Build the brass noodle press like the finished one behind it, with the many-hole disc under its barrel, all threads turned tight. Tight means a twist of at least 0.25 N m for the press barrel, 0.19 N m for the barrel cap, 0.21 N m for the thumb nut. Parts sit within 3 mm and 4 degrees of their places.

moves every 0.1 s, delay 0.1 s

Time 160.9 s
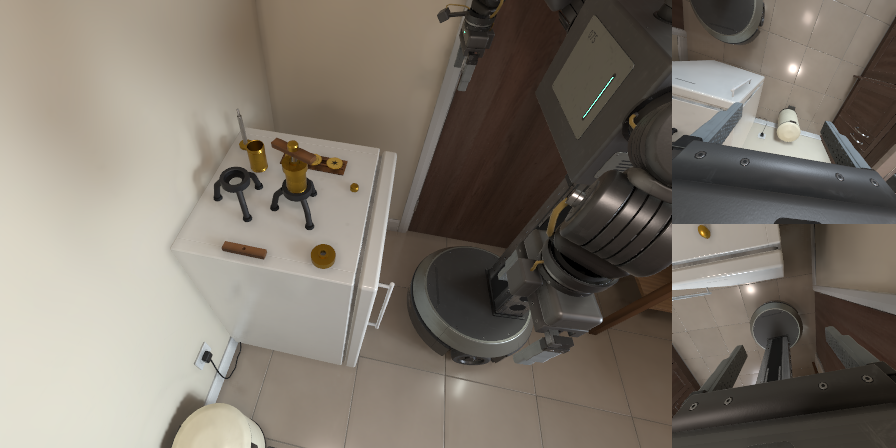C554 R588624465500600500513500599110e594535524 L564614292500600500487500401110e623525281

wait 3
L501500499501501501500
L501501498503502502500
L502502497504503503500
L502503497505504504500
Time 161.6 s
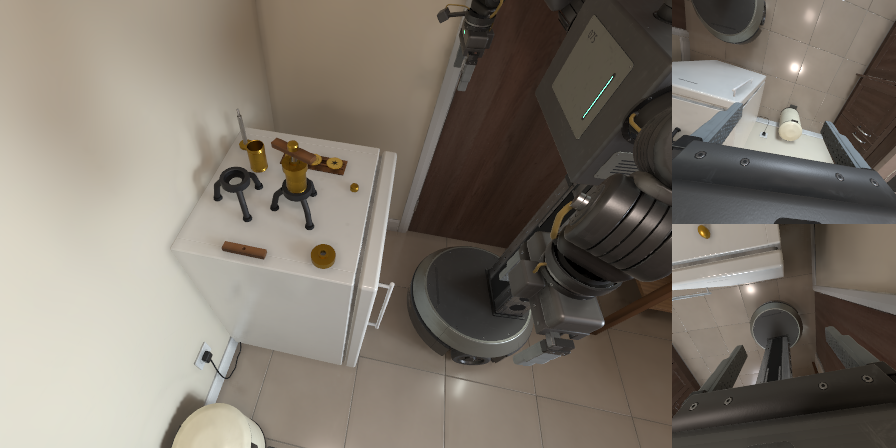C554 R588625465500600500513500599110e594535524 L564615292499600502485502401110e624526280

L502503497506505504500
L502504498507506505500
L501505499508507506500
L500507501509508508500
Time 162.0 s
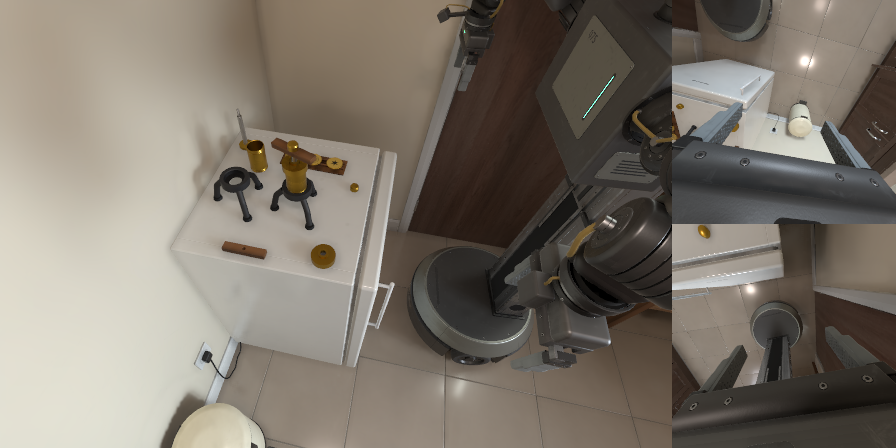C554 R588625465500600500513500599110e594535524 L564616290493599511478509403110e630531275

L499508502509509509500e518529480
L497510505510511510500e517534479
L495511508511513510500e514537480
L492511512511515511500e511540481
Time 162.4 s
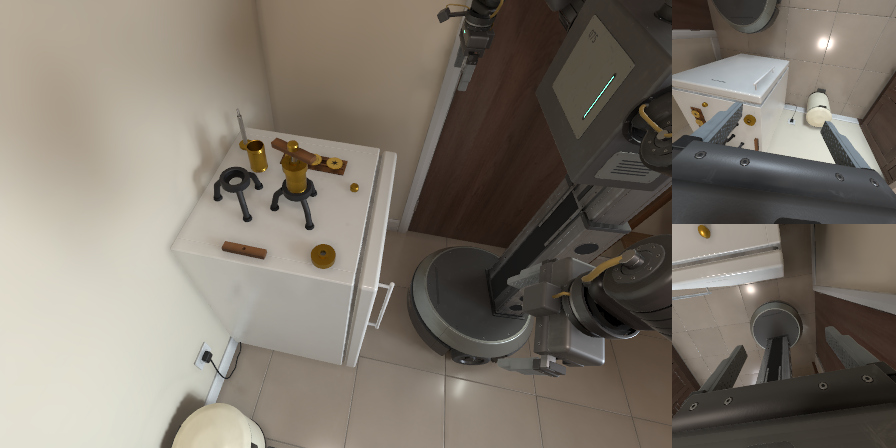C554 R588624465500600500513500599110e594535524 L564619292484596525464518408110e637541267

L489511517511516513500e507543482
L485510522510518515500e503545483
L482508527510520516500e496545486
L480506532510521517500e490546489
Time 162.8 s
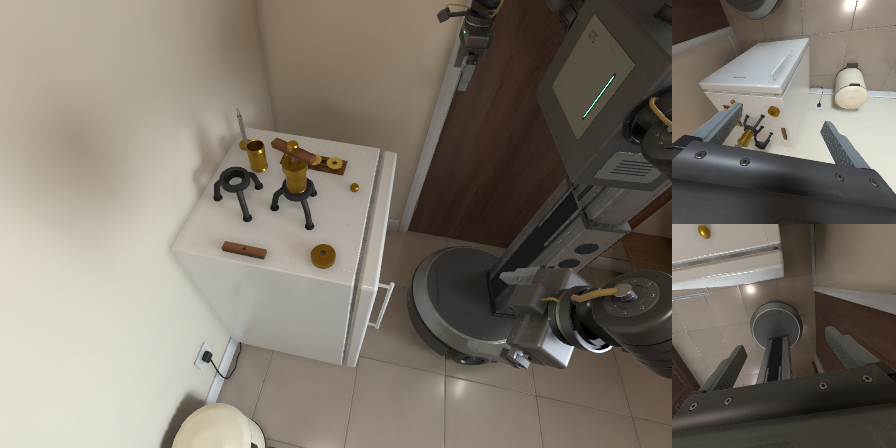C554 R588624465500600500513500599110e594535524 L559623298476587543442522422110e639557260

L477503537510522518500e485546491
L475499543509524520500e478543495
L474496547507525521500e471540498
L476496551506526520500e465536502
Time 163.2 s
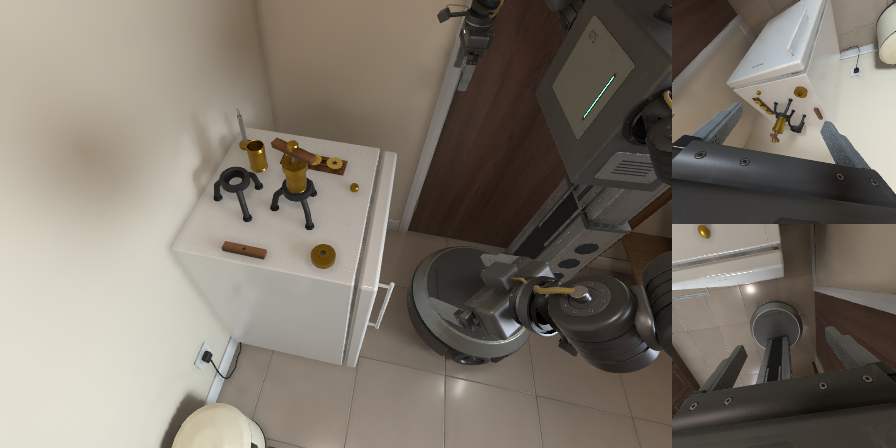C554 R588625465500600500513500599110e594535524 L551624313472574561417513446110e634574257

L480498552505527518500e461532505
Re500500499 L485501553503527516500e456524509
L488501554501528515500e453516512
L490501554499528514500e450507516
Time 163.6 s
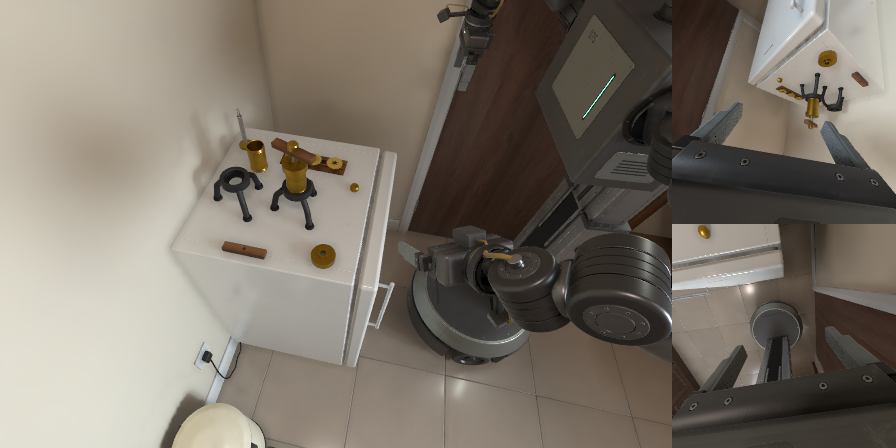C554 R588625465500600500513500599110e594535524 L544624333480564574402495479110e619587259

L493501552498528513500e449501518
L494501549495528513500e449493523
L496501545493528513500e450485525
L497500540491527513500e453478527
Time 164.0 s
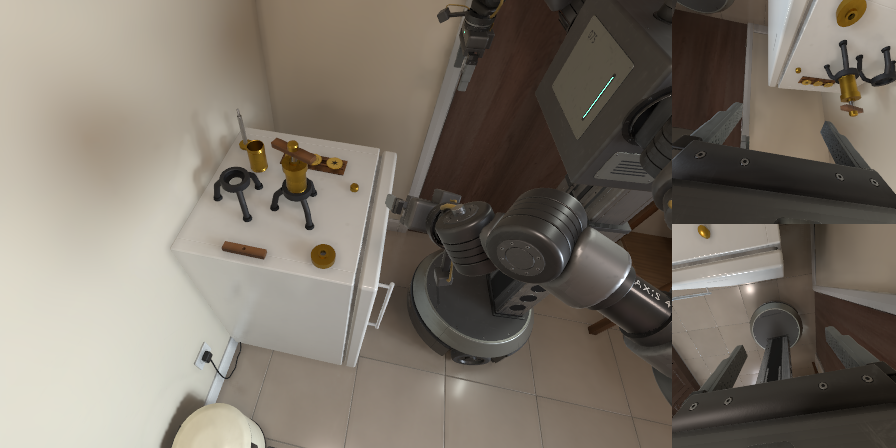C554 R588625465500600500513500599110e594535524 L541624352498565576404477516110e600588266

L498500534489526512500e457471528
L498499527488525512500e462465531
L497499520486523511500e467460532
L495500512484521511500e472458533
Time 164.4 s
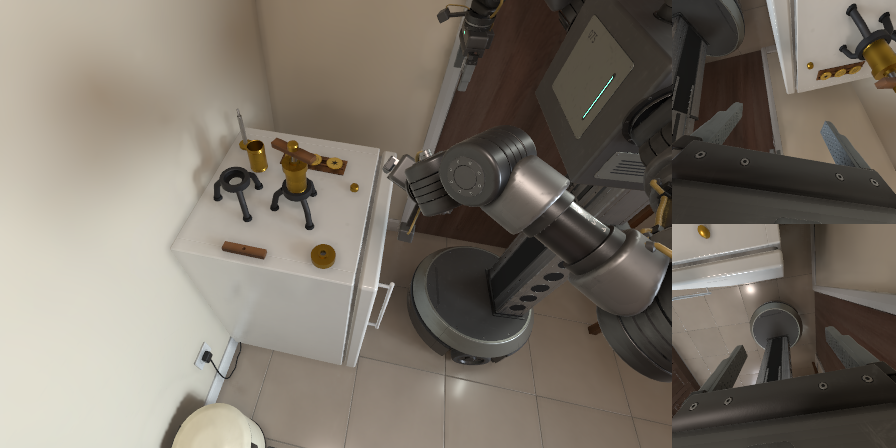C554 R588625465500600500513500599110e594535524 L540624364511576565420467551110e584578277

L494501505482519510500e477457533
L492500497482517510500e483455533
L491498491481514509500e489454532
L489494486481512509500e493456531
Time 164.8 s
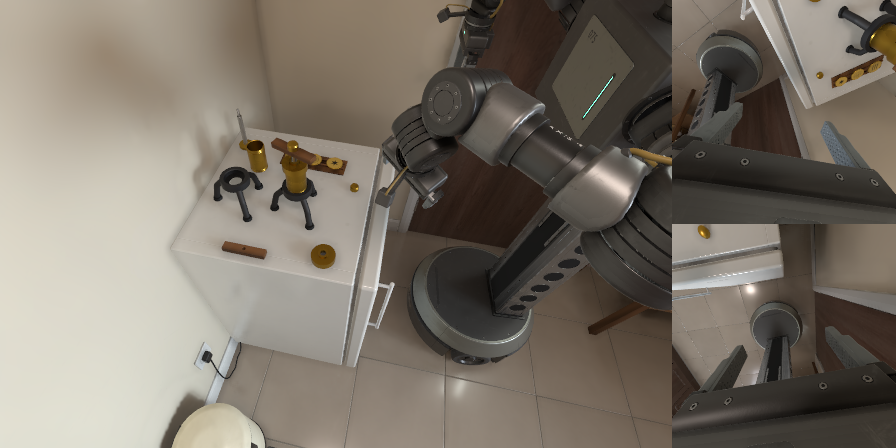C554 R588625465500600500513500599110e594535524 L538625366513589543440472575110e575562290

L489491482482511508500e497459530
L489489481483509507500e500462527
L490488480485507506500e503466524
L491486481486506506500e504469522
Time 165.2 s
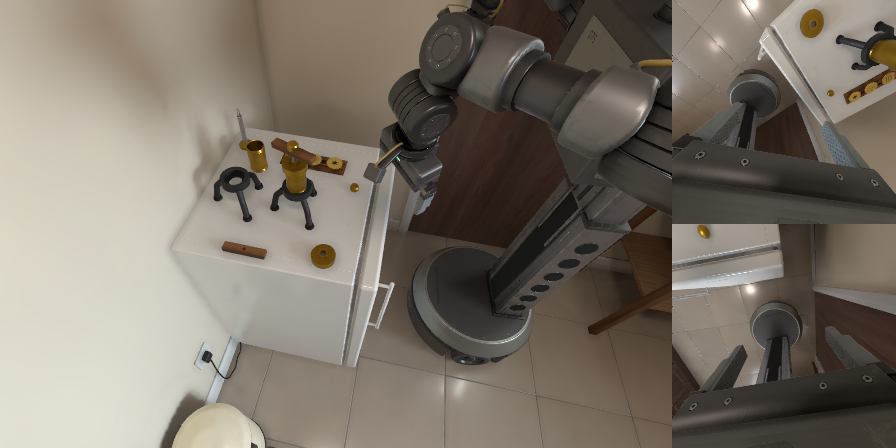C554 R588625465500600500513500599110e594535524 L534621359507598520454486587110e573546301

L492486482488505505500e505474519
L493487484489504504500e505478516
L495489487492502503500e505483513
L496492490494502502500
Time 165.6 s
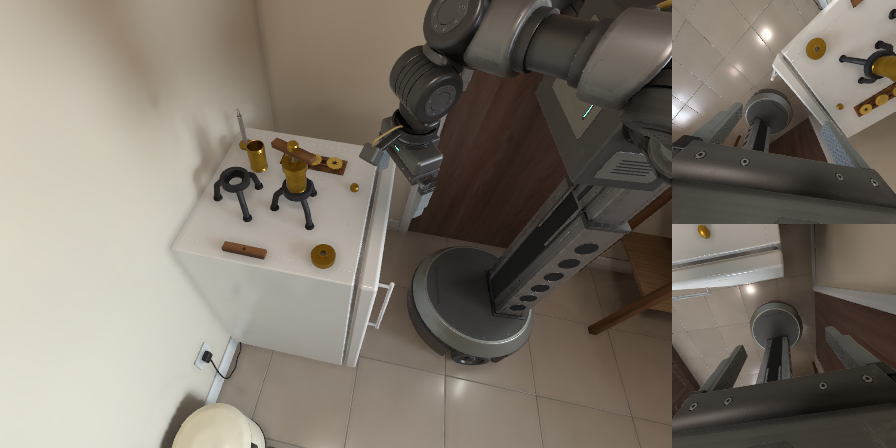C554 R588625465500600500513500599110e594535524 L531616352502600505460497592110e575536308

L498495494496501502500
L499497497
hold
L500500500
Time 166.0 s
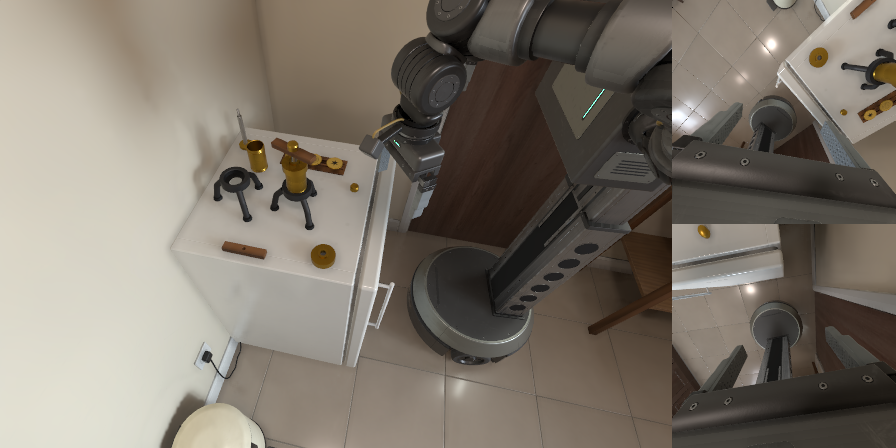C554 R588625465500600500513500599110e594535524 L530614350500600500461500592110e576532310

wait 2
B500500502
B500500512
B500500528
L501500498 B500500545
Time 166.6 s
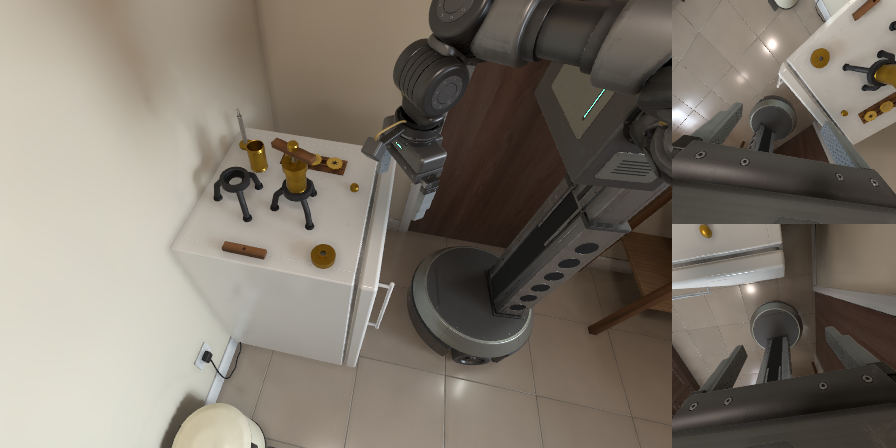C554 R587625464500600500511500599110e593535523 L531614348500600500459500591110e577532309

R500499497 L501500496 B500500558
B500500567
L501500497 B500500572
B500500574
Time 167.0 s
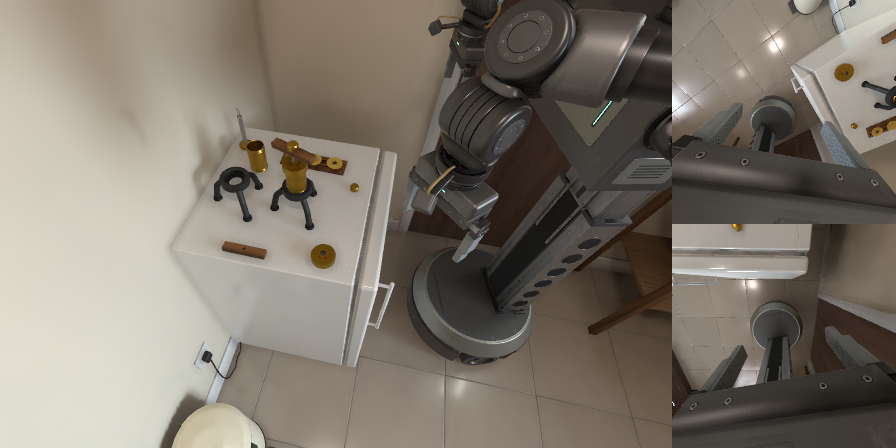C554 R579624448500600500494500600110e577535510 L544614325500600500444500583110e594532296

B500500570
B500500563
B500500551
B500500538
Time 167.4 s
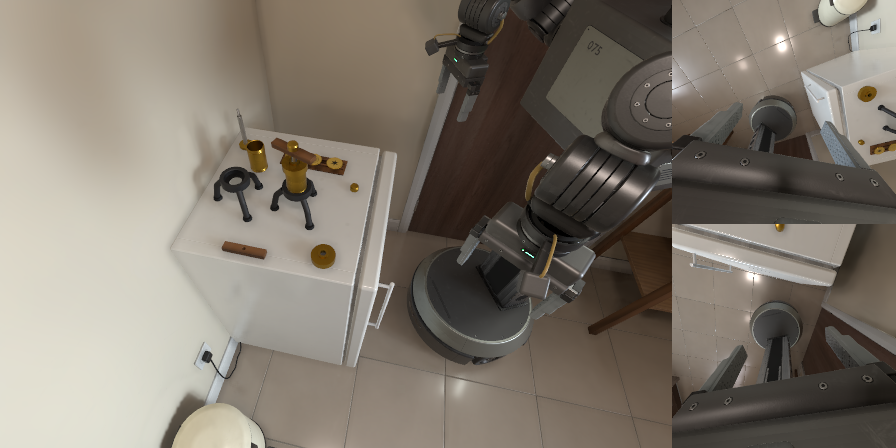C554 R574624430500600500475500597110e559535489 L564614302500600500429500571110e620532283

L499500502 B500500522
B503500508
L498499504 B512500502
R499501502 B526500504
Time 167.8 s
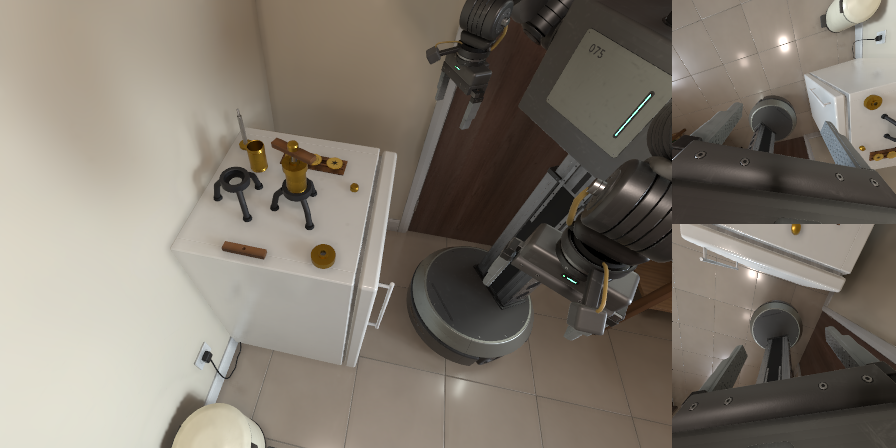C554 R573624425500600500469500595110e553535481 L570614296499600500425500566110e629533280

B540500507
L494504496 B551500510
B559501511
B563501513
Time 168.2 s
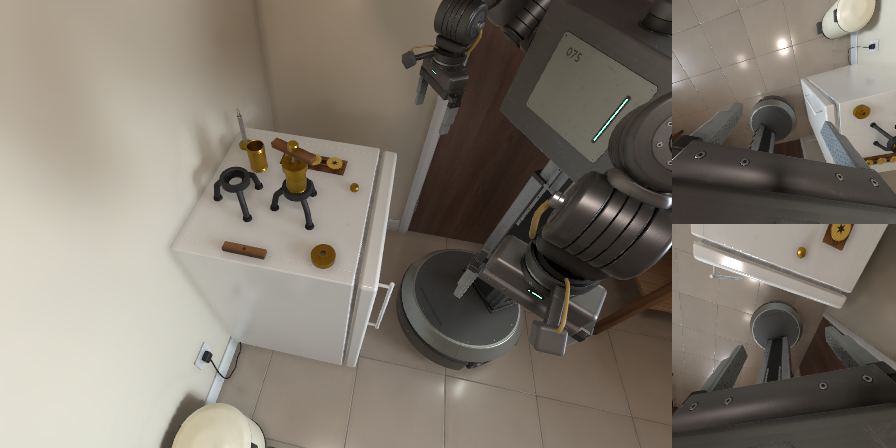C554 R556624418500600500468500595110e538535474 L555614289500600500424500565110e617532275

B563501511
B558501509
R502499502 B551500509
B539500507
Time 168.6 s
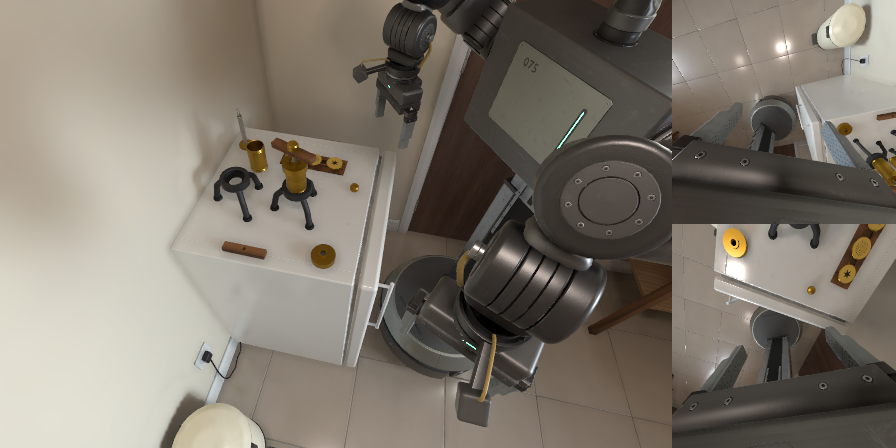C554 R531625405500600500464500593110e512535462 L535615277500600500422500562110e598532265

B525500505
B511500504
hold
hold
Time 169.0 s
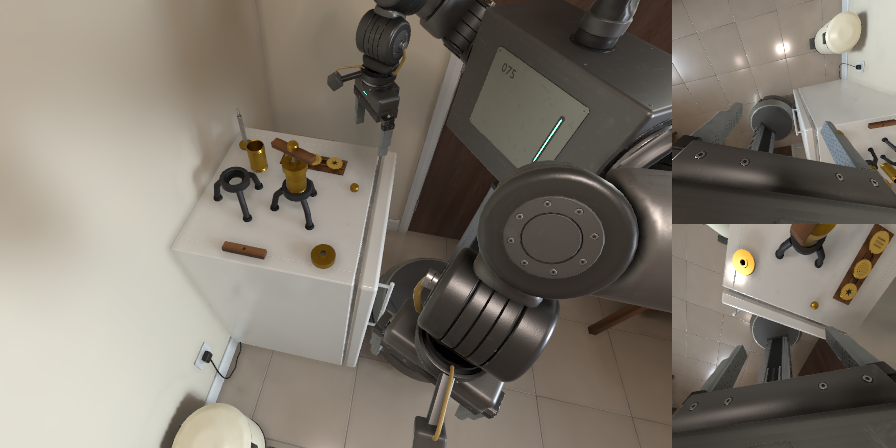C554 R522625401501600500463500593110e500535456 L527615272500600500421500561110e589533260

hold
hold
hold
hold
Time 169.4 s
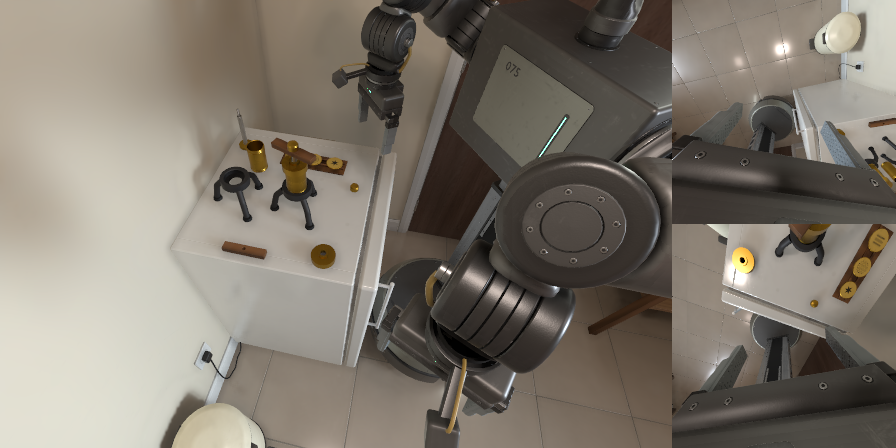C554 R523625401500600500463500593110e500535456 L529614273500600500421500561110e589532260

hold
hold
hold
hold
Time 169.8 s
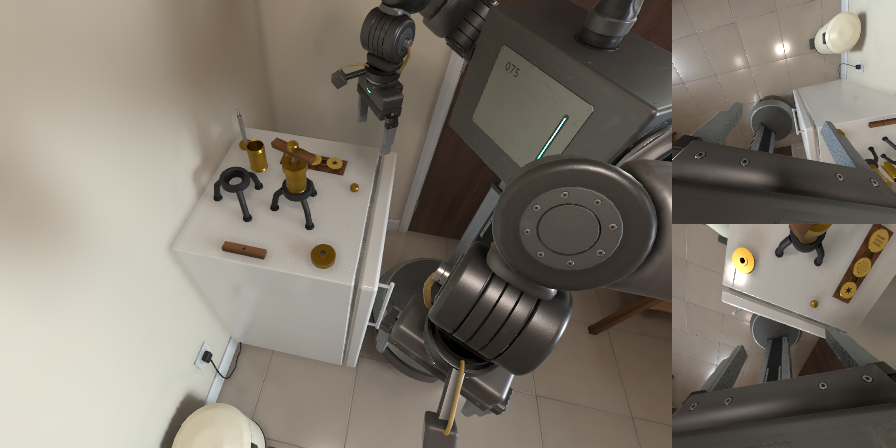C554 R524624401500600500463500593110e500535456 L529614273500600500421500561110e589532260

hold
R495498507500503500500
R491497514500506500500
R489498518500509500500
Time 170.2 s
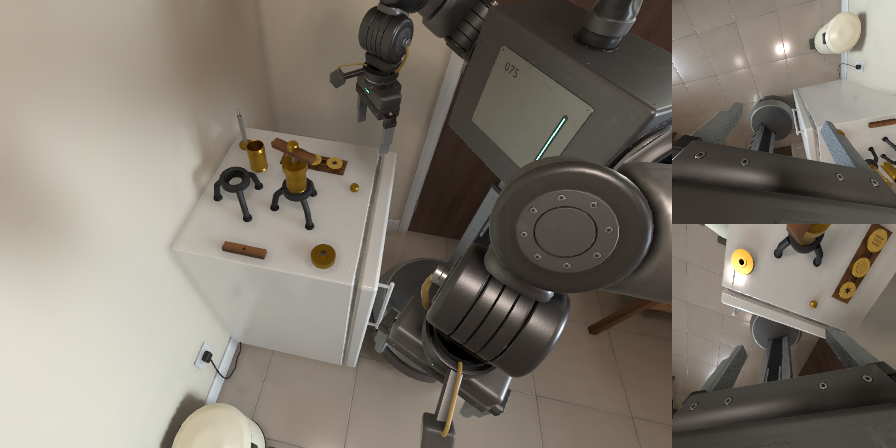C554 R522624402500600500465500594110e500535456 L528615272500600500421500561110e589532260

R490501517500512500500
R489505516500517500500
R487509517500522500500
R484515522500533500500e498512525
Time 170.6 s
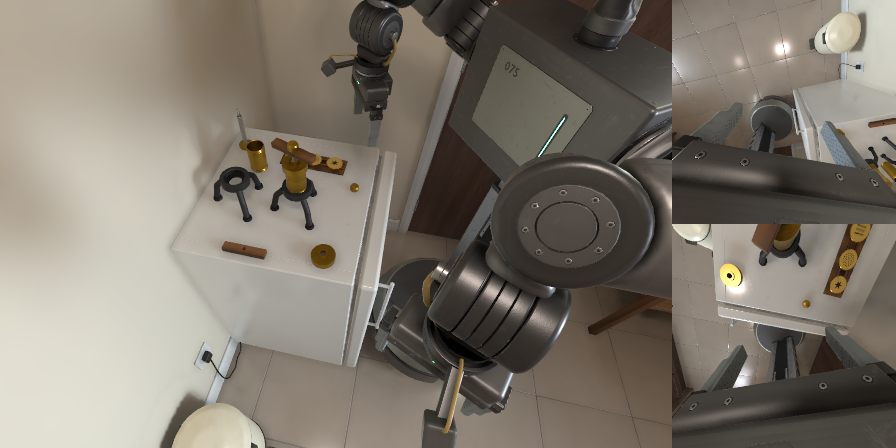C554 R518625410500600500487500599110e500539467 L529614273500600500421500561110e589532260

R482519527500544500500e503507528
R481522530500552500500e504508528
R481523529500556500468e501514527
R482523526500557500500e498520526
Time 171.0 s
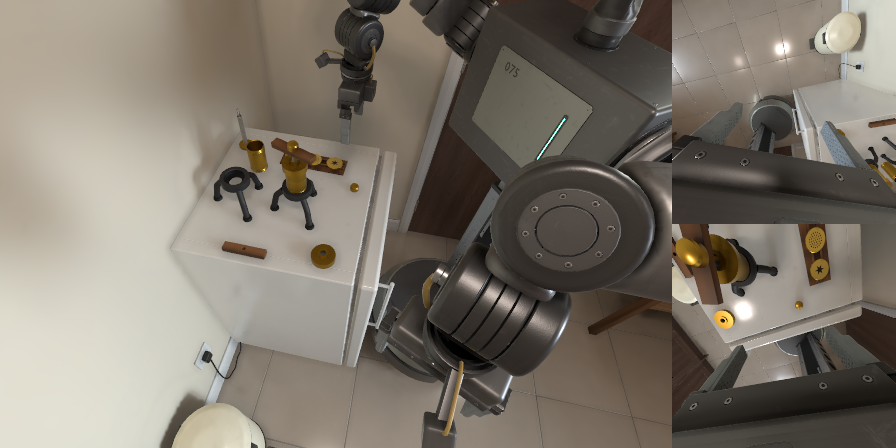C554 R512632419500600500539500592110e500541475 L529614273500600500421500561110e589533260

R483523524500558500460e499521523
R484523523501558500472
R485523523501558500500
R485523522500558501500
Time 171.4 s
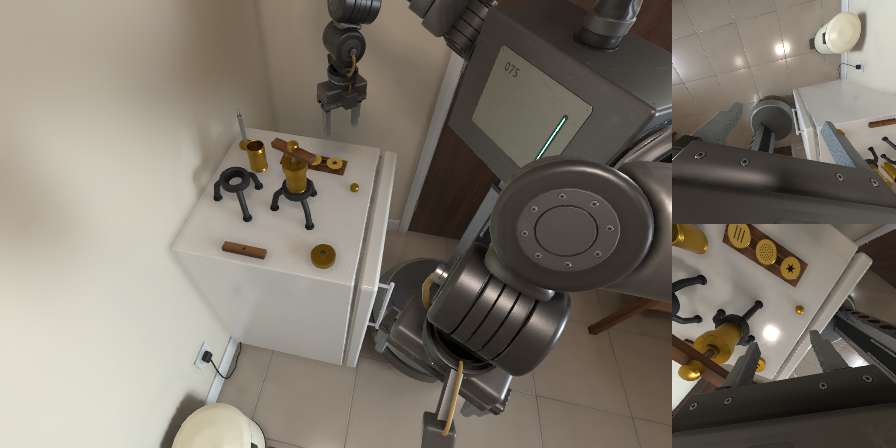C554 R505641428501600500592499539069e500549484 L528615273500600500421500561110e589533260

R486524522500557501500e501520520
R486525522500558501500e502519518
R486525521500558500500e503518517
R486526521500558500500
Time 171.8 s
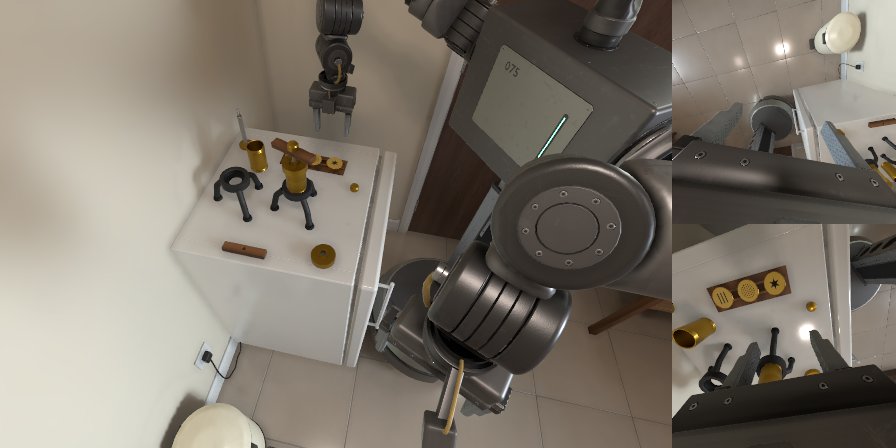C554 R500650437500600500594500466069e500557492 L529614273500600500421500561110e589532260

R485528521500558500500
R485530522500558500500
R485532522500557500500e503523513
R485535523501555500500e503525513
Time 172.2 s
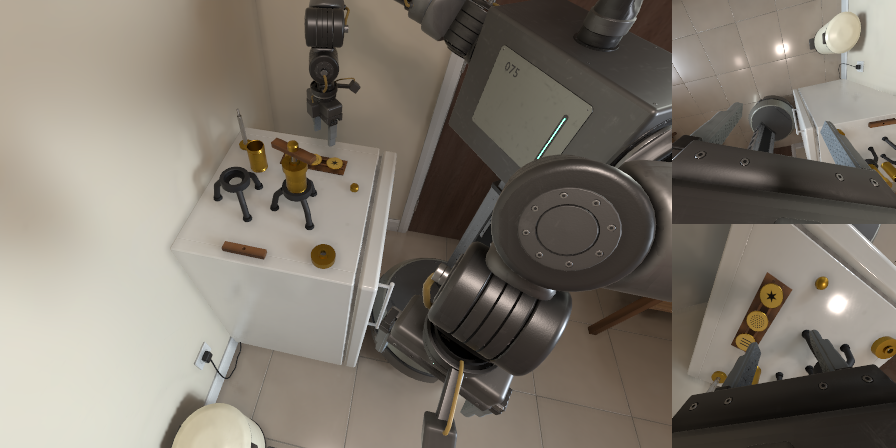C554 R494661445501600500544499410069e502566499 L529614273500600500421500561110e589532260

R485536522501550500500e504530515
R487533520500538501500
R489528516500526501500
R492524512500514501500
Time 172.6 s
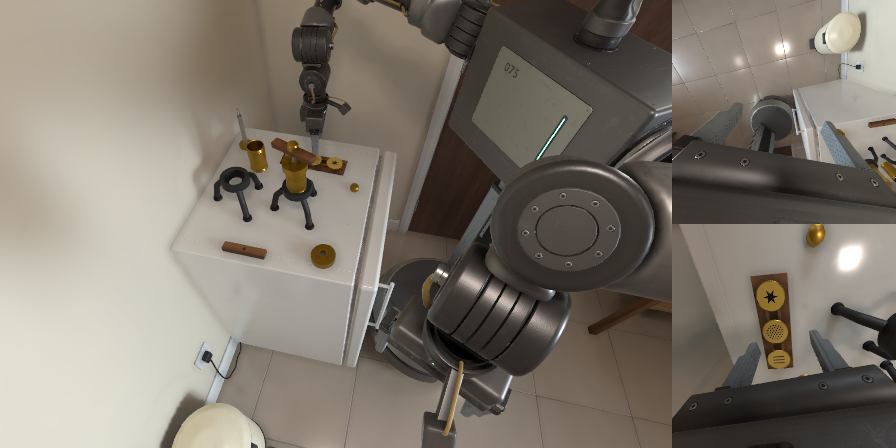C554 R489674453501600500486500401069e503576504 L528614273500600500421500561110e589533261

R494521509500507500500e502519505
R496521507
R496520506
R497514504
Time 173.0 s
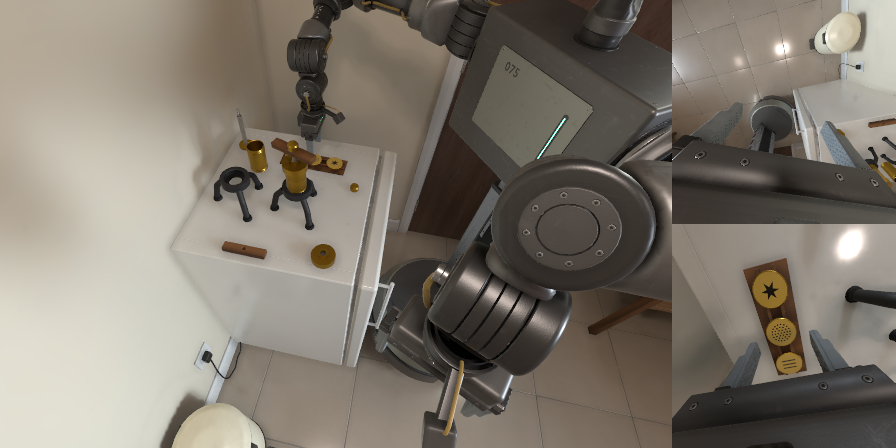C554 R487683457501600500476500403069e504583506 L529614273500600500421500561110e589532260

hold
hold
hold
hold
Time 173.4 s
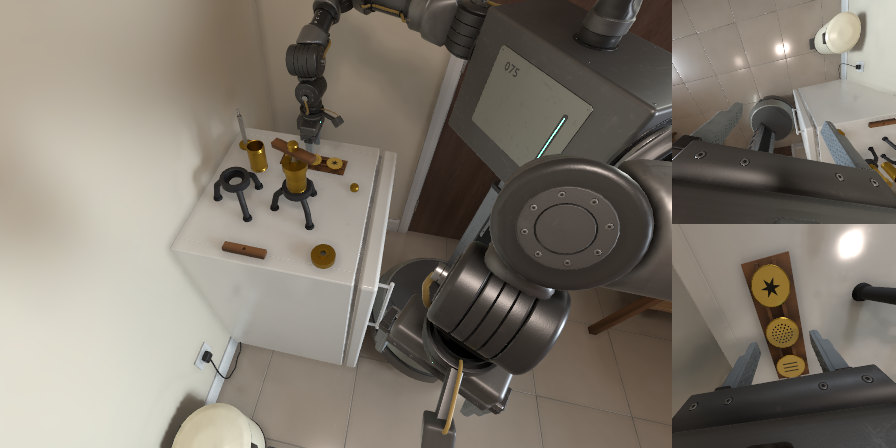C554 R486685457501600500477500403069e504585506 L529614273500600500421500561110e589532260

hold
hold
R500506501500500501500
R499512503
R499520503
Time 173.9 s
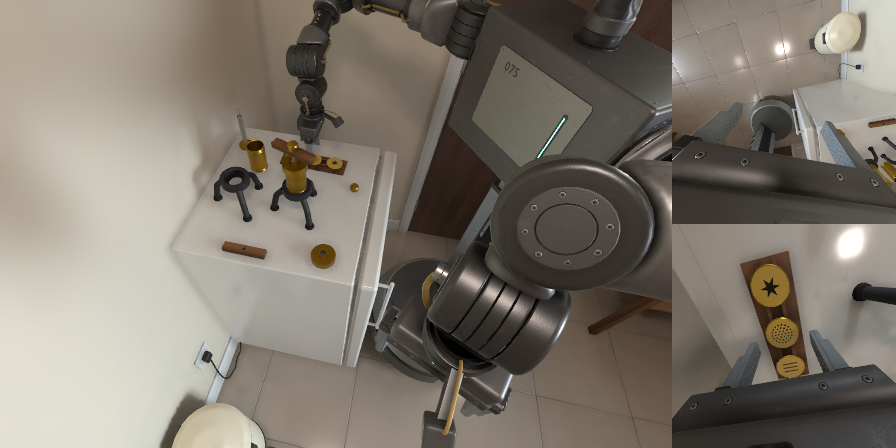C554 R486687458500600500477500403069e504585506 L529614273500600500421500561110e589532260

R499523501
R500521500
R500515500
hold
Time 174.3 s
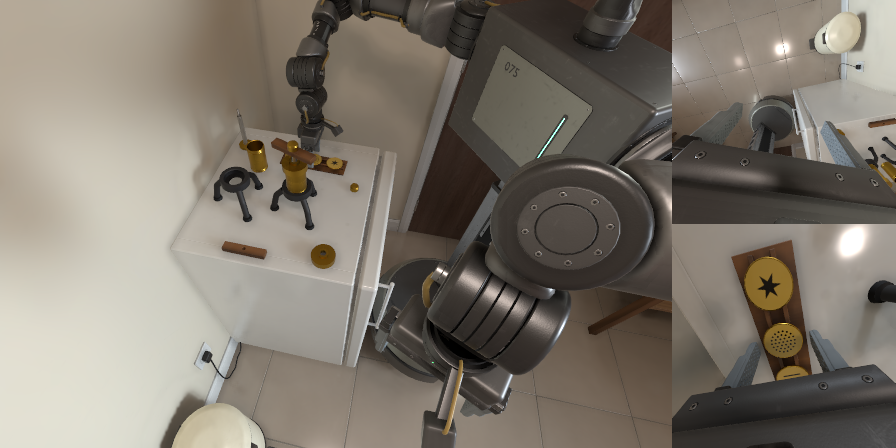C554 R486695458500600500477500403069e503589505 L528614273500600500421500561110e589532260

hold
hold
R500500500500500500497
hold
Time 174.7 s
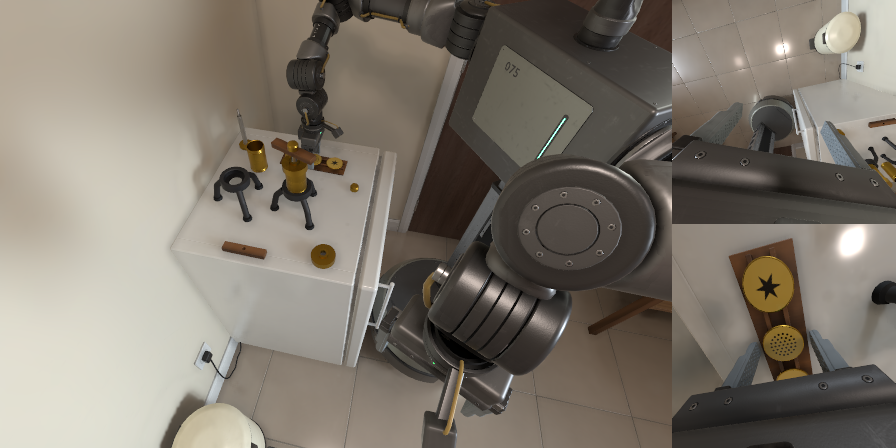C554 R486696458500600500477500403069e503590505 L529614273500600500421500561110e589532260

hold
R500500500500500500497
hold
R501500500500500500497
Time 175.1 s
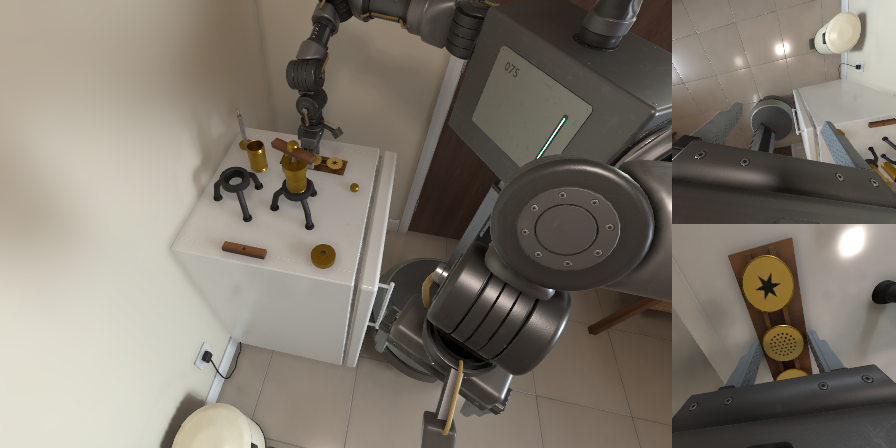C554 R486696458500600500477500403063e503590505 L529614273500600500421500561110e589532260

hold
R500500500500500500497
hold
R500500500500500500497
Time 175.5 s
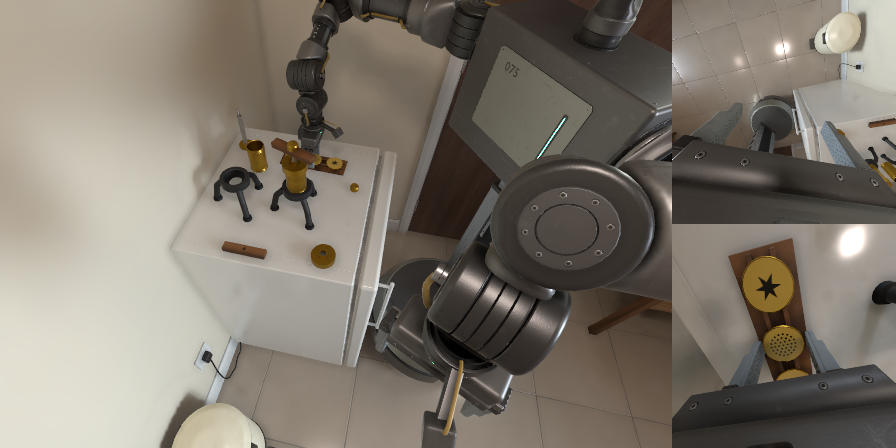C554 R486696458500600500477500403057e503590505 L529614273500600500421500561110e589532260

hold
R500500500500500500497
hold
R500500500500500500497
hold
R500500500500500500497
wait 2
R500490500
R500480500
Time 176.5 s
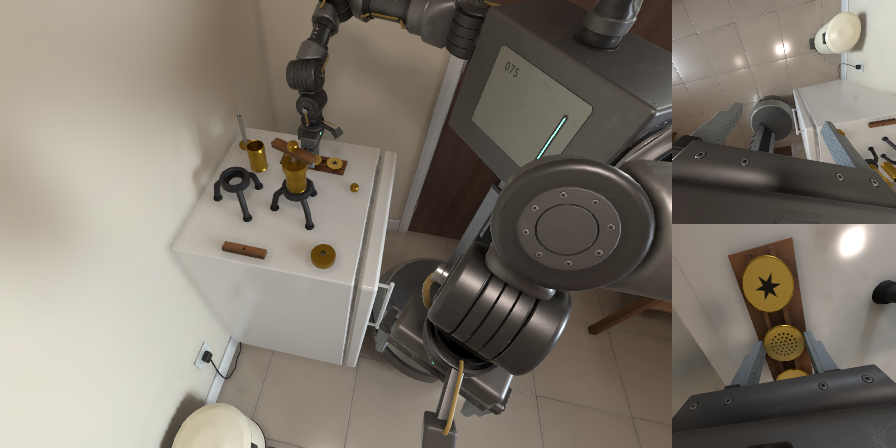C554 R486696458500600500477500403054e503590505 L529614273500600500421500561110e589532260

R500474499
R499474499
R497472497e501484500
R493468494
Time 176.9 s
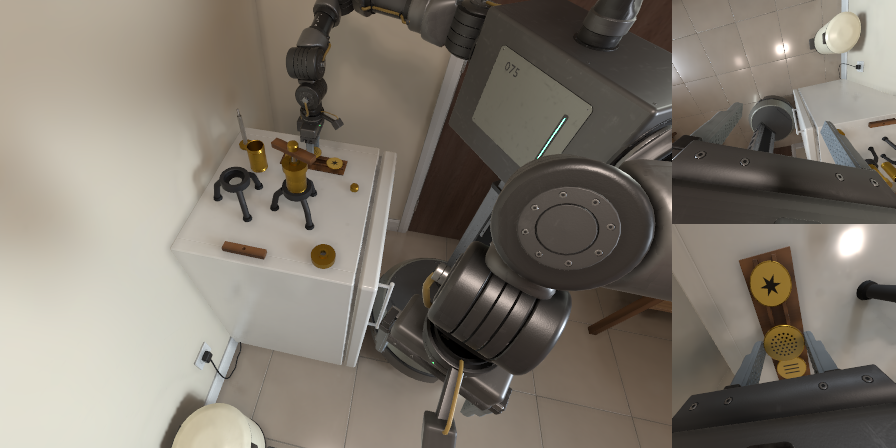C554 R486686458500600500477500403054e504587507 L529614273500600500421500561110e589532260

R484461486
R475455478
R464455470
R458460465e480475462
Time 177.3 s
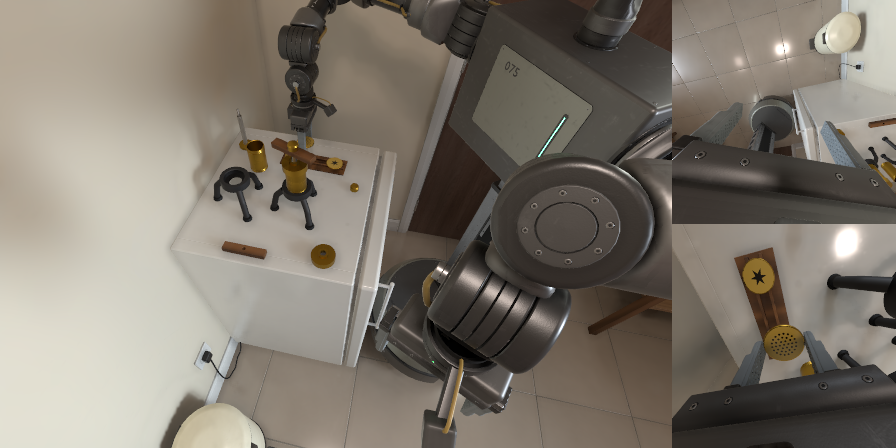C554 R479671452500600500477500403054e503579504 L529614273500600500421500561110e589532260

R453467461e478477454
R451473459e478481447
R450479458
R448483457
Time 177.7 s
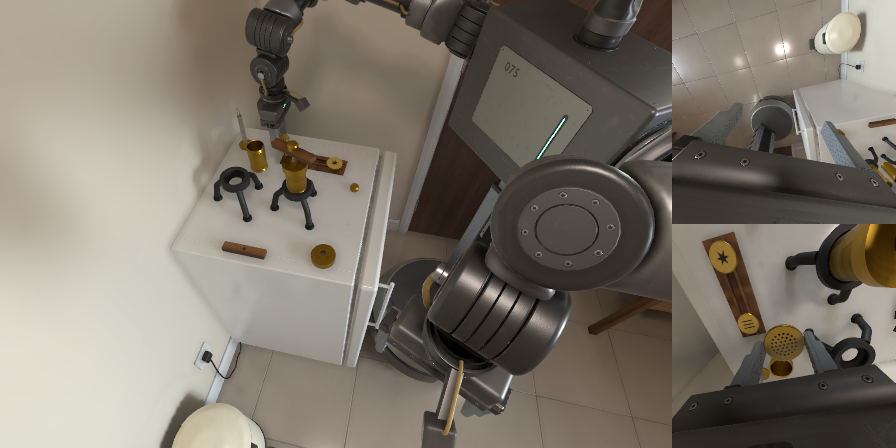C554 R461659438500600500477500403054e495571488 L529614273500600500421500561110e589532260

R447489456
R449495458
R456503464
R466509472
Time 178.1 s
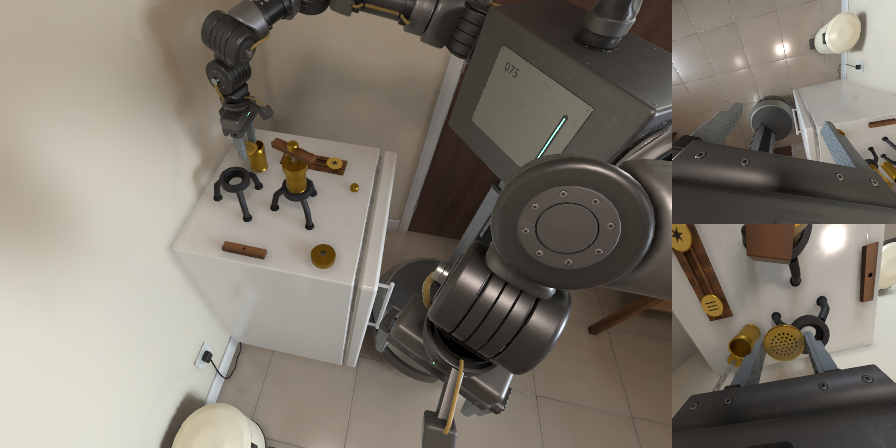C554 R442655422501600500477500403054e487569463 L529614273500600500421500561110e589533261

R478514483
R486517490
R492517496
R497517499
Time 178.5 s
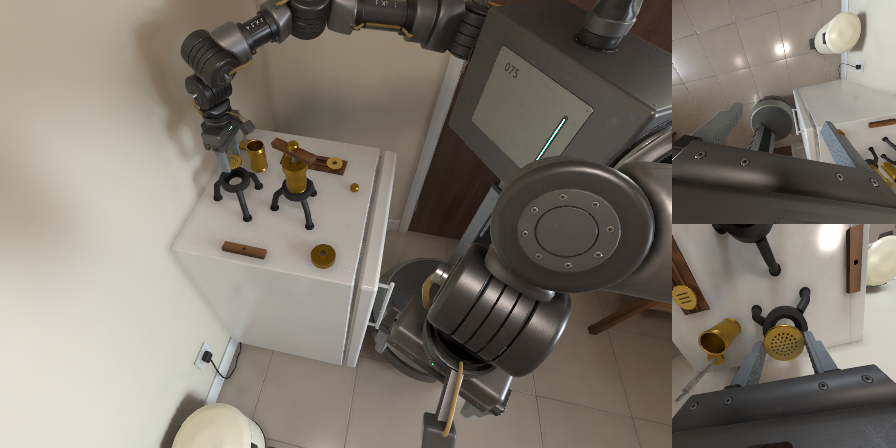C554 R433661415500600500477500403054e486575445 L529614273500600500421500561110e589533261

R498511500
hold
R500500500
hold
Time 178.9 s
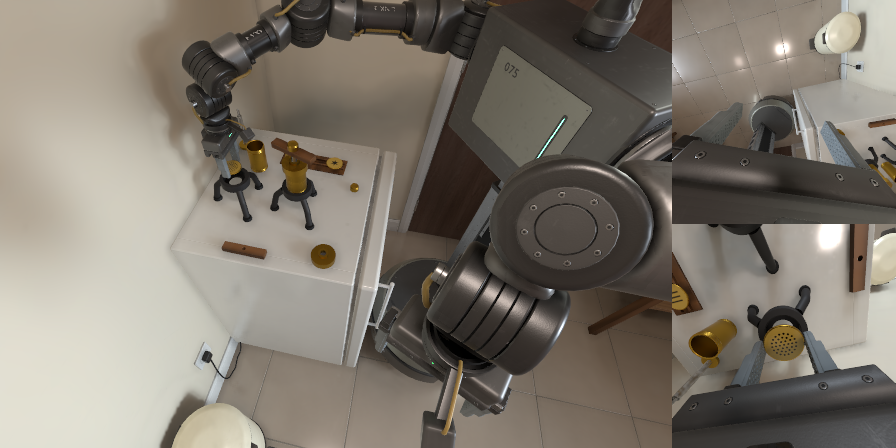C554 R432664415500600500477500403054e485578443 L528614273500600500421500561110e589533261

hold
hold
R500505501
R500511502
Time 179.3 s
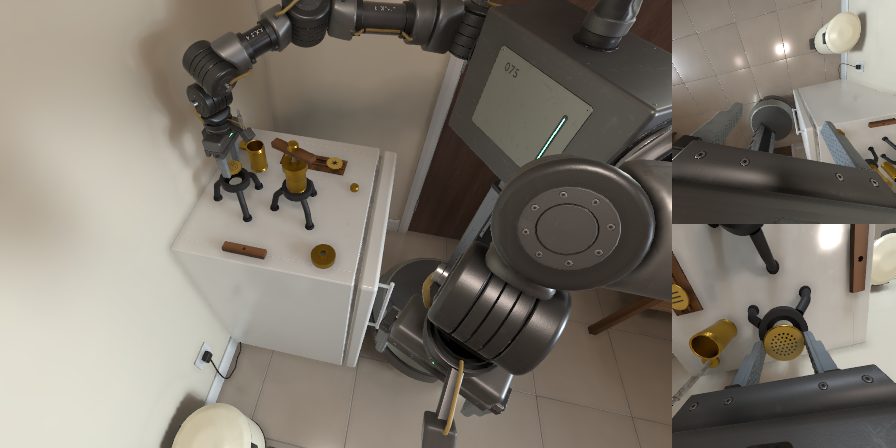C554 R433665415500600500477500403054e485578443 L529614273500600500421500561110e589533261

R500517502
R500518501
R500516500
R500511500
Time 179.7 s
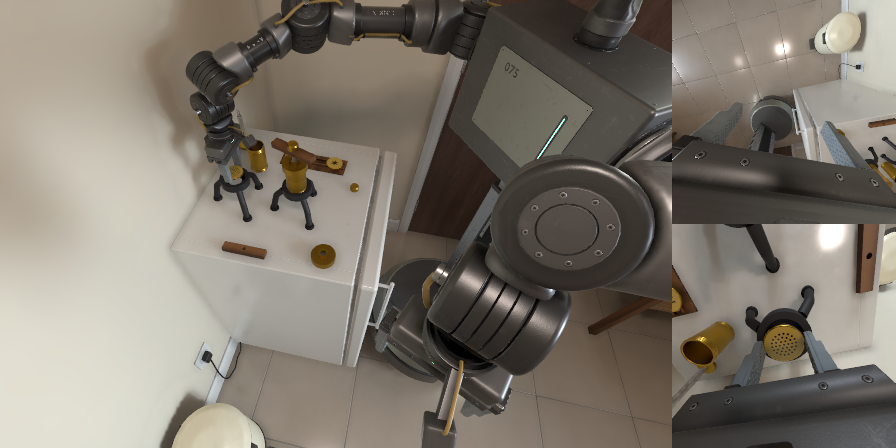C554 R433671416500600500477500403054e485582443 L528614273500600500421500561110e589533261

hold
R500501500500500500512
hold
hold
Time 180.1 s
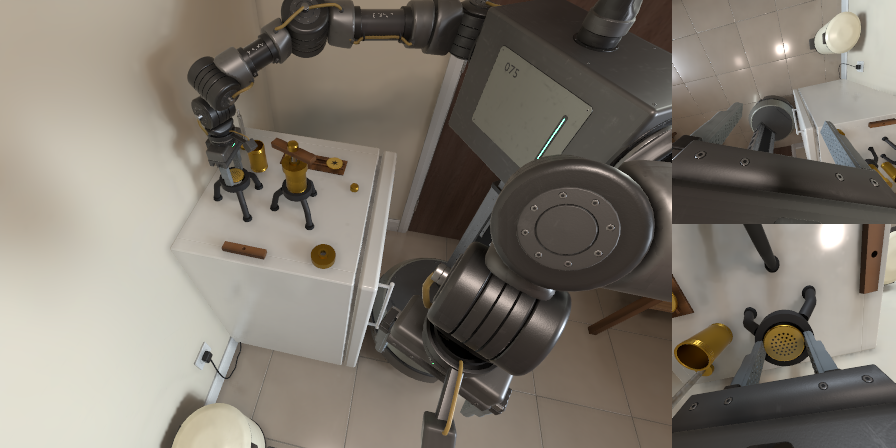C554 R433673416500600500477500403060e485584443 L529614273500600500421500561110e589533261

R500500500
hold
hold
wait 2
R504492501500499500503
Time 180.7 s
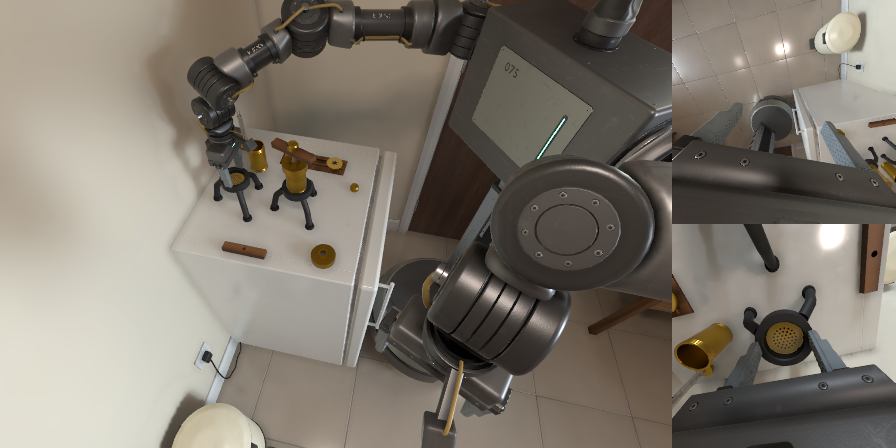C554 R432673416500600500477500403066e485584442 L529614273500600500421500561110e589533261

R509484504
R523478512500496500500e501473540
R537479522500492500507
R542484536500487500500
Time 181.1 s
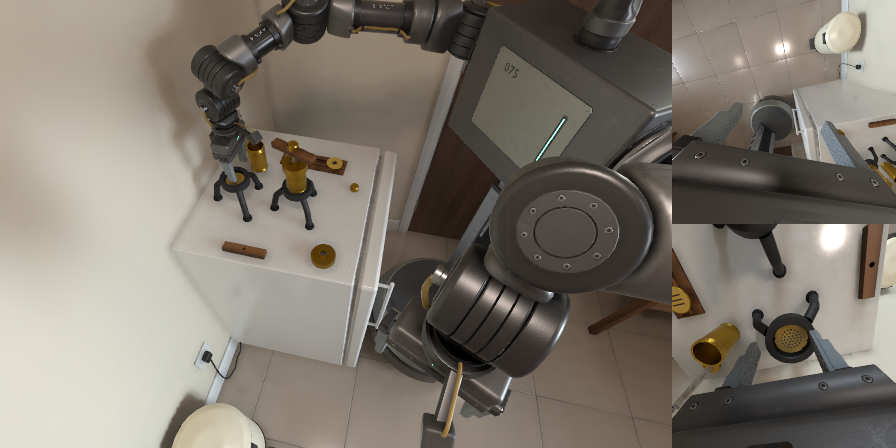C554 R438667418500600500480500402075e485579449 L528615272500600500421500561110e589533261

R538490548500484500500
R521498557500483499500
R503504558500483499500
R489508549500487499500
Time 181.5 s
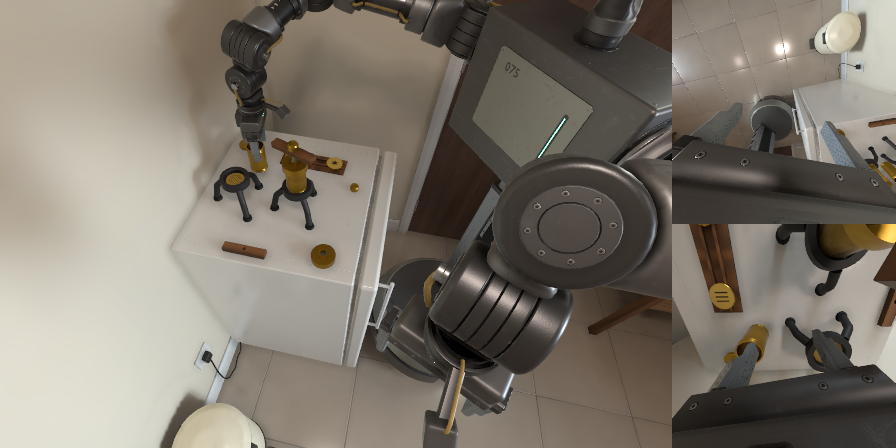C554 R450664436499600500500500400076e489572474 L529614273500600500421500561110e589533261

R485510537500491499500
R485511524500495500500
R487511517500496500500
R488513513
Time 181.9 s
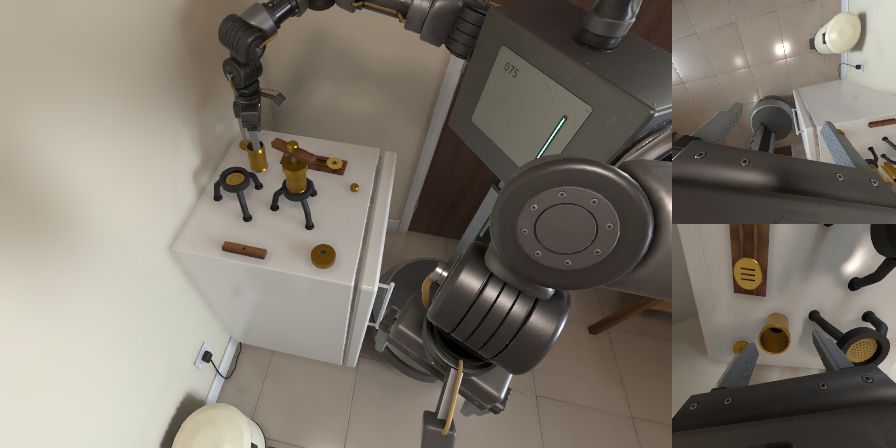C554 R444668449500600500512500401076e491574481 L528614273500600500421500561110e589533261

R490514510
R493511506
hold
hold
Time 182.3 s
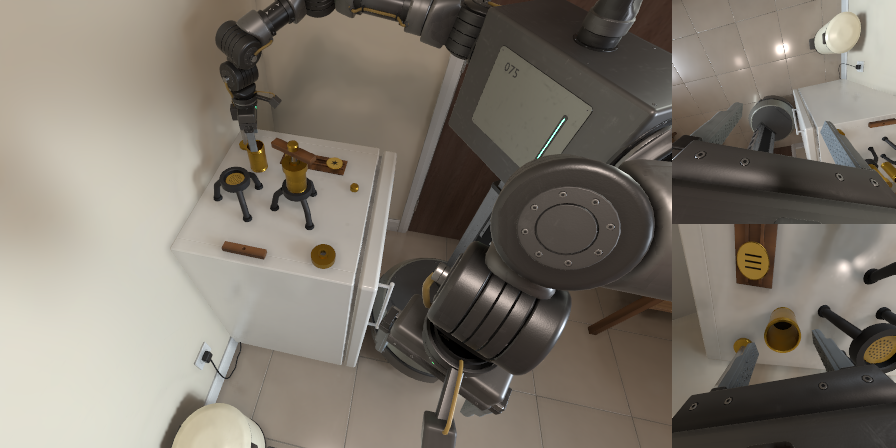C554 R441672453500600500513500401076e490577480 L528614273500600500421500561110e589533261

hold
hold
hold
hold
R501508501
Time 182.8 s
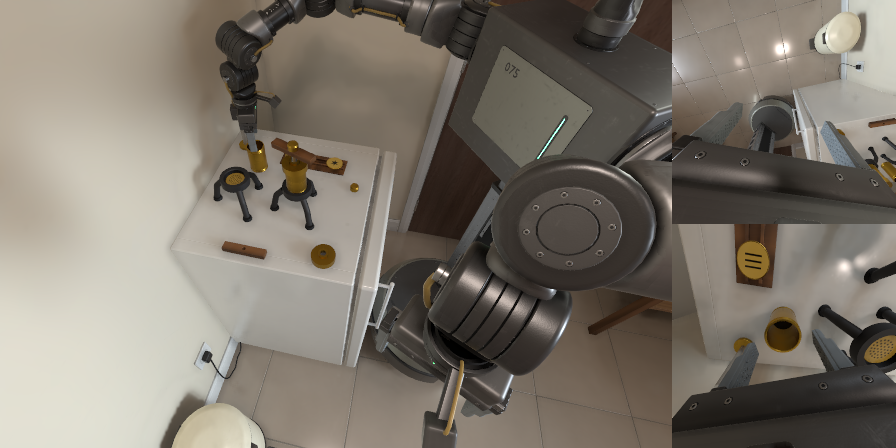C554 R441672453500600500513500401076e490577480 L529614273500600500421500561110e589533261

R501516501
R501526501501500500500
R500530500
R500528501
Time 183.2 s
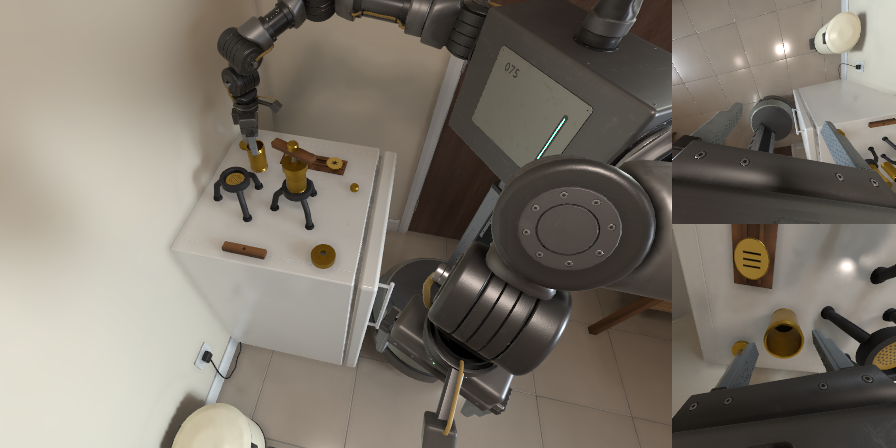C554 R441677453500600500513500401076e490580479 L529614273500600500421500561110e589533261

R500519500
R500509500
hold
hold
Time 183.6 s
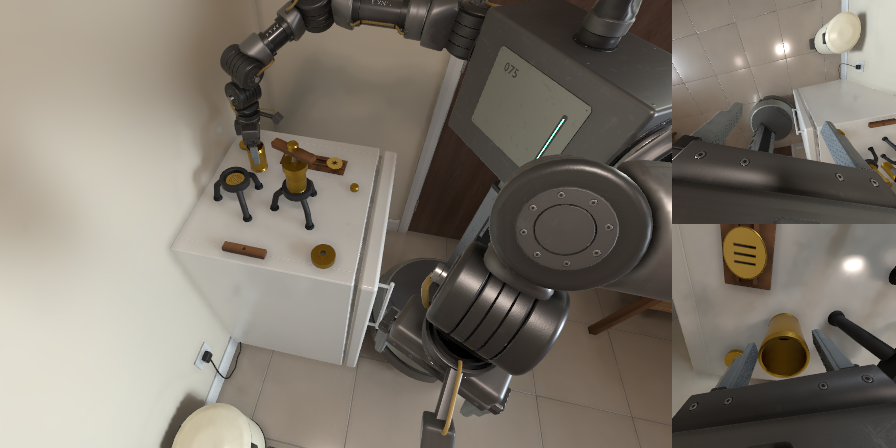C554 R441685453500600501513501401076e489586478 L528614273500600500421500561110e589533261

R500500500500500500460
R500500500500500500460
R500500500500500500460
R500499500500500500460
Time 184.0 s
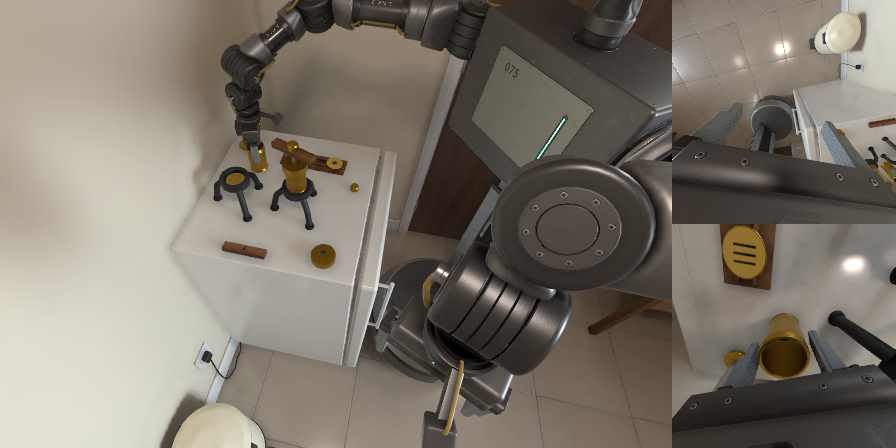C554 R441685453500600501513501401059e489586478 L529614273500600500421500561110e589533261

R500499500500500500490
R500499500500500500490
R500499500500500500490
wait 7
R501498500
hold
hold
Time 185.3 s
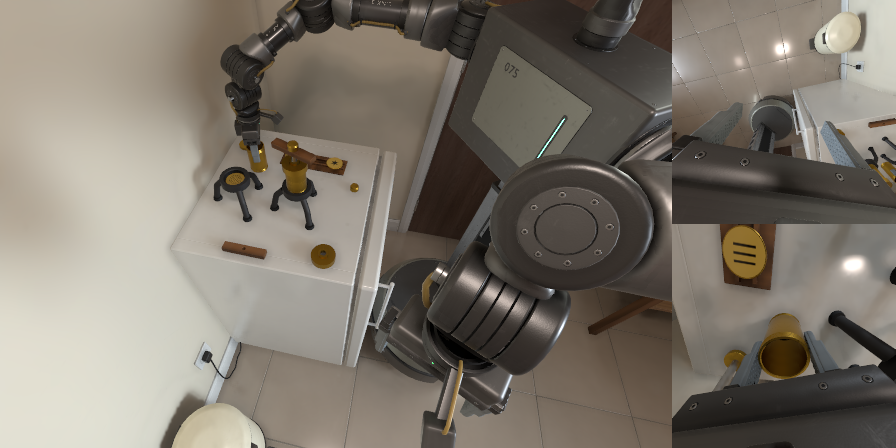C554 R441685453500600501513501401055e489586478 L528614273500600500421500561110e589533261

hold
R500489499
R500479499
R500472498500497500500
R501473498500494500500
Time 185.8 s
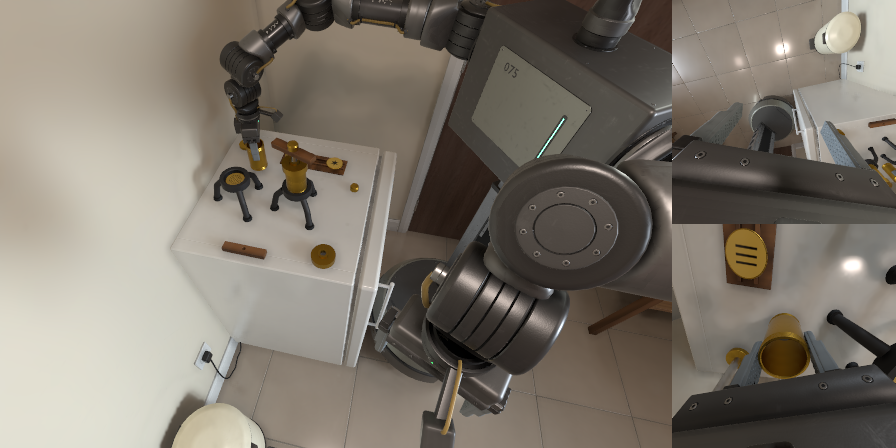C554 R441682453500600501513501401055e489584478 L528614273500600500421500561110e589533261

R499472495500488500500
R498470492500482500500
R497466485500469500500
R496461478500457500500e498478484
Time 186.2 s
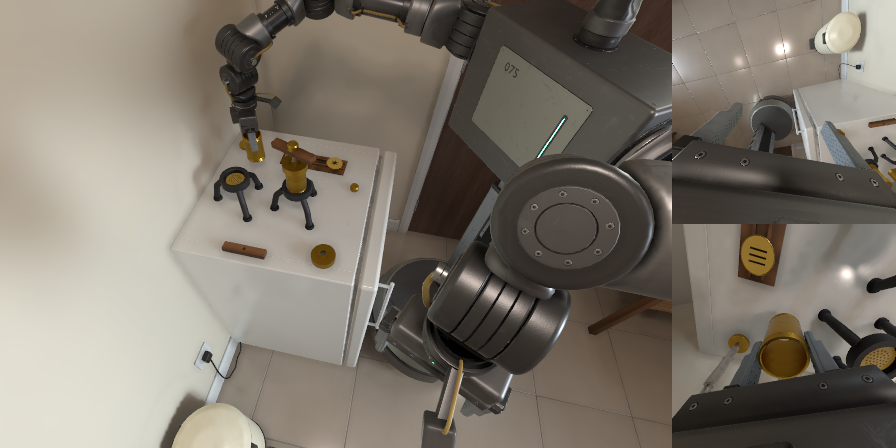C554 R441672451500600500527500404055e490577478 L528614273500600500421500561110e589533261

R495460472500447500500e498476479
R493462469500442500500e498474472
R493467467500440500500e497478467
R492469464500439500500e497482463
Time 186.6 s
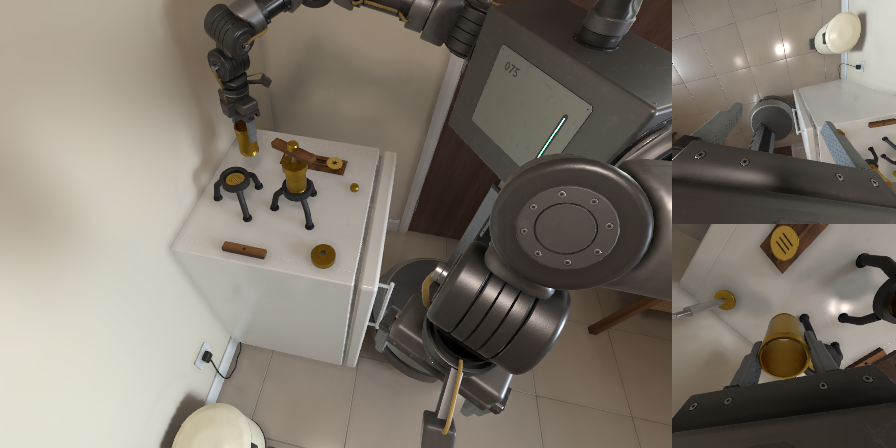C554 R439658442500600500579500438055e489568471 L528614273500600500421500561110e589532260

R491473460500441500500e499482458
R490476458500445500500e499486453
R491484459500456500500e499494453
R493495464500470500500e498504458
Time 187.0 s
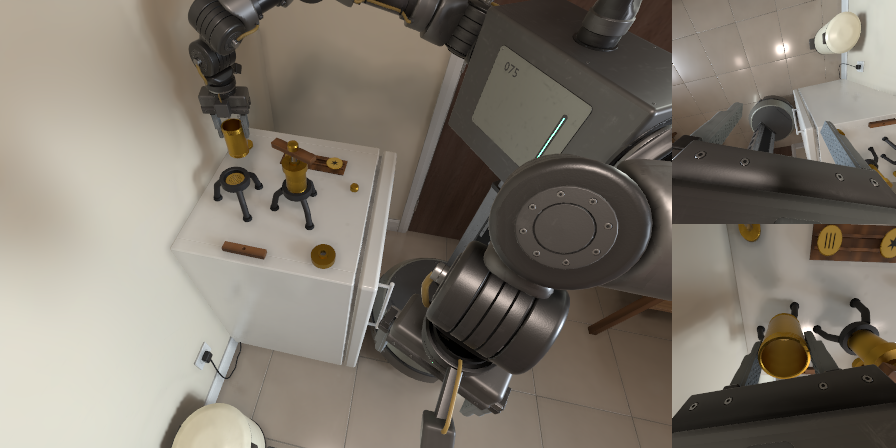C554 R435648428500600500599500511055e488561456 L528614273500600500421500561110e589532261

R495506474500484500500
R496513483500493500500
R498516492
R499516497
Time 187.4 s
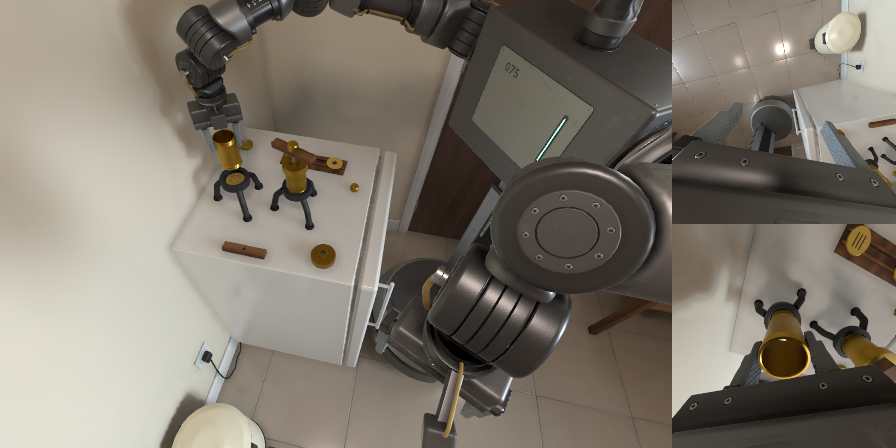C554 R432648416500600500593500538055e488564443 L528615272500600500421500561110e589532260

R500510499
R500504500
hold
hold
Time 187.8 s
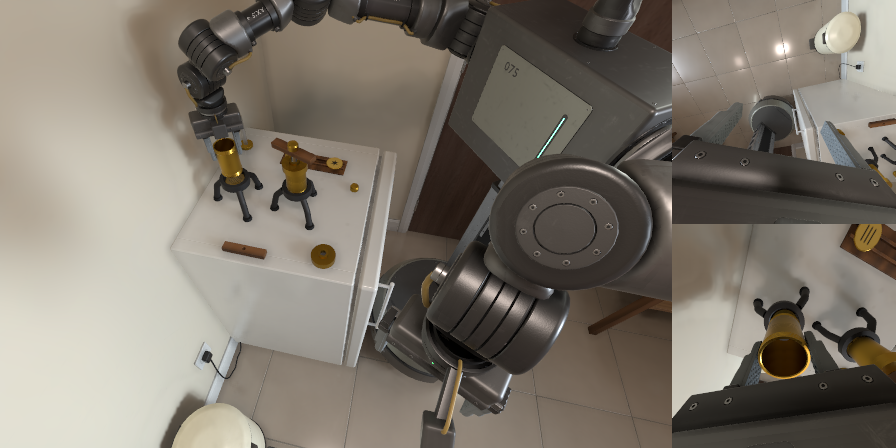C554 R432653416500600500592500538055e487567442 L528614273500600500421500561110e589532260

hold
R501504500
R501509500
R501513500499500500500
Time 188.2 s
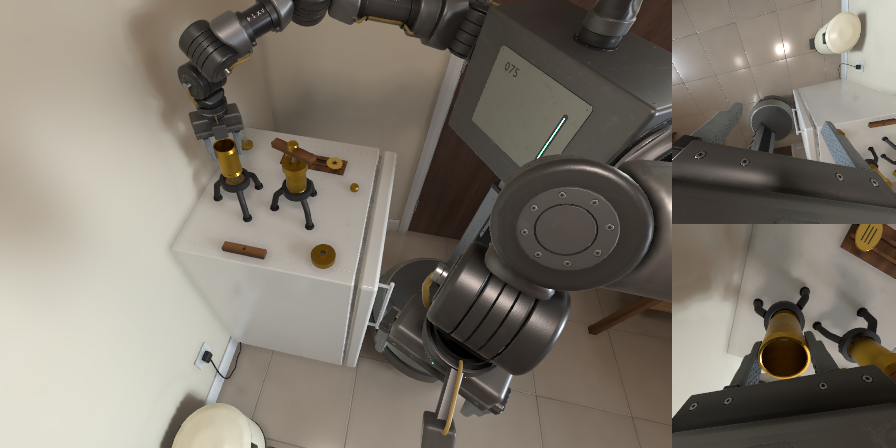C554 R432654416500600500592500538055e487567442 L528614273500600500421500561110e589532260

R500511501
R500509501
R500506500
R500504500
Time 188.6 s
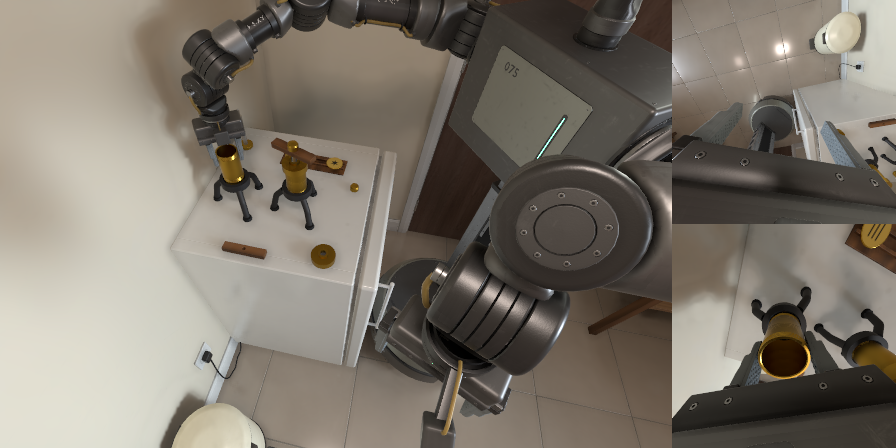C554 R432659416500600499593500538055e486571443 L528614273500600500421500561110e589532260

R501503500
hold
hold
hold
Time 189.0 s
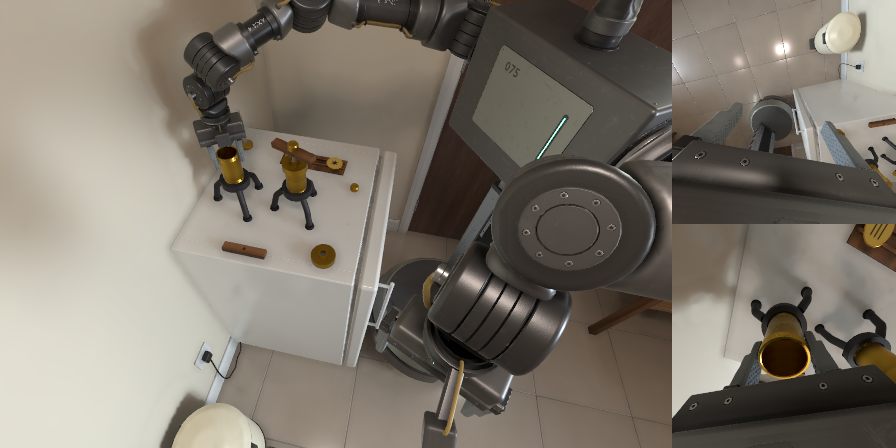C554 R432660416500600499593500538055e486571443 L529614273500600500421500561110e589532260

R500500500500516500500
R501500500500534500500
R501500500500552500500
R501500499500560500500
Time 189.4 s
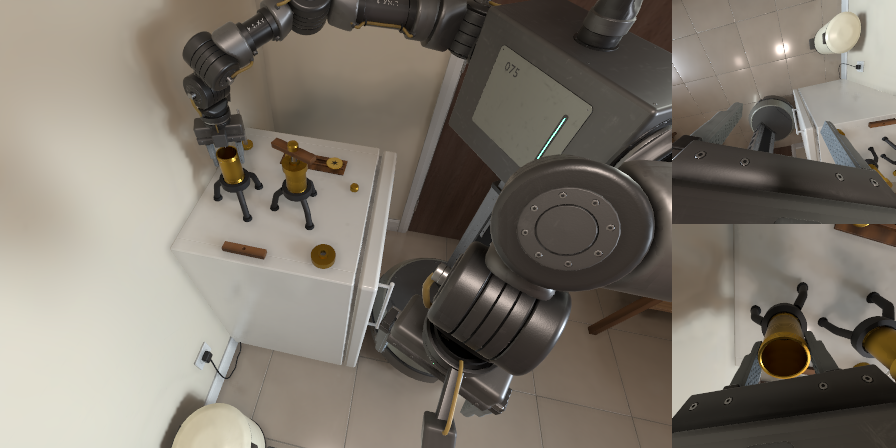C554 R432660416500600499599500512055e486572444 L529614273500600500421500561110e589532260

R501500499500565500500
R501500499500566499500e499509498
R501500499500567499500e499505499
R501500499500567499500e500500498
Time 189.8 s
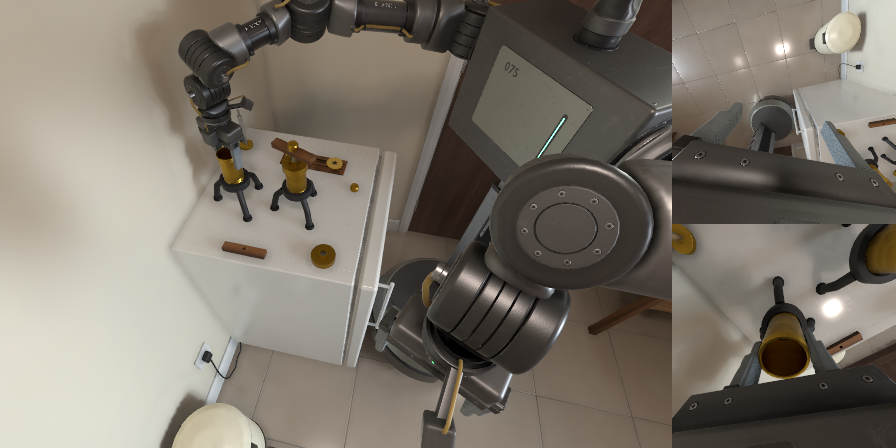C554 R432660416499600500575500434055e486576444 L528614273500600500421500561110e589533260

R501500499500567499500
R501500499499567500500e500501500
R500500499499567500500e500500501
R500500499499568500500e500499501
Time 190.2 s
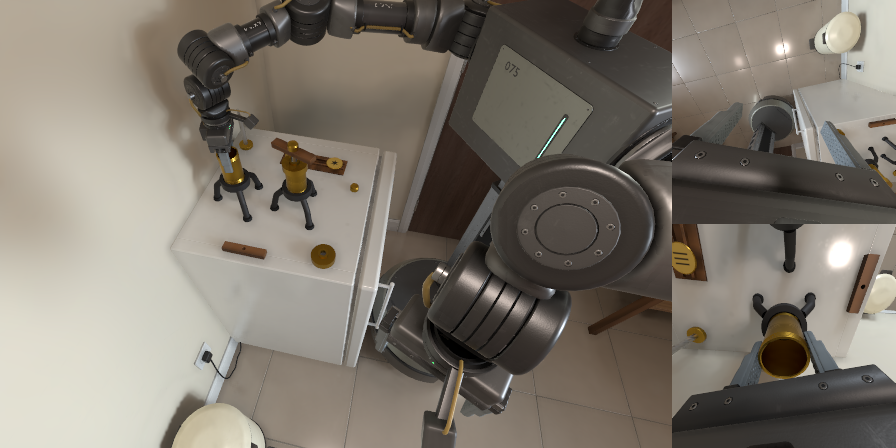C554 R432660416500600500486500401055e485576444 L528614273500600500421500561110e589532260

R500500499499568500500e500501500
R500500499499567500500e500498502
R500500499499566500500e500499501
R500500499499567500500e500500502
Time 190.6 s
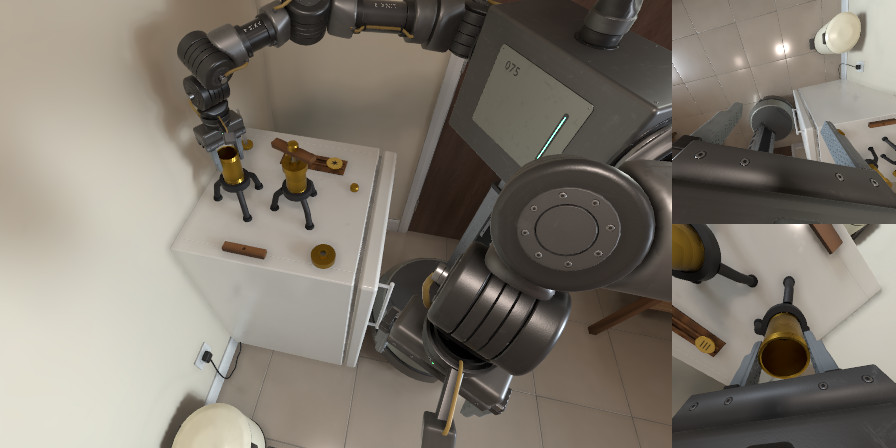C554 R432660415500600500421500438055e485577443 L528615273500600500421500561110e589532260

R500500499499567500500e500501501
R500500499499568500500e500501501
R500500500499568500500e500500502
R500500500500567501500e500500502
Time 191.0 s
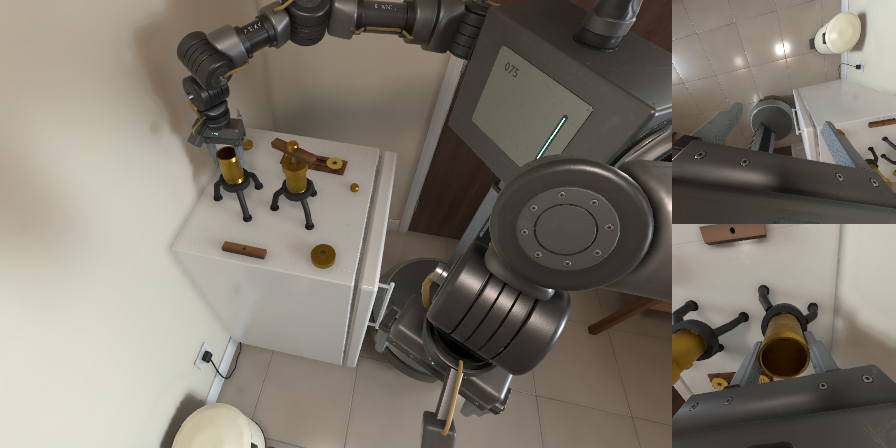C554 R432660415500600500402500521055e486577442 L528614273500600500421500561110e589533260

R500500500500567501500e500501501
R500500500500567500500e499502502
R500500500500568500500e499501502
R500500500500566500500e499500503
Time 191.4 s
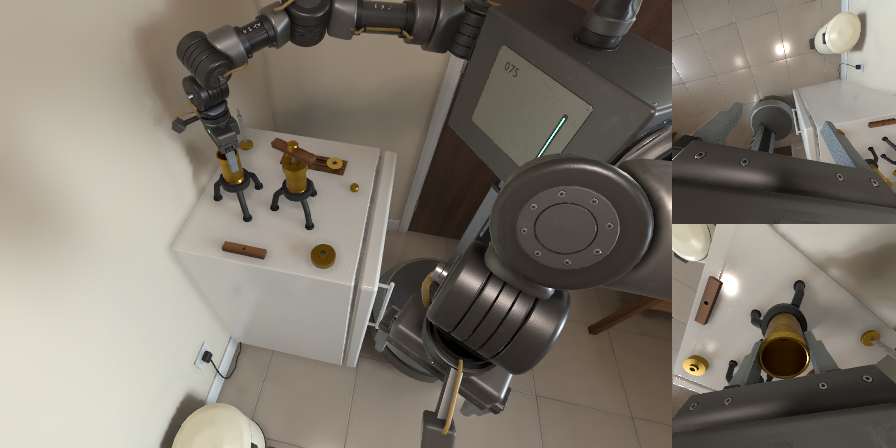C554 R432660415500600500453500588055e485577442 L528614273500600500421500561110e589532260

R500500500500557500500
R500500500500544500500
R500500500500526500500
hold
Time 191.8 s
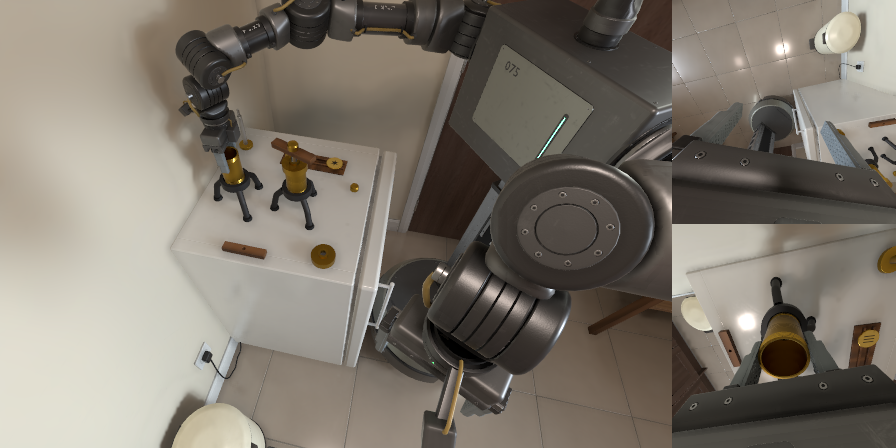C554 R432660416500600500520500598055e485578442 L529614273500600500421500561110e589532260

hold
hold
R500500500500500500515
hold
hold
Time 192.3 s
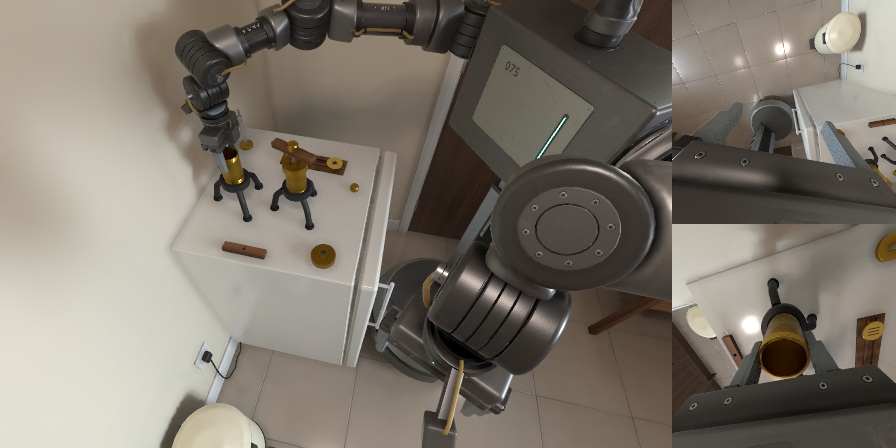C554 R432660416500600500525500597059e485579442 L529614273500600500421500561110e589532260

hold
R501500500500492500500e500495503
R501500500500477500500
R501500500500460501500
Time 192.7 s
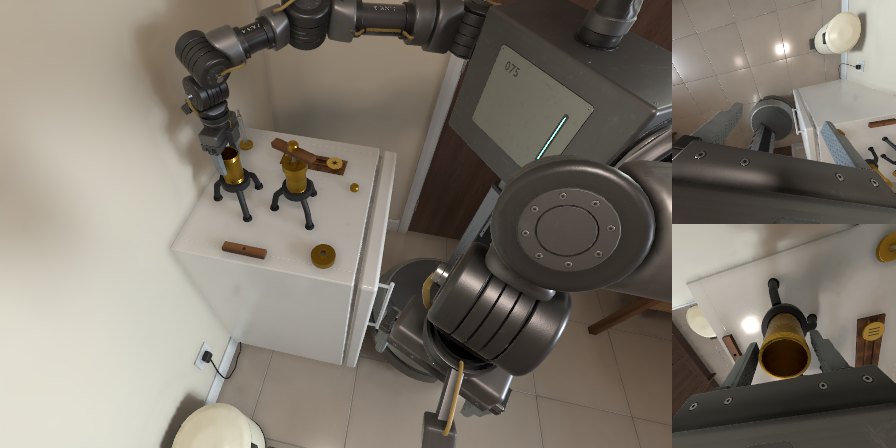C554 R432661415500600500523500597070e485579442 L529614273500600500421500561110e589532260

R501499500500446501500
R501499500500439500500
R500500500500437500500
R500500500500436500500
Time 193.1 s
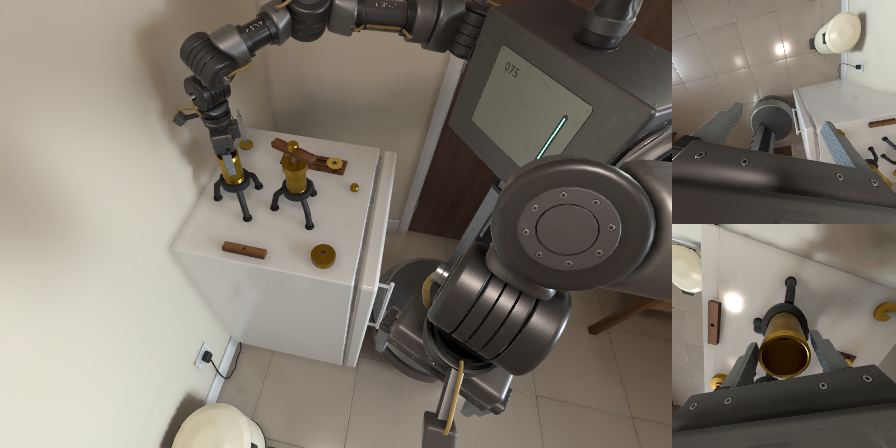C554 R432660415500600500461500592070e486575444 L529614273500600500421500561110e589532260

R500500500500435500500e501495499
R500499500501436500500e500500500
R500499500500436500500
R500499500500436500500e500499500
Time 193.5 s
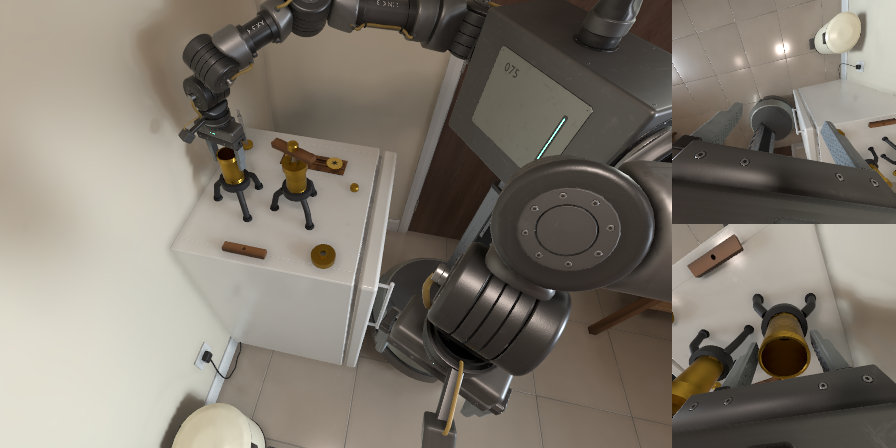C554 R432660415500600500406500533070e486573443 L529614273500600500421500561110e589533261

R500500501500435500500e500500501
R500500500500436501500e499504503
R500500500500436501500
R500500500500436500500e500500500
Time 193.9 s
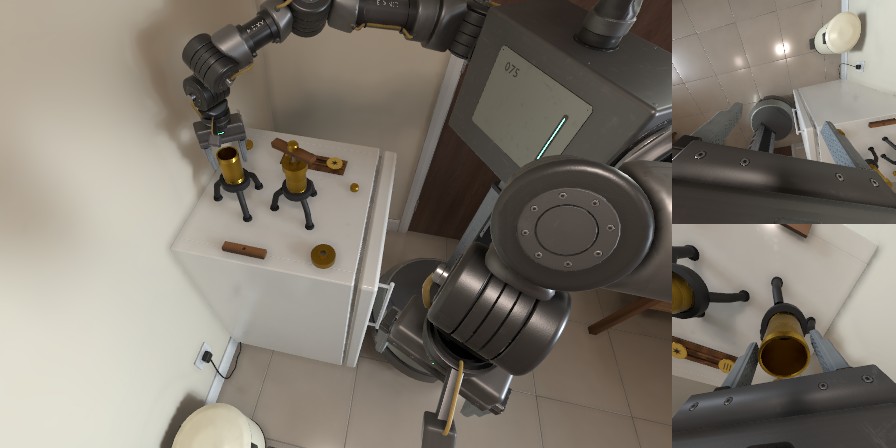C554 R432660416500600500412500452070e486573443 L529614273500600500421500561110e589532260

R500500501501436500500e500501500
R500499500500435500500
R500499500500436500500e500499501
R501499500500435500500e500500500
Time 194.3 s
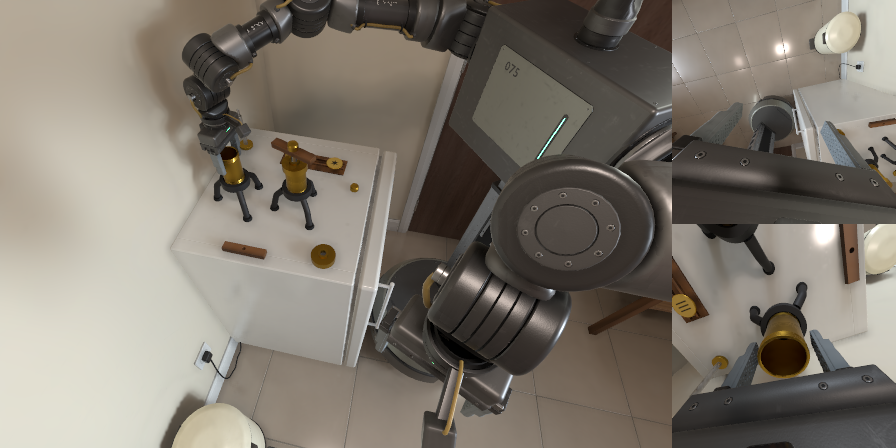C554 R432660416500600500477500403070e486573443 L529614273500600500421500561110e589532260

R501500500500436500500
R500500500500436500500e500501500
R500500500500436500500
R500500500500442500500e500501500
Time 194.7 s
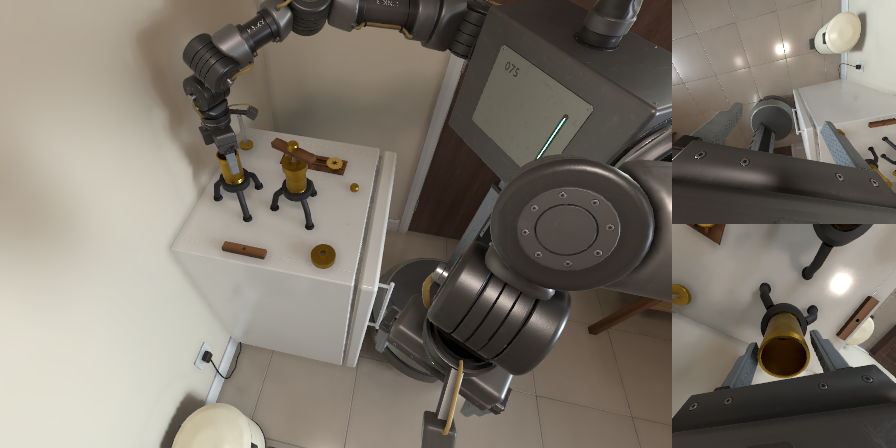C554 R432660415500600500558500418070e486572443 L529614273500600500421500561110e589532260

R500499500500451500500
R500500500500466500460e500501501
R500500501500483500460
R500500500500494500460
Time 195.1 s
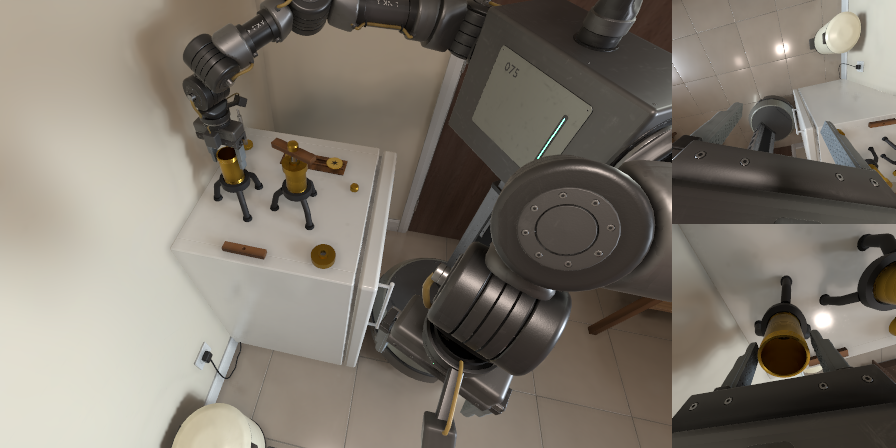C554 R432660416500600500595500470065e486572443 L529614273500600500421500561110e589533261

R500500500500500500490
R500500500500509500490
R500500500500524500490
R500501500500541500500
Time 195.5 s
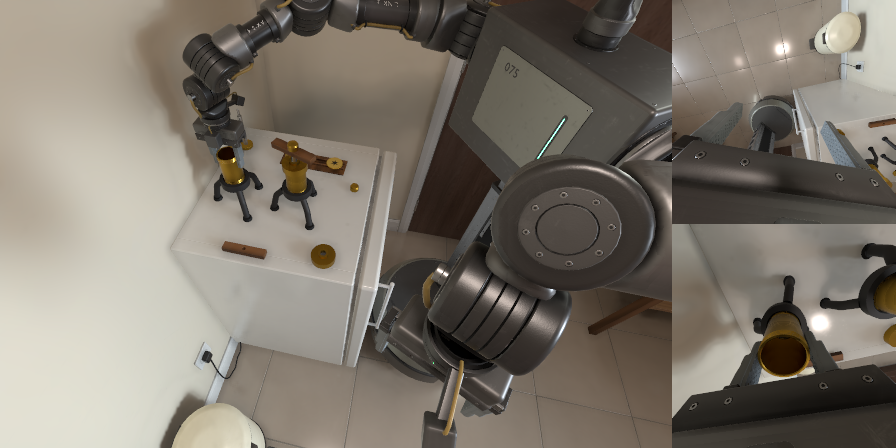C554 R432660415500600500596500472055e486572443 L529614273500600500421500561110e589533261

R500501500500554500500
R501501500500560500500
R501501500500563500500e499508501
R501501500500564500500e499505502
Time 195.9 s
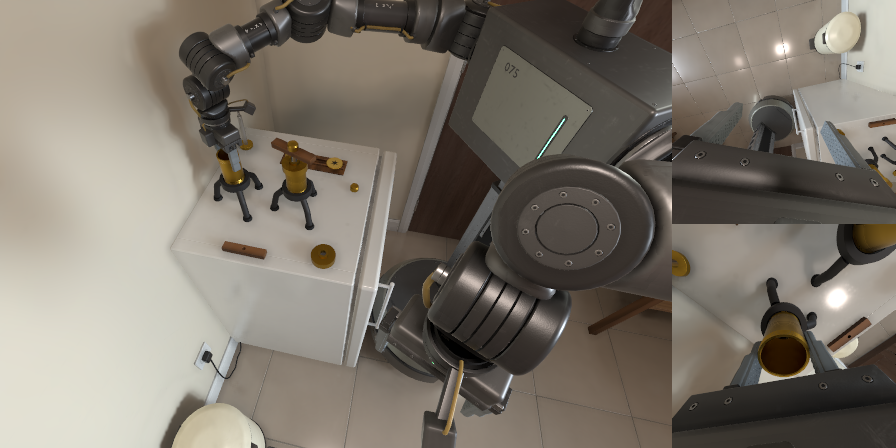C554 R432660416500600500553500415055e485577443 L528614273500600500421500561110e589533261

R501501500500564500500e500500500
R501501500500564500500
R501501500500564500500e500499501
R501501500500564500500
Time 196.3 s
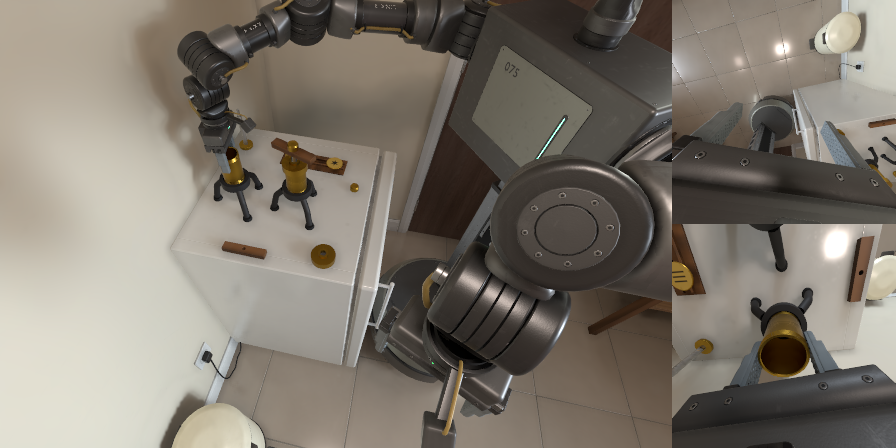C554 R432660416500600500483500402055e485577443 L529614273500600500421500561110e589533260

R501501499500564500500e500499500
R501501499500564500500e500499500
R501501499499565500500e500499502
R501501499499564500500e500500502
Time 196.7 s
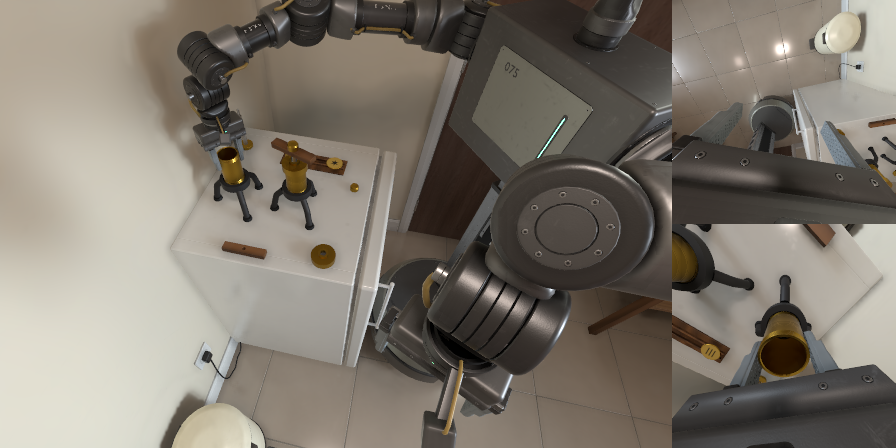C554 R432660416500600500415500447055e485577443 L529614273500600500421500561110e589533261

R501501499499565500500e500501502
R500501499499564500500e500500502
R500501499500564500500e500499500
R500501499500564500500
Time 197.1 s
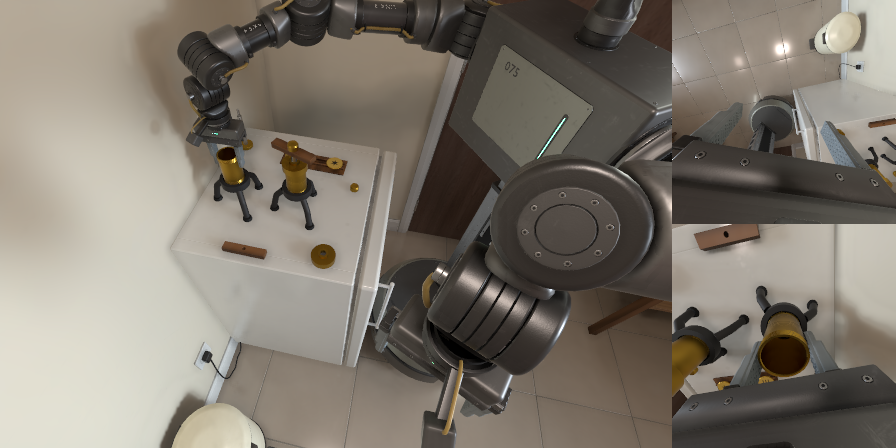C554 R432661416500600500404500528055e485577443 L529614273500600500421500561110e589532260

R500501499500564500500e499502502
R500501499500565500500e499501503
R500501499500564500500e499499503
R500501499500559500500
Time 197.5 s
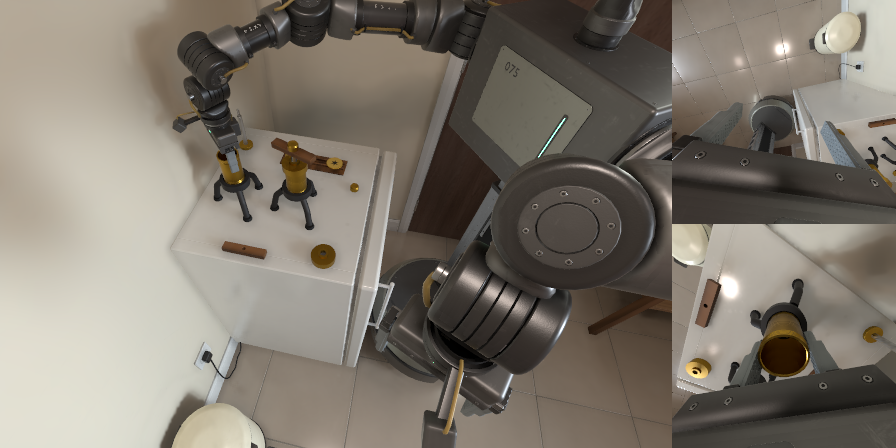C554 R432661416500600500457500590055e485577443 L529614273500600500421500561110e589532260

R499501499500549500500
R499501500500534500500
hold
R499501500500505500500
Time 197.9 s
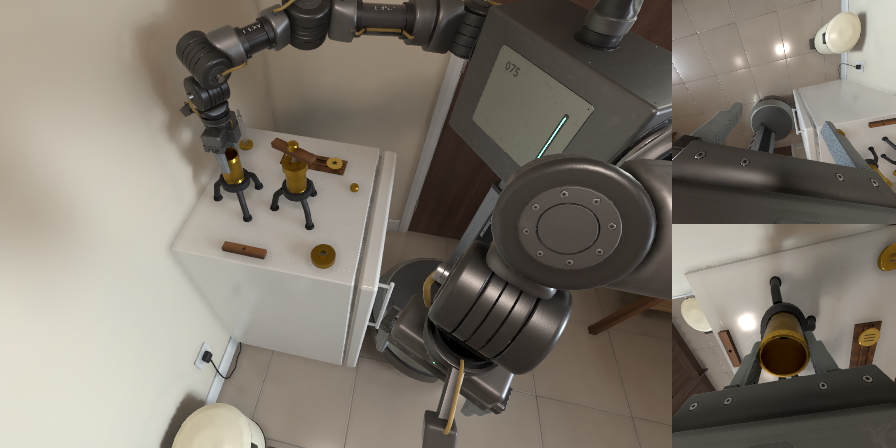C554 R432661416500600500521500598055e485579442 L529614273500600500421500561110e589532260

hold
hold
R499501500500500500515
hold
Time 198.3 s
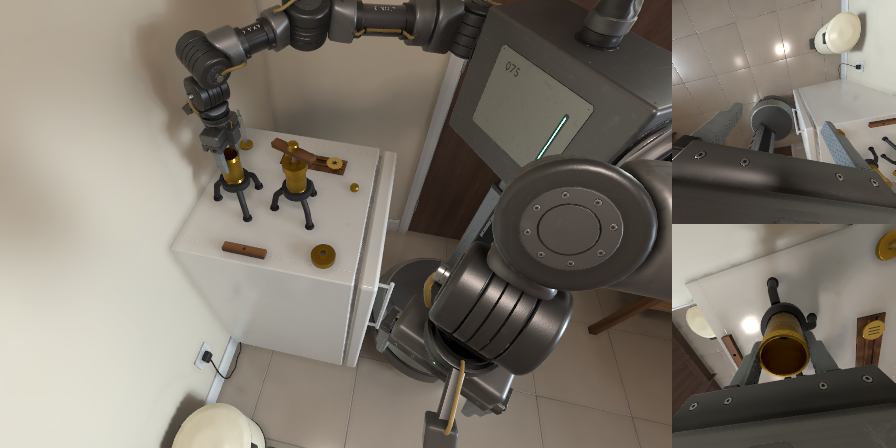C554 R432661416500600500525500597055e485580442 L529614273500600500421500561110e589532260

hold
hold
R501500500500497500500
R501499500500484501500e501493503
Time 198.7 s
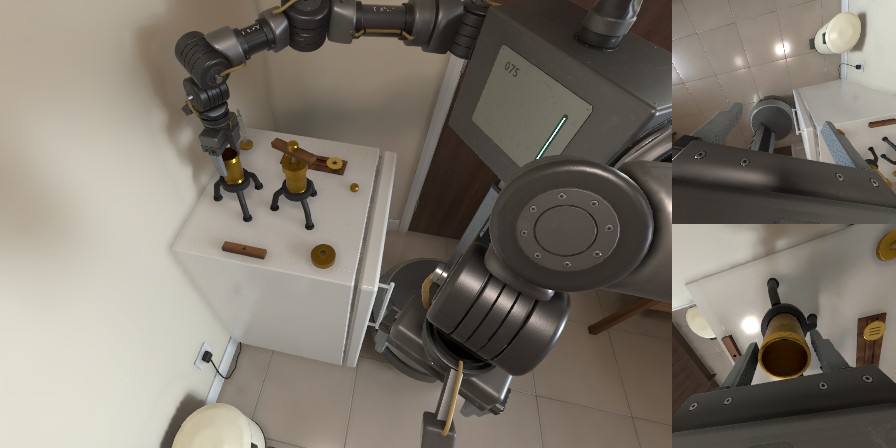C554 R432661416500600500525500597070e485580442 L528614273500600500421500561110e589532260

R501499500500468501500
R500499500500452500500
R500500500500442500500
R500500500500437500500
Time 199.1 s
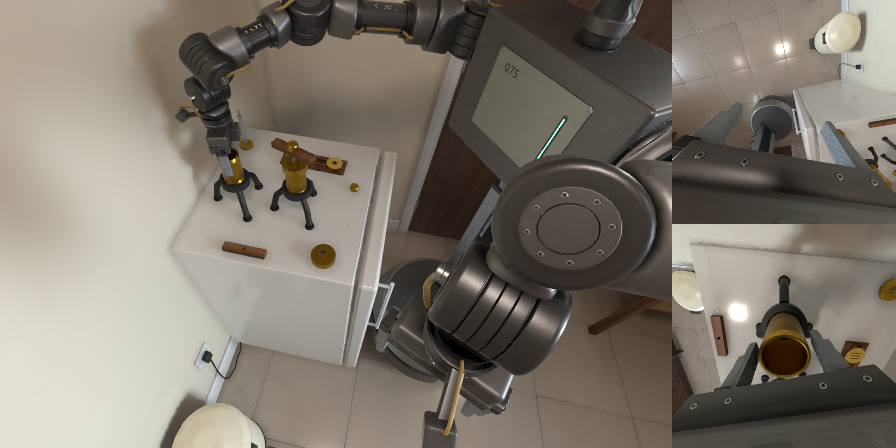C554 R432661415500600500481500598070e485577443 L529614273500600500421500561110e589533261

R500500501500436500500
R500499501500436500500
R500499500500435500500e501494499
R501499500500436500500e500499499
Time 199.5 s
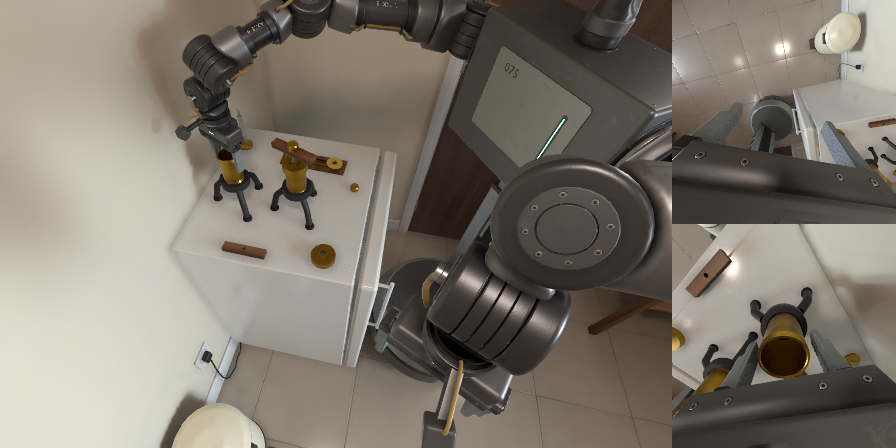C554 R432661416500600500415500552070e486574443 L529614273500600500421500561110e589533261

R500500500500436500500e499503500
R500500500500436500500
R500500500500436501500e500501500
R501500500500435501500
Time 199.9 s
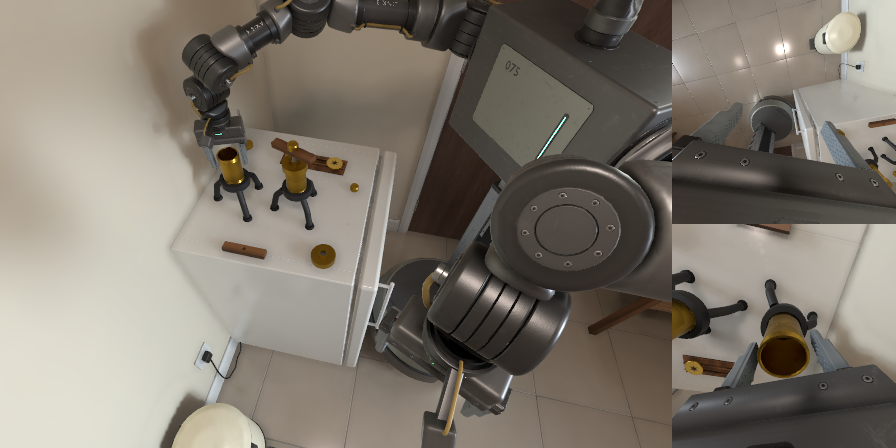C554 R432661416500600500404500471070e486573443 L528614273500600500421500561110e589532260

R500500500500436501500e500501501
R500499500500436500500e500500499
R500500500500436500500e500501497
R500500500500436500500e500500500
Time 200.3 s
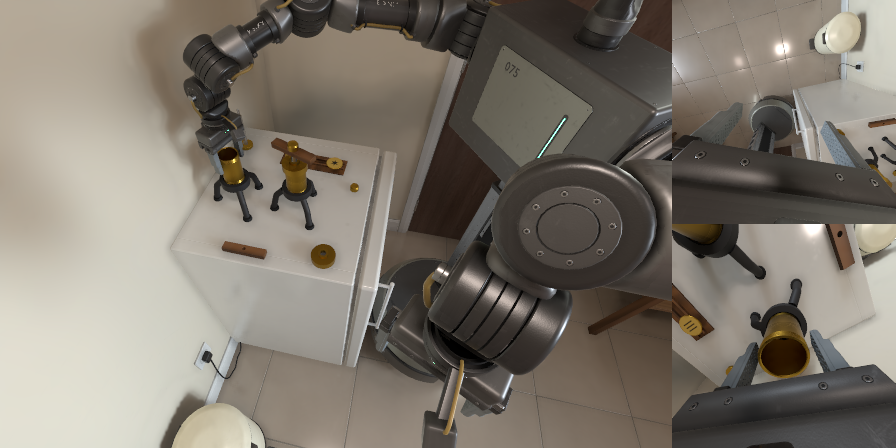C554 R432661416500600500458500409070e486573443 L529614273500600500421500561110e589532261

R500499500500436501500e500500500
R500499500500436501500e500499500
R501500500500435500500e500500500
R500500500500435500500e500500499
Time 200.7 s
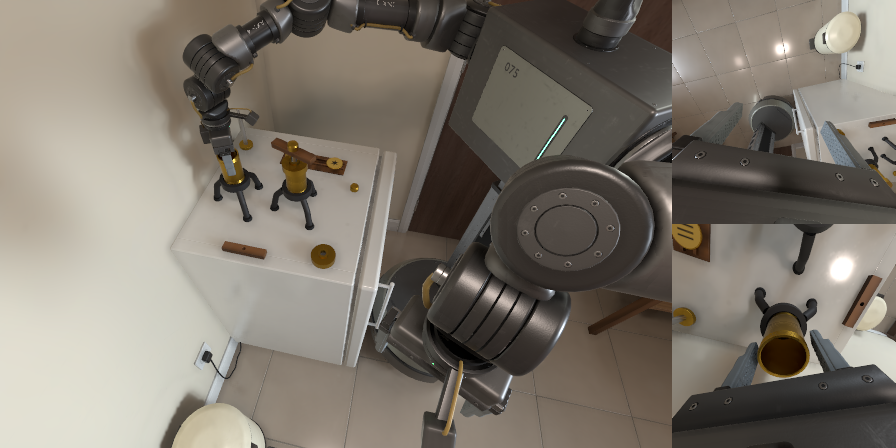C554 R432661415500600500539500408070e486573443 L529614273500600500421500561110e589533260

R500500500500437500500e500501500
R500499500500446500500e500500500
R500499500500458500460
R500500500500475500460
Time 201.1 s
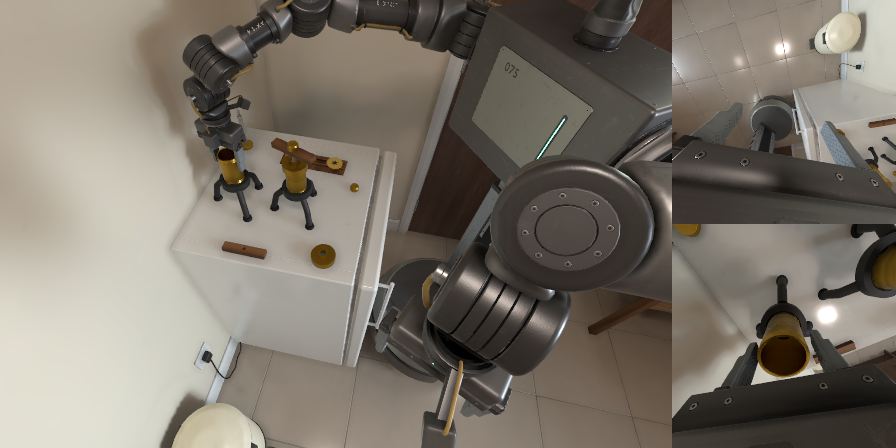C554 R432661415500600500592500461070e486573443 L528614273500600500421500561110e589533260

R500500500500490500460
R501500501500499500460
R500500500500500500460
R500500500500500500490
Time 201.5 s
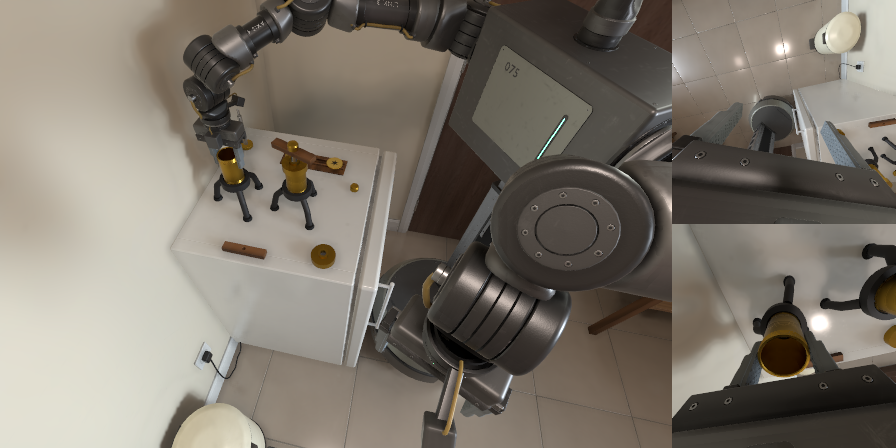C554 R432661415500600500597500475055e486572443 L528614273500600500421500561110e589533260

R500500500500503500490
R500500500500516500490
R500500500500532500500
R500500500500548500500
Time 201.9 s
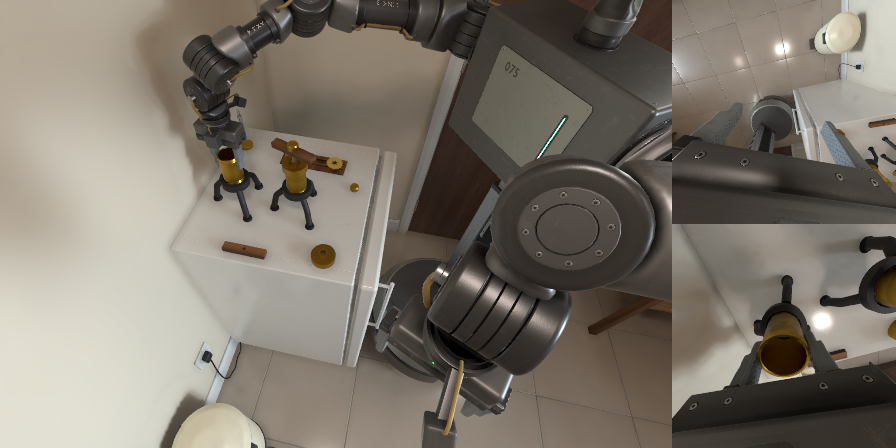C554 R432661415500600500593500464055e486573443 L529614273500600500421500561110e589533260

R500501500500558500500
R501501500500563500500
R501501500500563500500e499506502
R501501500500564500500
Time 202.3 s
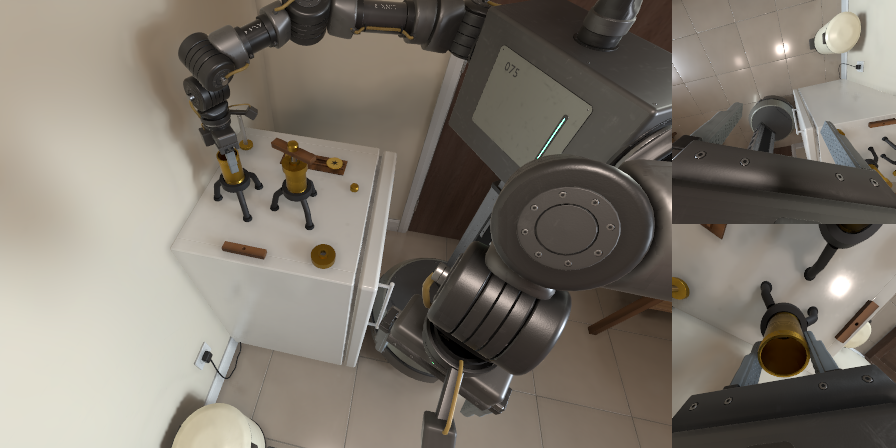C554 R432661416500600500544500410055e485577443 L528614273500600500421500561110e589533260

R501501500500564500500e500499501
R501501500500565500500
R501501500500565500500e500499501
R501501499500564500500e500500500
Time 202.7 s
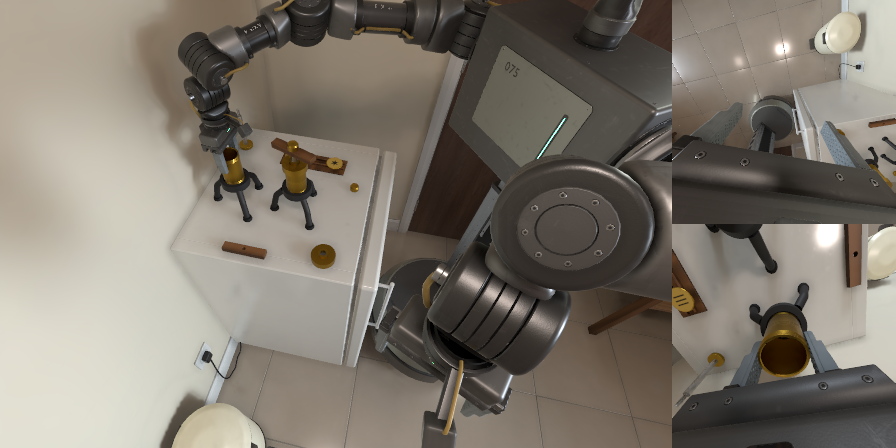C554 R432661416500600500462500407055e485578443 L529614273500600500421500561110e589533260

R501501499499564500500e501497500
R500501499499564500500
R500501499499565500500e500500501
R500501499499564500500
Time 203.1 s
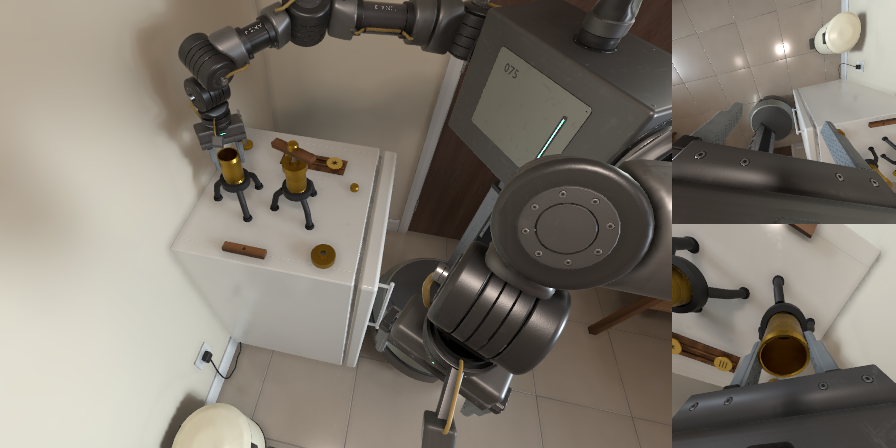C554 R432661416500600500406500466055e485578443 L529614273500600500421500561110e589533261

R500501499499564500500e500499501
R500501499499564500500e500499502
R500501499499565500500e500499502
R500501499499564500500e500500502
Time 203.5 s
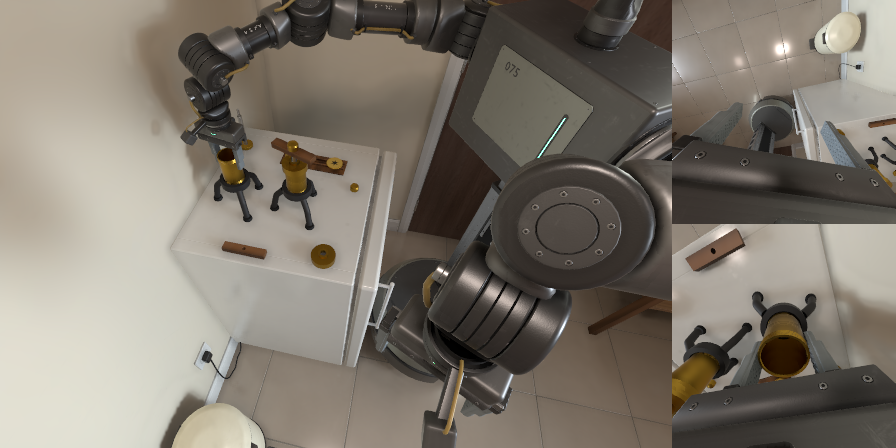C554 R432661416500600500412500547055e485578443 L529614273500600500421500561110e589532260

R500501499499564500500e500500502
R499501499499564500500
R499501499500562500500e499502501
R499501499500555500500
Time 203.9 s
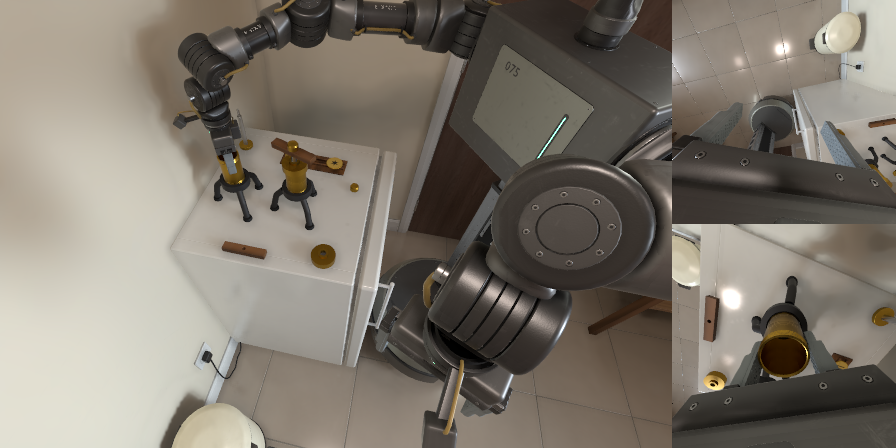C554 R432661416500600500476500597055e485578443 L529614273500600500421500561110e589532260

R499501500500543501500
R499501500500525501500
R499501500500511500500
hold
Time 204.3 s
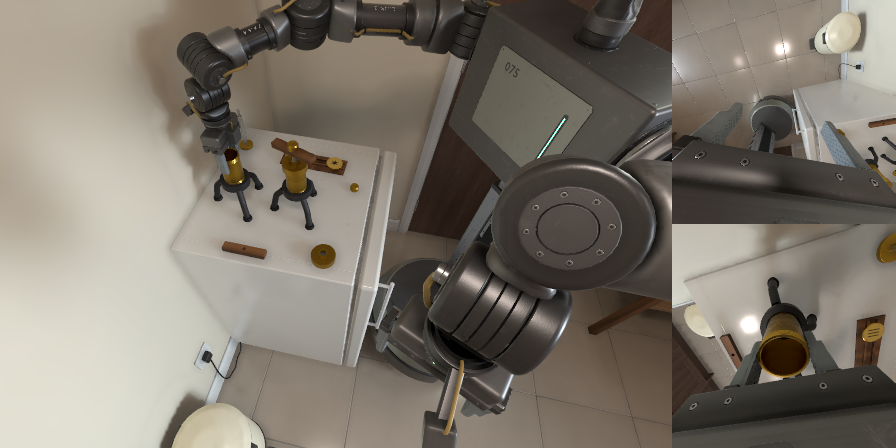C554 R432661416500600500525500597055e485579443 L529614273500600500421500561110e589533260

hold
hold
R499501500500499500515
hold
hold
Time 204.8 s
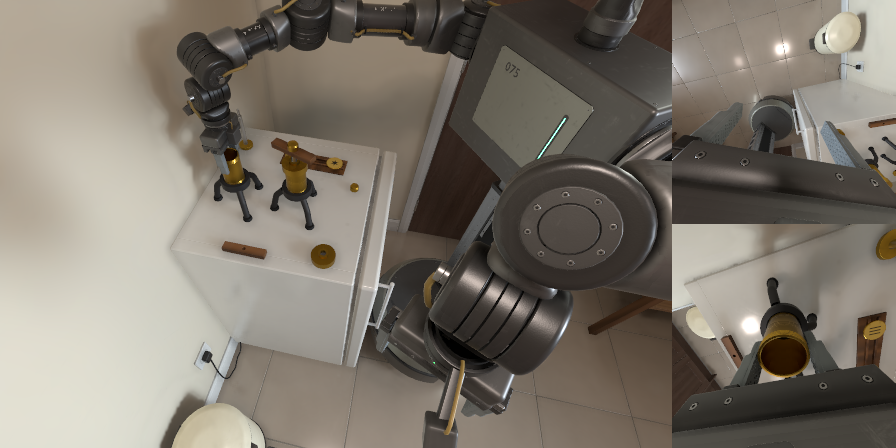C554 R432661416500600500526500597055e485579443 L529614273500600500421500561110e589533260

R500500500500500500500
R501499500500492500500
R501499500500477500500
R500499500500459500500
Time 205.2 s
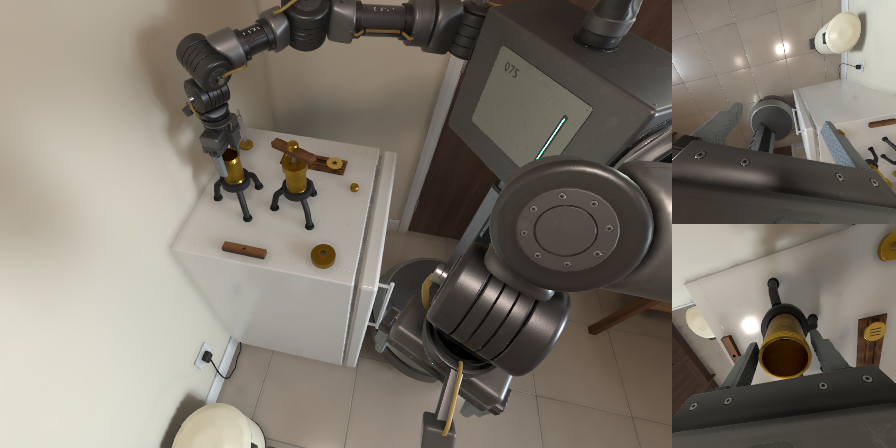C554 R432662415500600500523500597070e485579443 L528614273500600500421500561110e589533260

R500500500500446500500e501489501
R500500500500439500500
R501500500500436500500
R501499500500436500500
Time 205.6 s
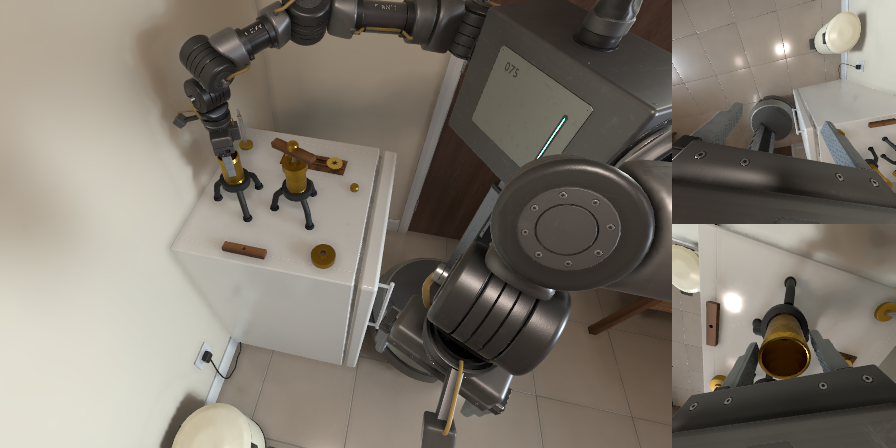C554 R432662415500600500462500592070e486576443 L528614273500600500421500561110e589533260

R500499501500436500500e501494500
R500499501500436500500e500499500
R500500500500436500500e500501500
R500500500500436500500e500499501
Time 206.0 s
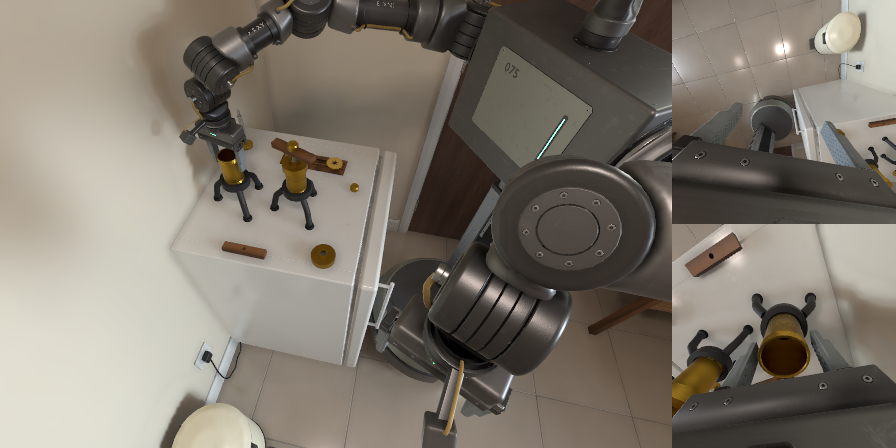C554 R432661416500600500406500533070e486574443 L529614273500600500421500561110e589533261

R500501500500436500500e500500500
R500499499500435500500e500499500
R500499500500436500500e500500500
R500500500500436500500e500500500
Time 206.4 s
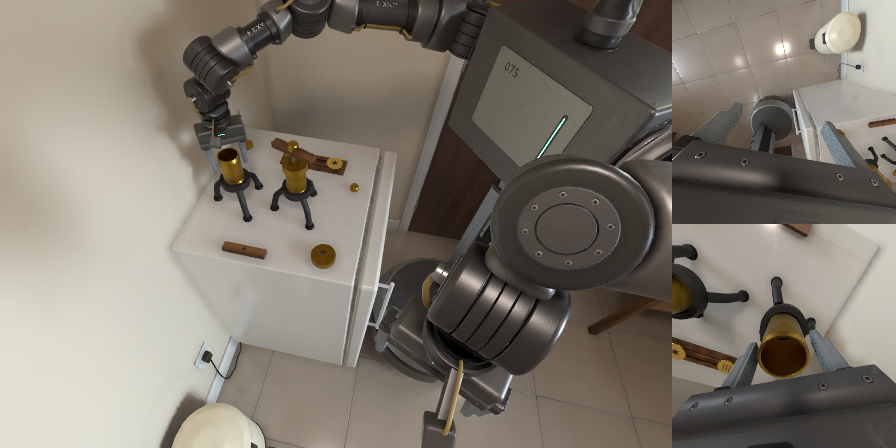C554 R432661416500600500412500452070e486573443 L528614273500600500421500561110e589532260

R500500500500436500500e500500500
R500500500500436501500e500500500
R500500500500436501500e500500501
R500499501500436500500e500500501
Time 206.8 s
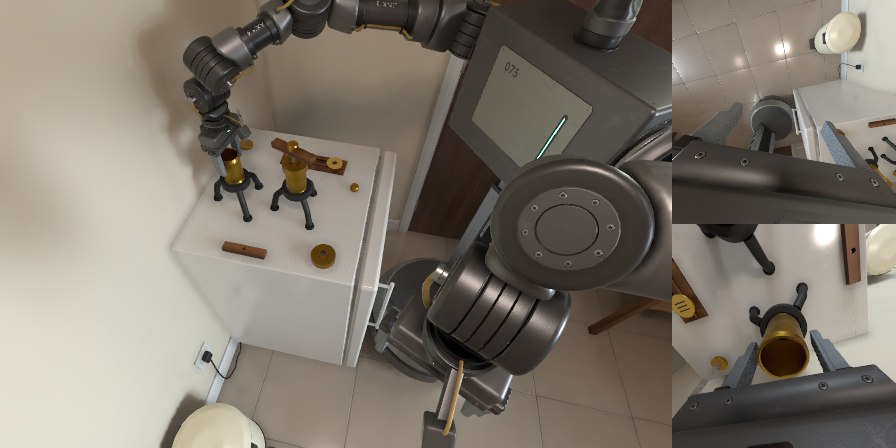C554 R432662415500600500478500403070e486573443 L528614273500600500421500561110e589533260

R500499500500436500500e500499500
R500499500500435500500e500500499
R500500500500436500500e500500501
R501500500500441500500e500501500
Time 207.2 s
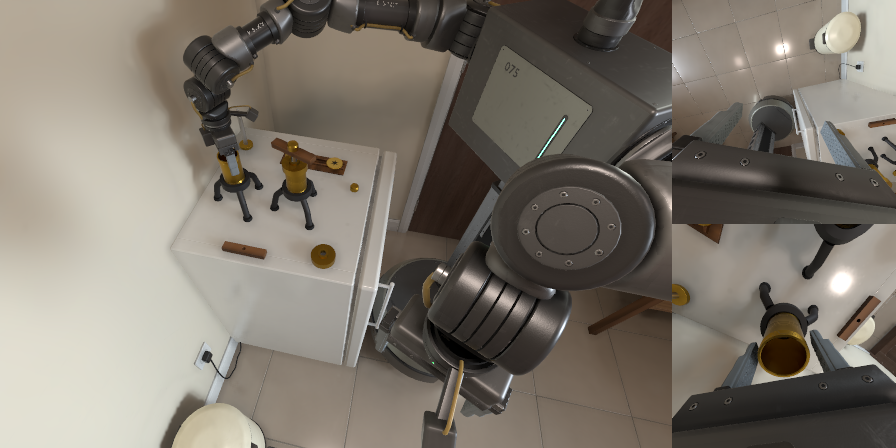C554 R432661415500600500557500418070e486573443 L529614273500600500421500561110e589532260

R500500500500451500500
R500499500500466500460
R500500500500483500460
R500500500500495500460
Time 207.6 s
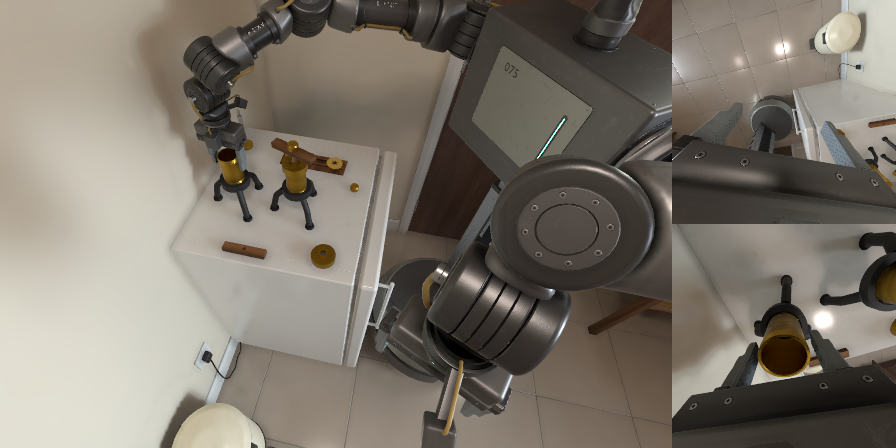C554 R432661416500600500595500470066e486573443 L529614273500600500421500561110e589533261

R500500500500500500460
R500500500500500500490
R500500500500500500490
R500500500500509500490
R500501500500524500500
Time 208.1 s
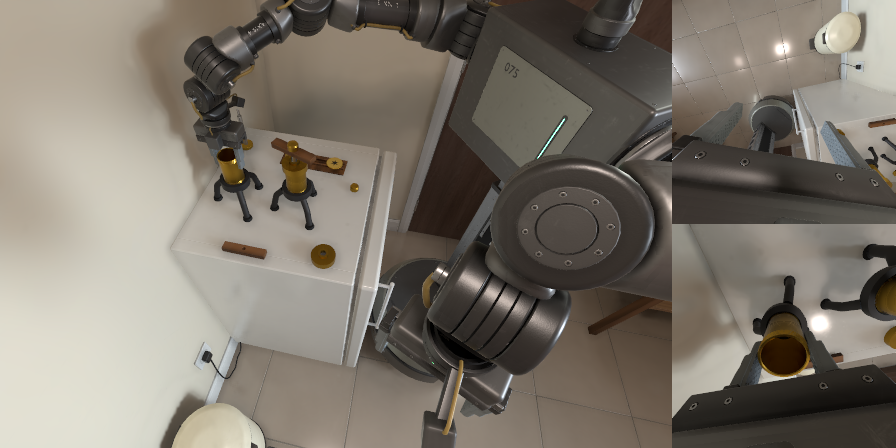C554 R432661415500600500597500475055e486572443 L529614273500600500421500561110e589533261

R500501500500541500500
R500501500500554500500
R500501500500562500500
R500501500500565500500
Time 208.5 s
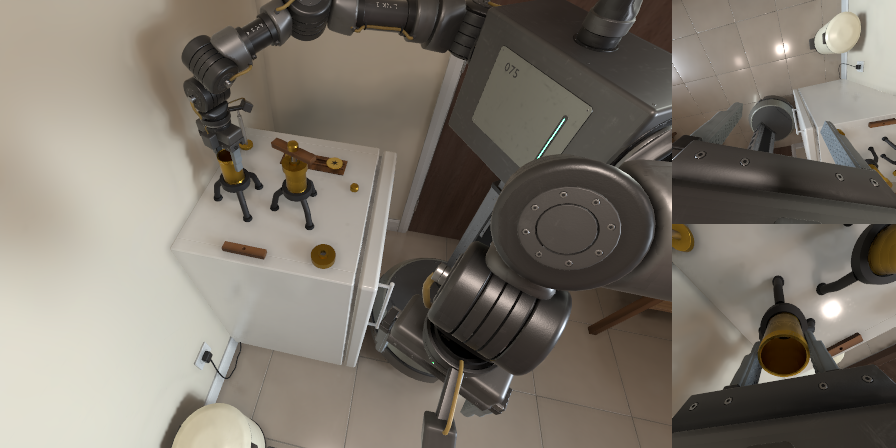C554 R432661415500600500576500436055e486575443 L529614273500600500421500561110e589533261

R501501500500565500500e499507501
R501501500500565500500e499501503
R501501500500565500500e500499501
R501501500500565500500e500501500
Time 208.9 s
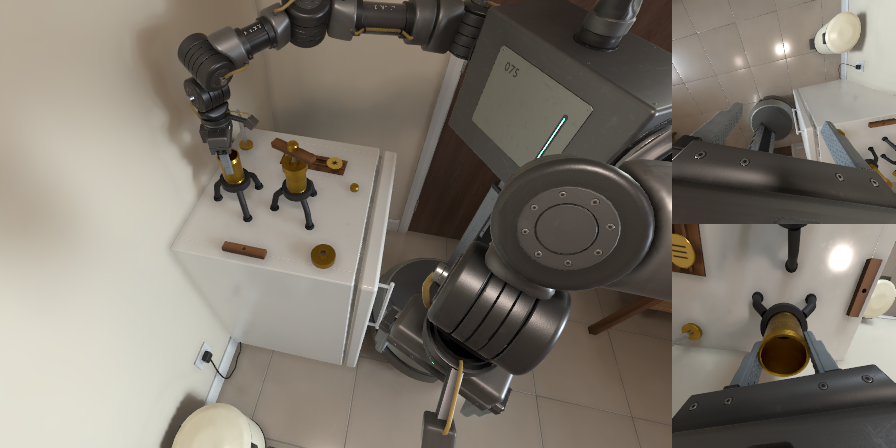C554 R432661416500600500503500400055e485578443 L528614273500600500421500561110e589532260

R500501500500565500500e499501502
R500502499499565500500e500500501
R500502499499565500500
R500502499499565500500e500502501
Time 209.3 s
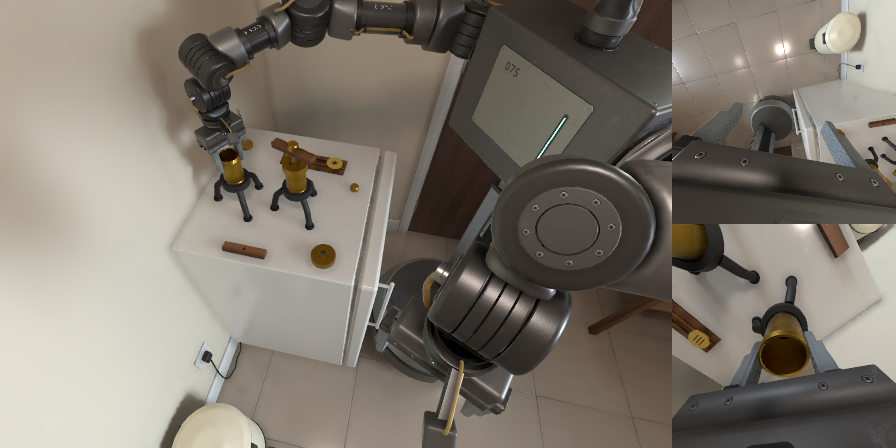C554 R432662416500600500427500432055e485578443 L529614273500600500421500561110e589532260

R500502499499565500500e500501502
R500502499499564500500e501499500
R500503499499564500500e500502502
R499503499500565500500e499501501
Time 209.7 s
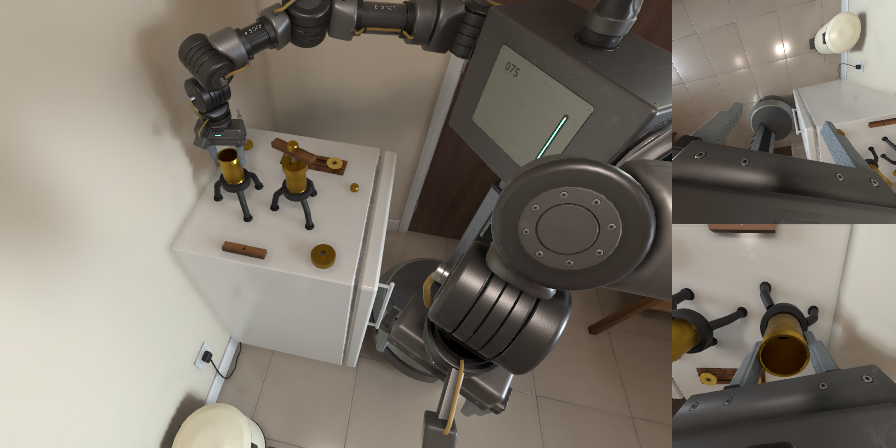C554 R432662416500600500400500509055e485578443 L529614273500600500421500561110e589532260

R499503499500561500500
R499503499500552500500e499501501
R499503499500541500500
R499503499500532500500
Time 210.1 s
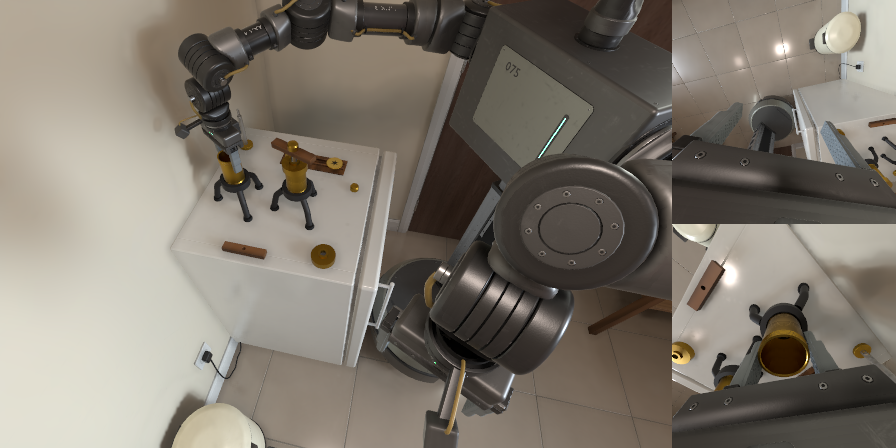C554 R433662416500600500442500581055e485578443 L529614273500600500421500561110e589532260

R499503499500525500500e499500502
R499502500500520500500
R499502500500516500500
R499502500500514500500
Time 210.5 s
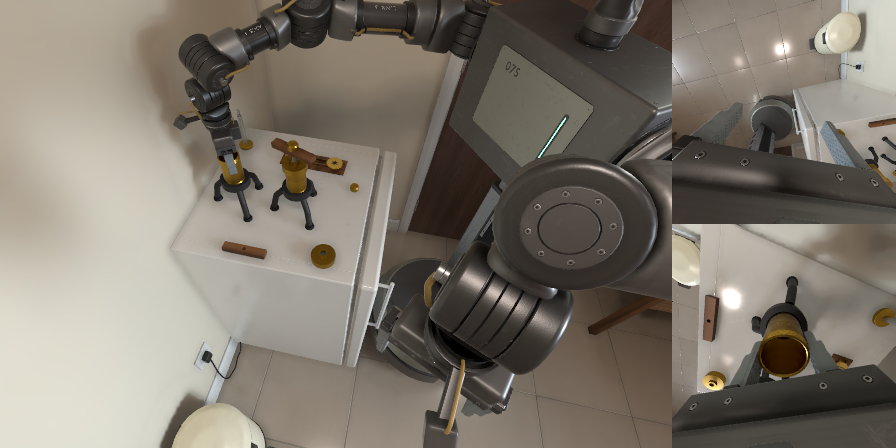C554 R433662416500600500468500595055e485578443 L529614273500600500421500561110e589532260

R499502500500511500500
hold
hold
hold
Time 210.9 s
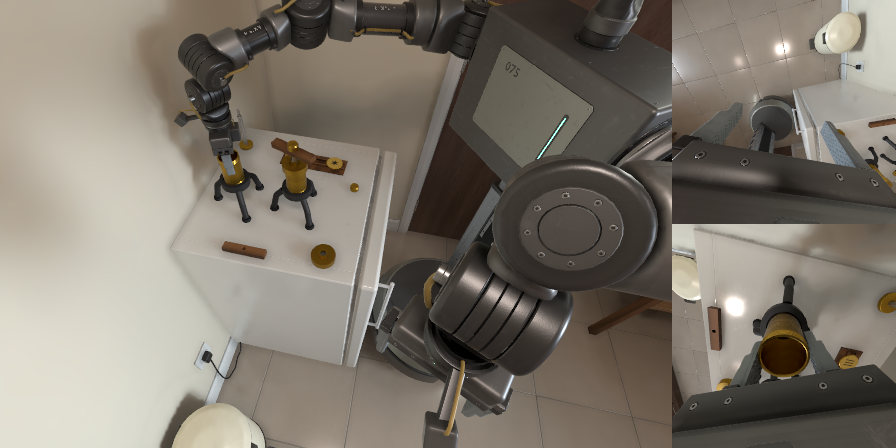C554 R432662415500600500480500598055e485579443 L529614273500600500421500561110e589532260

R499502500500502500521
hold
hold
hold
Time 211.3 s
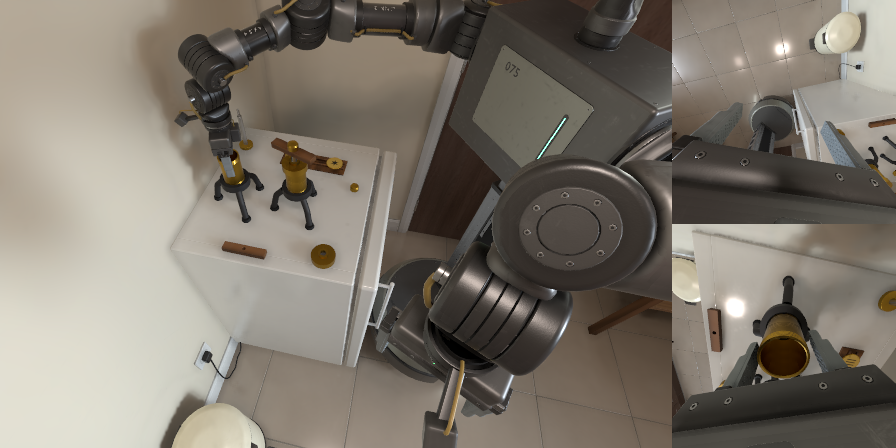C554 R432662415500600500481500598075e485579443 L529614273500600500421500561110e589532260

R501494500
R501485500e501485503
R500477503e502478505
R499475507500500501500
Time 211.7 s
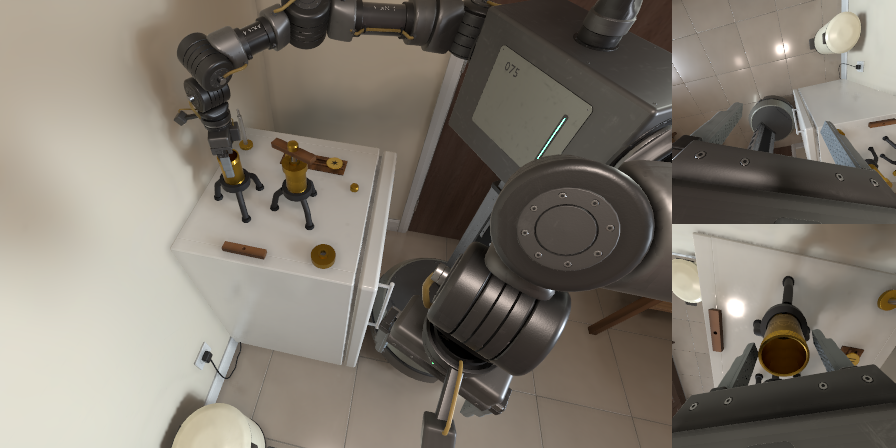C554 R432660415500600500482500598076e485577443 L528614273500600500421500561110e589532260

R498477512
R496480516499500502500
R494481527499500504500
R494482540499501508500
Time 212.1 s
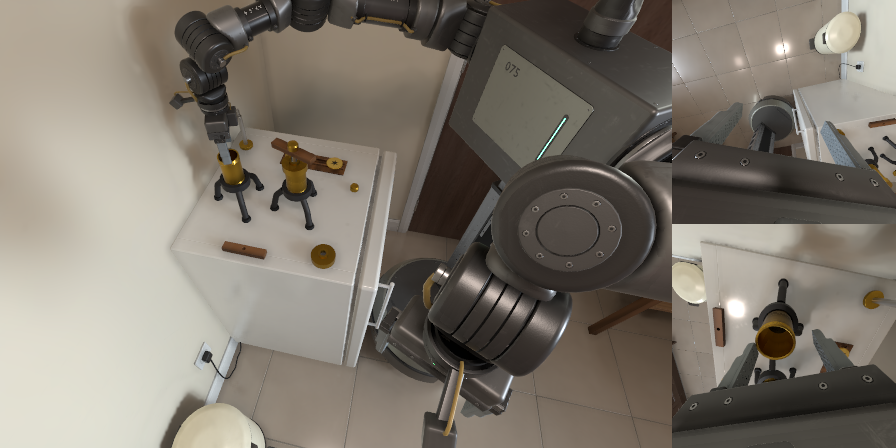C554 R431652419498600500482500598076e486570447 L529614273500600500421500561110e589532260

R493482554498502511460
R494484563497502514500e517488582
R494488568497502516500
R494493568497502518500
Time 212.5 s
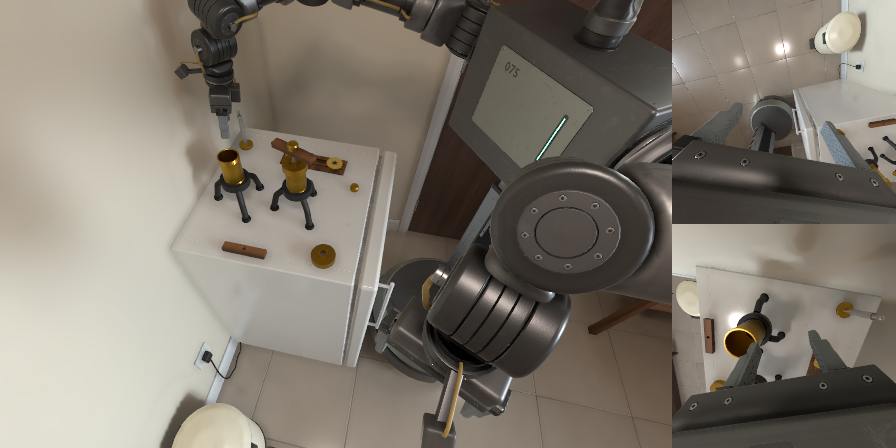C554 R429645437485599498484500599059e490566471 L528615273500600500421500561110e589532260

R494499566497502517500
R494505562497501515500
R494510553498501511500e527515548
R495514540499501508500e520512532
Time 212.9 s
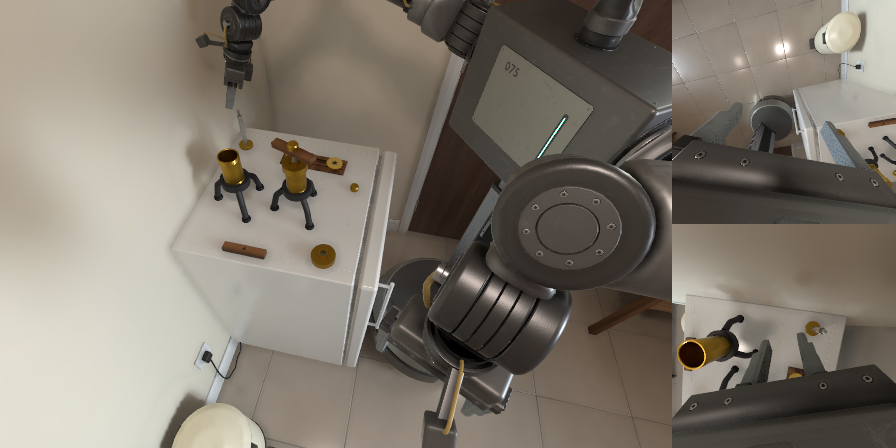C554 R427644462464593495486500599036e501569500 L529614273500600500421500561110e589532260

R496515526499501505500
R497517518
R497519513500500502500
R497521510
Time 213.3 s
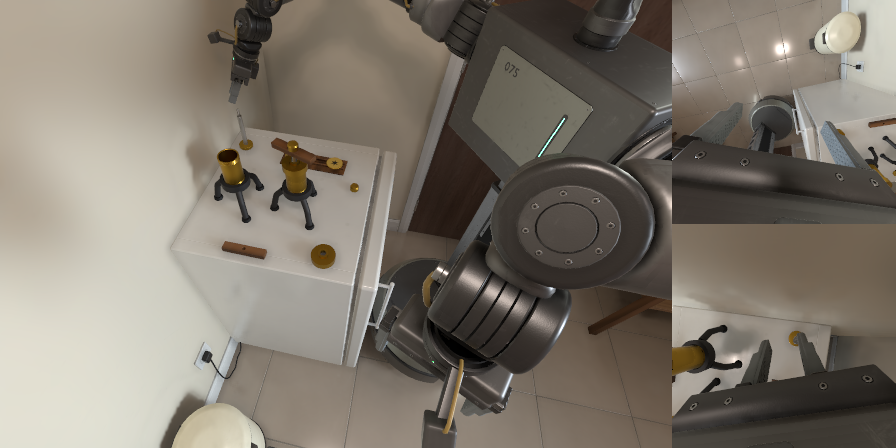C554 R426650475457590494487500599036e507573509 L529614273500600500421500561110e589533260

R498518506
R499509503
hold
hold
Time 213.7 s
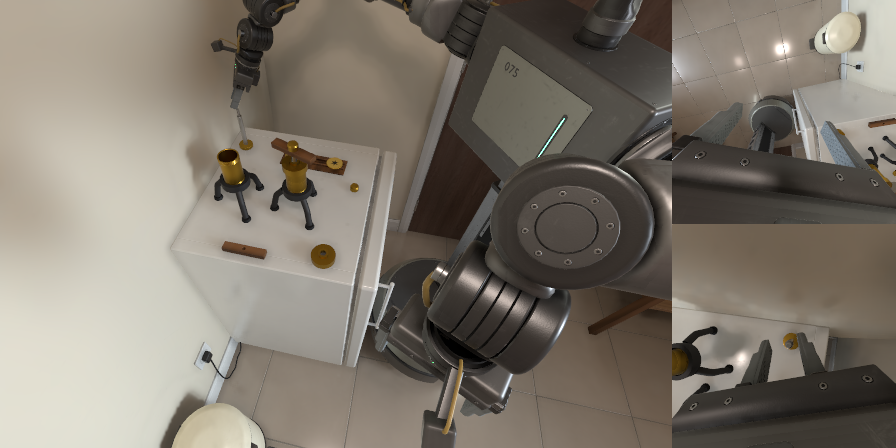C554 R425656477456590494487500599036e507576510 L528614273500600500421500561110e589533260

hold
hold
hold
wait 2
R500506501
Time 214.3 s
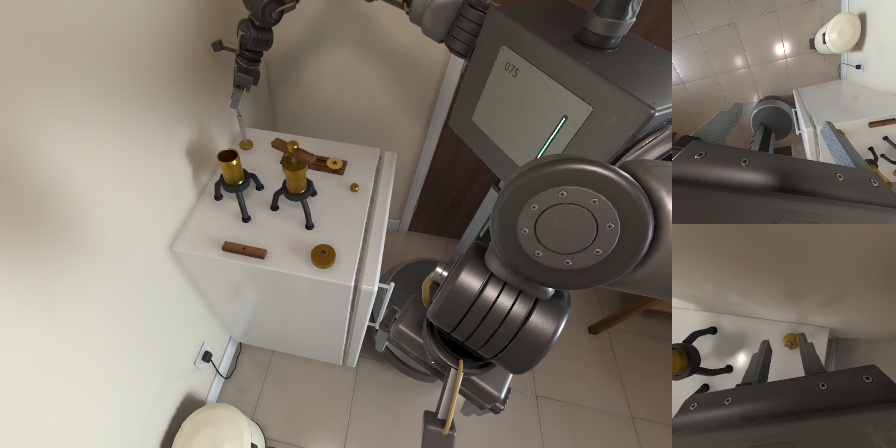C554 R425656477456590494487500599036e507576510 L528614273500600500421500561110e589533260

R499514502
R499524503
R499529501
R500531500
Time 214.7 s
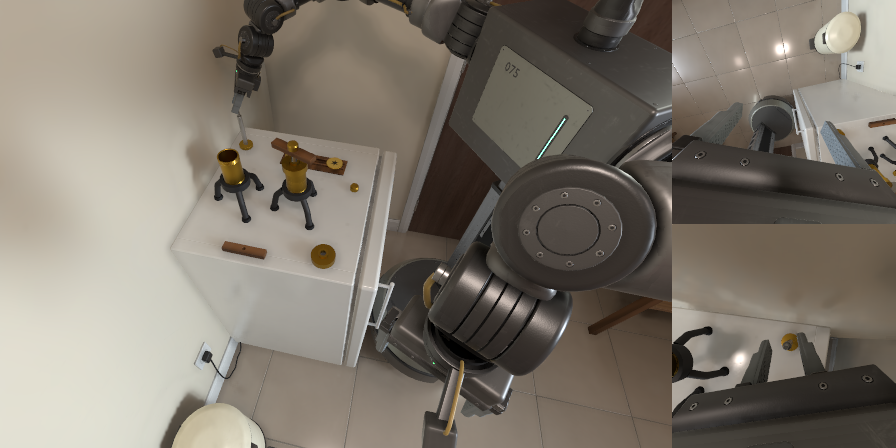C554 R425662478456590494487500599036e507579509 L529614273500600500421500561110e589533260

R500529500
R501523500
R501515500e498503497
R501507500e498501498
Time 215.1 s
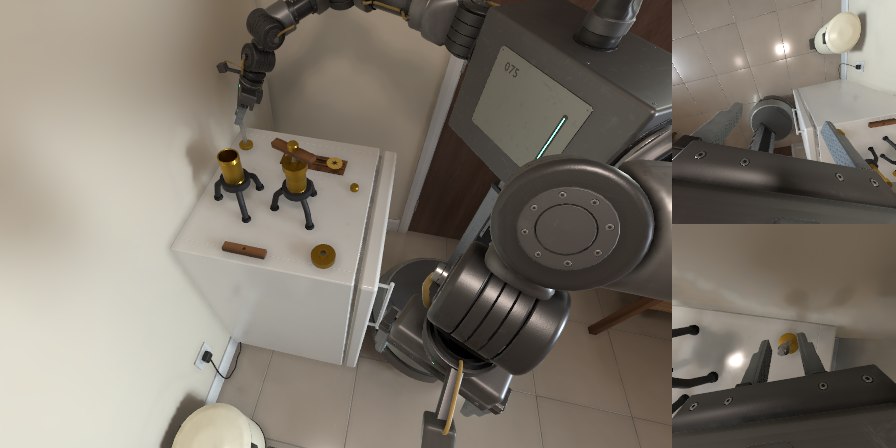C554 R425672478456590494487500599036e505584508 L528614273500600500421500561110e589533260

R500502500e499500499
hold
R500500500500500500464
hold
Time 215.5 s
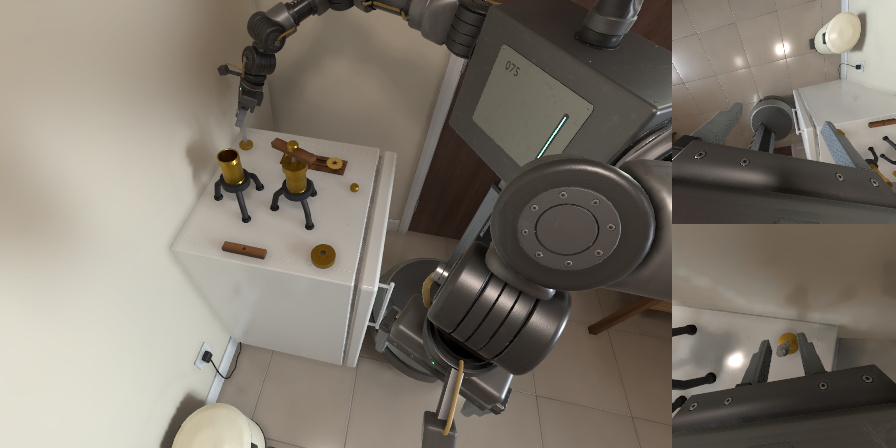C554 R425673478456590494487500599036e505584508 L529614273500600500421500561110e589532260

hold
hold
hold
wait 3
R500490500
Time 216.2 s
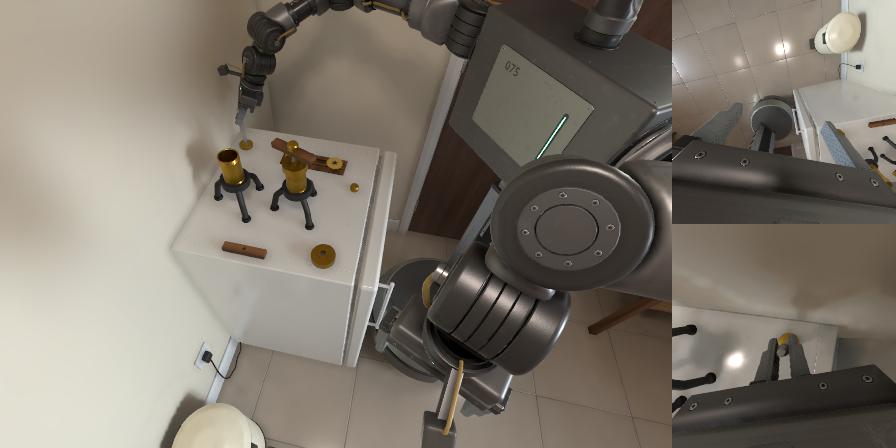C554 R424673478456590494487500599014e505584507 L529614273500600500421500561110e589532260

R500481500
R500473497
R502473494
R502471489
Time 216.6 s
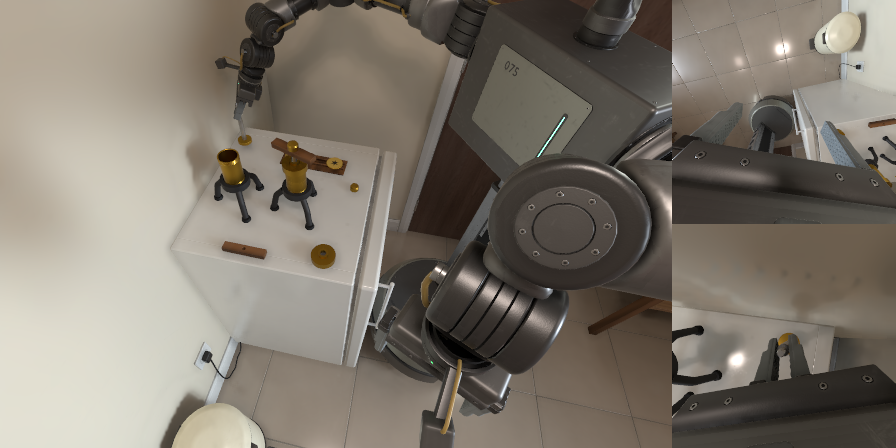C554 R424667478456590494487500599014e506582508 L528614273500600500421500561110e589532260

R502467483
R503459472e496478491
R504452464e494473486
R505449458
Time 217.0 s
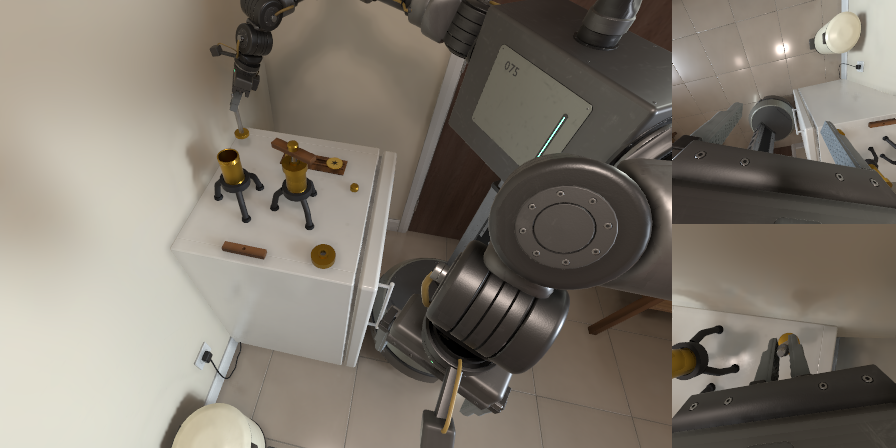C554 R425654470456590494487500599014e505576507 L528614273500600500421500561110e589532260

R505450455
R506454454
R505456453
R505457450e489473467
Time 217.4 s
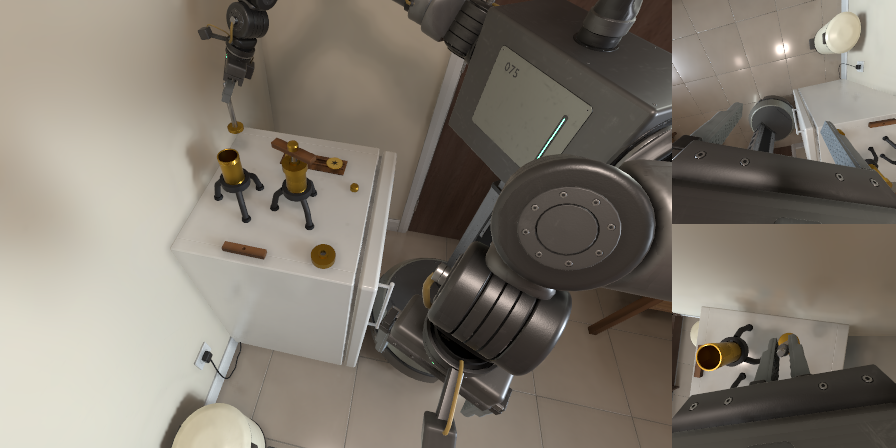C554 R427634452456590494487500599014e501564497 L528614273500600500421500561110e589533261

R506457445e489470461
R507460442e490471457
R507464440e491474454
R506474445e492481457
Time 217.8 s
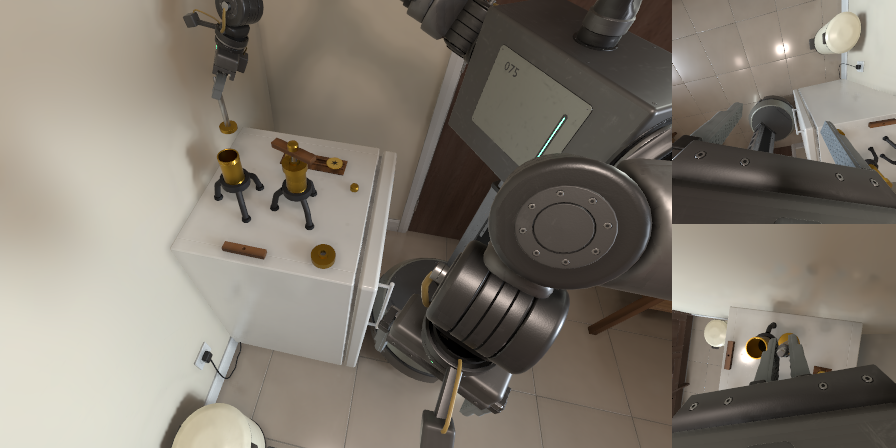C554 R429621433456590494487500599014e498556486 L528614273500600500421500561110e589532260

R506487454e495483462
R504500468e497489473
R502508481e498495483
R501513491
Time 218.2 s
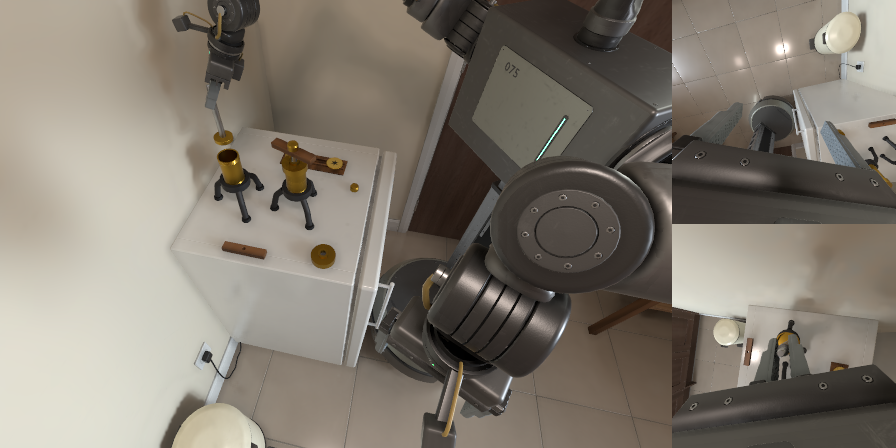C554 R430617417456590494487500599014e495549471 L528615272500600500421500561110e589532260

R501514496
R501509499
hold
hold
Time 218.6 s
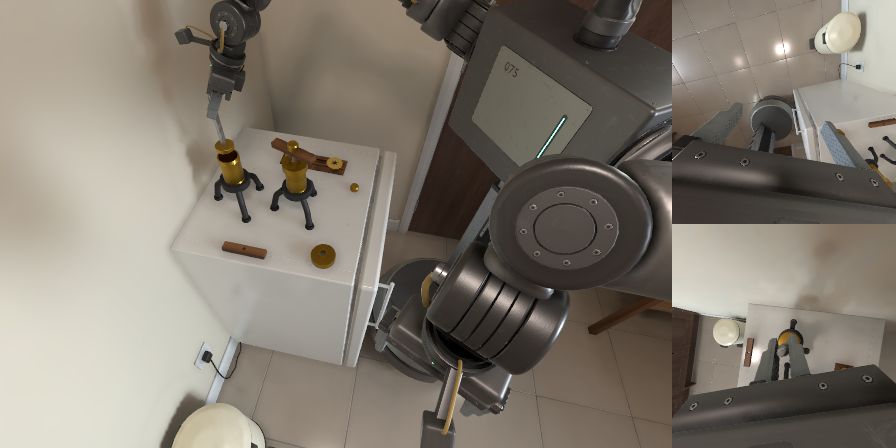C554 R430622415456590494487500599014e494551469 L528614273500600500421500561110e589533260

hold
hold
hold
R501505499
R502511499
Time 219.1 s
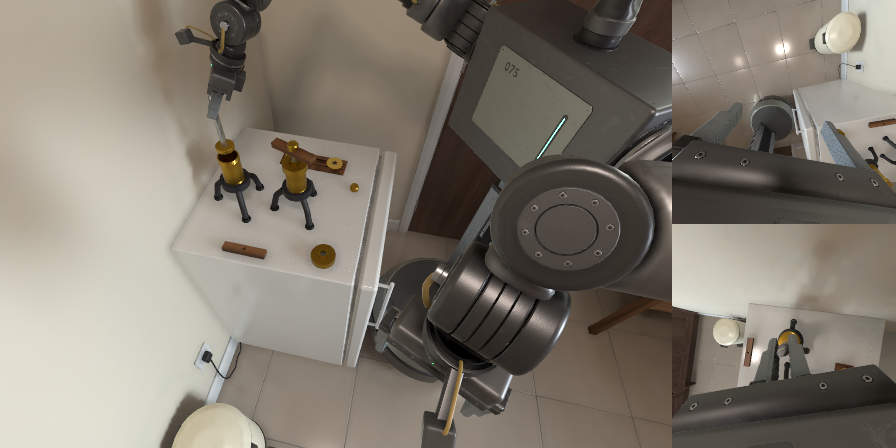C554 R430622415456590494487500599014e494551469 L528614273500600500421500561110e589533260

R503514499
R502512500
R501511500
R501511500
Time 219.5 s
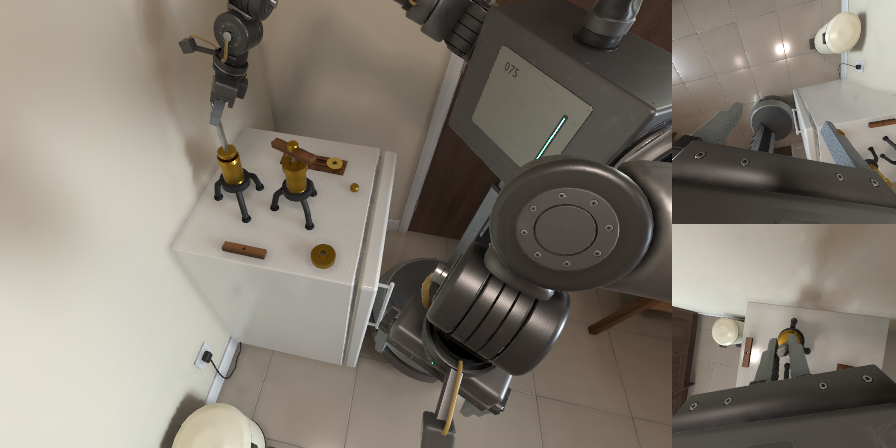C554 R431626415456590494487500599014e493554469 L528614273500600500421500561110e589533260

R501518500
R501527500
R501534500e494517499
R501535500499501499500e495517500
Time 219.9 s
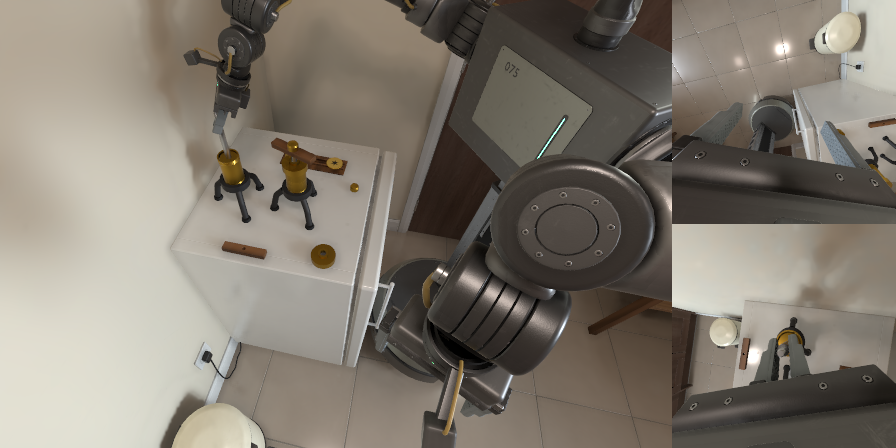C554 R431635415455589494487500599014e491560470 L529614273500600500421500561110e589532260

R501532500e495516498
R501528500e496515499
R501519499
R501513500500500500522
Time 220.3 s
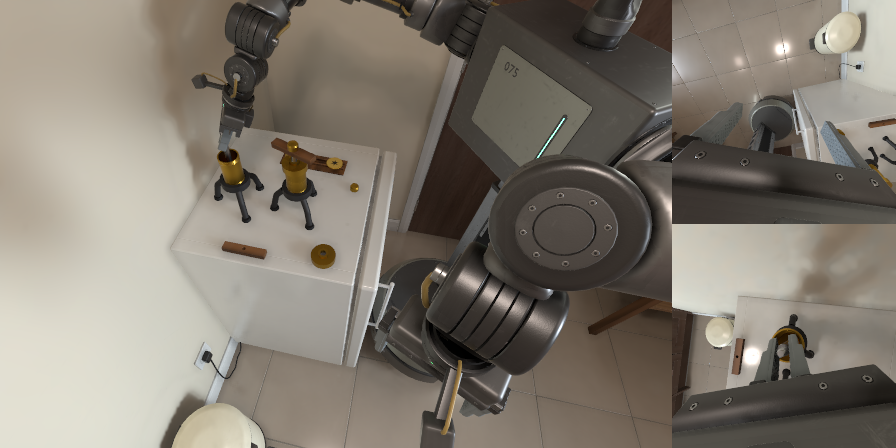C554 R431646415456589494488500599014e490564469 L528614273500600500421500561110e589533260

hold
hold
hold
hold
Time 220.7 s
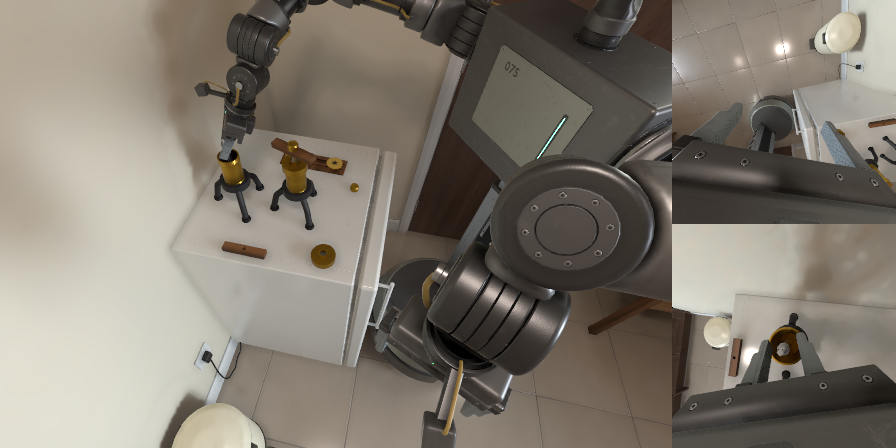C554 R431650415456589494488500599036e489566469 L529614273500600500421500561110e589532260

hold
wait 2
R500501500
hold
hold
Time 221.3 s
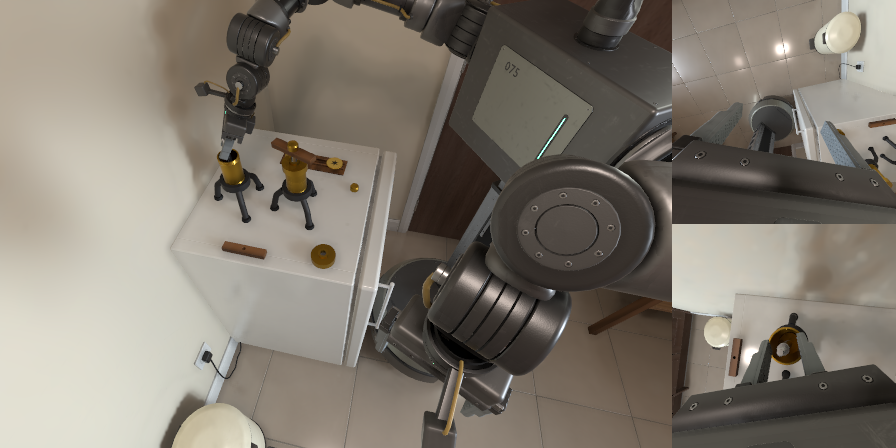C554 R431650415456589494488500599036e489566469 L529614273500600500421500561110e589532260

hold
R501489500
R501477500
R502466499500499500500
R505465498
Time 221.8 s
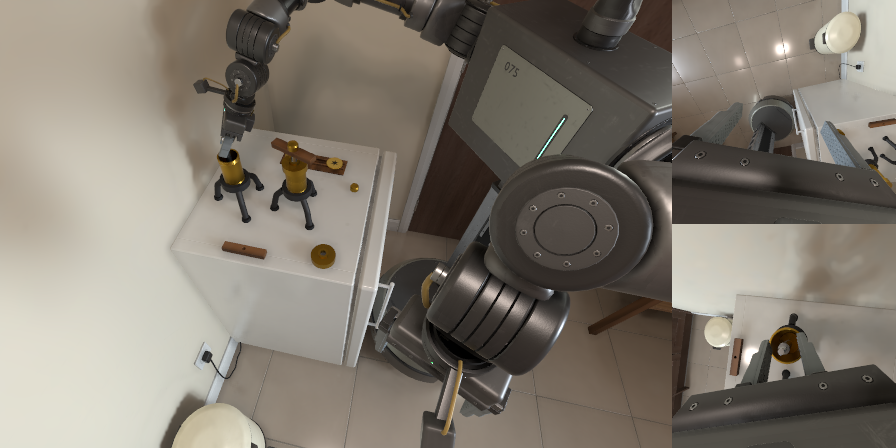C554 R431646415456589494488500599036e490565469 L528614273500600500421500561110e589532260

R508469494501499499500
R513479490501498498500
R525491480503495497500e502486486
R538500472504492495503e500488479
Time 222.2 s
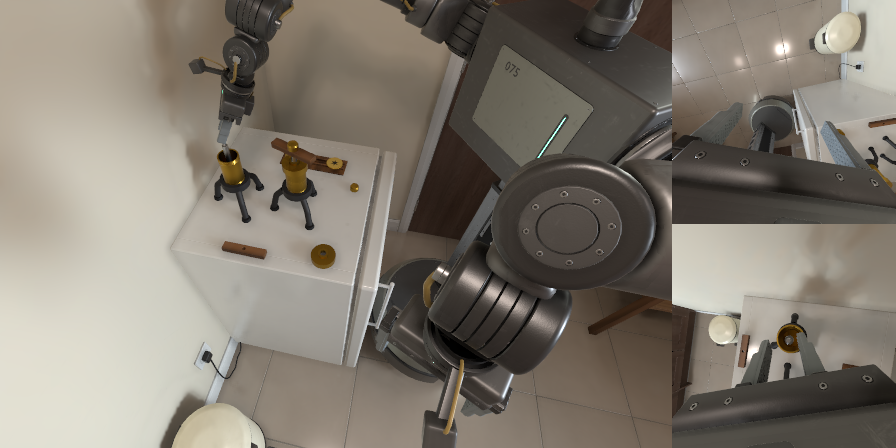C554 R434635413457590494486500599036e491558469 L529614273500600500421500561110e589532260

R549512464507488493500e498493470
R553521460508485491540e496500465
R554530460508481490540e495506461
R552535460508479488534
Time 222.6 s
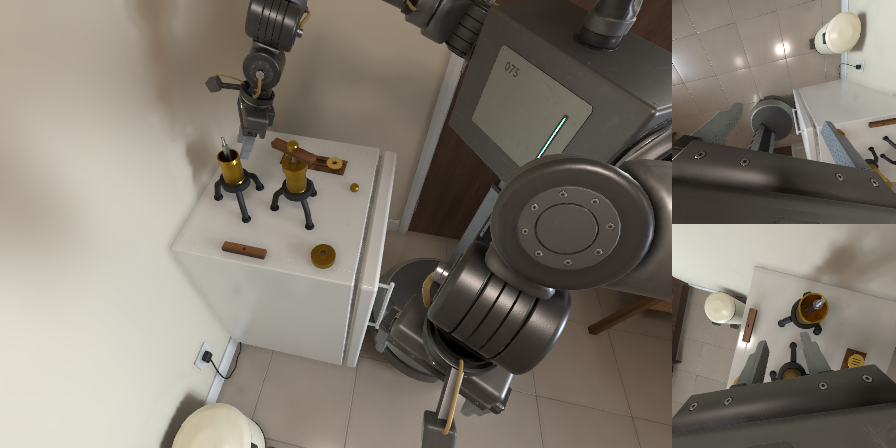C554 R450638401465593495472494596052e491556459 L529614273500600500421500561110e589533260

R551539463508478487500
R549542464507478487500
R548544465505479488500
R546546465504480488500
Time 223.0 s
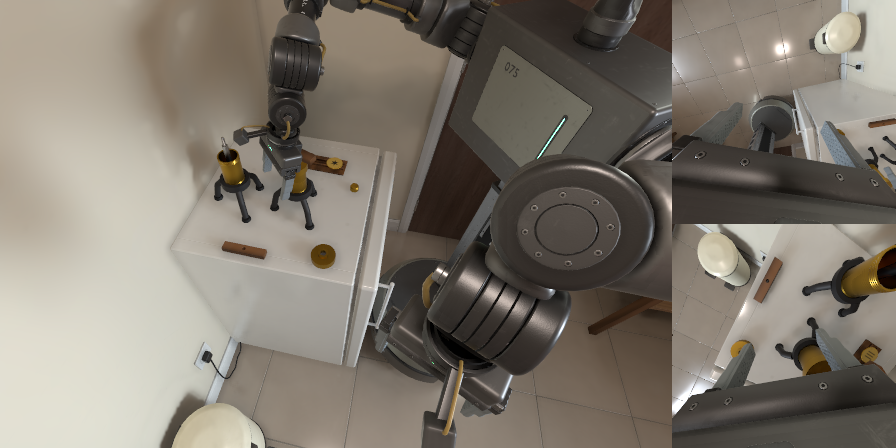C554 R469652386481598498446492583086e488561443 L528614273500600500421500561110e589533260

R544547467503481489500e501530459
R541547469502483491500e503531461
R535543475501488493500e504528468
R527537481501492495500e504527475
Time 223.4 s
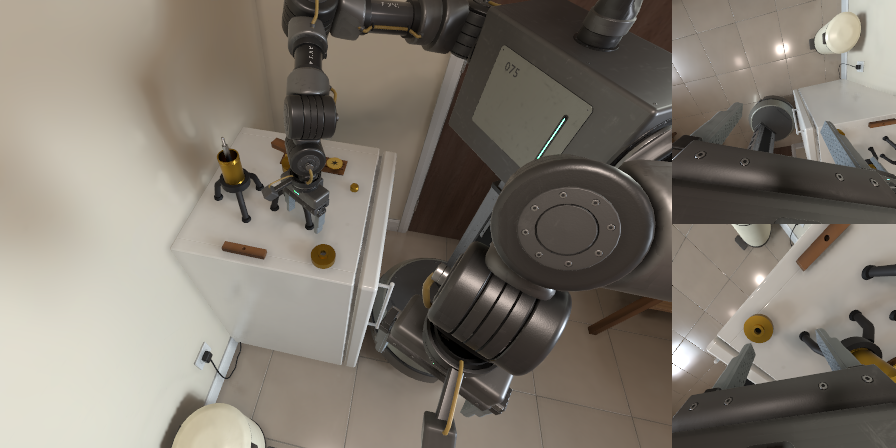C554 R485670373496600499426497567086e488573428 L529614273500600500421500561110e589532260

R518528487
R513523491
R509521493
R508521494
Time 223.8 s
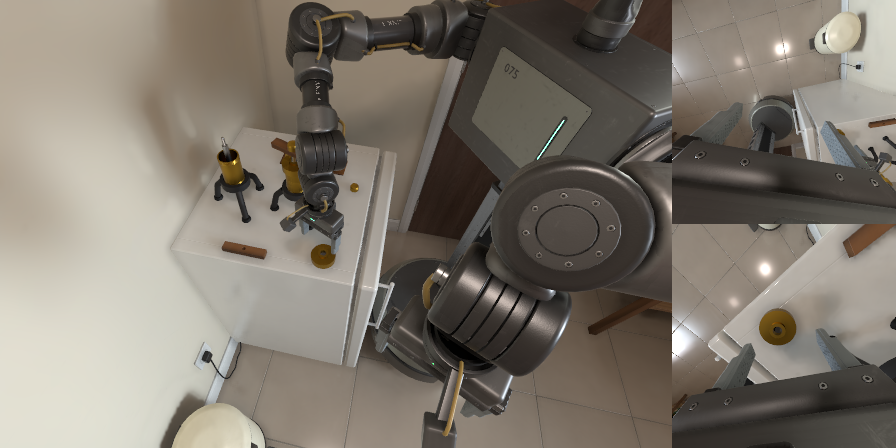C554 R494682367500600500421500561086e490582419 L529614273500600500421500561110e589533261

R505514496
R502506499
hold
hold
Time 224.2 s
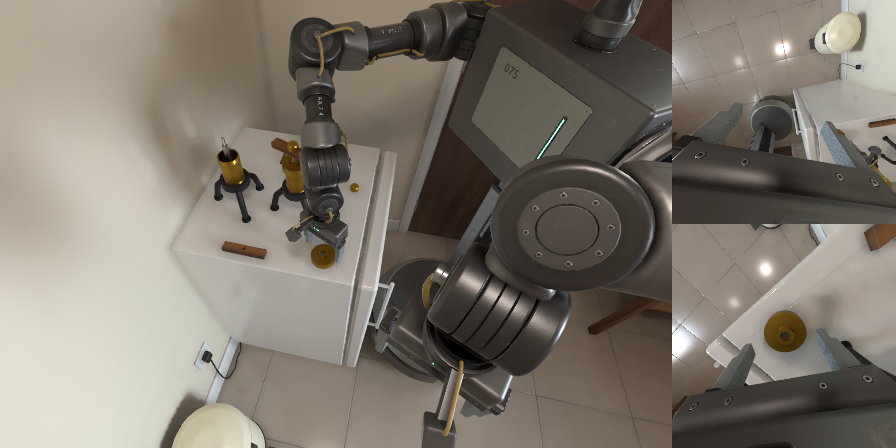C554 R496688365500600500421500561086e490586417 L528614273500600500421500561110e589533261

hold
R500500500
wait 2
R500506500500499500500
R499513501
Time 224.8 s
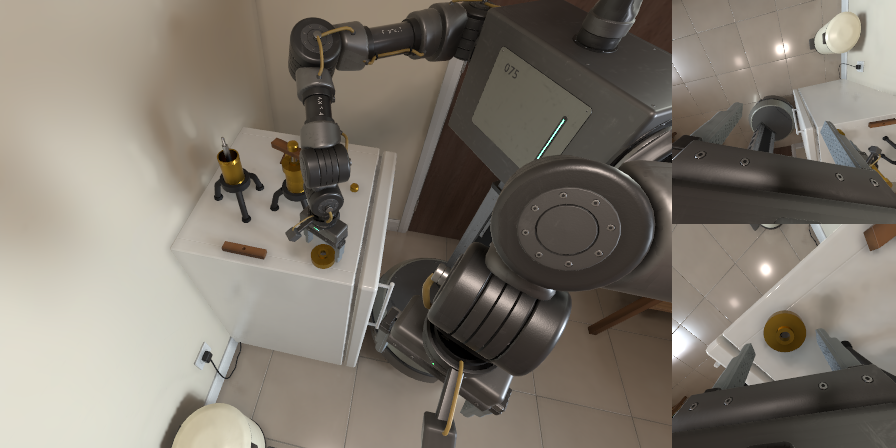C554 R496688365500600500421500561086e490587417 L529614273500600500421500561110e589533261

R499521501
R499524500
R500522500
R500516500
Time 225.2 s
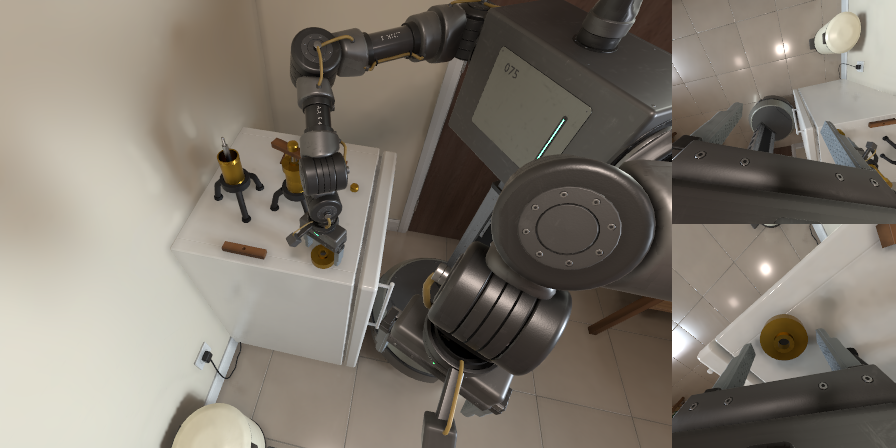C554 R495694365500600500421500561086e491592416 L529614273500600500421500561110e589533261

hold
R501503500
hold
R500500500500500500460
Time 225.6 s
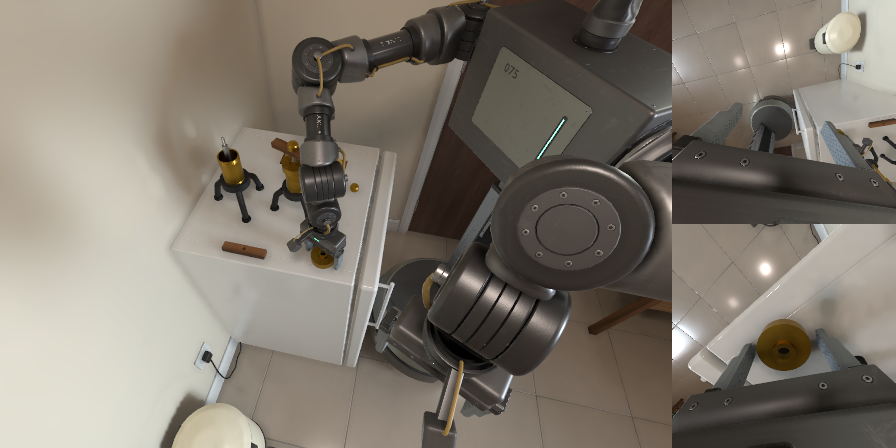C554 R495699365500600500421500561086e491595416 L529614273500600500421500561110e589533261

R500499500500500500460
R500499500500500500460
hold
R500500500500500500460
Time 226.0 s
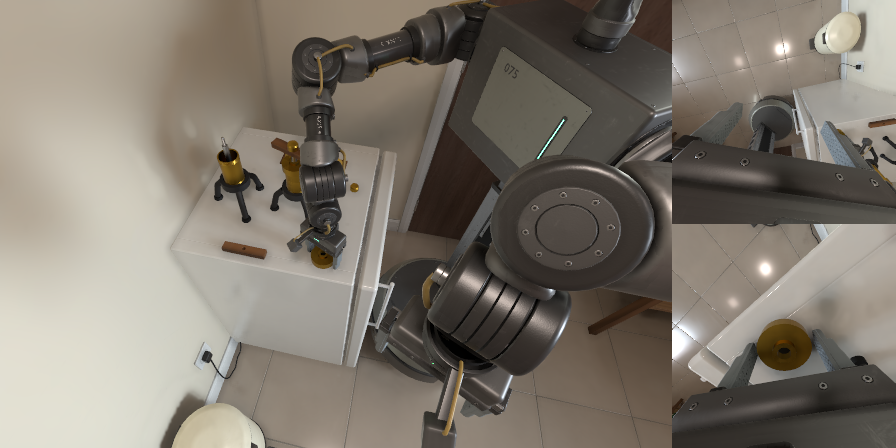C554 R495699365500600500421500561070e491595416 L529614273500600500421500561110e589533261

R500500500500500500490
R500500500500500500490
R500500500500500500490
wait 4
R500490501e499490501
R500480501e498483502
R499473500500499500500e498479505
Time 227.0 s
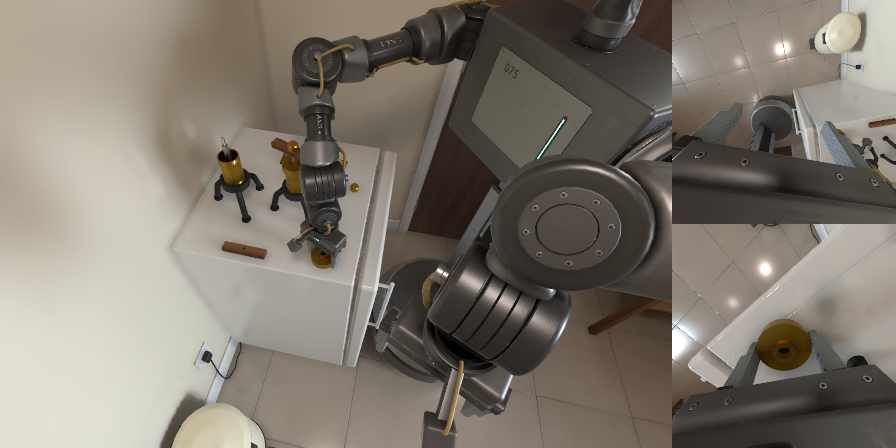C554 R496698365500600500421500561066e491594416 L529614273500600500421500561110e589533261

R500474501500498500500e497479503
R498472501500493500500
R497469503500487500500
R494462505500474500500
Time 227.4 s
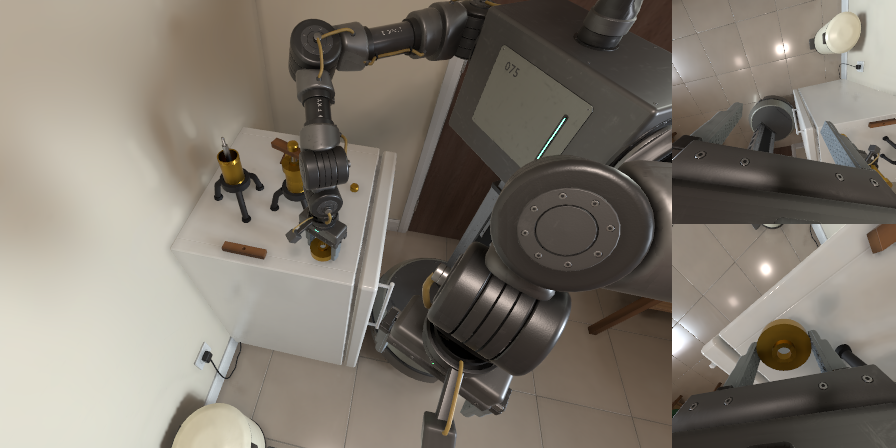C554 R495688365500600500418500558066e490586417 L529615273500600500421500561110e589533260

R490456508500462500500
R486454511500451500500e502455512
R484455513500445500500e504454514
R481458515500442500500e505456516
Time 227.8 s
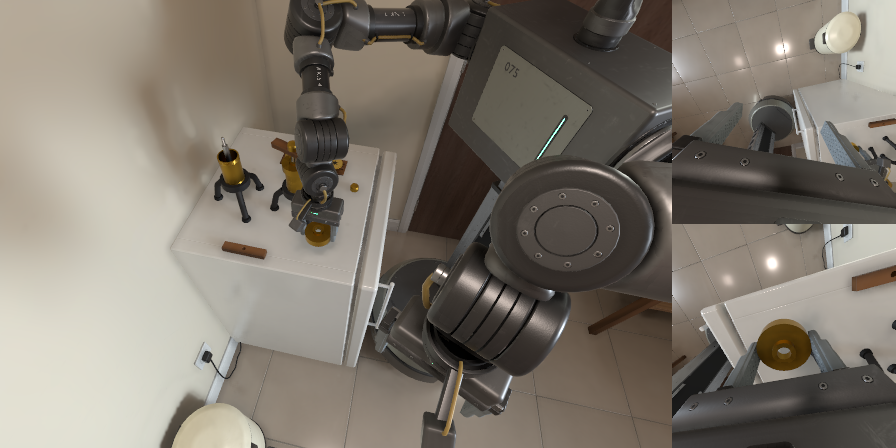C554 R492673368500600500401500517066e490572421 L528614273500600500421500561110e589533260

R480461516500441500500e506461516
R479465516500442500500e507464514
R479468517500441500500e506471516
R478471517500441501500e504479517
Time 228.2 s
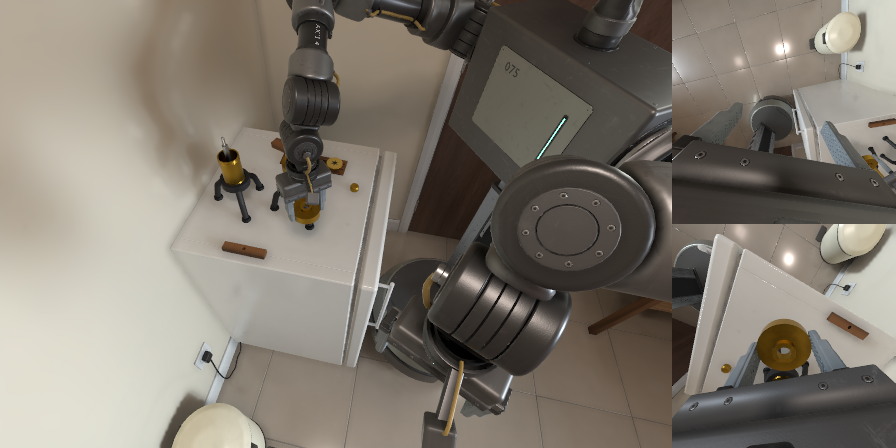C554 R484658374500600499417500444066e492556427 L529614273500600500421500561110e589532260

R477473517500441501500e501487519
R476474518500441501500e501488518
R476475519500441500500e501490517
R475476520500441500500e501491516
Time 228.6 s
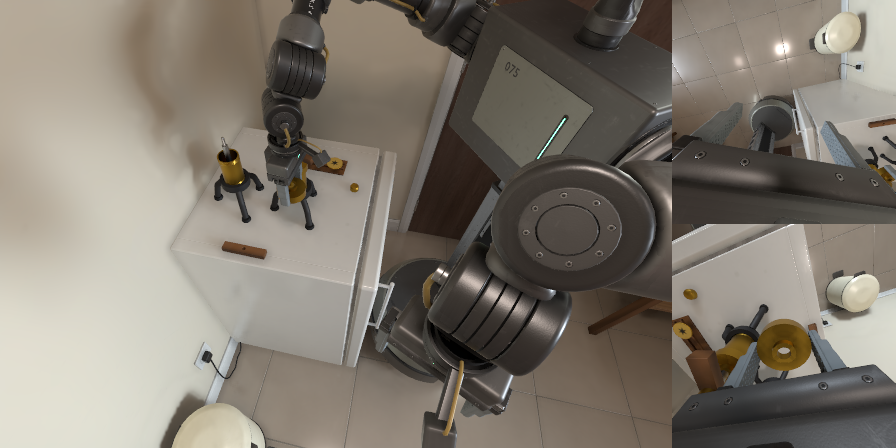C554 R476647380500600499479499402066e493550434 L529614273500600500421500561110e589532260

R475477520500441500500e501493515
R474478520500441501500e501494513
R472479521500441501500e501496513
R470479523500440501500e501495510
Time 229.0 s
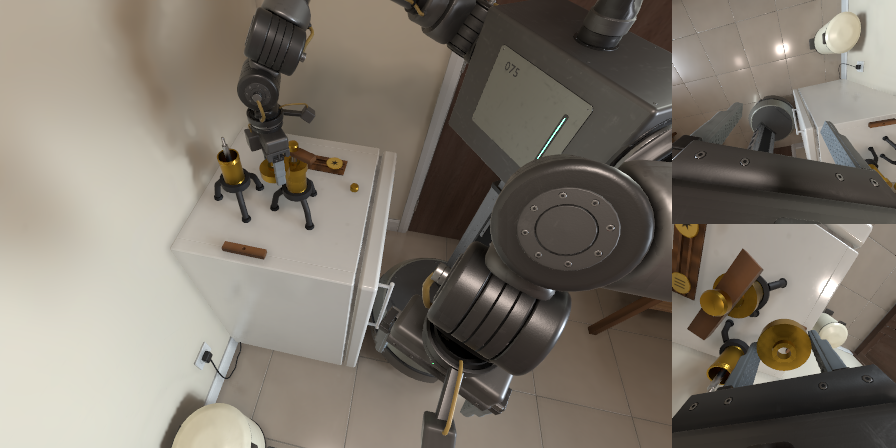C554 R467639388501600500553499415066e494547440 L529615273500600500421500561110e589533260

R468480525500440500500e501496508
R465481527500441500500
R462482529500442500500
R460483530500447501500e503495496
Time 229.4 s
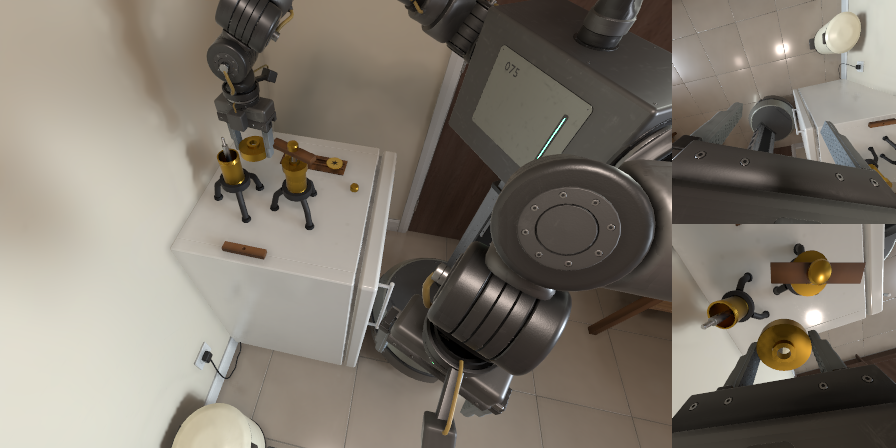C554 R454631398501600499597499476066e494545444 L528614273500600500421500561110e589532260

R460486531500455501500e498506495
R462493529500470501500e493516493
R467501526500485500500e492519490
R476508519501495500500e494517491
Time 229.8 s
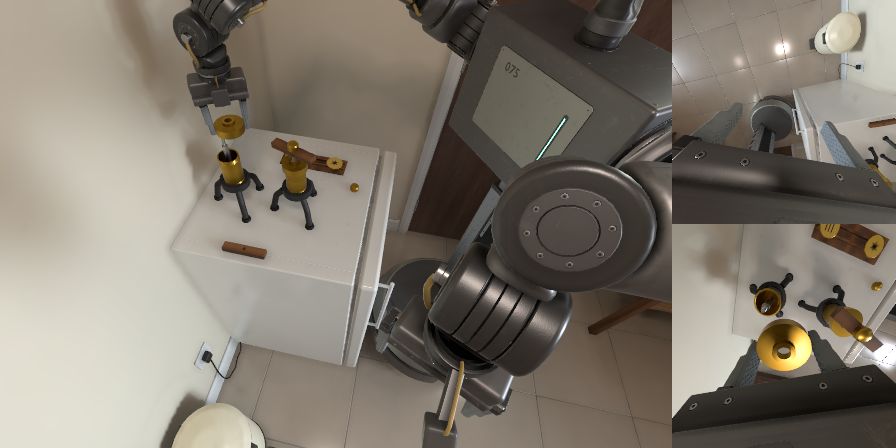C554 R440626409500600499594500534066e494546442 L529614273500600500421500561110e589533260

R484512512
R492515506
R497515503
R500510501
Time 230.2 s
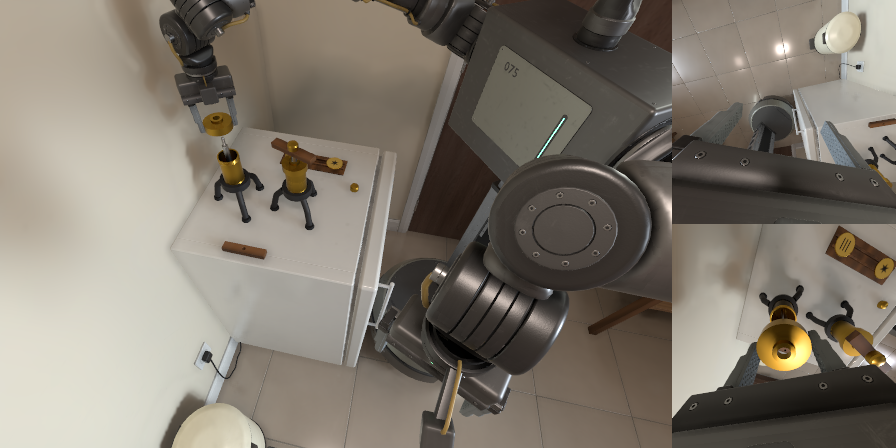C554 R432631415501600500592499538066e492552439 L528615273500600500421500561110e589533260

hold
hold
R500499500
hold
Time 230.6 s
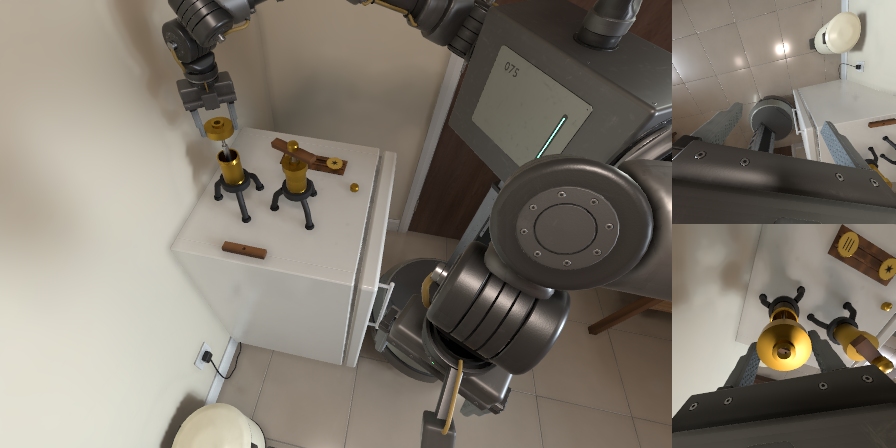C554 R432633415500600500592500538066e491554439 L528614273500600500421500561110e589532260

hold
hold
R501507501
R501515501500499501500
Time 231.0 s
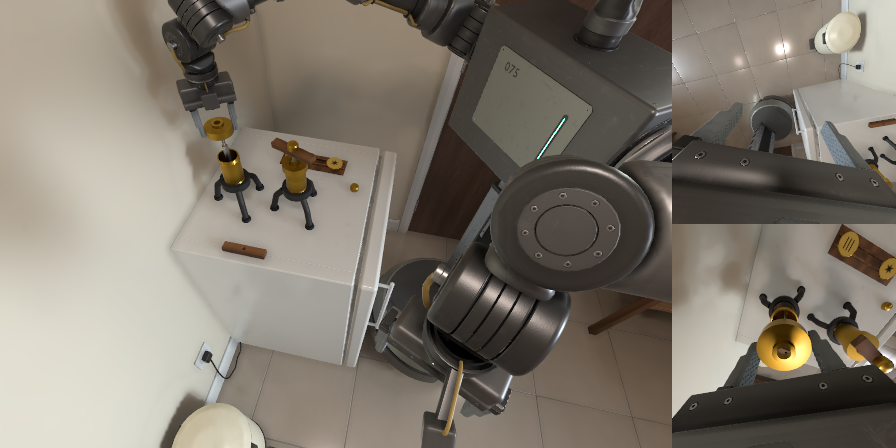C554 R432633415500600500592500538066e491554439 L528614273500600500421500561110e589533260

R501523501
R500525500e493519507
R500525500
R500521500
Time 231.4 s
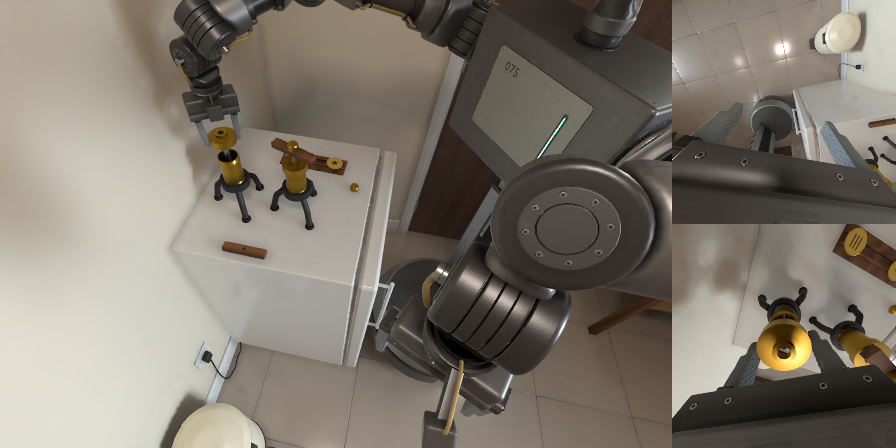C554 R432642415500600500592500539066e490558442 L529614273500600500421500561110e589532260

R500516500
R501512500
R501510500
R501511500
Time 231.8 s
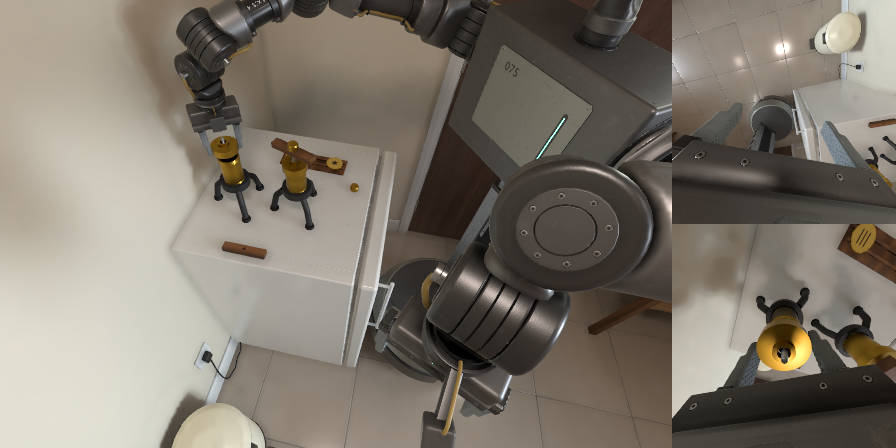C554 R432648415500600500592500539066e488563442 L528614273500600500421500561110e589532260

R500511500
R500510500
R500508500
R500507500
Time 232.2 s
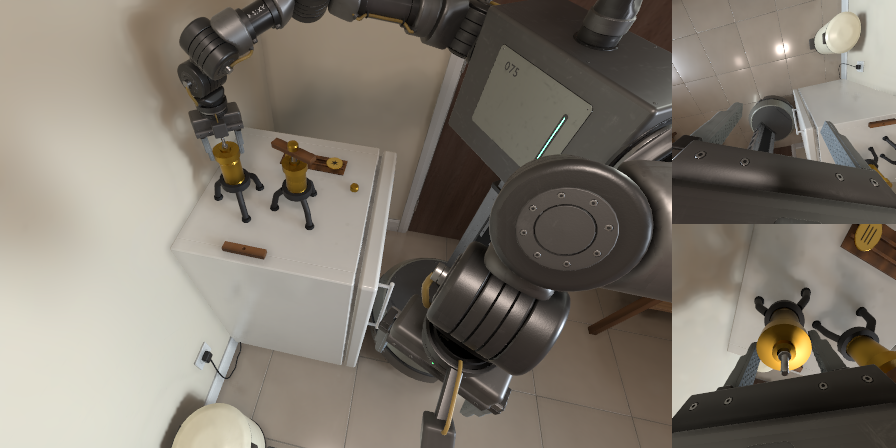C554 R432653415500600500592500539066e487566443 L528614273500600500421500561110e589532260

hold
R500502501
R500501500499500500500
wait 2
R500501500499517500500
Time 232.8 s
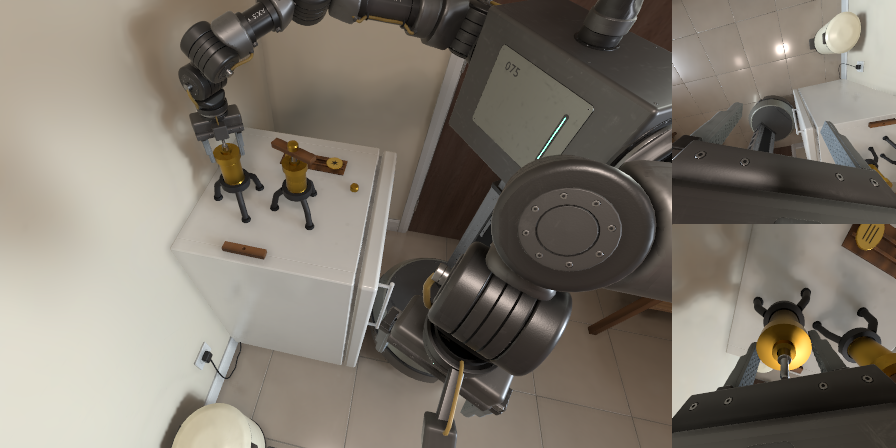C554 R432654415500600500592500539066e487567442 L529614273500600500421500561110e589532260

R500501500499535500500
R500501500499553500500
R500500501499561500500
R500500501499567500500
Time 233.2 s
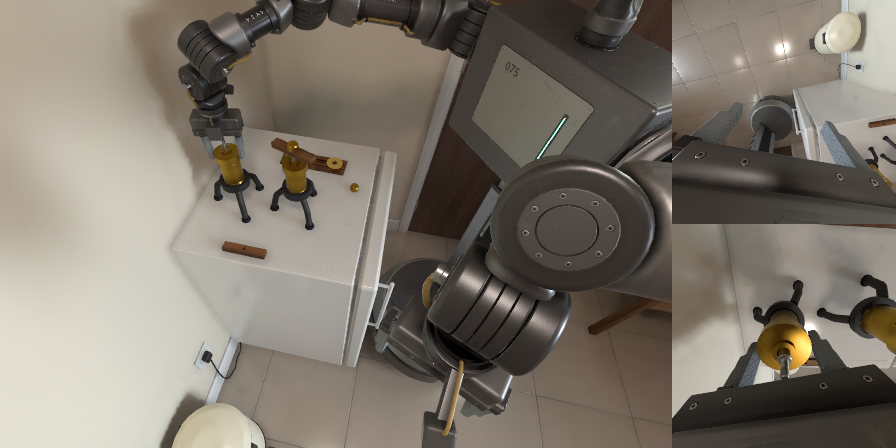C554 R432654415500600500600500493066e487569443 L529614273500600500421500561110e589532260

R500500501500569500500e499508503
R500500501500568500500e500503501
R500500501500567500500e500500501
R501500500500568500500e500499501
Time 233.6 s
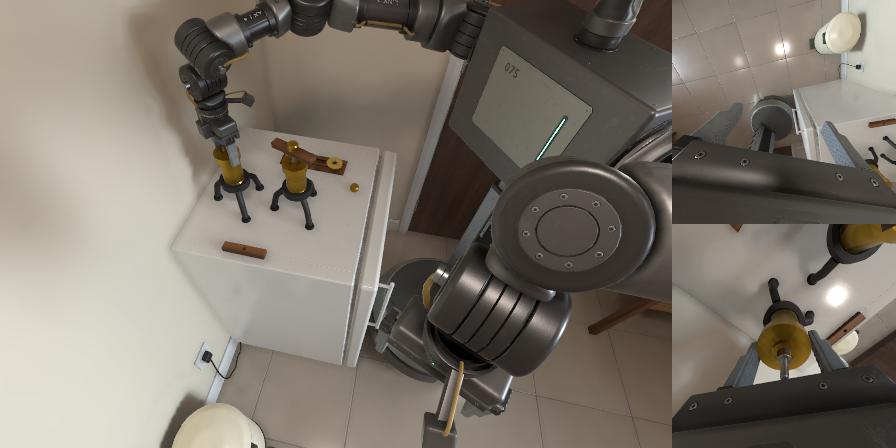C554 R432654415500600500558500419066e486572443 L529615273500600500421500561110e589533260

R501500500500568500500
R501500500500568500500e500501501
R501500500499568500500e500499502
R501500500499567500500e500498501
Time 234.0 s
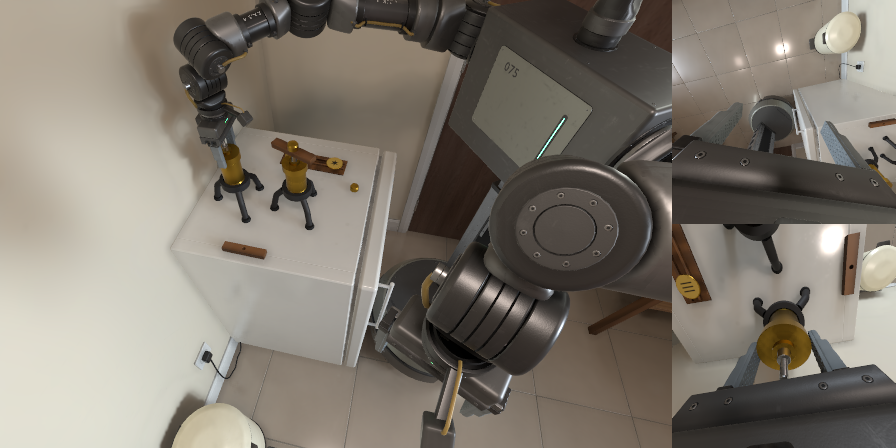C554 R432654415500600500473500404066e486573443 L528615273500600500421500561110e589533260

R501500500499567500500e500499502
R501500500499568500500e500498502
R500500500499567500500
R500500500499568500500e499503502
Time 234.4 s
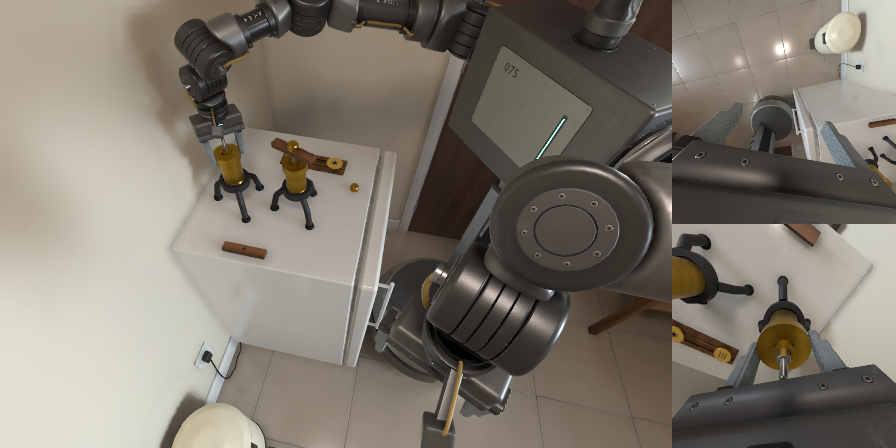C554 R432654415500600500409500459066e486572443 L528614273500600500421500561110e589533261

R500500500499568500500e500500502
R500500500499568500500e500498502
R500500500500568500500e500500502
R500500500500568500500e500499502
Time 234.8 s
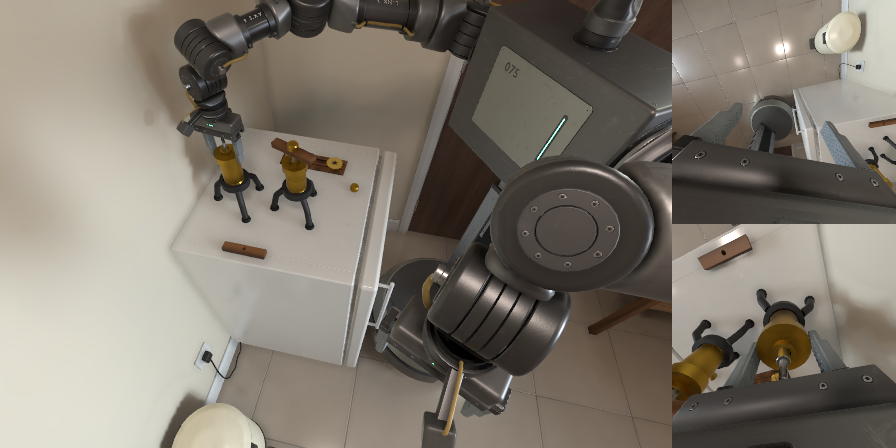C554 R432654415500600500411500545066e486573443 L529615273500600500421500561110e589533260

R500500500500568500500e500501502
R500500500500568500500e500501502
R500500500500566500500e500501502
R500500500500557500500
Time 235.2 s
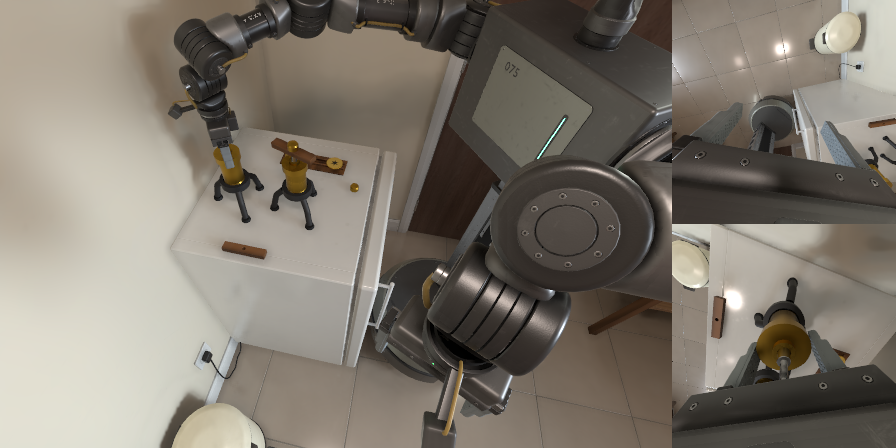C554 R432654415500600500478500597066e486573443 L529614273500600500421500561110e589533260

R500500500500545500500
R500500500500527500500
hold
hold
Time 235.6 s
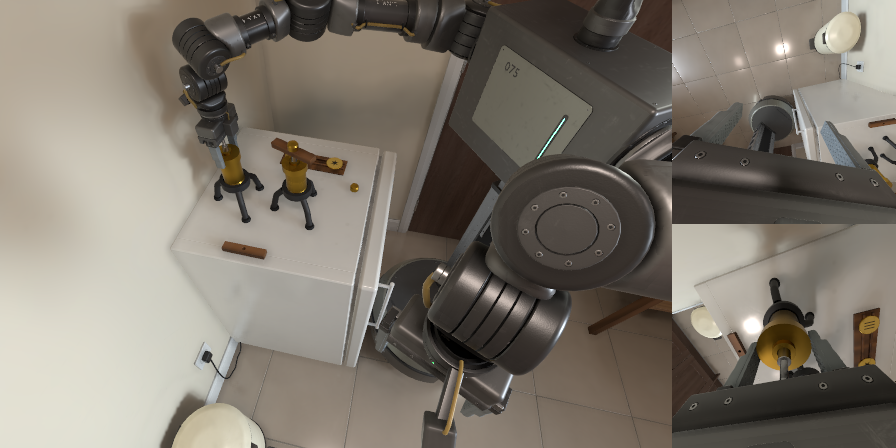C554 R432655415500600500529500596066e486574442 L529614273500600500421500561110e589533260

hold
R500501500500500500515
hold
hold
hold
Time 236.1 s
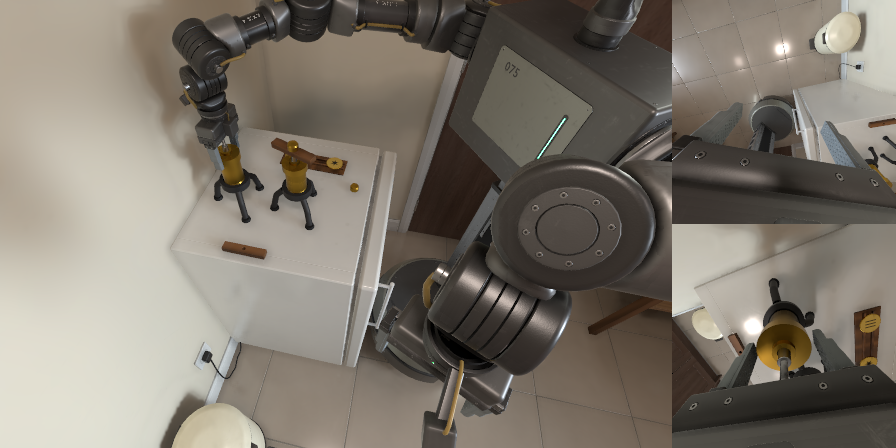C554 R432655415500600500530500595081e486575442 L529614273500600500421500561110e589533260

R501499500500491500500
R501499500500476500500
R500499501500460500500e501490503
R500500501500447500500
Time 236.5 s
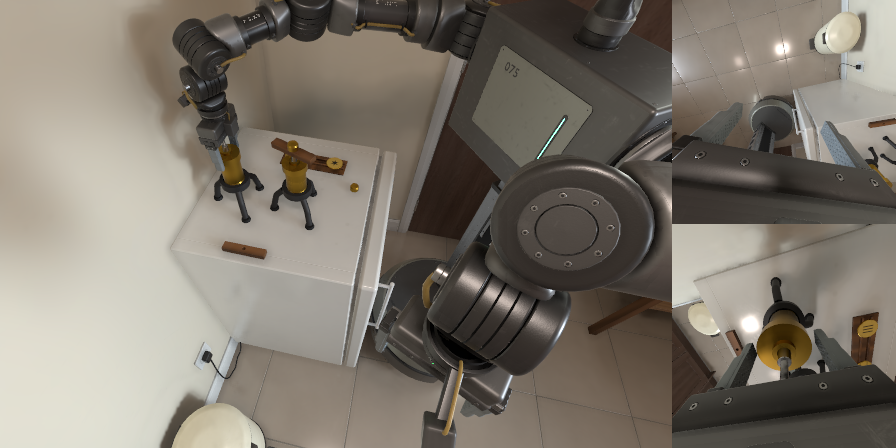C554 R432655415500600500518500598081e486574443 L529614273500600500421500561110e589533260

R500500500500439500500
R501500500500437500500
R500499500500436500500
R501500500500436500500e501496500
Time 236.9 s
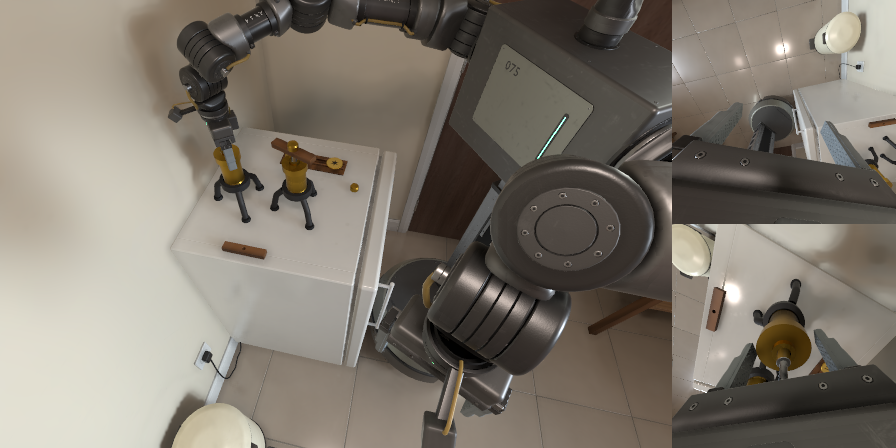C554 R432655415500600500447500585081e486570443 L529614273500600500421500561110e589532260

R500499500500435501500
R500500501500436501500e500500503
R500499501500436500500e500501501
R500500500500436500500e499504498
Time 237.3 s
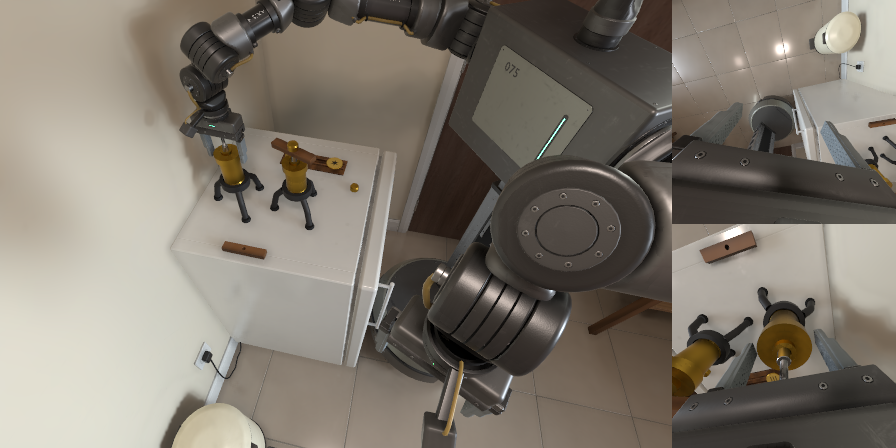C554 R432655415499600500401500517081e487568443 L529614273500600500421500561110e589533260

R500500500500435500500e500500500
R500500500500436500500e500500499
R501500500500436500500e500500500
R500499500500436501500e500499500
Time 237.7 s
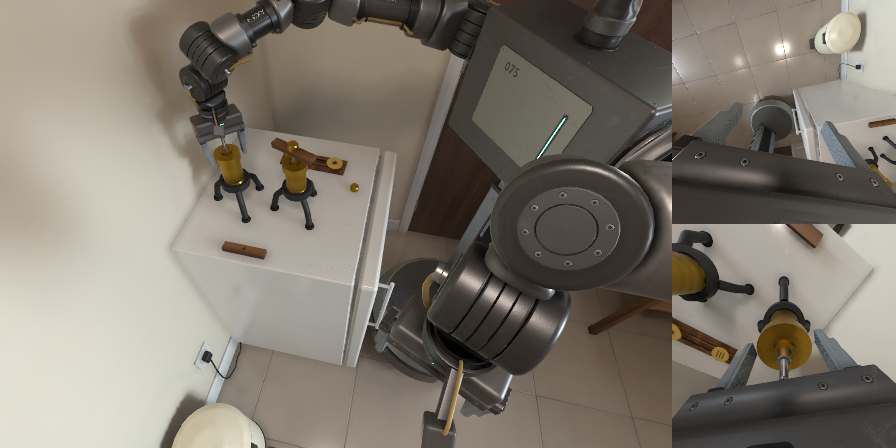C554 R432655415500600499422500438081e487569443 L528614273500600500421500561110e589532260

R500500500500436501500e500500501
R500500501500436501500e500500501
R500500500500436500500e500501500
R500500500500435500500e500501500
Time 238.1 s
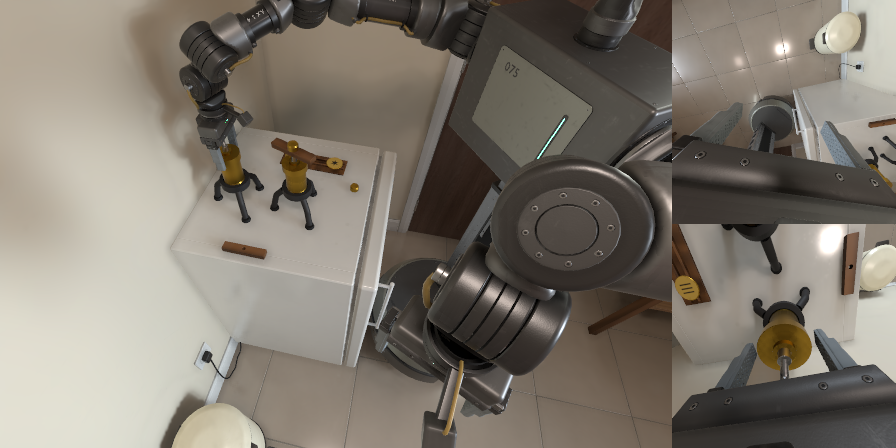C554 R432655415500600499493499400081e487569443 L529614273500600500421500561110e589533260

R500499500500435500500e500500499
R500500500500436501500e500499501
R500499500500441501500e500499501
R500500500500451501500
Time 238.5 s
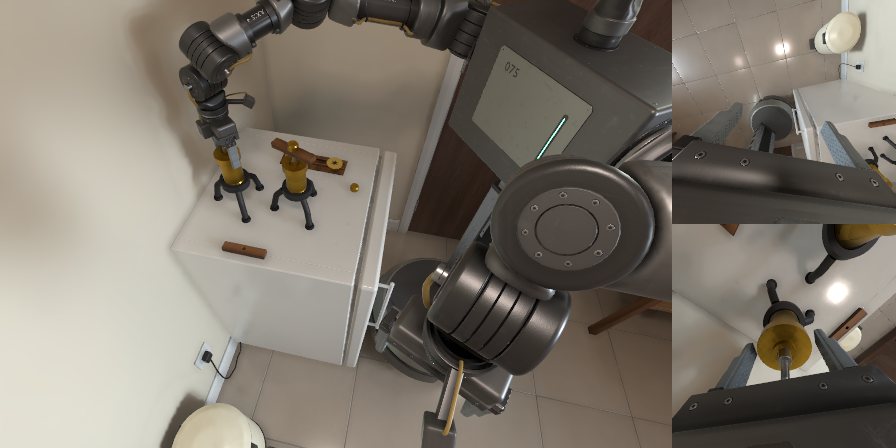C554 R432655415500600499577500436081e487568443 L529614273500600500421500561110e589533260

R500500500500466500460
R500500500500483500460
R501499500500495500460
R501499500500500500460
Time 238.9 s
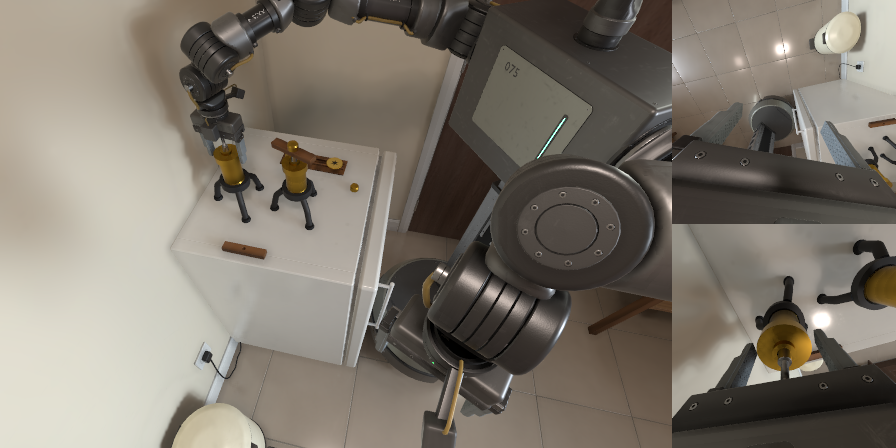C554 R432655415500600500595500470074e487568443 L529614273500600500421500561110e589533260

R500499500500500500490
R500499500500500500490
R500500500500509500490
R500500500500524500500
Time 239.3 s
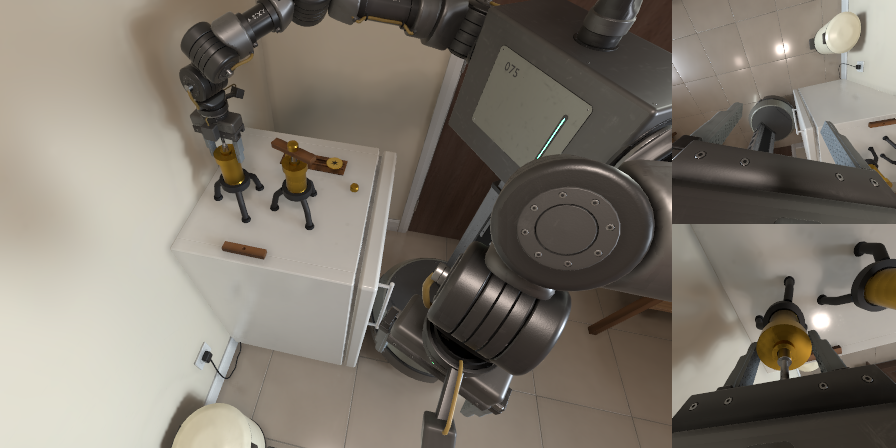C554 R432655415500600500596500470066e487568443 L529614273500600500421500561110e589533260

R500500500500541500500
R500500500500553500500
R500501500500561500500
R500501500500564500500
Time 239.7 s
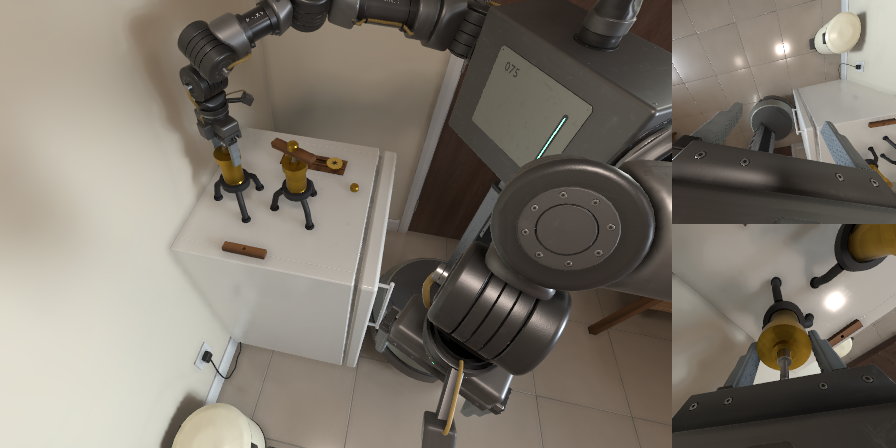C554 R432655415500600500566500425066e486570443 L529614273500600500421500561110e589533260

R500501500500564500500e499506500
R500501500500565500500e500500500
R500501500499565500500e500498500
R500501500499564500500e500500501
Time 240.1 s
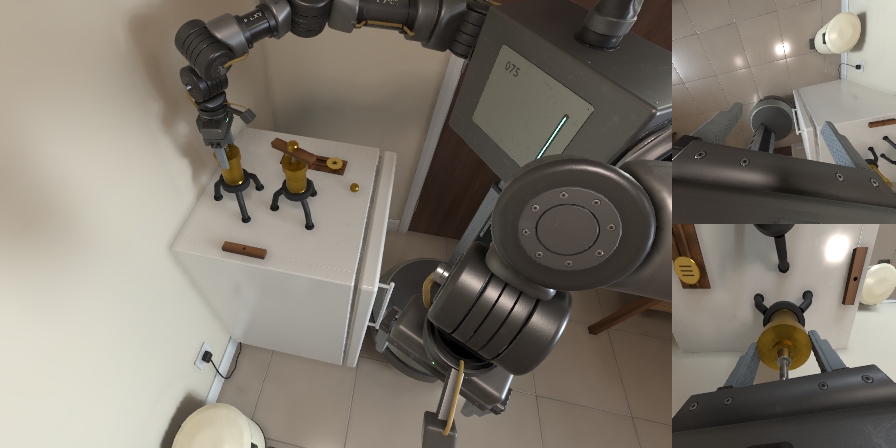C554 R432655415500600500488500401066e486573443 L529614273500600500421500561110e589532260

R500501500499564500500e500500502
R500501501499564500500e500500503
R500501501499565500500
R500501501499565500500e500500502
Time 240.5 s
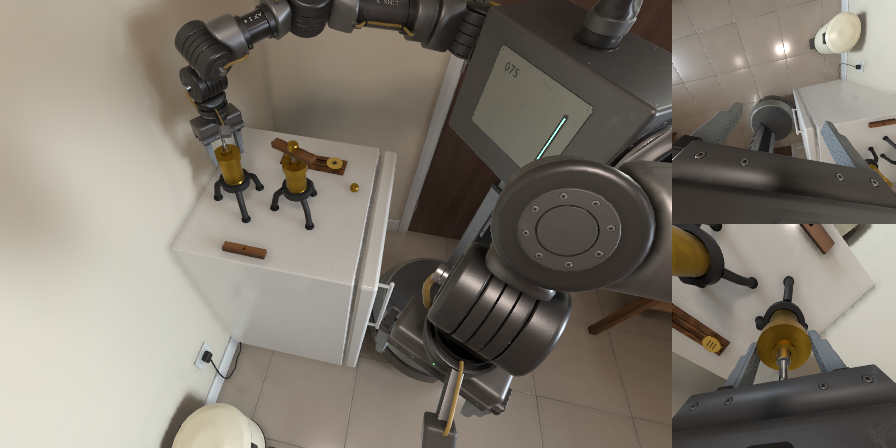C554 R432655415500600500419500442066e486573443 L529614273500600500421500561110e589533260

R500501500499564500500
R500501501499564500500e500498503
R500501501499564500500e500498504
R500501501500565500500
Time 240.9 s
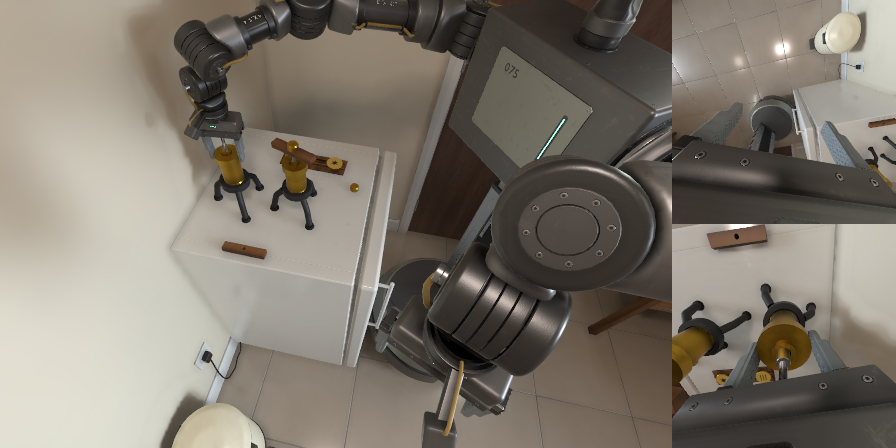C554 R432655415500600500402500522066e486573442 L529614273500600500421500561110e589533261

R500501501500565500500e499503503
R501501501500565500500e500499503
R501501501500564500500e500497502
R501501501500564500500
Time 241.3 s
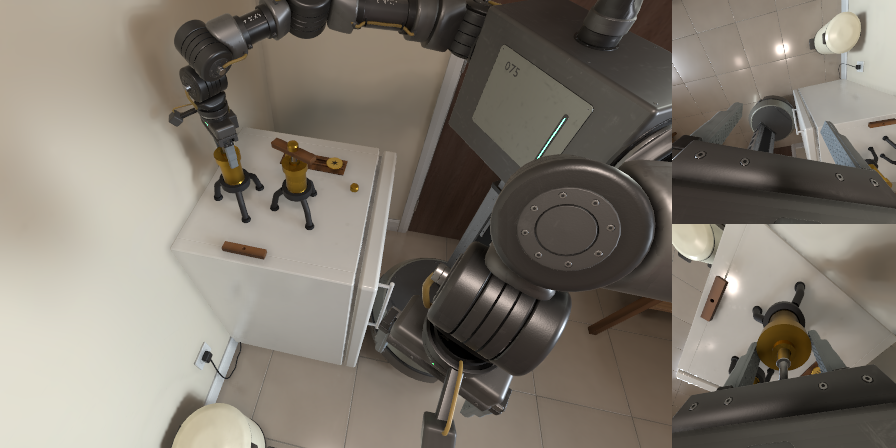C554 R432655415500600500451500587066e486573443 L528615273500600500421500561110e589532260

R501501501500559500500e500501501
R501501501500550500500
R501500500500534500500
hold
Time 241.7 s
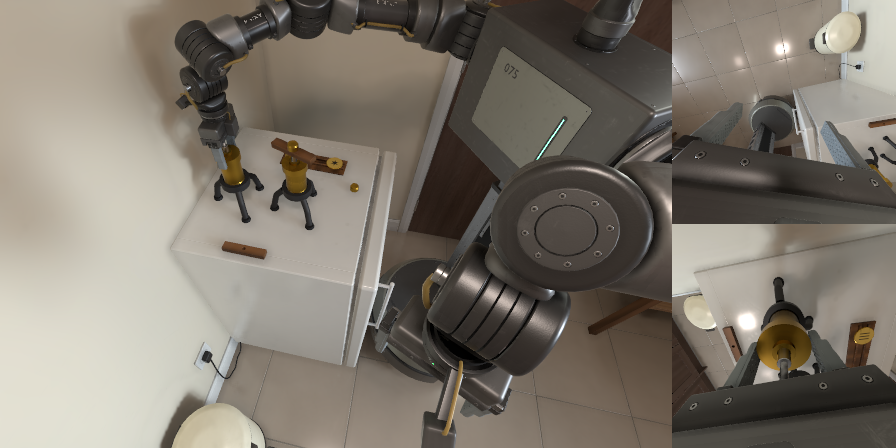C554 R432655415500600500521500598066e486573443 L529615273500600500421500561110e589533261

R501500500500505500500
hold
hold
R501500500500500500515
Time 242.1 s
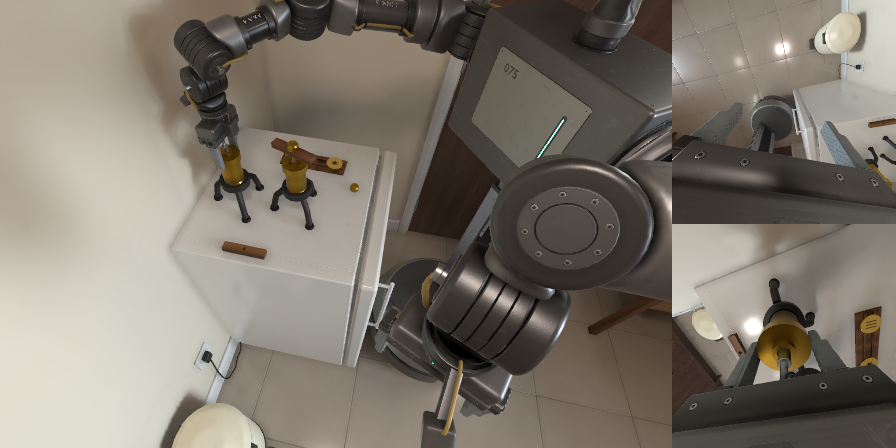C554 R432655415500600500530500596066e486574443 L528614273500600500421500561110e589533261

hold
hold
hold
R500500500500497500500
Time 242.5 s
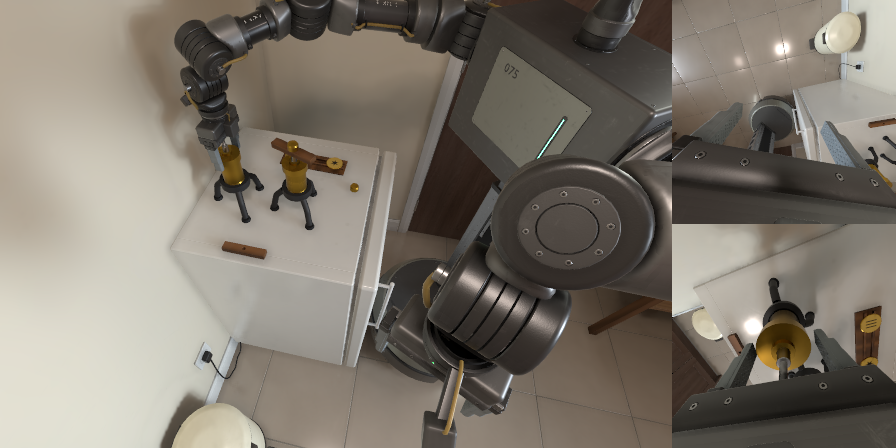C554 R432655415500600500530500595081e486574443 L529614273500600500421500561110e589533261

R500500500500484500500
R500500500500468500500
R500499500500452500500
R500500501500442500500
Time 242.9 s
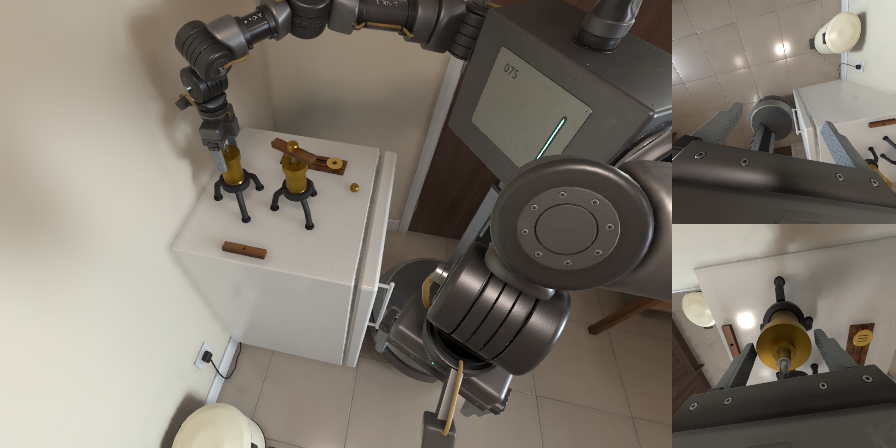C554 R432655415500600500504500600081e486573443 L528614273500600500421500561110e589533261

R500499500500437500500e502486500
R500500500500436500500
R500499500500436500500e501494500
R501500500500436500500e500501501
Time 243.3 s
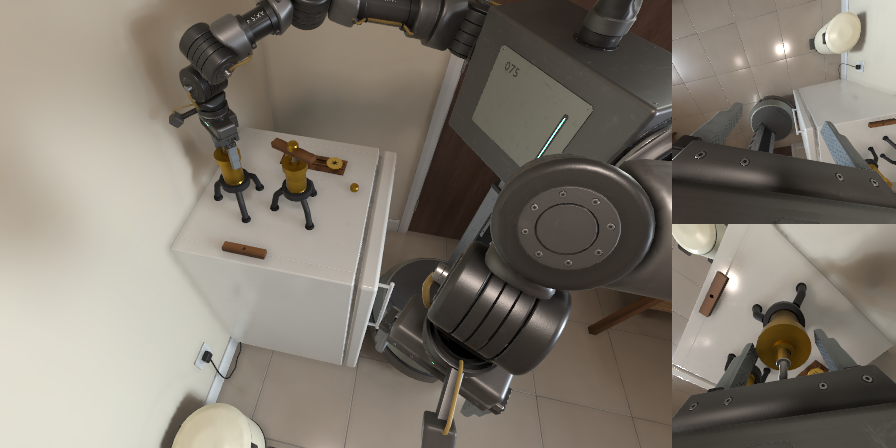C554 R432655415500600500430500571081e487569443 L529614273500600500421500561110e589532260

R500500501500436501500e499503502
R500500501500435501500
R500500500500436500500e500501500
R500499500500436500500
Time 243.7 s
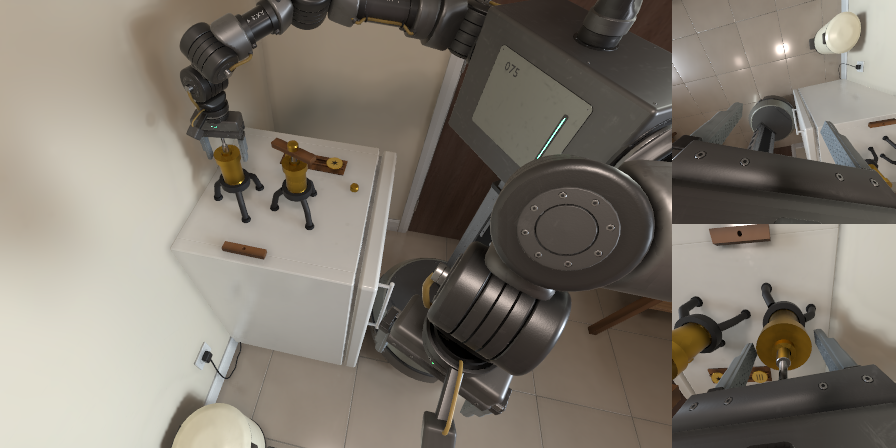C554 R432655415500600499401500485081e487569443 L528614273500600500421500561110e589532260

R501500499501436500500e500502499
R500499500501436501500
R500500500500436501500e499503501
R500500501500436500500
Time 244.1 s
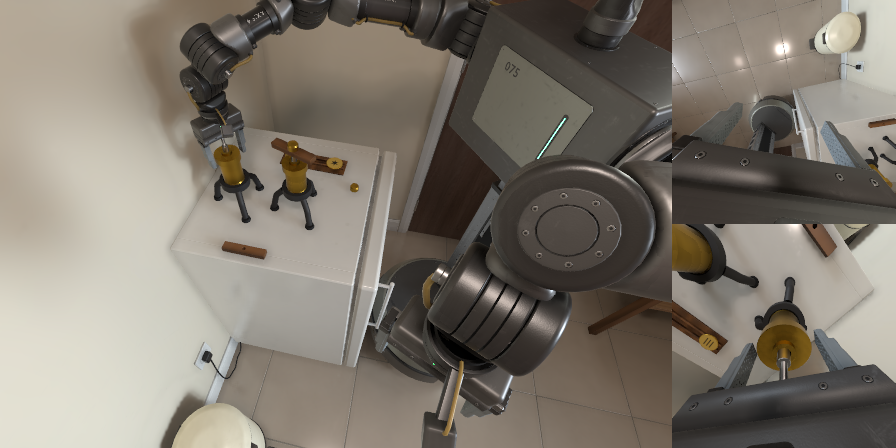C554 R432655415500600500436500423081e487569443 L529614273500600500421500561110e589532260

R500500501500436500500e500501501
R500499500500435500500e500500499
R500499500500435500500
R500500500500436500500e500500500
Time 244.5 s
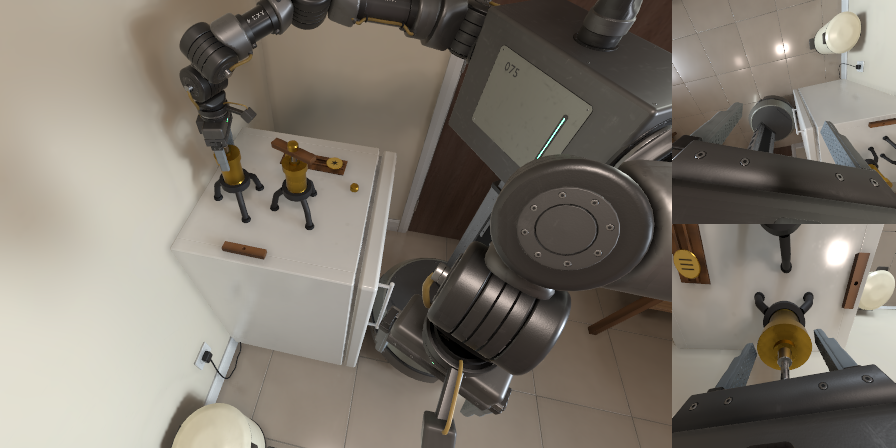C554 R432655415500600500515500401081e487569443 L529614273500600500421500561110e589533260

R501500500500435501500e500500502
R500500500500437501500e499504501
R500500500500446500500
R500500500500458500460e500500500
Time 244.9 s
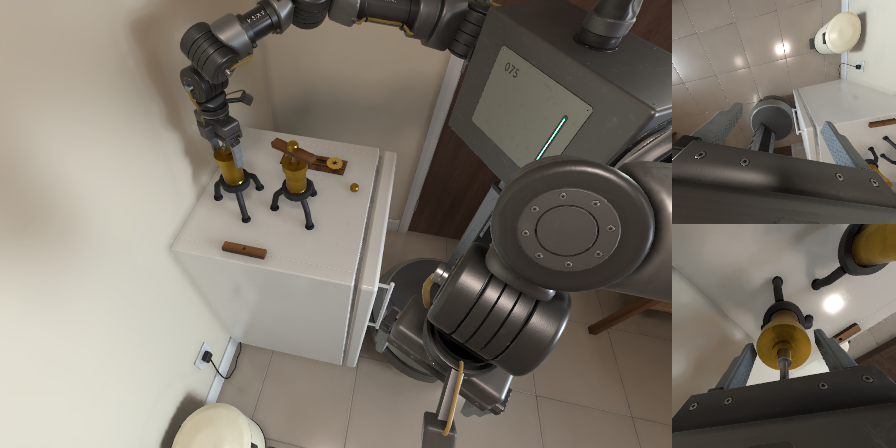C554 R432655415499600500583500444081e487569443 L529614273500600500421500561110e589533260

R501500500500475500460
R500499500500489500460
R500500500500498500460
R500500500500500500460
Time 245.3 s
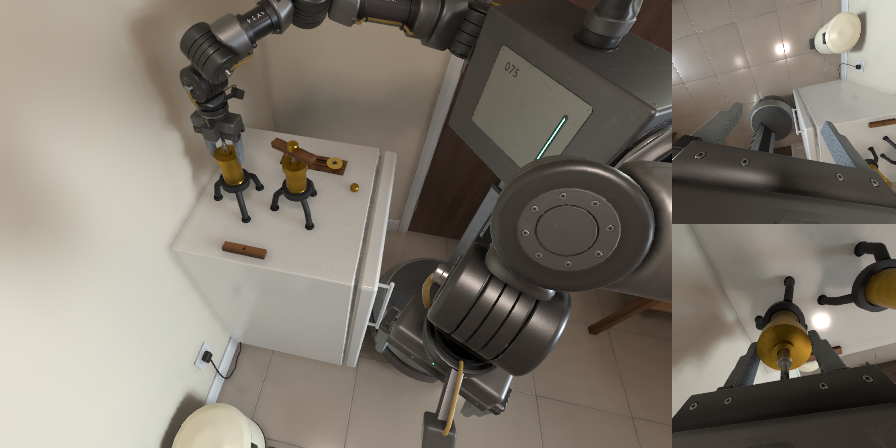C554 R432655415500600500596500471066e487569443 L529614273500600500421500561110e589533260

R500500500500501500490
R500500500500503500490
R500500500500516500490
R500500500500532500500
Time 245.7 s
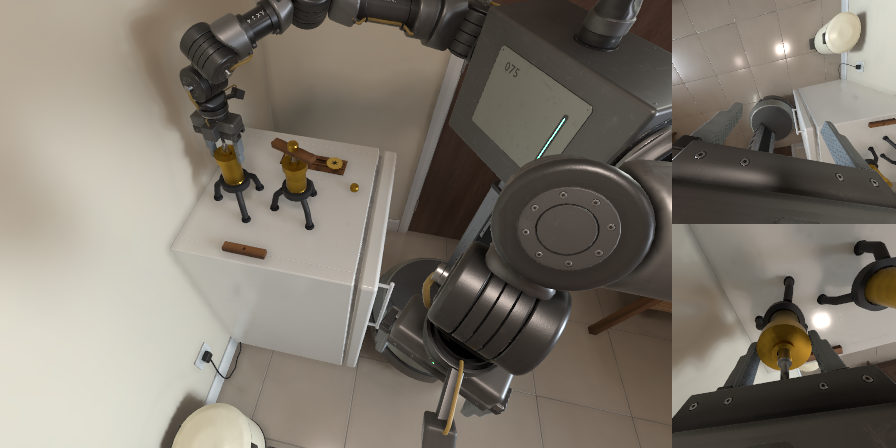C554 R432655415500600499595500468066e487569443 L529614273500600500421500561110e589533260

R500501500500548500500
R500501500500558500500
R500501500500563500500e499508500
R500501500500564500500e499505500
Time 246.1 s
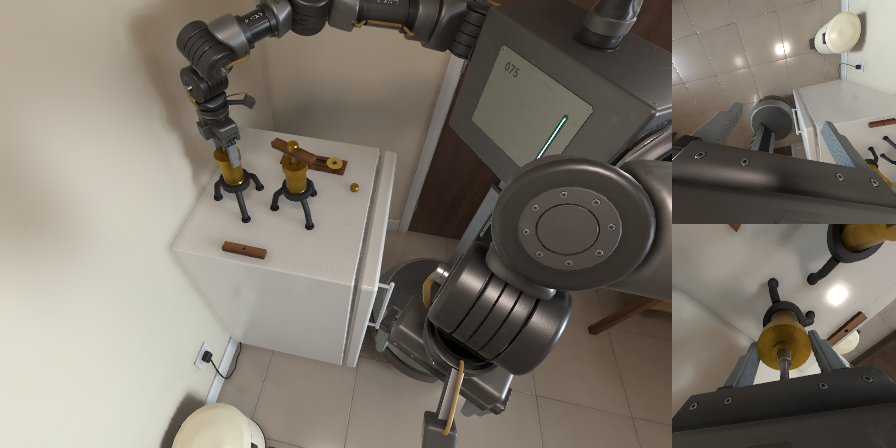C554 R432655415500600500558500418066e486572443 L529614273500600500421500561110e589533260

R500501500500564500500e500500500
R500501500499564500500
R500501500499564500500e500501500
R500501500499565500500e500500500
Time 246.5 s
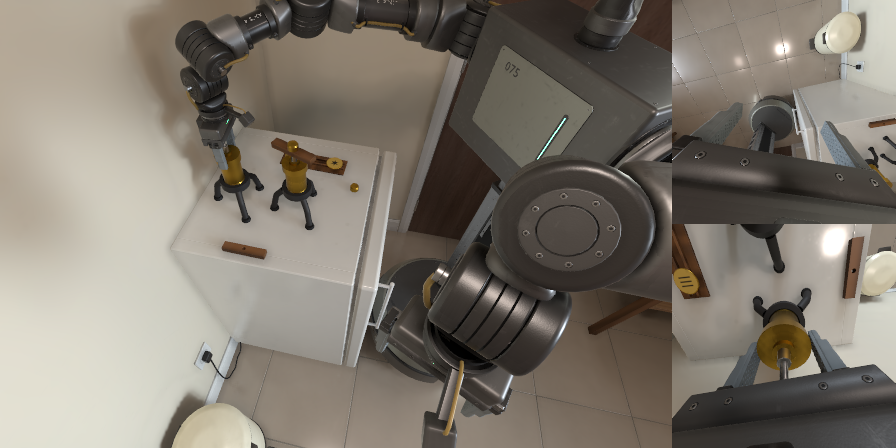C554 R432655415499600500478500402066e486573443 L529615273500600500421500561110e589533260

R500501500499564500500e500498501
R500501500499564500500e500499501
R500501501499564500500
R500501501499564500500e500501503
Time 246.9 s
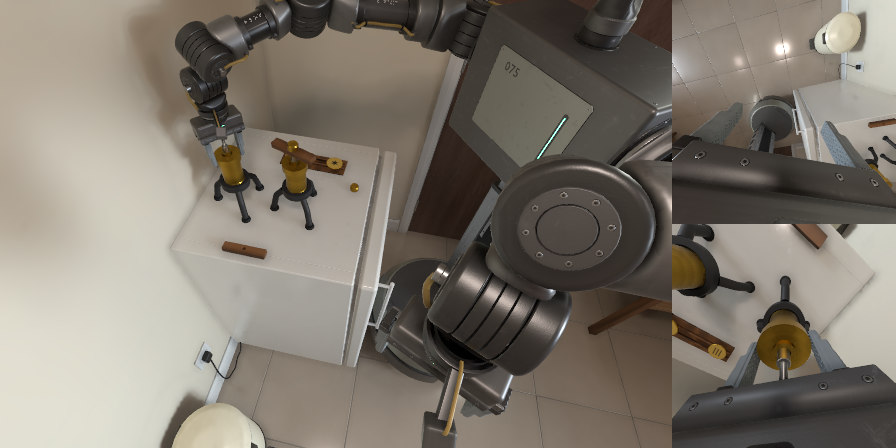C554 R432655415500600500413500451066e486573443 L529614273500600500421500561110e589532260

R500501501499564500500e500499503
R500501501499565500500
R500501501500565500500e500499502
R500501501500565500500
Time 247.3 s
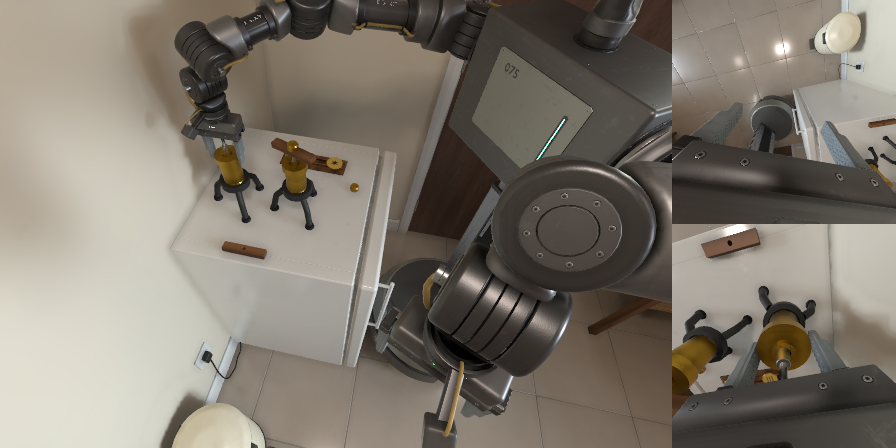C554 R432655415500600500405500532066e486573443 L529614273500600500421500561110e589533261

R501501501500564500500e500498502
R501501501500564500500e500499502
R501501501500564500500e500499502
R501501501500563500500
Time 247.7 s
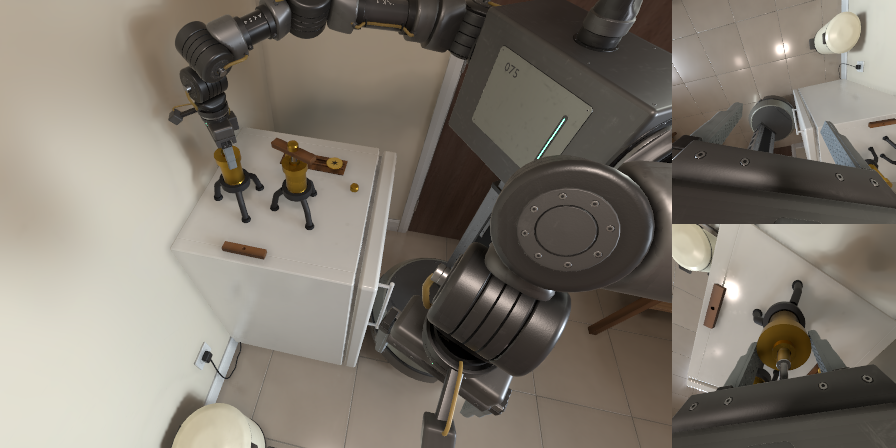C554 R432656415500600500460500592066e486573443 L528615273500600500421500561110e589533261

R501501501500555500500e499505501
R501501500500542500500
R501501500500525500500
hold
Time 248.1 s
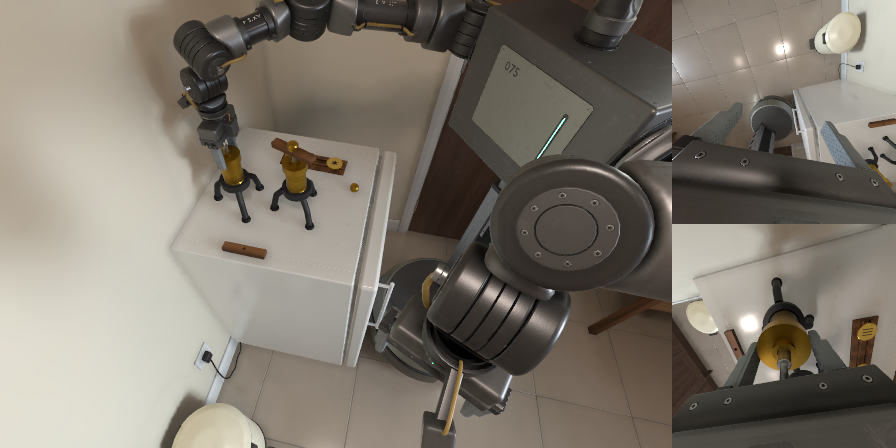C554 R432656415500600500525500597066e486574443 L528614273500600500421500561110e589532260

hold
hold
R501501500500499500515
hold
hold
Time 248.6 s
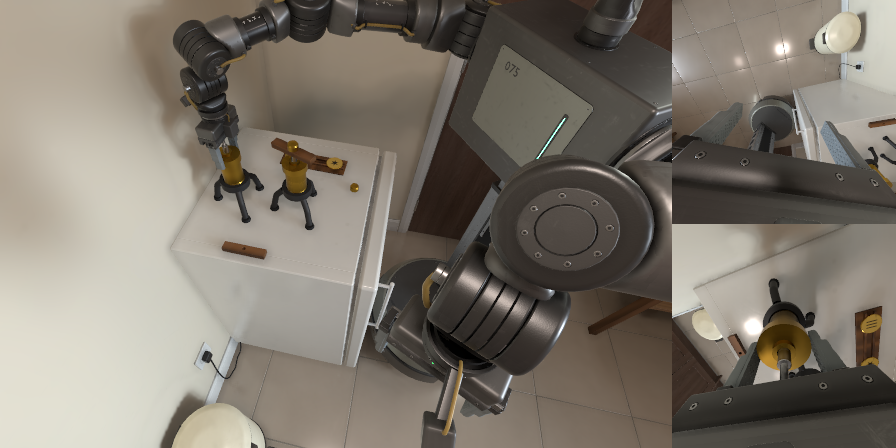C554 R432656415500600500530500595066e486575443 L528614273500600500421500561110e589532260

hold
R500499501500497500500
R500499501500484500500
R500499500500469500500
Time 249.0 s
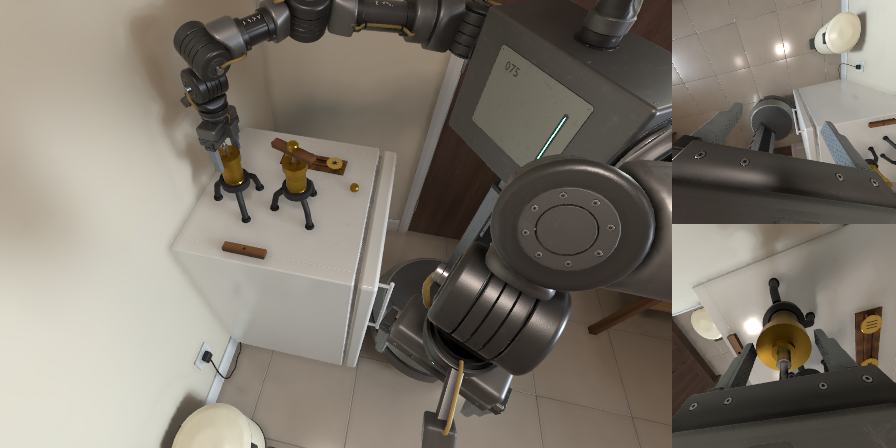C554 R432656415500600500528500596081e486575443 L529614273500600500421500561110e589532260

R500500500500453500500
R500500499500442500500
R500500500500437500500e502487501
R500499500500436500500
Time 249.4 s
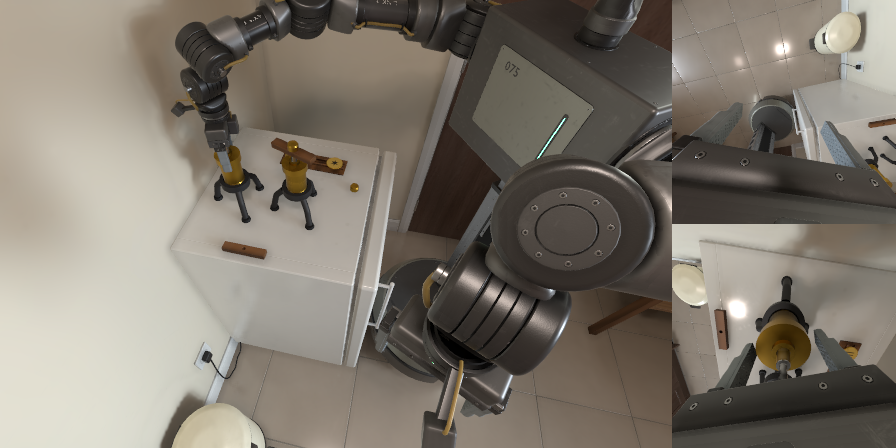C554 R432656415500600500475500597081e486573443 L529614273500600500421500561110e589532260

R500499500500436500500e502491501
R501499500500436500500e501496501
R501500500500436500500e500501502
R500500501500436500500
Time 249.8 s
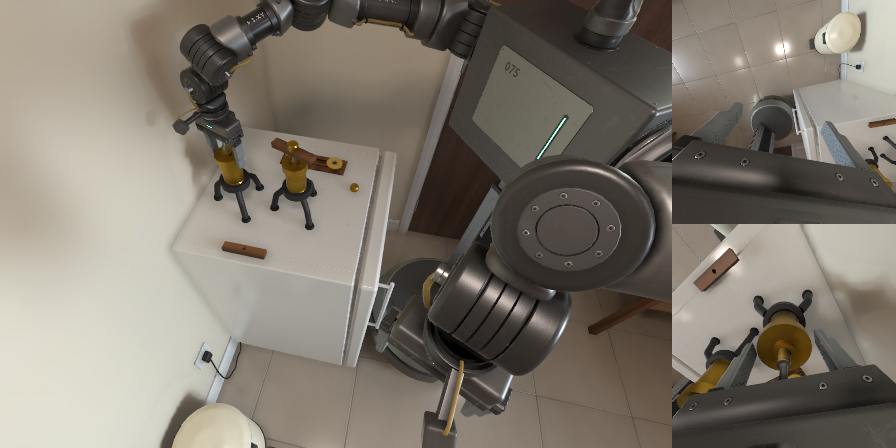C554 R432656415500600500411500546081e487570443 L529615273500600500421500561110e589533260

R500500500500436500500e500501500
R500499500500436501500e500499501
R500500500500436501500e499503501
R500500501500435501500
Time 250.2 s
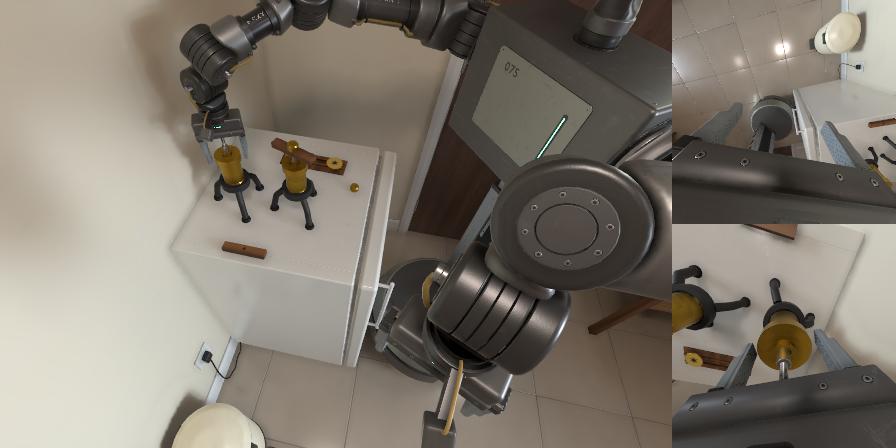C554 R432656415500600499406500466081e487569443 L529614273500600500421500561110e589533260

R500500500500435500500e500500499
R500499500500435500500e500501498
R500500499500436500500e500502499
R500500500500436501500e500499500
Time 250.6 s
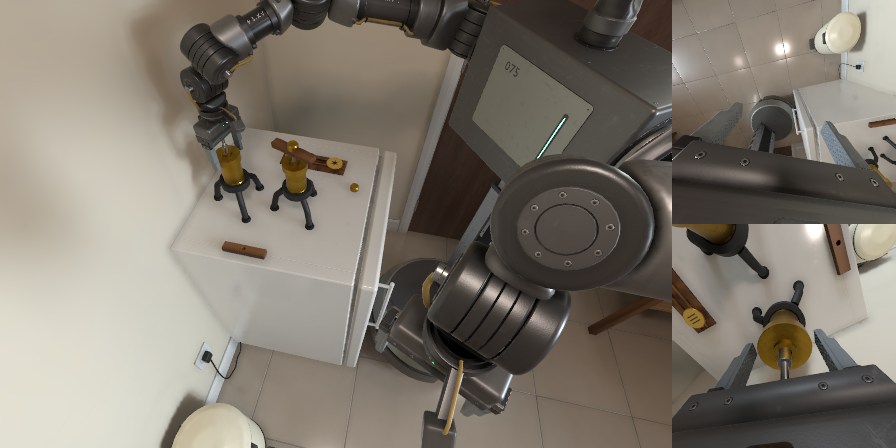C554 R432656415500600499463499407081e486569443 L529614273500600500421500561110e589532260

R500500500500436501500e500500501
R500499501500435501500
R500499501500436500500e500500500
R501499500501438500500e500501499
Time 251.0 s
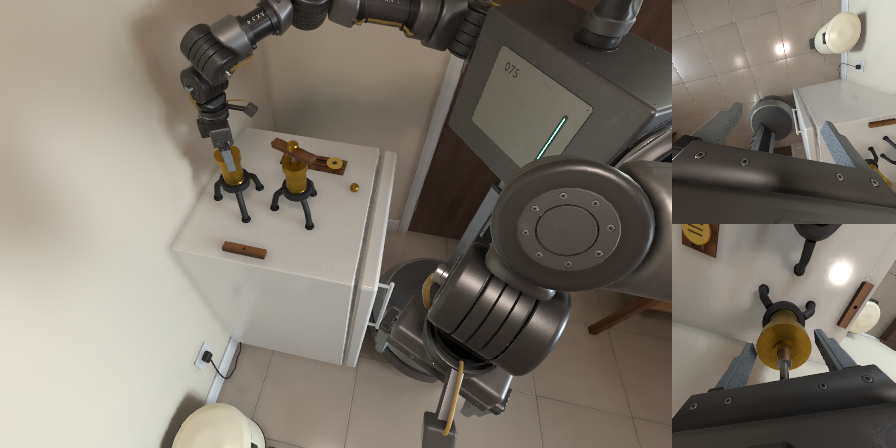C554 R432656415500600499545500411081e487569443 L529614273500600500421500561110e589533260

R501501500501447500500
R500501500500458500460e500501500
R500500500500475500460
R500500500500489500460
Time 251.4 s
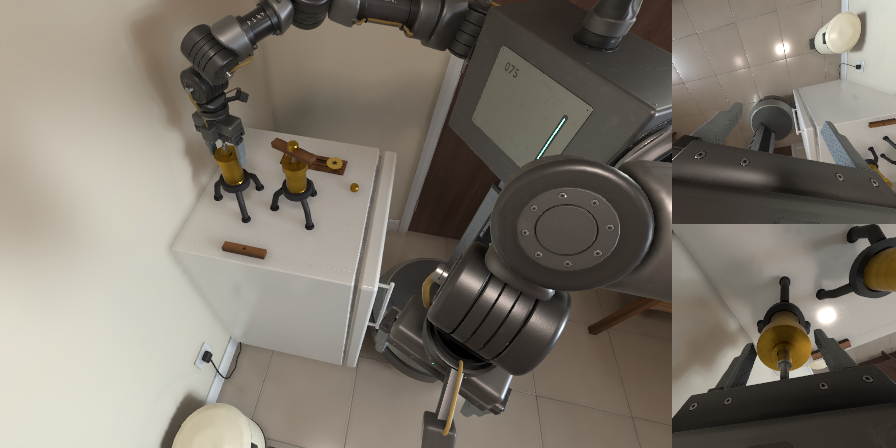C554 R432656415500600500592500462081e487569443 L528614273500600500421500561110e589533260

R500499500500497500460
R500499500500500500460
R500499500500501500490
R500499500500503500490
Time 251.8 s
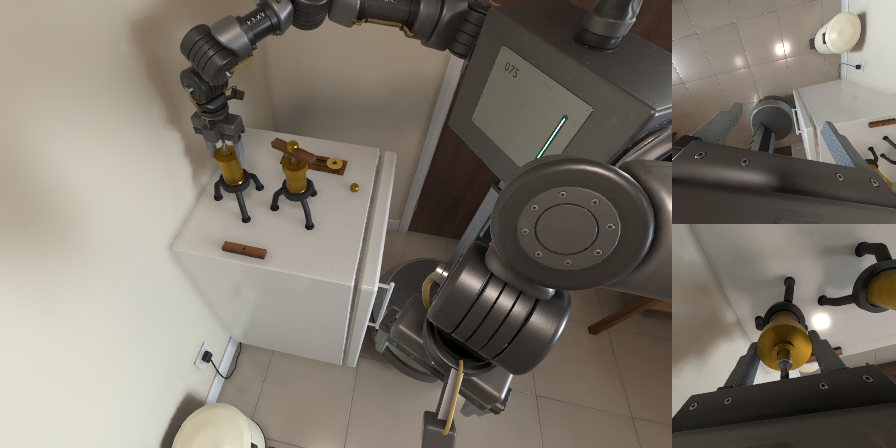C554 R432656415500600500596500471066e487569443 L528614273500600500421500561110e589533260

R500500500500516500490
R500500500500531500500
R500500500500547500500
R500500500500556500500
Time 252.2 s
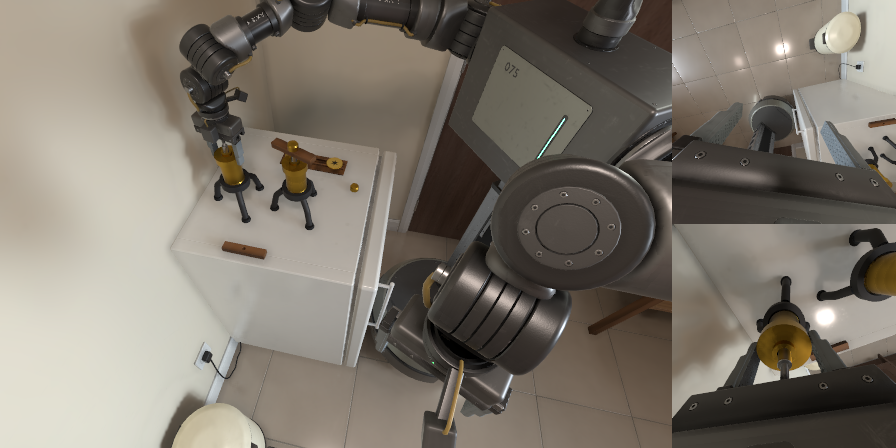C554 R432656415500600500589500454066e486570443 L529614273500600500421500561110e589533261

R500500500499561500500
R500500500499563500500e499504502
R500500500499564500500
R500500500499563500500e500499501
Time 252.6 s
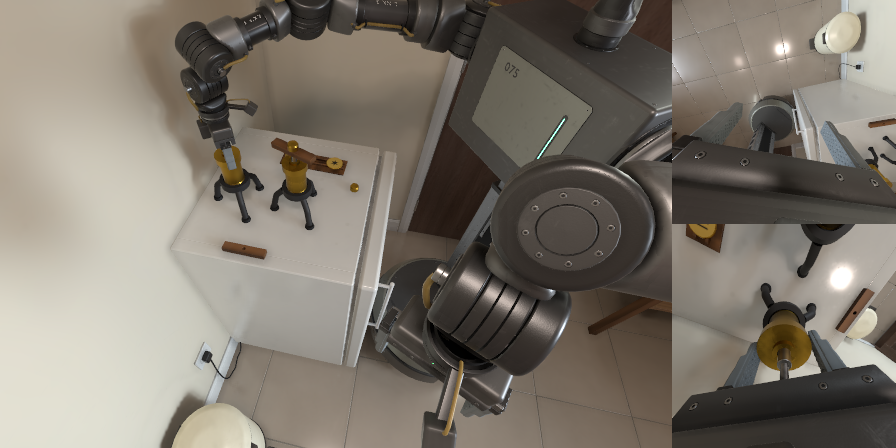C554 R432656415500600500532500405066e486574443 L529614273500600500421500561110e589533260

R500500500499563500500e500499501
R500501500499562500500e500498502
R500501500499563500500e500499502
R500501501499563500500e500500502
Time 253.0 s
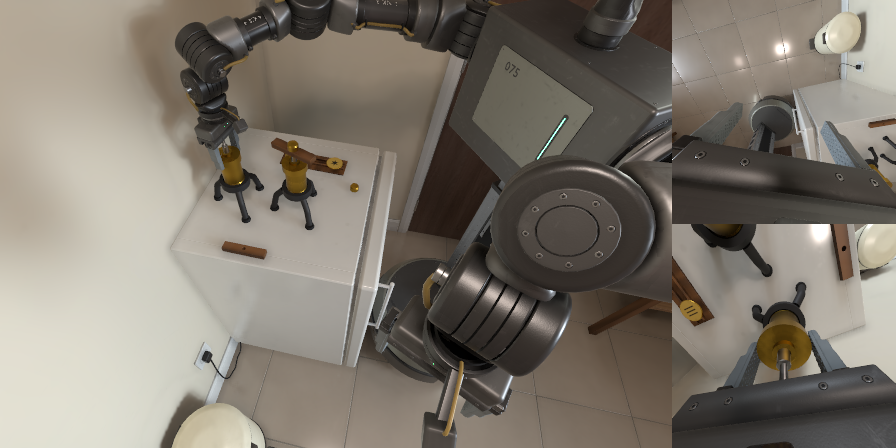C554 R432656415500600500452500412066e486574443 L529614273500600500421500561110e589532260

R500501501499563500500e500500501
R500501501499563500500e500500504
R500502501500563500500e500500503
R500502501500563500500
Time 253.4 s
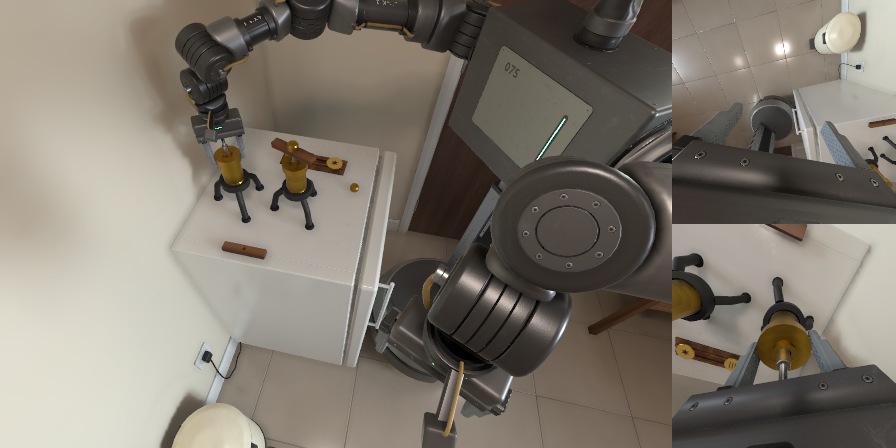C554 R432656415500600500403500475066e486574443 L529614273500600500421500561110e589533260

R500502501500563500500e499503503
R500502501500562500500e500499503
R501502501500555500500
R501502501500546500500e500500502
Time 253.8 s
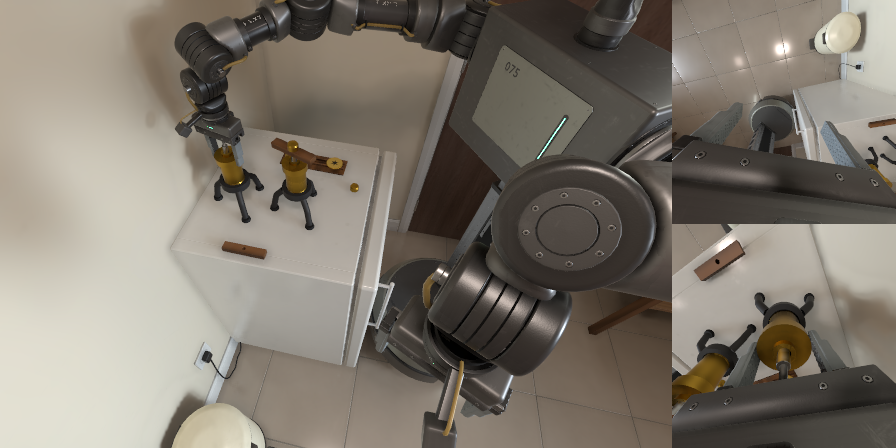C554 R432656415500600500416500554066e486574443 L529614273500600500421500561110e589532260

R501502501500536500500
R501502501500528500500
R501502501500522500500e500500499
R501502501500519500500
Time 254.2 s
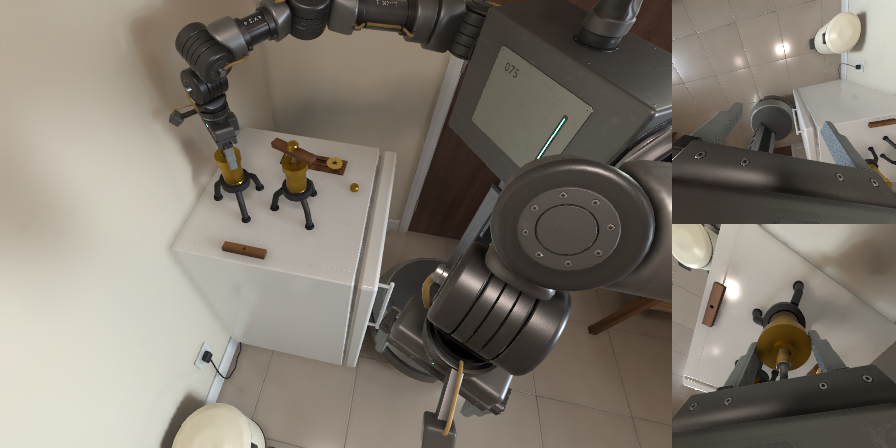C554 R432656415500600500452500588066e486574443 L528614273500600500421500561110e589533261

R501502501500516500500
R501502501500513500500
R500502500500509499500
hold
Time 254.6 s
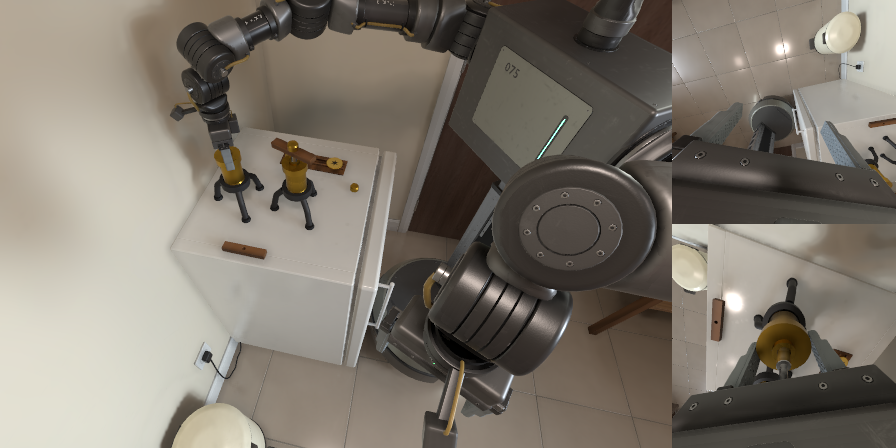C554 R432656415499600500470500596066e486574444 L529614273500600500421500561110e589533261

hold
hold
R500502501500502500521
hold
hold
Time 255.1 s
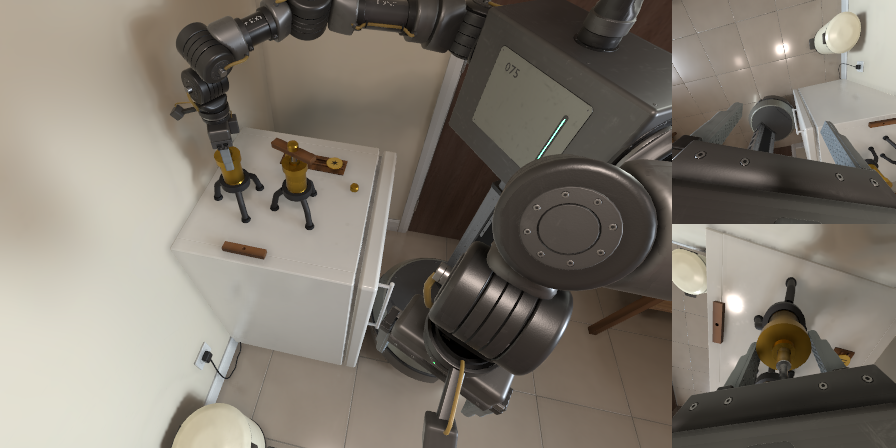C554 R432656415499600500473500596065e486574443 L529614273500600500421500561110e589533261

R500501500
hold
hold
R501494499
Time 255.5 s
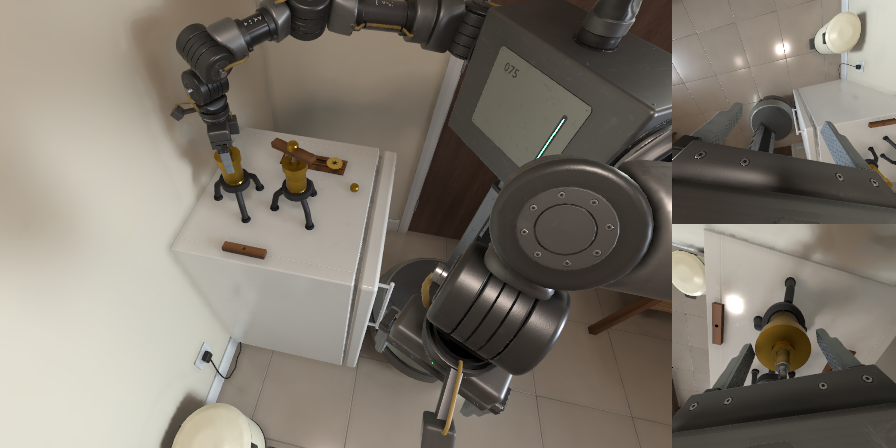C554 R432657415499600500474500597087e486575444 L528614273500600500421500561110e589533261

R500485499500499500500
R500477499500498500500e503480497
R501475499500497499500e505476497
R503473497500494500500e504478496
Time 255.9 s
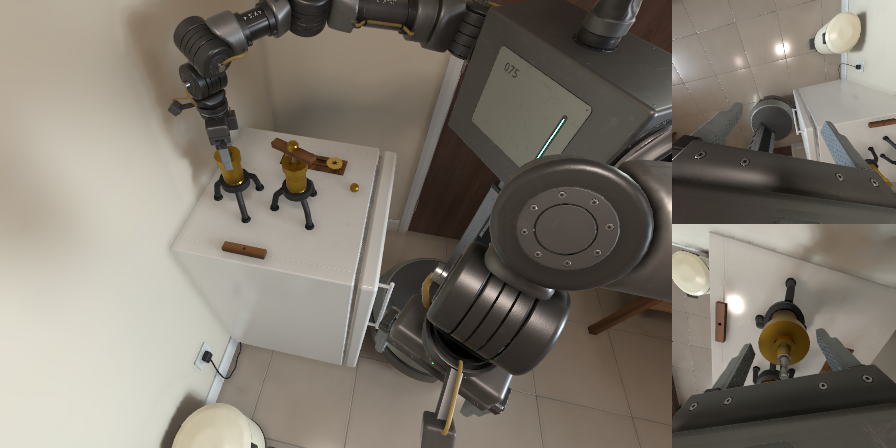C554 R432652415499600500473500596087e486571443 L528614273500600500421500561110e589533261

R503471494500490500500e505481494
R505466486500481500500
R508461476500469500500
R513465462500457500497
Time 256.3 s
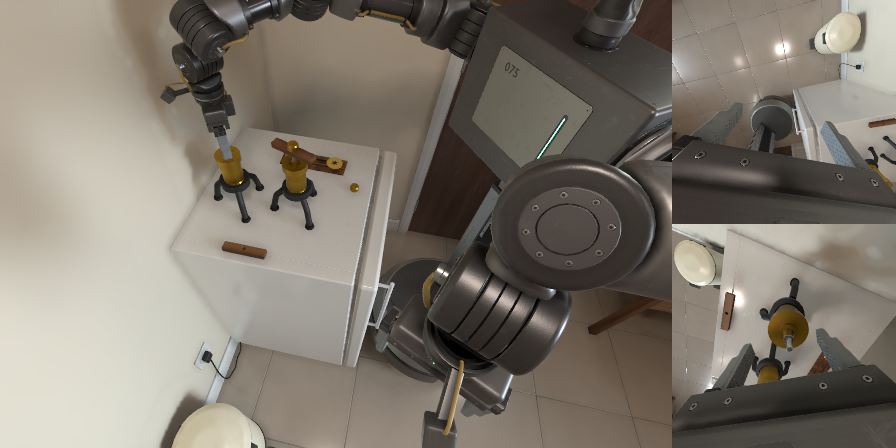C554 R433642413500600500461500592087e488563441 L529614273500600500421500561110e589533260

R518479450501448500500
R521500446501444500500
R521517448500441500479
R519529457500441500500
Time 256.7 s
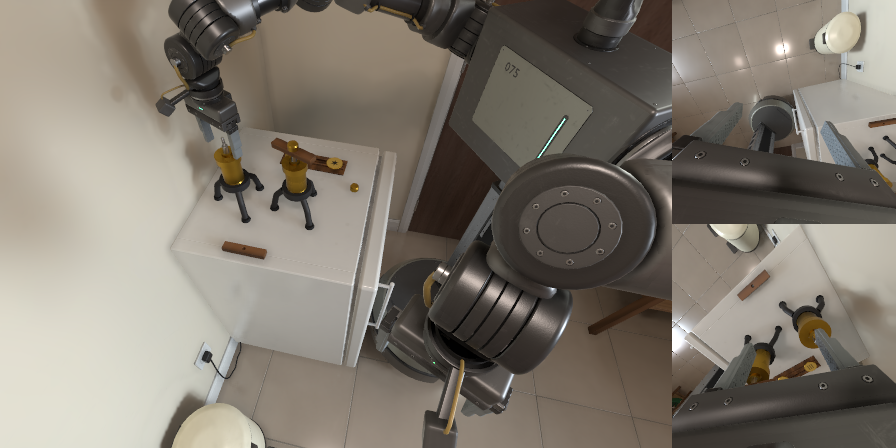C554 R439633396500600500414500552084e492555429 L529614273500600500421500561110e589533261

R518536465500440500500e499517484
R517539472500441500500e497522488
R516543476499441500500e495527490
R513547480500441500500e495533492
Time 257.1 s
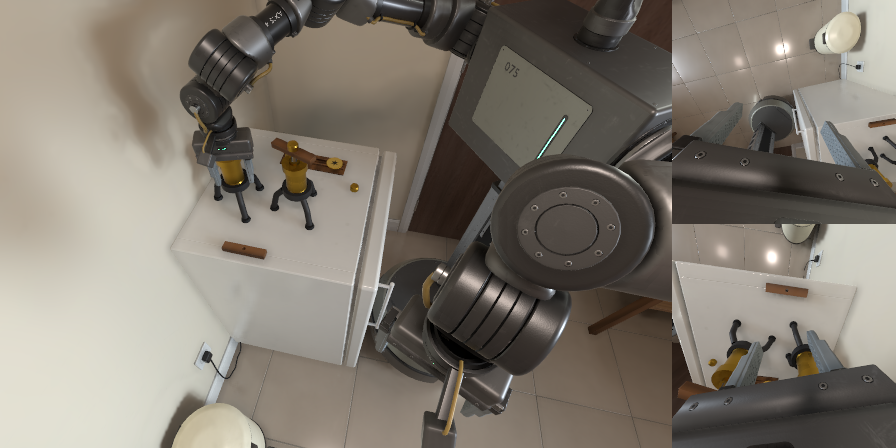C554 R446645381500600500403500477063e493560422 L528614273500600500421500561110e589532260

R510551483500443500500e496536489
R506551487500448500500e497537489
R503548491500457500500e499536488
R502539493499469500500e499532492
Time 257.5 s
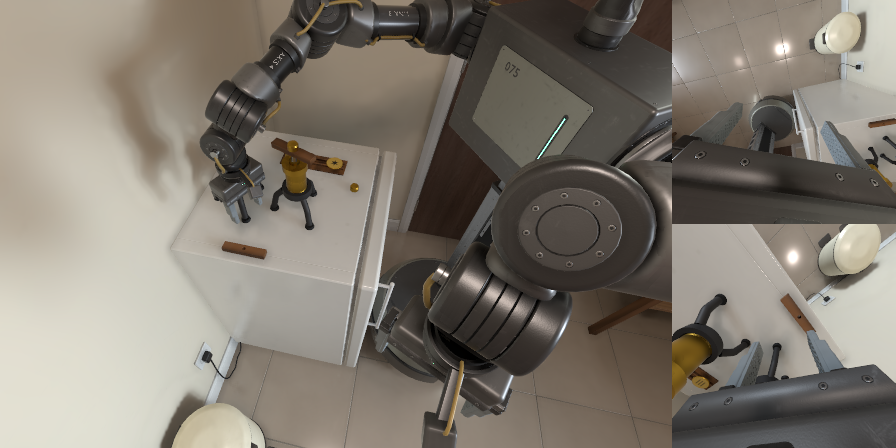C554 R450664374500600500444500417063e491573417 L529614273500600500421500561110e589532260

R501529495499481501500e502524495
R500525497500488501500
R501529497500491501500
R501532496500493500500
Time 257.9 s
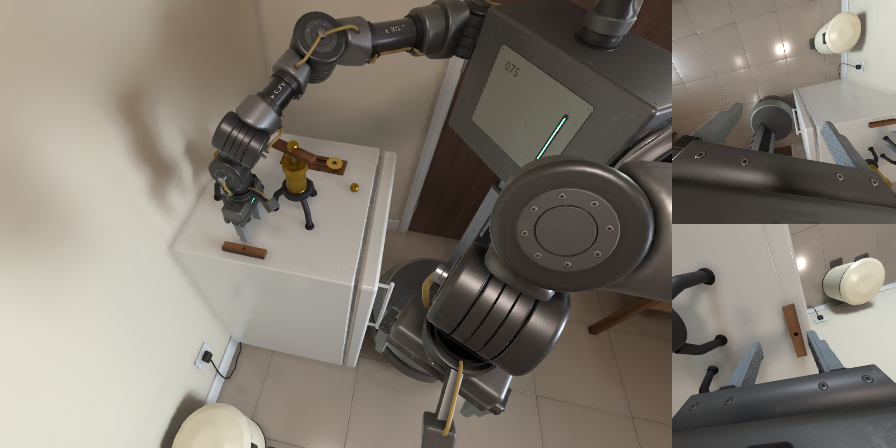C554 R450676372500600500473500404063e492583414 L528614273500600500421500561110e589532260

R500531497e505529490
R499521498
R500511499
R500502500
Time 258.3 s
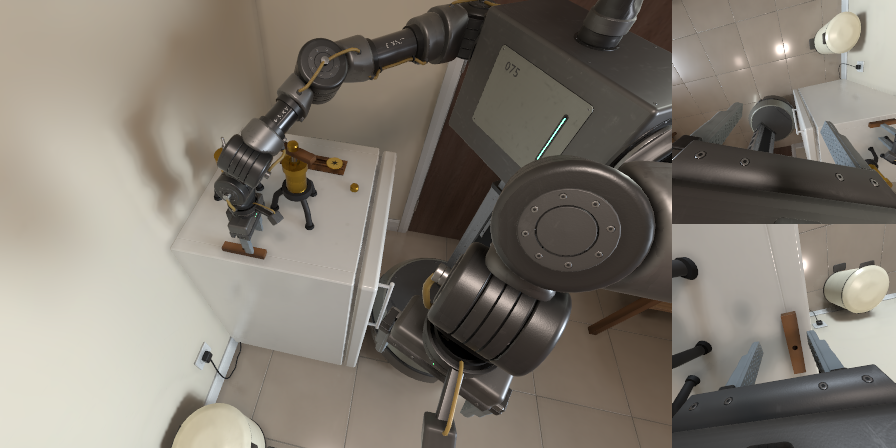C554 R450688371500600500479500402063e493593410 L528615273500600500421500561110e589533260

hold
hold
hold
hold
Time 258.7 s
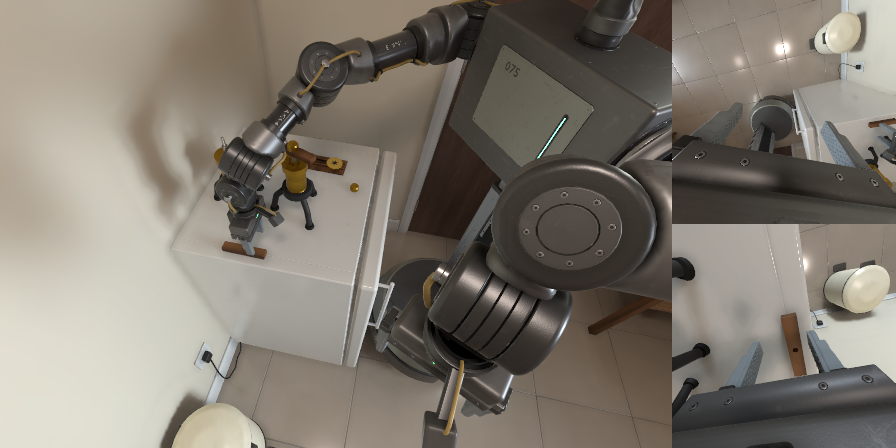C554 R450688371500600500479500402063e494594410 L529614273500600500421500561110e589532260

R499506500500501500500
R498512501
R499520501501501500500
R499522500
R500521499
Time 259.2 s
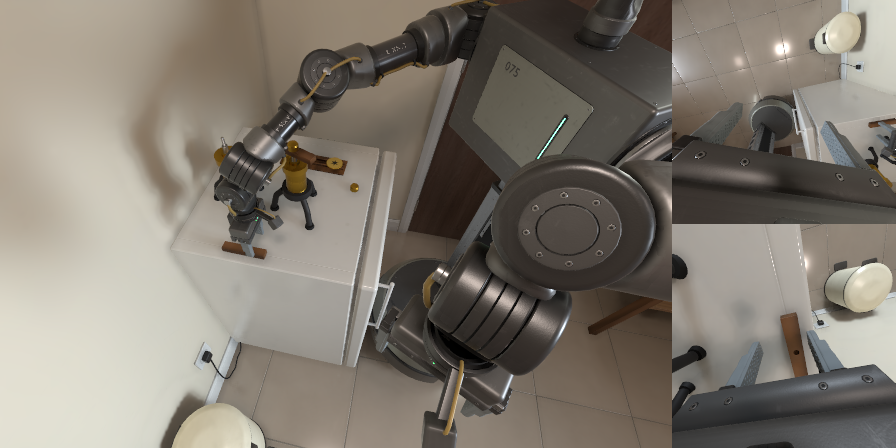C554 R450692371500600500478500403063e495597408 L529614273500600500421500561110e589532260

R500514500
R500507500
hold
R500501500
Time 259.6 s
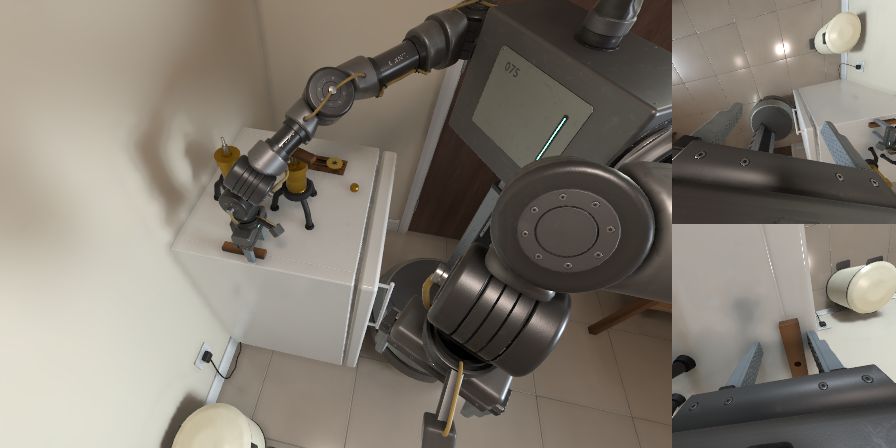C554 R450698371500600501478500403063e497603405 L529614273500600500421500561110e589532260

R500500500499500500460
R500500500499500500460
R500500500500500500460
R500500500500500500460
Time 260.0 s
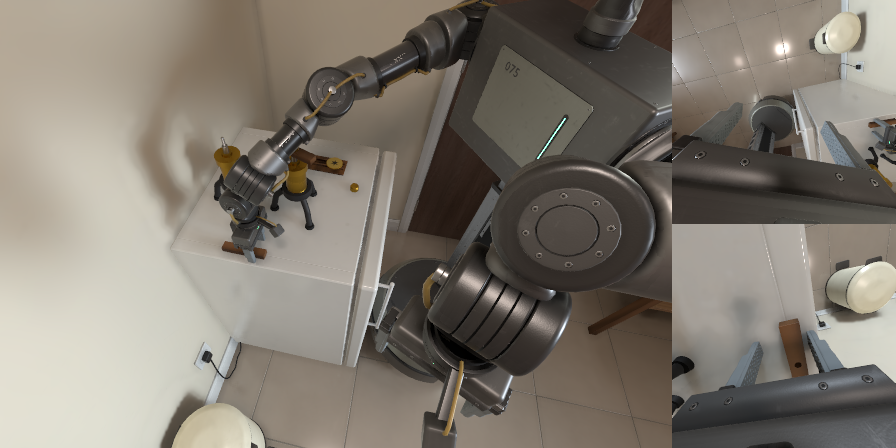C554 R450698371500600500478500403060e497603406 L529614273500600500421500561110e589532260

R501500500500500500460
R500499501500500500469
hold
hold
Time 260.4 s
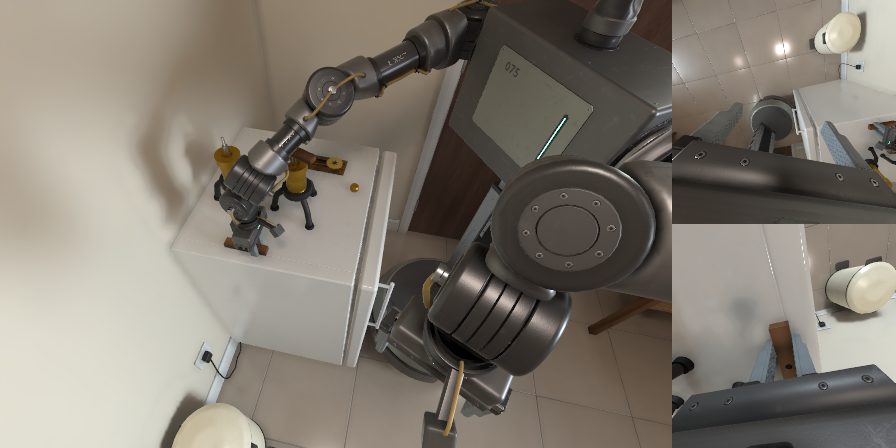C554 R450699371500600500478500403023e497603406 L529614273500600500421500561110e589532260

R500500500
hold
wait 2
R500490500
R500480500
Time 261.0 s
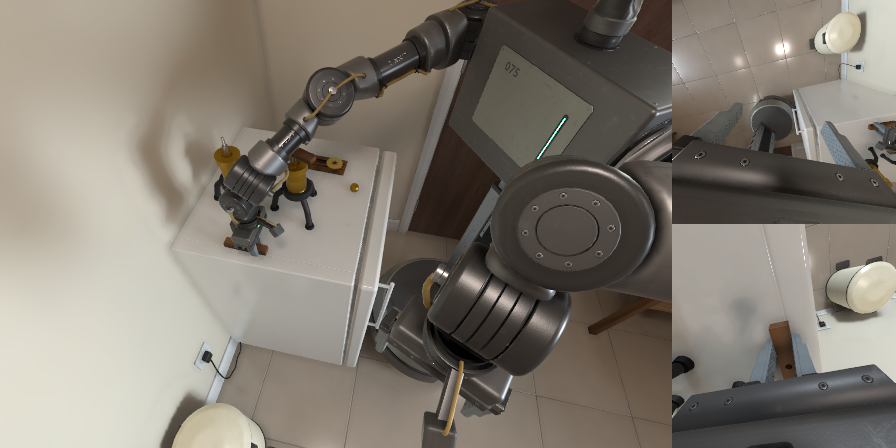C554 R450698371500600500478500403023e497603405 L529614273500600500421500561110e589532260

R500473500500501500500
R501474500
R500472501500503500500
R499466502500505500500
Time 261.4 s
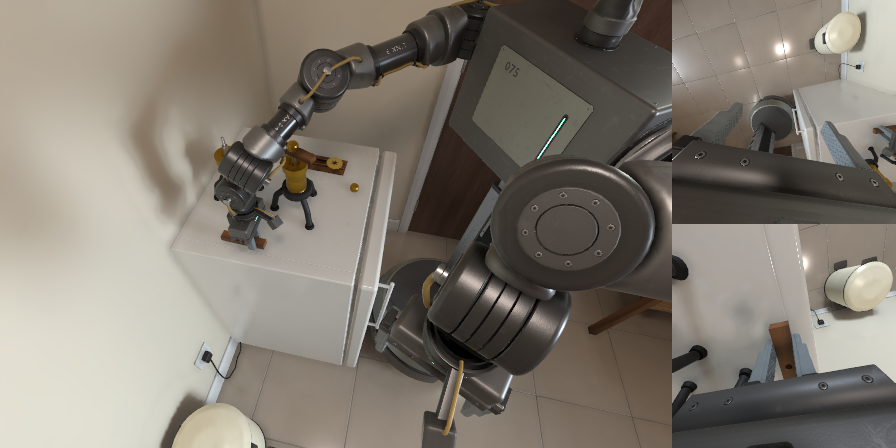C554 R450689371500600500477500403023e495596408 L529614273500600500421500561110e589532260

R498454504500509500500
R496443508500514499500
R495435512500518499500
R493434517500521499500
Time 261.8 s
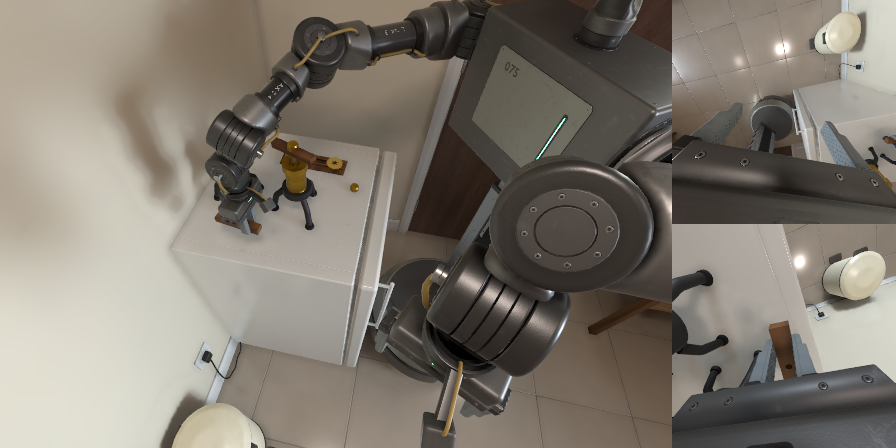C554 R449671373500600500463500407023e492585414 L528615273500600500421500561110e589532260

R491436522500523500500e499454518
R489438526500524500500e501454519
R487441533501524500500e504454521
R486444538500523500500e503461521
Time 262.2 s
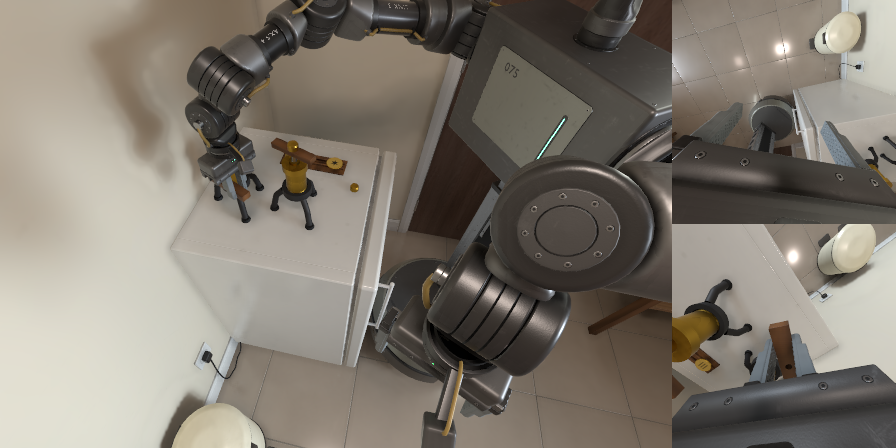C554 R445647381500600500438500422023e491568421 L529614273500600500421500561110e589533260

R484450544500520500500e504465524
R484458547500517499500e505470525
R486472546500512499500
R488486541501507500500
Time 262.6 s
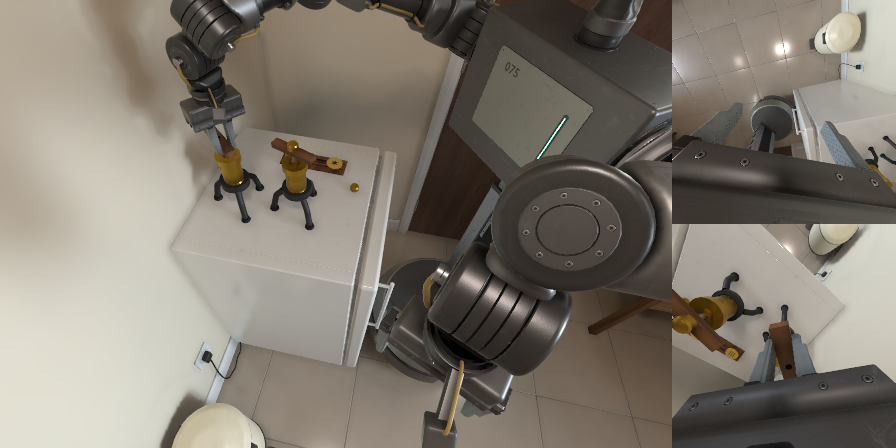C554 R439629398500600500420500440023e493554430 L529614273500600500421500561110e589533260

R492501529
R495510518
R498515509500500500500
R499516504
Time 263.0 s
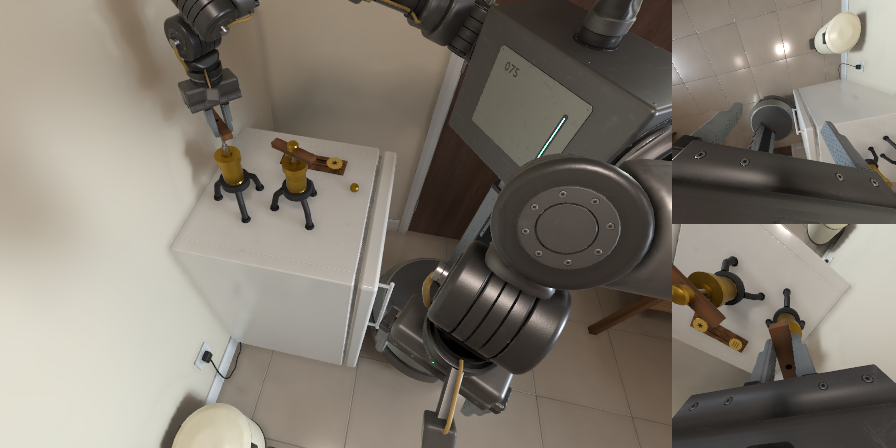C554 R437629408500600500418500443023e492552437 L529614273500600500421500561110e589533260

R500511501
hold
R500500500
hold
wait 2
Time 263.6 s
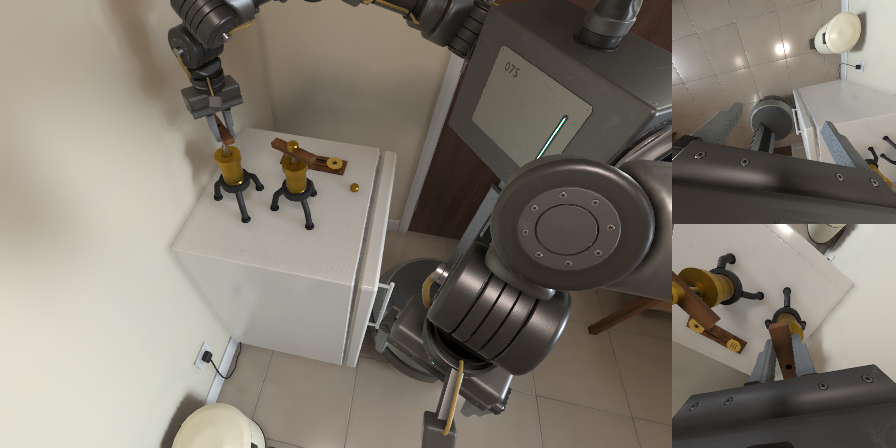C554 R436633409500600500418500443023e491554440 L529614273500600500421500561110e589533260

hold
R500505499
R501510498
R501512499
R500510500
R500508501
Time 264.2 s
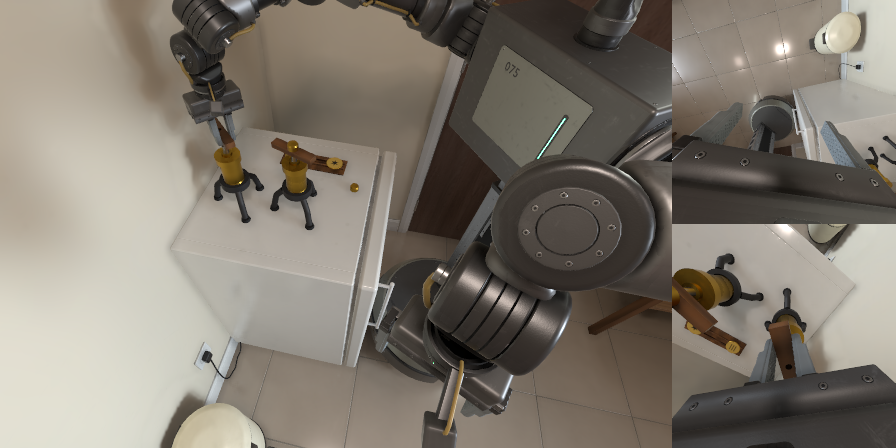C554 R437636408500600500418500443023e490556440 L529614273500600500421500561110e589533260

R500508500
R501510500
R500513500
R500514500
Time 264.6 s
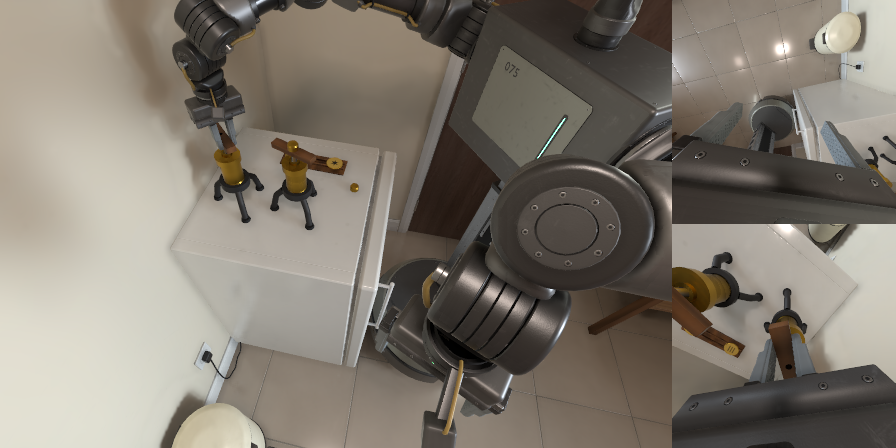C554 R437639409500600500418500443023e490558440 L529614273500600500421500561110e589533260

R500511500
R500506500
hold
hold
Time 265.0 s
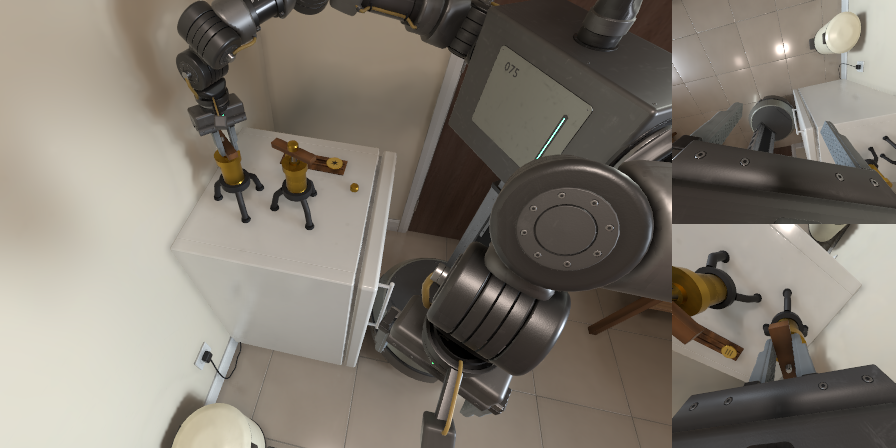C554 R436644409500600500418500443023e489561441 L528614273500600500421500561110e589533260

hold
R501500500500500500521
hold
hold
hold
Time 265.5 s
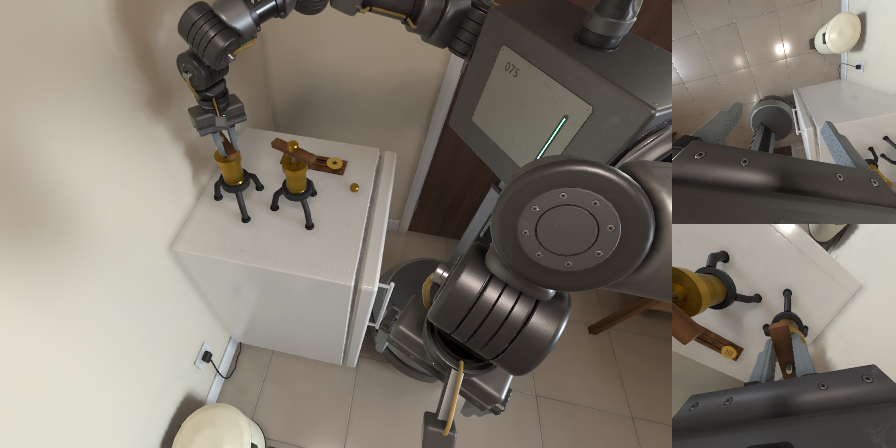C554 R437644408500600500418500443023e489561441 L529614273500600500421500561110e589533260

hold
hold
R500495500 L497498504
R500486501 L492495512
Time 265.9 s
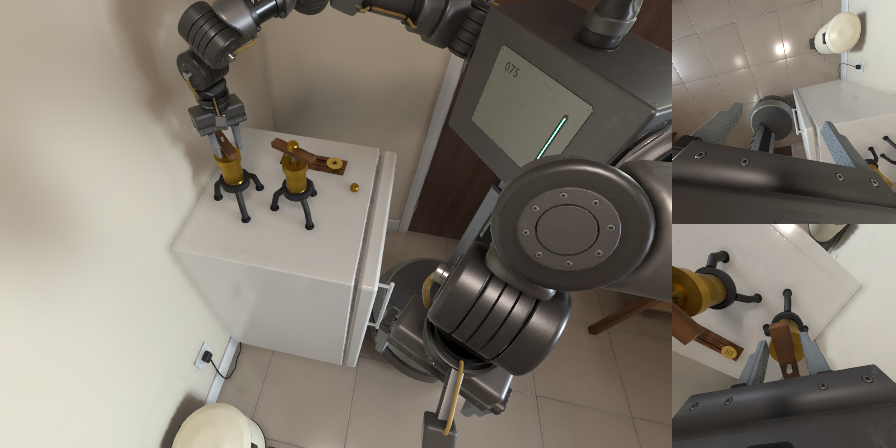C554 R437644408500600500418500443044e489561441 L529614273500600500421500561110e589533260

R501479502 L488493519501499501500
R503477505 L486493521502498501500
R508479510 L485496522503497502500
R514483516 L483499524504496503500
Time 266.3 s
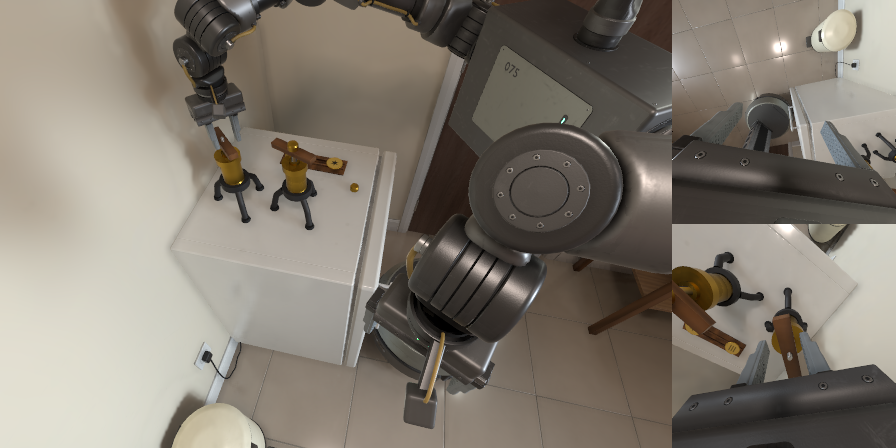C554 R437636410500600500418500443044e490557441 L524612279499600501420498560110e586532263

R524490524 L479501531507493504500
R536499533e507488560 L472503541510489506500
R546509538e509494569 L465505551514486508500
R552517537500499499500e510502566 L461508557518483509500
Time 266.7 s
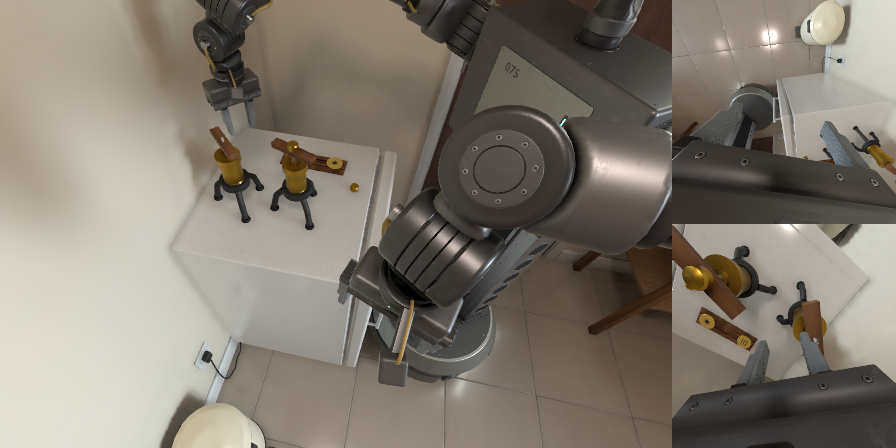C554 R447634419500600500418500443044e492552457 L515613292493599511414488550110e581534265

R555524532500498499503e510509559 L459509559522481509460
R556529525e509514550 L458512558525479508460
R557534520e508517542 L458513557527479507460
R557536516500499499500 L458513557529479506460
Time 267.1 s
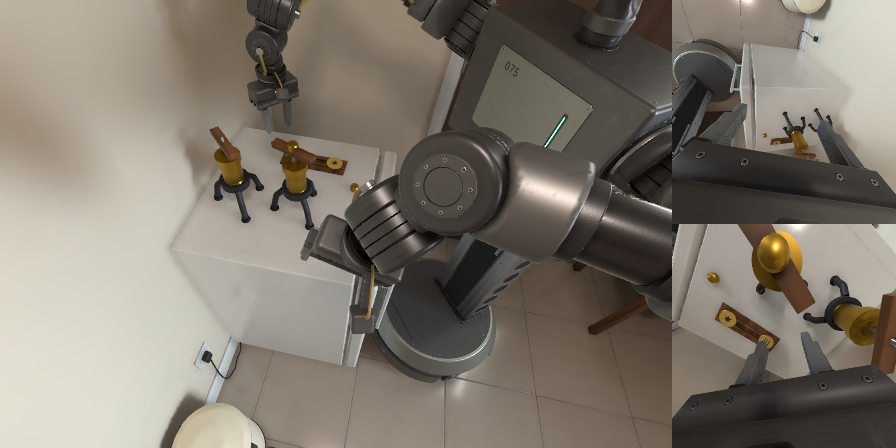C554 R468643430499600500419500442047e496554479 L500617314477591534407469522092e573545262

R556538512 L459513558530479505464e481551493
R555539508500498499500 L459514558532480504500e480556496
R554541504 L459515557532482503500e478558502
R554543499 L459517557533483502500e476565508
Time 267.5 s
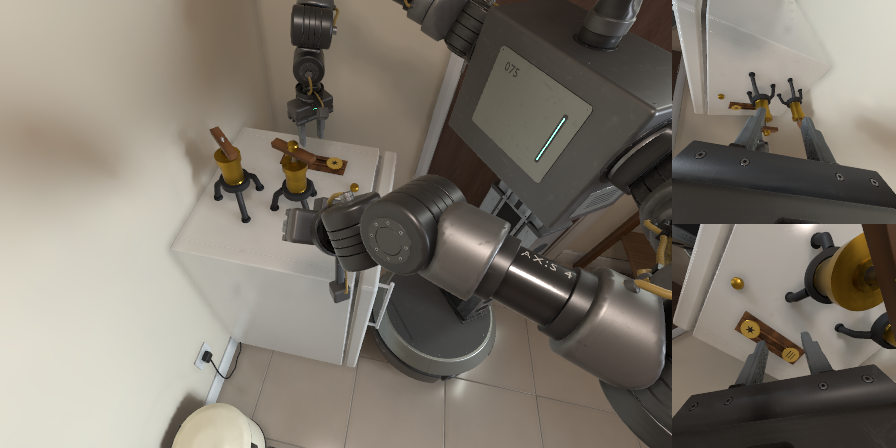C554 R489657434500600500420500441047e497562489 L485622337461572558408464484049e565563261

R552543496500499500500 L459517557533485500500
R549543493 L459518557532487499500
R541539492 L458518557531490499500
R531532493 L459519558528492499500e475564542
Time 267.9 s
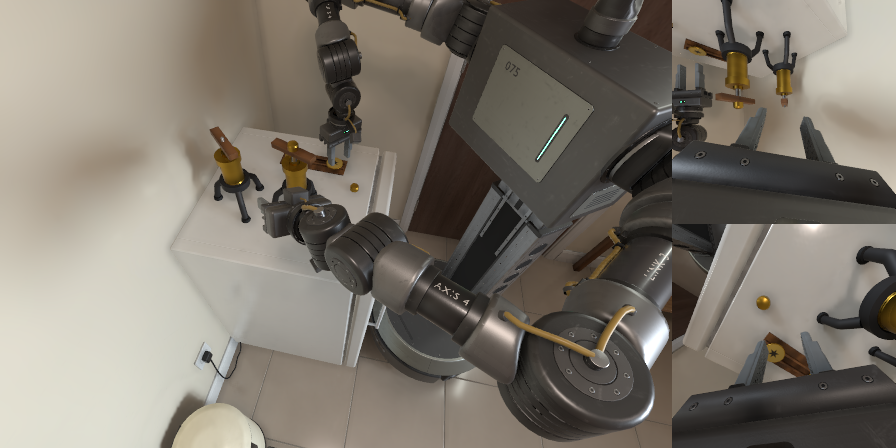C554 R508674432499600500420500440047e492572483 L470628358450545574413478455049e556587266

R523525494 L460520557525494499500e476557550
R517521495 L462519555521495499500e477548556
R515520496e497525490 L466517549516496499500e480537556
R512520496e497528493 L473513539509498500500
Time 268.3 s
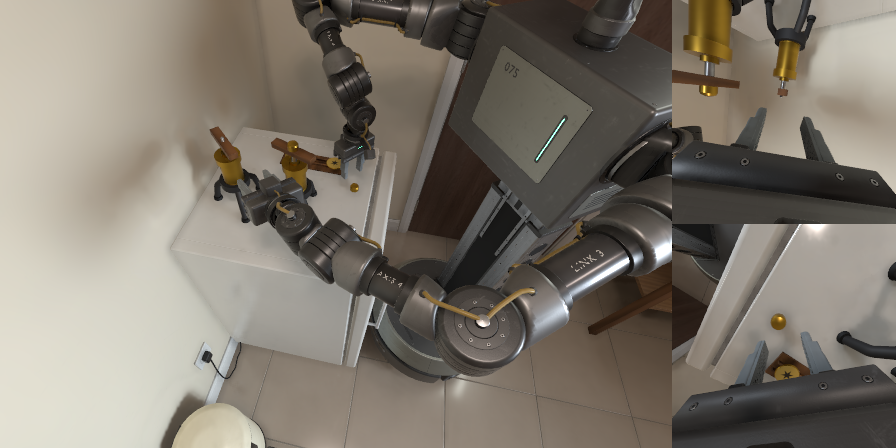C554 R517683430500600500420500440047e488582474 L456635380445522581417497445049e546609284

R509516497 L479510530504499500500
L483509524
L485508522
R500500499 L486507520
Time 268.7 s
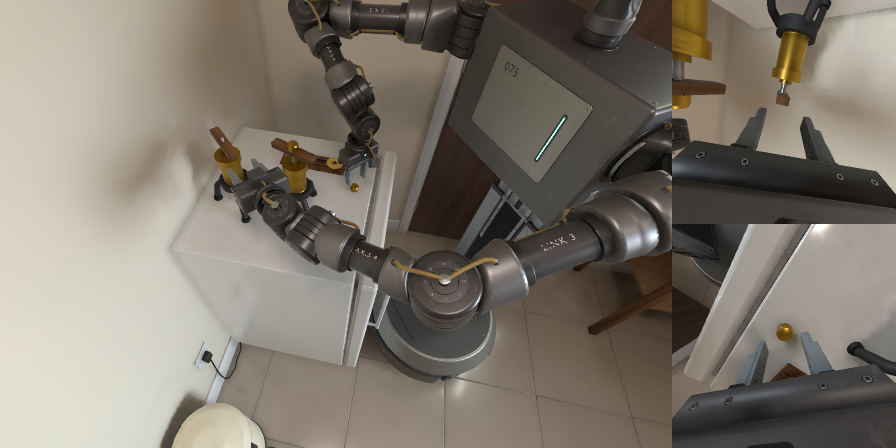C554 R520689429500600500420500440047e488590472 L448639391445518581417501444049e541615301

L489505516
L494503509
hold
hold
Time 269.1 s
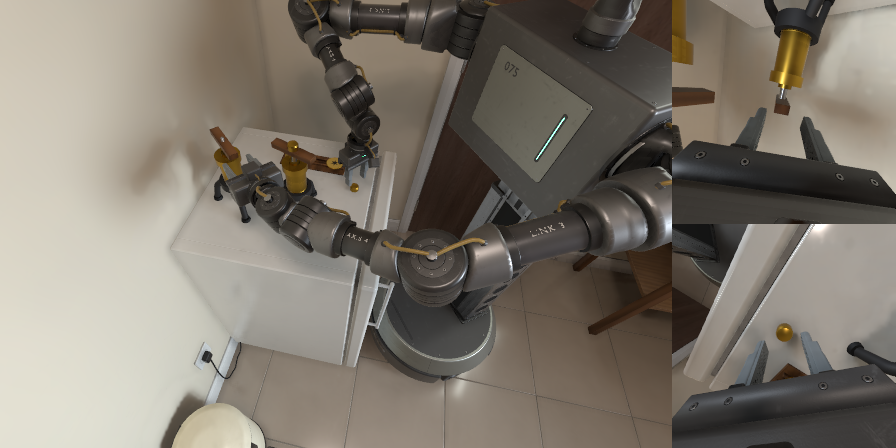C554 R519689429500600500420500440047e488590472 L444641397445518581417500444049e539615311

hold
hold
hold
R500506501499499499500
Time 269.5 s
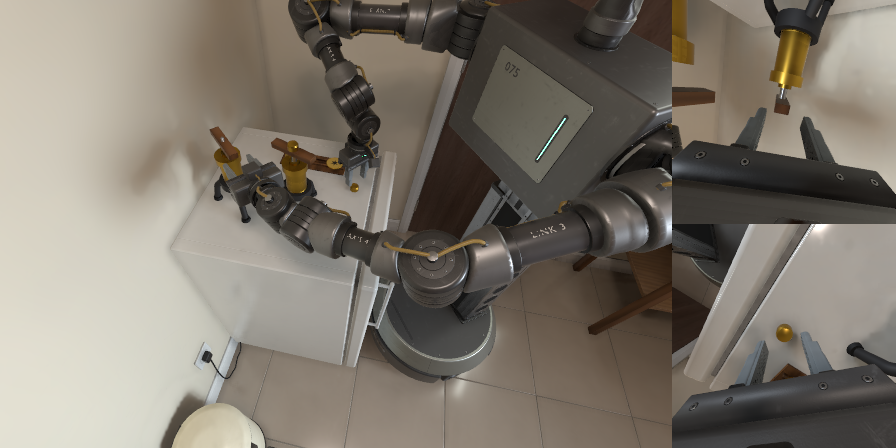C554 R519689429500600500420500440047e488590472 L444641397444518581418500443049e539615311

R500513500
R500520500
R500522500
R500519500
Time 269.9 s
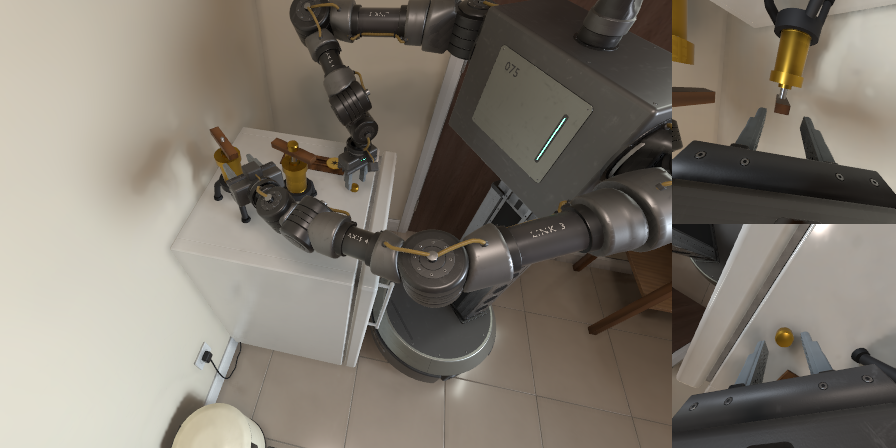C554 R519694429501600499421500439047e488594473 L444641397444518581418500443049e539615311

R500514500
hold
hold
R500500500
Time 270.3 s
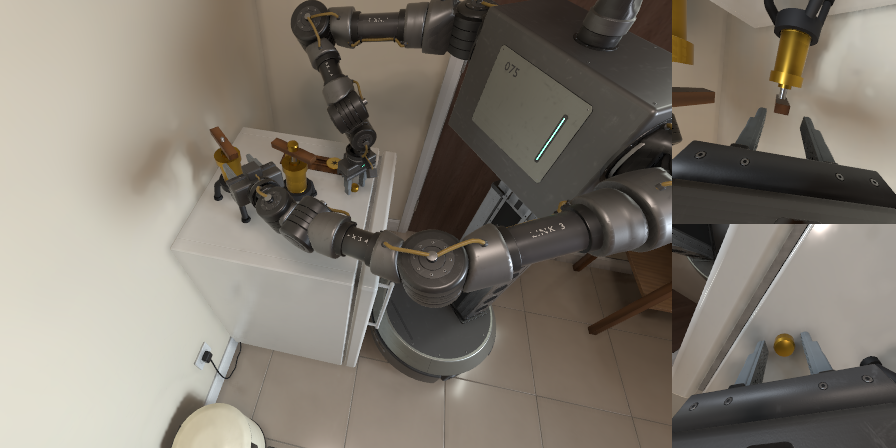C554 R519699429501600499421500439047e489599474 L444641397444518581418500443049e539615311

R500500500500500500460
R500500500500500500460
R500500500500500500460
R500500500500500500467
hold
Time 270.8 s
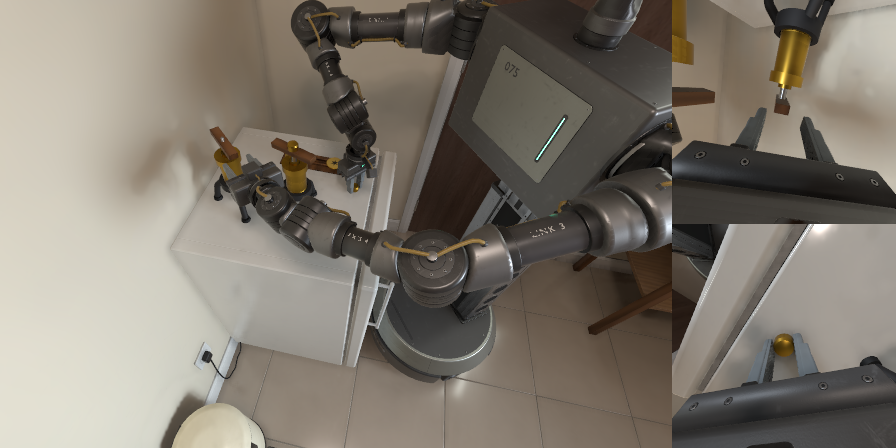C554 R519699429501600499421500439027e489599474 L444641397444518581418500443049e539615311

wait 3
R500490500
R500480500
R500474499
R500474499500499500500
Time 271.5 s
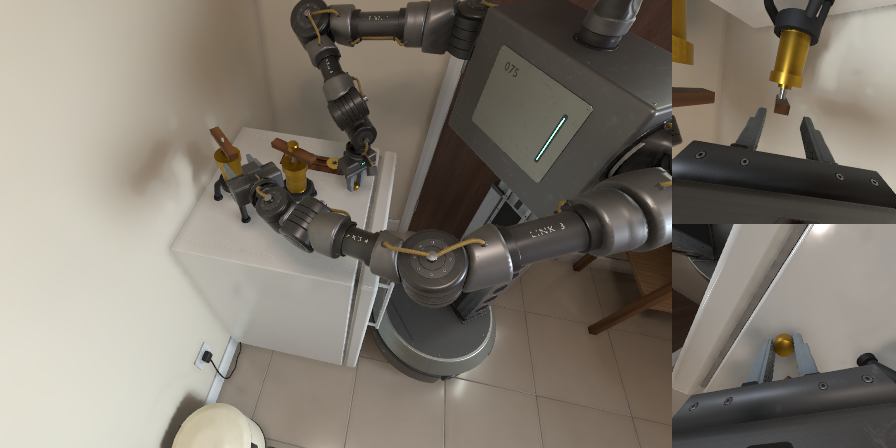C554 R519695429501600499421500439026e489597474 L444641397444518581418500443049e539615311

R498472499500496500500
R495468499500491500500e498469500
R489458499500482500500
R483449497500473500500
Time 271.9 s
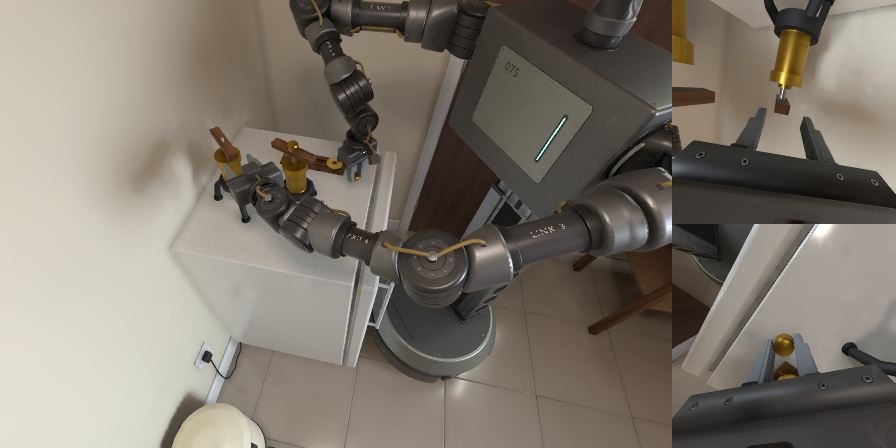C554 R518685429501600499424500435026e488588474 L444641397444518581418500443049e539615311

R475442495500463500500
R468440494500455501500
R461442493500449501500e514457516
R456446493500445501500e514461511
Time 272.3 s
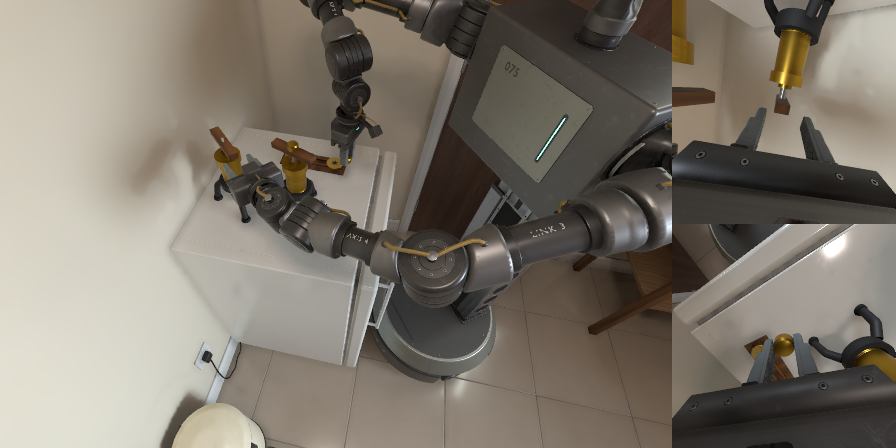C554 R510664427501600499459499409026e491570480 L444641397444518581418500443049e539615311

R453451492500443500500e514458502
R450454491500442500500e512462496
R448458490500442501500e508469490
R446461490500441501500e505476486
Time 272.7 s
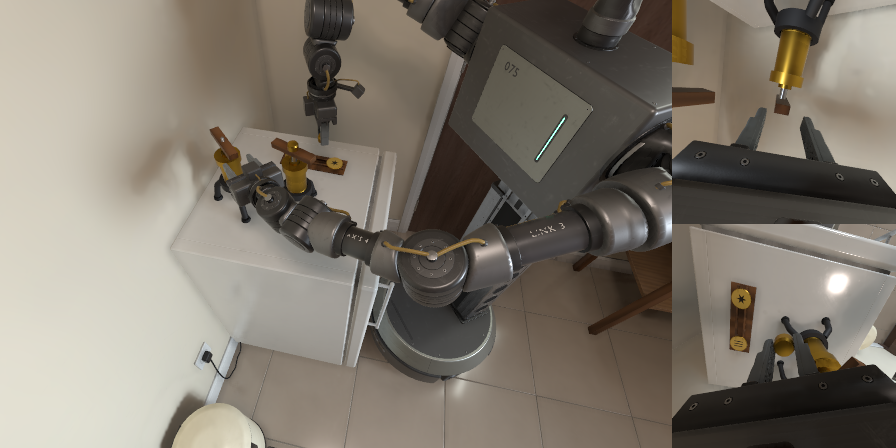C554 R492645425501600499530499405026e497555482 L444641397444518581418500443049e539615311

R443463490500442501500e503478479
R440465490500443501500e501479471
R438468490500447501500e499481463
R437472489500451501500e498484455
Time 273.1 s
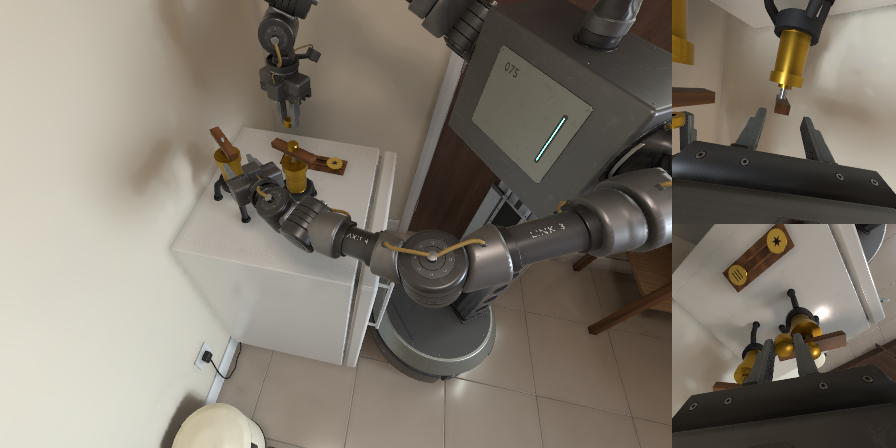C554 R471631421501600500587499450026e498546475 L444641397444518581418500443049e539615311

R436477488500459501500e497490446 L500500500
R436482488500466501500
R443491490500478501500
R453500492
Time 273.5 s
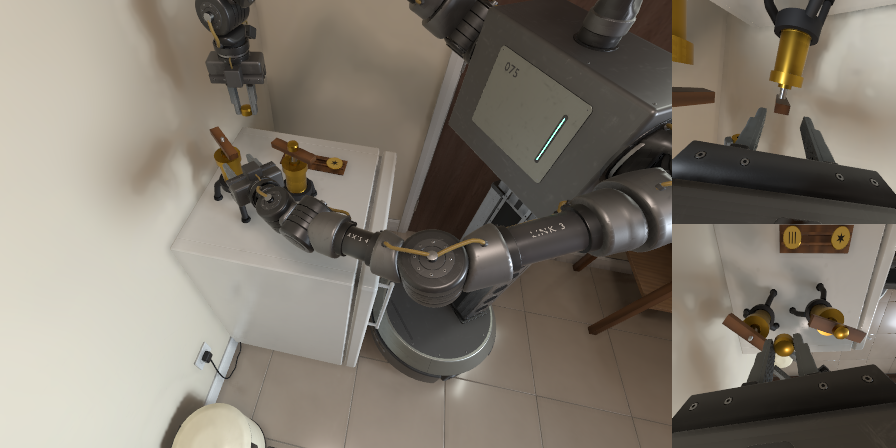C554 R447621418501600499600499504026e496542455 L444641397444518581418500443049e539615311

R468508494500497501500
R480512497
R490516499
R495516500
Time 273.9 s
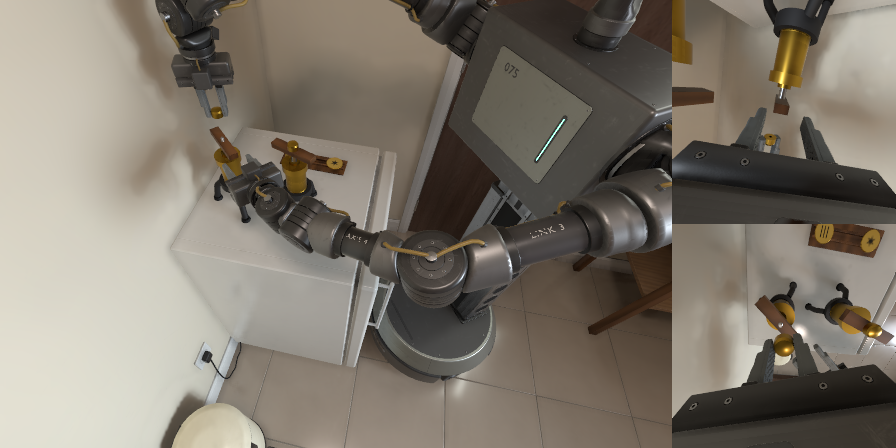C554 R433622415501600499599499513026e494548438 L444641396444518581418500443049e539615311

R498511500
R500505500
hold
hold
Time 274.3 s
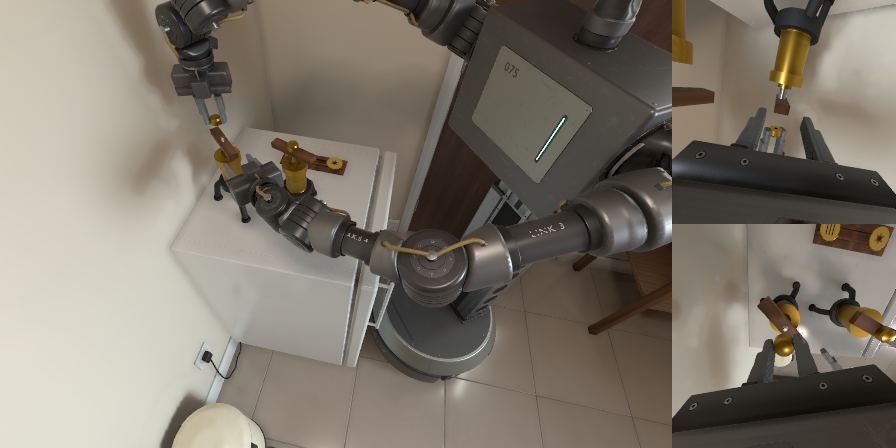C554 R432627415501600499599499513026e492551437 L444641397444518581418500443049e539615311

hold
hold
hold
R501506500 L497501505
R502512501501500501500 L494502510
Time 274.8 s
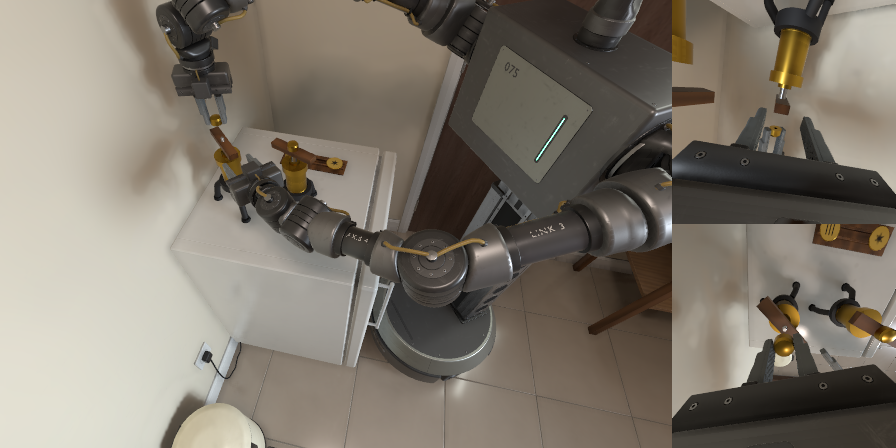C554 R432627415500600499599500513026e492551438 L444641397444518581418500443049e539615312

R502520501 L492502516500500501500
R501522501 L490502517
R500520501 L490502517
R500514500 L490503515
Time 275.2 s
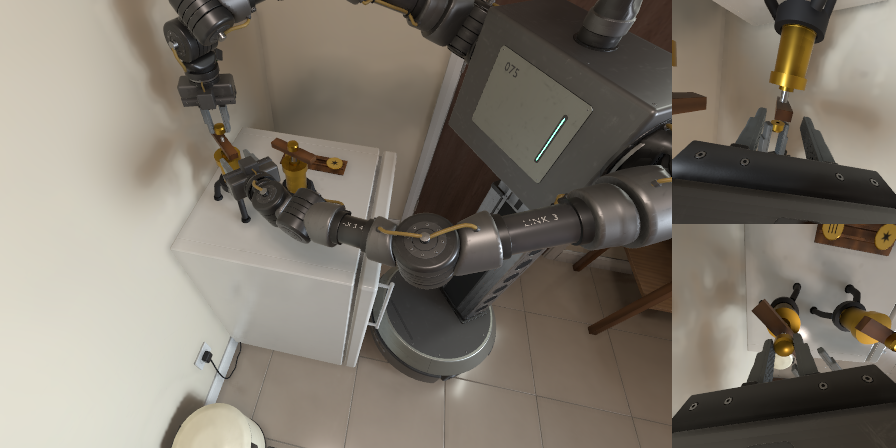C554 R432634415500600500599500513026e491554440 L441642402444517581417500444049e538615319

R500509499 L491502515
R501507499 L493502513
R501505500 L495500509
R501505500
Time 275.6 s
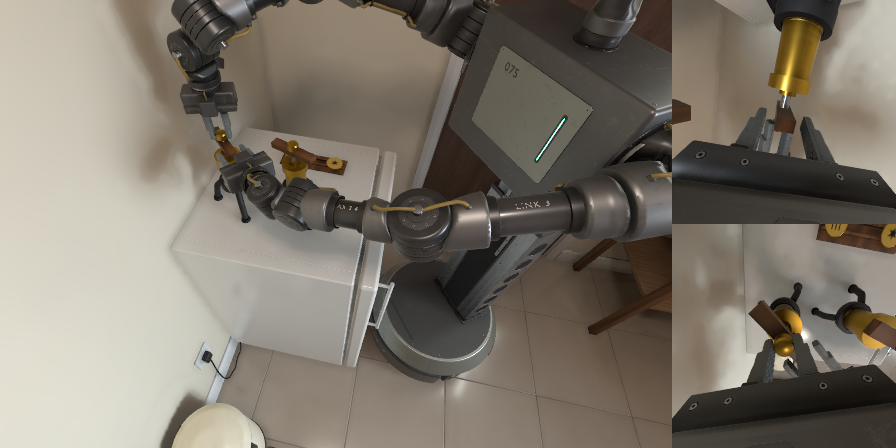C554 R432638415500600500599500513026e490557441 L438643408444517581417500444049e537614333

R500503500
hold
L500500499501500500460
L500501500500500500460
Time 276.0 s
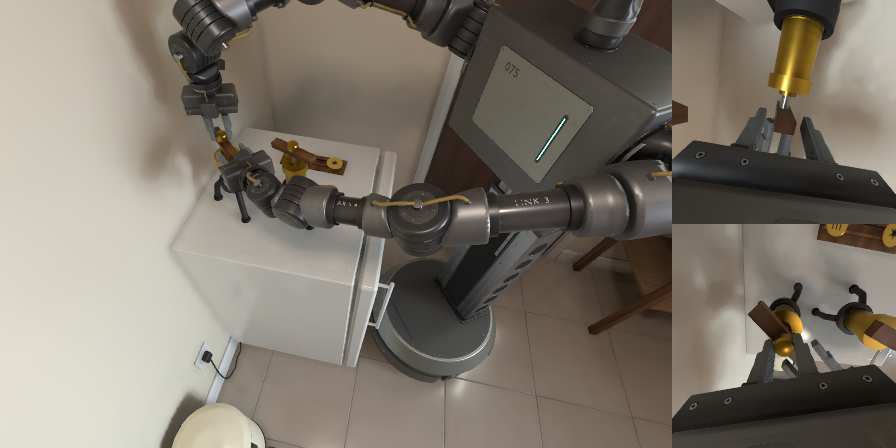C554 R432639415499600500599501513026e490557441 L437643408444517581418500443049e537614333

L500501501500500500460
L500500500500500500460
hold
hold
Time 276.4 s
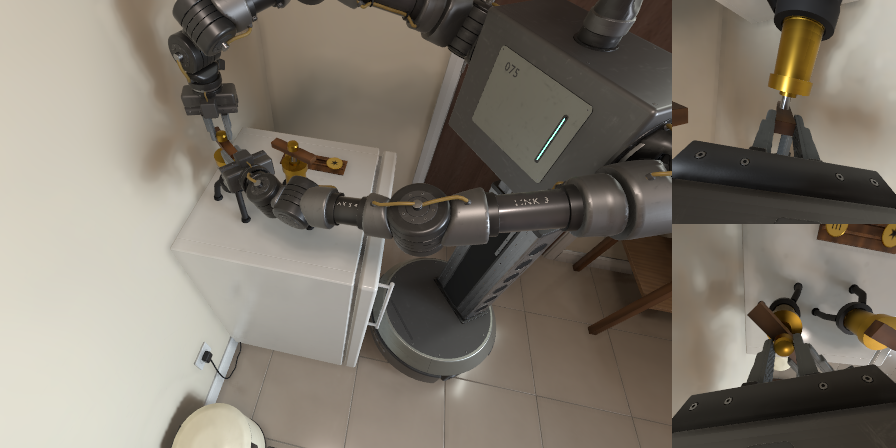C554 R432639415500600500599500513026e490557441 L437643408444517581417500444023e537614333

hold
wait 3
R500502500500516500500
R500502500500533500500
R500502500500550500500
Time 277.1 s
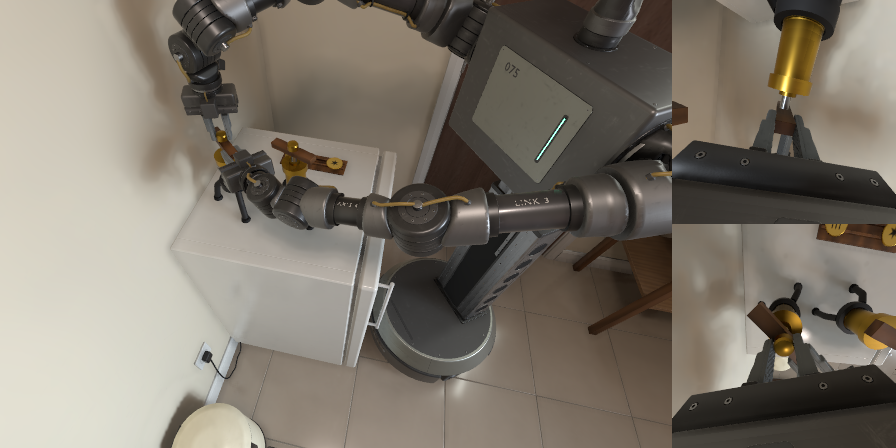C554 R432639415499600500600501509026e490557441 L437643408444517581417500444023e537614333

R500502500499558500500
R500502501499563500500
R500502501500565500500e498507500
R500502501500565500500e499502500
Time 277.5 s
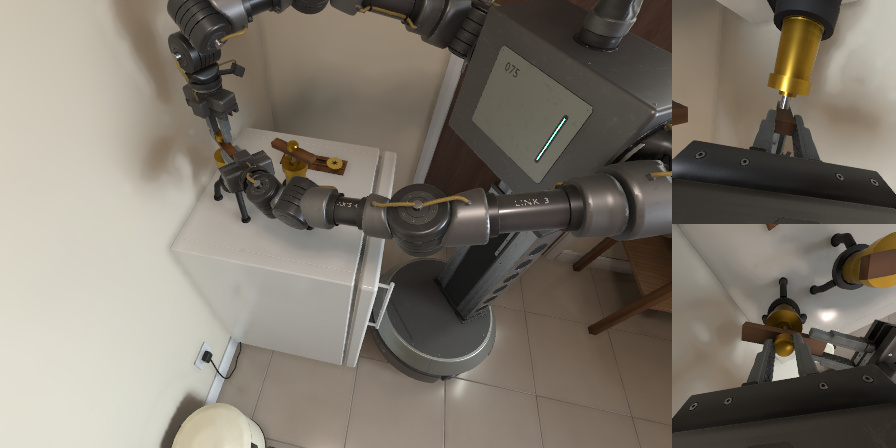C554 R432639415500600500581500442026e489561442 L437643408444517581417500444023e537614333

R501502500500566500500e500498501
R501502500500565500500
R500502501500565500500e499502499
R500502501500565499500e500501498
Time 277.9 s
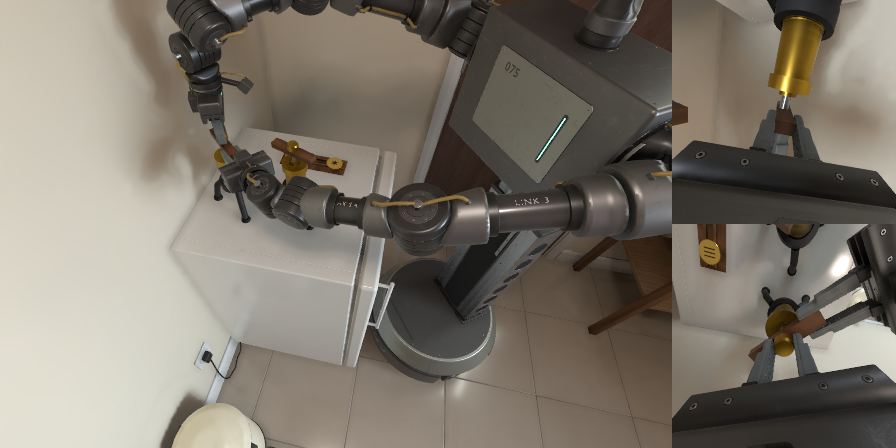C554 R433639415499600500511500401026e488561442 L437643408444517581417500444023e537614333

R500502500500565500500e500499499
R500502500500565500500e500500500
R500502500500565500500e500500501
R500502501500565500500e499501499
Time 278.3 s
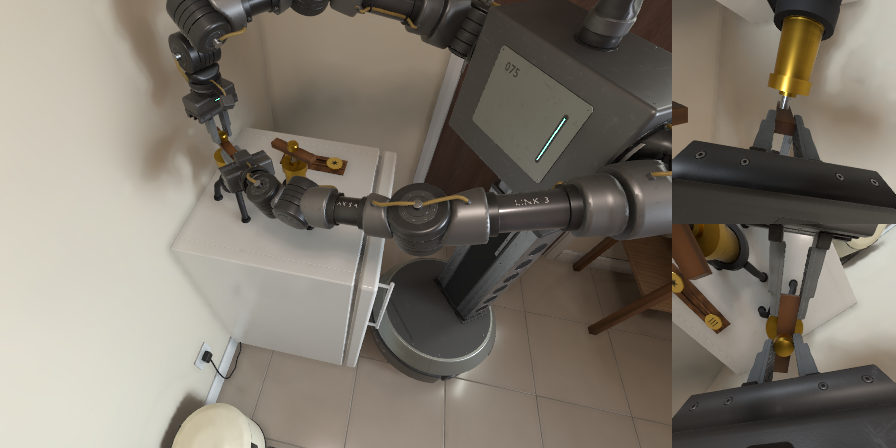C554 R433639415500600500434500425026e488561441 L437643408444517581418500443023e537614333

R500502501500565500500e499501499
R500502501500565500500e499502499 L500500500
R500502501500565500500e499502499
R500502501500565500500e499501499
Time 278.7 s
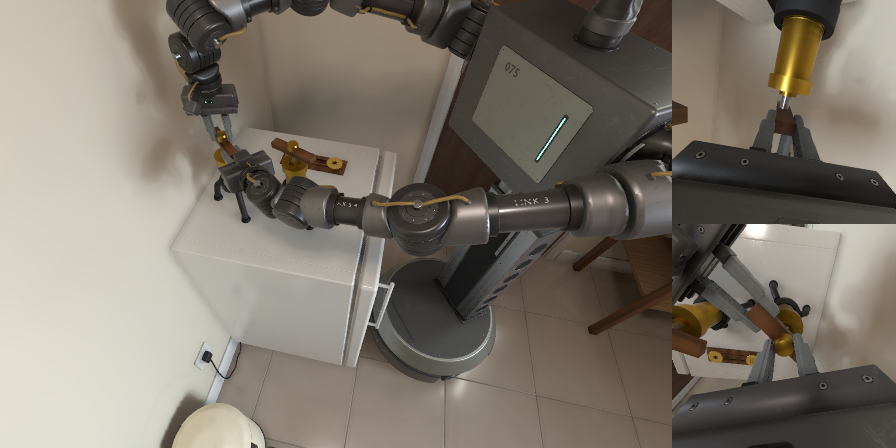C554 R432639415500600500400500499026e488562441 L437643408444517581417500444023e537614334

R500502501500565500500e500499500
R500502501500565500500e500499499
R500502501500565500500e499502499
R501502501500565500500e498502498
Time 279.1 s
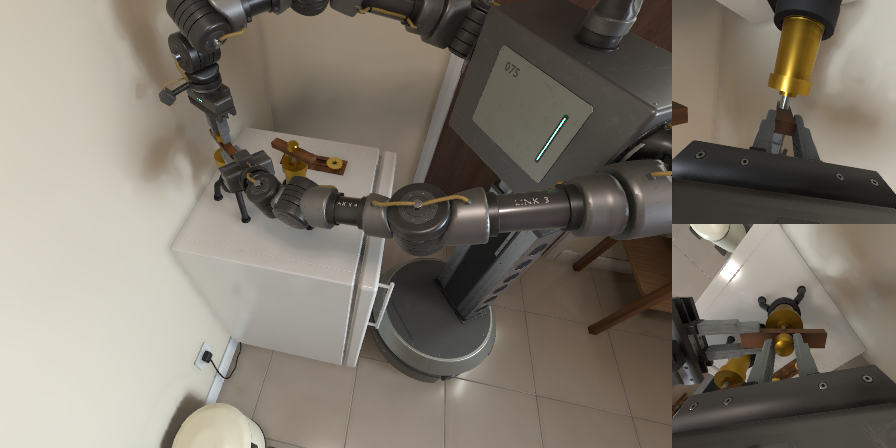C554 R432639415500600500433500574026e489561441 L437643408444517581418500443023e537614333

R501502501500563500500e499501500
R501502501500555500500
R501502500500544500500
R501502500500526499500
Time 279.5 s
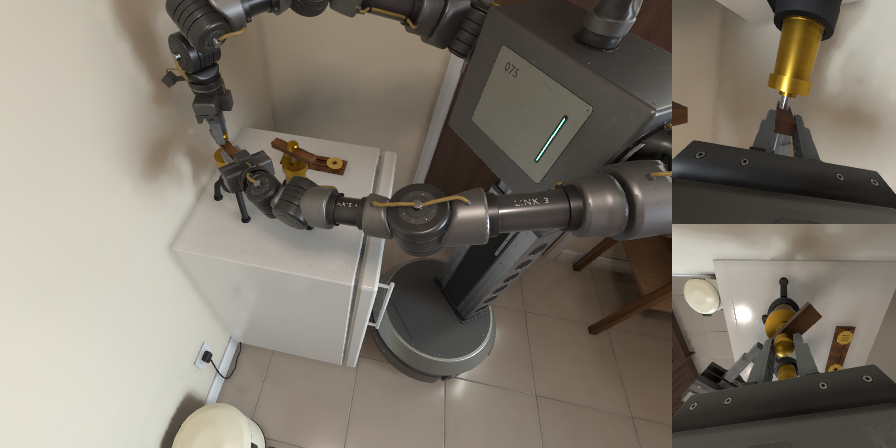C554 R432639415499600500506500600026e488562442 L437643408444517581417500444023e537614333

hold
hold
R501502500
hold
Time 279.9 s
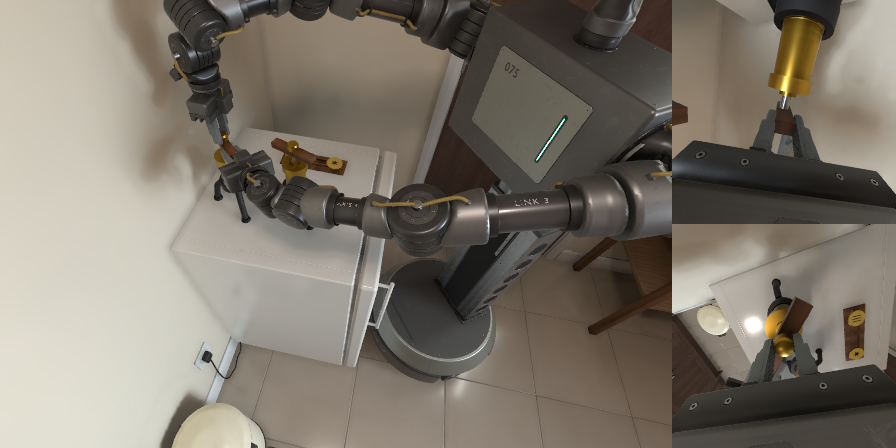C554 R432639415500600500528500596026e488563441 L437643408444517581417500444023e537614333

R501502500500500500516
hold
hold
hold
R500500500
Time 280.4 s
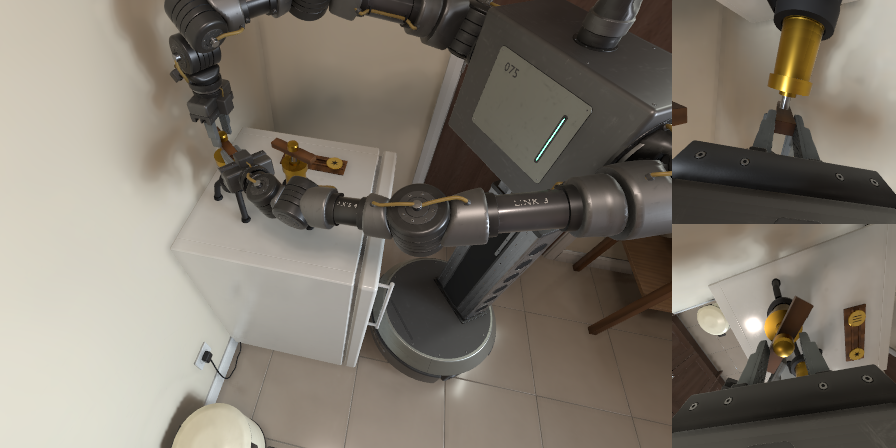C554 R432640415500600500528500596042e488564442 L437643408444517581417500444023e537614333

hold
R500500500501492500500
R501499500501477500500e502492499
R501499500500459500500
R501499500500446500500
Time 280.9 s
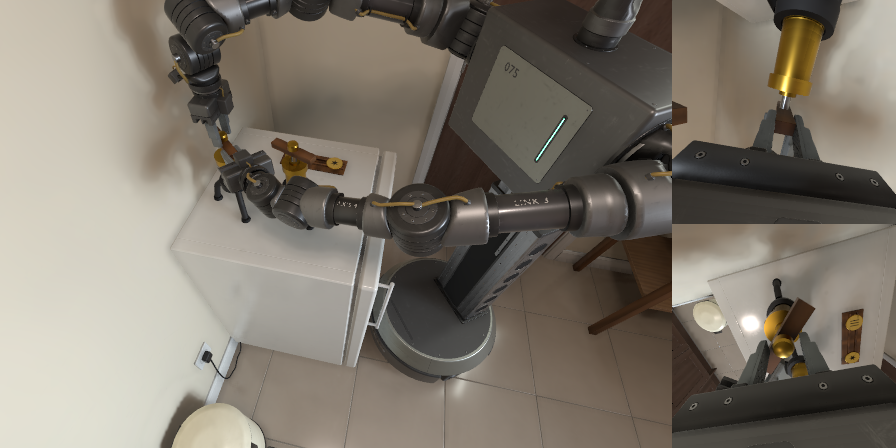C554 R432640415500600501517500599042e488563441 L437643408444517581417500444023e537614333

R501499500500439500500
R500499500500436500500
R500499500500435500500e501494498
R500499500500436500500
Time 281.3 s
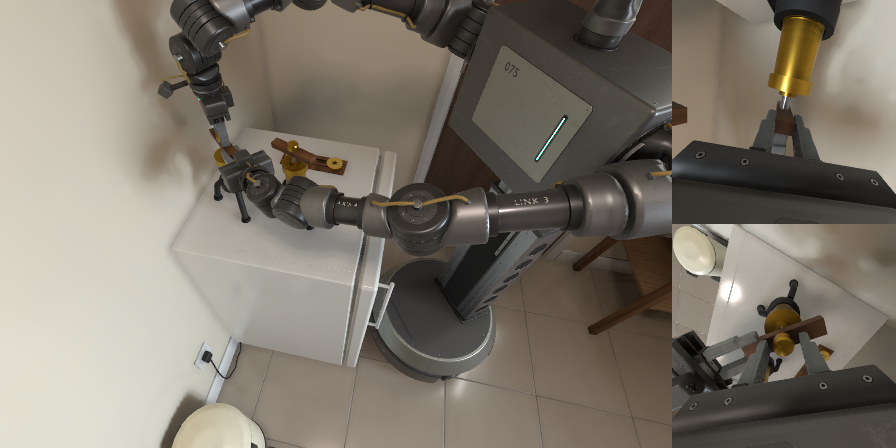C554 R432639415500600500445500584042e489559442 L437643408444517581417500444023e537614333

R501499499500436500500e500499499
R501499500500435500500e499502499
R500499500500435500500
R500500500500435500500e500500500
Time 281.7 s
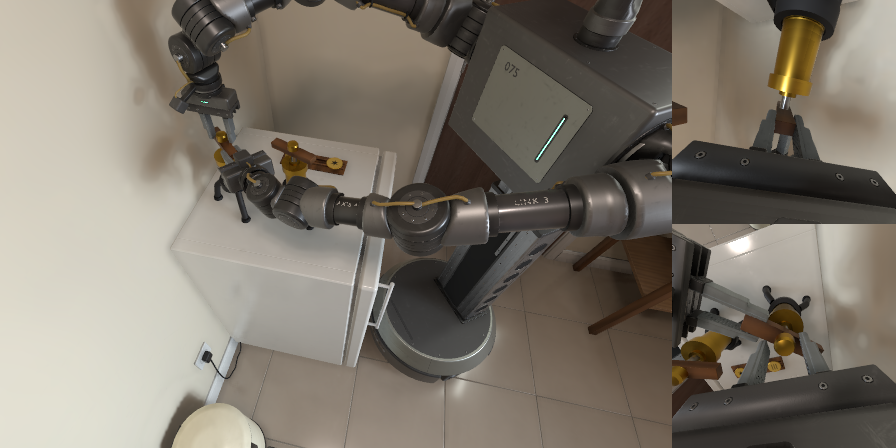C554 R433639415500600500401500515042e490558442 L437643408444517581417500444023e537614333

R500499500501435500500e501499499
R501499500500435500500e500500500
R500499500500436500500e500500500
R500499500500435500500e500501500
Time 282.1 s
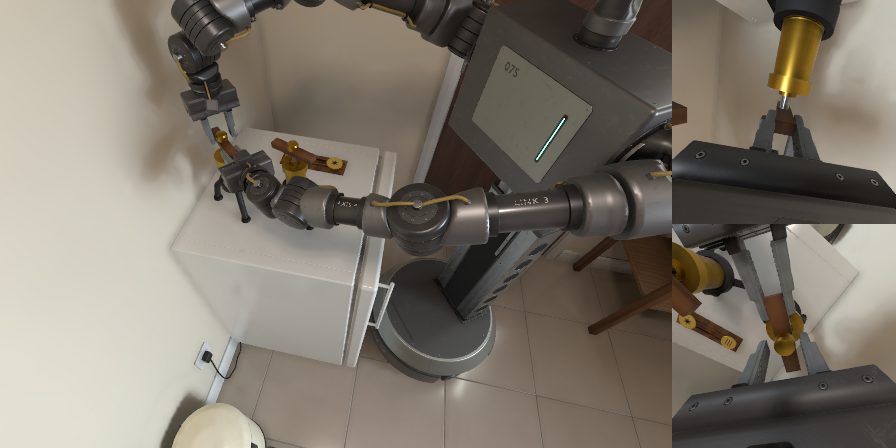C554 R432639415500600500423500436042e490558441 L437643408444517581417500444023e537614333

R500499500500435500500e500501500
R500499499500435500500e500501499
R500499499500436500500
R500500500500436500500e500500499
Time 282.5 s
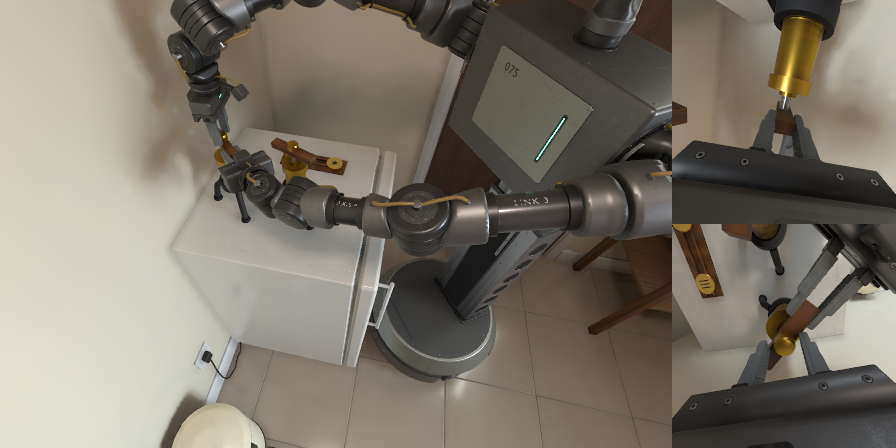C554 R432639415500600500497500400042e490558441 L437643408444517581417500443023e537614333

R501499500500441500500e500500501
R501499500500451500500e499503502
R500499500500466500460
R500500500500483500460
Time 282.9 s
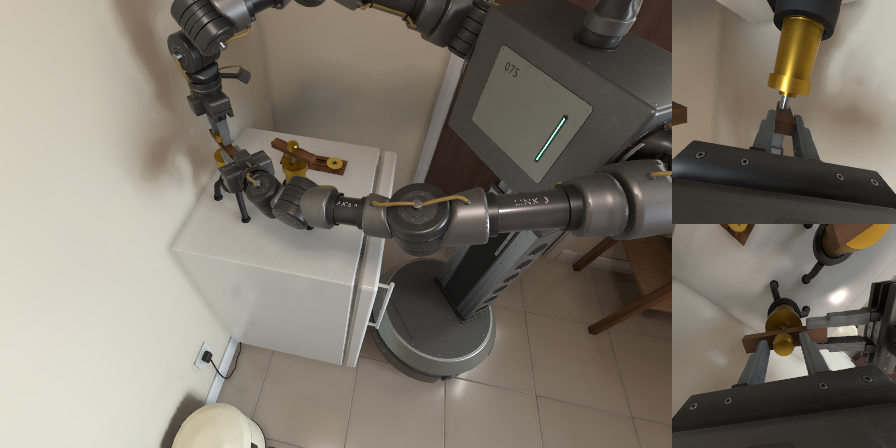C554 R432638415500600500567500426042e490558441 L437643408444517581417500443023e537614333

R500500500500495500460
R501500500500500500467
hold
R500500500500500500500
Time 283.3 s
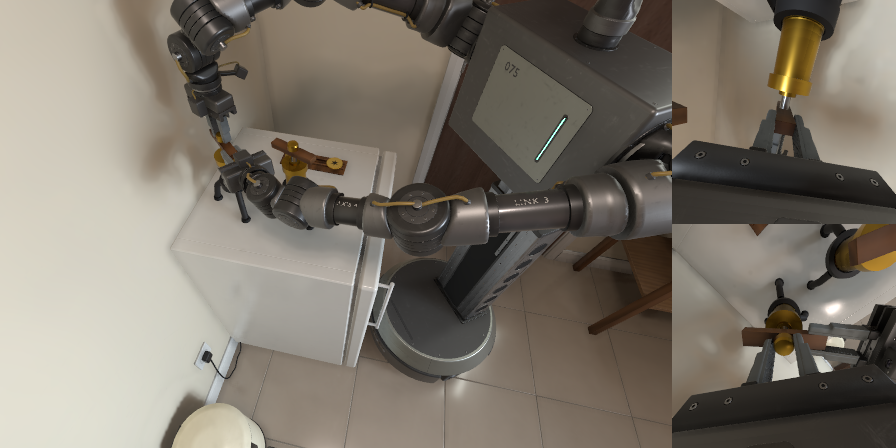C554 R432639415500600500578500437027e490558441 L437643408444517581417500444023e537614333

R500500500500508500500
R500501500500523500500
R500501500500541500500
R500502500500554500500
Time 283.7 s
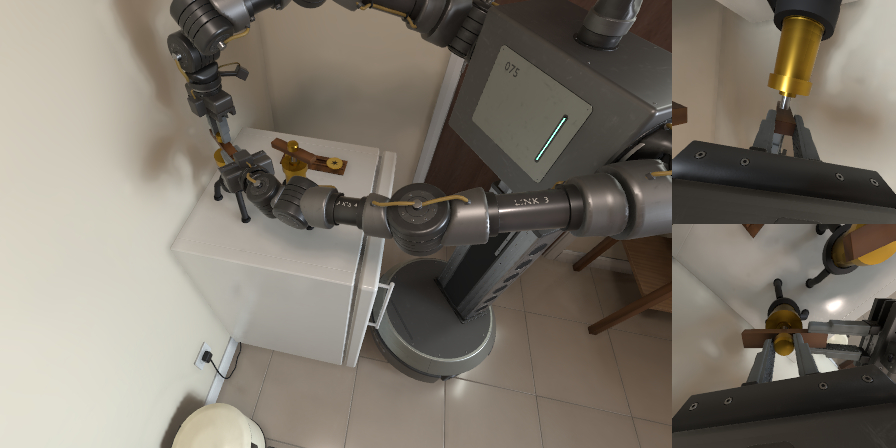C554 R432639415500600500570500429027e489558441 L437643408444517581417500444023e537614333

R500502500500562500500e498508501
R500502500500565500500e499504502
R500502500500565500500e500501502
R500502500500565500500e500500502
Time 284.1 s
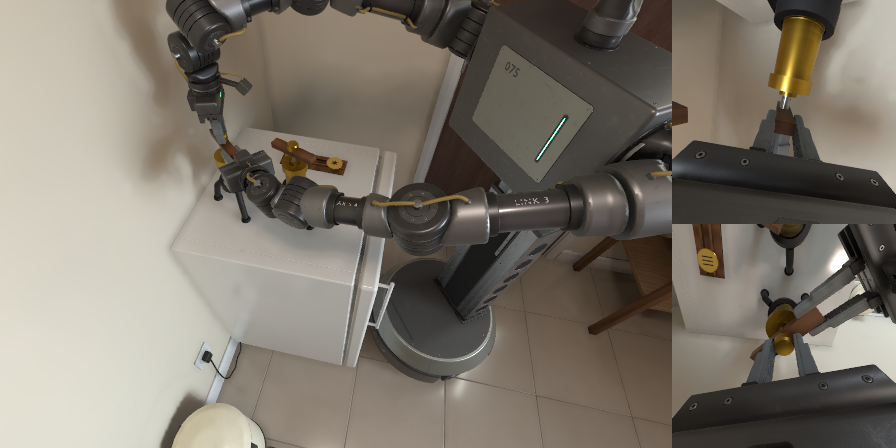C554 R432639415500600500502500400027e489561441 L437643408444517581417500444023e537614334

R500502500500565500500
R500502500501565500500e500502500
R500502501500566500500e499501499
R500502501500565500500e500499500
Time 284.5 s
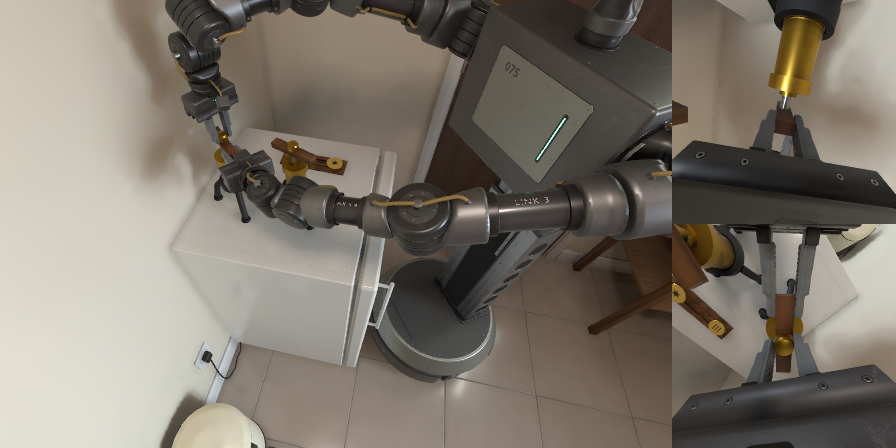C554 R432639415500600500427500431027e488562441 L437643408444517581417500444023e537614334

R500502501500565500500e500499500
R500502501500565500500e499501499
R500502501500565500500e500499501
R501502501500565500500e499501500
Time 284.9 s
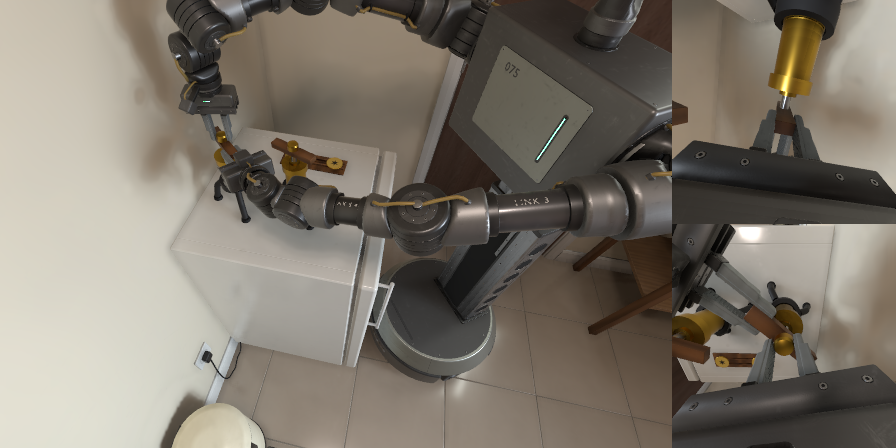C554 R432639415500600500400500509027e489561441 L437643408444517581417500444023e537614334

R501502501500566500500e499501499
R501502501500565500500e498504499
R501502501500565500500e499501499
R501502501500565500500e499501499
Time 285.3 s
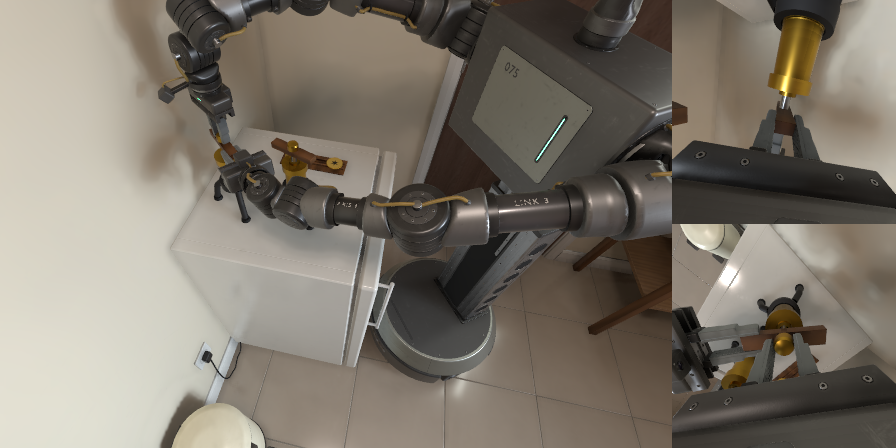C554 R432639415499600500441500580027e488562441 L437643408444517581417500444023e537614333

R501502501500559500500e499502499
R501502500500550499500
R501502500500534499500
R501502500500518500500
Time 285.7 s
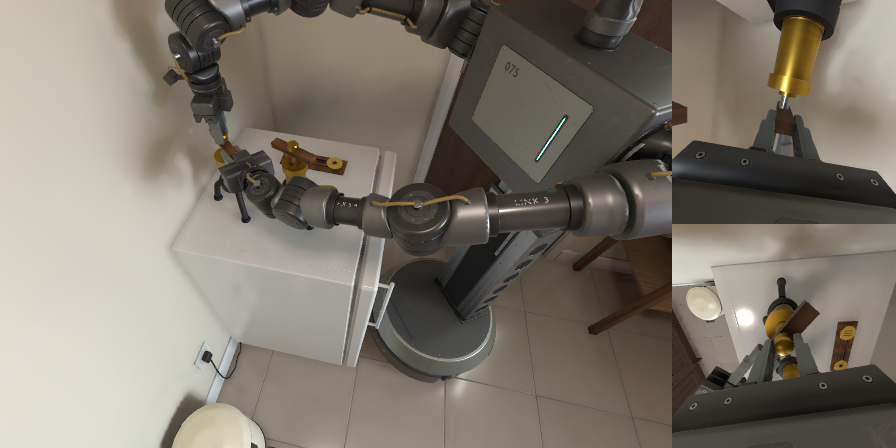C554 R432639415500600500513500599027e488562441 L437643408444517581418500443023e537614334

hold
hold
hold
R501502500500500499515
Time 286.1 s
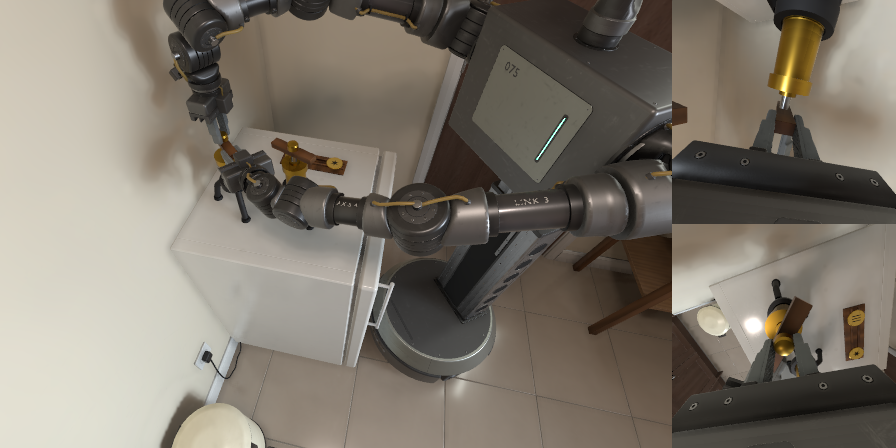C554 R432639415499600500528500596027e488563441 L437643408444517581417500444023e537614333

hold
hold
hold
R500499500500491501500
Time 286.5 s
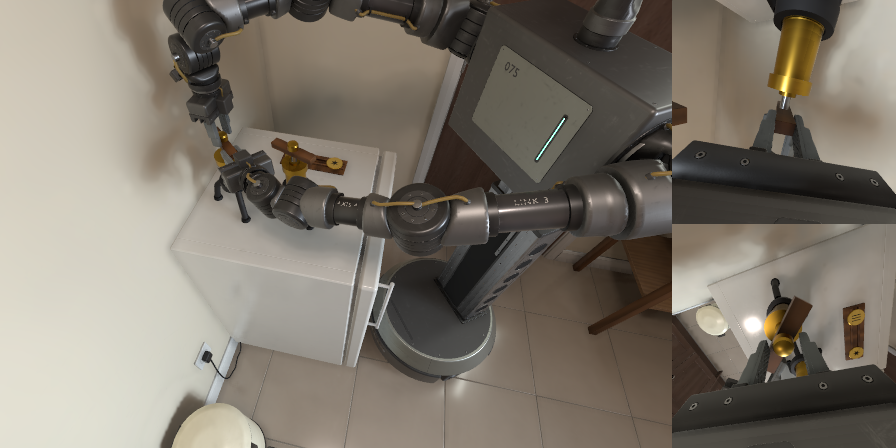C554 R432639415500600500529500596042e488564440 L437643408444517581417500444023e537614333

R500499500500476501500
R500499500500459500500e503489502
R501499500500446500500
R501499500500439500500
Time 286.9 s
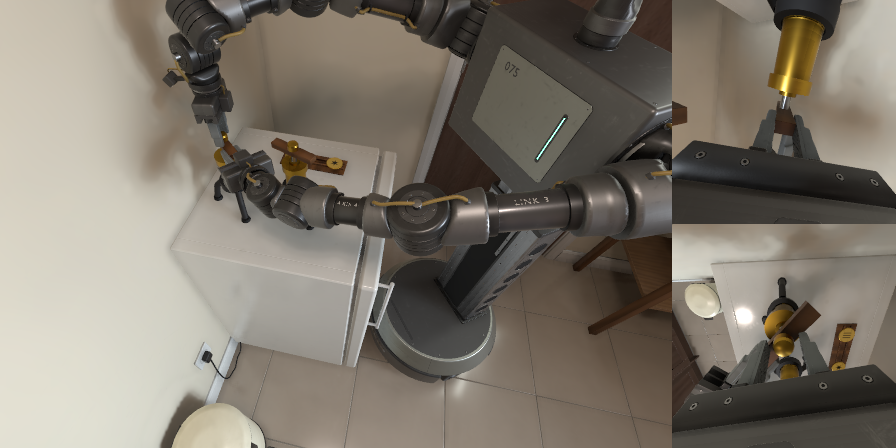C554 R432639415500600500493500600042e488562441 L437643408444517581417500444023e537614333

R501499500500436500500
R500500500500436500500e501496497
R500499500500435500500e500499497
R500500499500435500500e500501499
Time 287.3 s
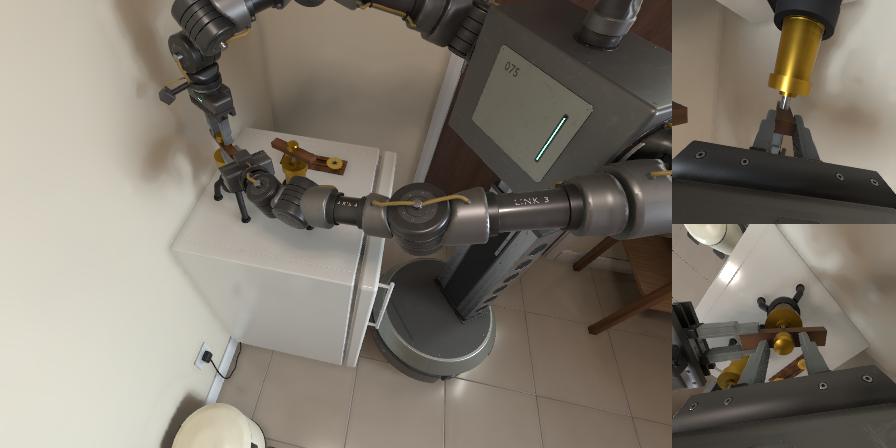C554 R432639415500600500422500562042e490558442 L437643408444517581417500444023e537614334

R500500500500436500500e500500500
R501500500500436500500e500499500
R501499500500436500500e500499500
R500499500500435500500e501499500
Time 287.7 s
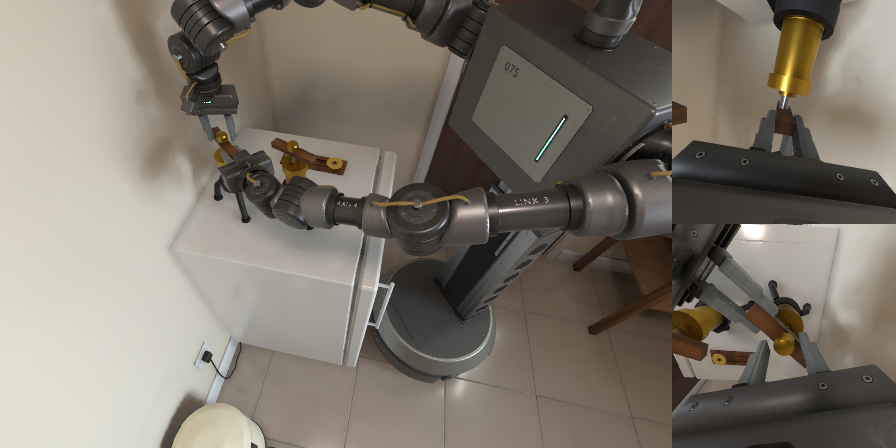C554 R432639415500600500401500483042e490558441 L437643408444517581417500444023e537614333

R500499500500435501500e500499501
R500500500500435501500e499501500
R500499500500436500500e500501500
R500500500500435500500e500500499
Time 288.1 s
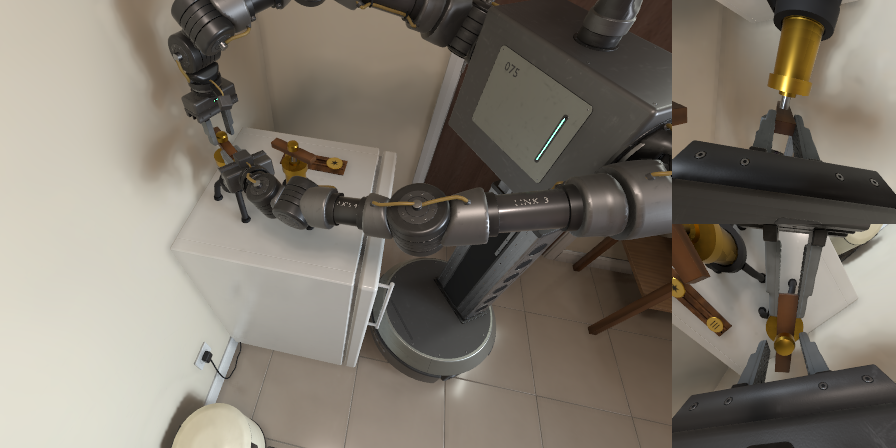C554 R432639415500600500447500415042e490558442 L437643408444517581417500444023e537614333

R500499500500435500500e500500499
R501499500500435500500e500500500
R501499500500436500500e500500500
R500500500500441500500
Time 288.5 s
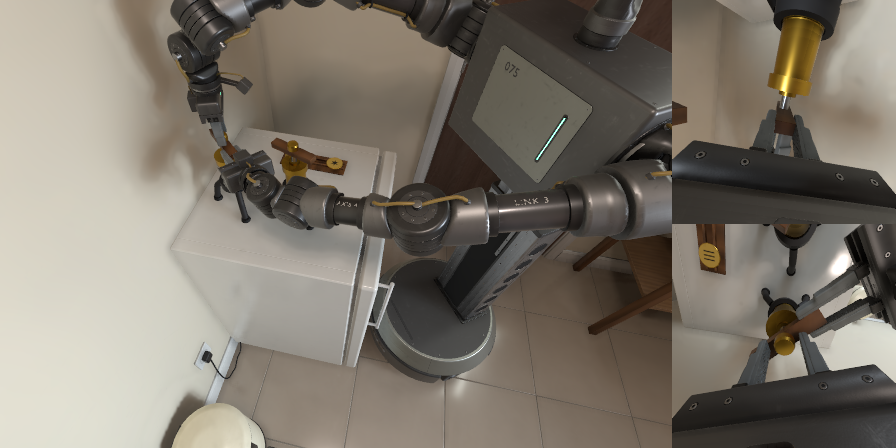C554 R432639415500600500529500404042e490558441 L437643408444517581417500444023e537614333

R500500500500451500500e500500500
R500499500500466500460
R501499499500483500460
R500500500500494500460
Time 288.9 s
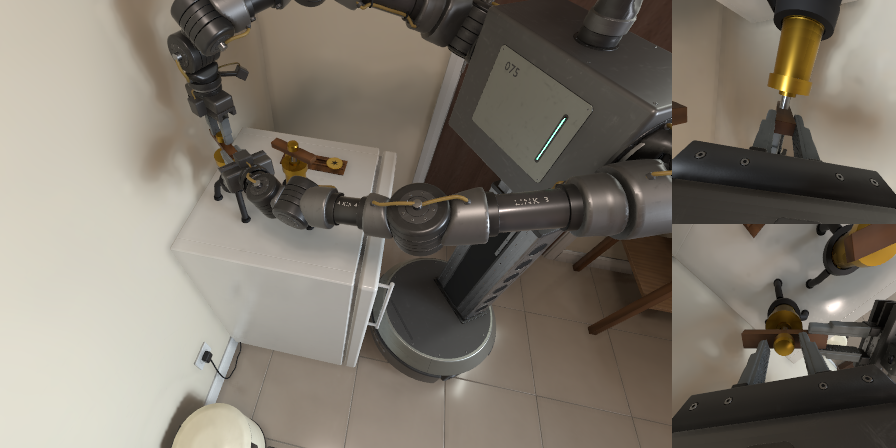C554 R432639415500600500577500436036e490557441 L437643408444517581417500444023e537614333

R501500500500500500471
hold
hold
R500500500500509500500
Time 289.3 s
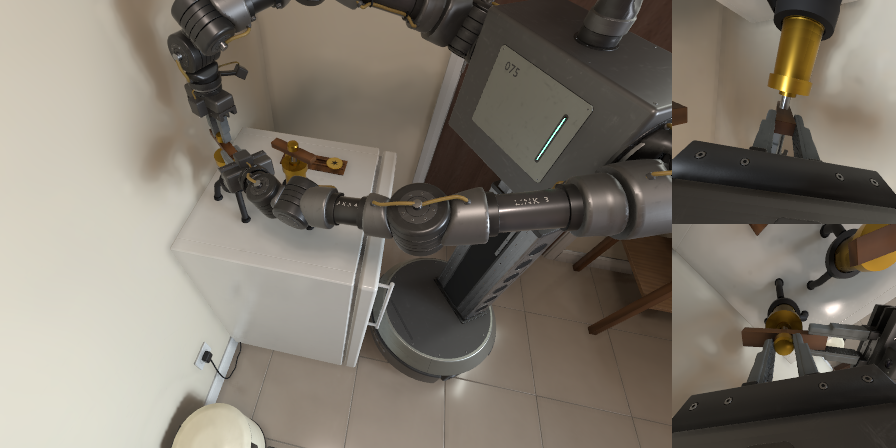C554 R432639415500600500578500437026e490557441 L437643408444517581417500444023e537614334

R500501500500524500500
R500502500500541500500
R500502500500554500500
R500503500500561500500
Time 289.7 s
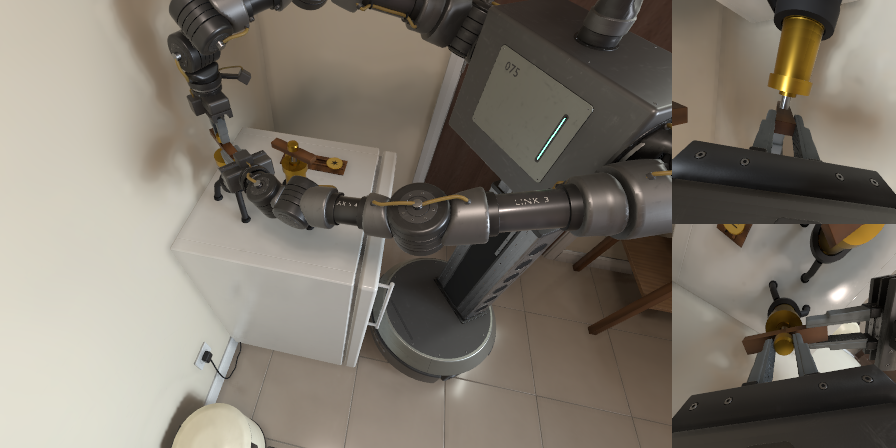C554 R432639415500600500551500414026e489559441 L437643408444517581418500443023e537614334

R500503500500564500500e498507500
R500503500500565500500e500501501
R500503500500565500500e500499501
R500503500500565500500e500500501
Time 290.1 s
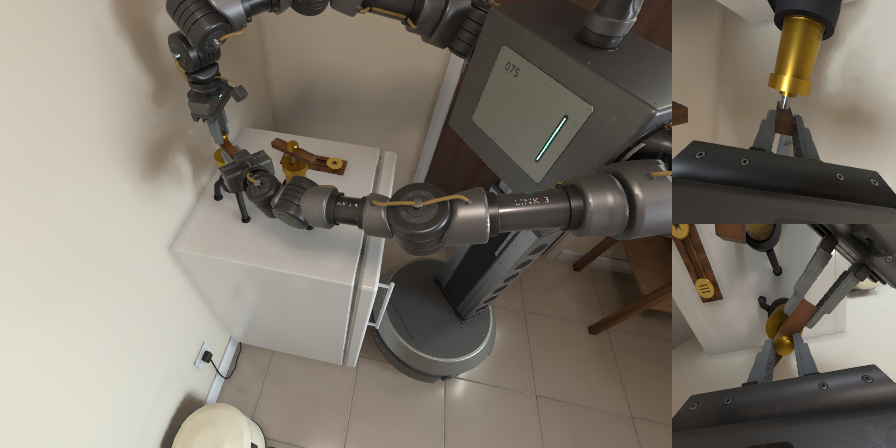C554 R432639415500600500472500404026e489561441 L437643408444517581418500443023e537614334

R500503501500565500500
R500503501500565500500e499502500
R500503501500565500500e499501500
R500503501500565500500e500498501
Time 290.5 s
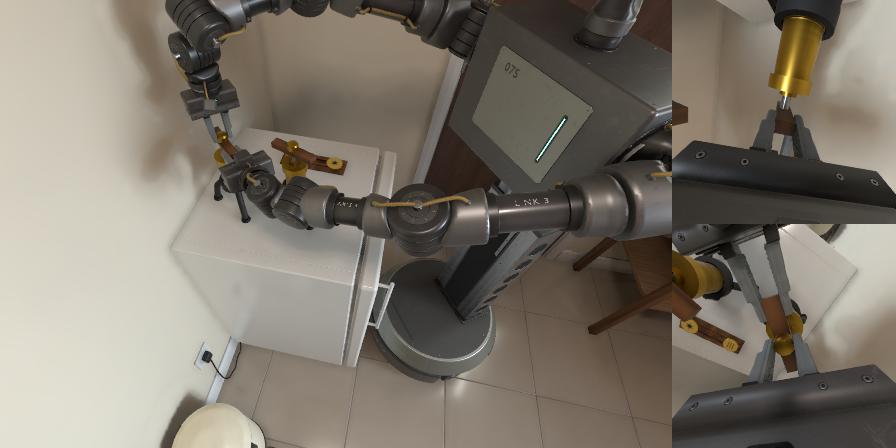C554 R432639415500600500409500458026e488562441 L437643408444517581417500444023e537614333

R500503501500565500500e499502500
R500503501500566500500e499501500
R501503501500565500500e499501500
R501503501500565500500e499501500
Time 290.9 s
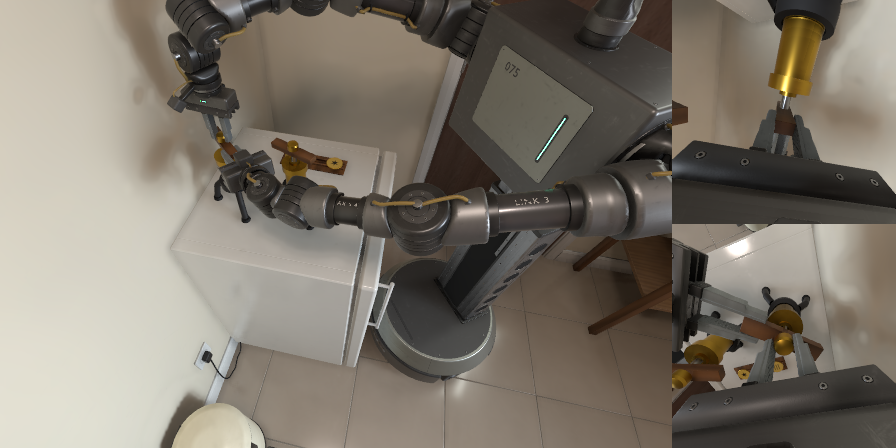C554 R432639415500600500408500539026e488561441 L437643408444517581417500444023e537614334

R501503501500565500500e499502501
R501503501500566500500e499502500
R501503501500565500500e499502500
R501503501500560500500
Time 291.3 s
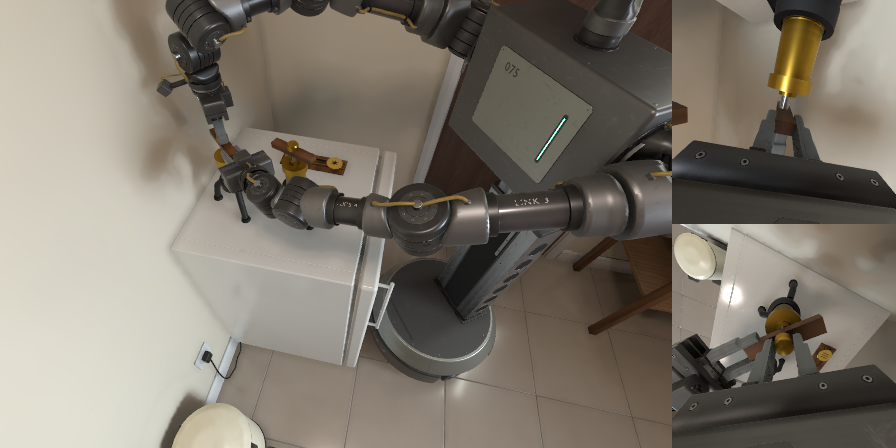C554 R432639415500600500468500595026e488562441 L437643408444517581417500444023e537614333

R501503500500550500500e499503501
R501503500500535500500
R501503500500518499500
hold
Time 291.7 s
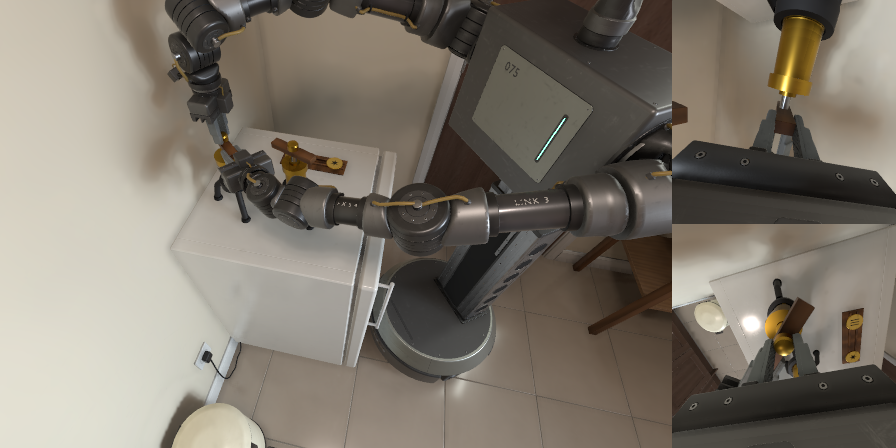C554 R432639415499600500526500597026e488562441 L437643408444517581417500444023e537614333

hold
hold
R501503500500500500516
hold
hold
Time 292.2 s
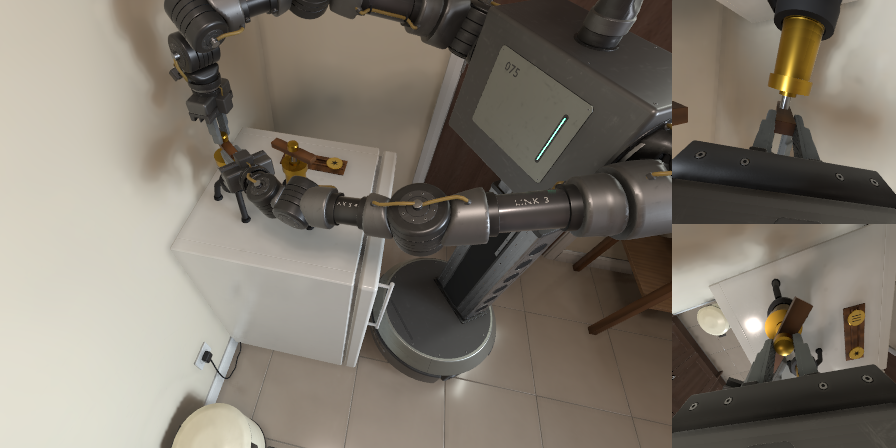C554 R432639415500600500529500596026e488563441 L437643408444517581417500444023e537614333

R500500500
R500499500500491500500
R501499500500476500500
R501499500500459500500
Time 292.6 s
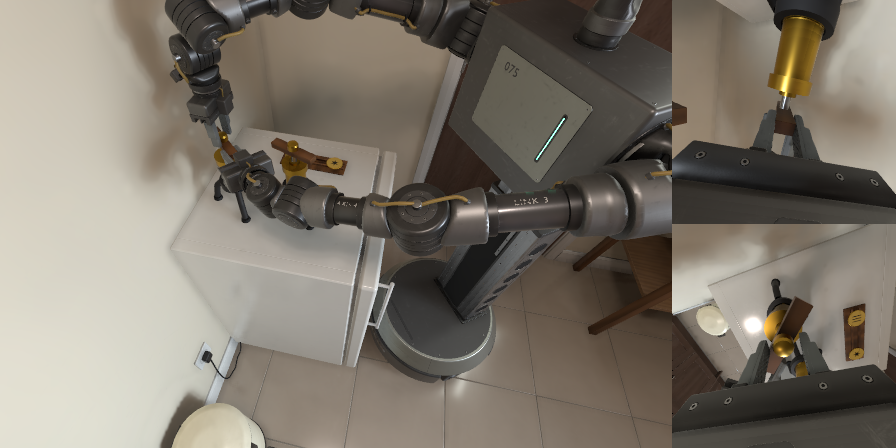C554 R432640415500600500526500597042e488563441 L437643408444517581417500444023e537614333

R500499500500446500500
R500499500500439500500
R500499499500436500500
R501499499500436500500e502494499
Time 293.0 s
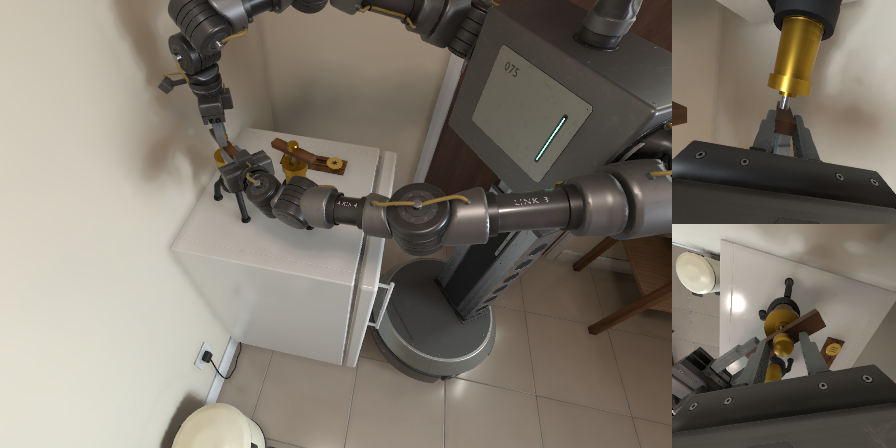C554 R432639415500600500454500589042e489559442 L437643408444517581417500444023e537614333

R501499500500435500500e501497499
R500500501500435500500e500500500
R500500501500435500500e500499500
R500500500500436500500e500500500
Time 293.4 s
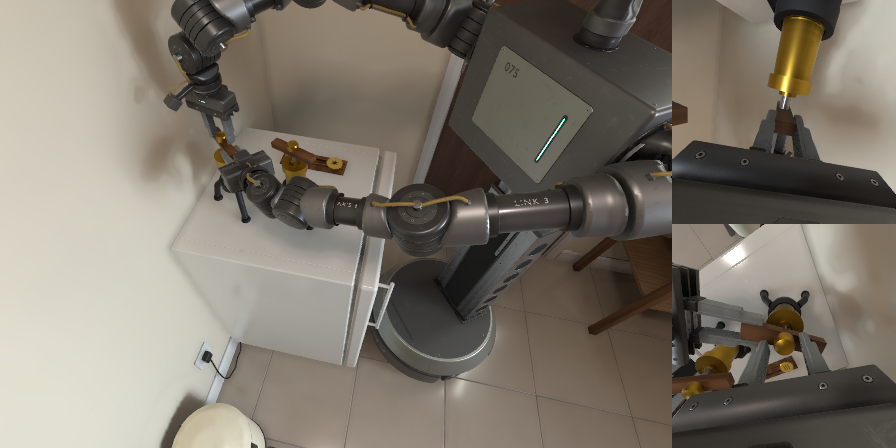C554 R432639415500600500406500535042e489558441 L437643408444517581417500444023e537614333

R501499499500436500500e501498500
R500499499500436501500e500499500
R500499500500435501500e499501500
R500500500500435500500
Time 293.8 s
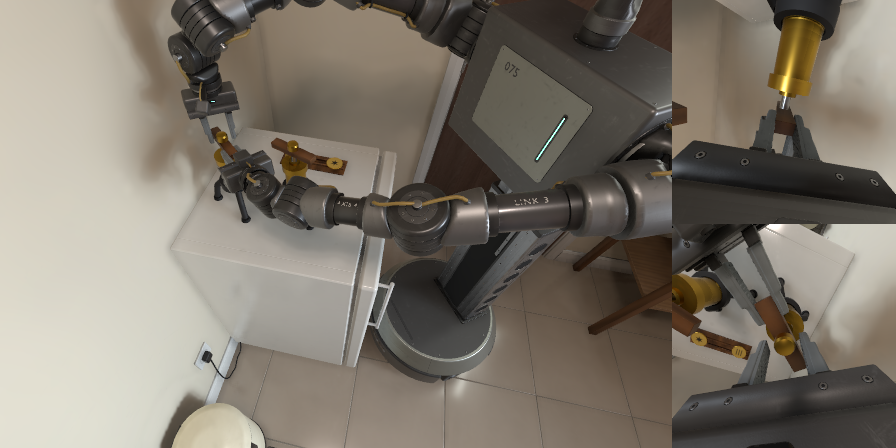C554 R432639415500600500412500453042e490558441 L437643408444517581417500444023e537614333

R500500500500435500500e500500499
R501499500500435500500e500500500
R501499500500436500500e499503501
R500499500500435500500
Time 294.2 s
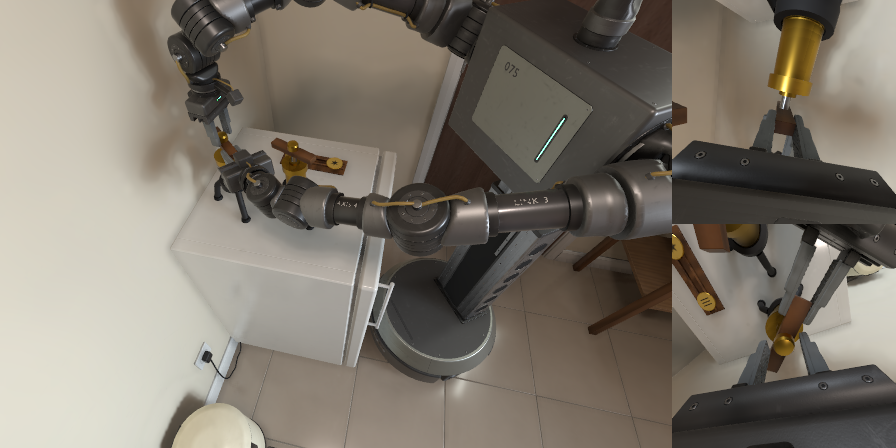C554 R432639415500600500476500403042e490558441 L437643408444517581417500444023e537614333

R500500500500435500500e500500499
R500499500500441500500
R501500500500451500500e499502501
R500499500500466500460
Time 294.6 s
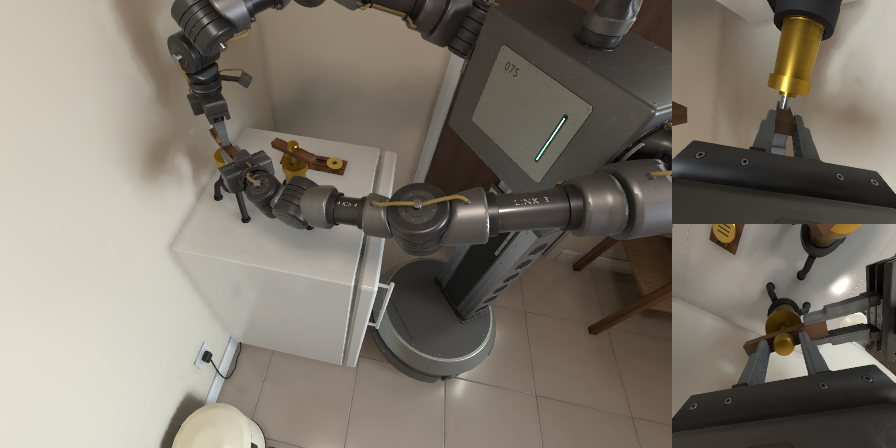C554 R432639415500600500555500417042e490558441 L437643408444517581417500444023e537614333

R501500500500482500460
R500500500500494500460
R501500500500500500466
hold
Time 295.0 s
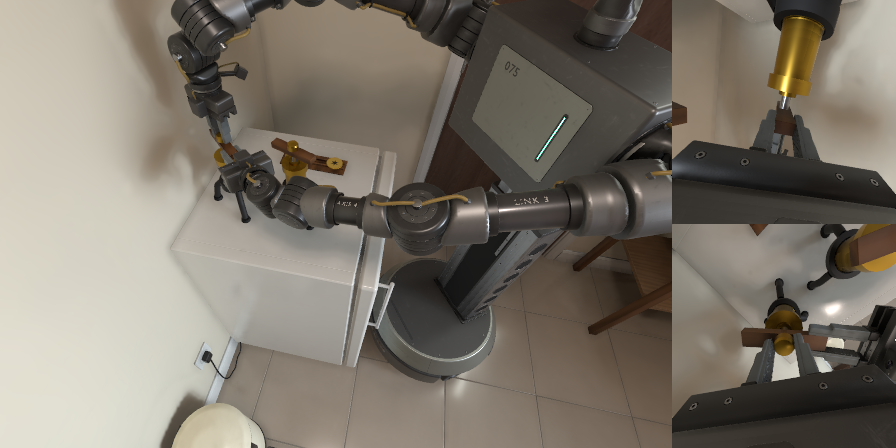C554 R432639415500600500578500438027e490557441 L437643408444517581417500444023e537614334

hold
R500500500500509500500
R500501500500523500500
R500501500500541500500
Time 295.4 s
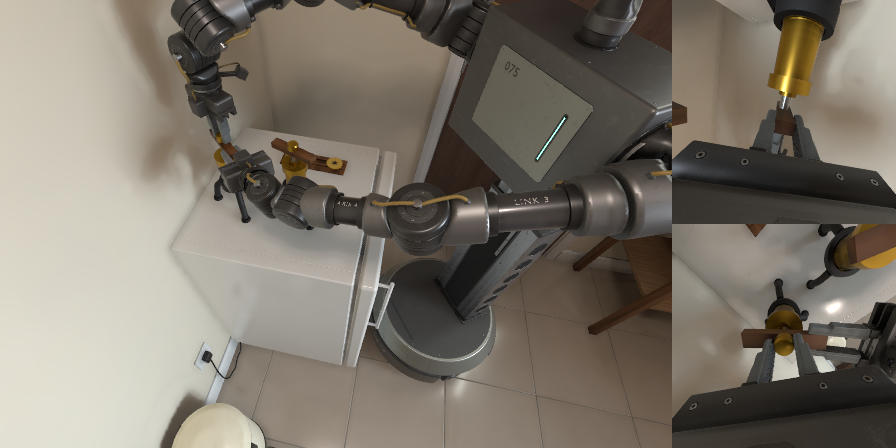C554 R432639415500600500574500432027e490558441 L437643408444517581417500443023e537614334

R500502500500554501500
R500502500500561500500
R500502500500564500500e499505500
R500502500500566500500e500501500
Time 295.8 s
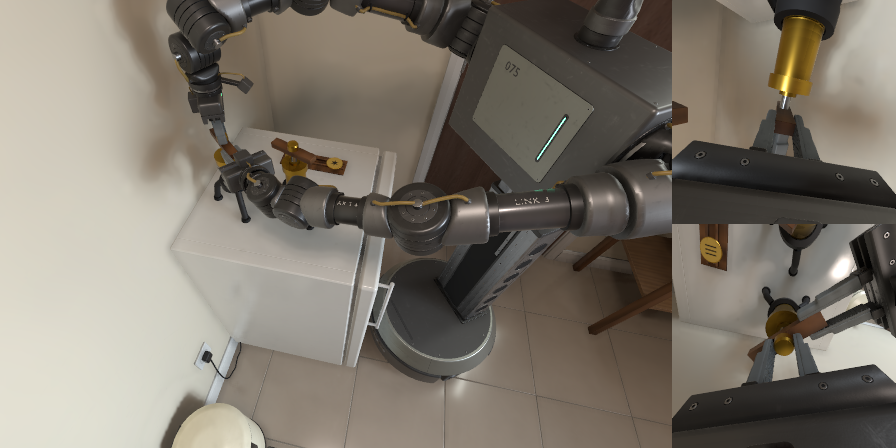C554 R432639415500600500514500401027e488561441 L437643408444517581418500443023e537614334

R500502500500565500500e500499501
R500502500500565500500e499502500
R500502501500565500500e499502500
R500502501500565500500e499503500
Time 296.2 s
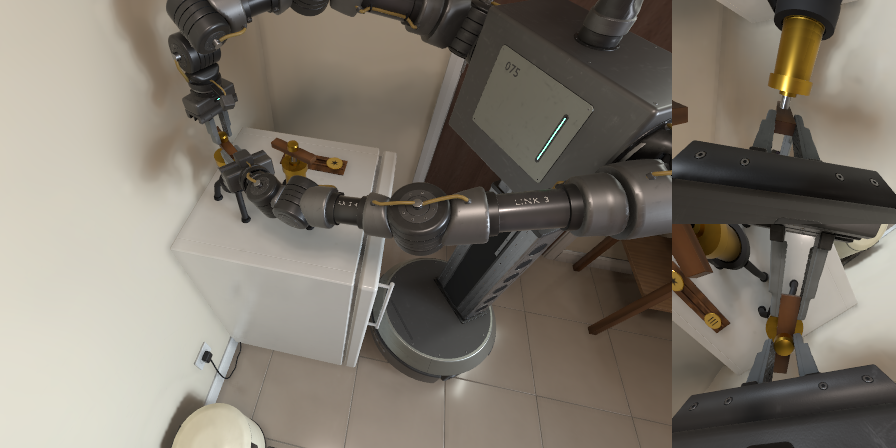C554 R432639415500600500435500424027e488561441 L437643408444517581417500444023e537614334

R500502501500566500500e499502500
R500502501500565500500e500500500
R500502501500566500500e500499501
R500502501500565500500e500500501
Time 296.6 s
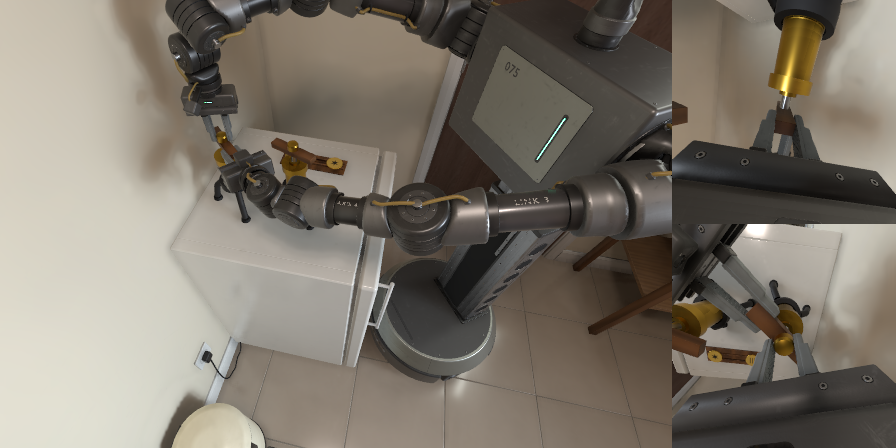C554 R432639415500600500400500498027e488562441 L437643408444517581417500444023e537614334

R501502501500565500500e499501501
R501502501500565500500e500500502
R501502501500565500500e499502501
R501502501500565500500e499502500
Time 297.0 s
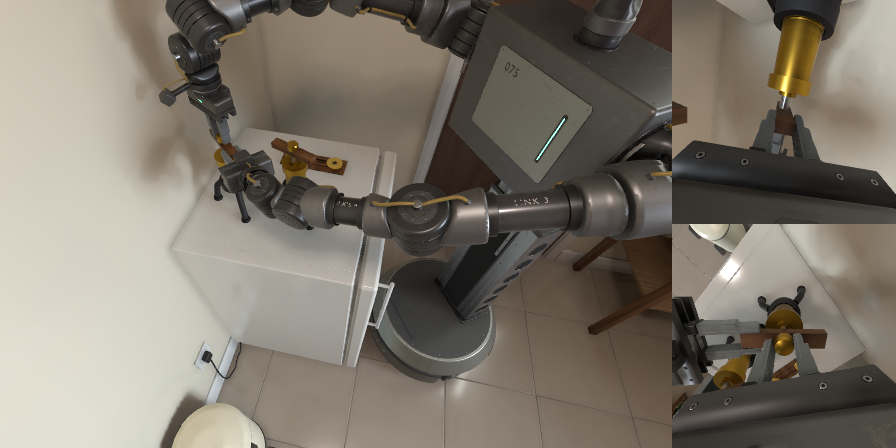C554 R432639415500600500432500574027e488562441 L437643408444517581417500444023e537614334

R501502501500565500500e499502500
R501502501500560500500e499502500
R501502500500550500500
R501502500500535500500
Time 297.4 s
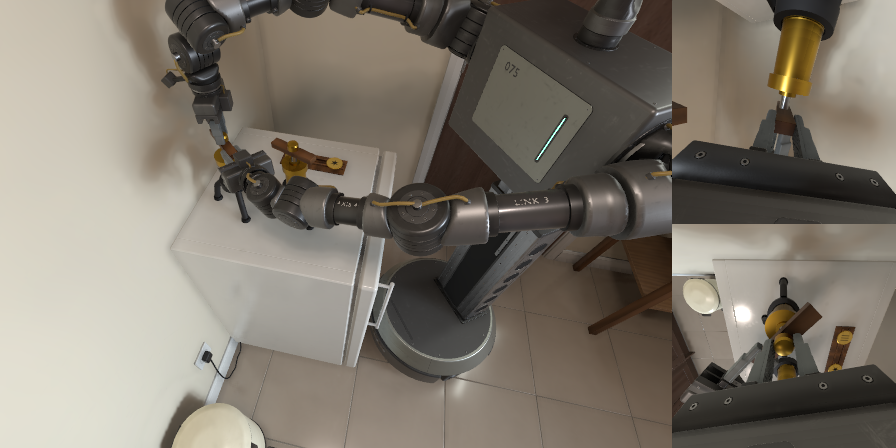C554 R432639415500600500506500600027e488562441 L437643408444517581417500444023e537614334

hold
R501502500500506500500
hold
hold
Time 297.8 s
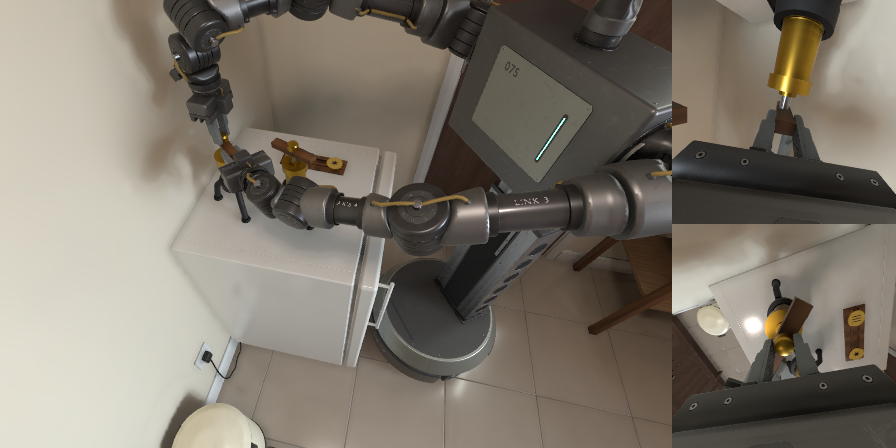C554 R432639415500600500528500596027e488563441 L437643408444517581417500444023e537614333

R501502500500500500515
hold
hold
hold
R500500500500497500500
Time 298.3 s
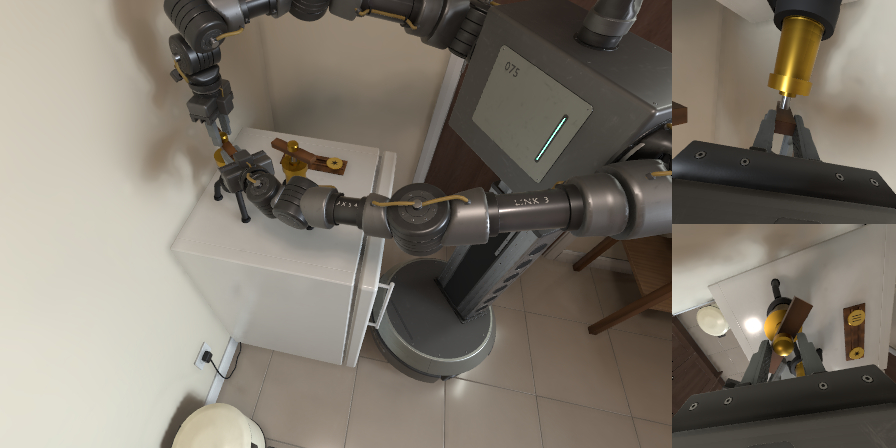C554 R432640415500600500529500596042e488564441 L437643408444517581417500444023e537614334

R500499500500484500500
R501499500500468500500
R501499500500452500500e503488501
R500499500500442500500
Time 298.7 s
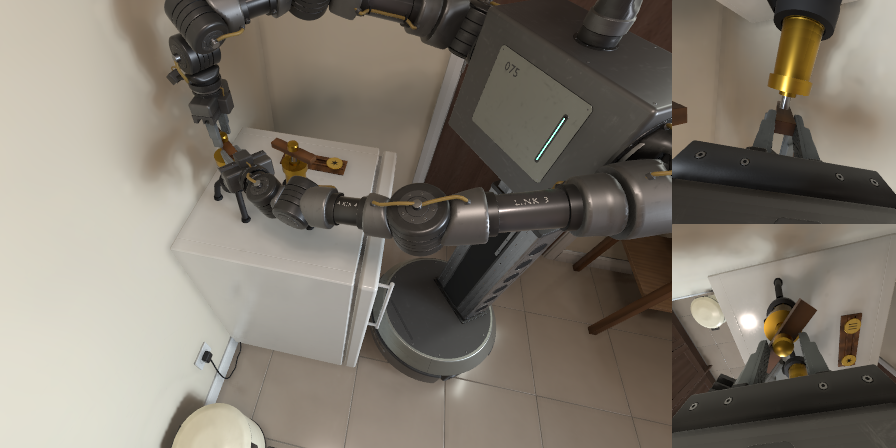C554 R432640415500600500511500599042e488563441 L437643408444517581417500444023e537614333

R500499500500437500500
R500499499500436500500
R501500499500436500500e501496499
R501500500500435500500e500499501
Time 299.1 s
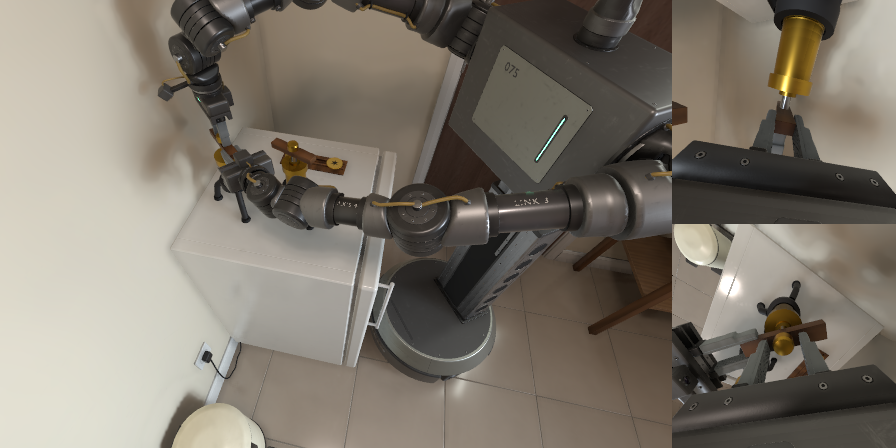C554 R432640415500600500437500578042e489558441 L437643408444517581417500444023e537614333

R500500500500436500500e499502500
R500499500500436500500e500500499
R500500500500436500500e500501499
R501499500500435500500e500500500
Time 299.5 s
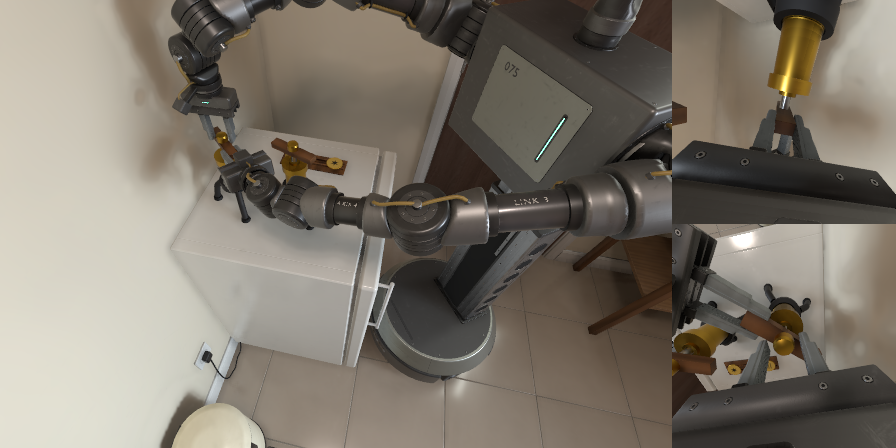C554 R432640415500600500400500506042e489558441 L437643408444517581417500444023e537614333

R500499500500435500500e500500500
R500499500500436500500e500500499
R500500500500436500500e500501500
R500500500500436501500e500499501
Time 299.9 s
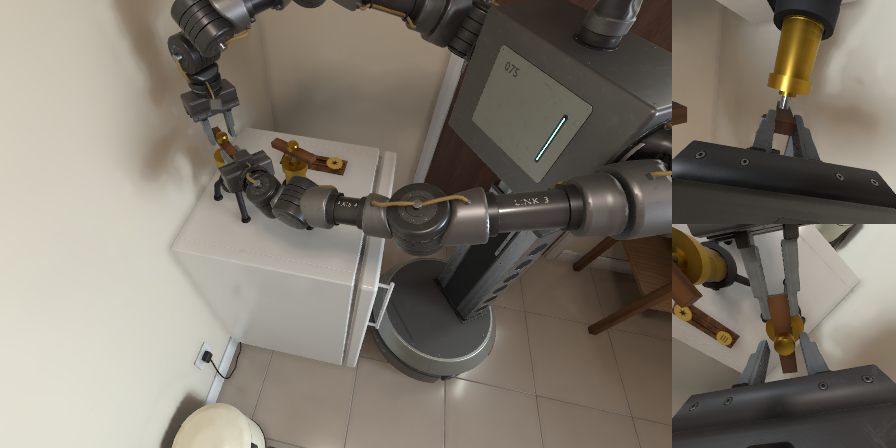C554 R432639415500600500430500429042e489558441 L437643408444517581417500444023e537614333

R500500500500435501500e500498501
R501499500500435500500e500500500
R501499500500436500500e499501499
R501499499500436500500e500500500
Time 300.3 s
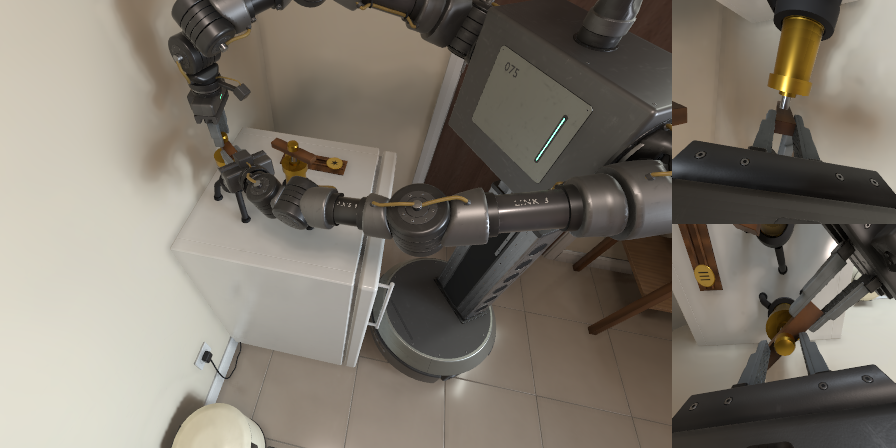C554 R432639415500600500506500400042e490558441 L437643408444517581417500444023e537614333

R500500500500436500500e500500500
R500499500500438500500e500500500
R500500500500446500500
R500500500500458500460e500500500
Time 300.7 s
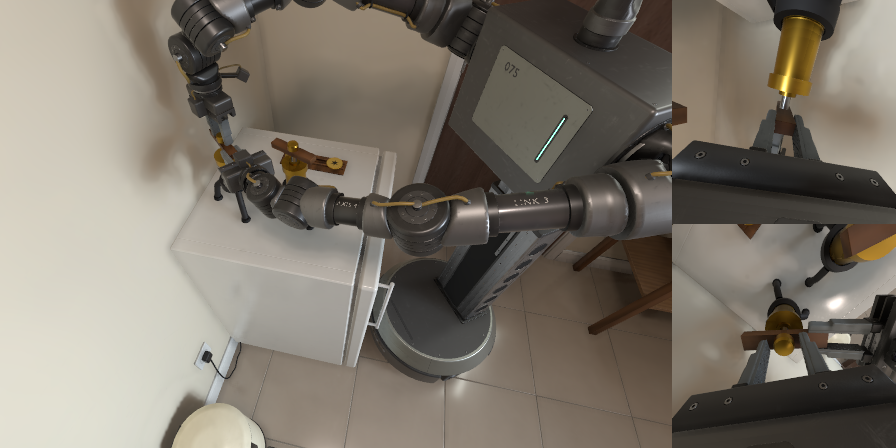C554 R432639415500600500578500437042e490558441 L437643408444517581417500444023e537614333

R501500500500475500460
R501499500500490500460
R500499500500498500471
R500499500500502500500
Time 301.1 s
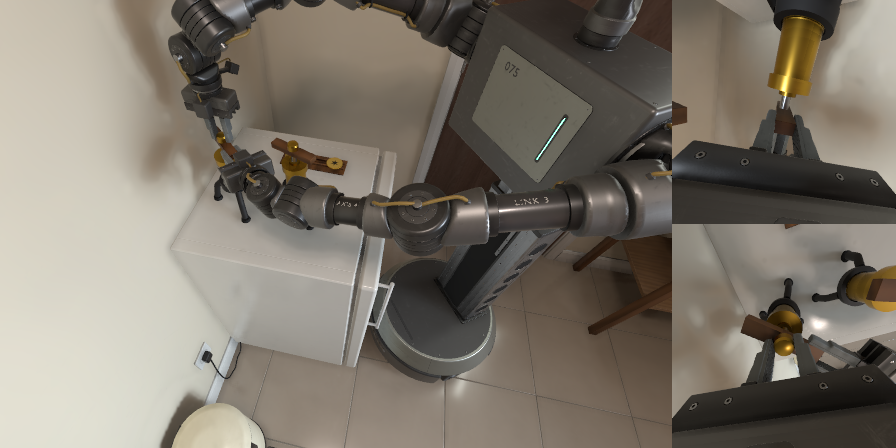C554 R432639415500600500596500472027e490558442 L437643408444517581417500444023e537614333

R500500500500516500500
R501501500500532500500
R500501500500548500500
R500502500500557500500
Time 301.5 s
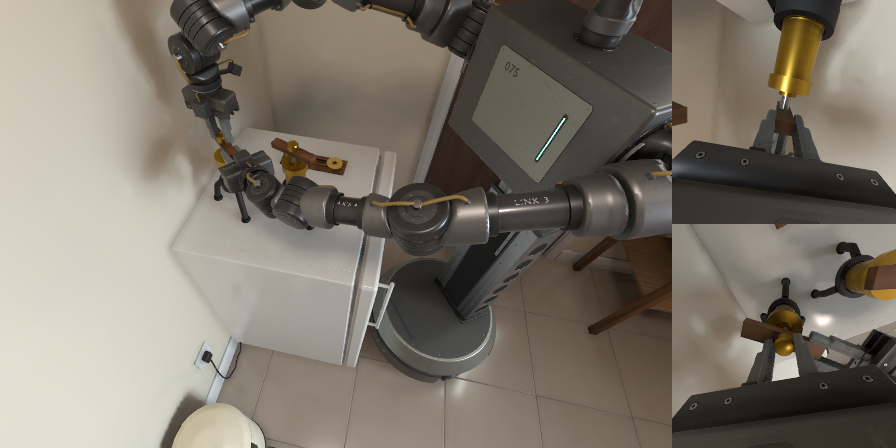C554 R432639415500600500589500454027e489559441 L437643408444517581417500444023e537614333

R500502500500563500500e498508500
R500502500500564500500e499503501
R500502500500564500500e500500501
R500502500500564500500e499501499
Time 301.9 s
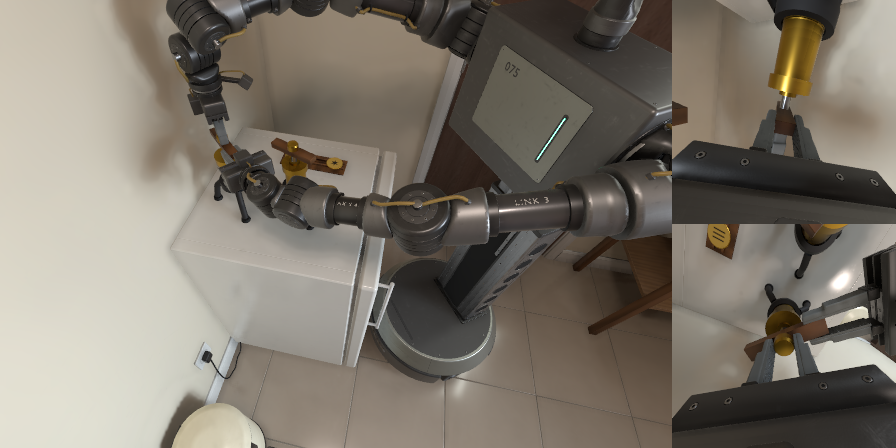C554 R433639415500600500531500405027e488562441 L437643408444517581418500443023e537614334

R500502500501565500500e500502500
R500502500501565500500e500501500
R500502501500565500500e499501500
R500502501500565500500e500500500
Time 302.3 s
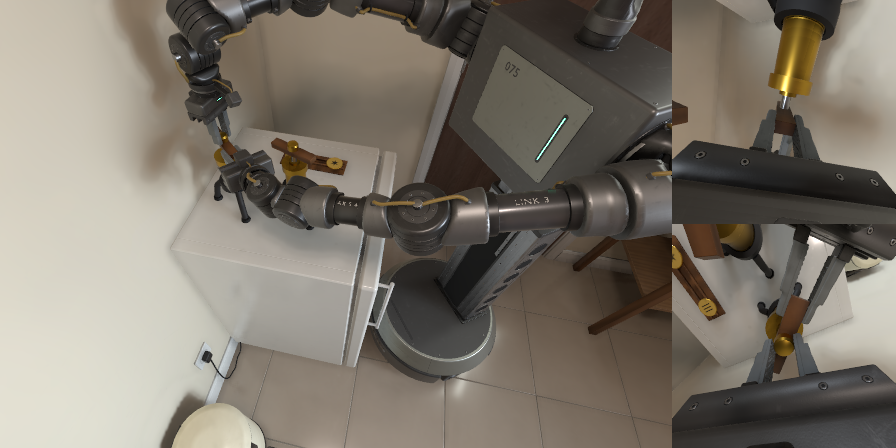C554 R433639415500600500451500413027e488562441 L437643408444517581417500444023e537614334

R500502501500564500500e500500501
R500502501501564500500e500501500
R500502501500564500500e499502500
R500502501500565500500e500500501
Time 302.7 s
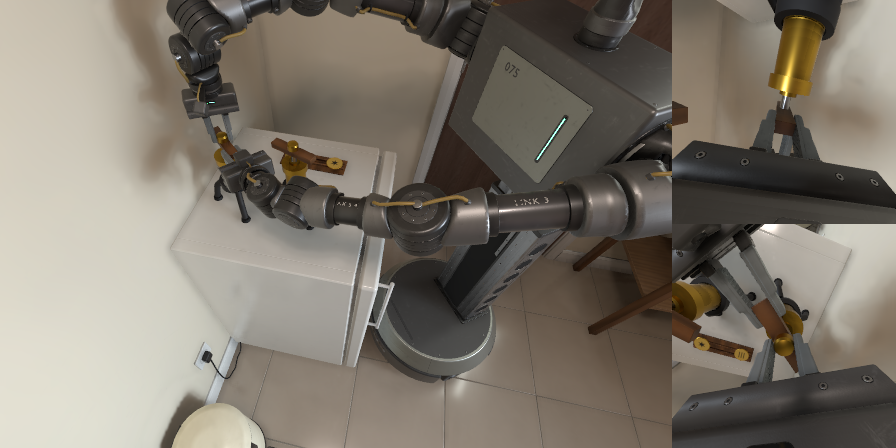C554 R432639415500600500402500479027e488562441 L437643408444517581417500444023e537614334

R501502501500565500500
R501502501500565500500e499500499
R501502501500564500500e499502500
R501502501500565500500e500499500
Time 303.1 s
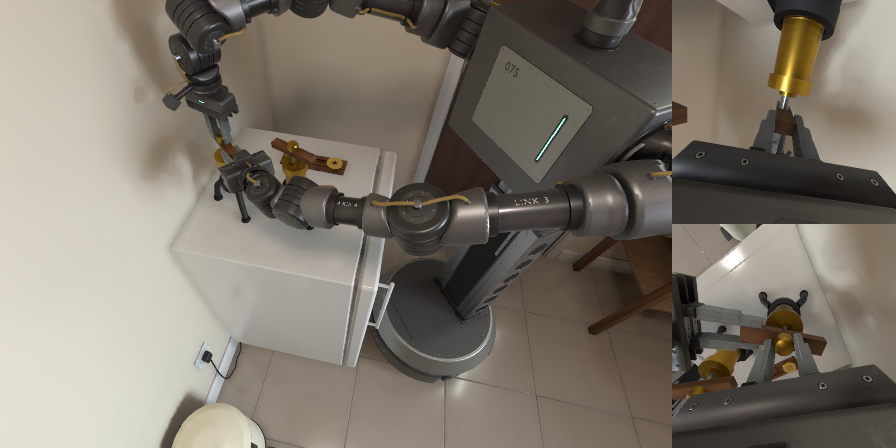C554 R432639415500600500419500558027e488562441 L437643408444517581417500444023e537614334

R501502501500564500500e500500501
R501502501500563500500
R501502500500555500500
R501502500500543500500
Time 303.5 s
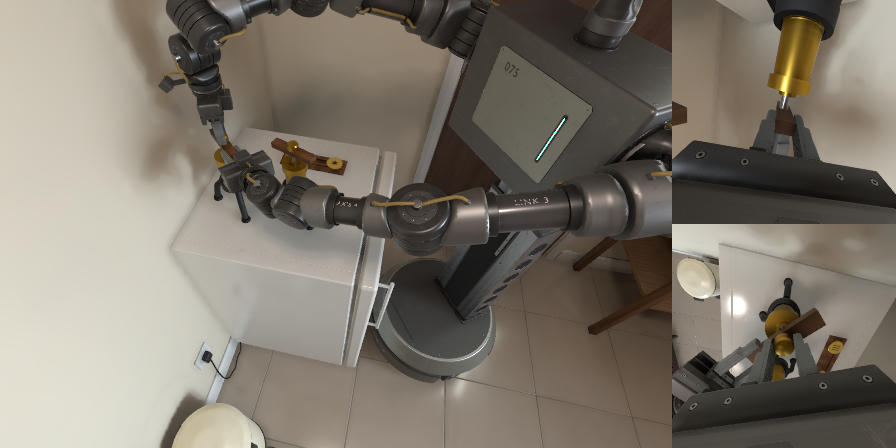C554 R432639415500600500488500599027e488562441 L437643408444517581418500443023e537614334

R501502500500525500500
hold
hold
hold
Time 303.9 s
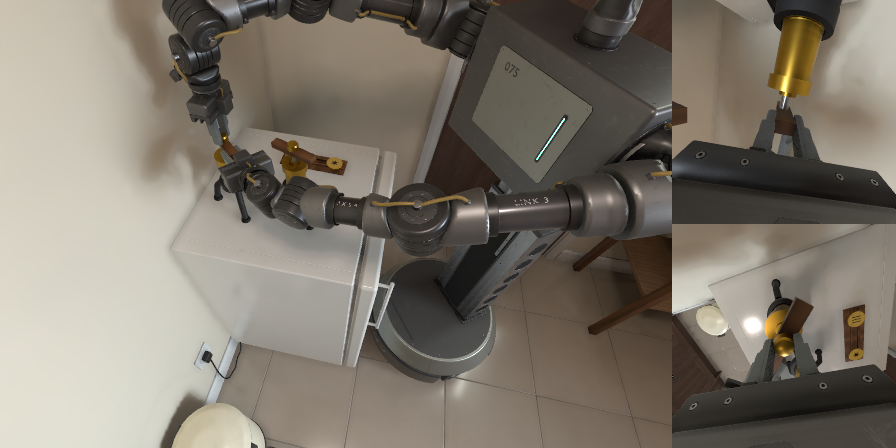C554 R432639415500600500528500596027e488565441 L437643408444517581417500444023e537614333

R501502500500500500515
hold
hold
hold
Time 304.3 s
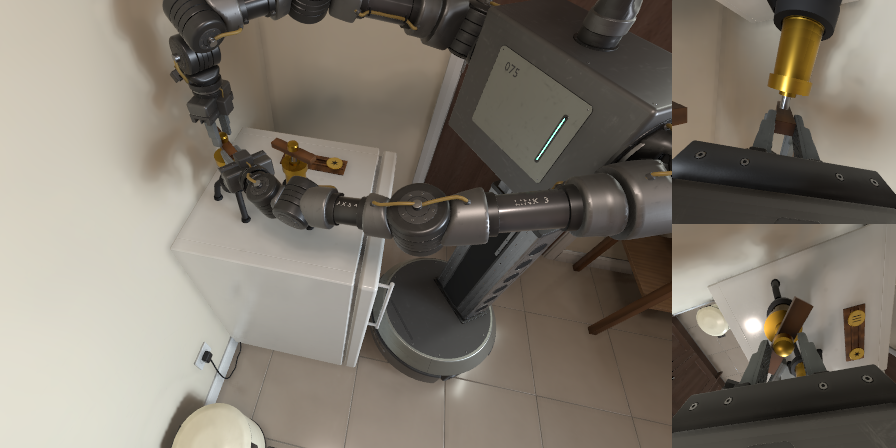C554 R432640415500600500529500596042e488565441 L437643408444517581417500444023e537614333

R501499500500491500500e501494501
R501499500500476500500
R500499500500460500500
R500499500500447500500
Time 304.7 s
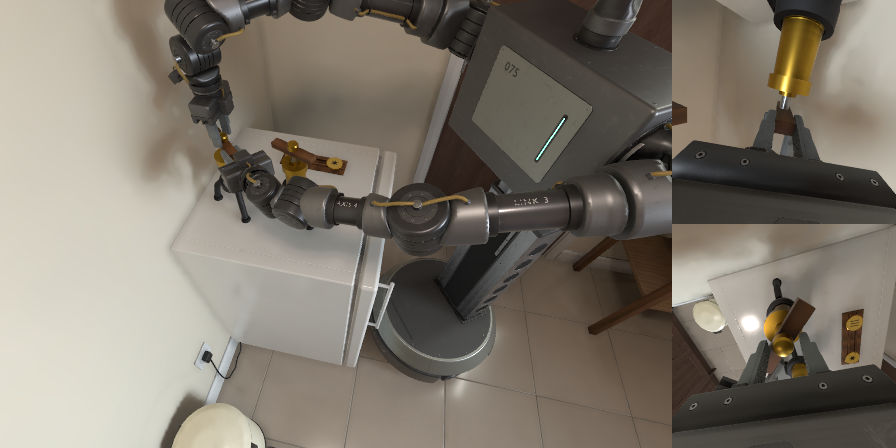C554 R432640415500600500517500599042e488563442 L437643408444517581417500444023e537614333

R500499500500439500500
R501499500500436500500
R501499500500436500500
R501500500501436500500e502494498
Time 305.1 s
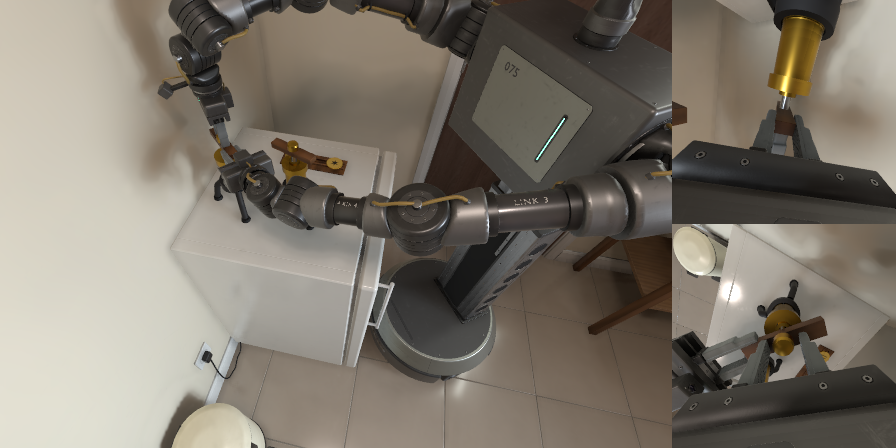C554 R432640415500600500445500584042e489560442 L437643408444517581417500444023e537614333

R500499499500436500500e501497497
R500500499500436500500e500500499
R500500500500435500500e499502500
R500500500500435500500
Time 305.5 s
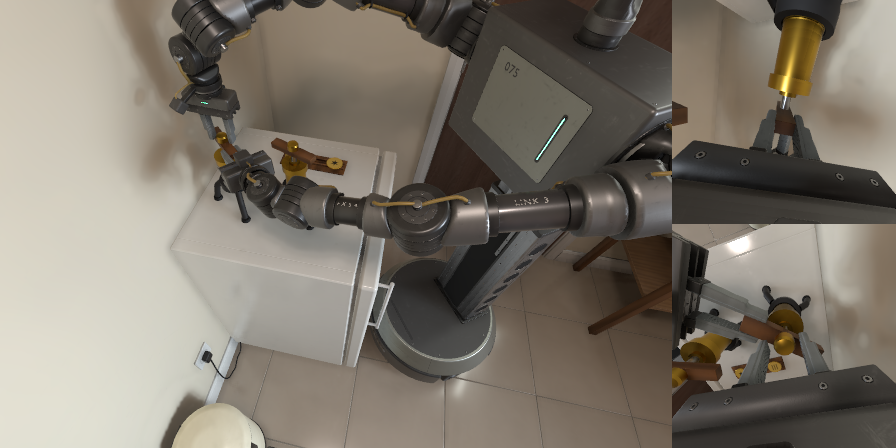C554 R432640415500600500401500516042e489558441 L437643408444517581417500444023e537614333

R500499500500435500500e500500499
R501499500500436500500e500500499
R501499500500436500500
R500500500500436500500e500500499
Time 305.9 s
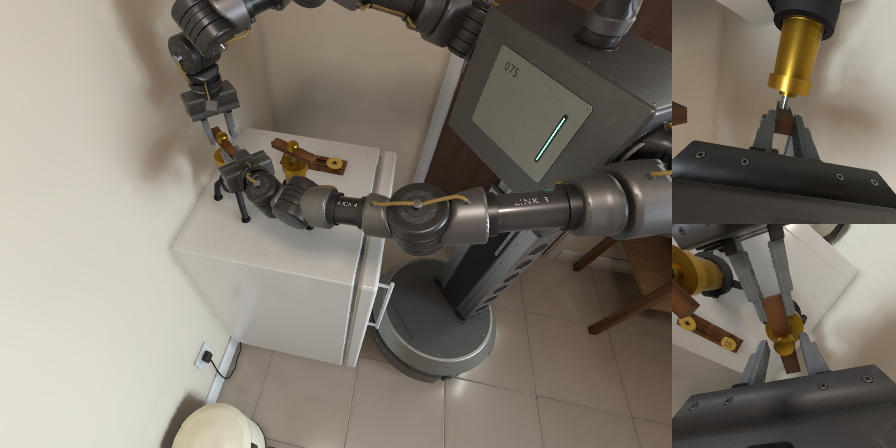C554 R432640415500600500422500437042e489558441 L437643408444517581417500444023e537614333

R500499500500435500500e500501500
R501500500500435500500e499502501
R500499500500435500500e500501500
R500499500500436500500e500500501
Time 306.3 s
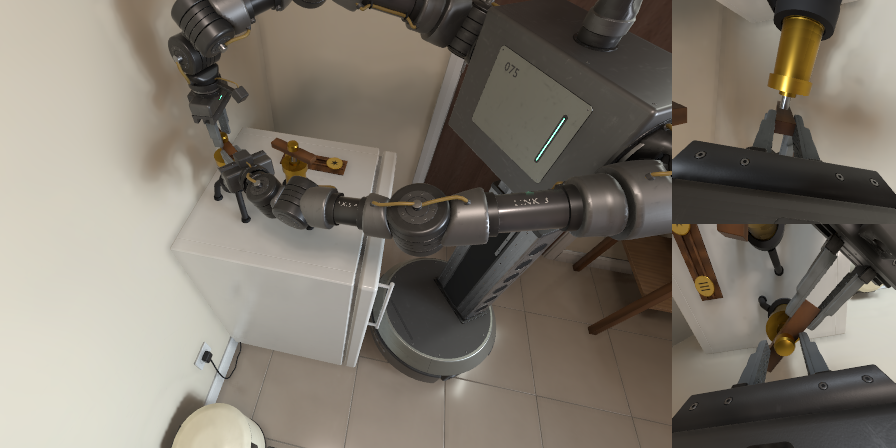C554 R433640415500600500495500400042e489558441 L437643408444517581417500444023e537614333

R500499500500436500500e500501501
R500500500500436500500
R500500500500441500500e501498500
R501499499500451500500e500501501
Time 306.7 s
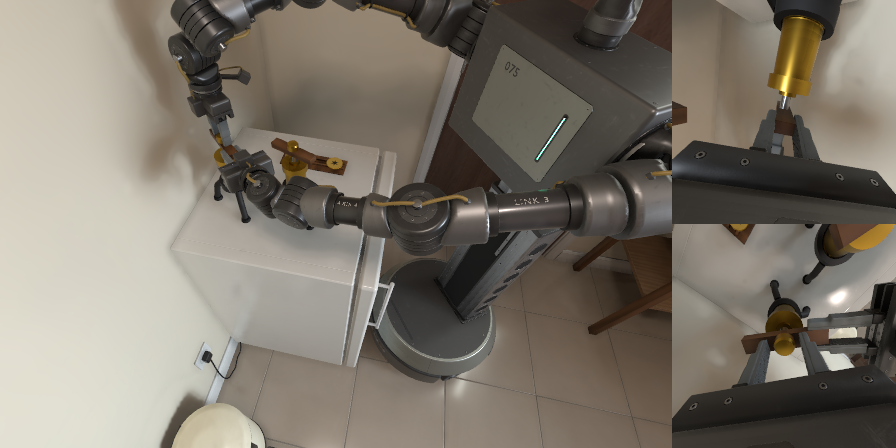C554 R432639415500600500571500429042e489558441 L437643408444517581417500444023e537614334

R501499499500467500460
R500500500500483500460
R500500501500494500462
hold
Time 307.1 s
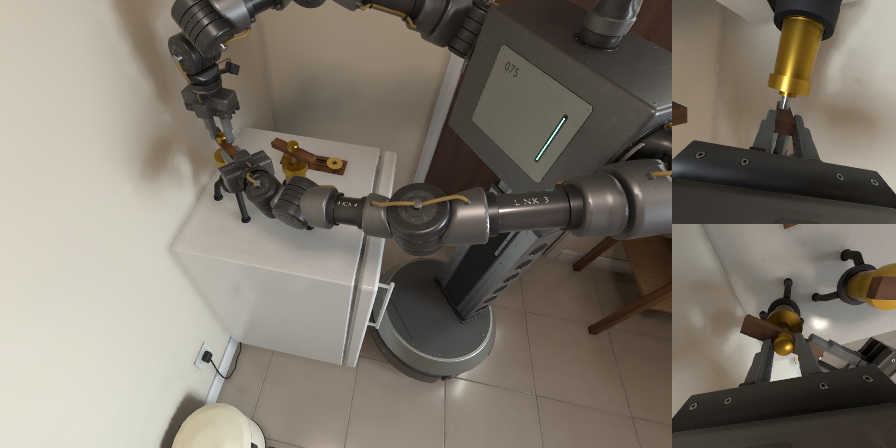C554 R432639415500600500596500471028e490558441 L437643408444517581417500444023e537614333

R500500500500508500500
R500501500500523500500
R500501500500539500500
R500502500500551500500
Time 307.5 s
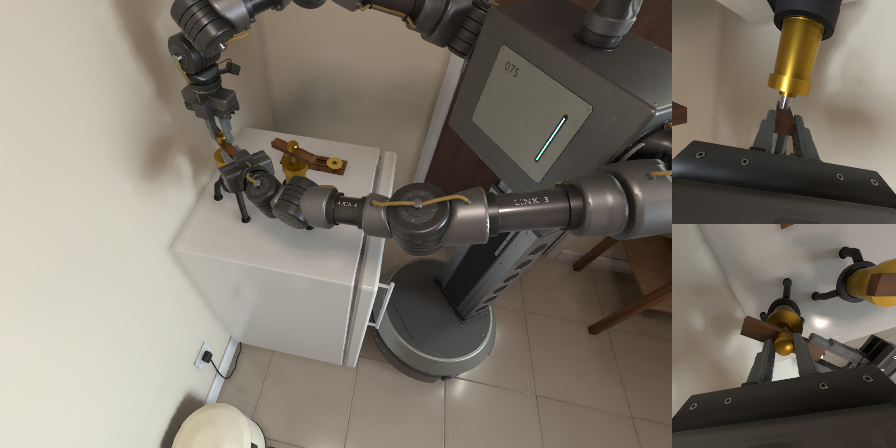C554 R432639415500600500590500456027e489559441 L437643408444517581417500443023e537614334

R500502500500558500500
R500502500500561500500e499505502
R500502500500562500500
R500502500500562500500e500500501
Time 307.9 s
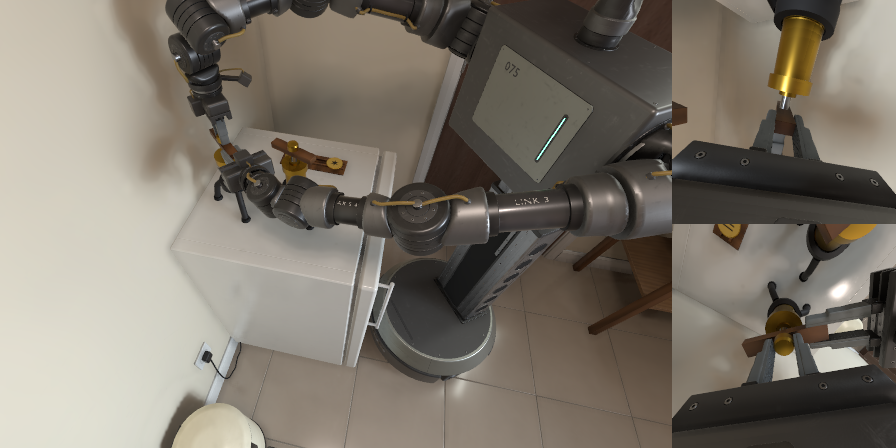C554 R432639415500600500546500411027e488562441 L437643408444517581418500443023e537614334

R500502500500562500500e500499501
R500502500501562500500
R500501500501561500500e500502500
R500501500501562500500e501499501
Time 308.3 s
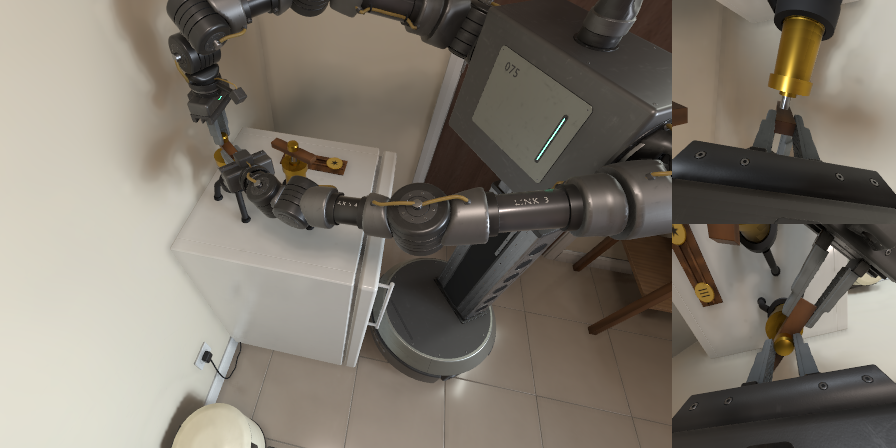C554 R432639415500600500468500405027e488562441 L437643408444517581418500443023e537614334

R500501501500561500500
R500501501500562500500e500500500
R500501501500557500500e500499501
R501501500501549500500
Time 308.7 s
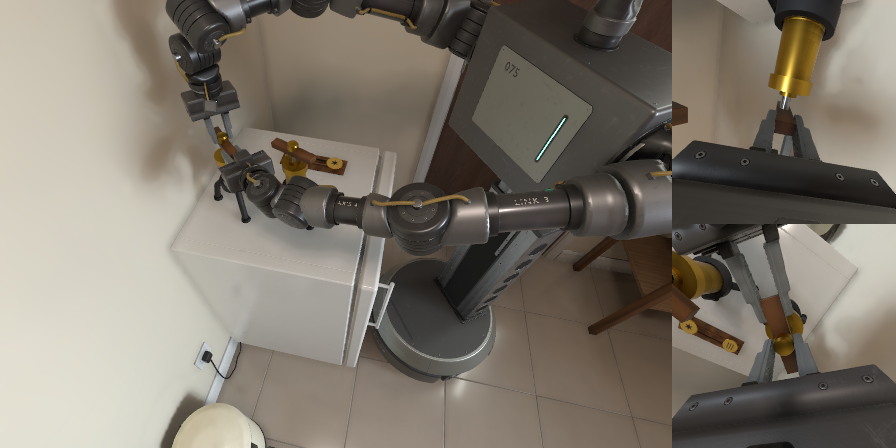C554 R432640415500600500410500457027e488562442 L437643408444517581417500444023e537614334

R501501501501539500500e500501499
R501501500500532500500
R500501500500525500500e500500499
R500501500500520500500
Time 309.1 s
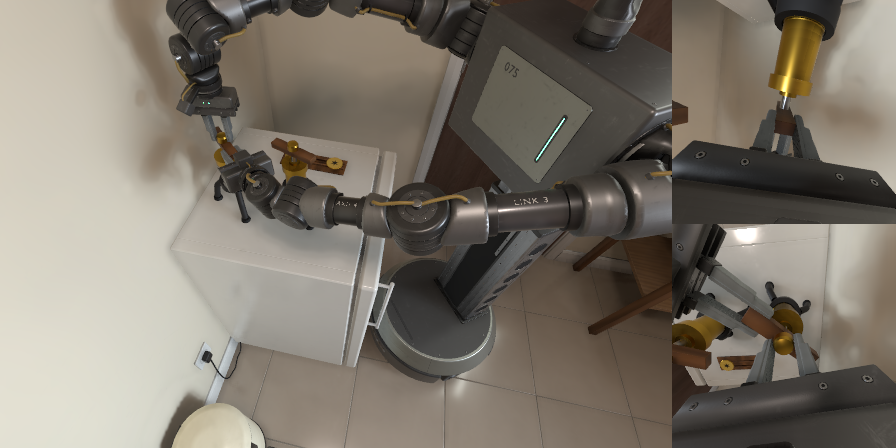C554 R432640415500600500401500511027e488562442 L437643408445517582417500444023e537614334

R500500500500516500500
R500500500500514500500e501498502
R500500500500511500500
hold
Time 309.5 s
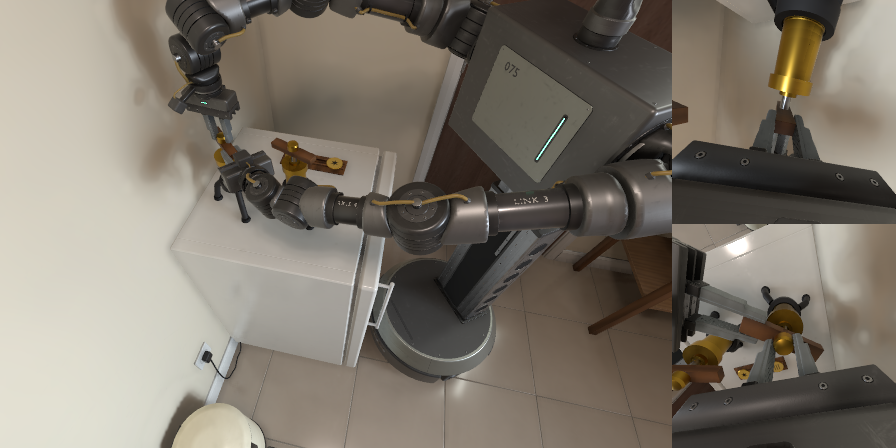C554 R432640415500600500405500532026e488562441 L437643408445517582417500444023e537614334

hold
hold
L500499500500499500525
hold
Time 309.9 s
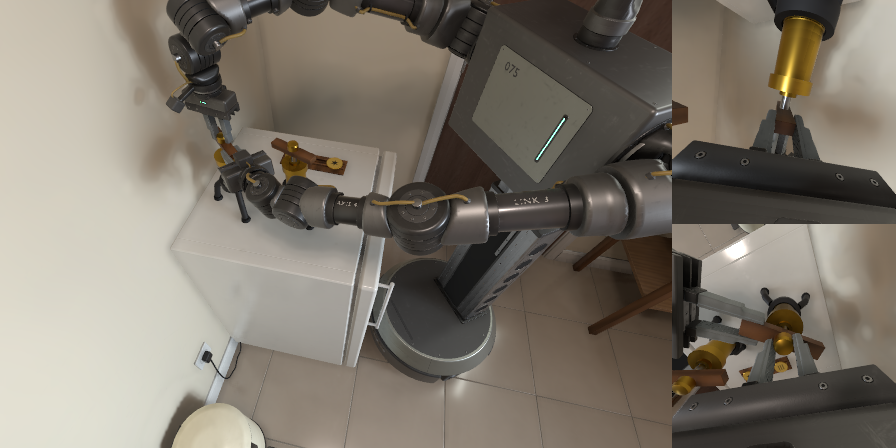C554 R432640415500600500407500536026e488562441 L437643408445517582417500444023e537614334

hold
hold
hold
hold
L503500496
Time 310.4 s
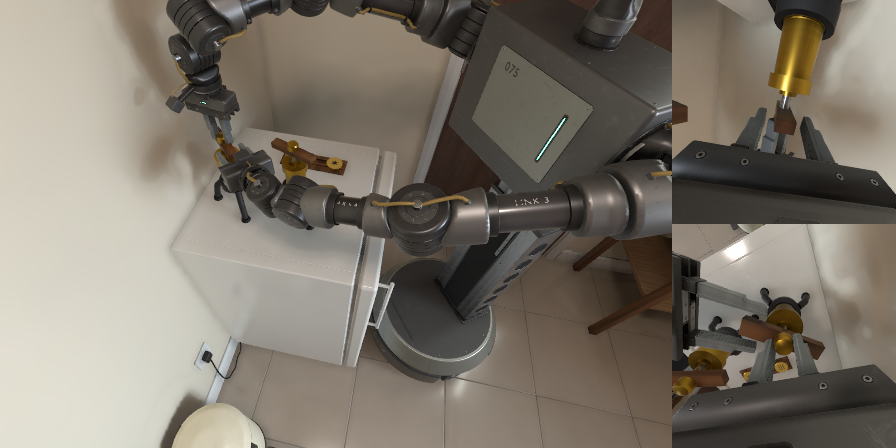C554 R432640415500600500407500537026e488562441 L437643408444517581418500443048e537614333

L508498489
L514496480
L519494473
L520494473
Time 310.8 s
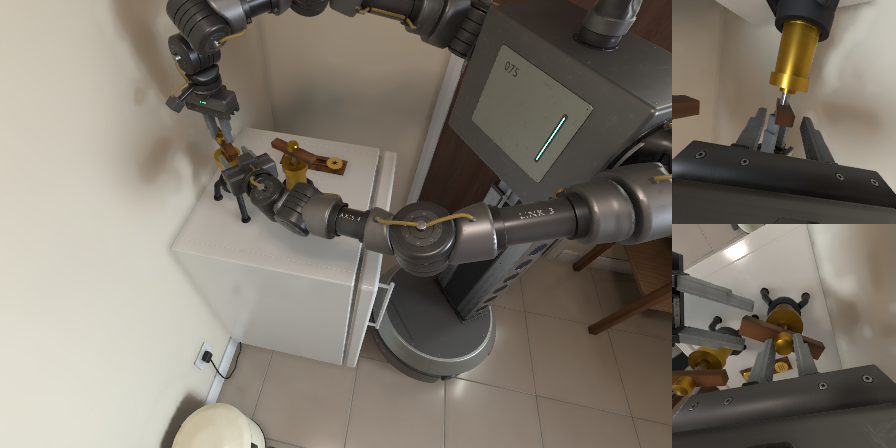C554 R432640415500600500407500537026e488562441 L441642404444517581418500443048e537615324

L517495476e507500459
R500500500500505500500 L512496484
R500500500500513500500 L506498492
R500500500500522500500e500501501
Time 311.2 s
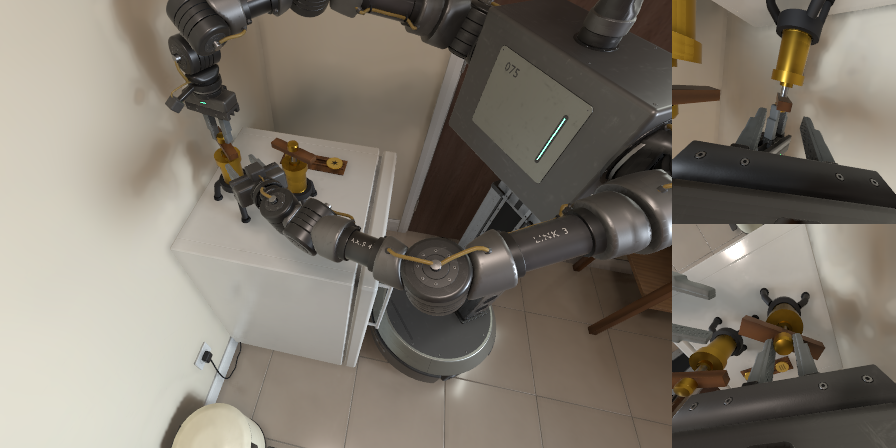C554 R432640415500600500409500540026e488562441 L446640395444517581418500443048e540616308

R500500500500530500500
R500500500500534501500e500499503
R501500500500536500500
R501500500500533500500e501498504
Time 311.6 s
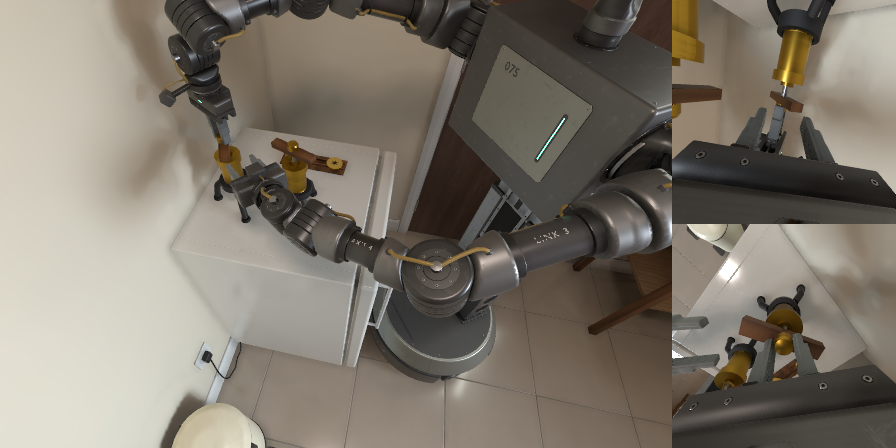C554 R432640415500600501431500572026e488563440 L446640395444517581418500443048e540616307

R500500500499528500500
R500499500500519500500
R500499500500510500500
R501499500500503500520
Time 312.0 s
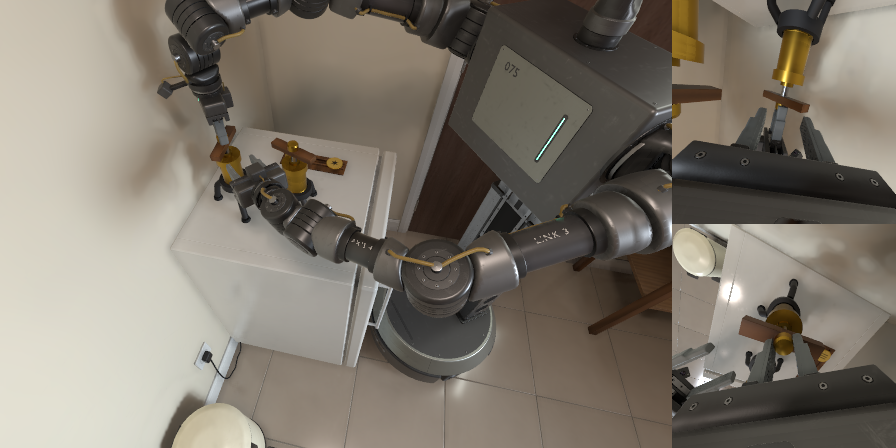C554 R432640415500600500458500591026e488563441 L446640395444517581418500443048e540616307

hold
hold
R500500500
hold
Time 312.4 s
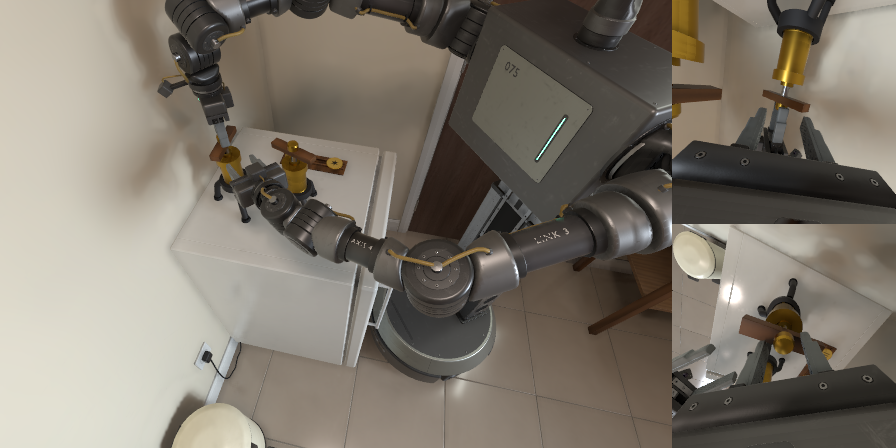C554 R433639415500600500459500591046e488563441 L447640395444517581418500443048e540616307

hold
R500496500
R501489500e503490499
R501478500e506481497
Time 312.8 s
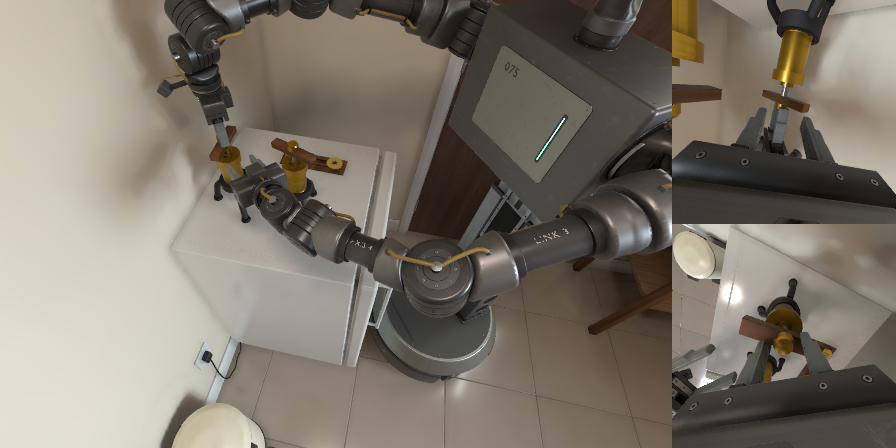C554 R432639415500600500459500591046e488563441 L446640395444517581418500443048e540616307

R501468500e508477492
R500461499e510476488
R500459499e512475487
R500463499e511478487
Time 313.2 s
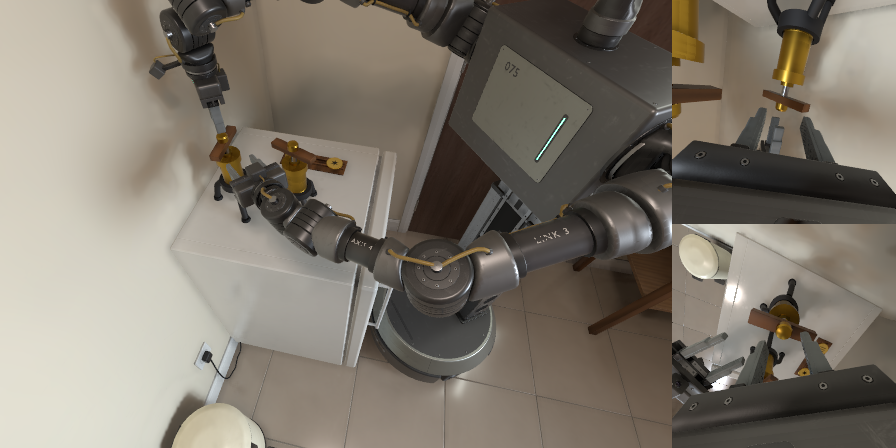C554 R432625415500600500459500591046e492552437 L447640395444517581418500443048e540616307

R501472500e509483489
R500483500
R500492500
hold
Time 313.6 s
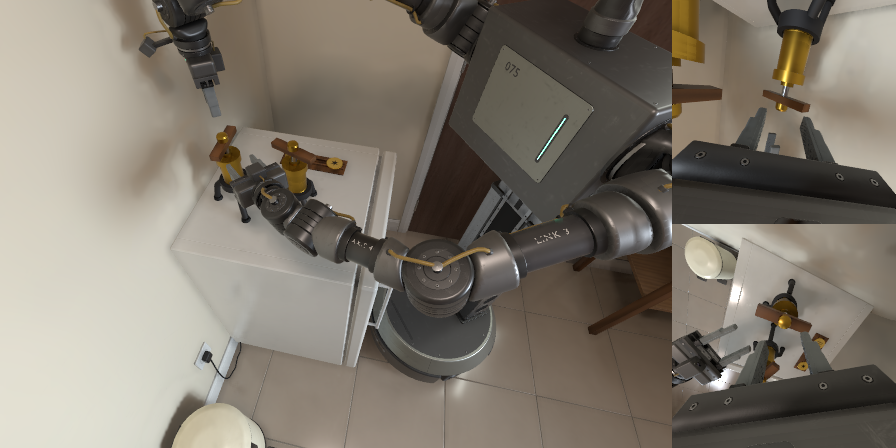C554 R433617415500600500459500591046e494548434 L447640395444517581418500443048e540616307

hold
hold
hold
hold
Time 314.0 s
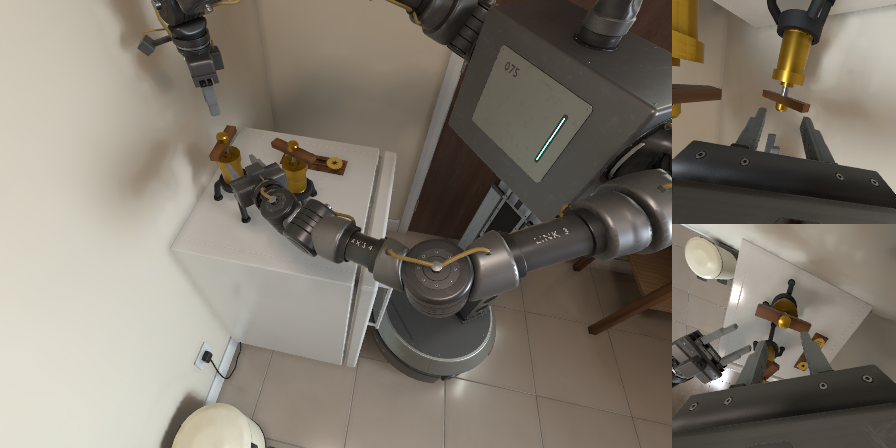C554 R432617415500600500459500591046e494548433 L446640395444517581418500443048e540616307

hold
hold
hold
hold
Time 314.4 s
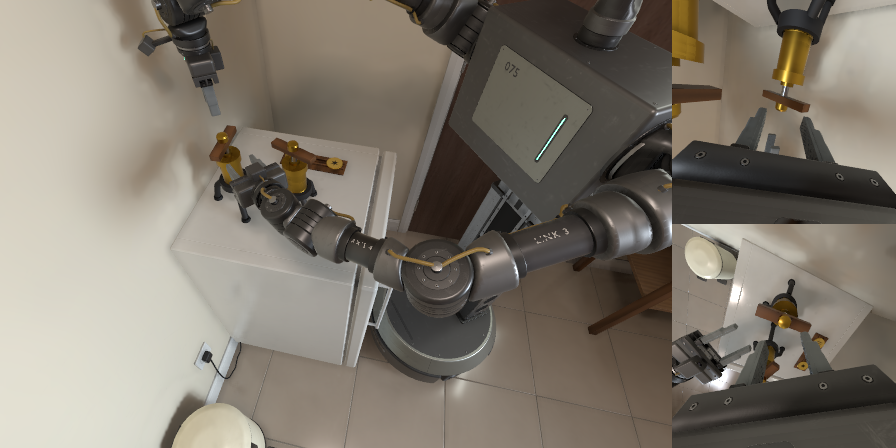C554 R432617415500600500459500591046e494548433 L446640395444517581418500443048e540616307

done
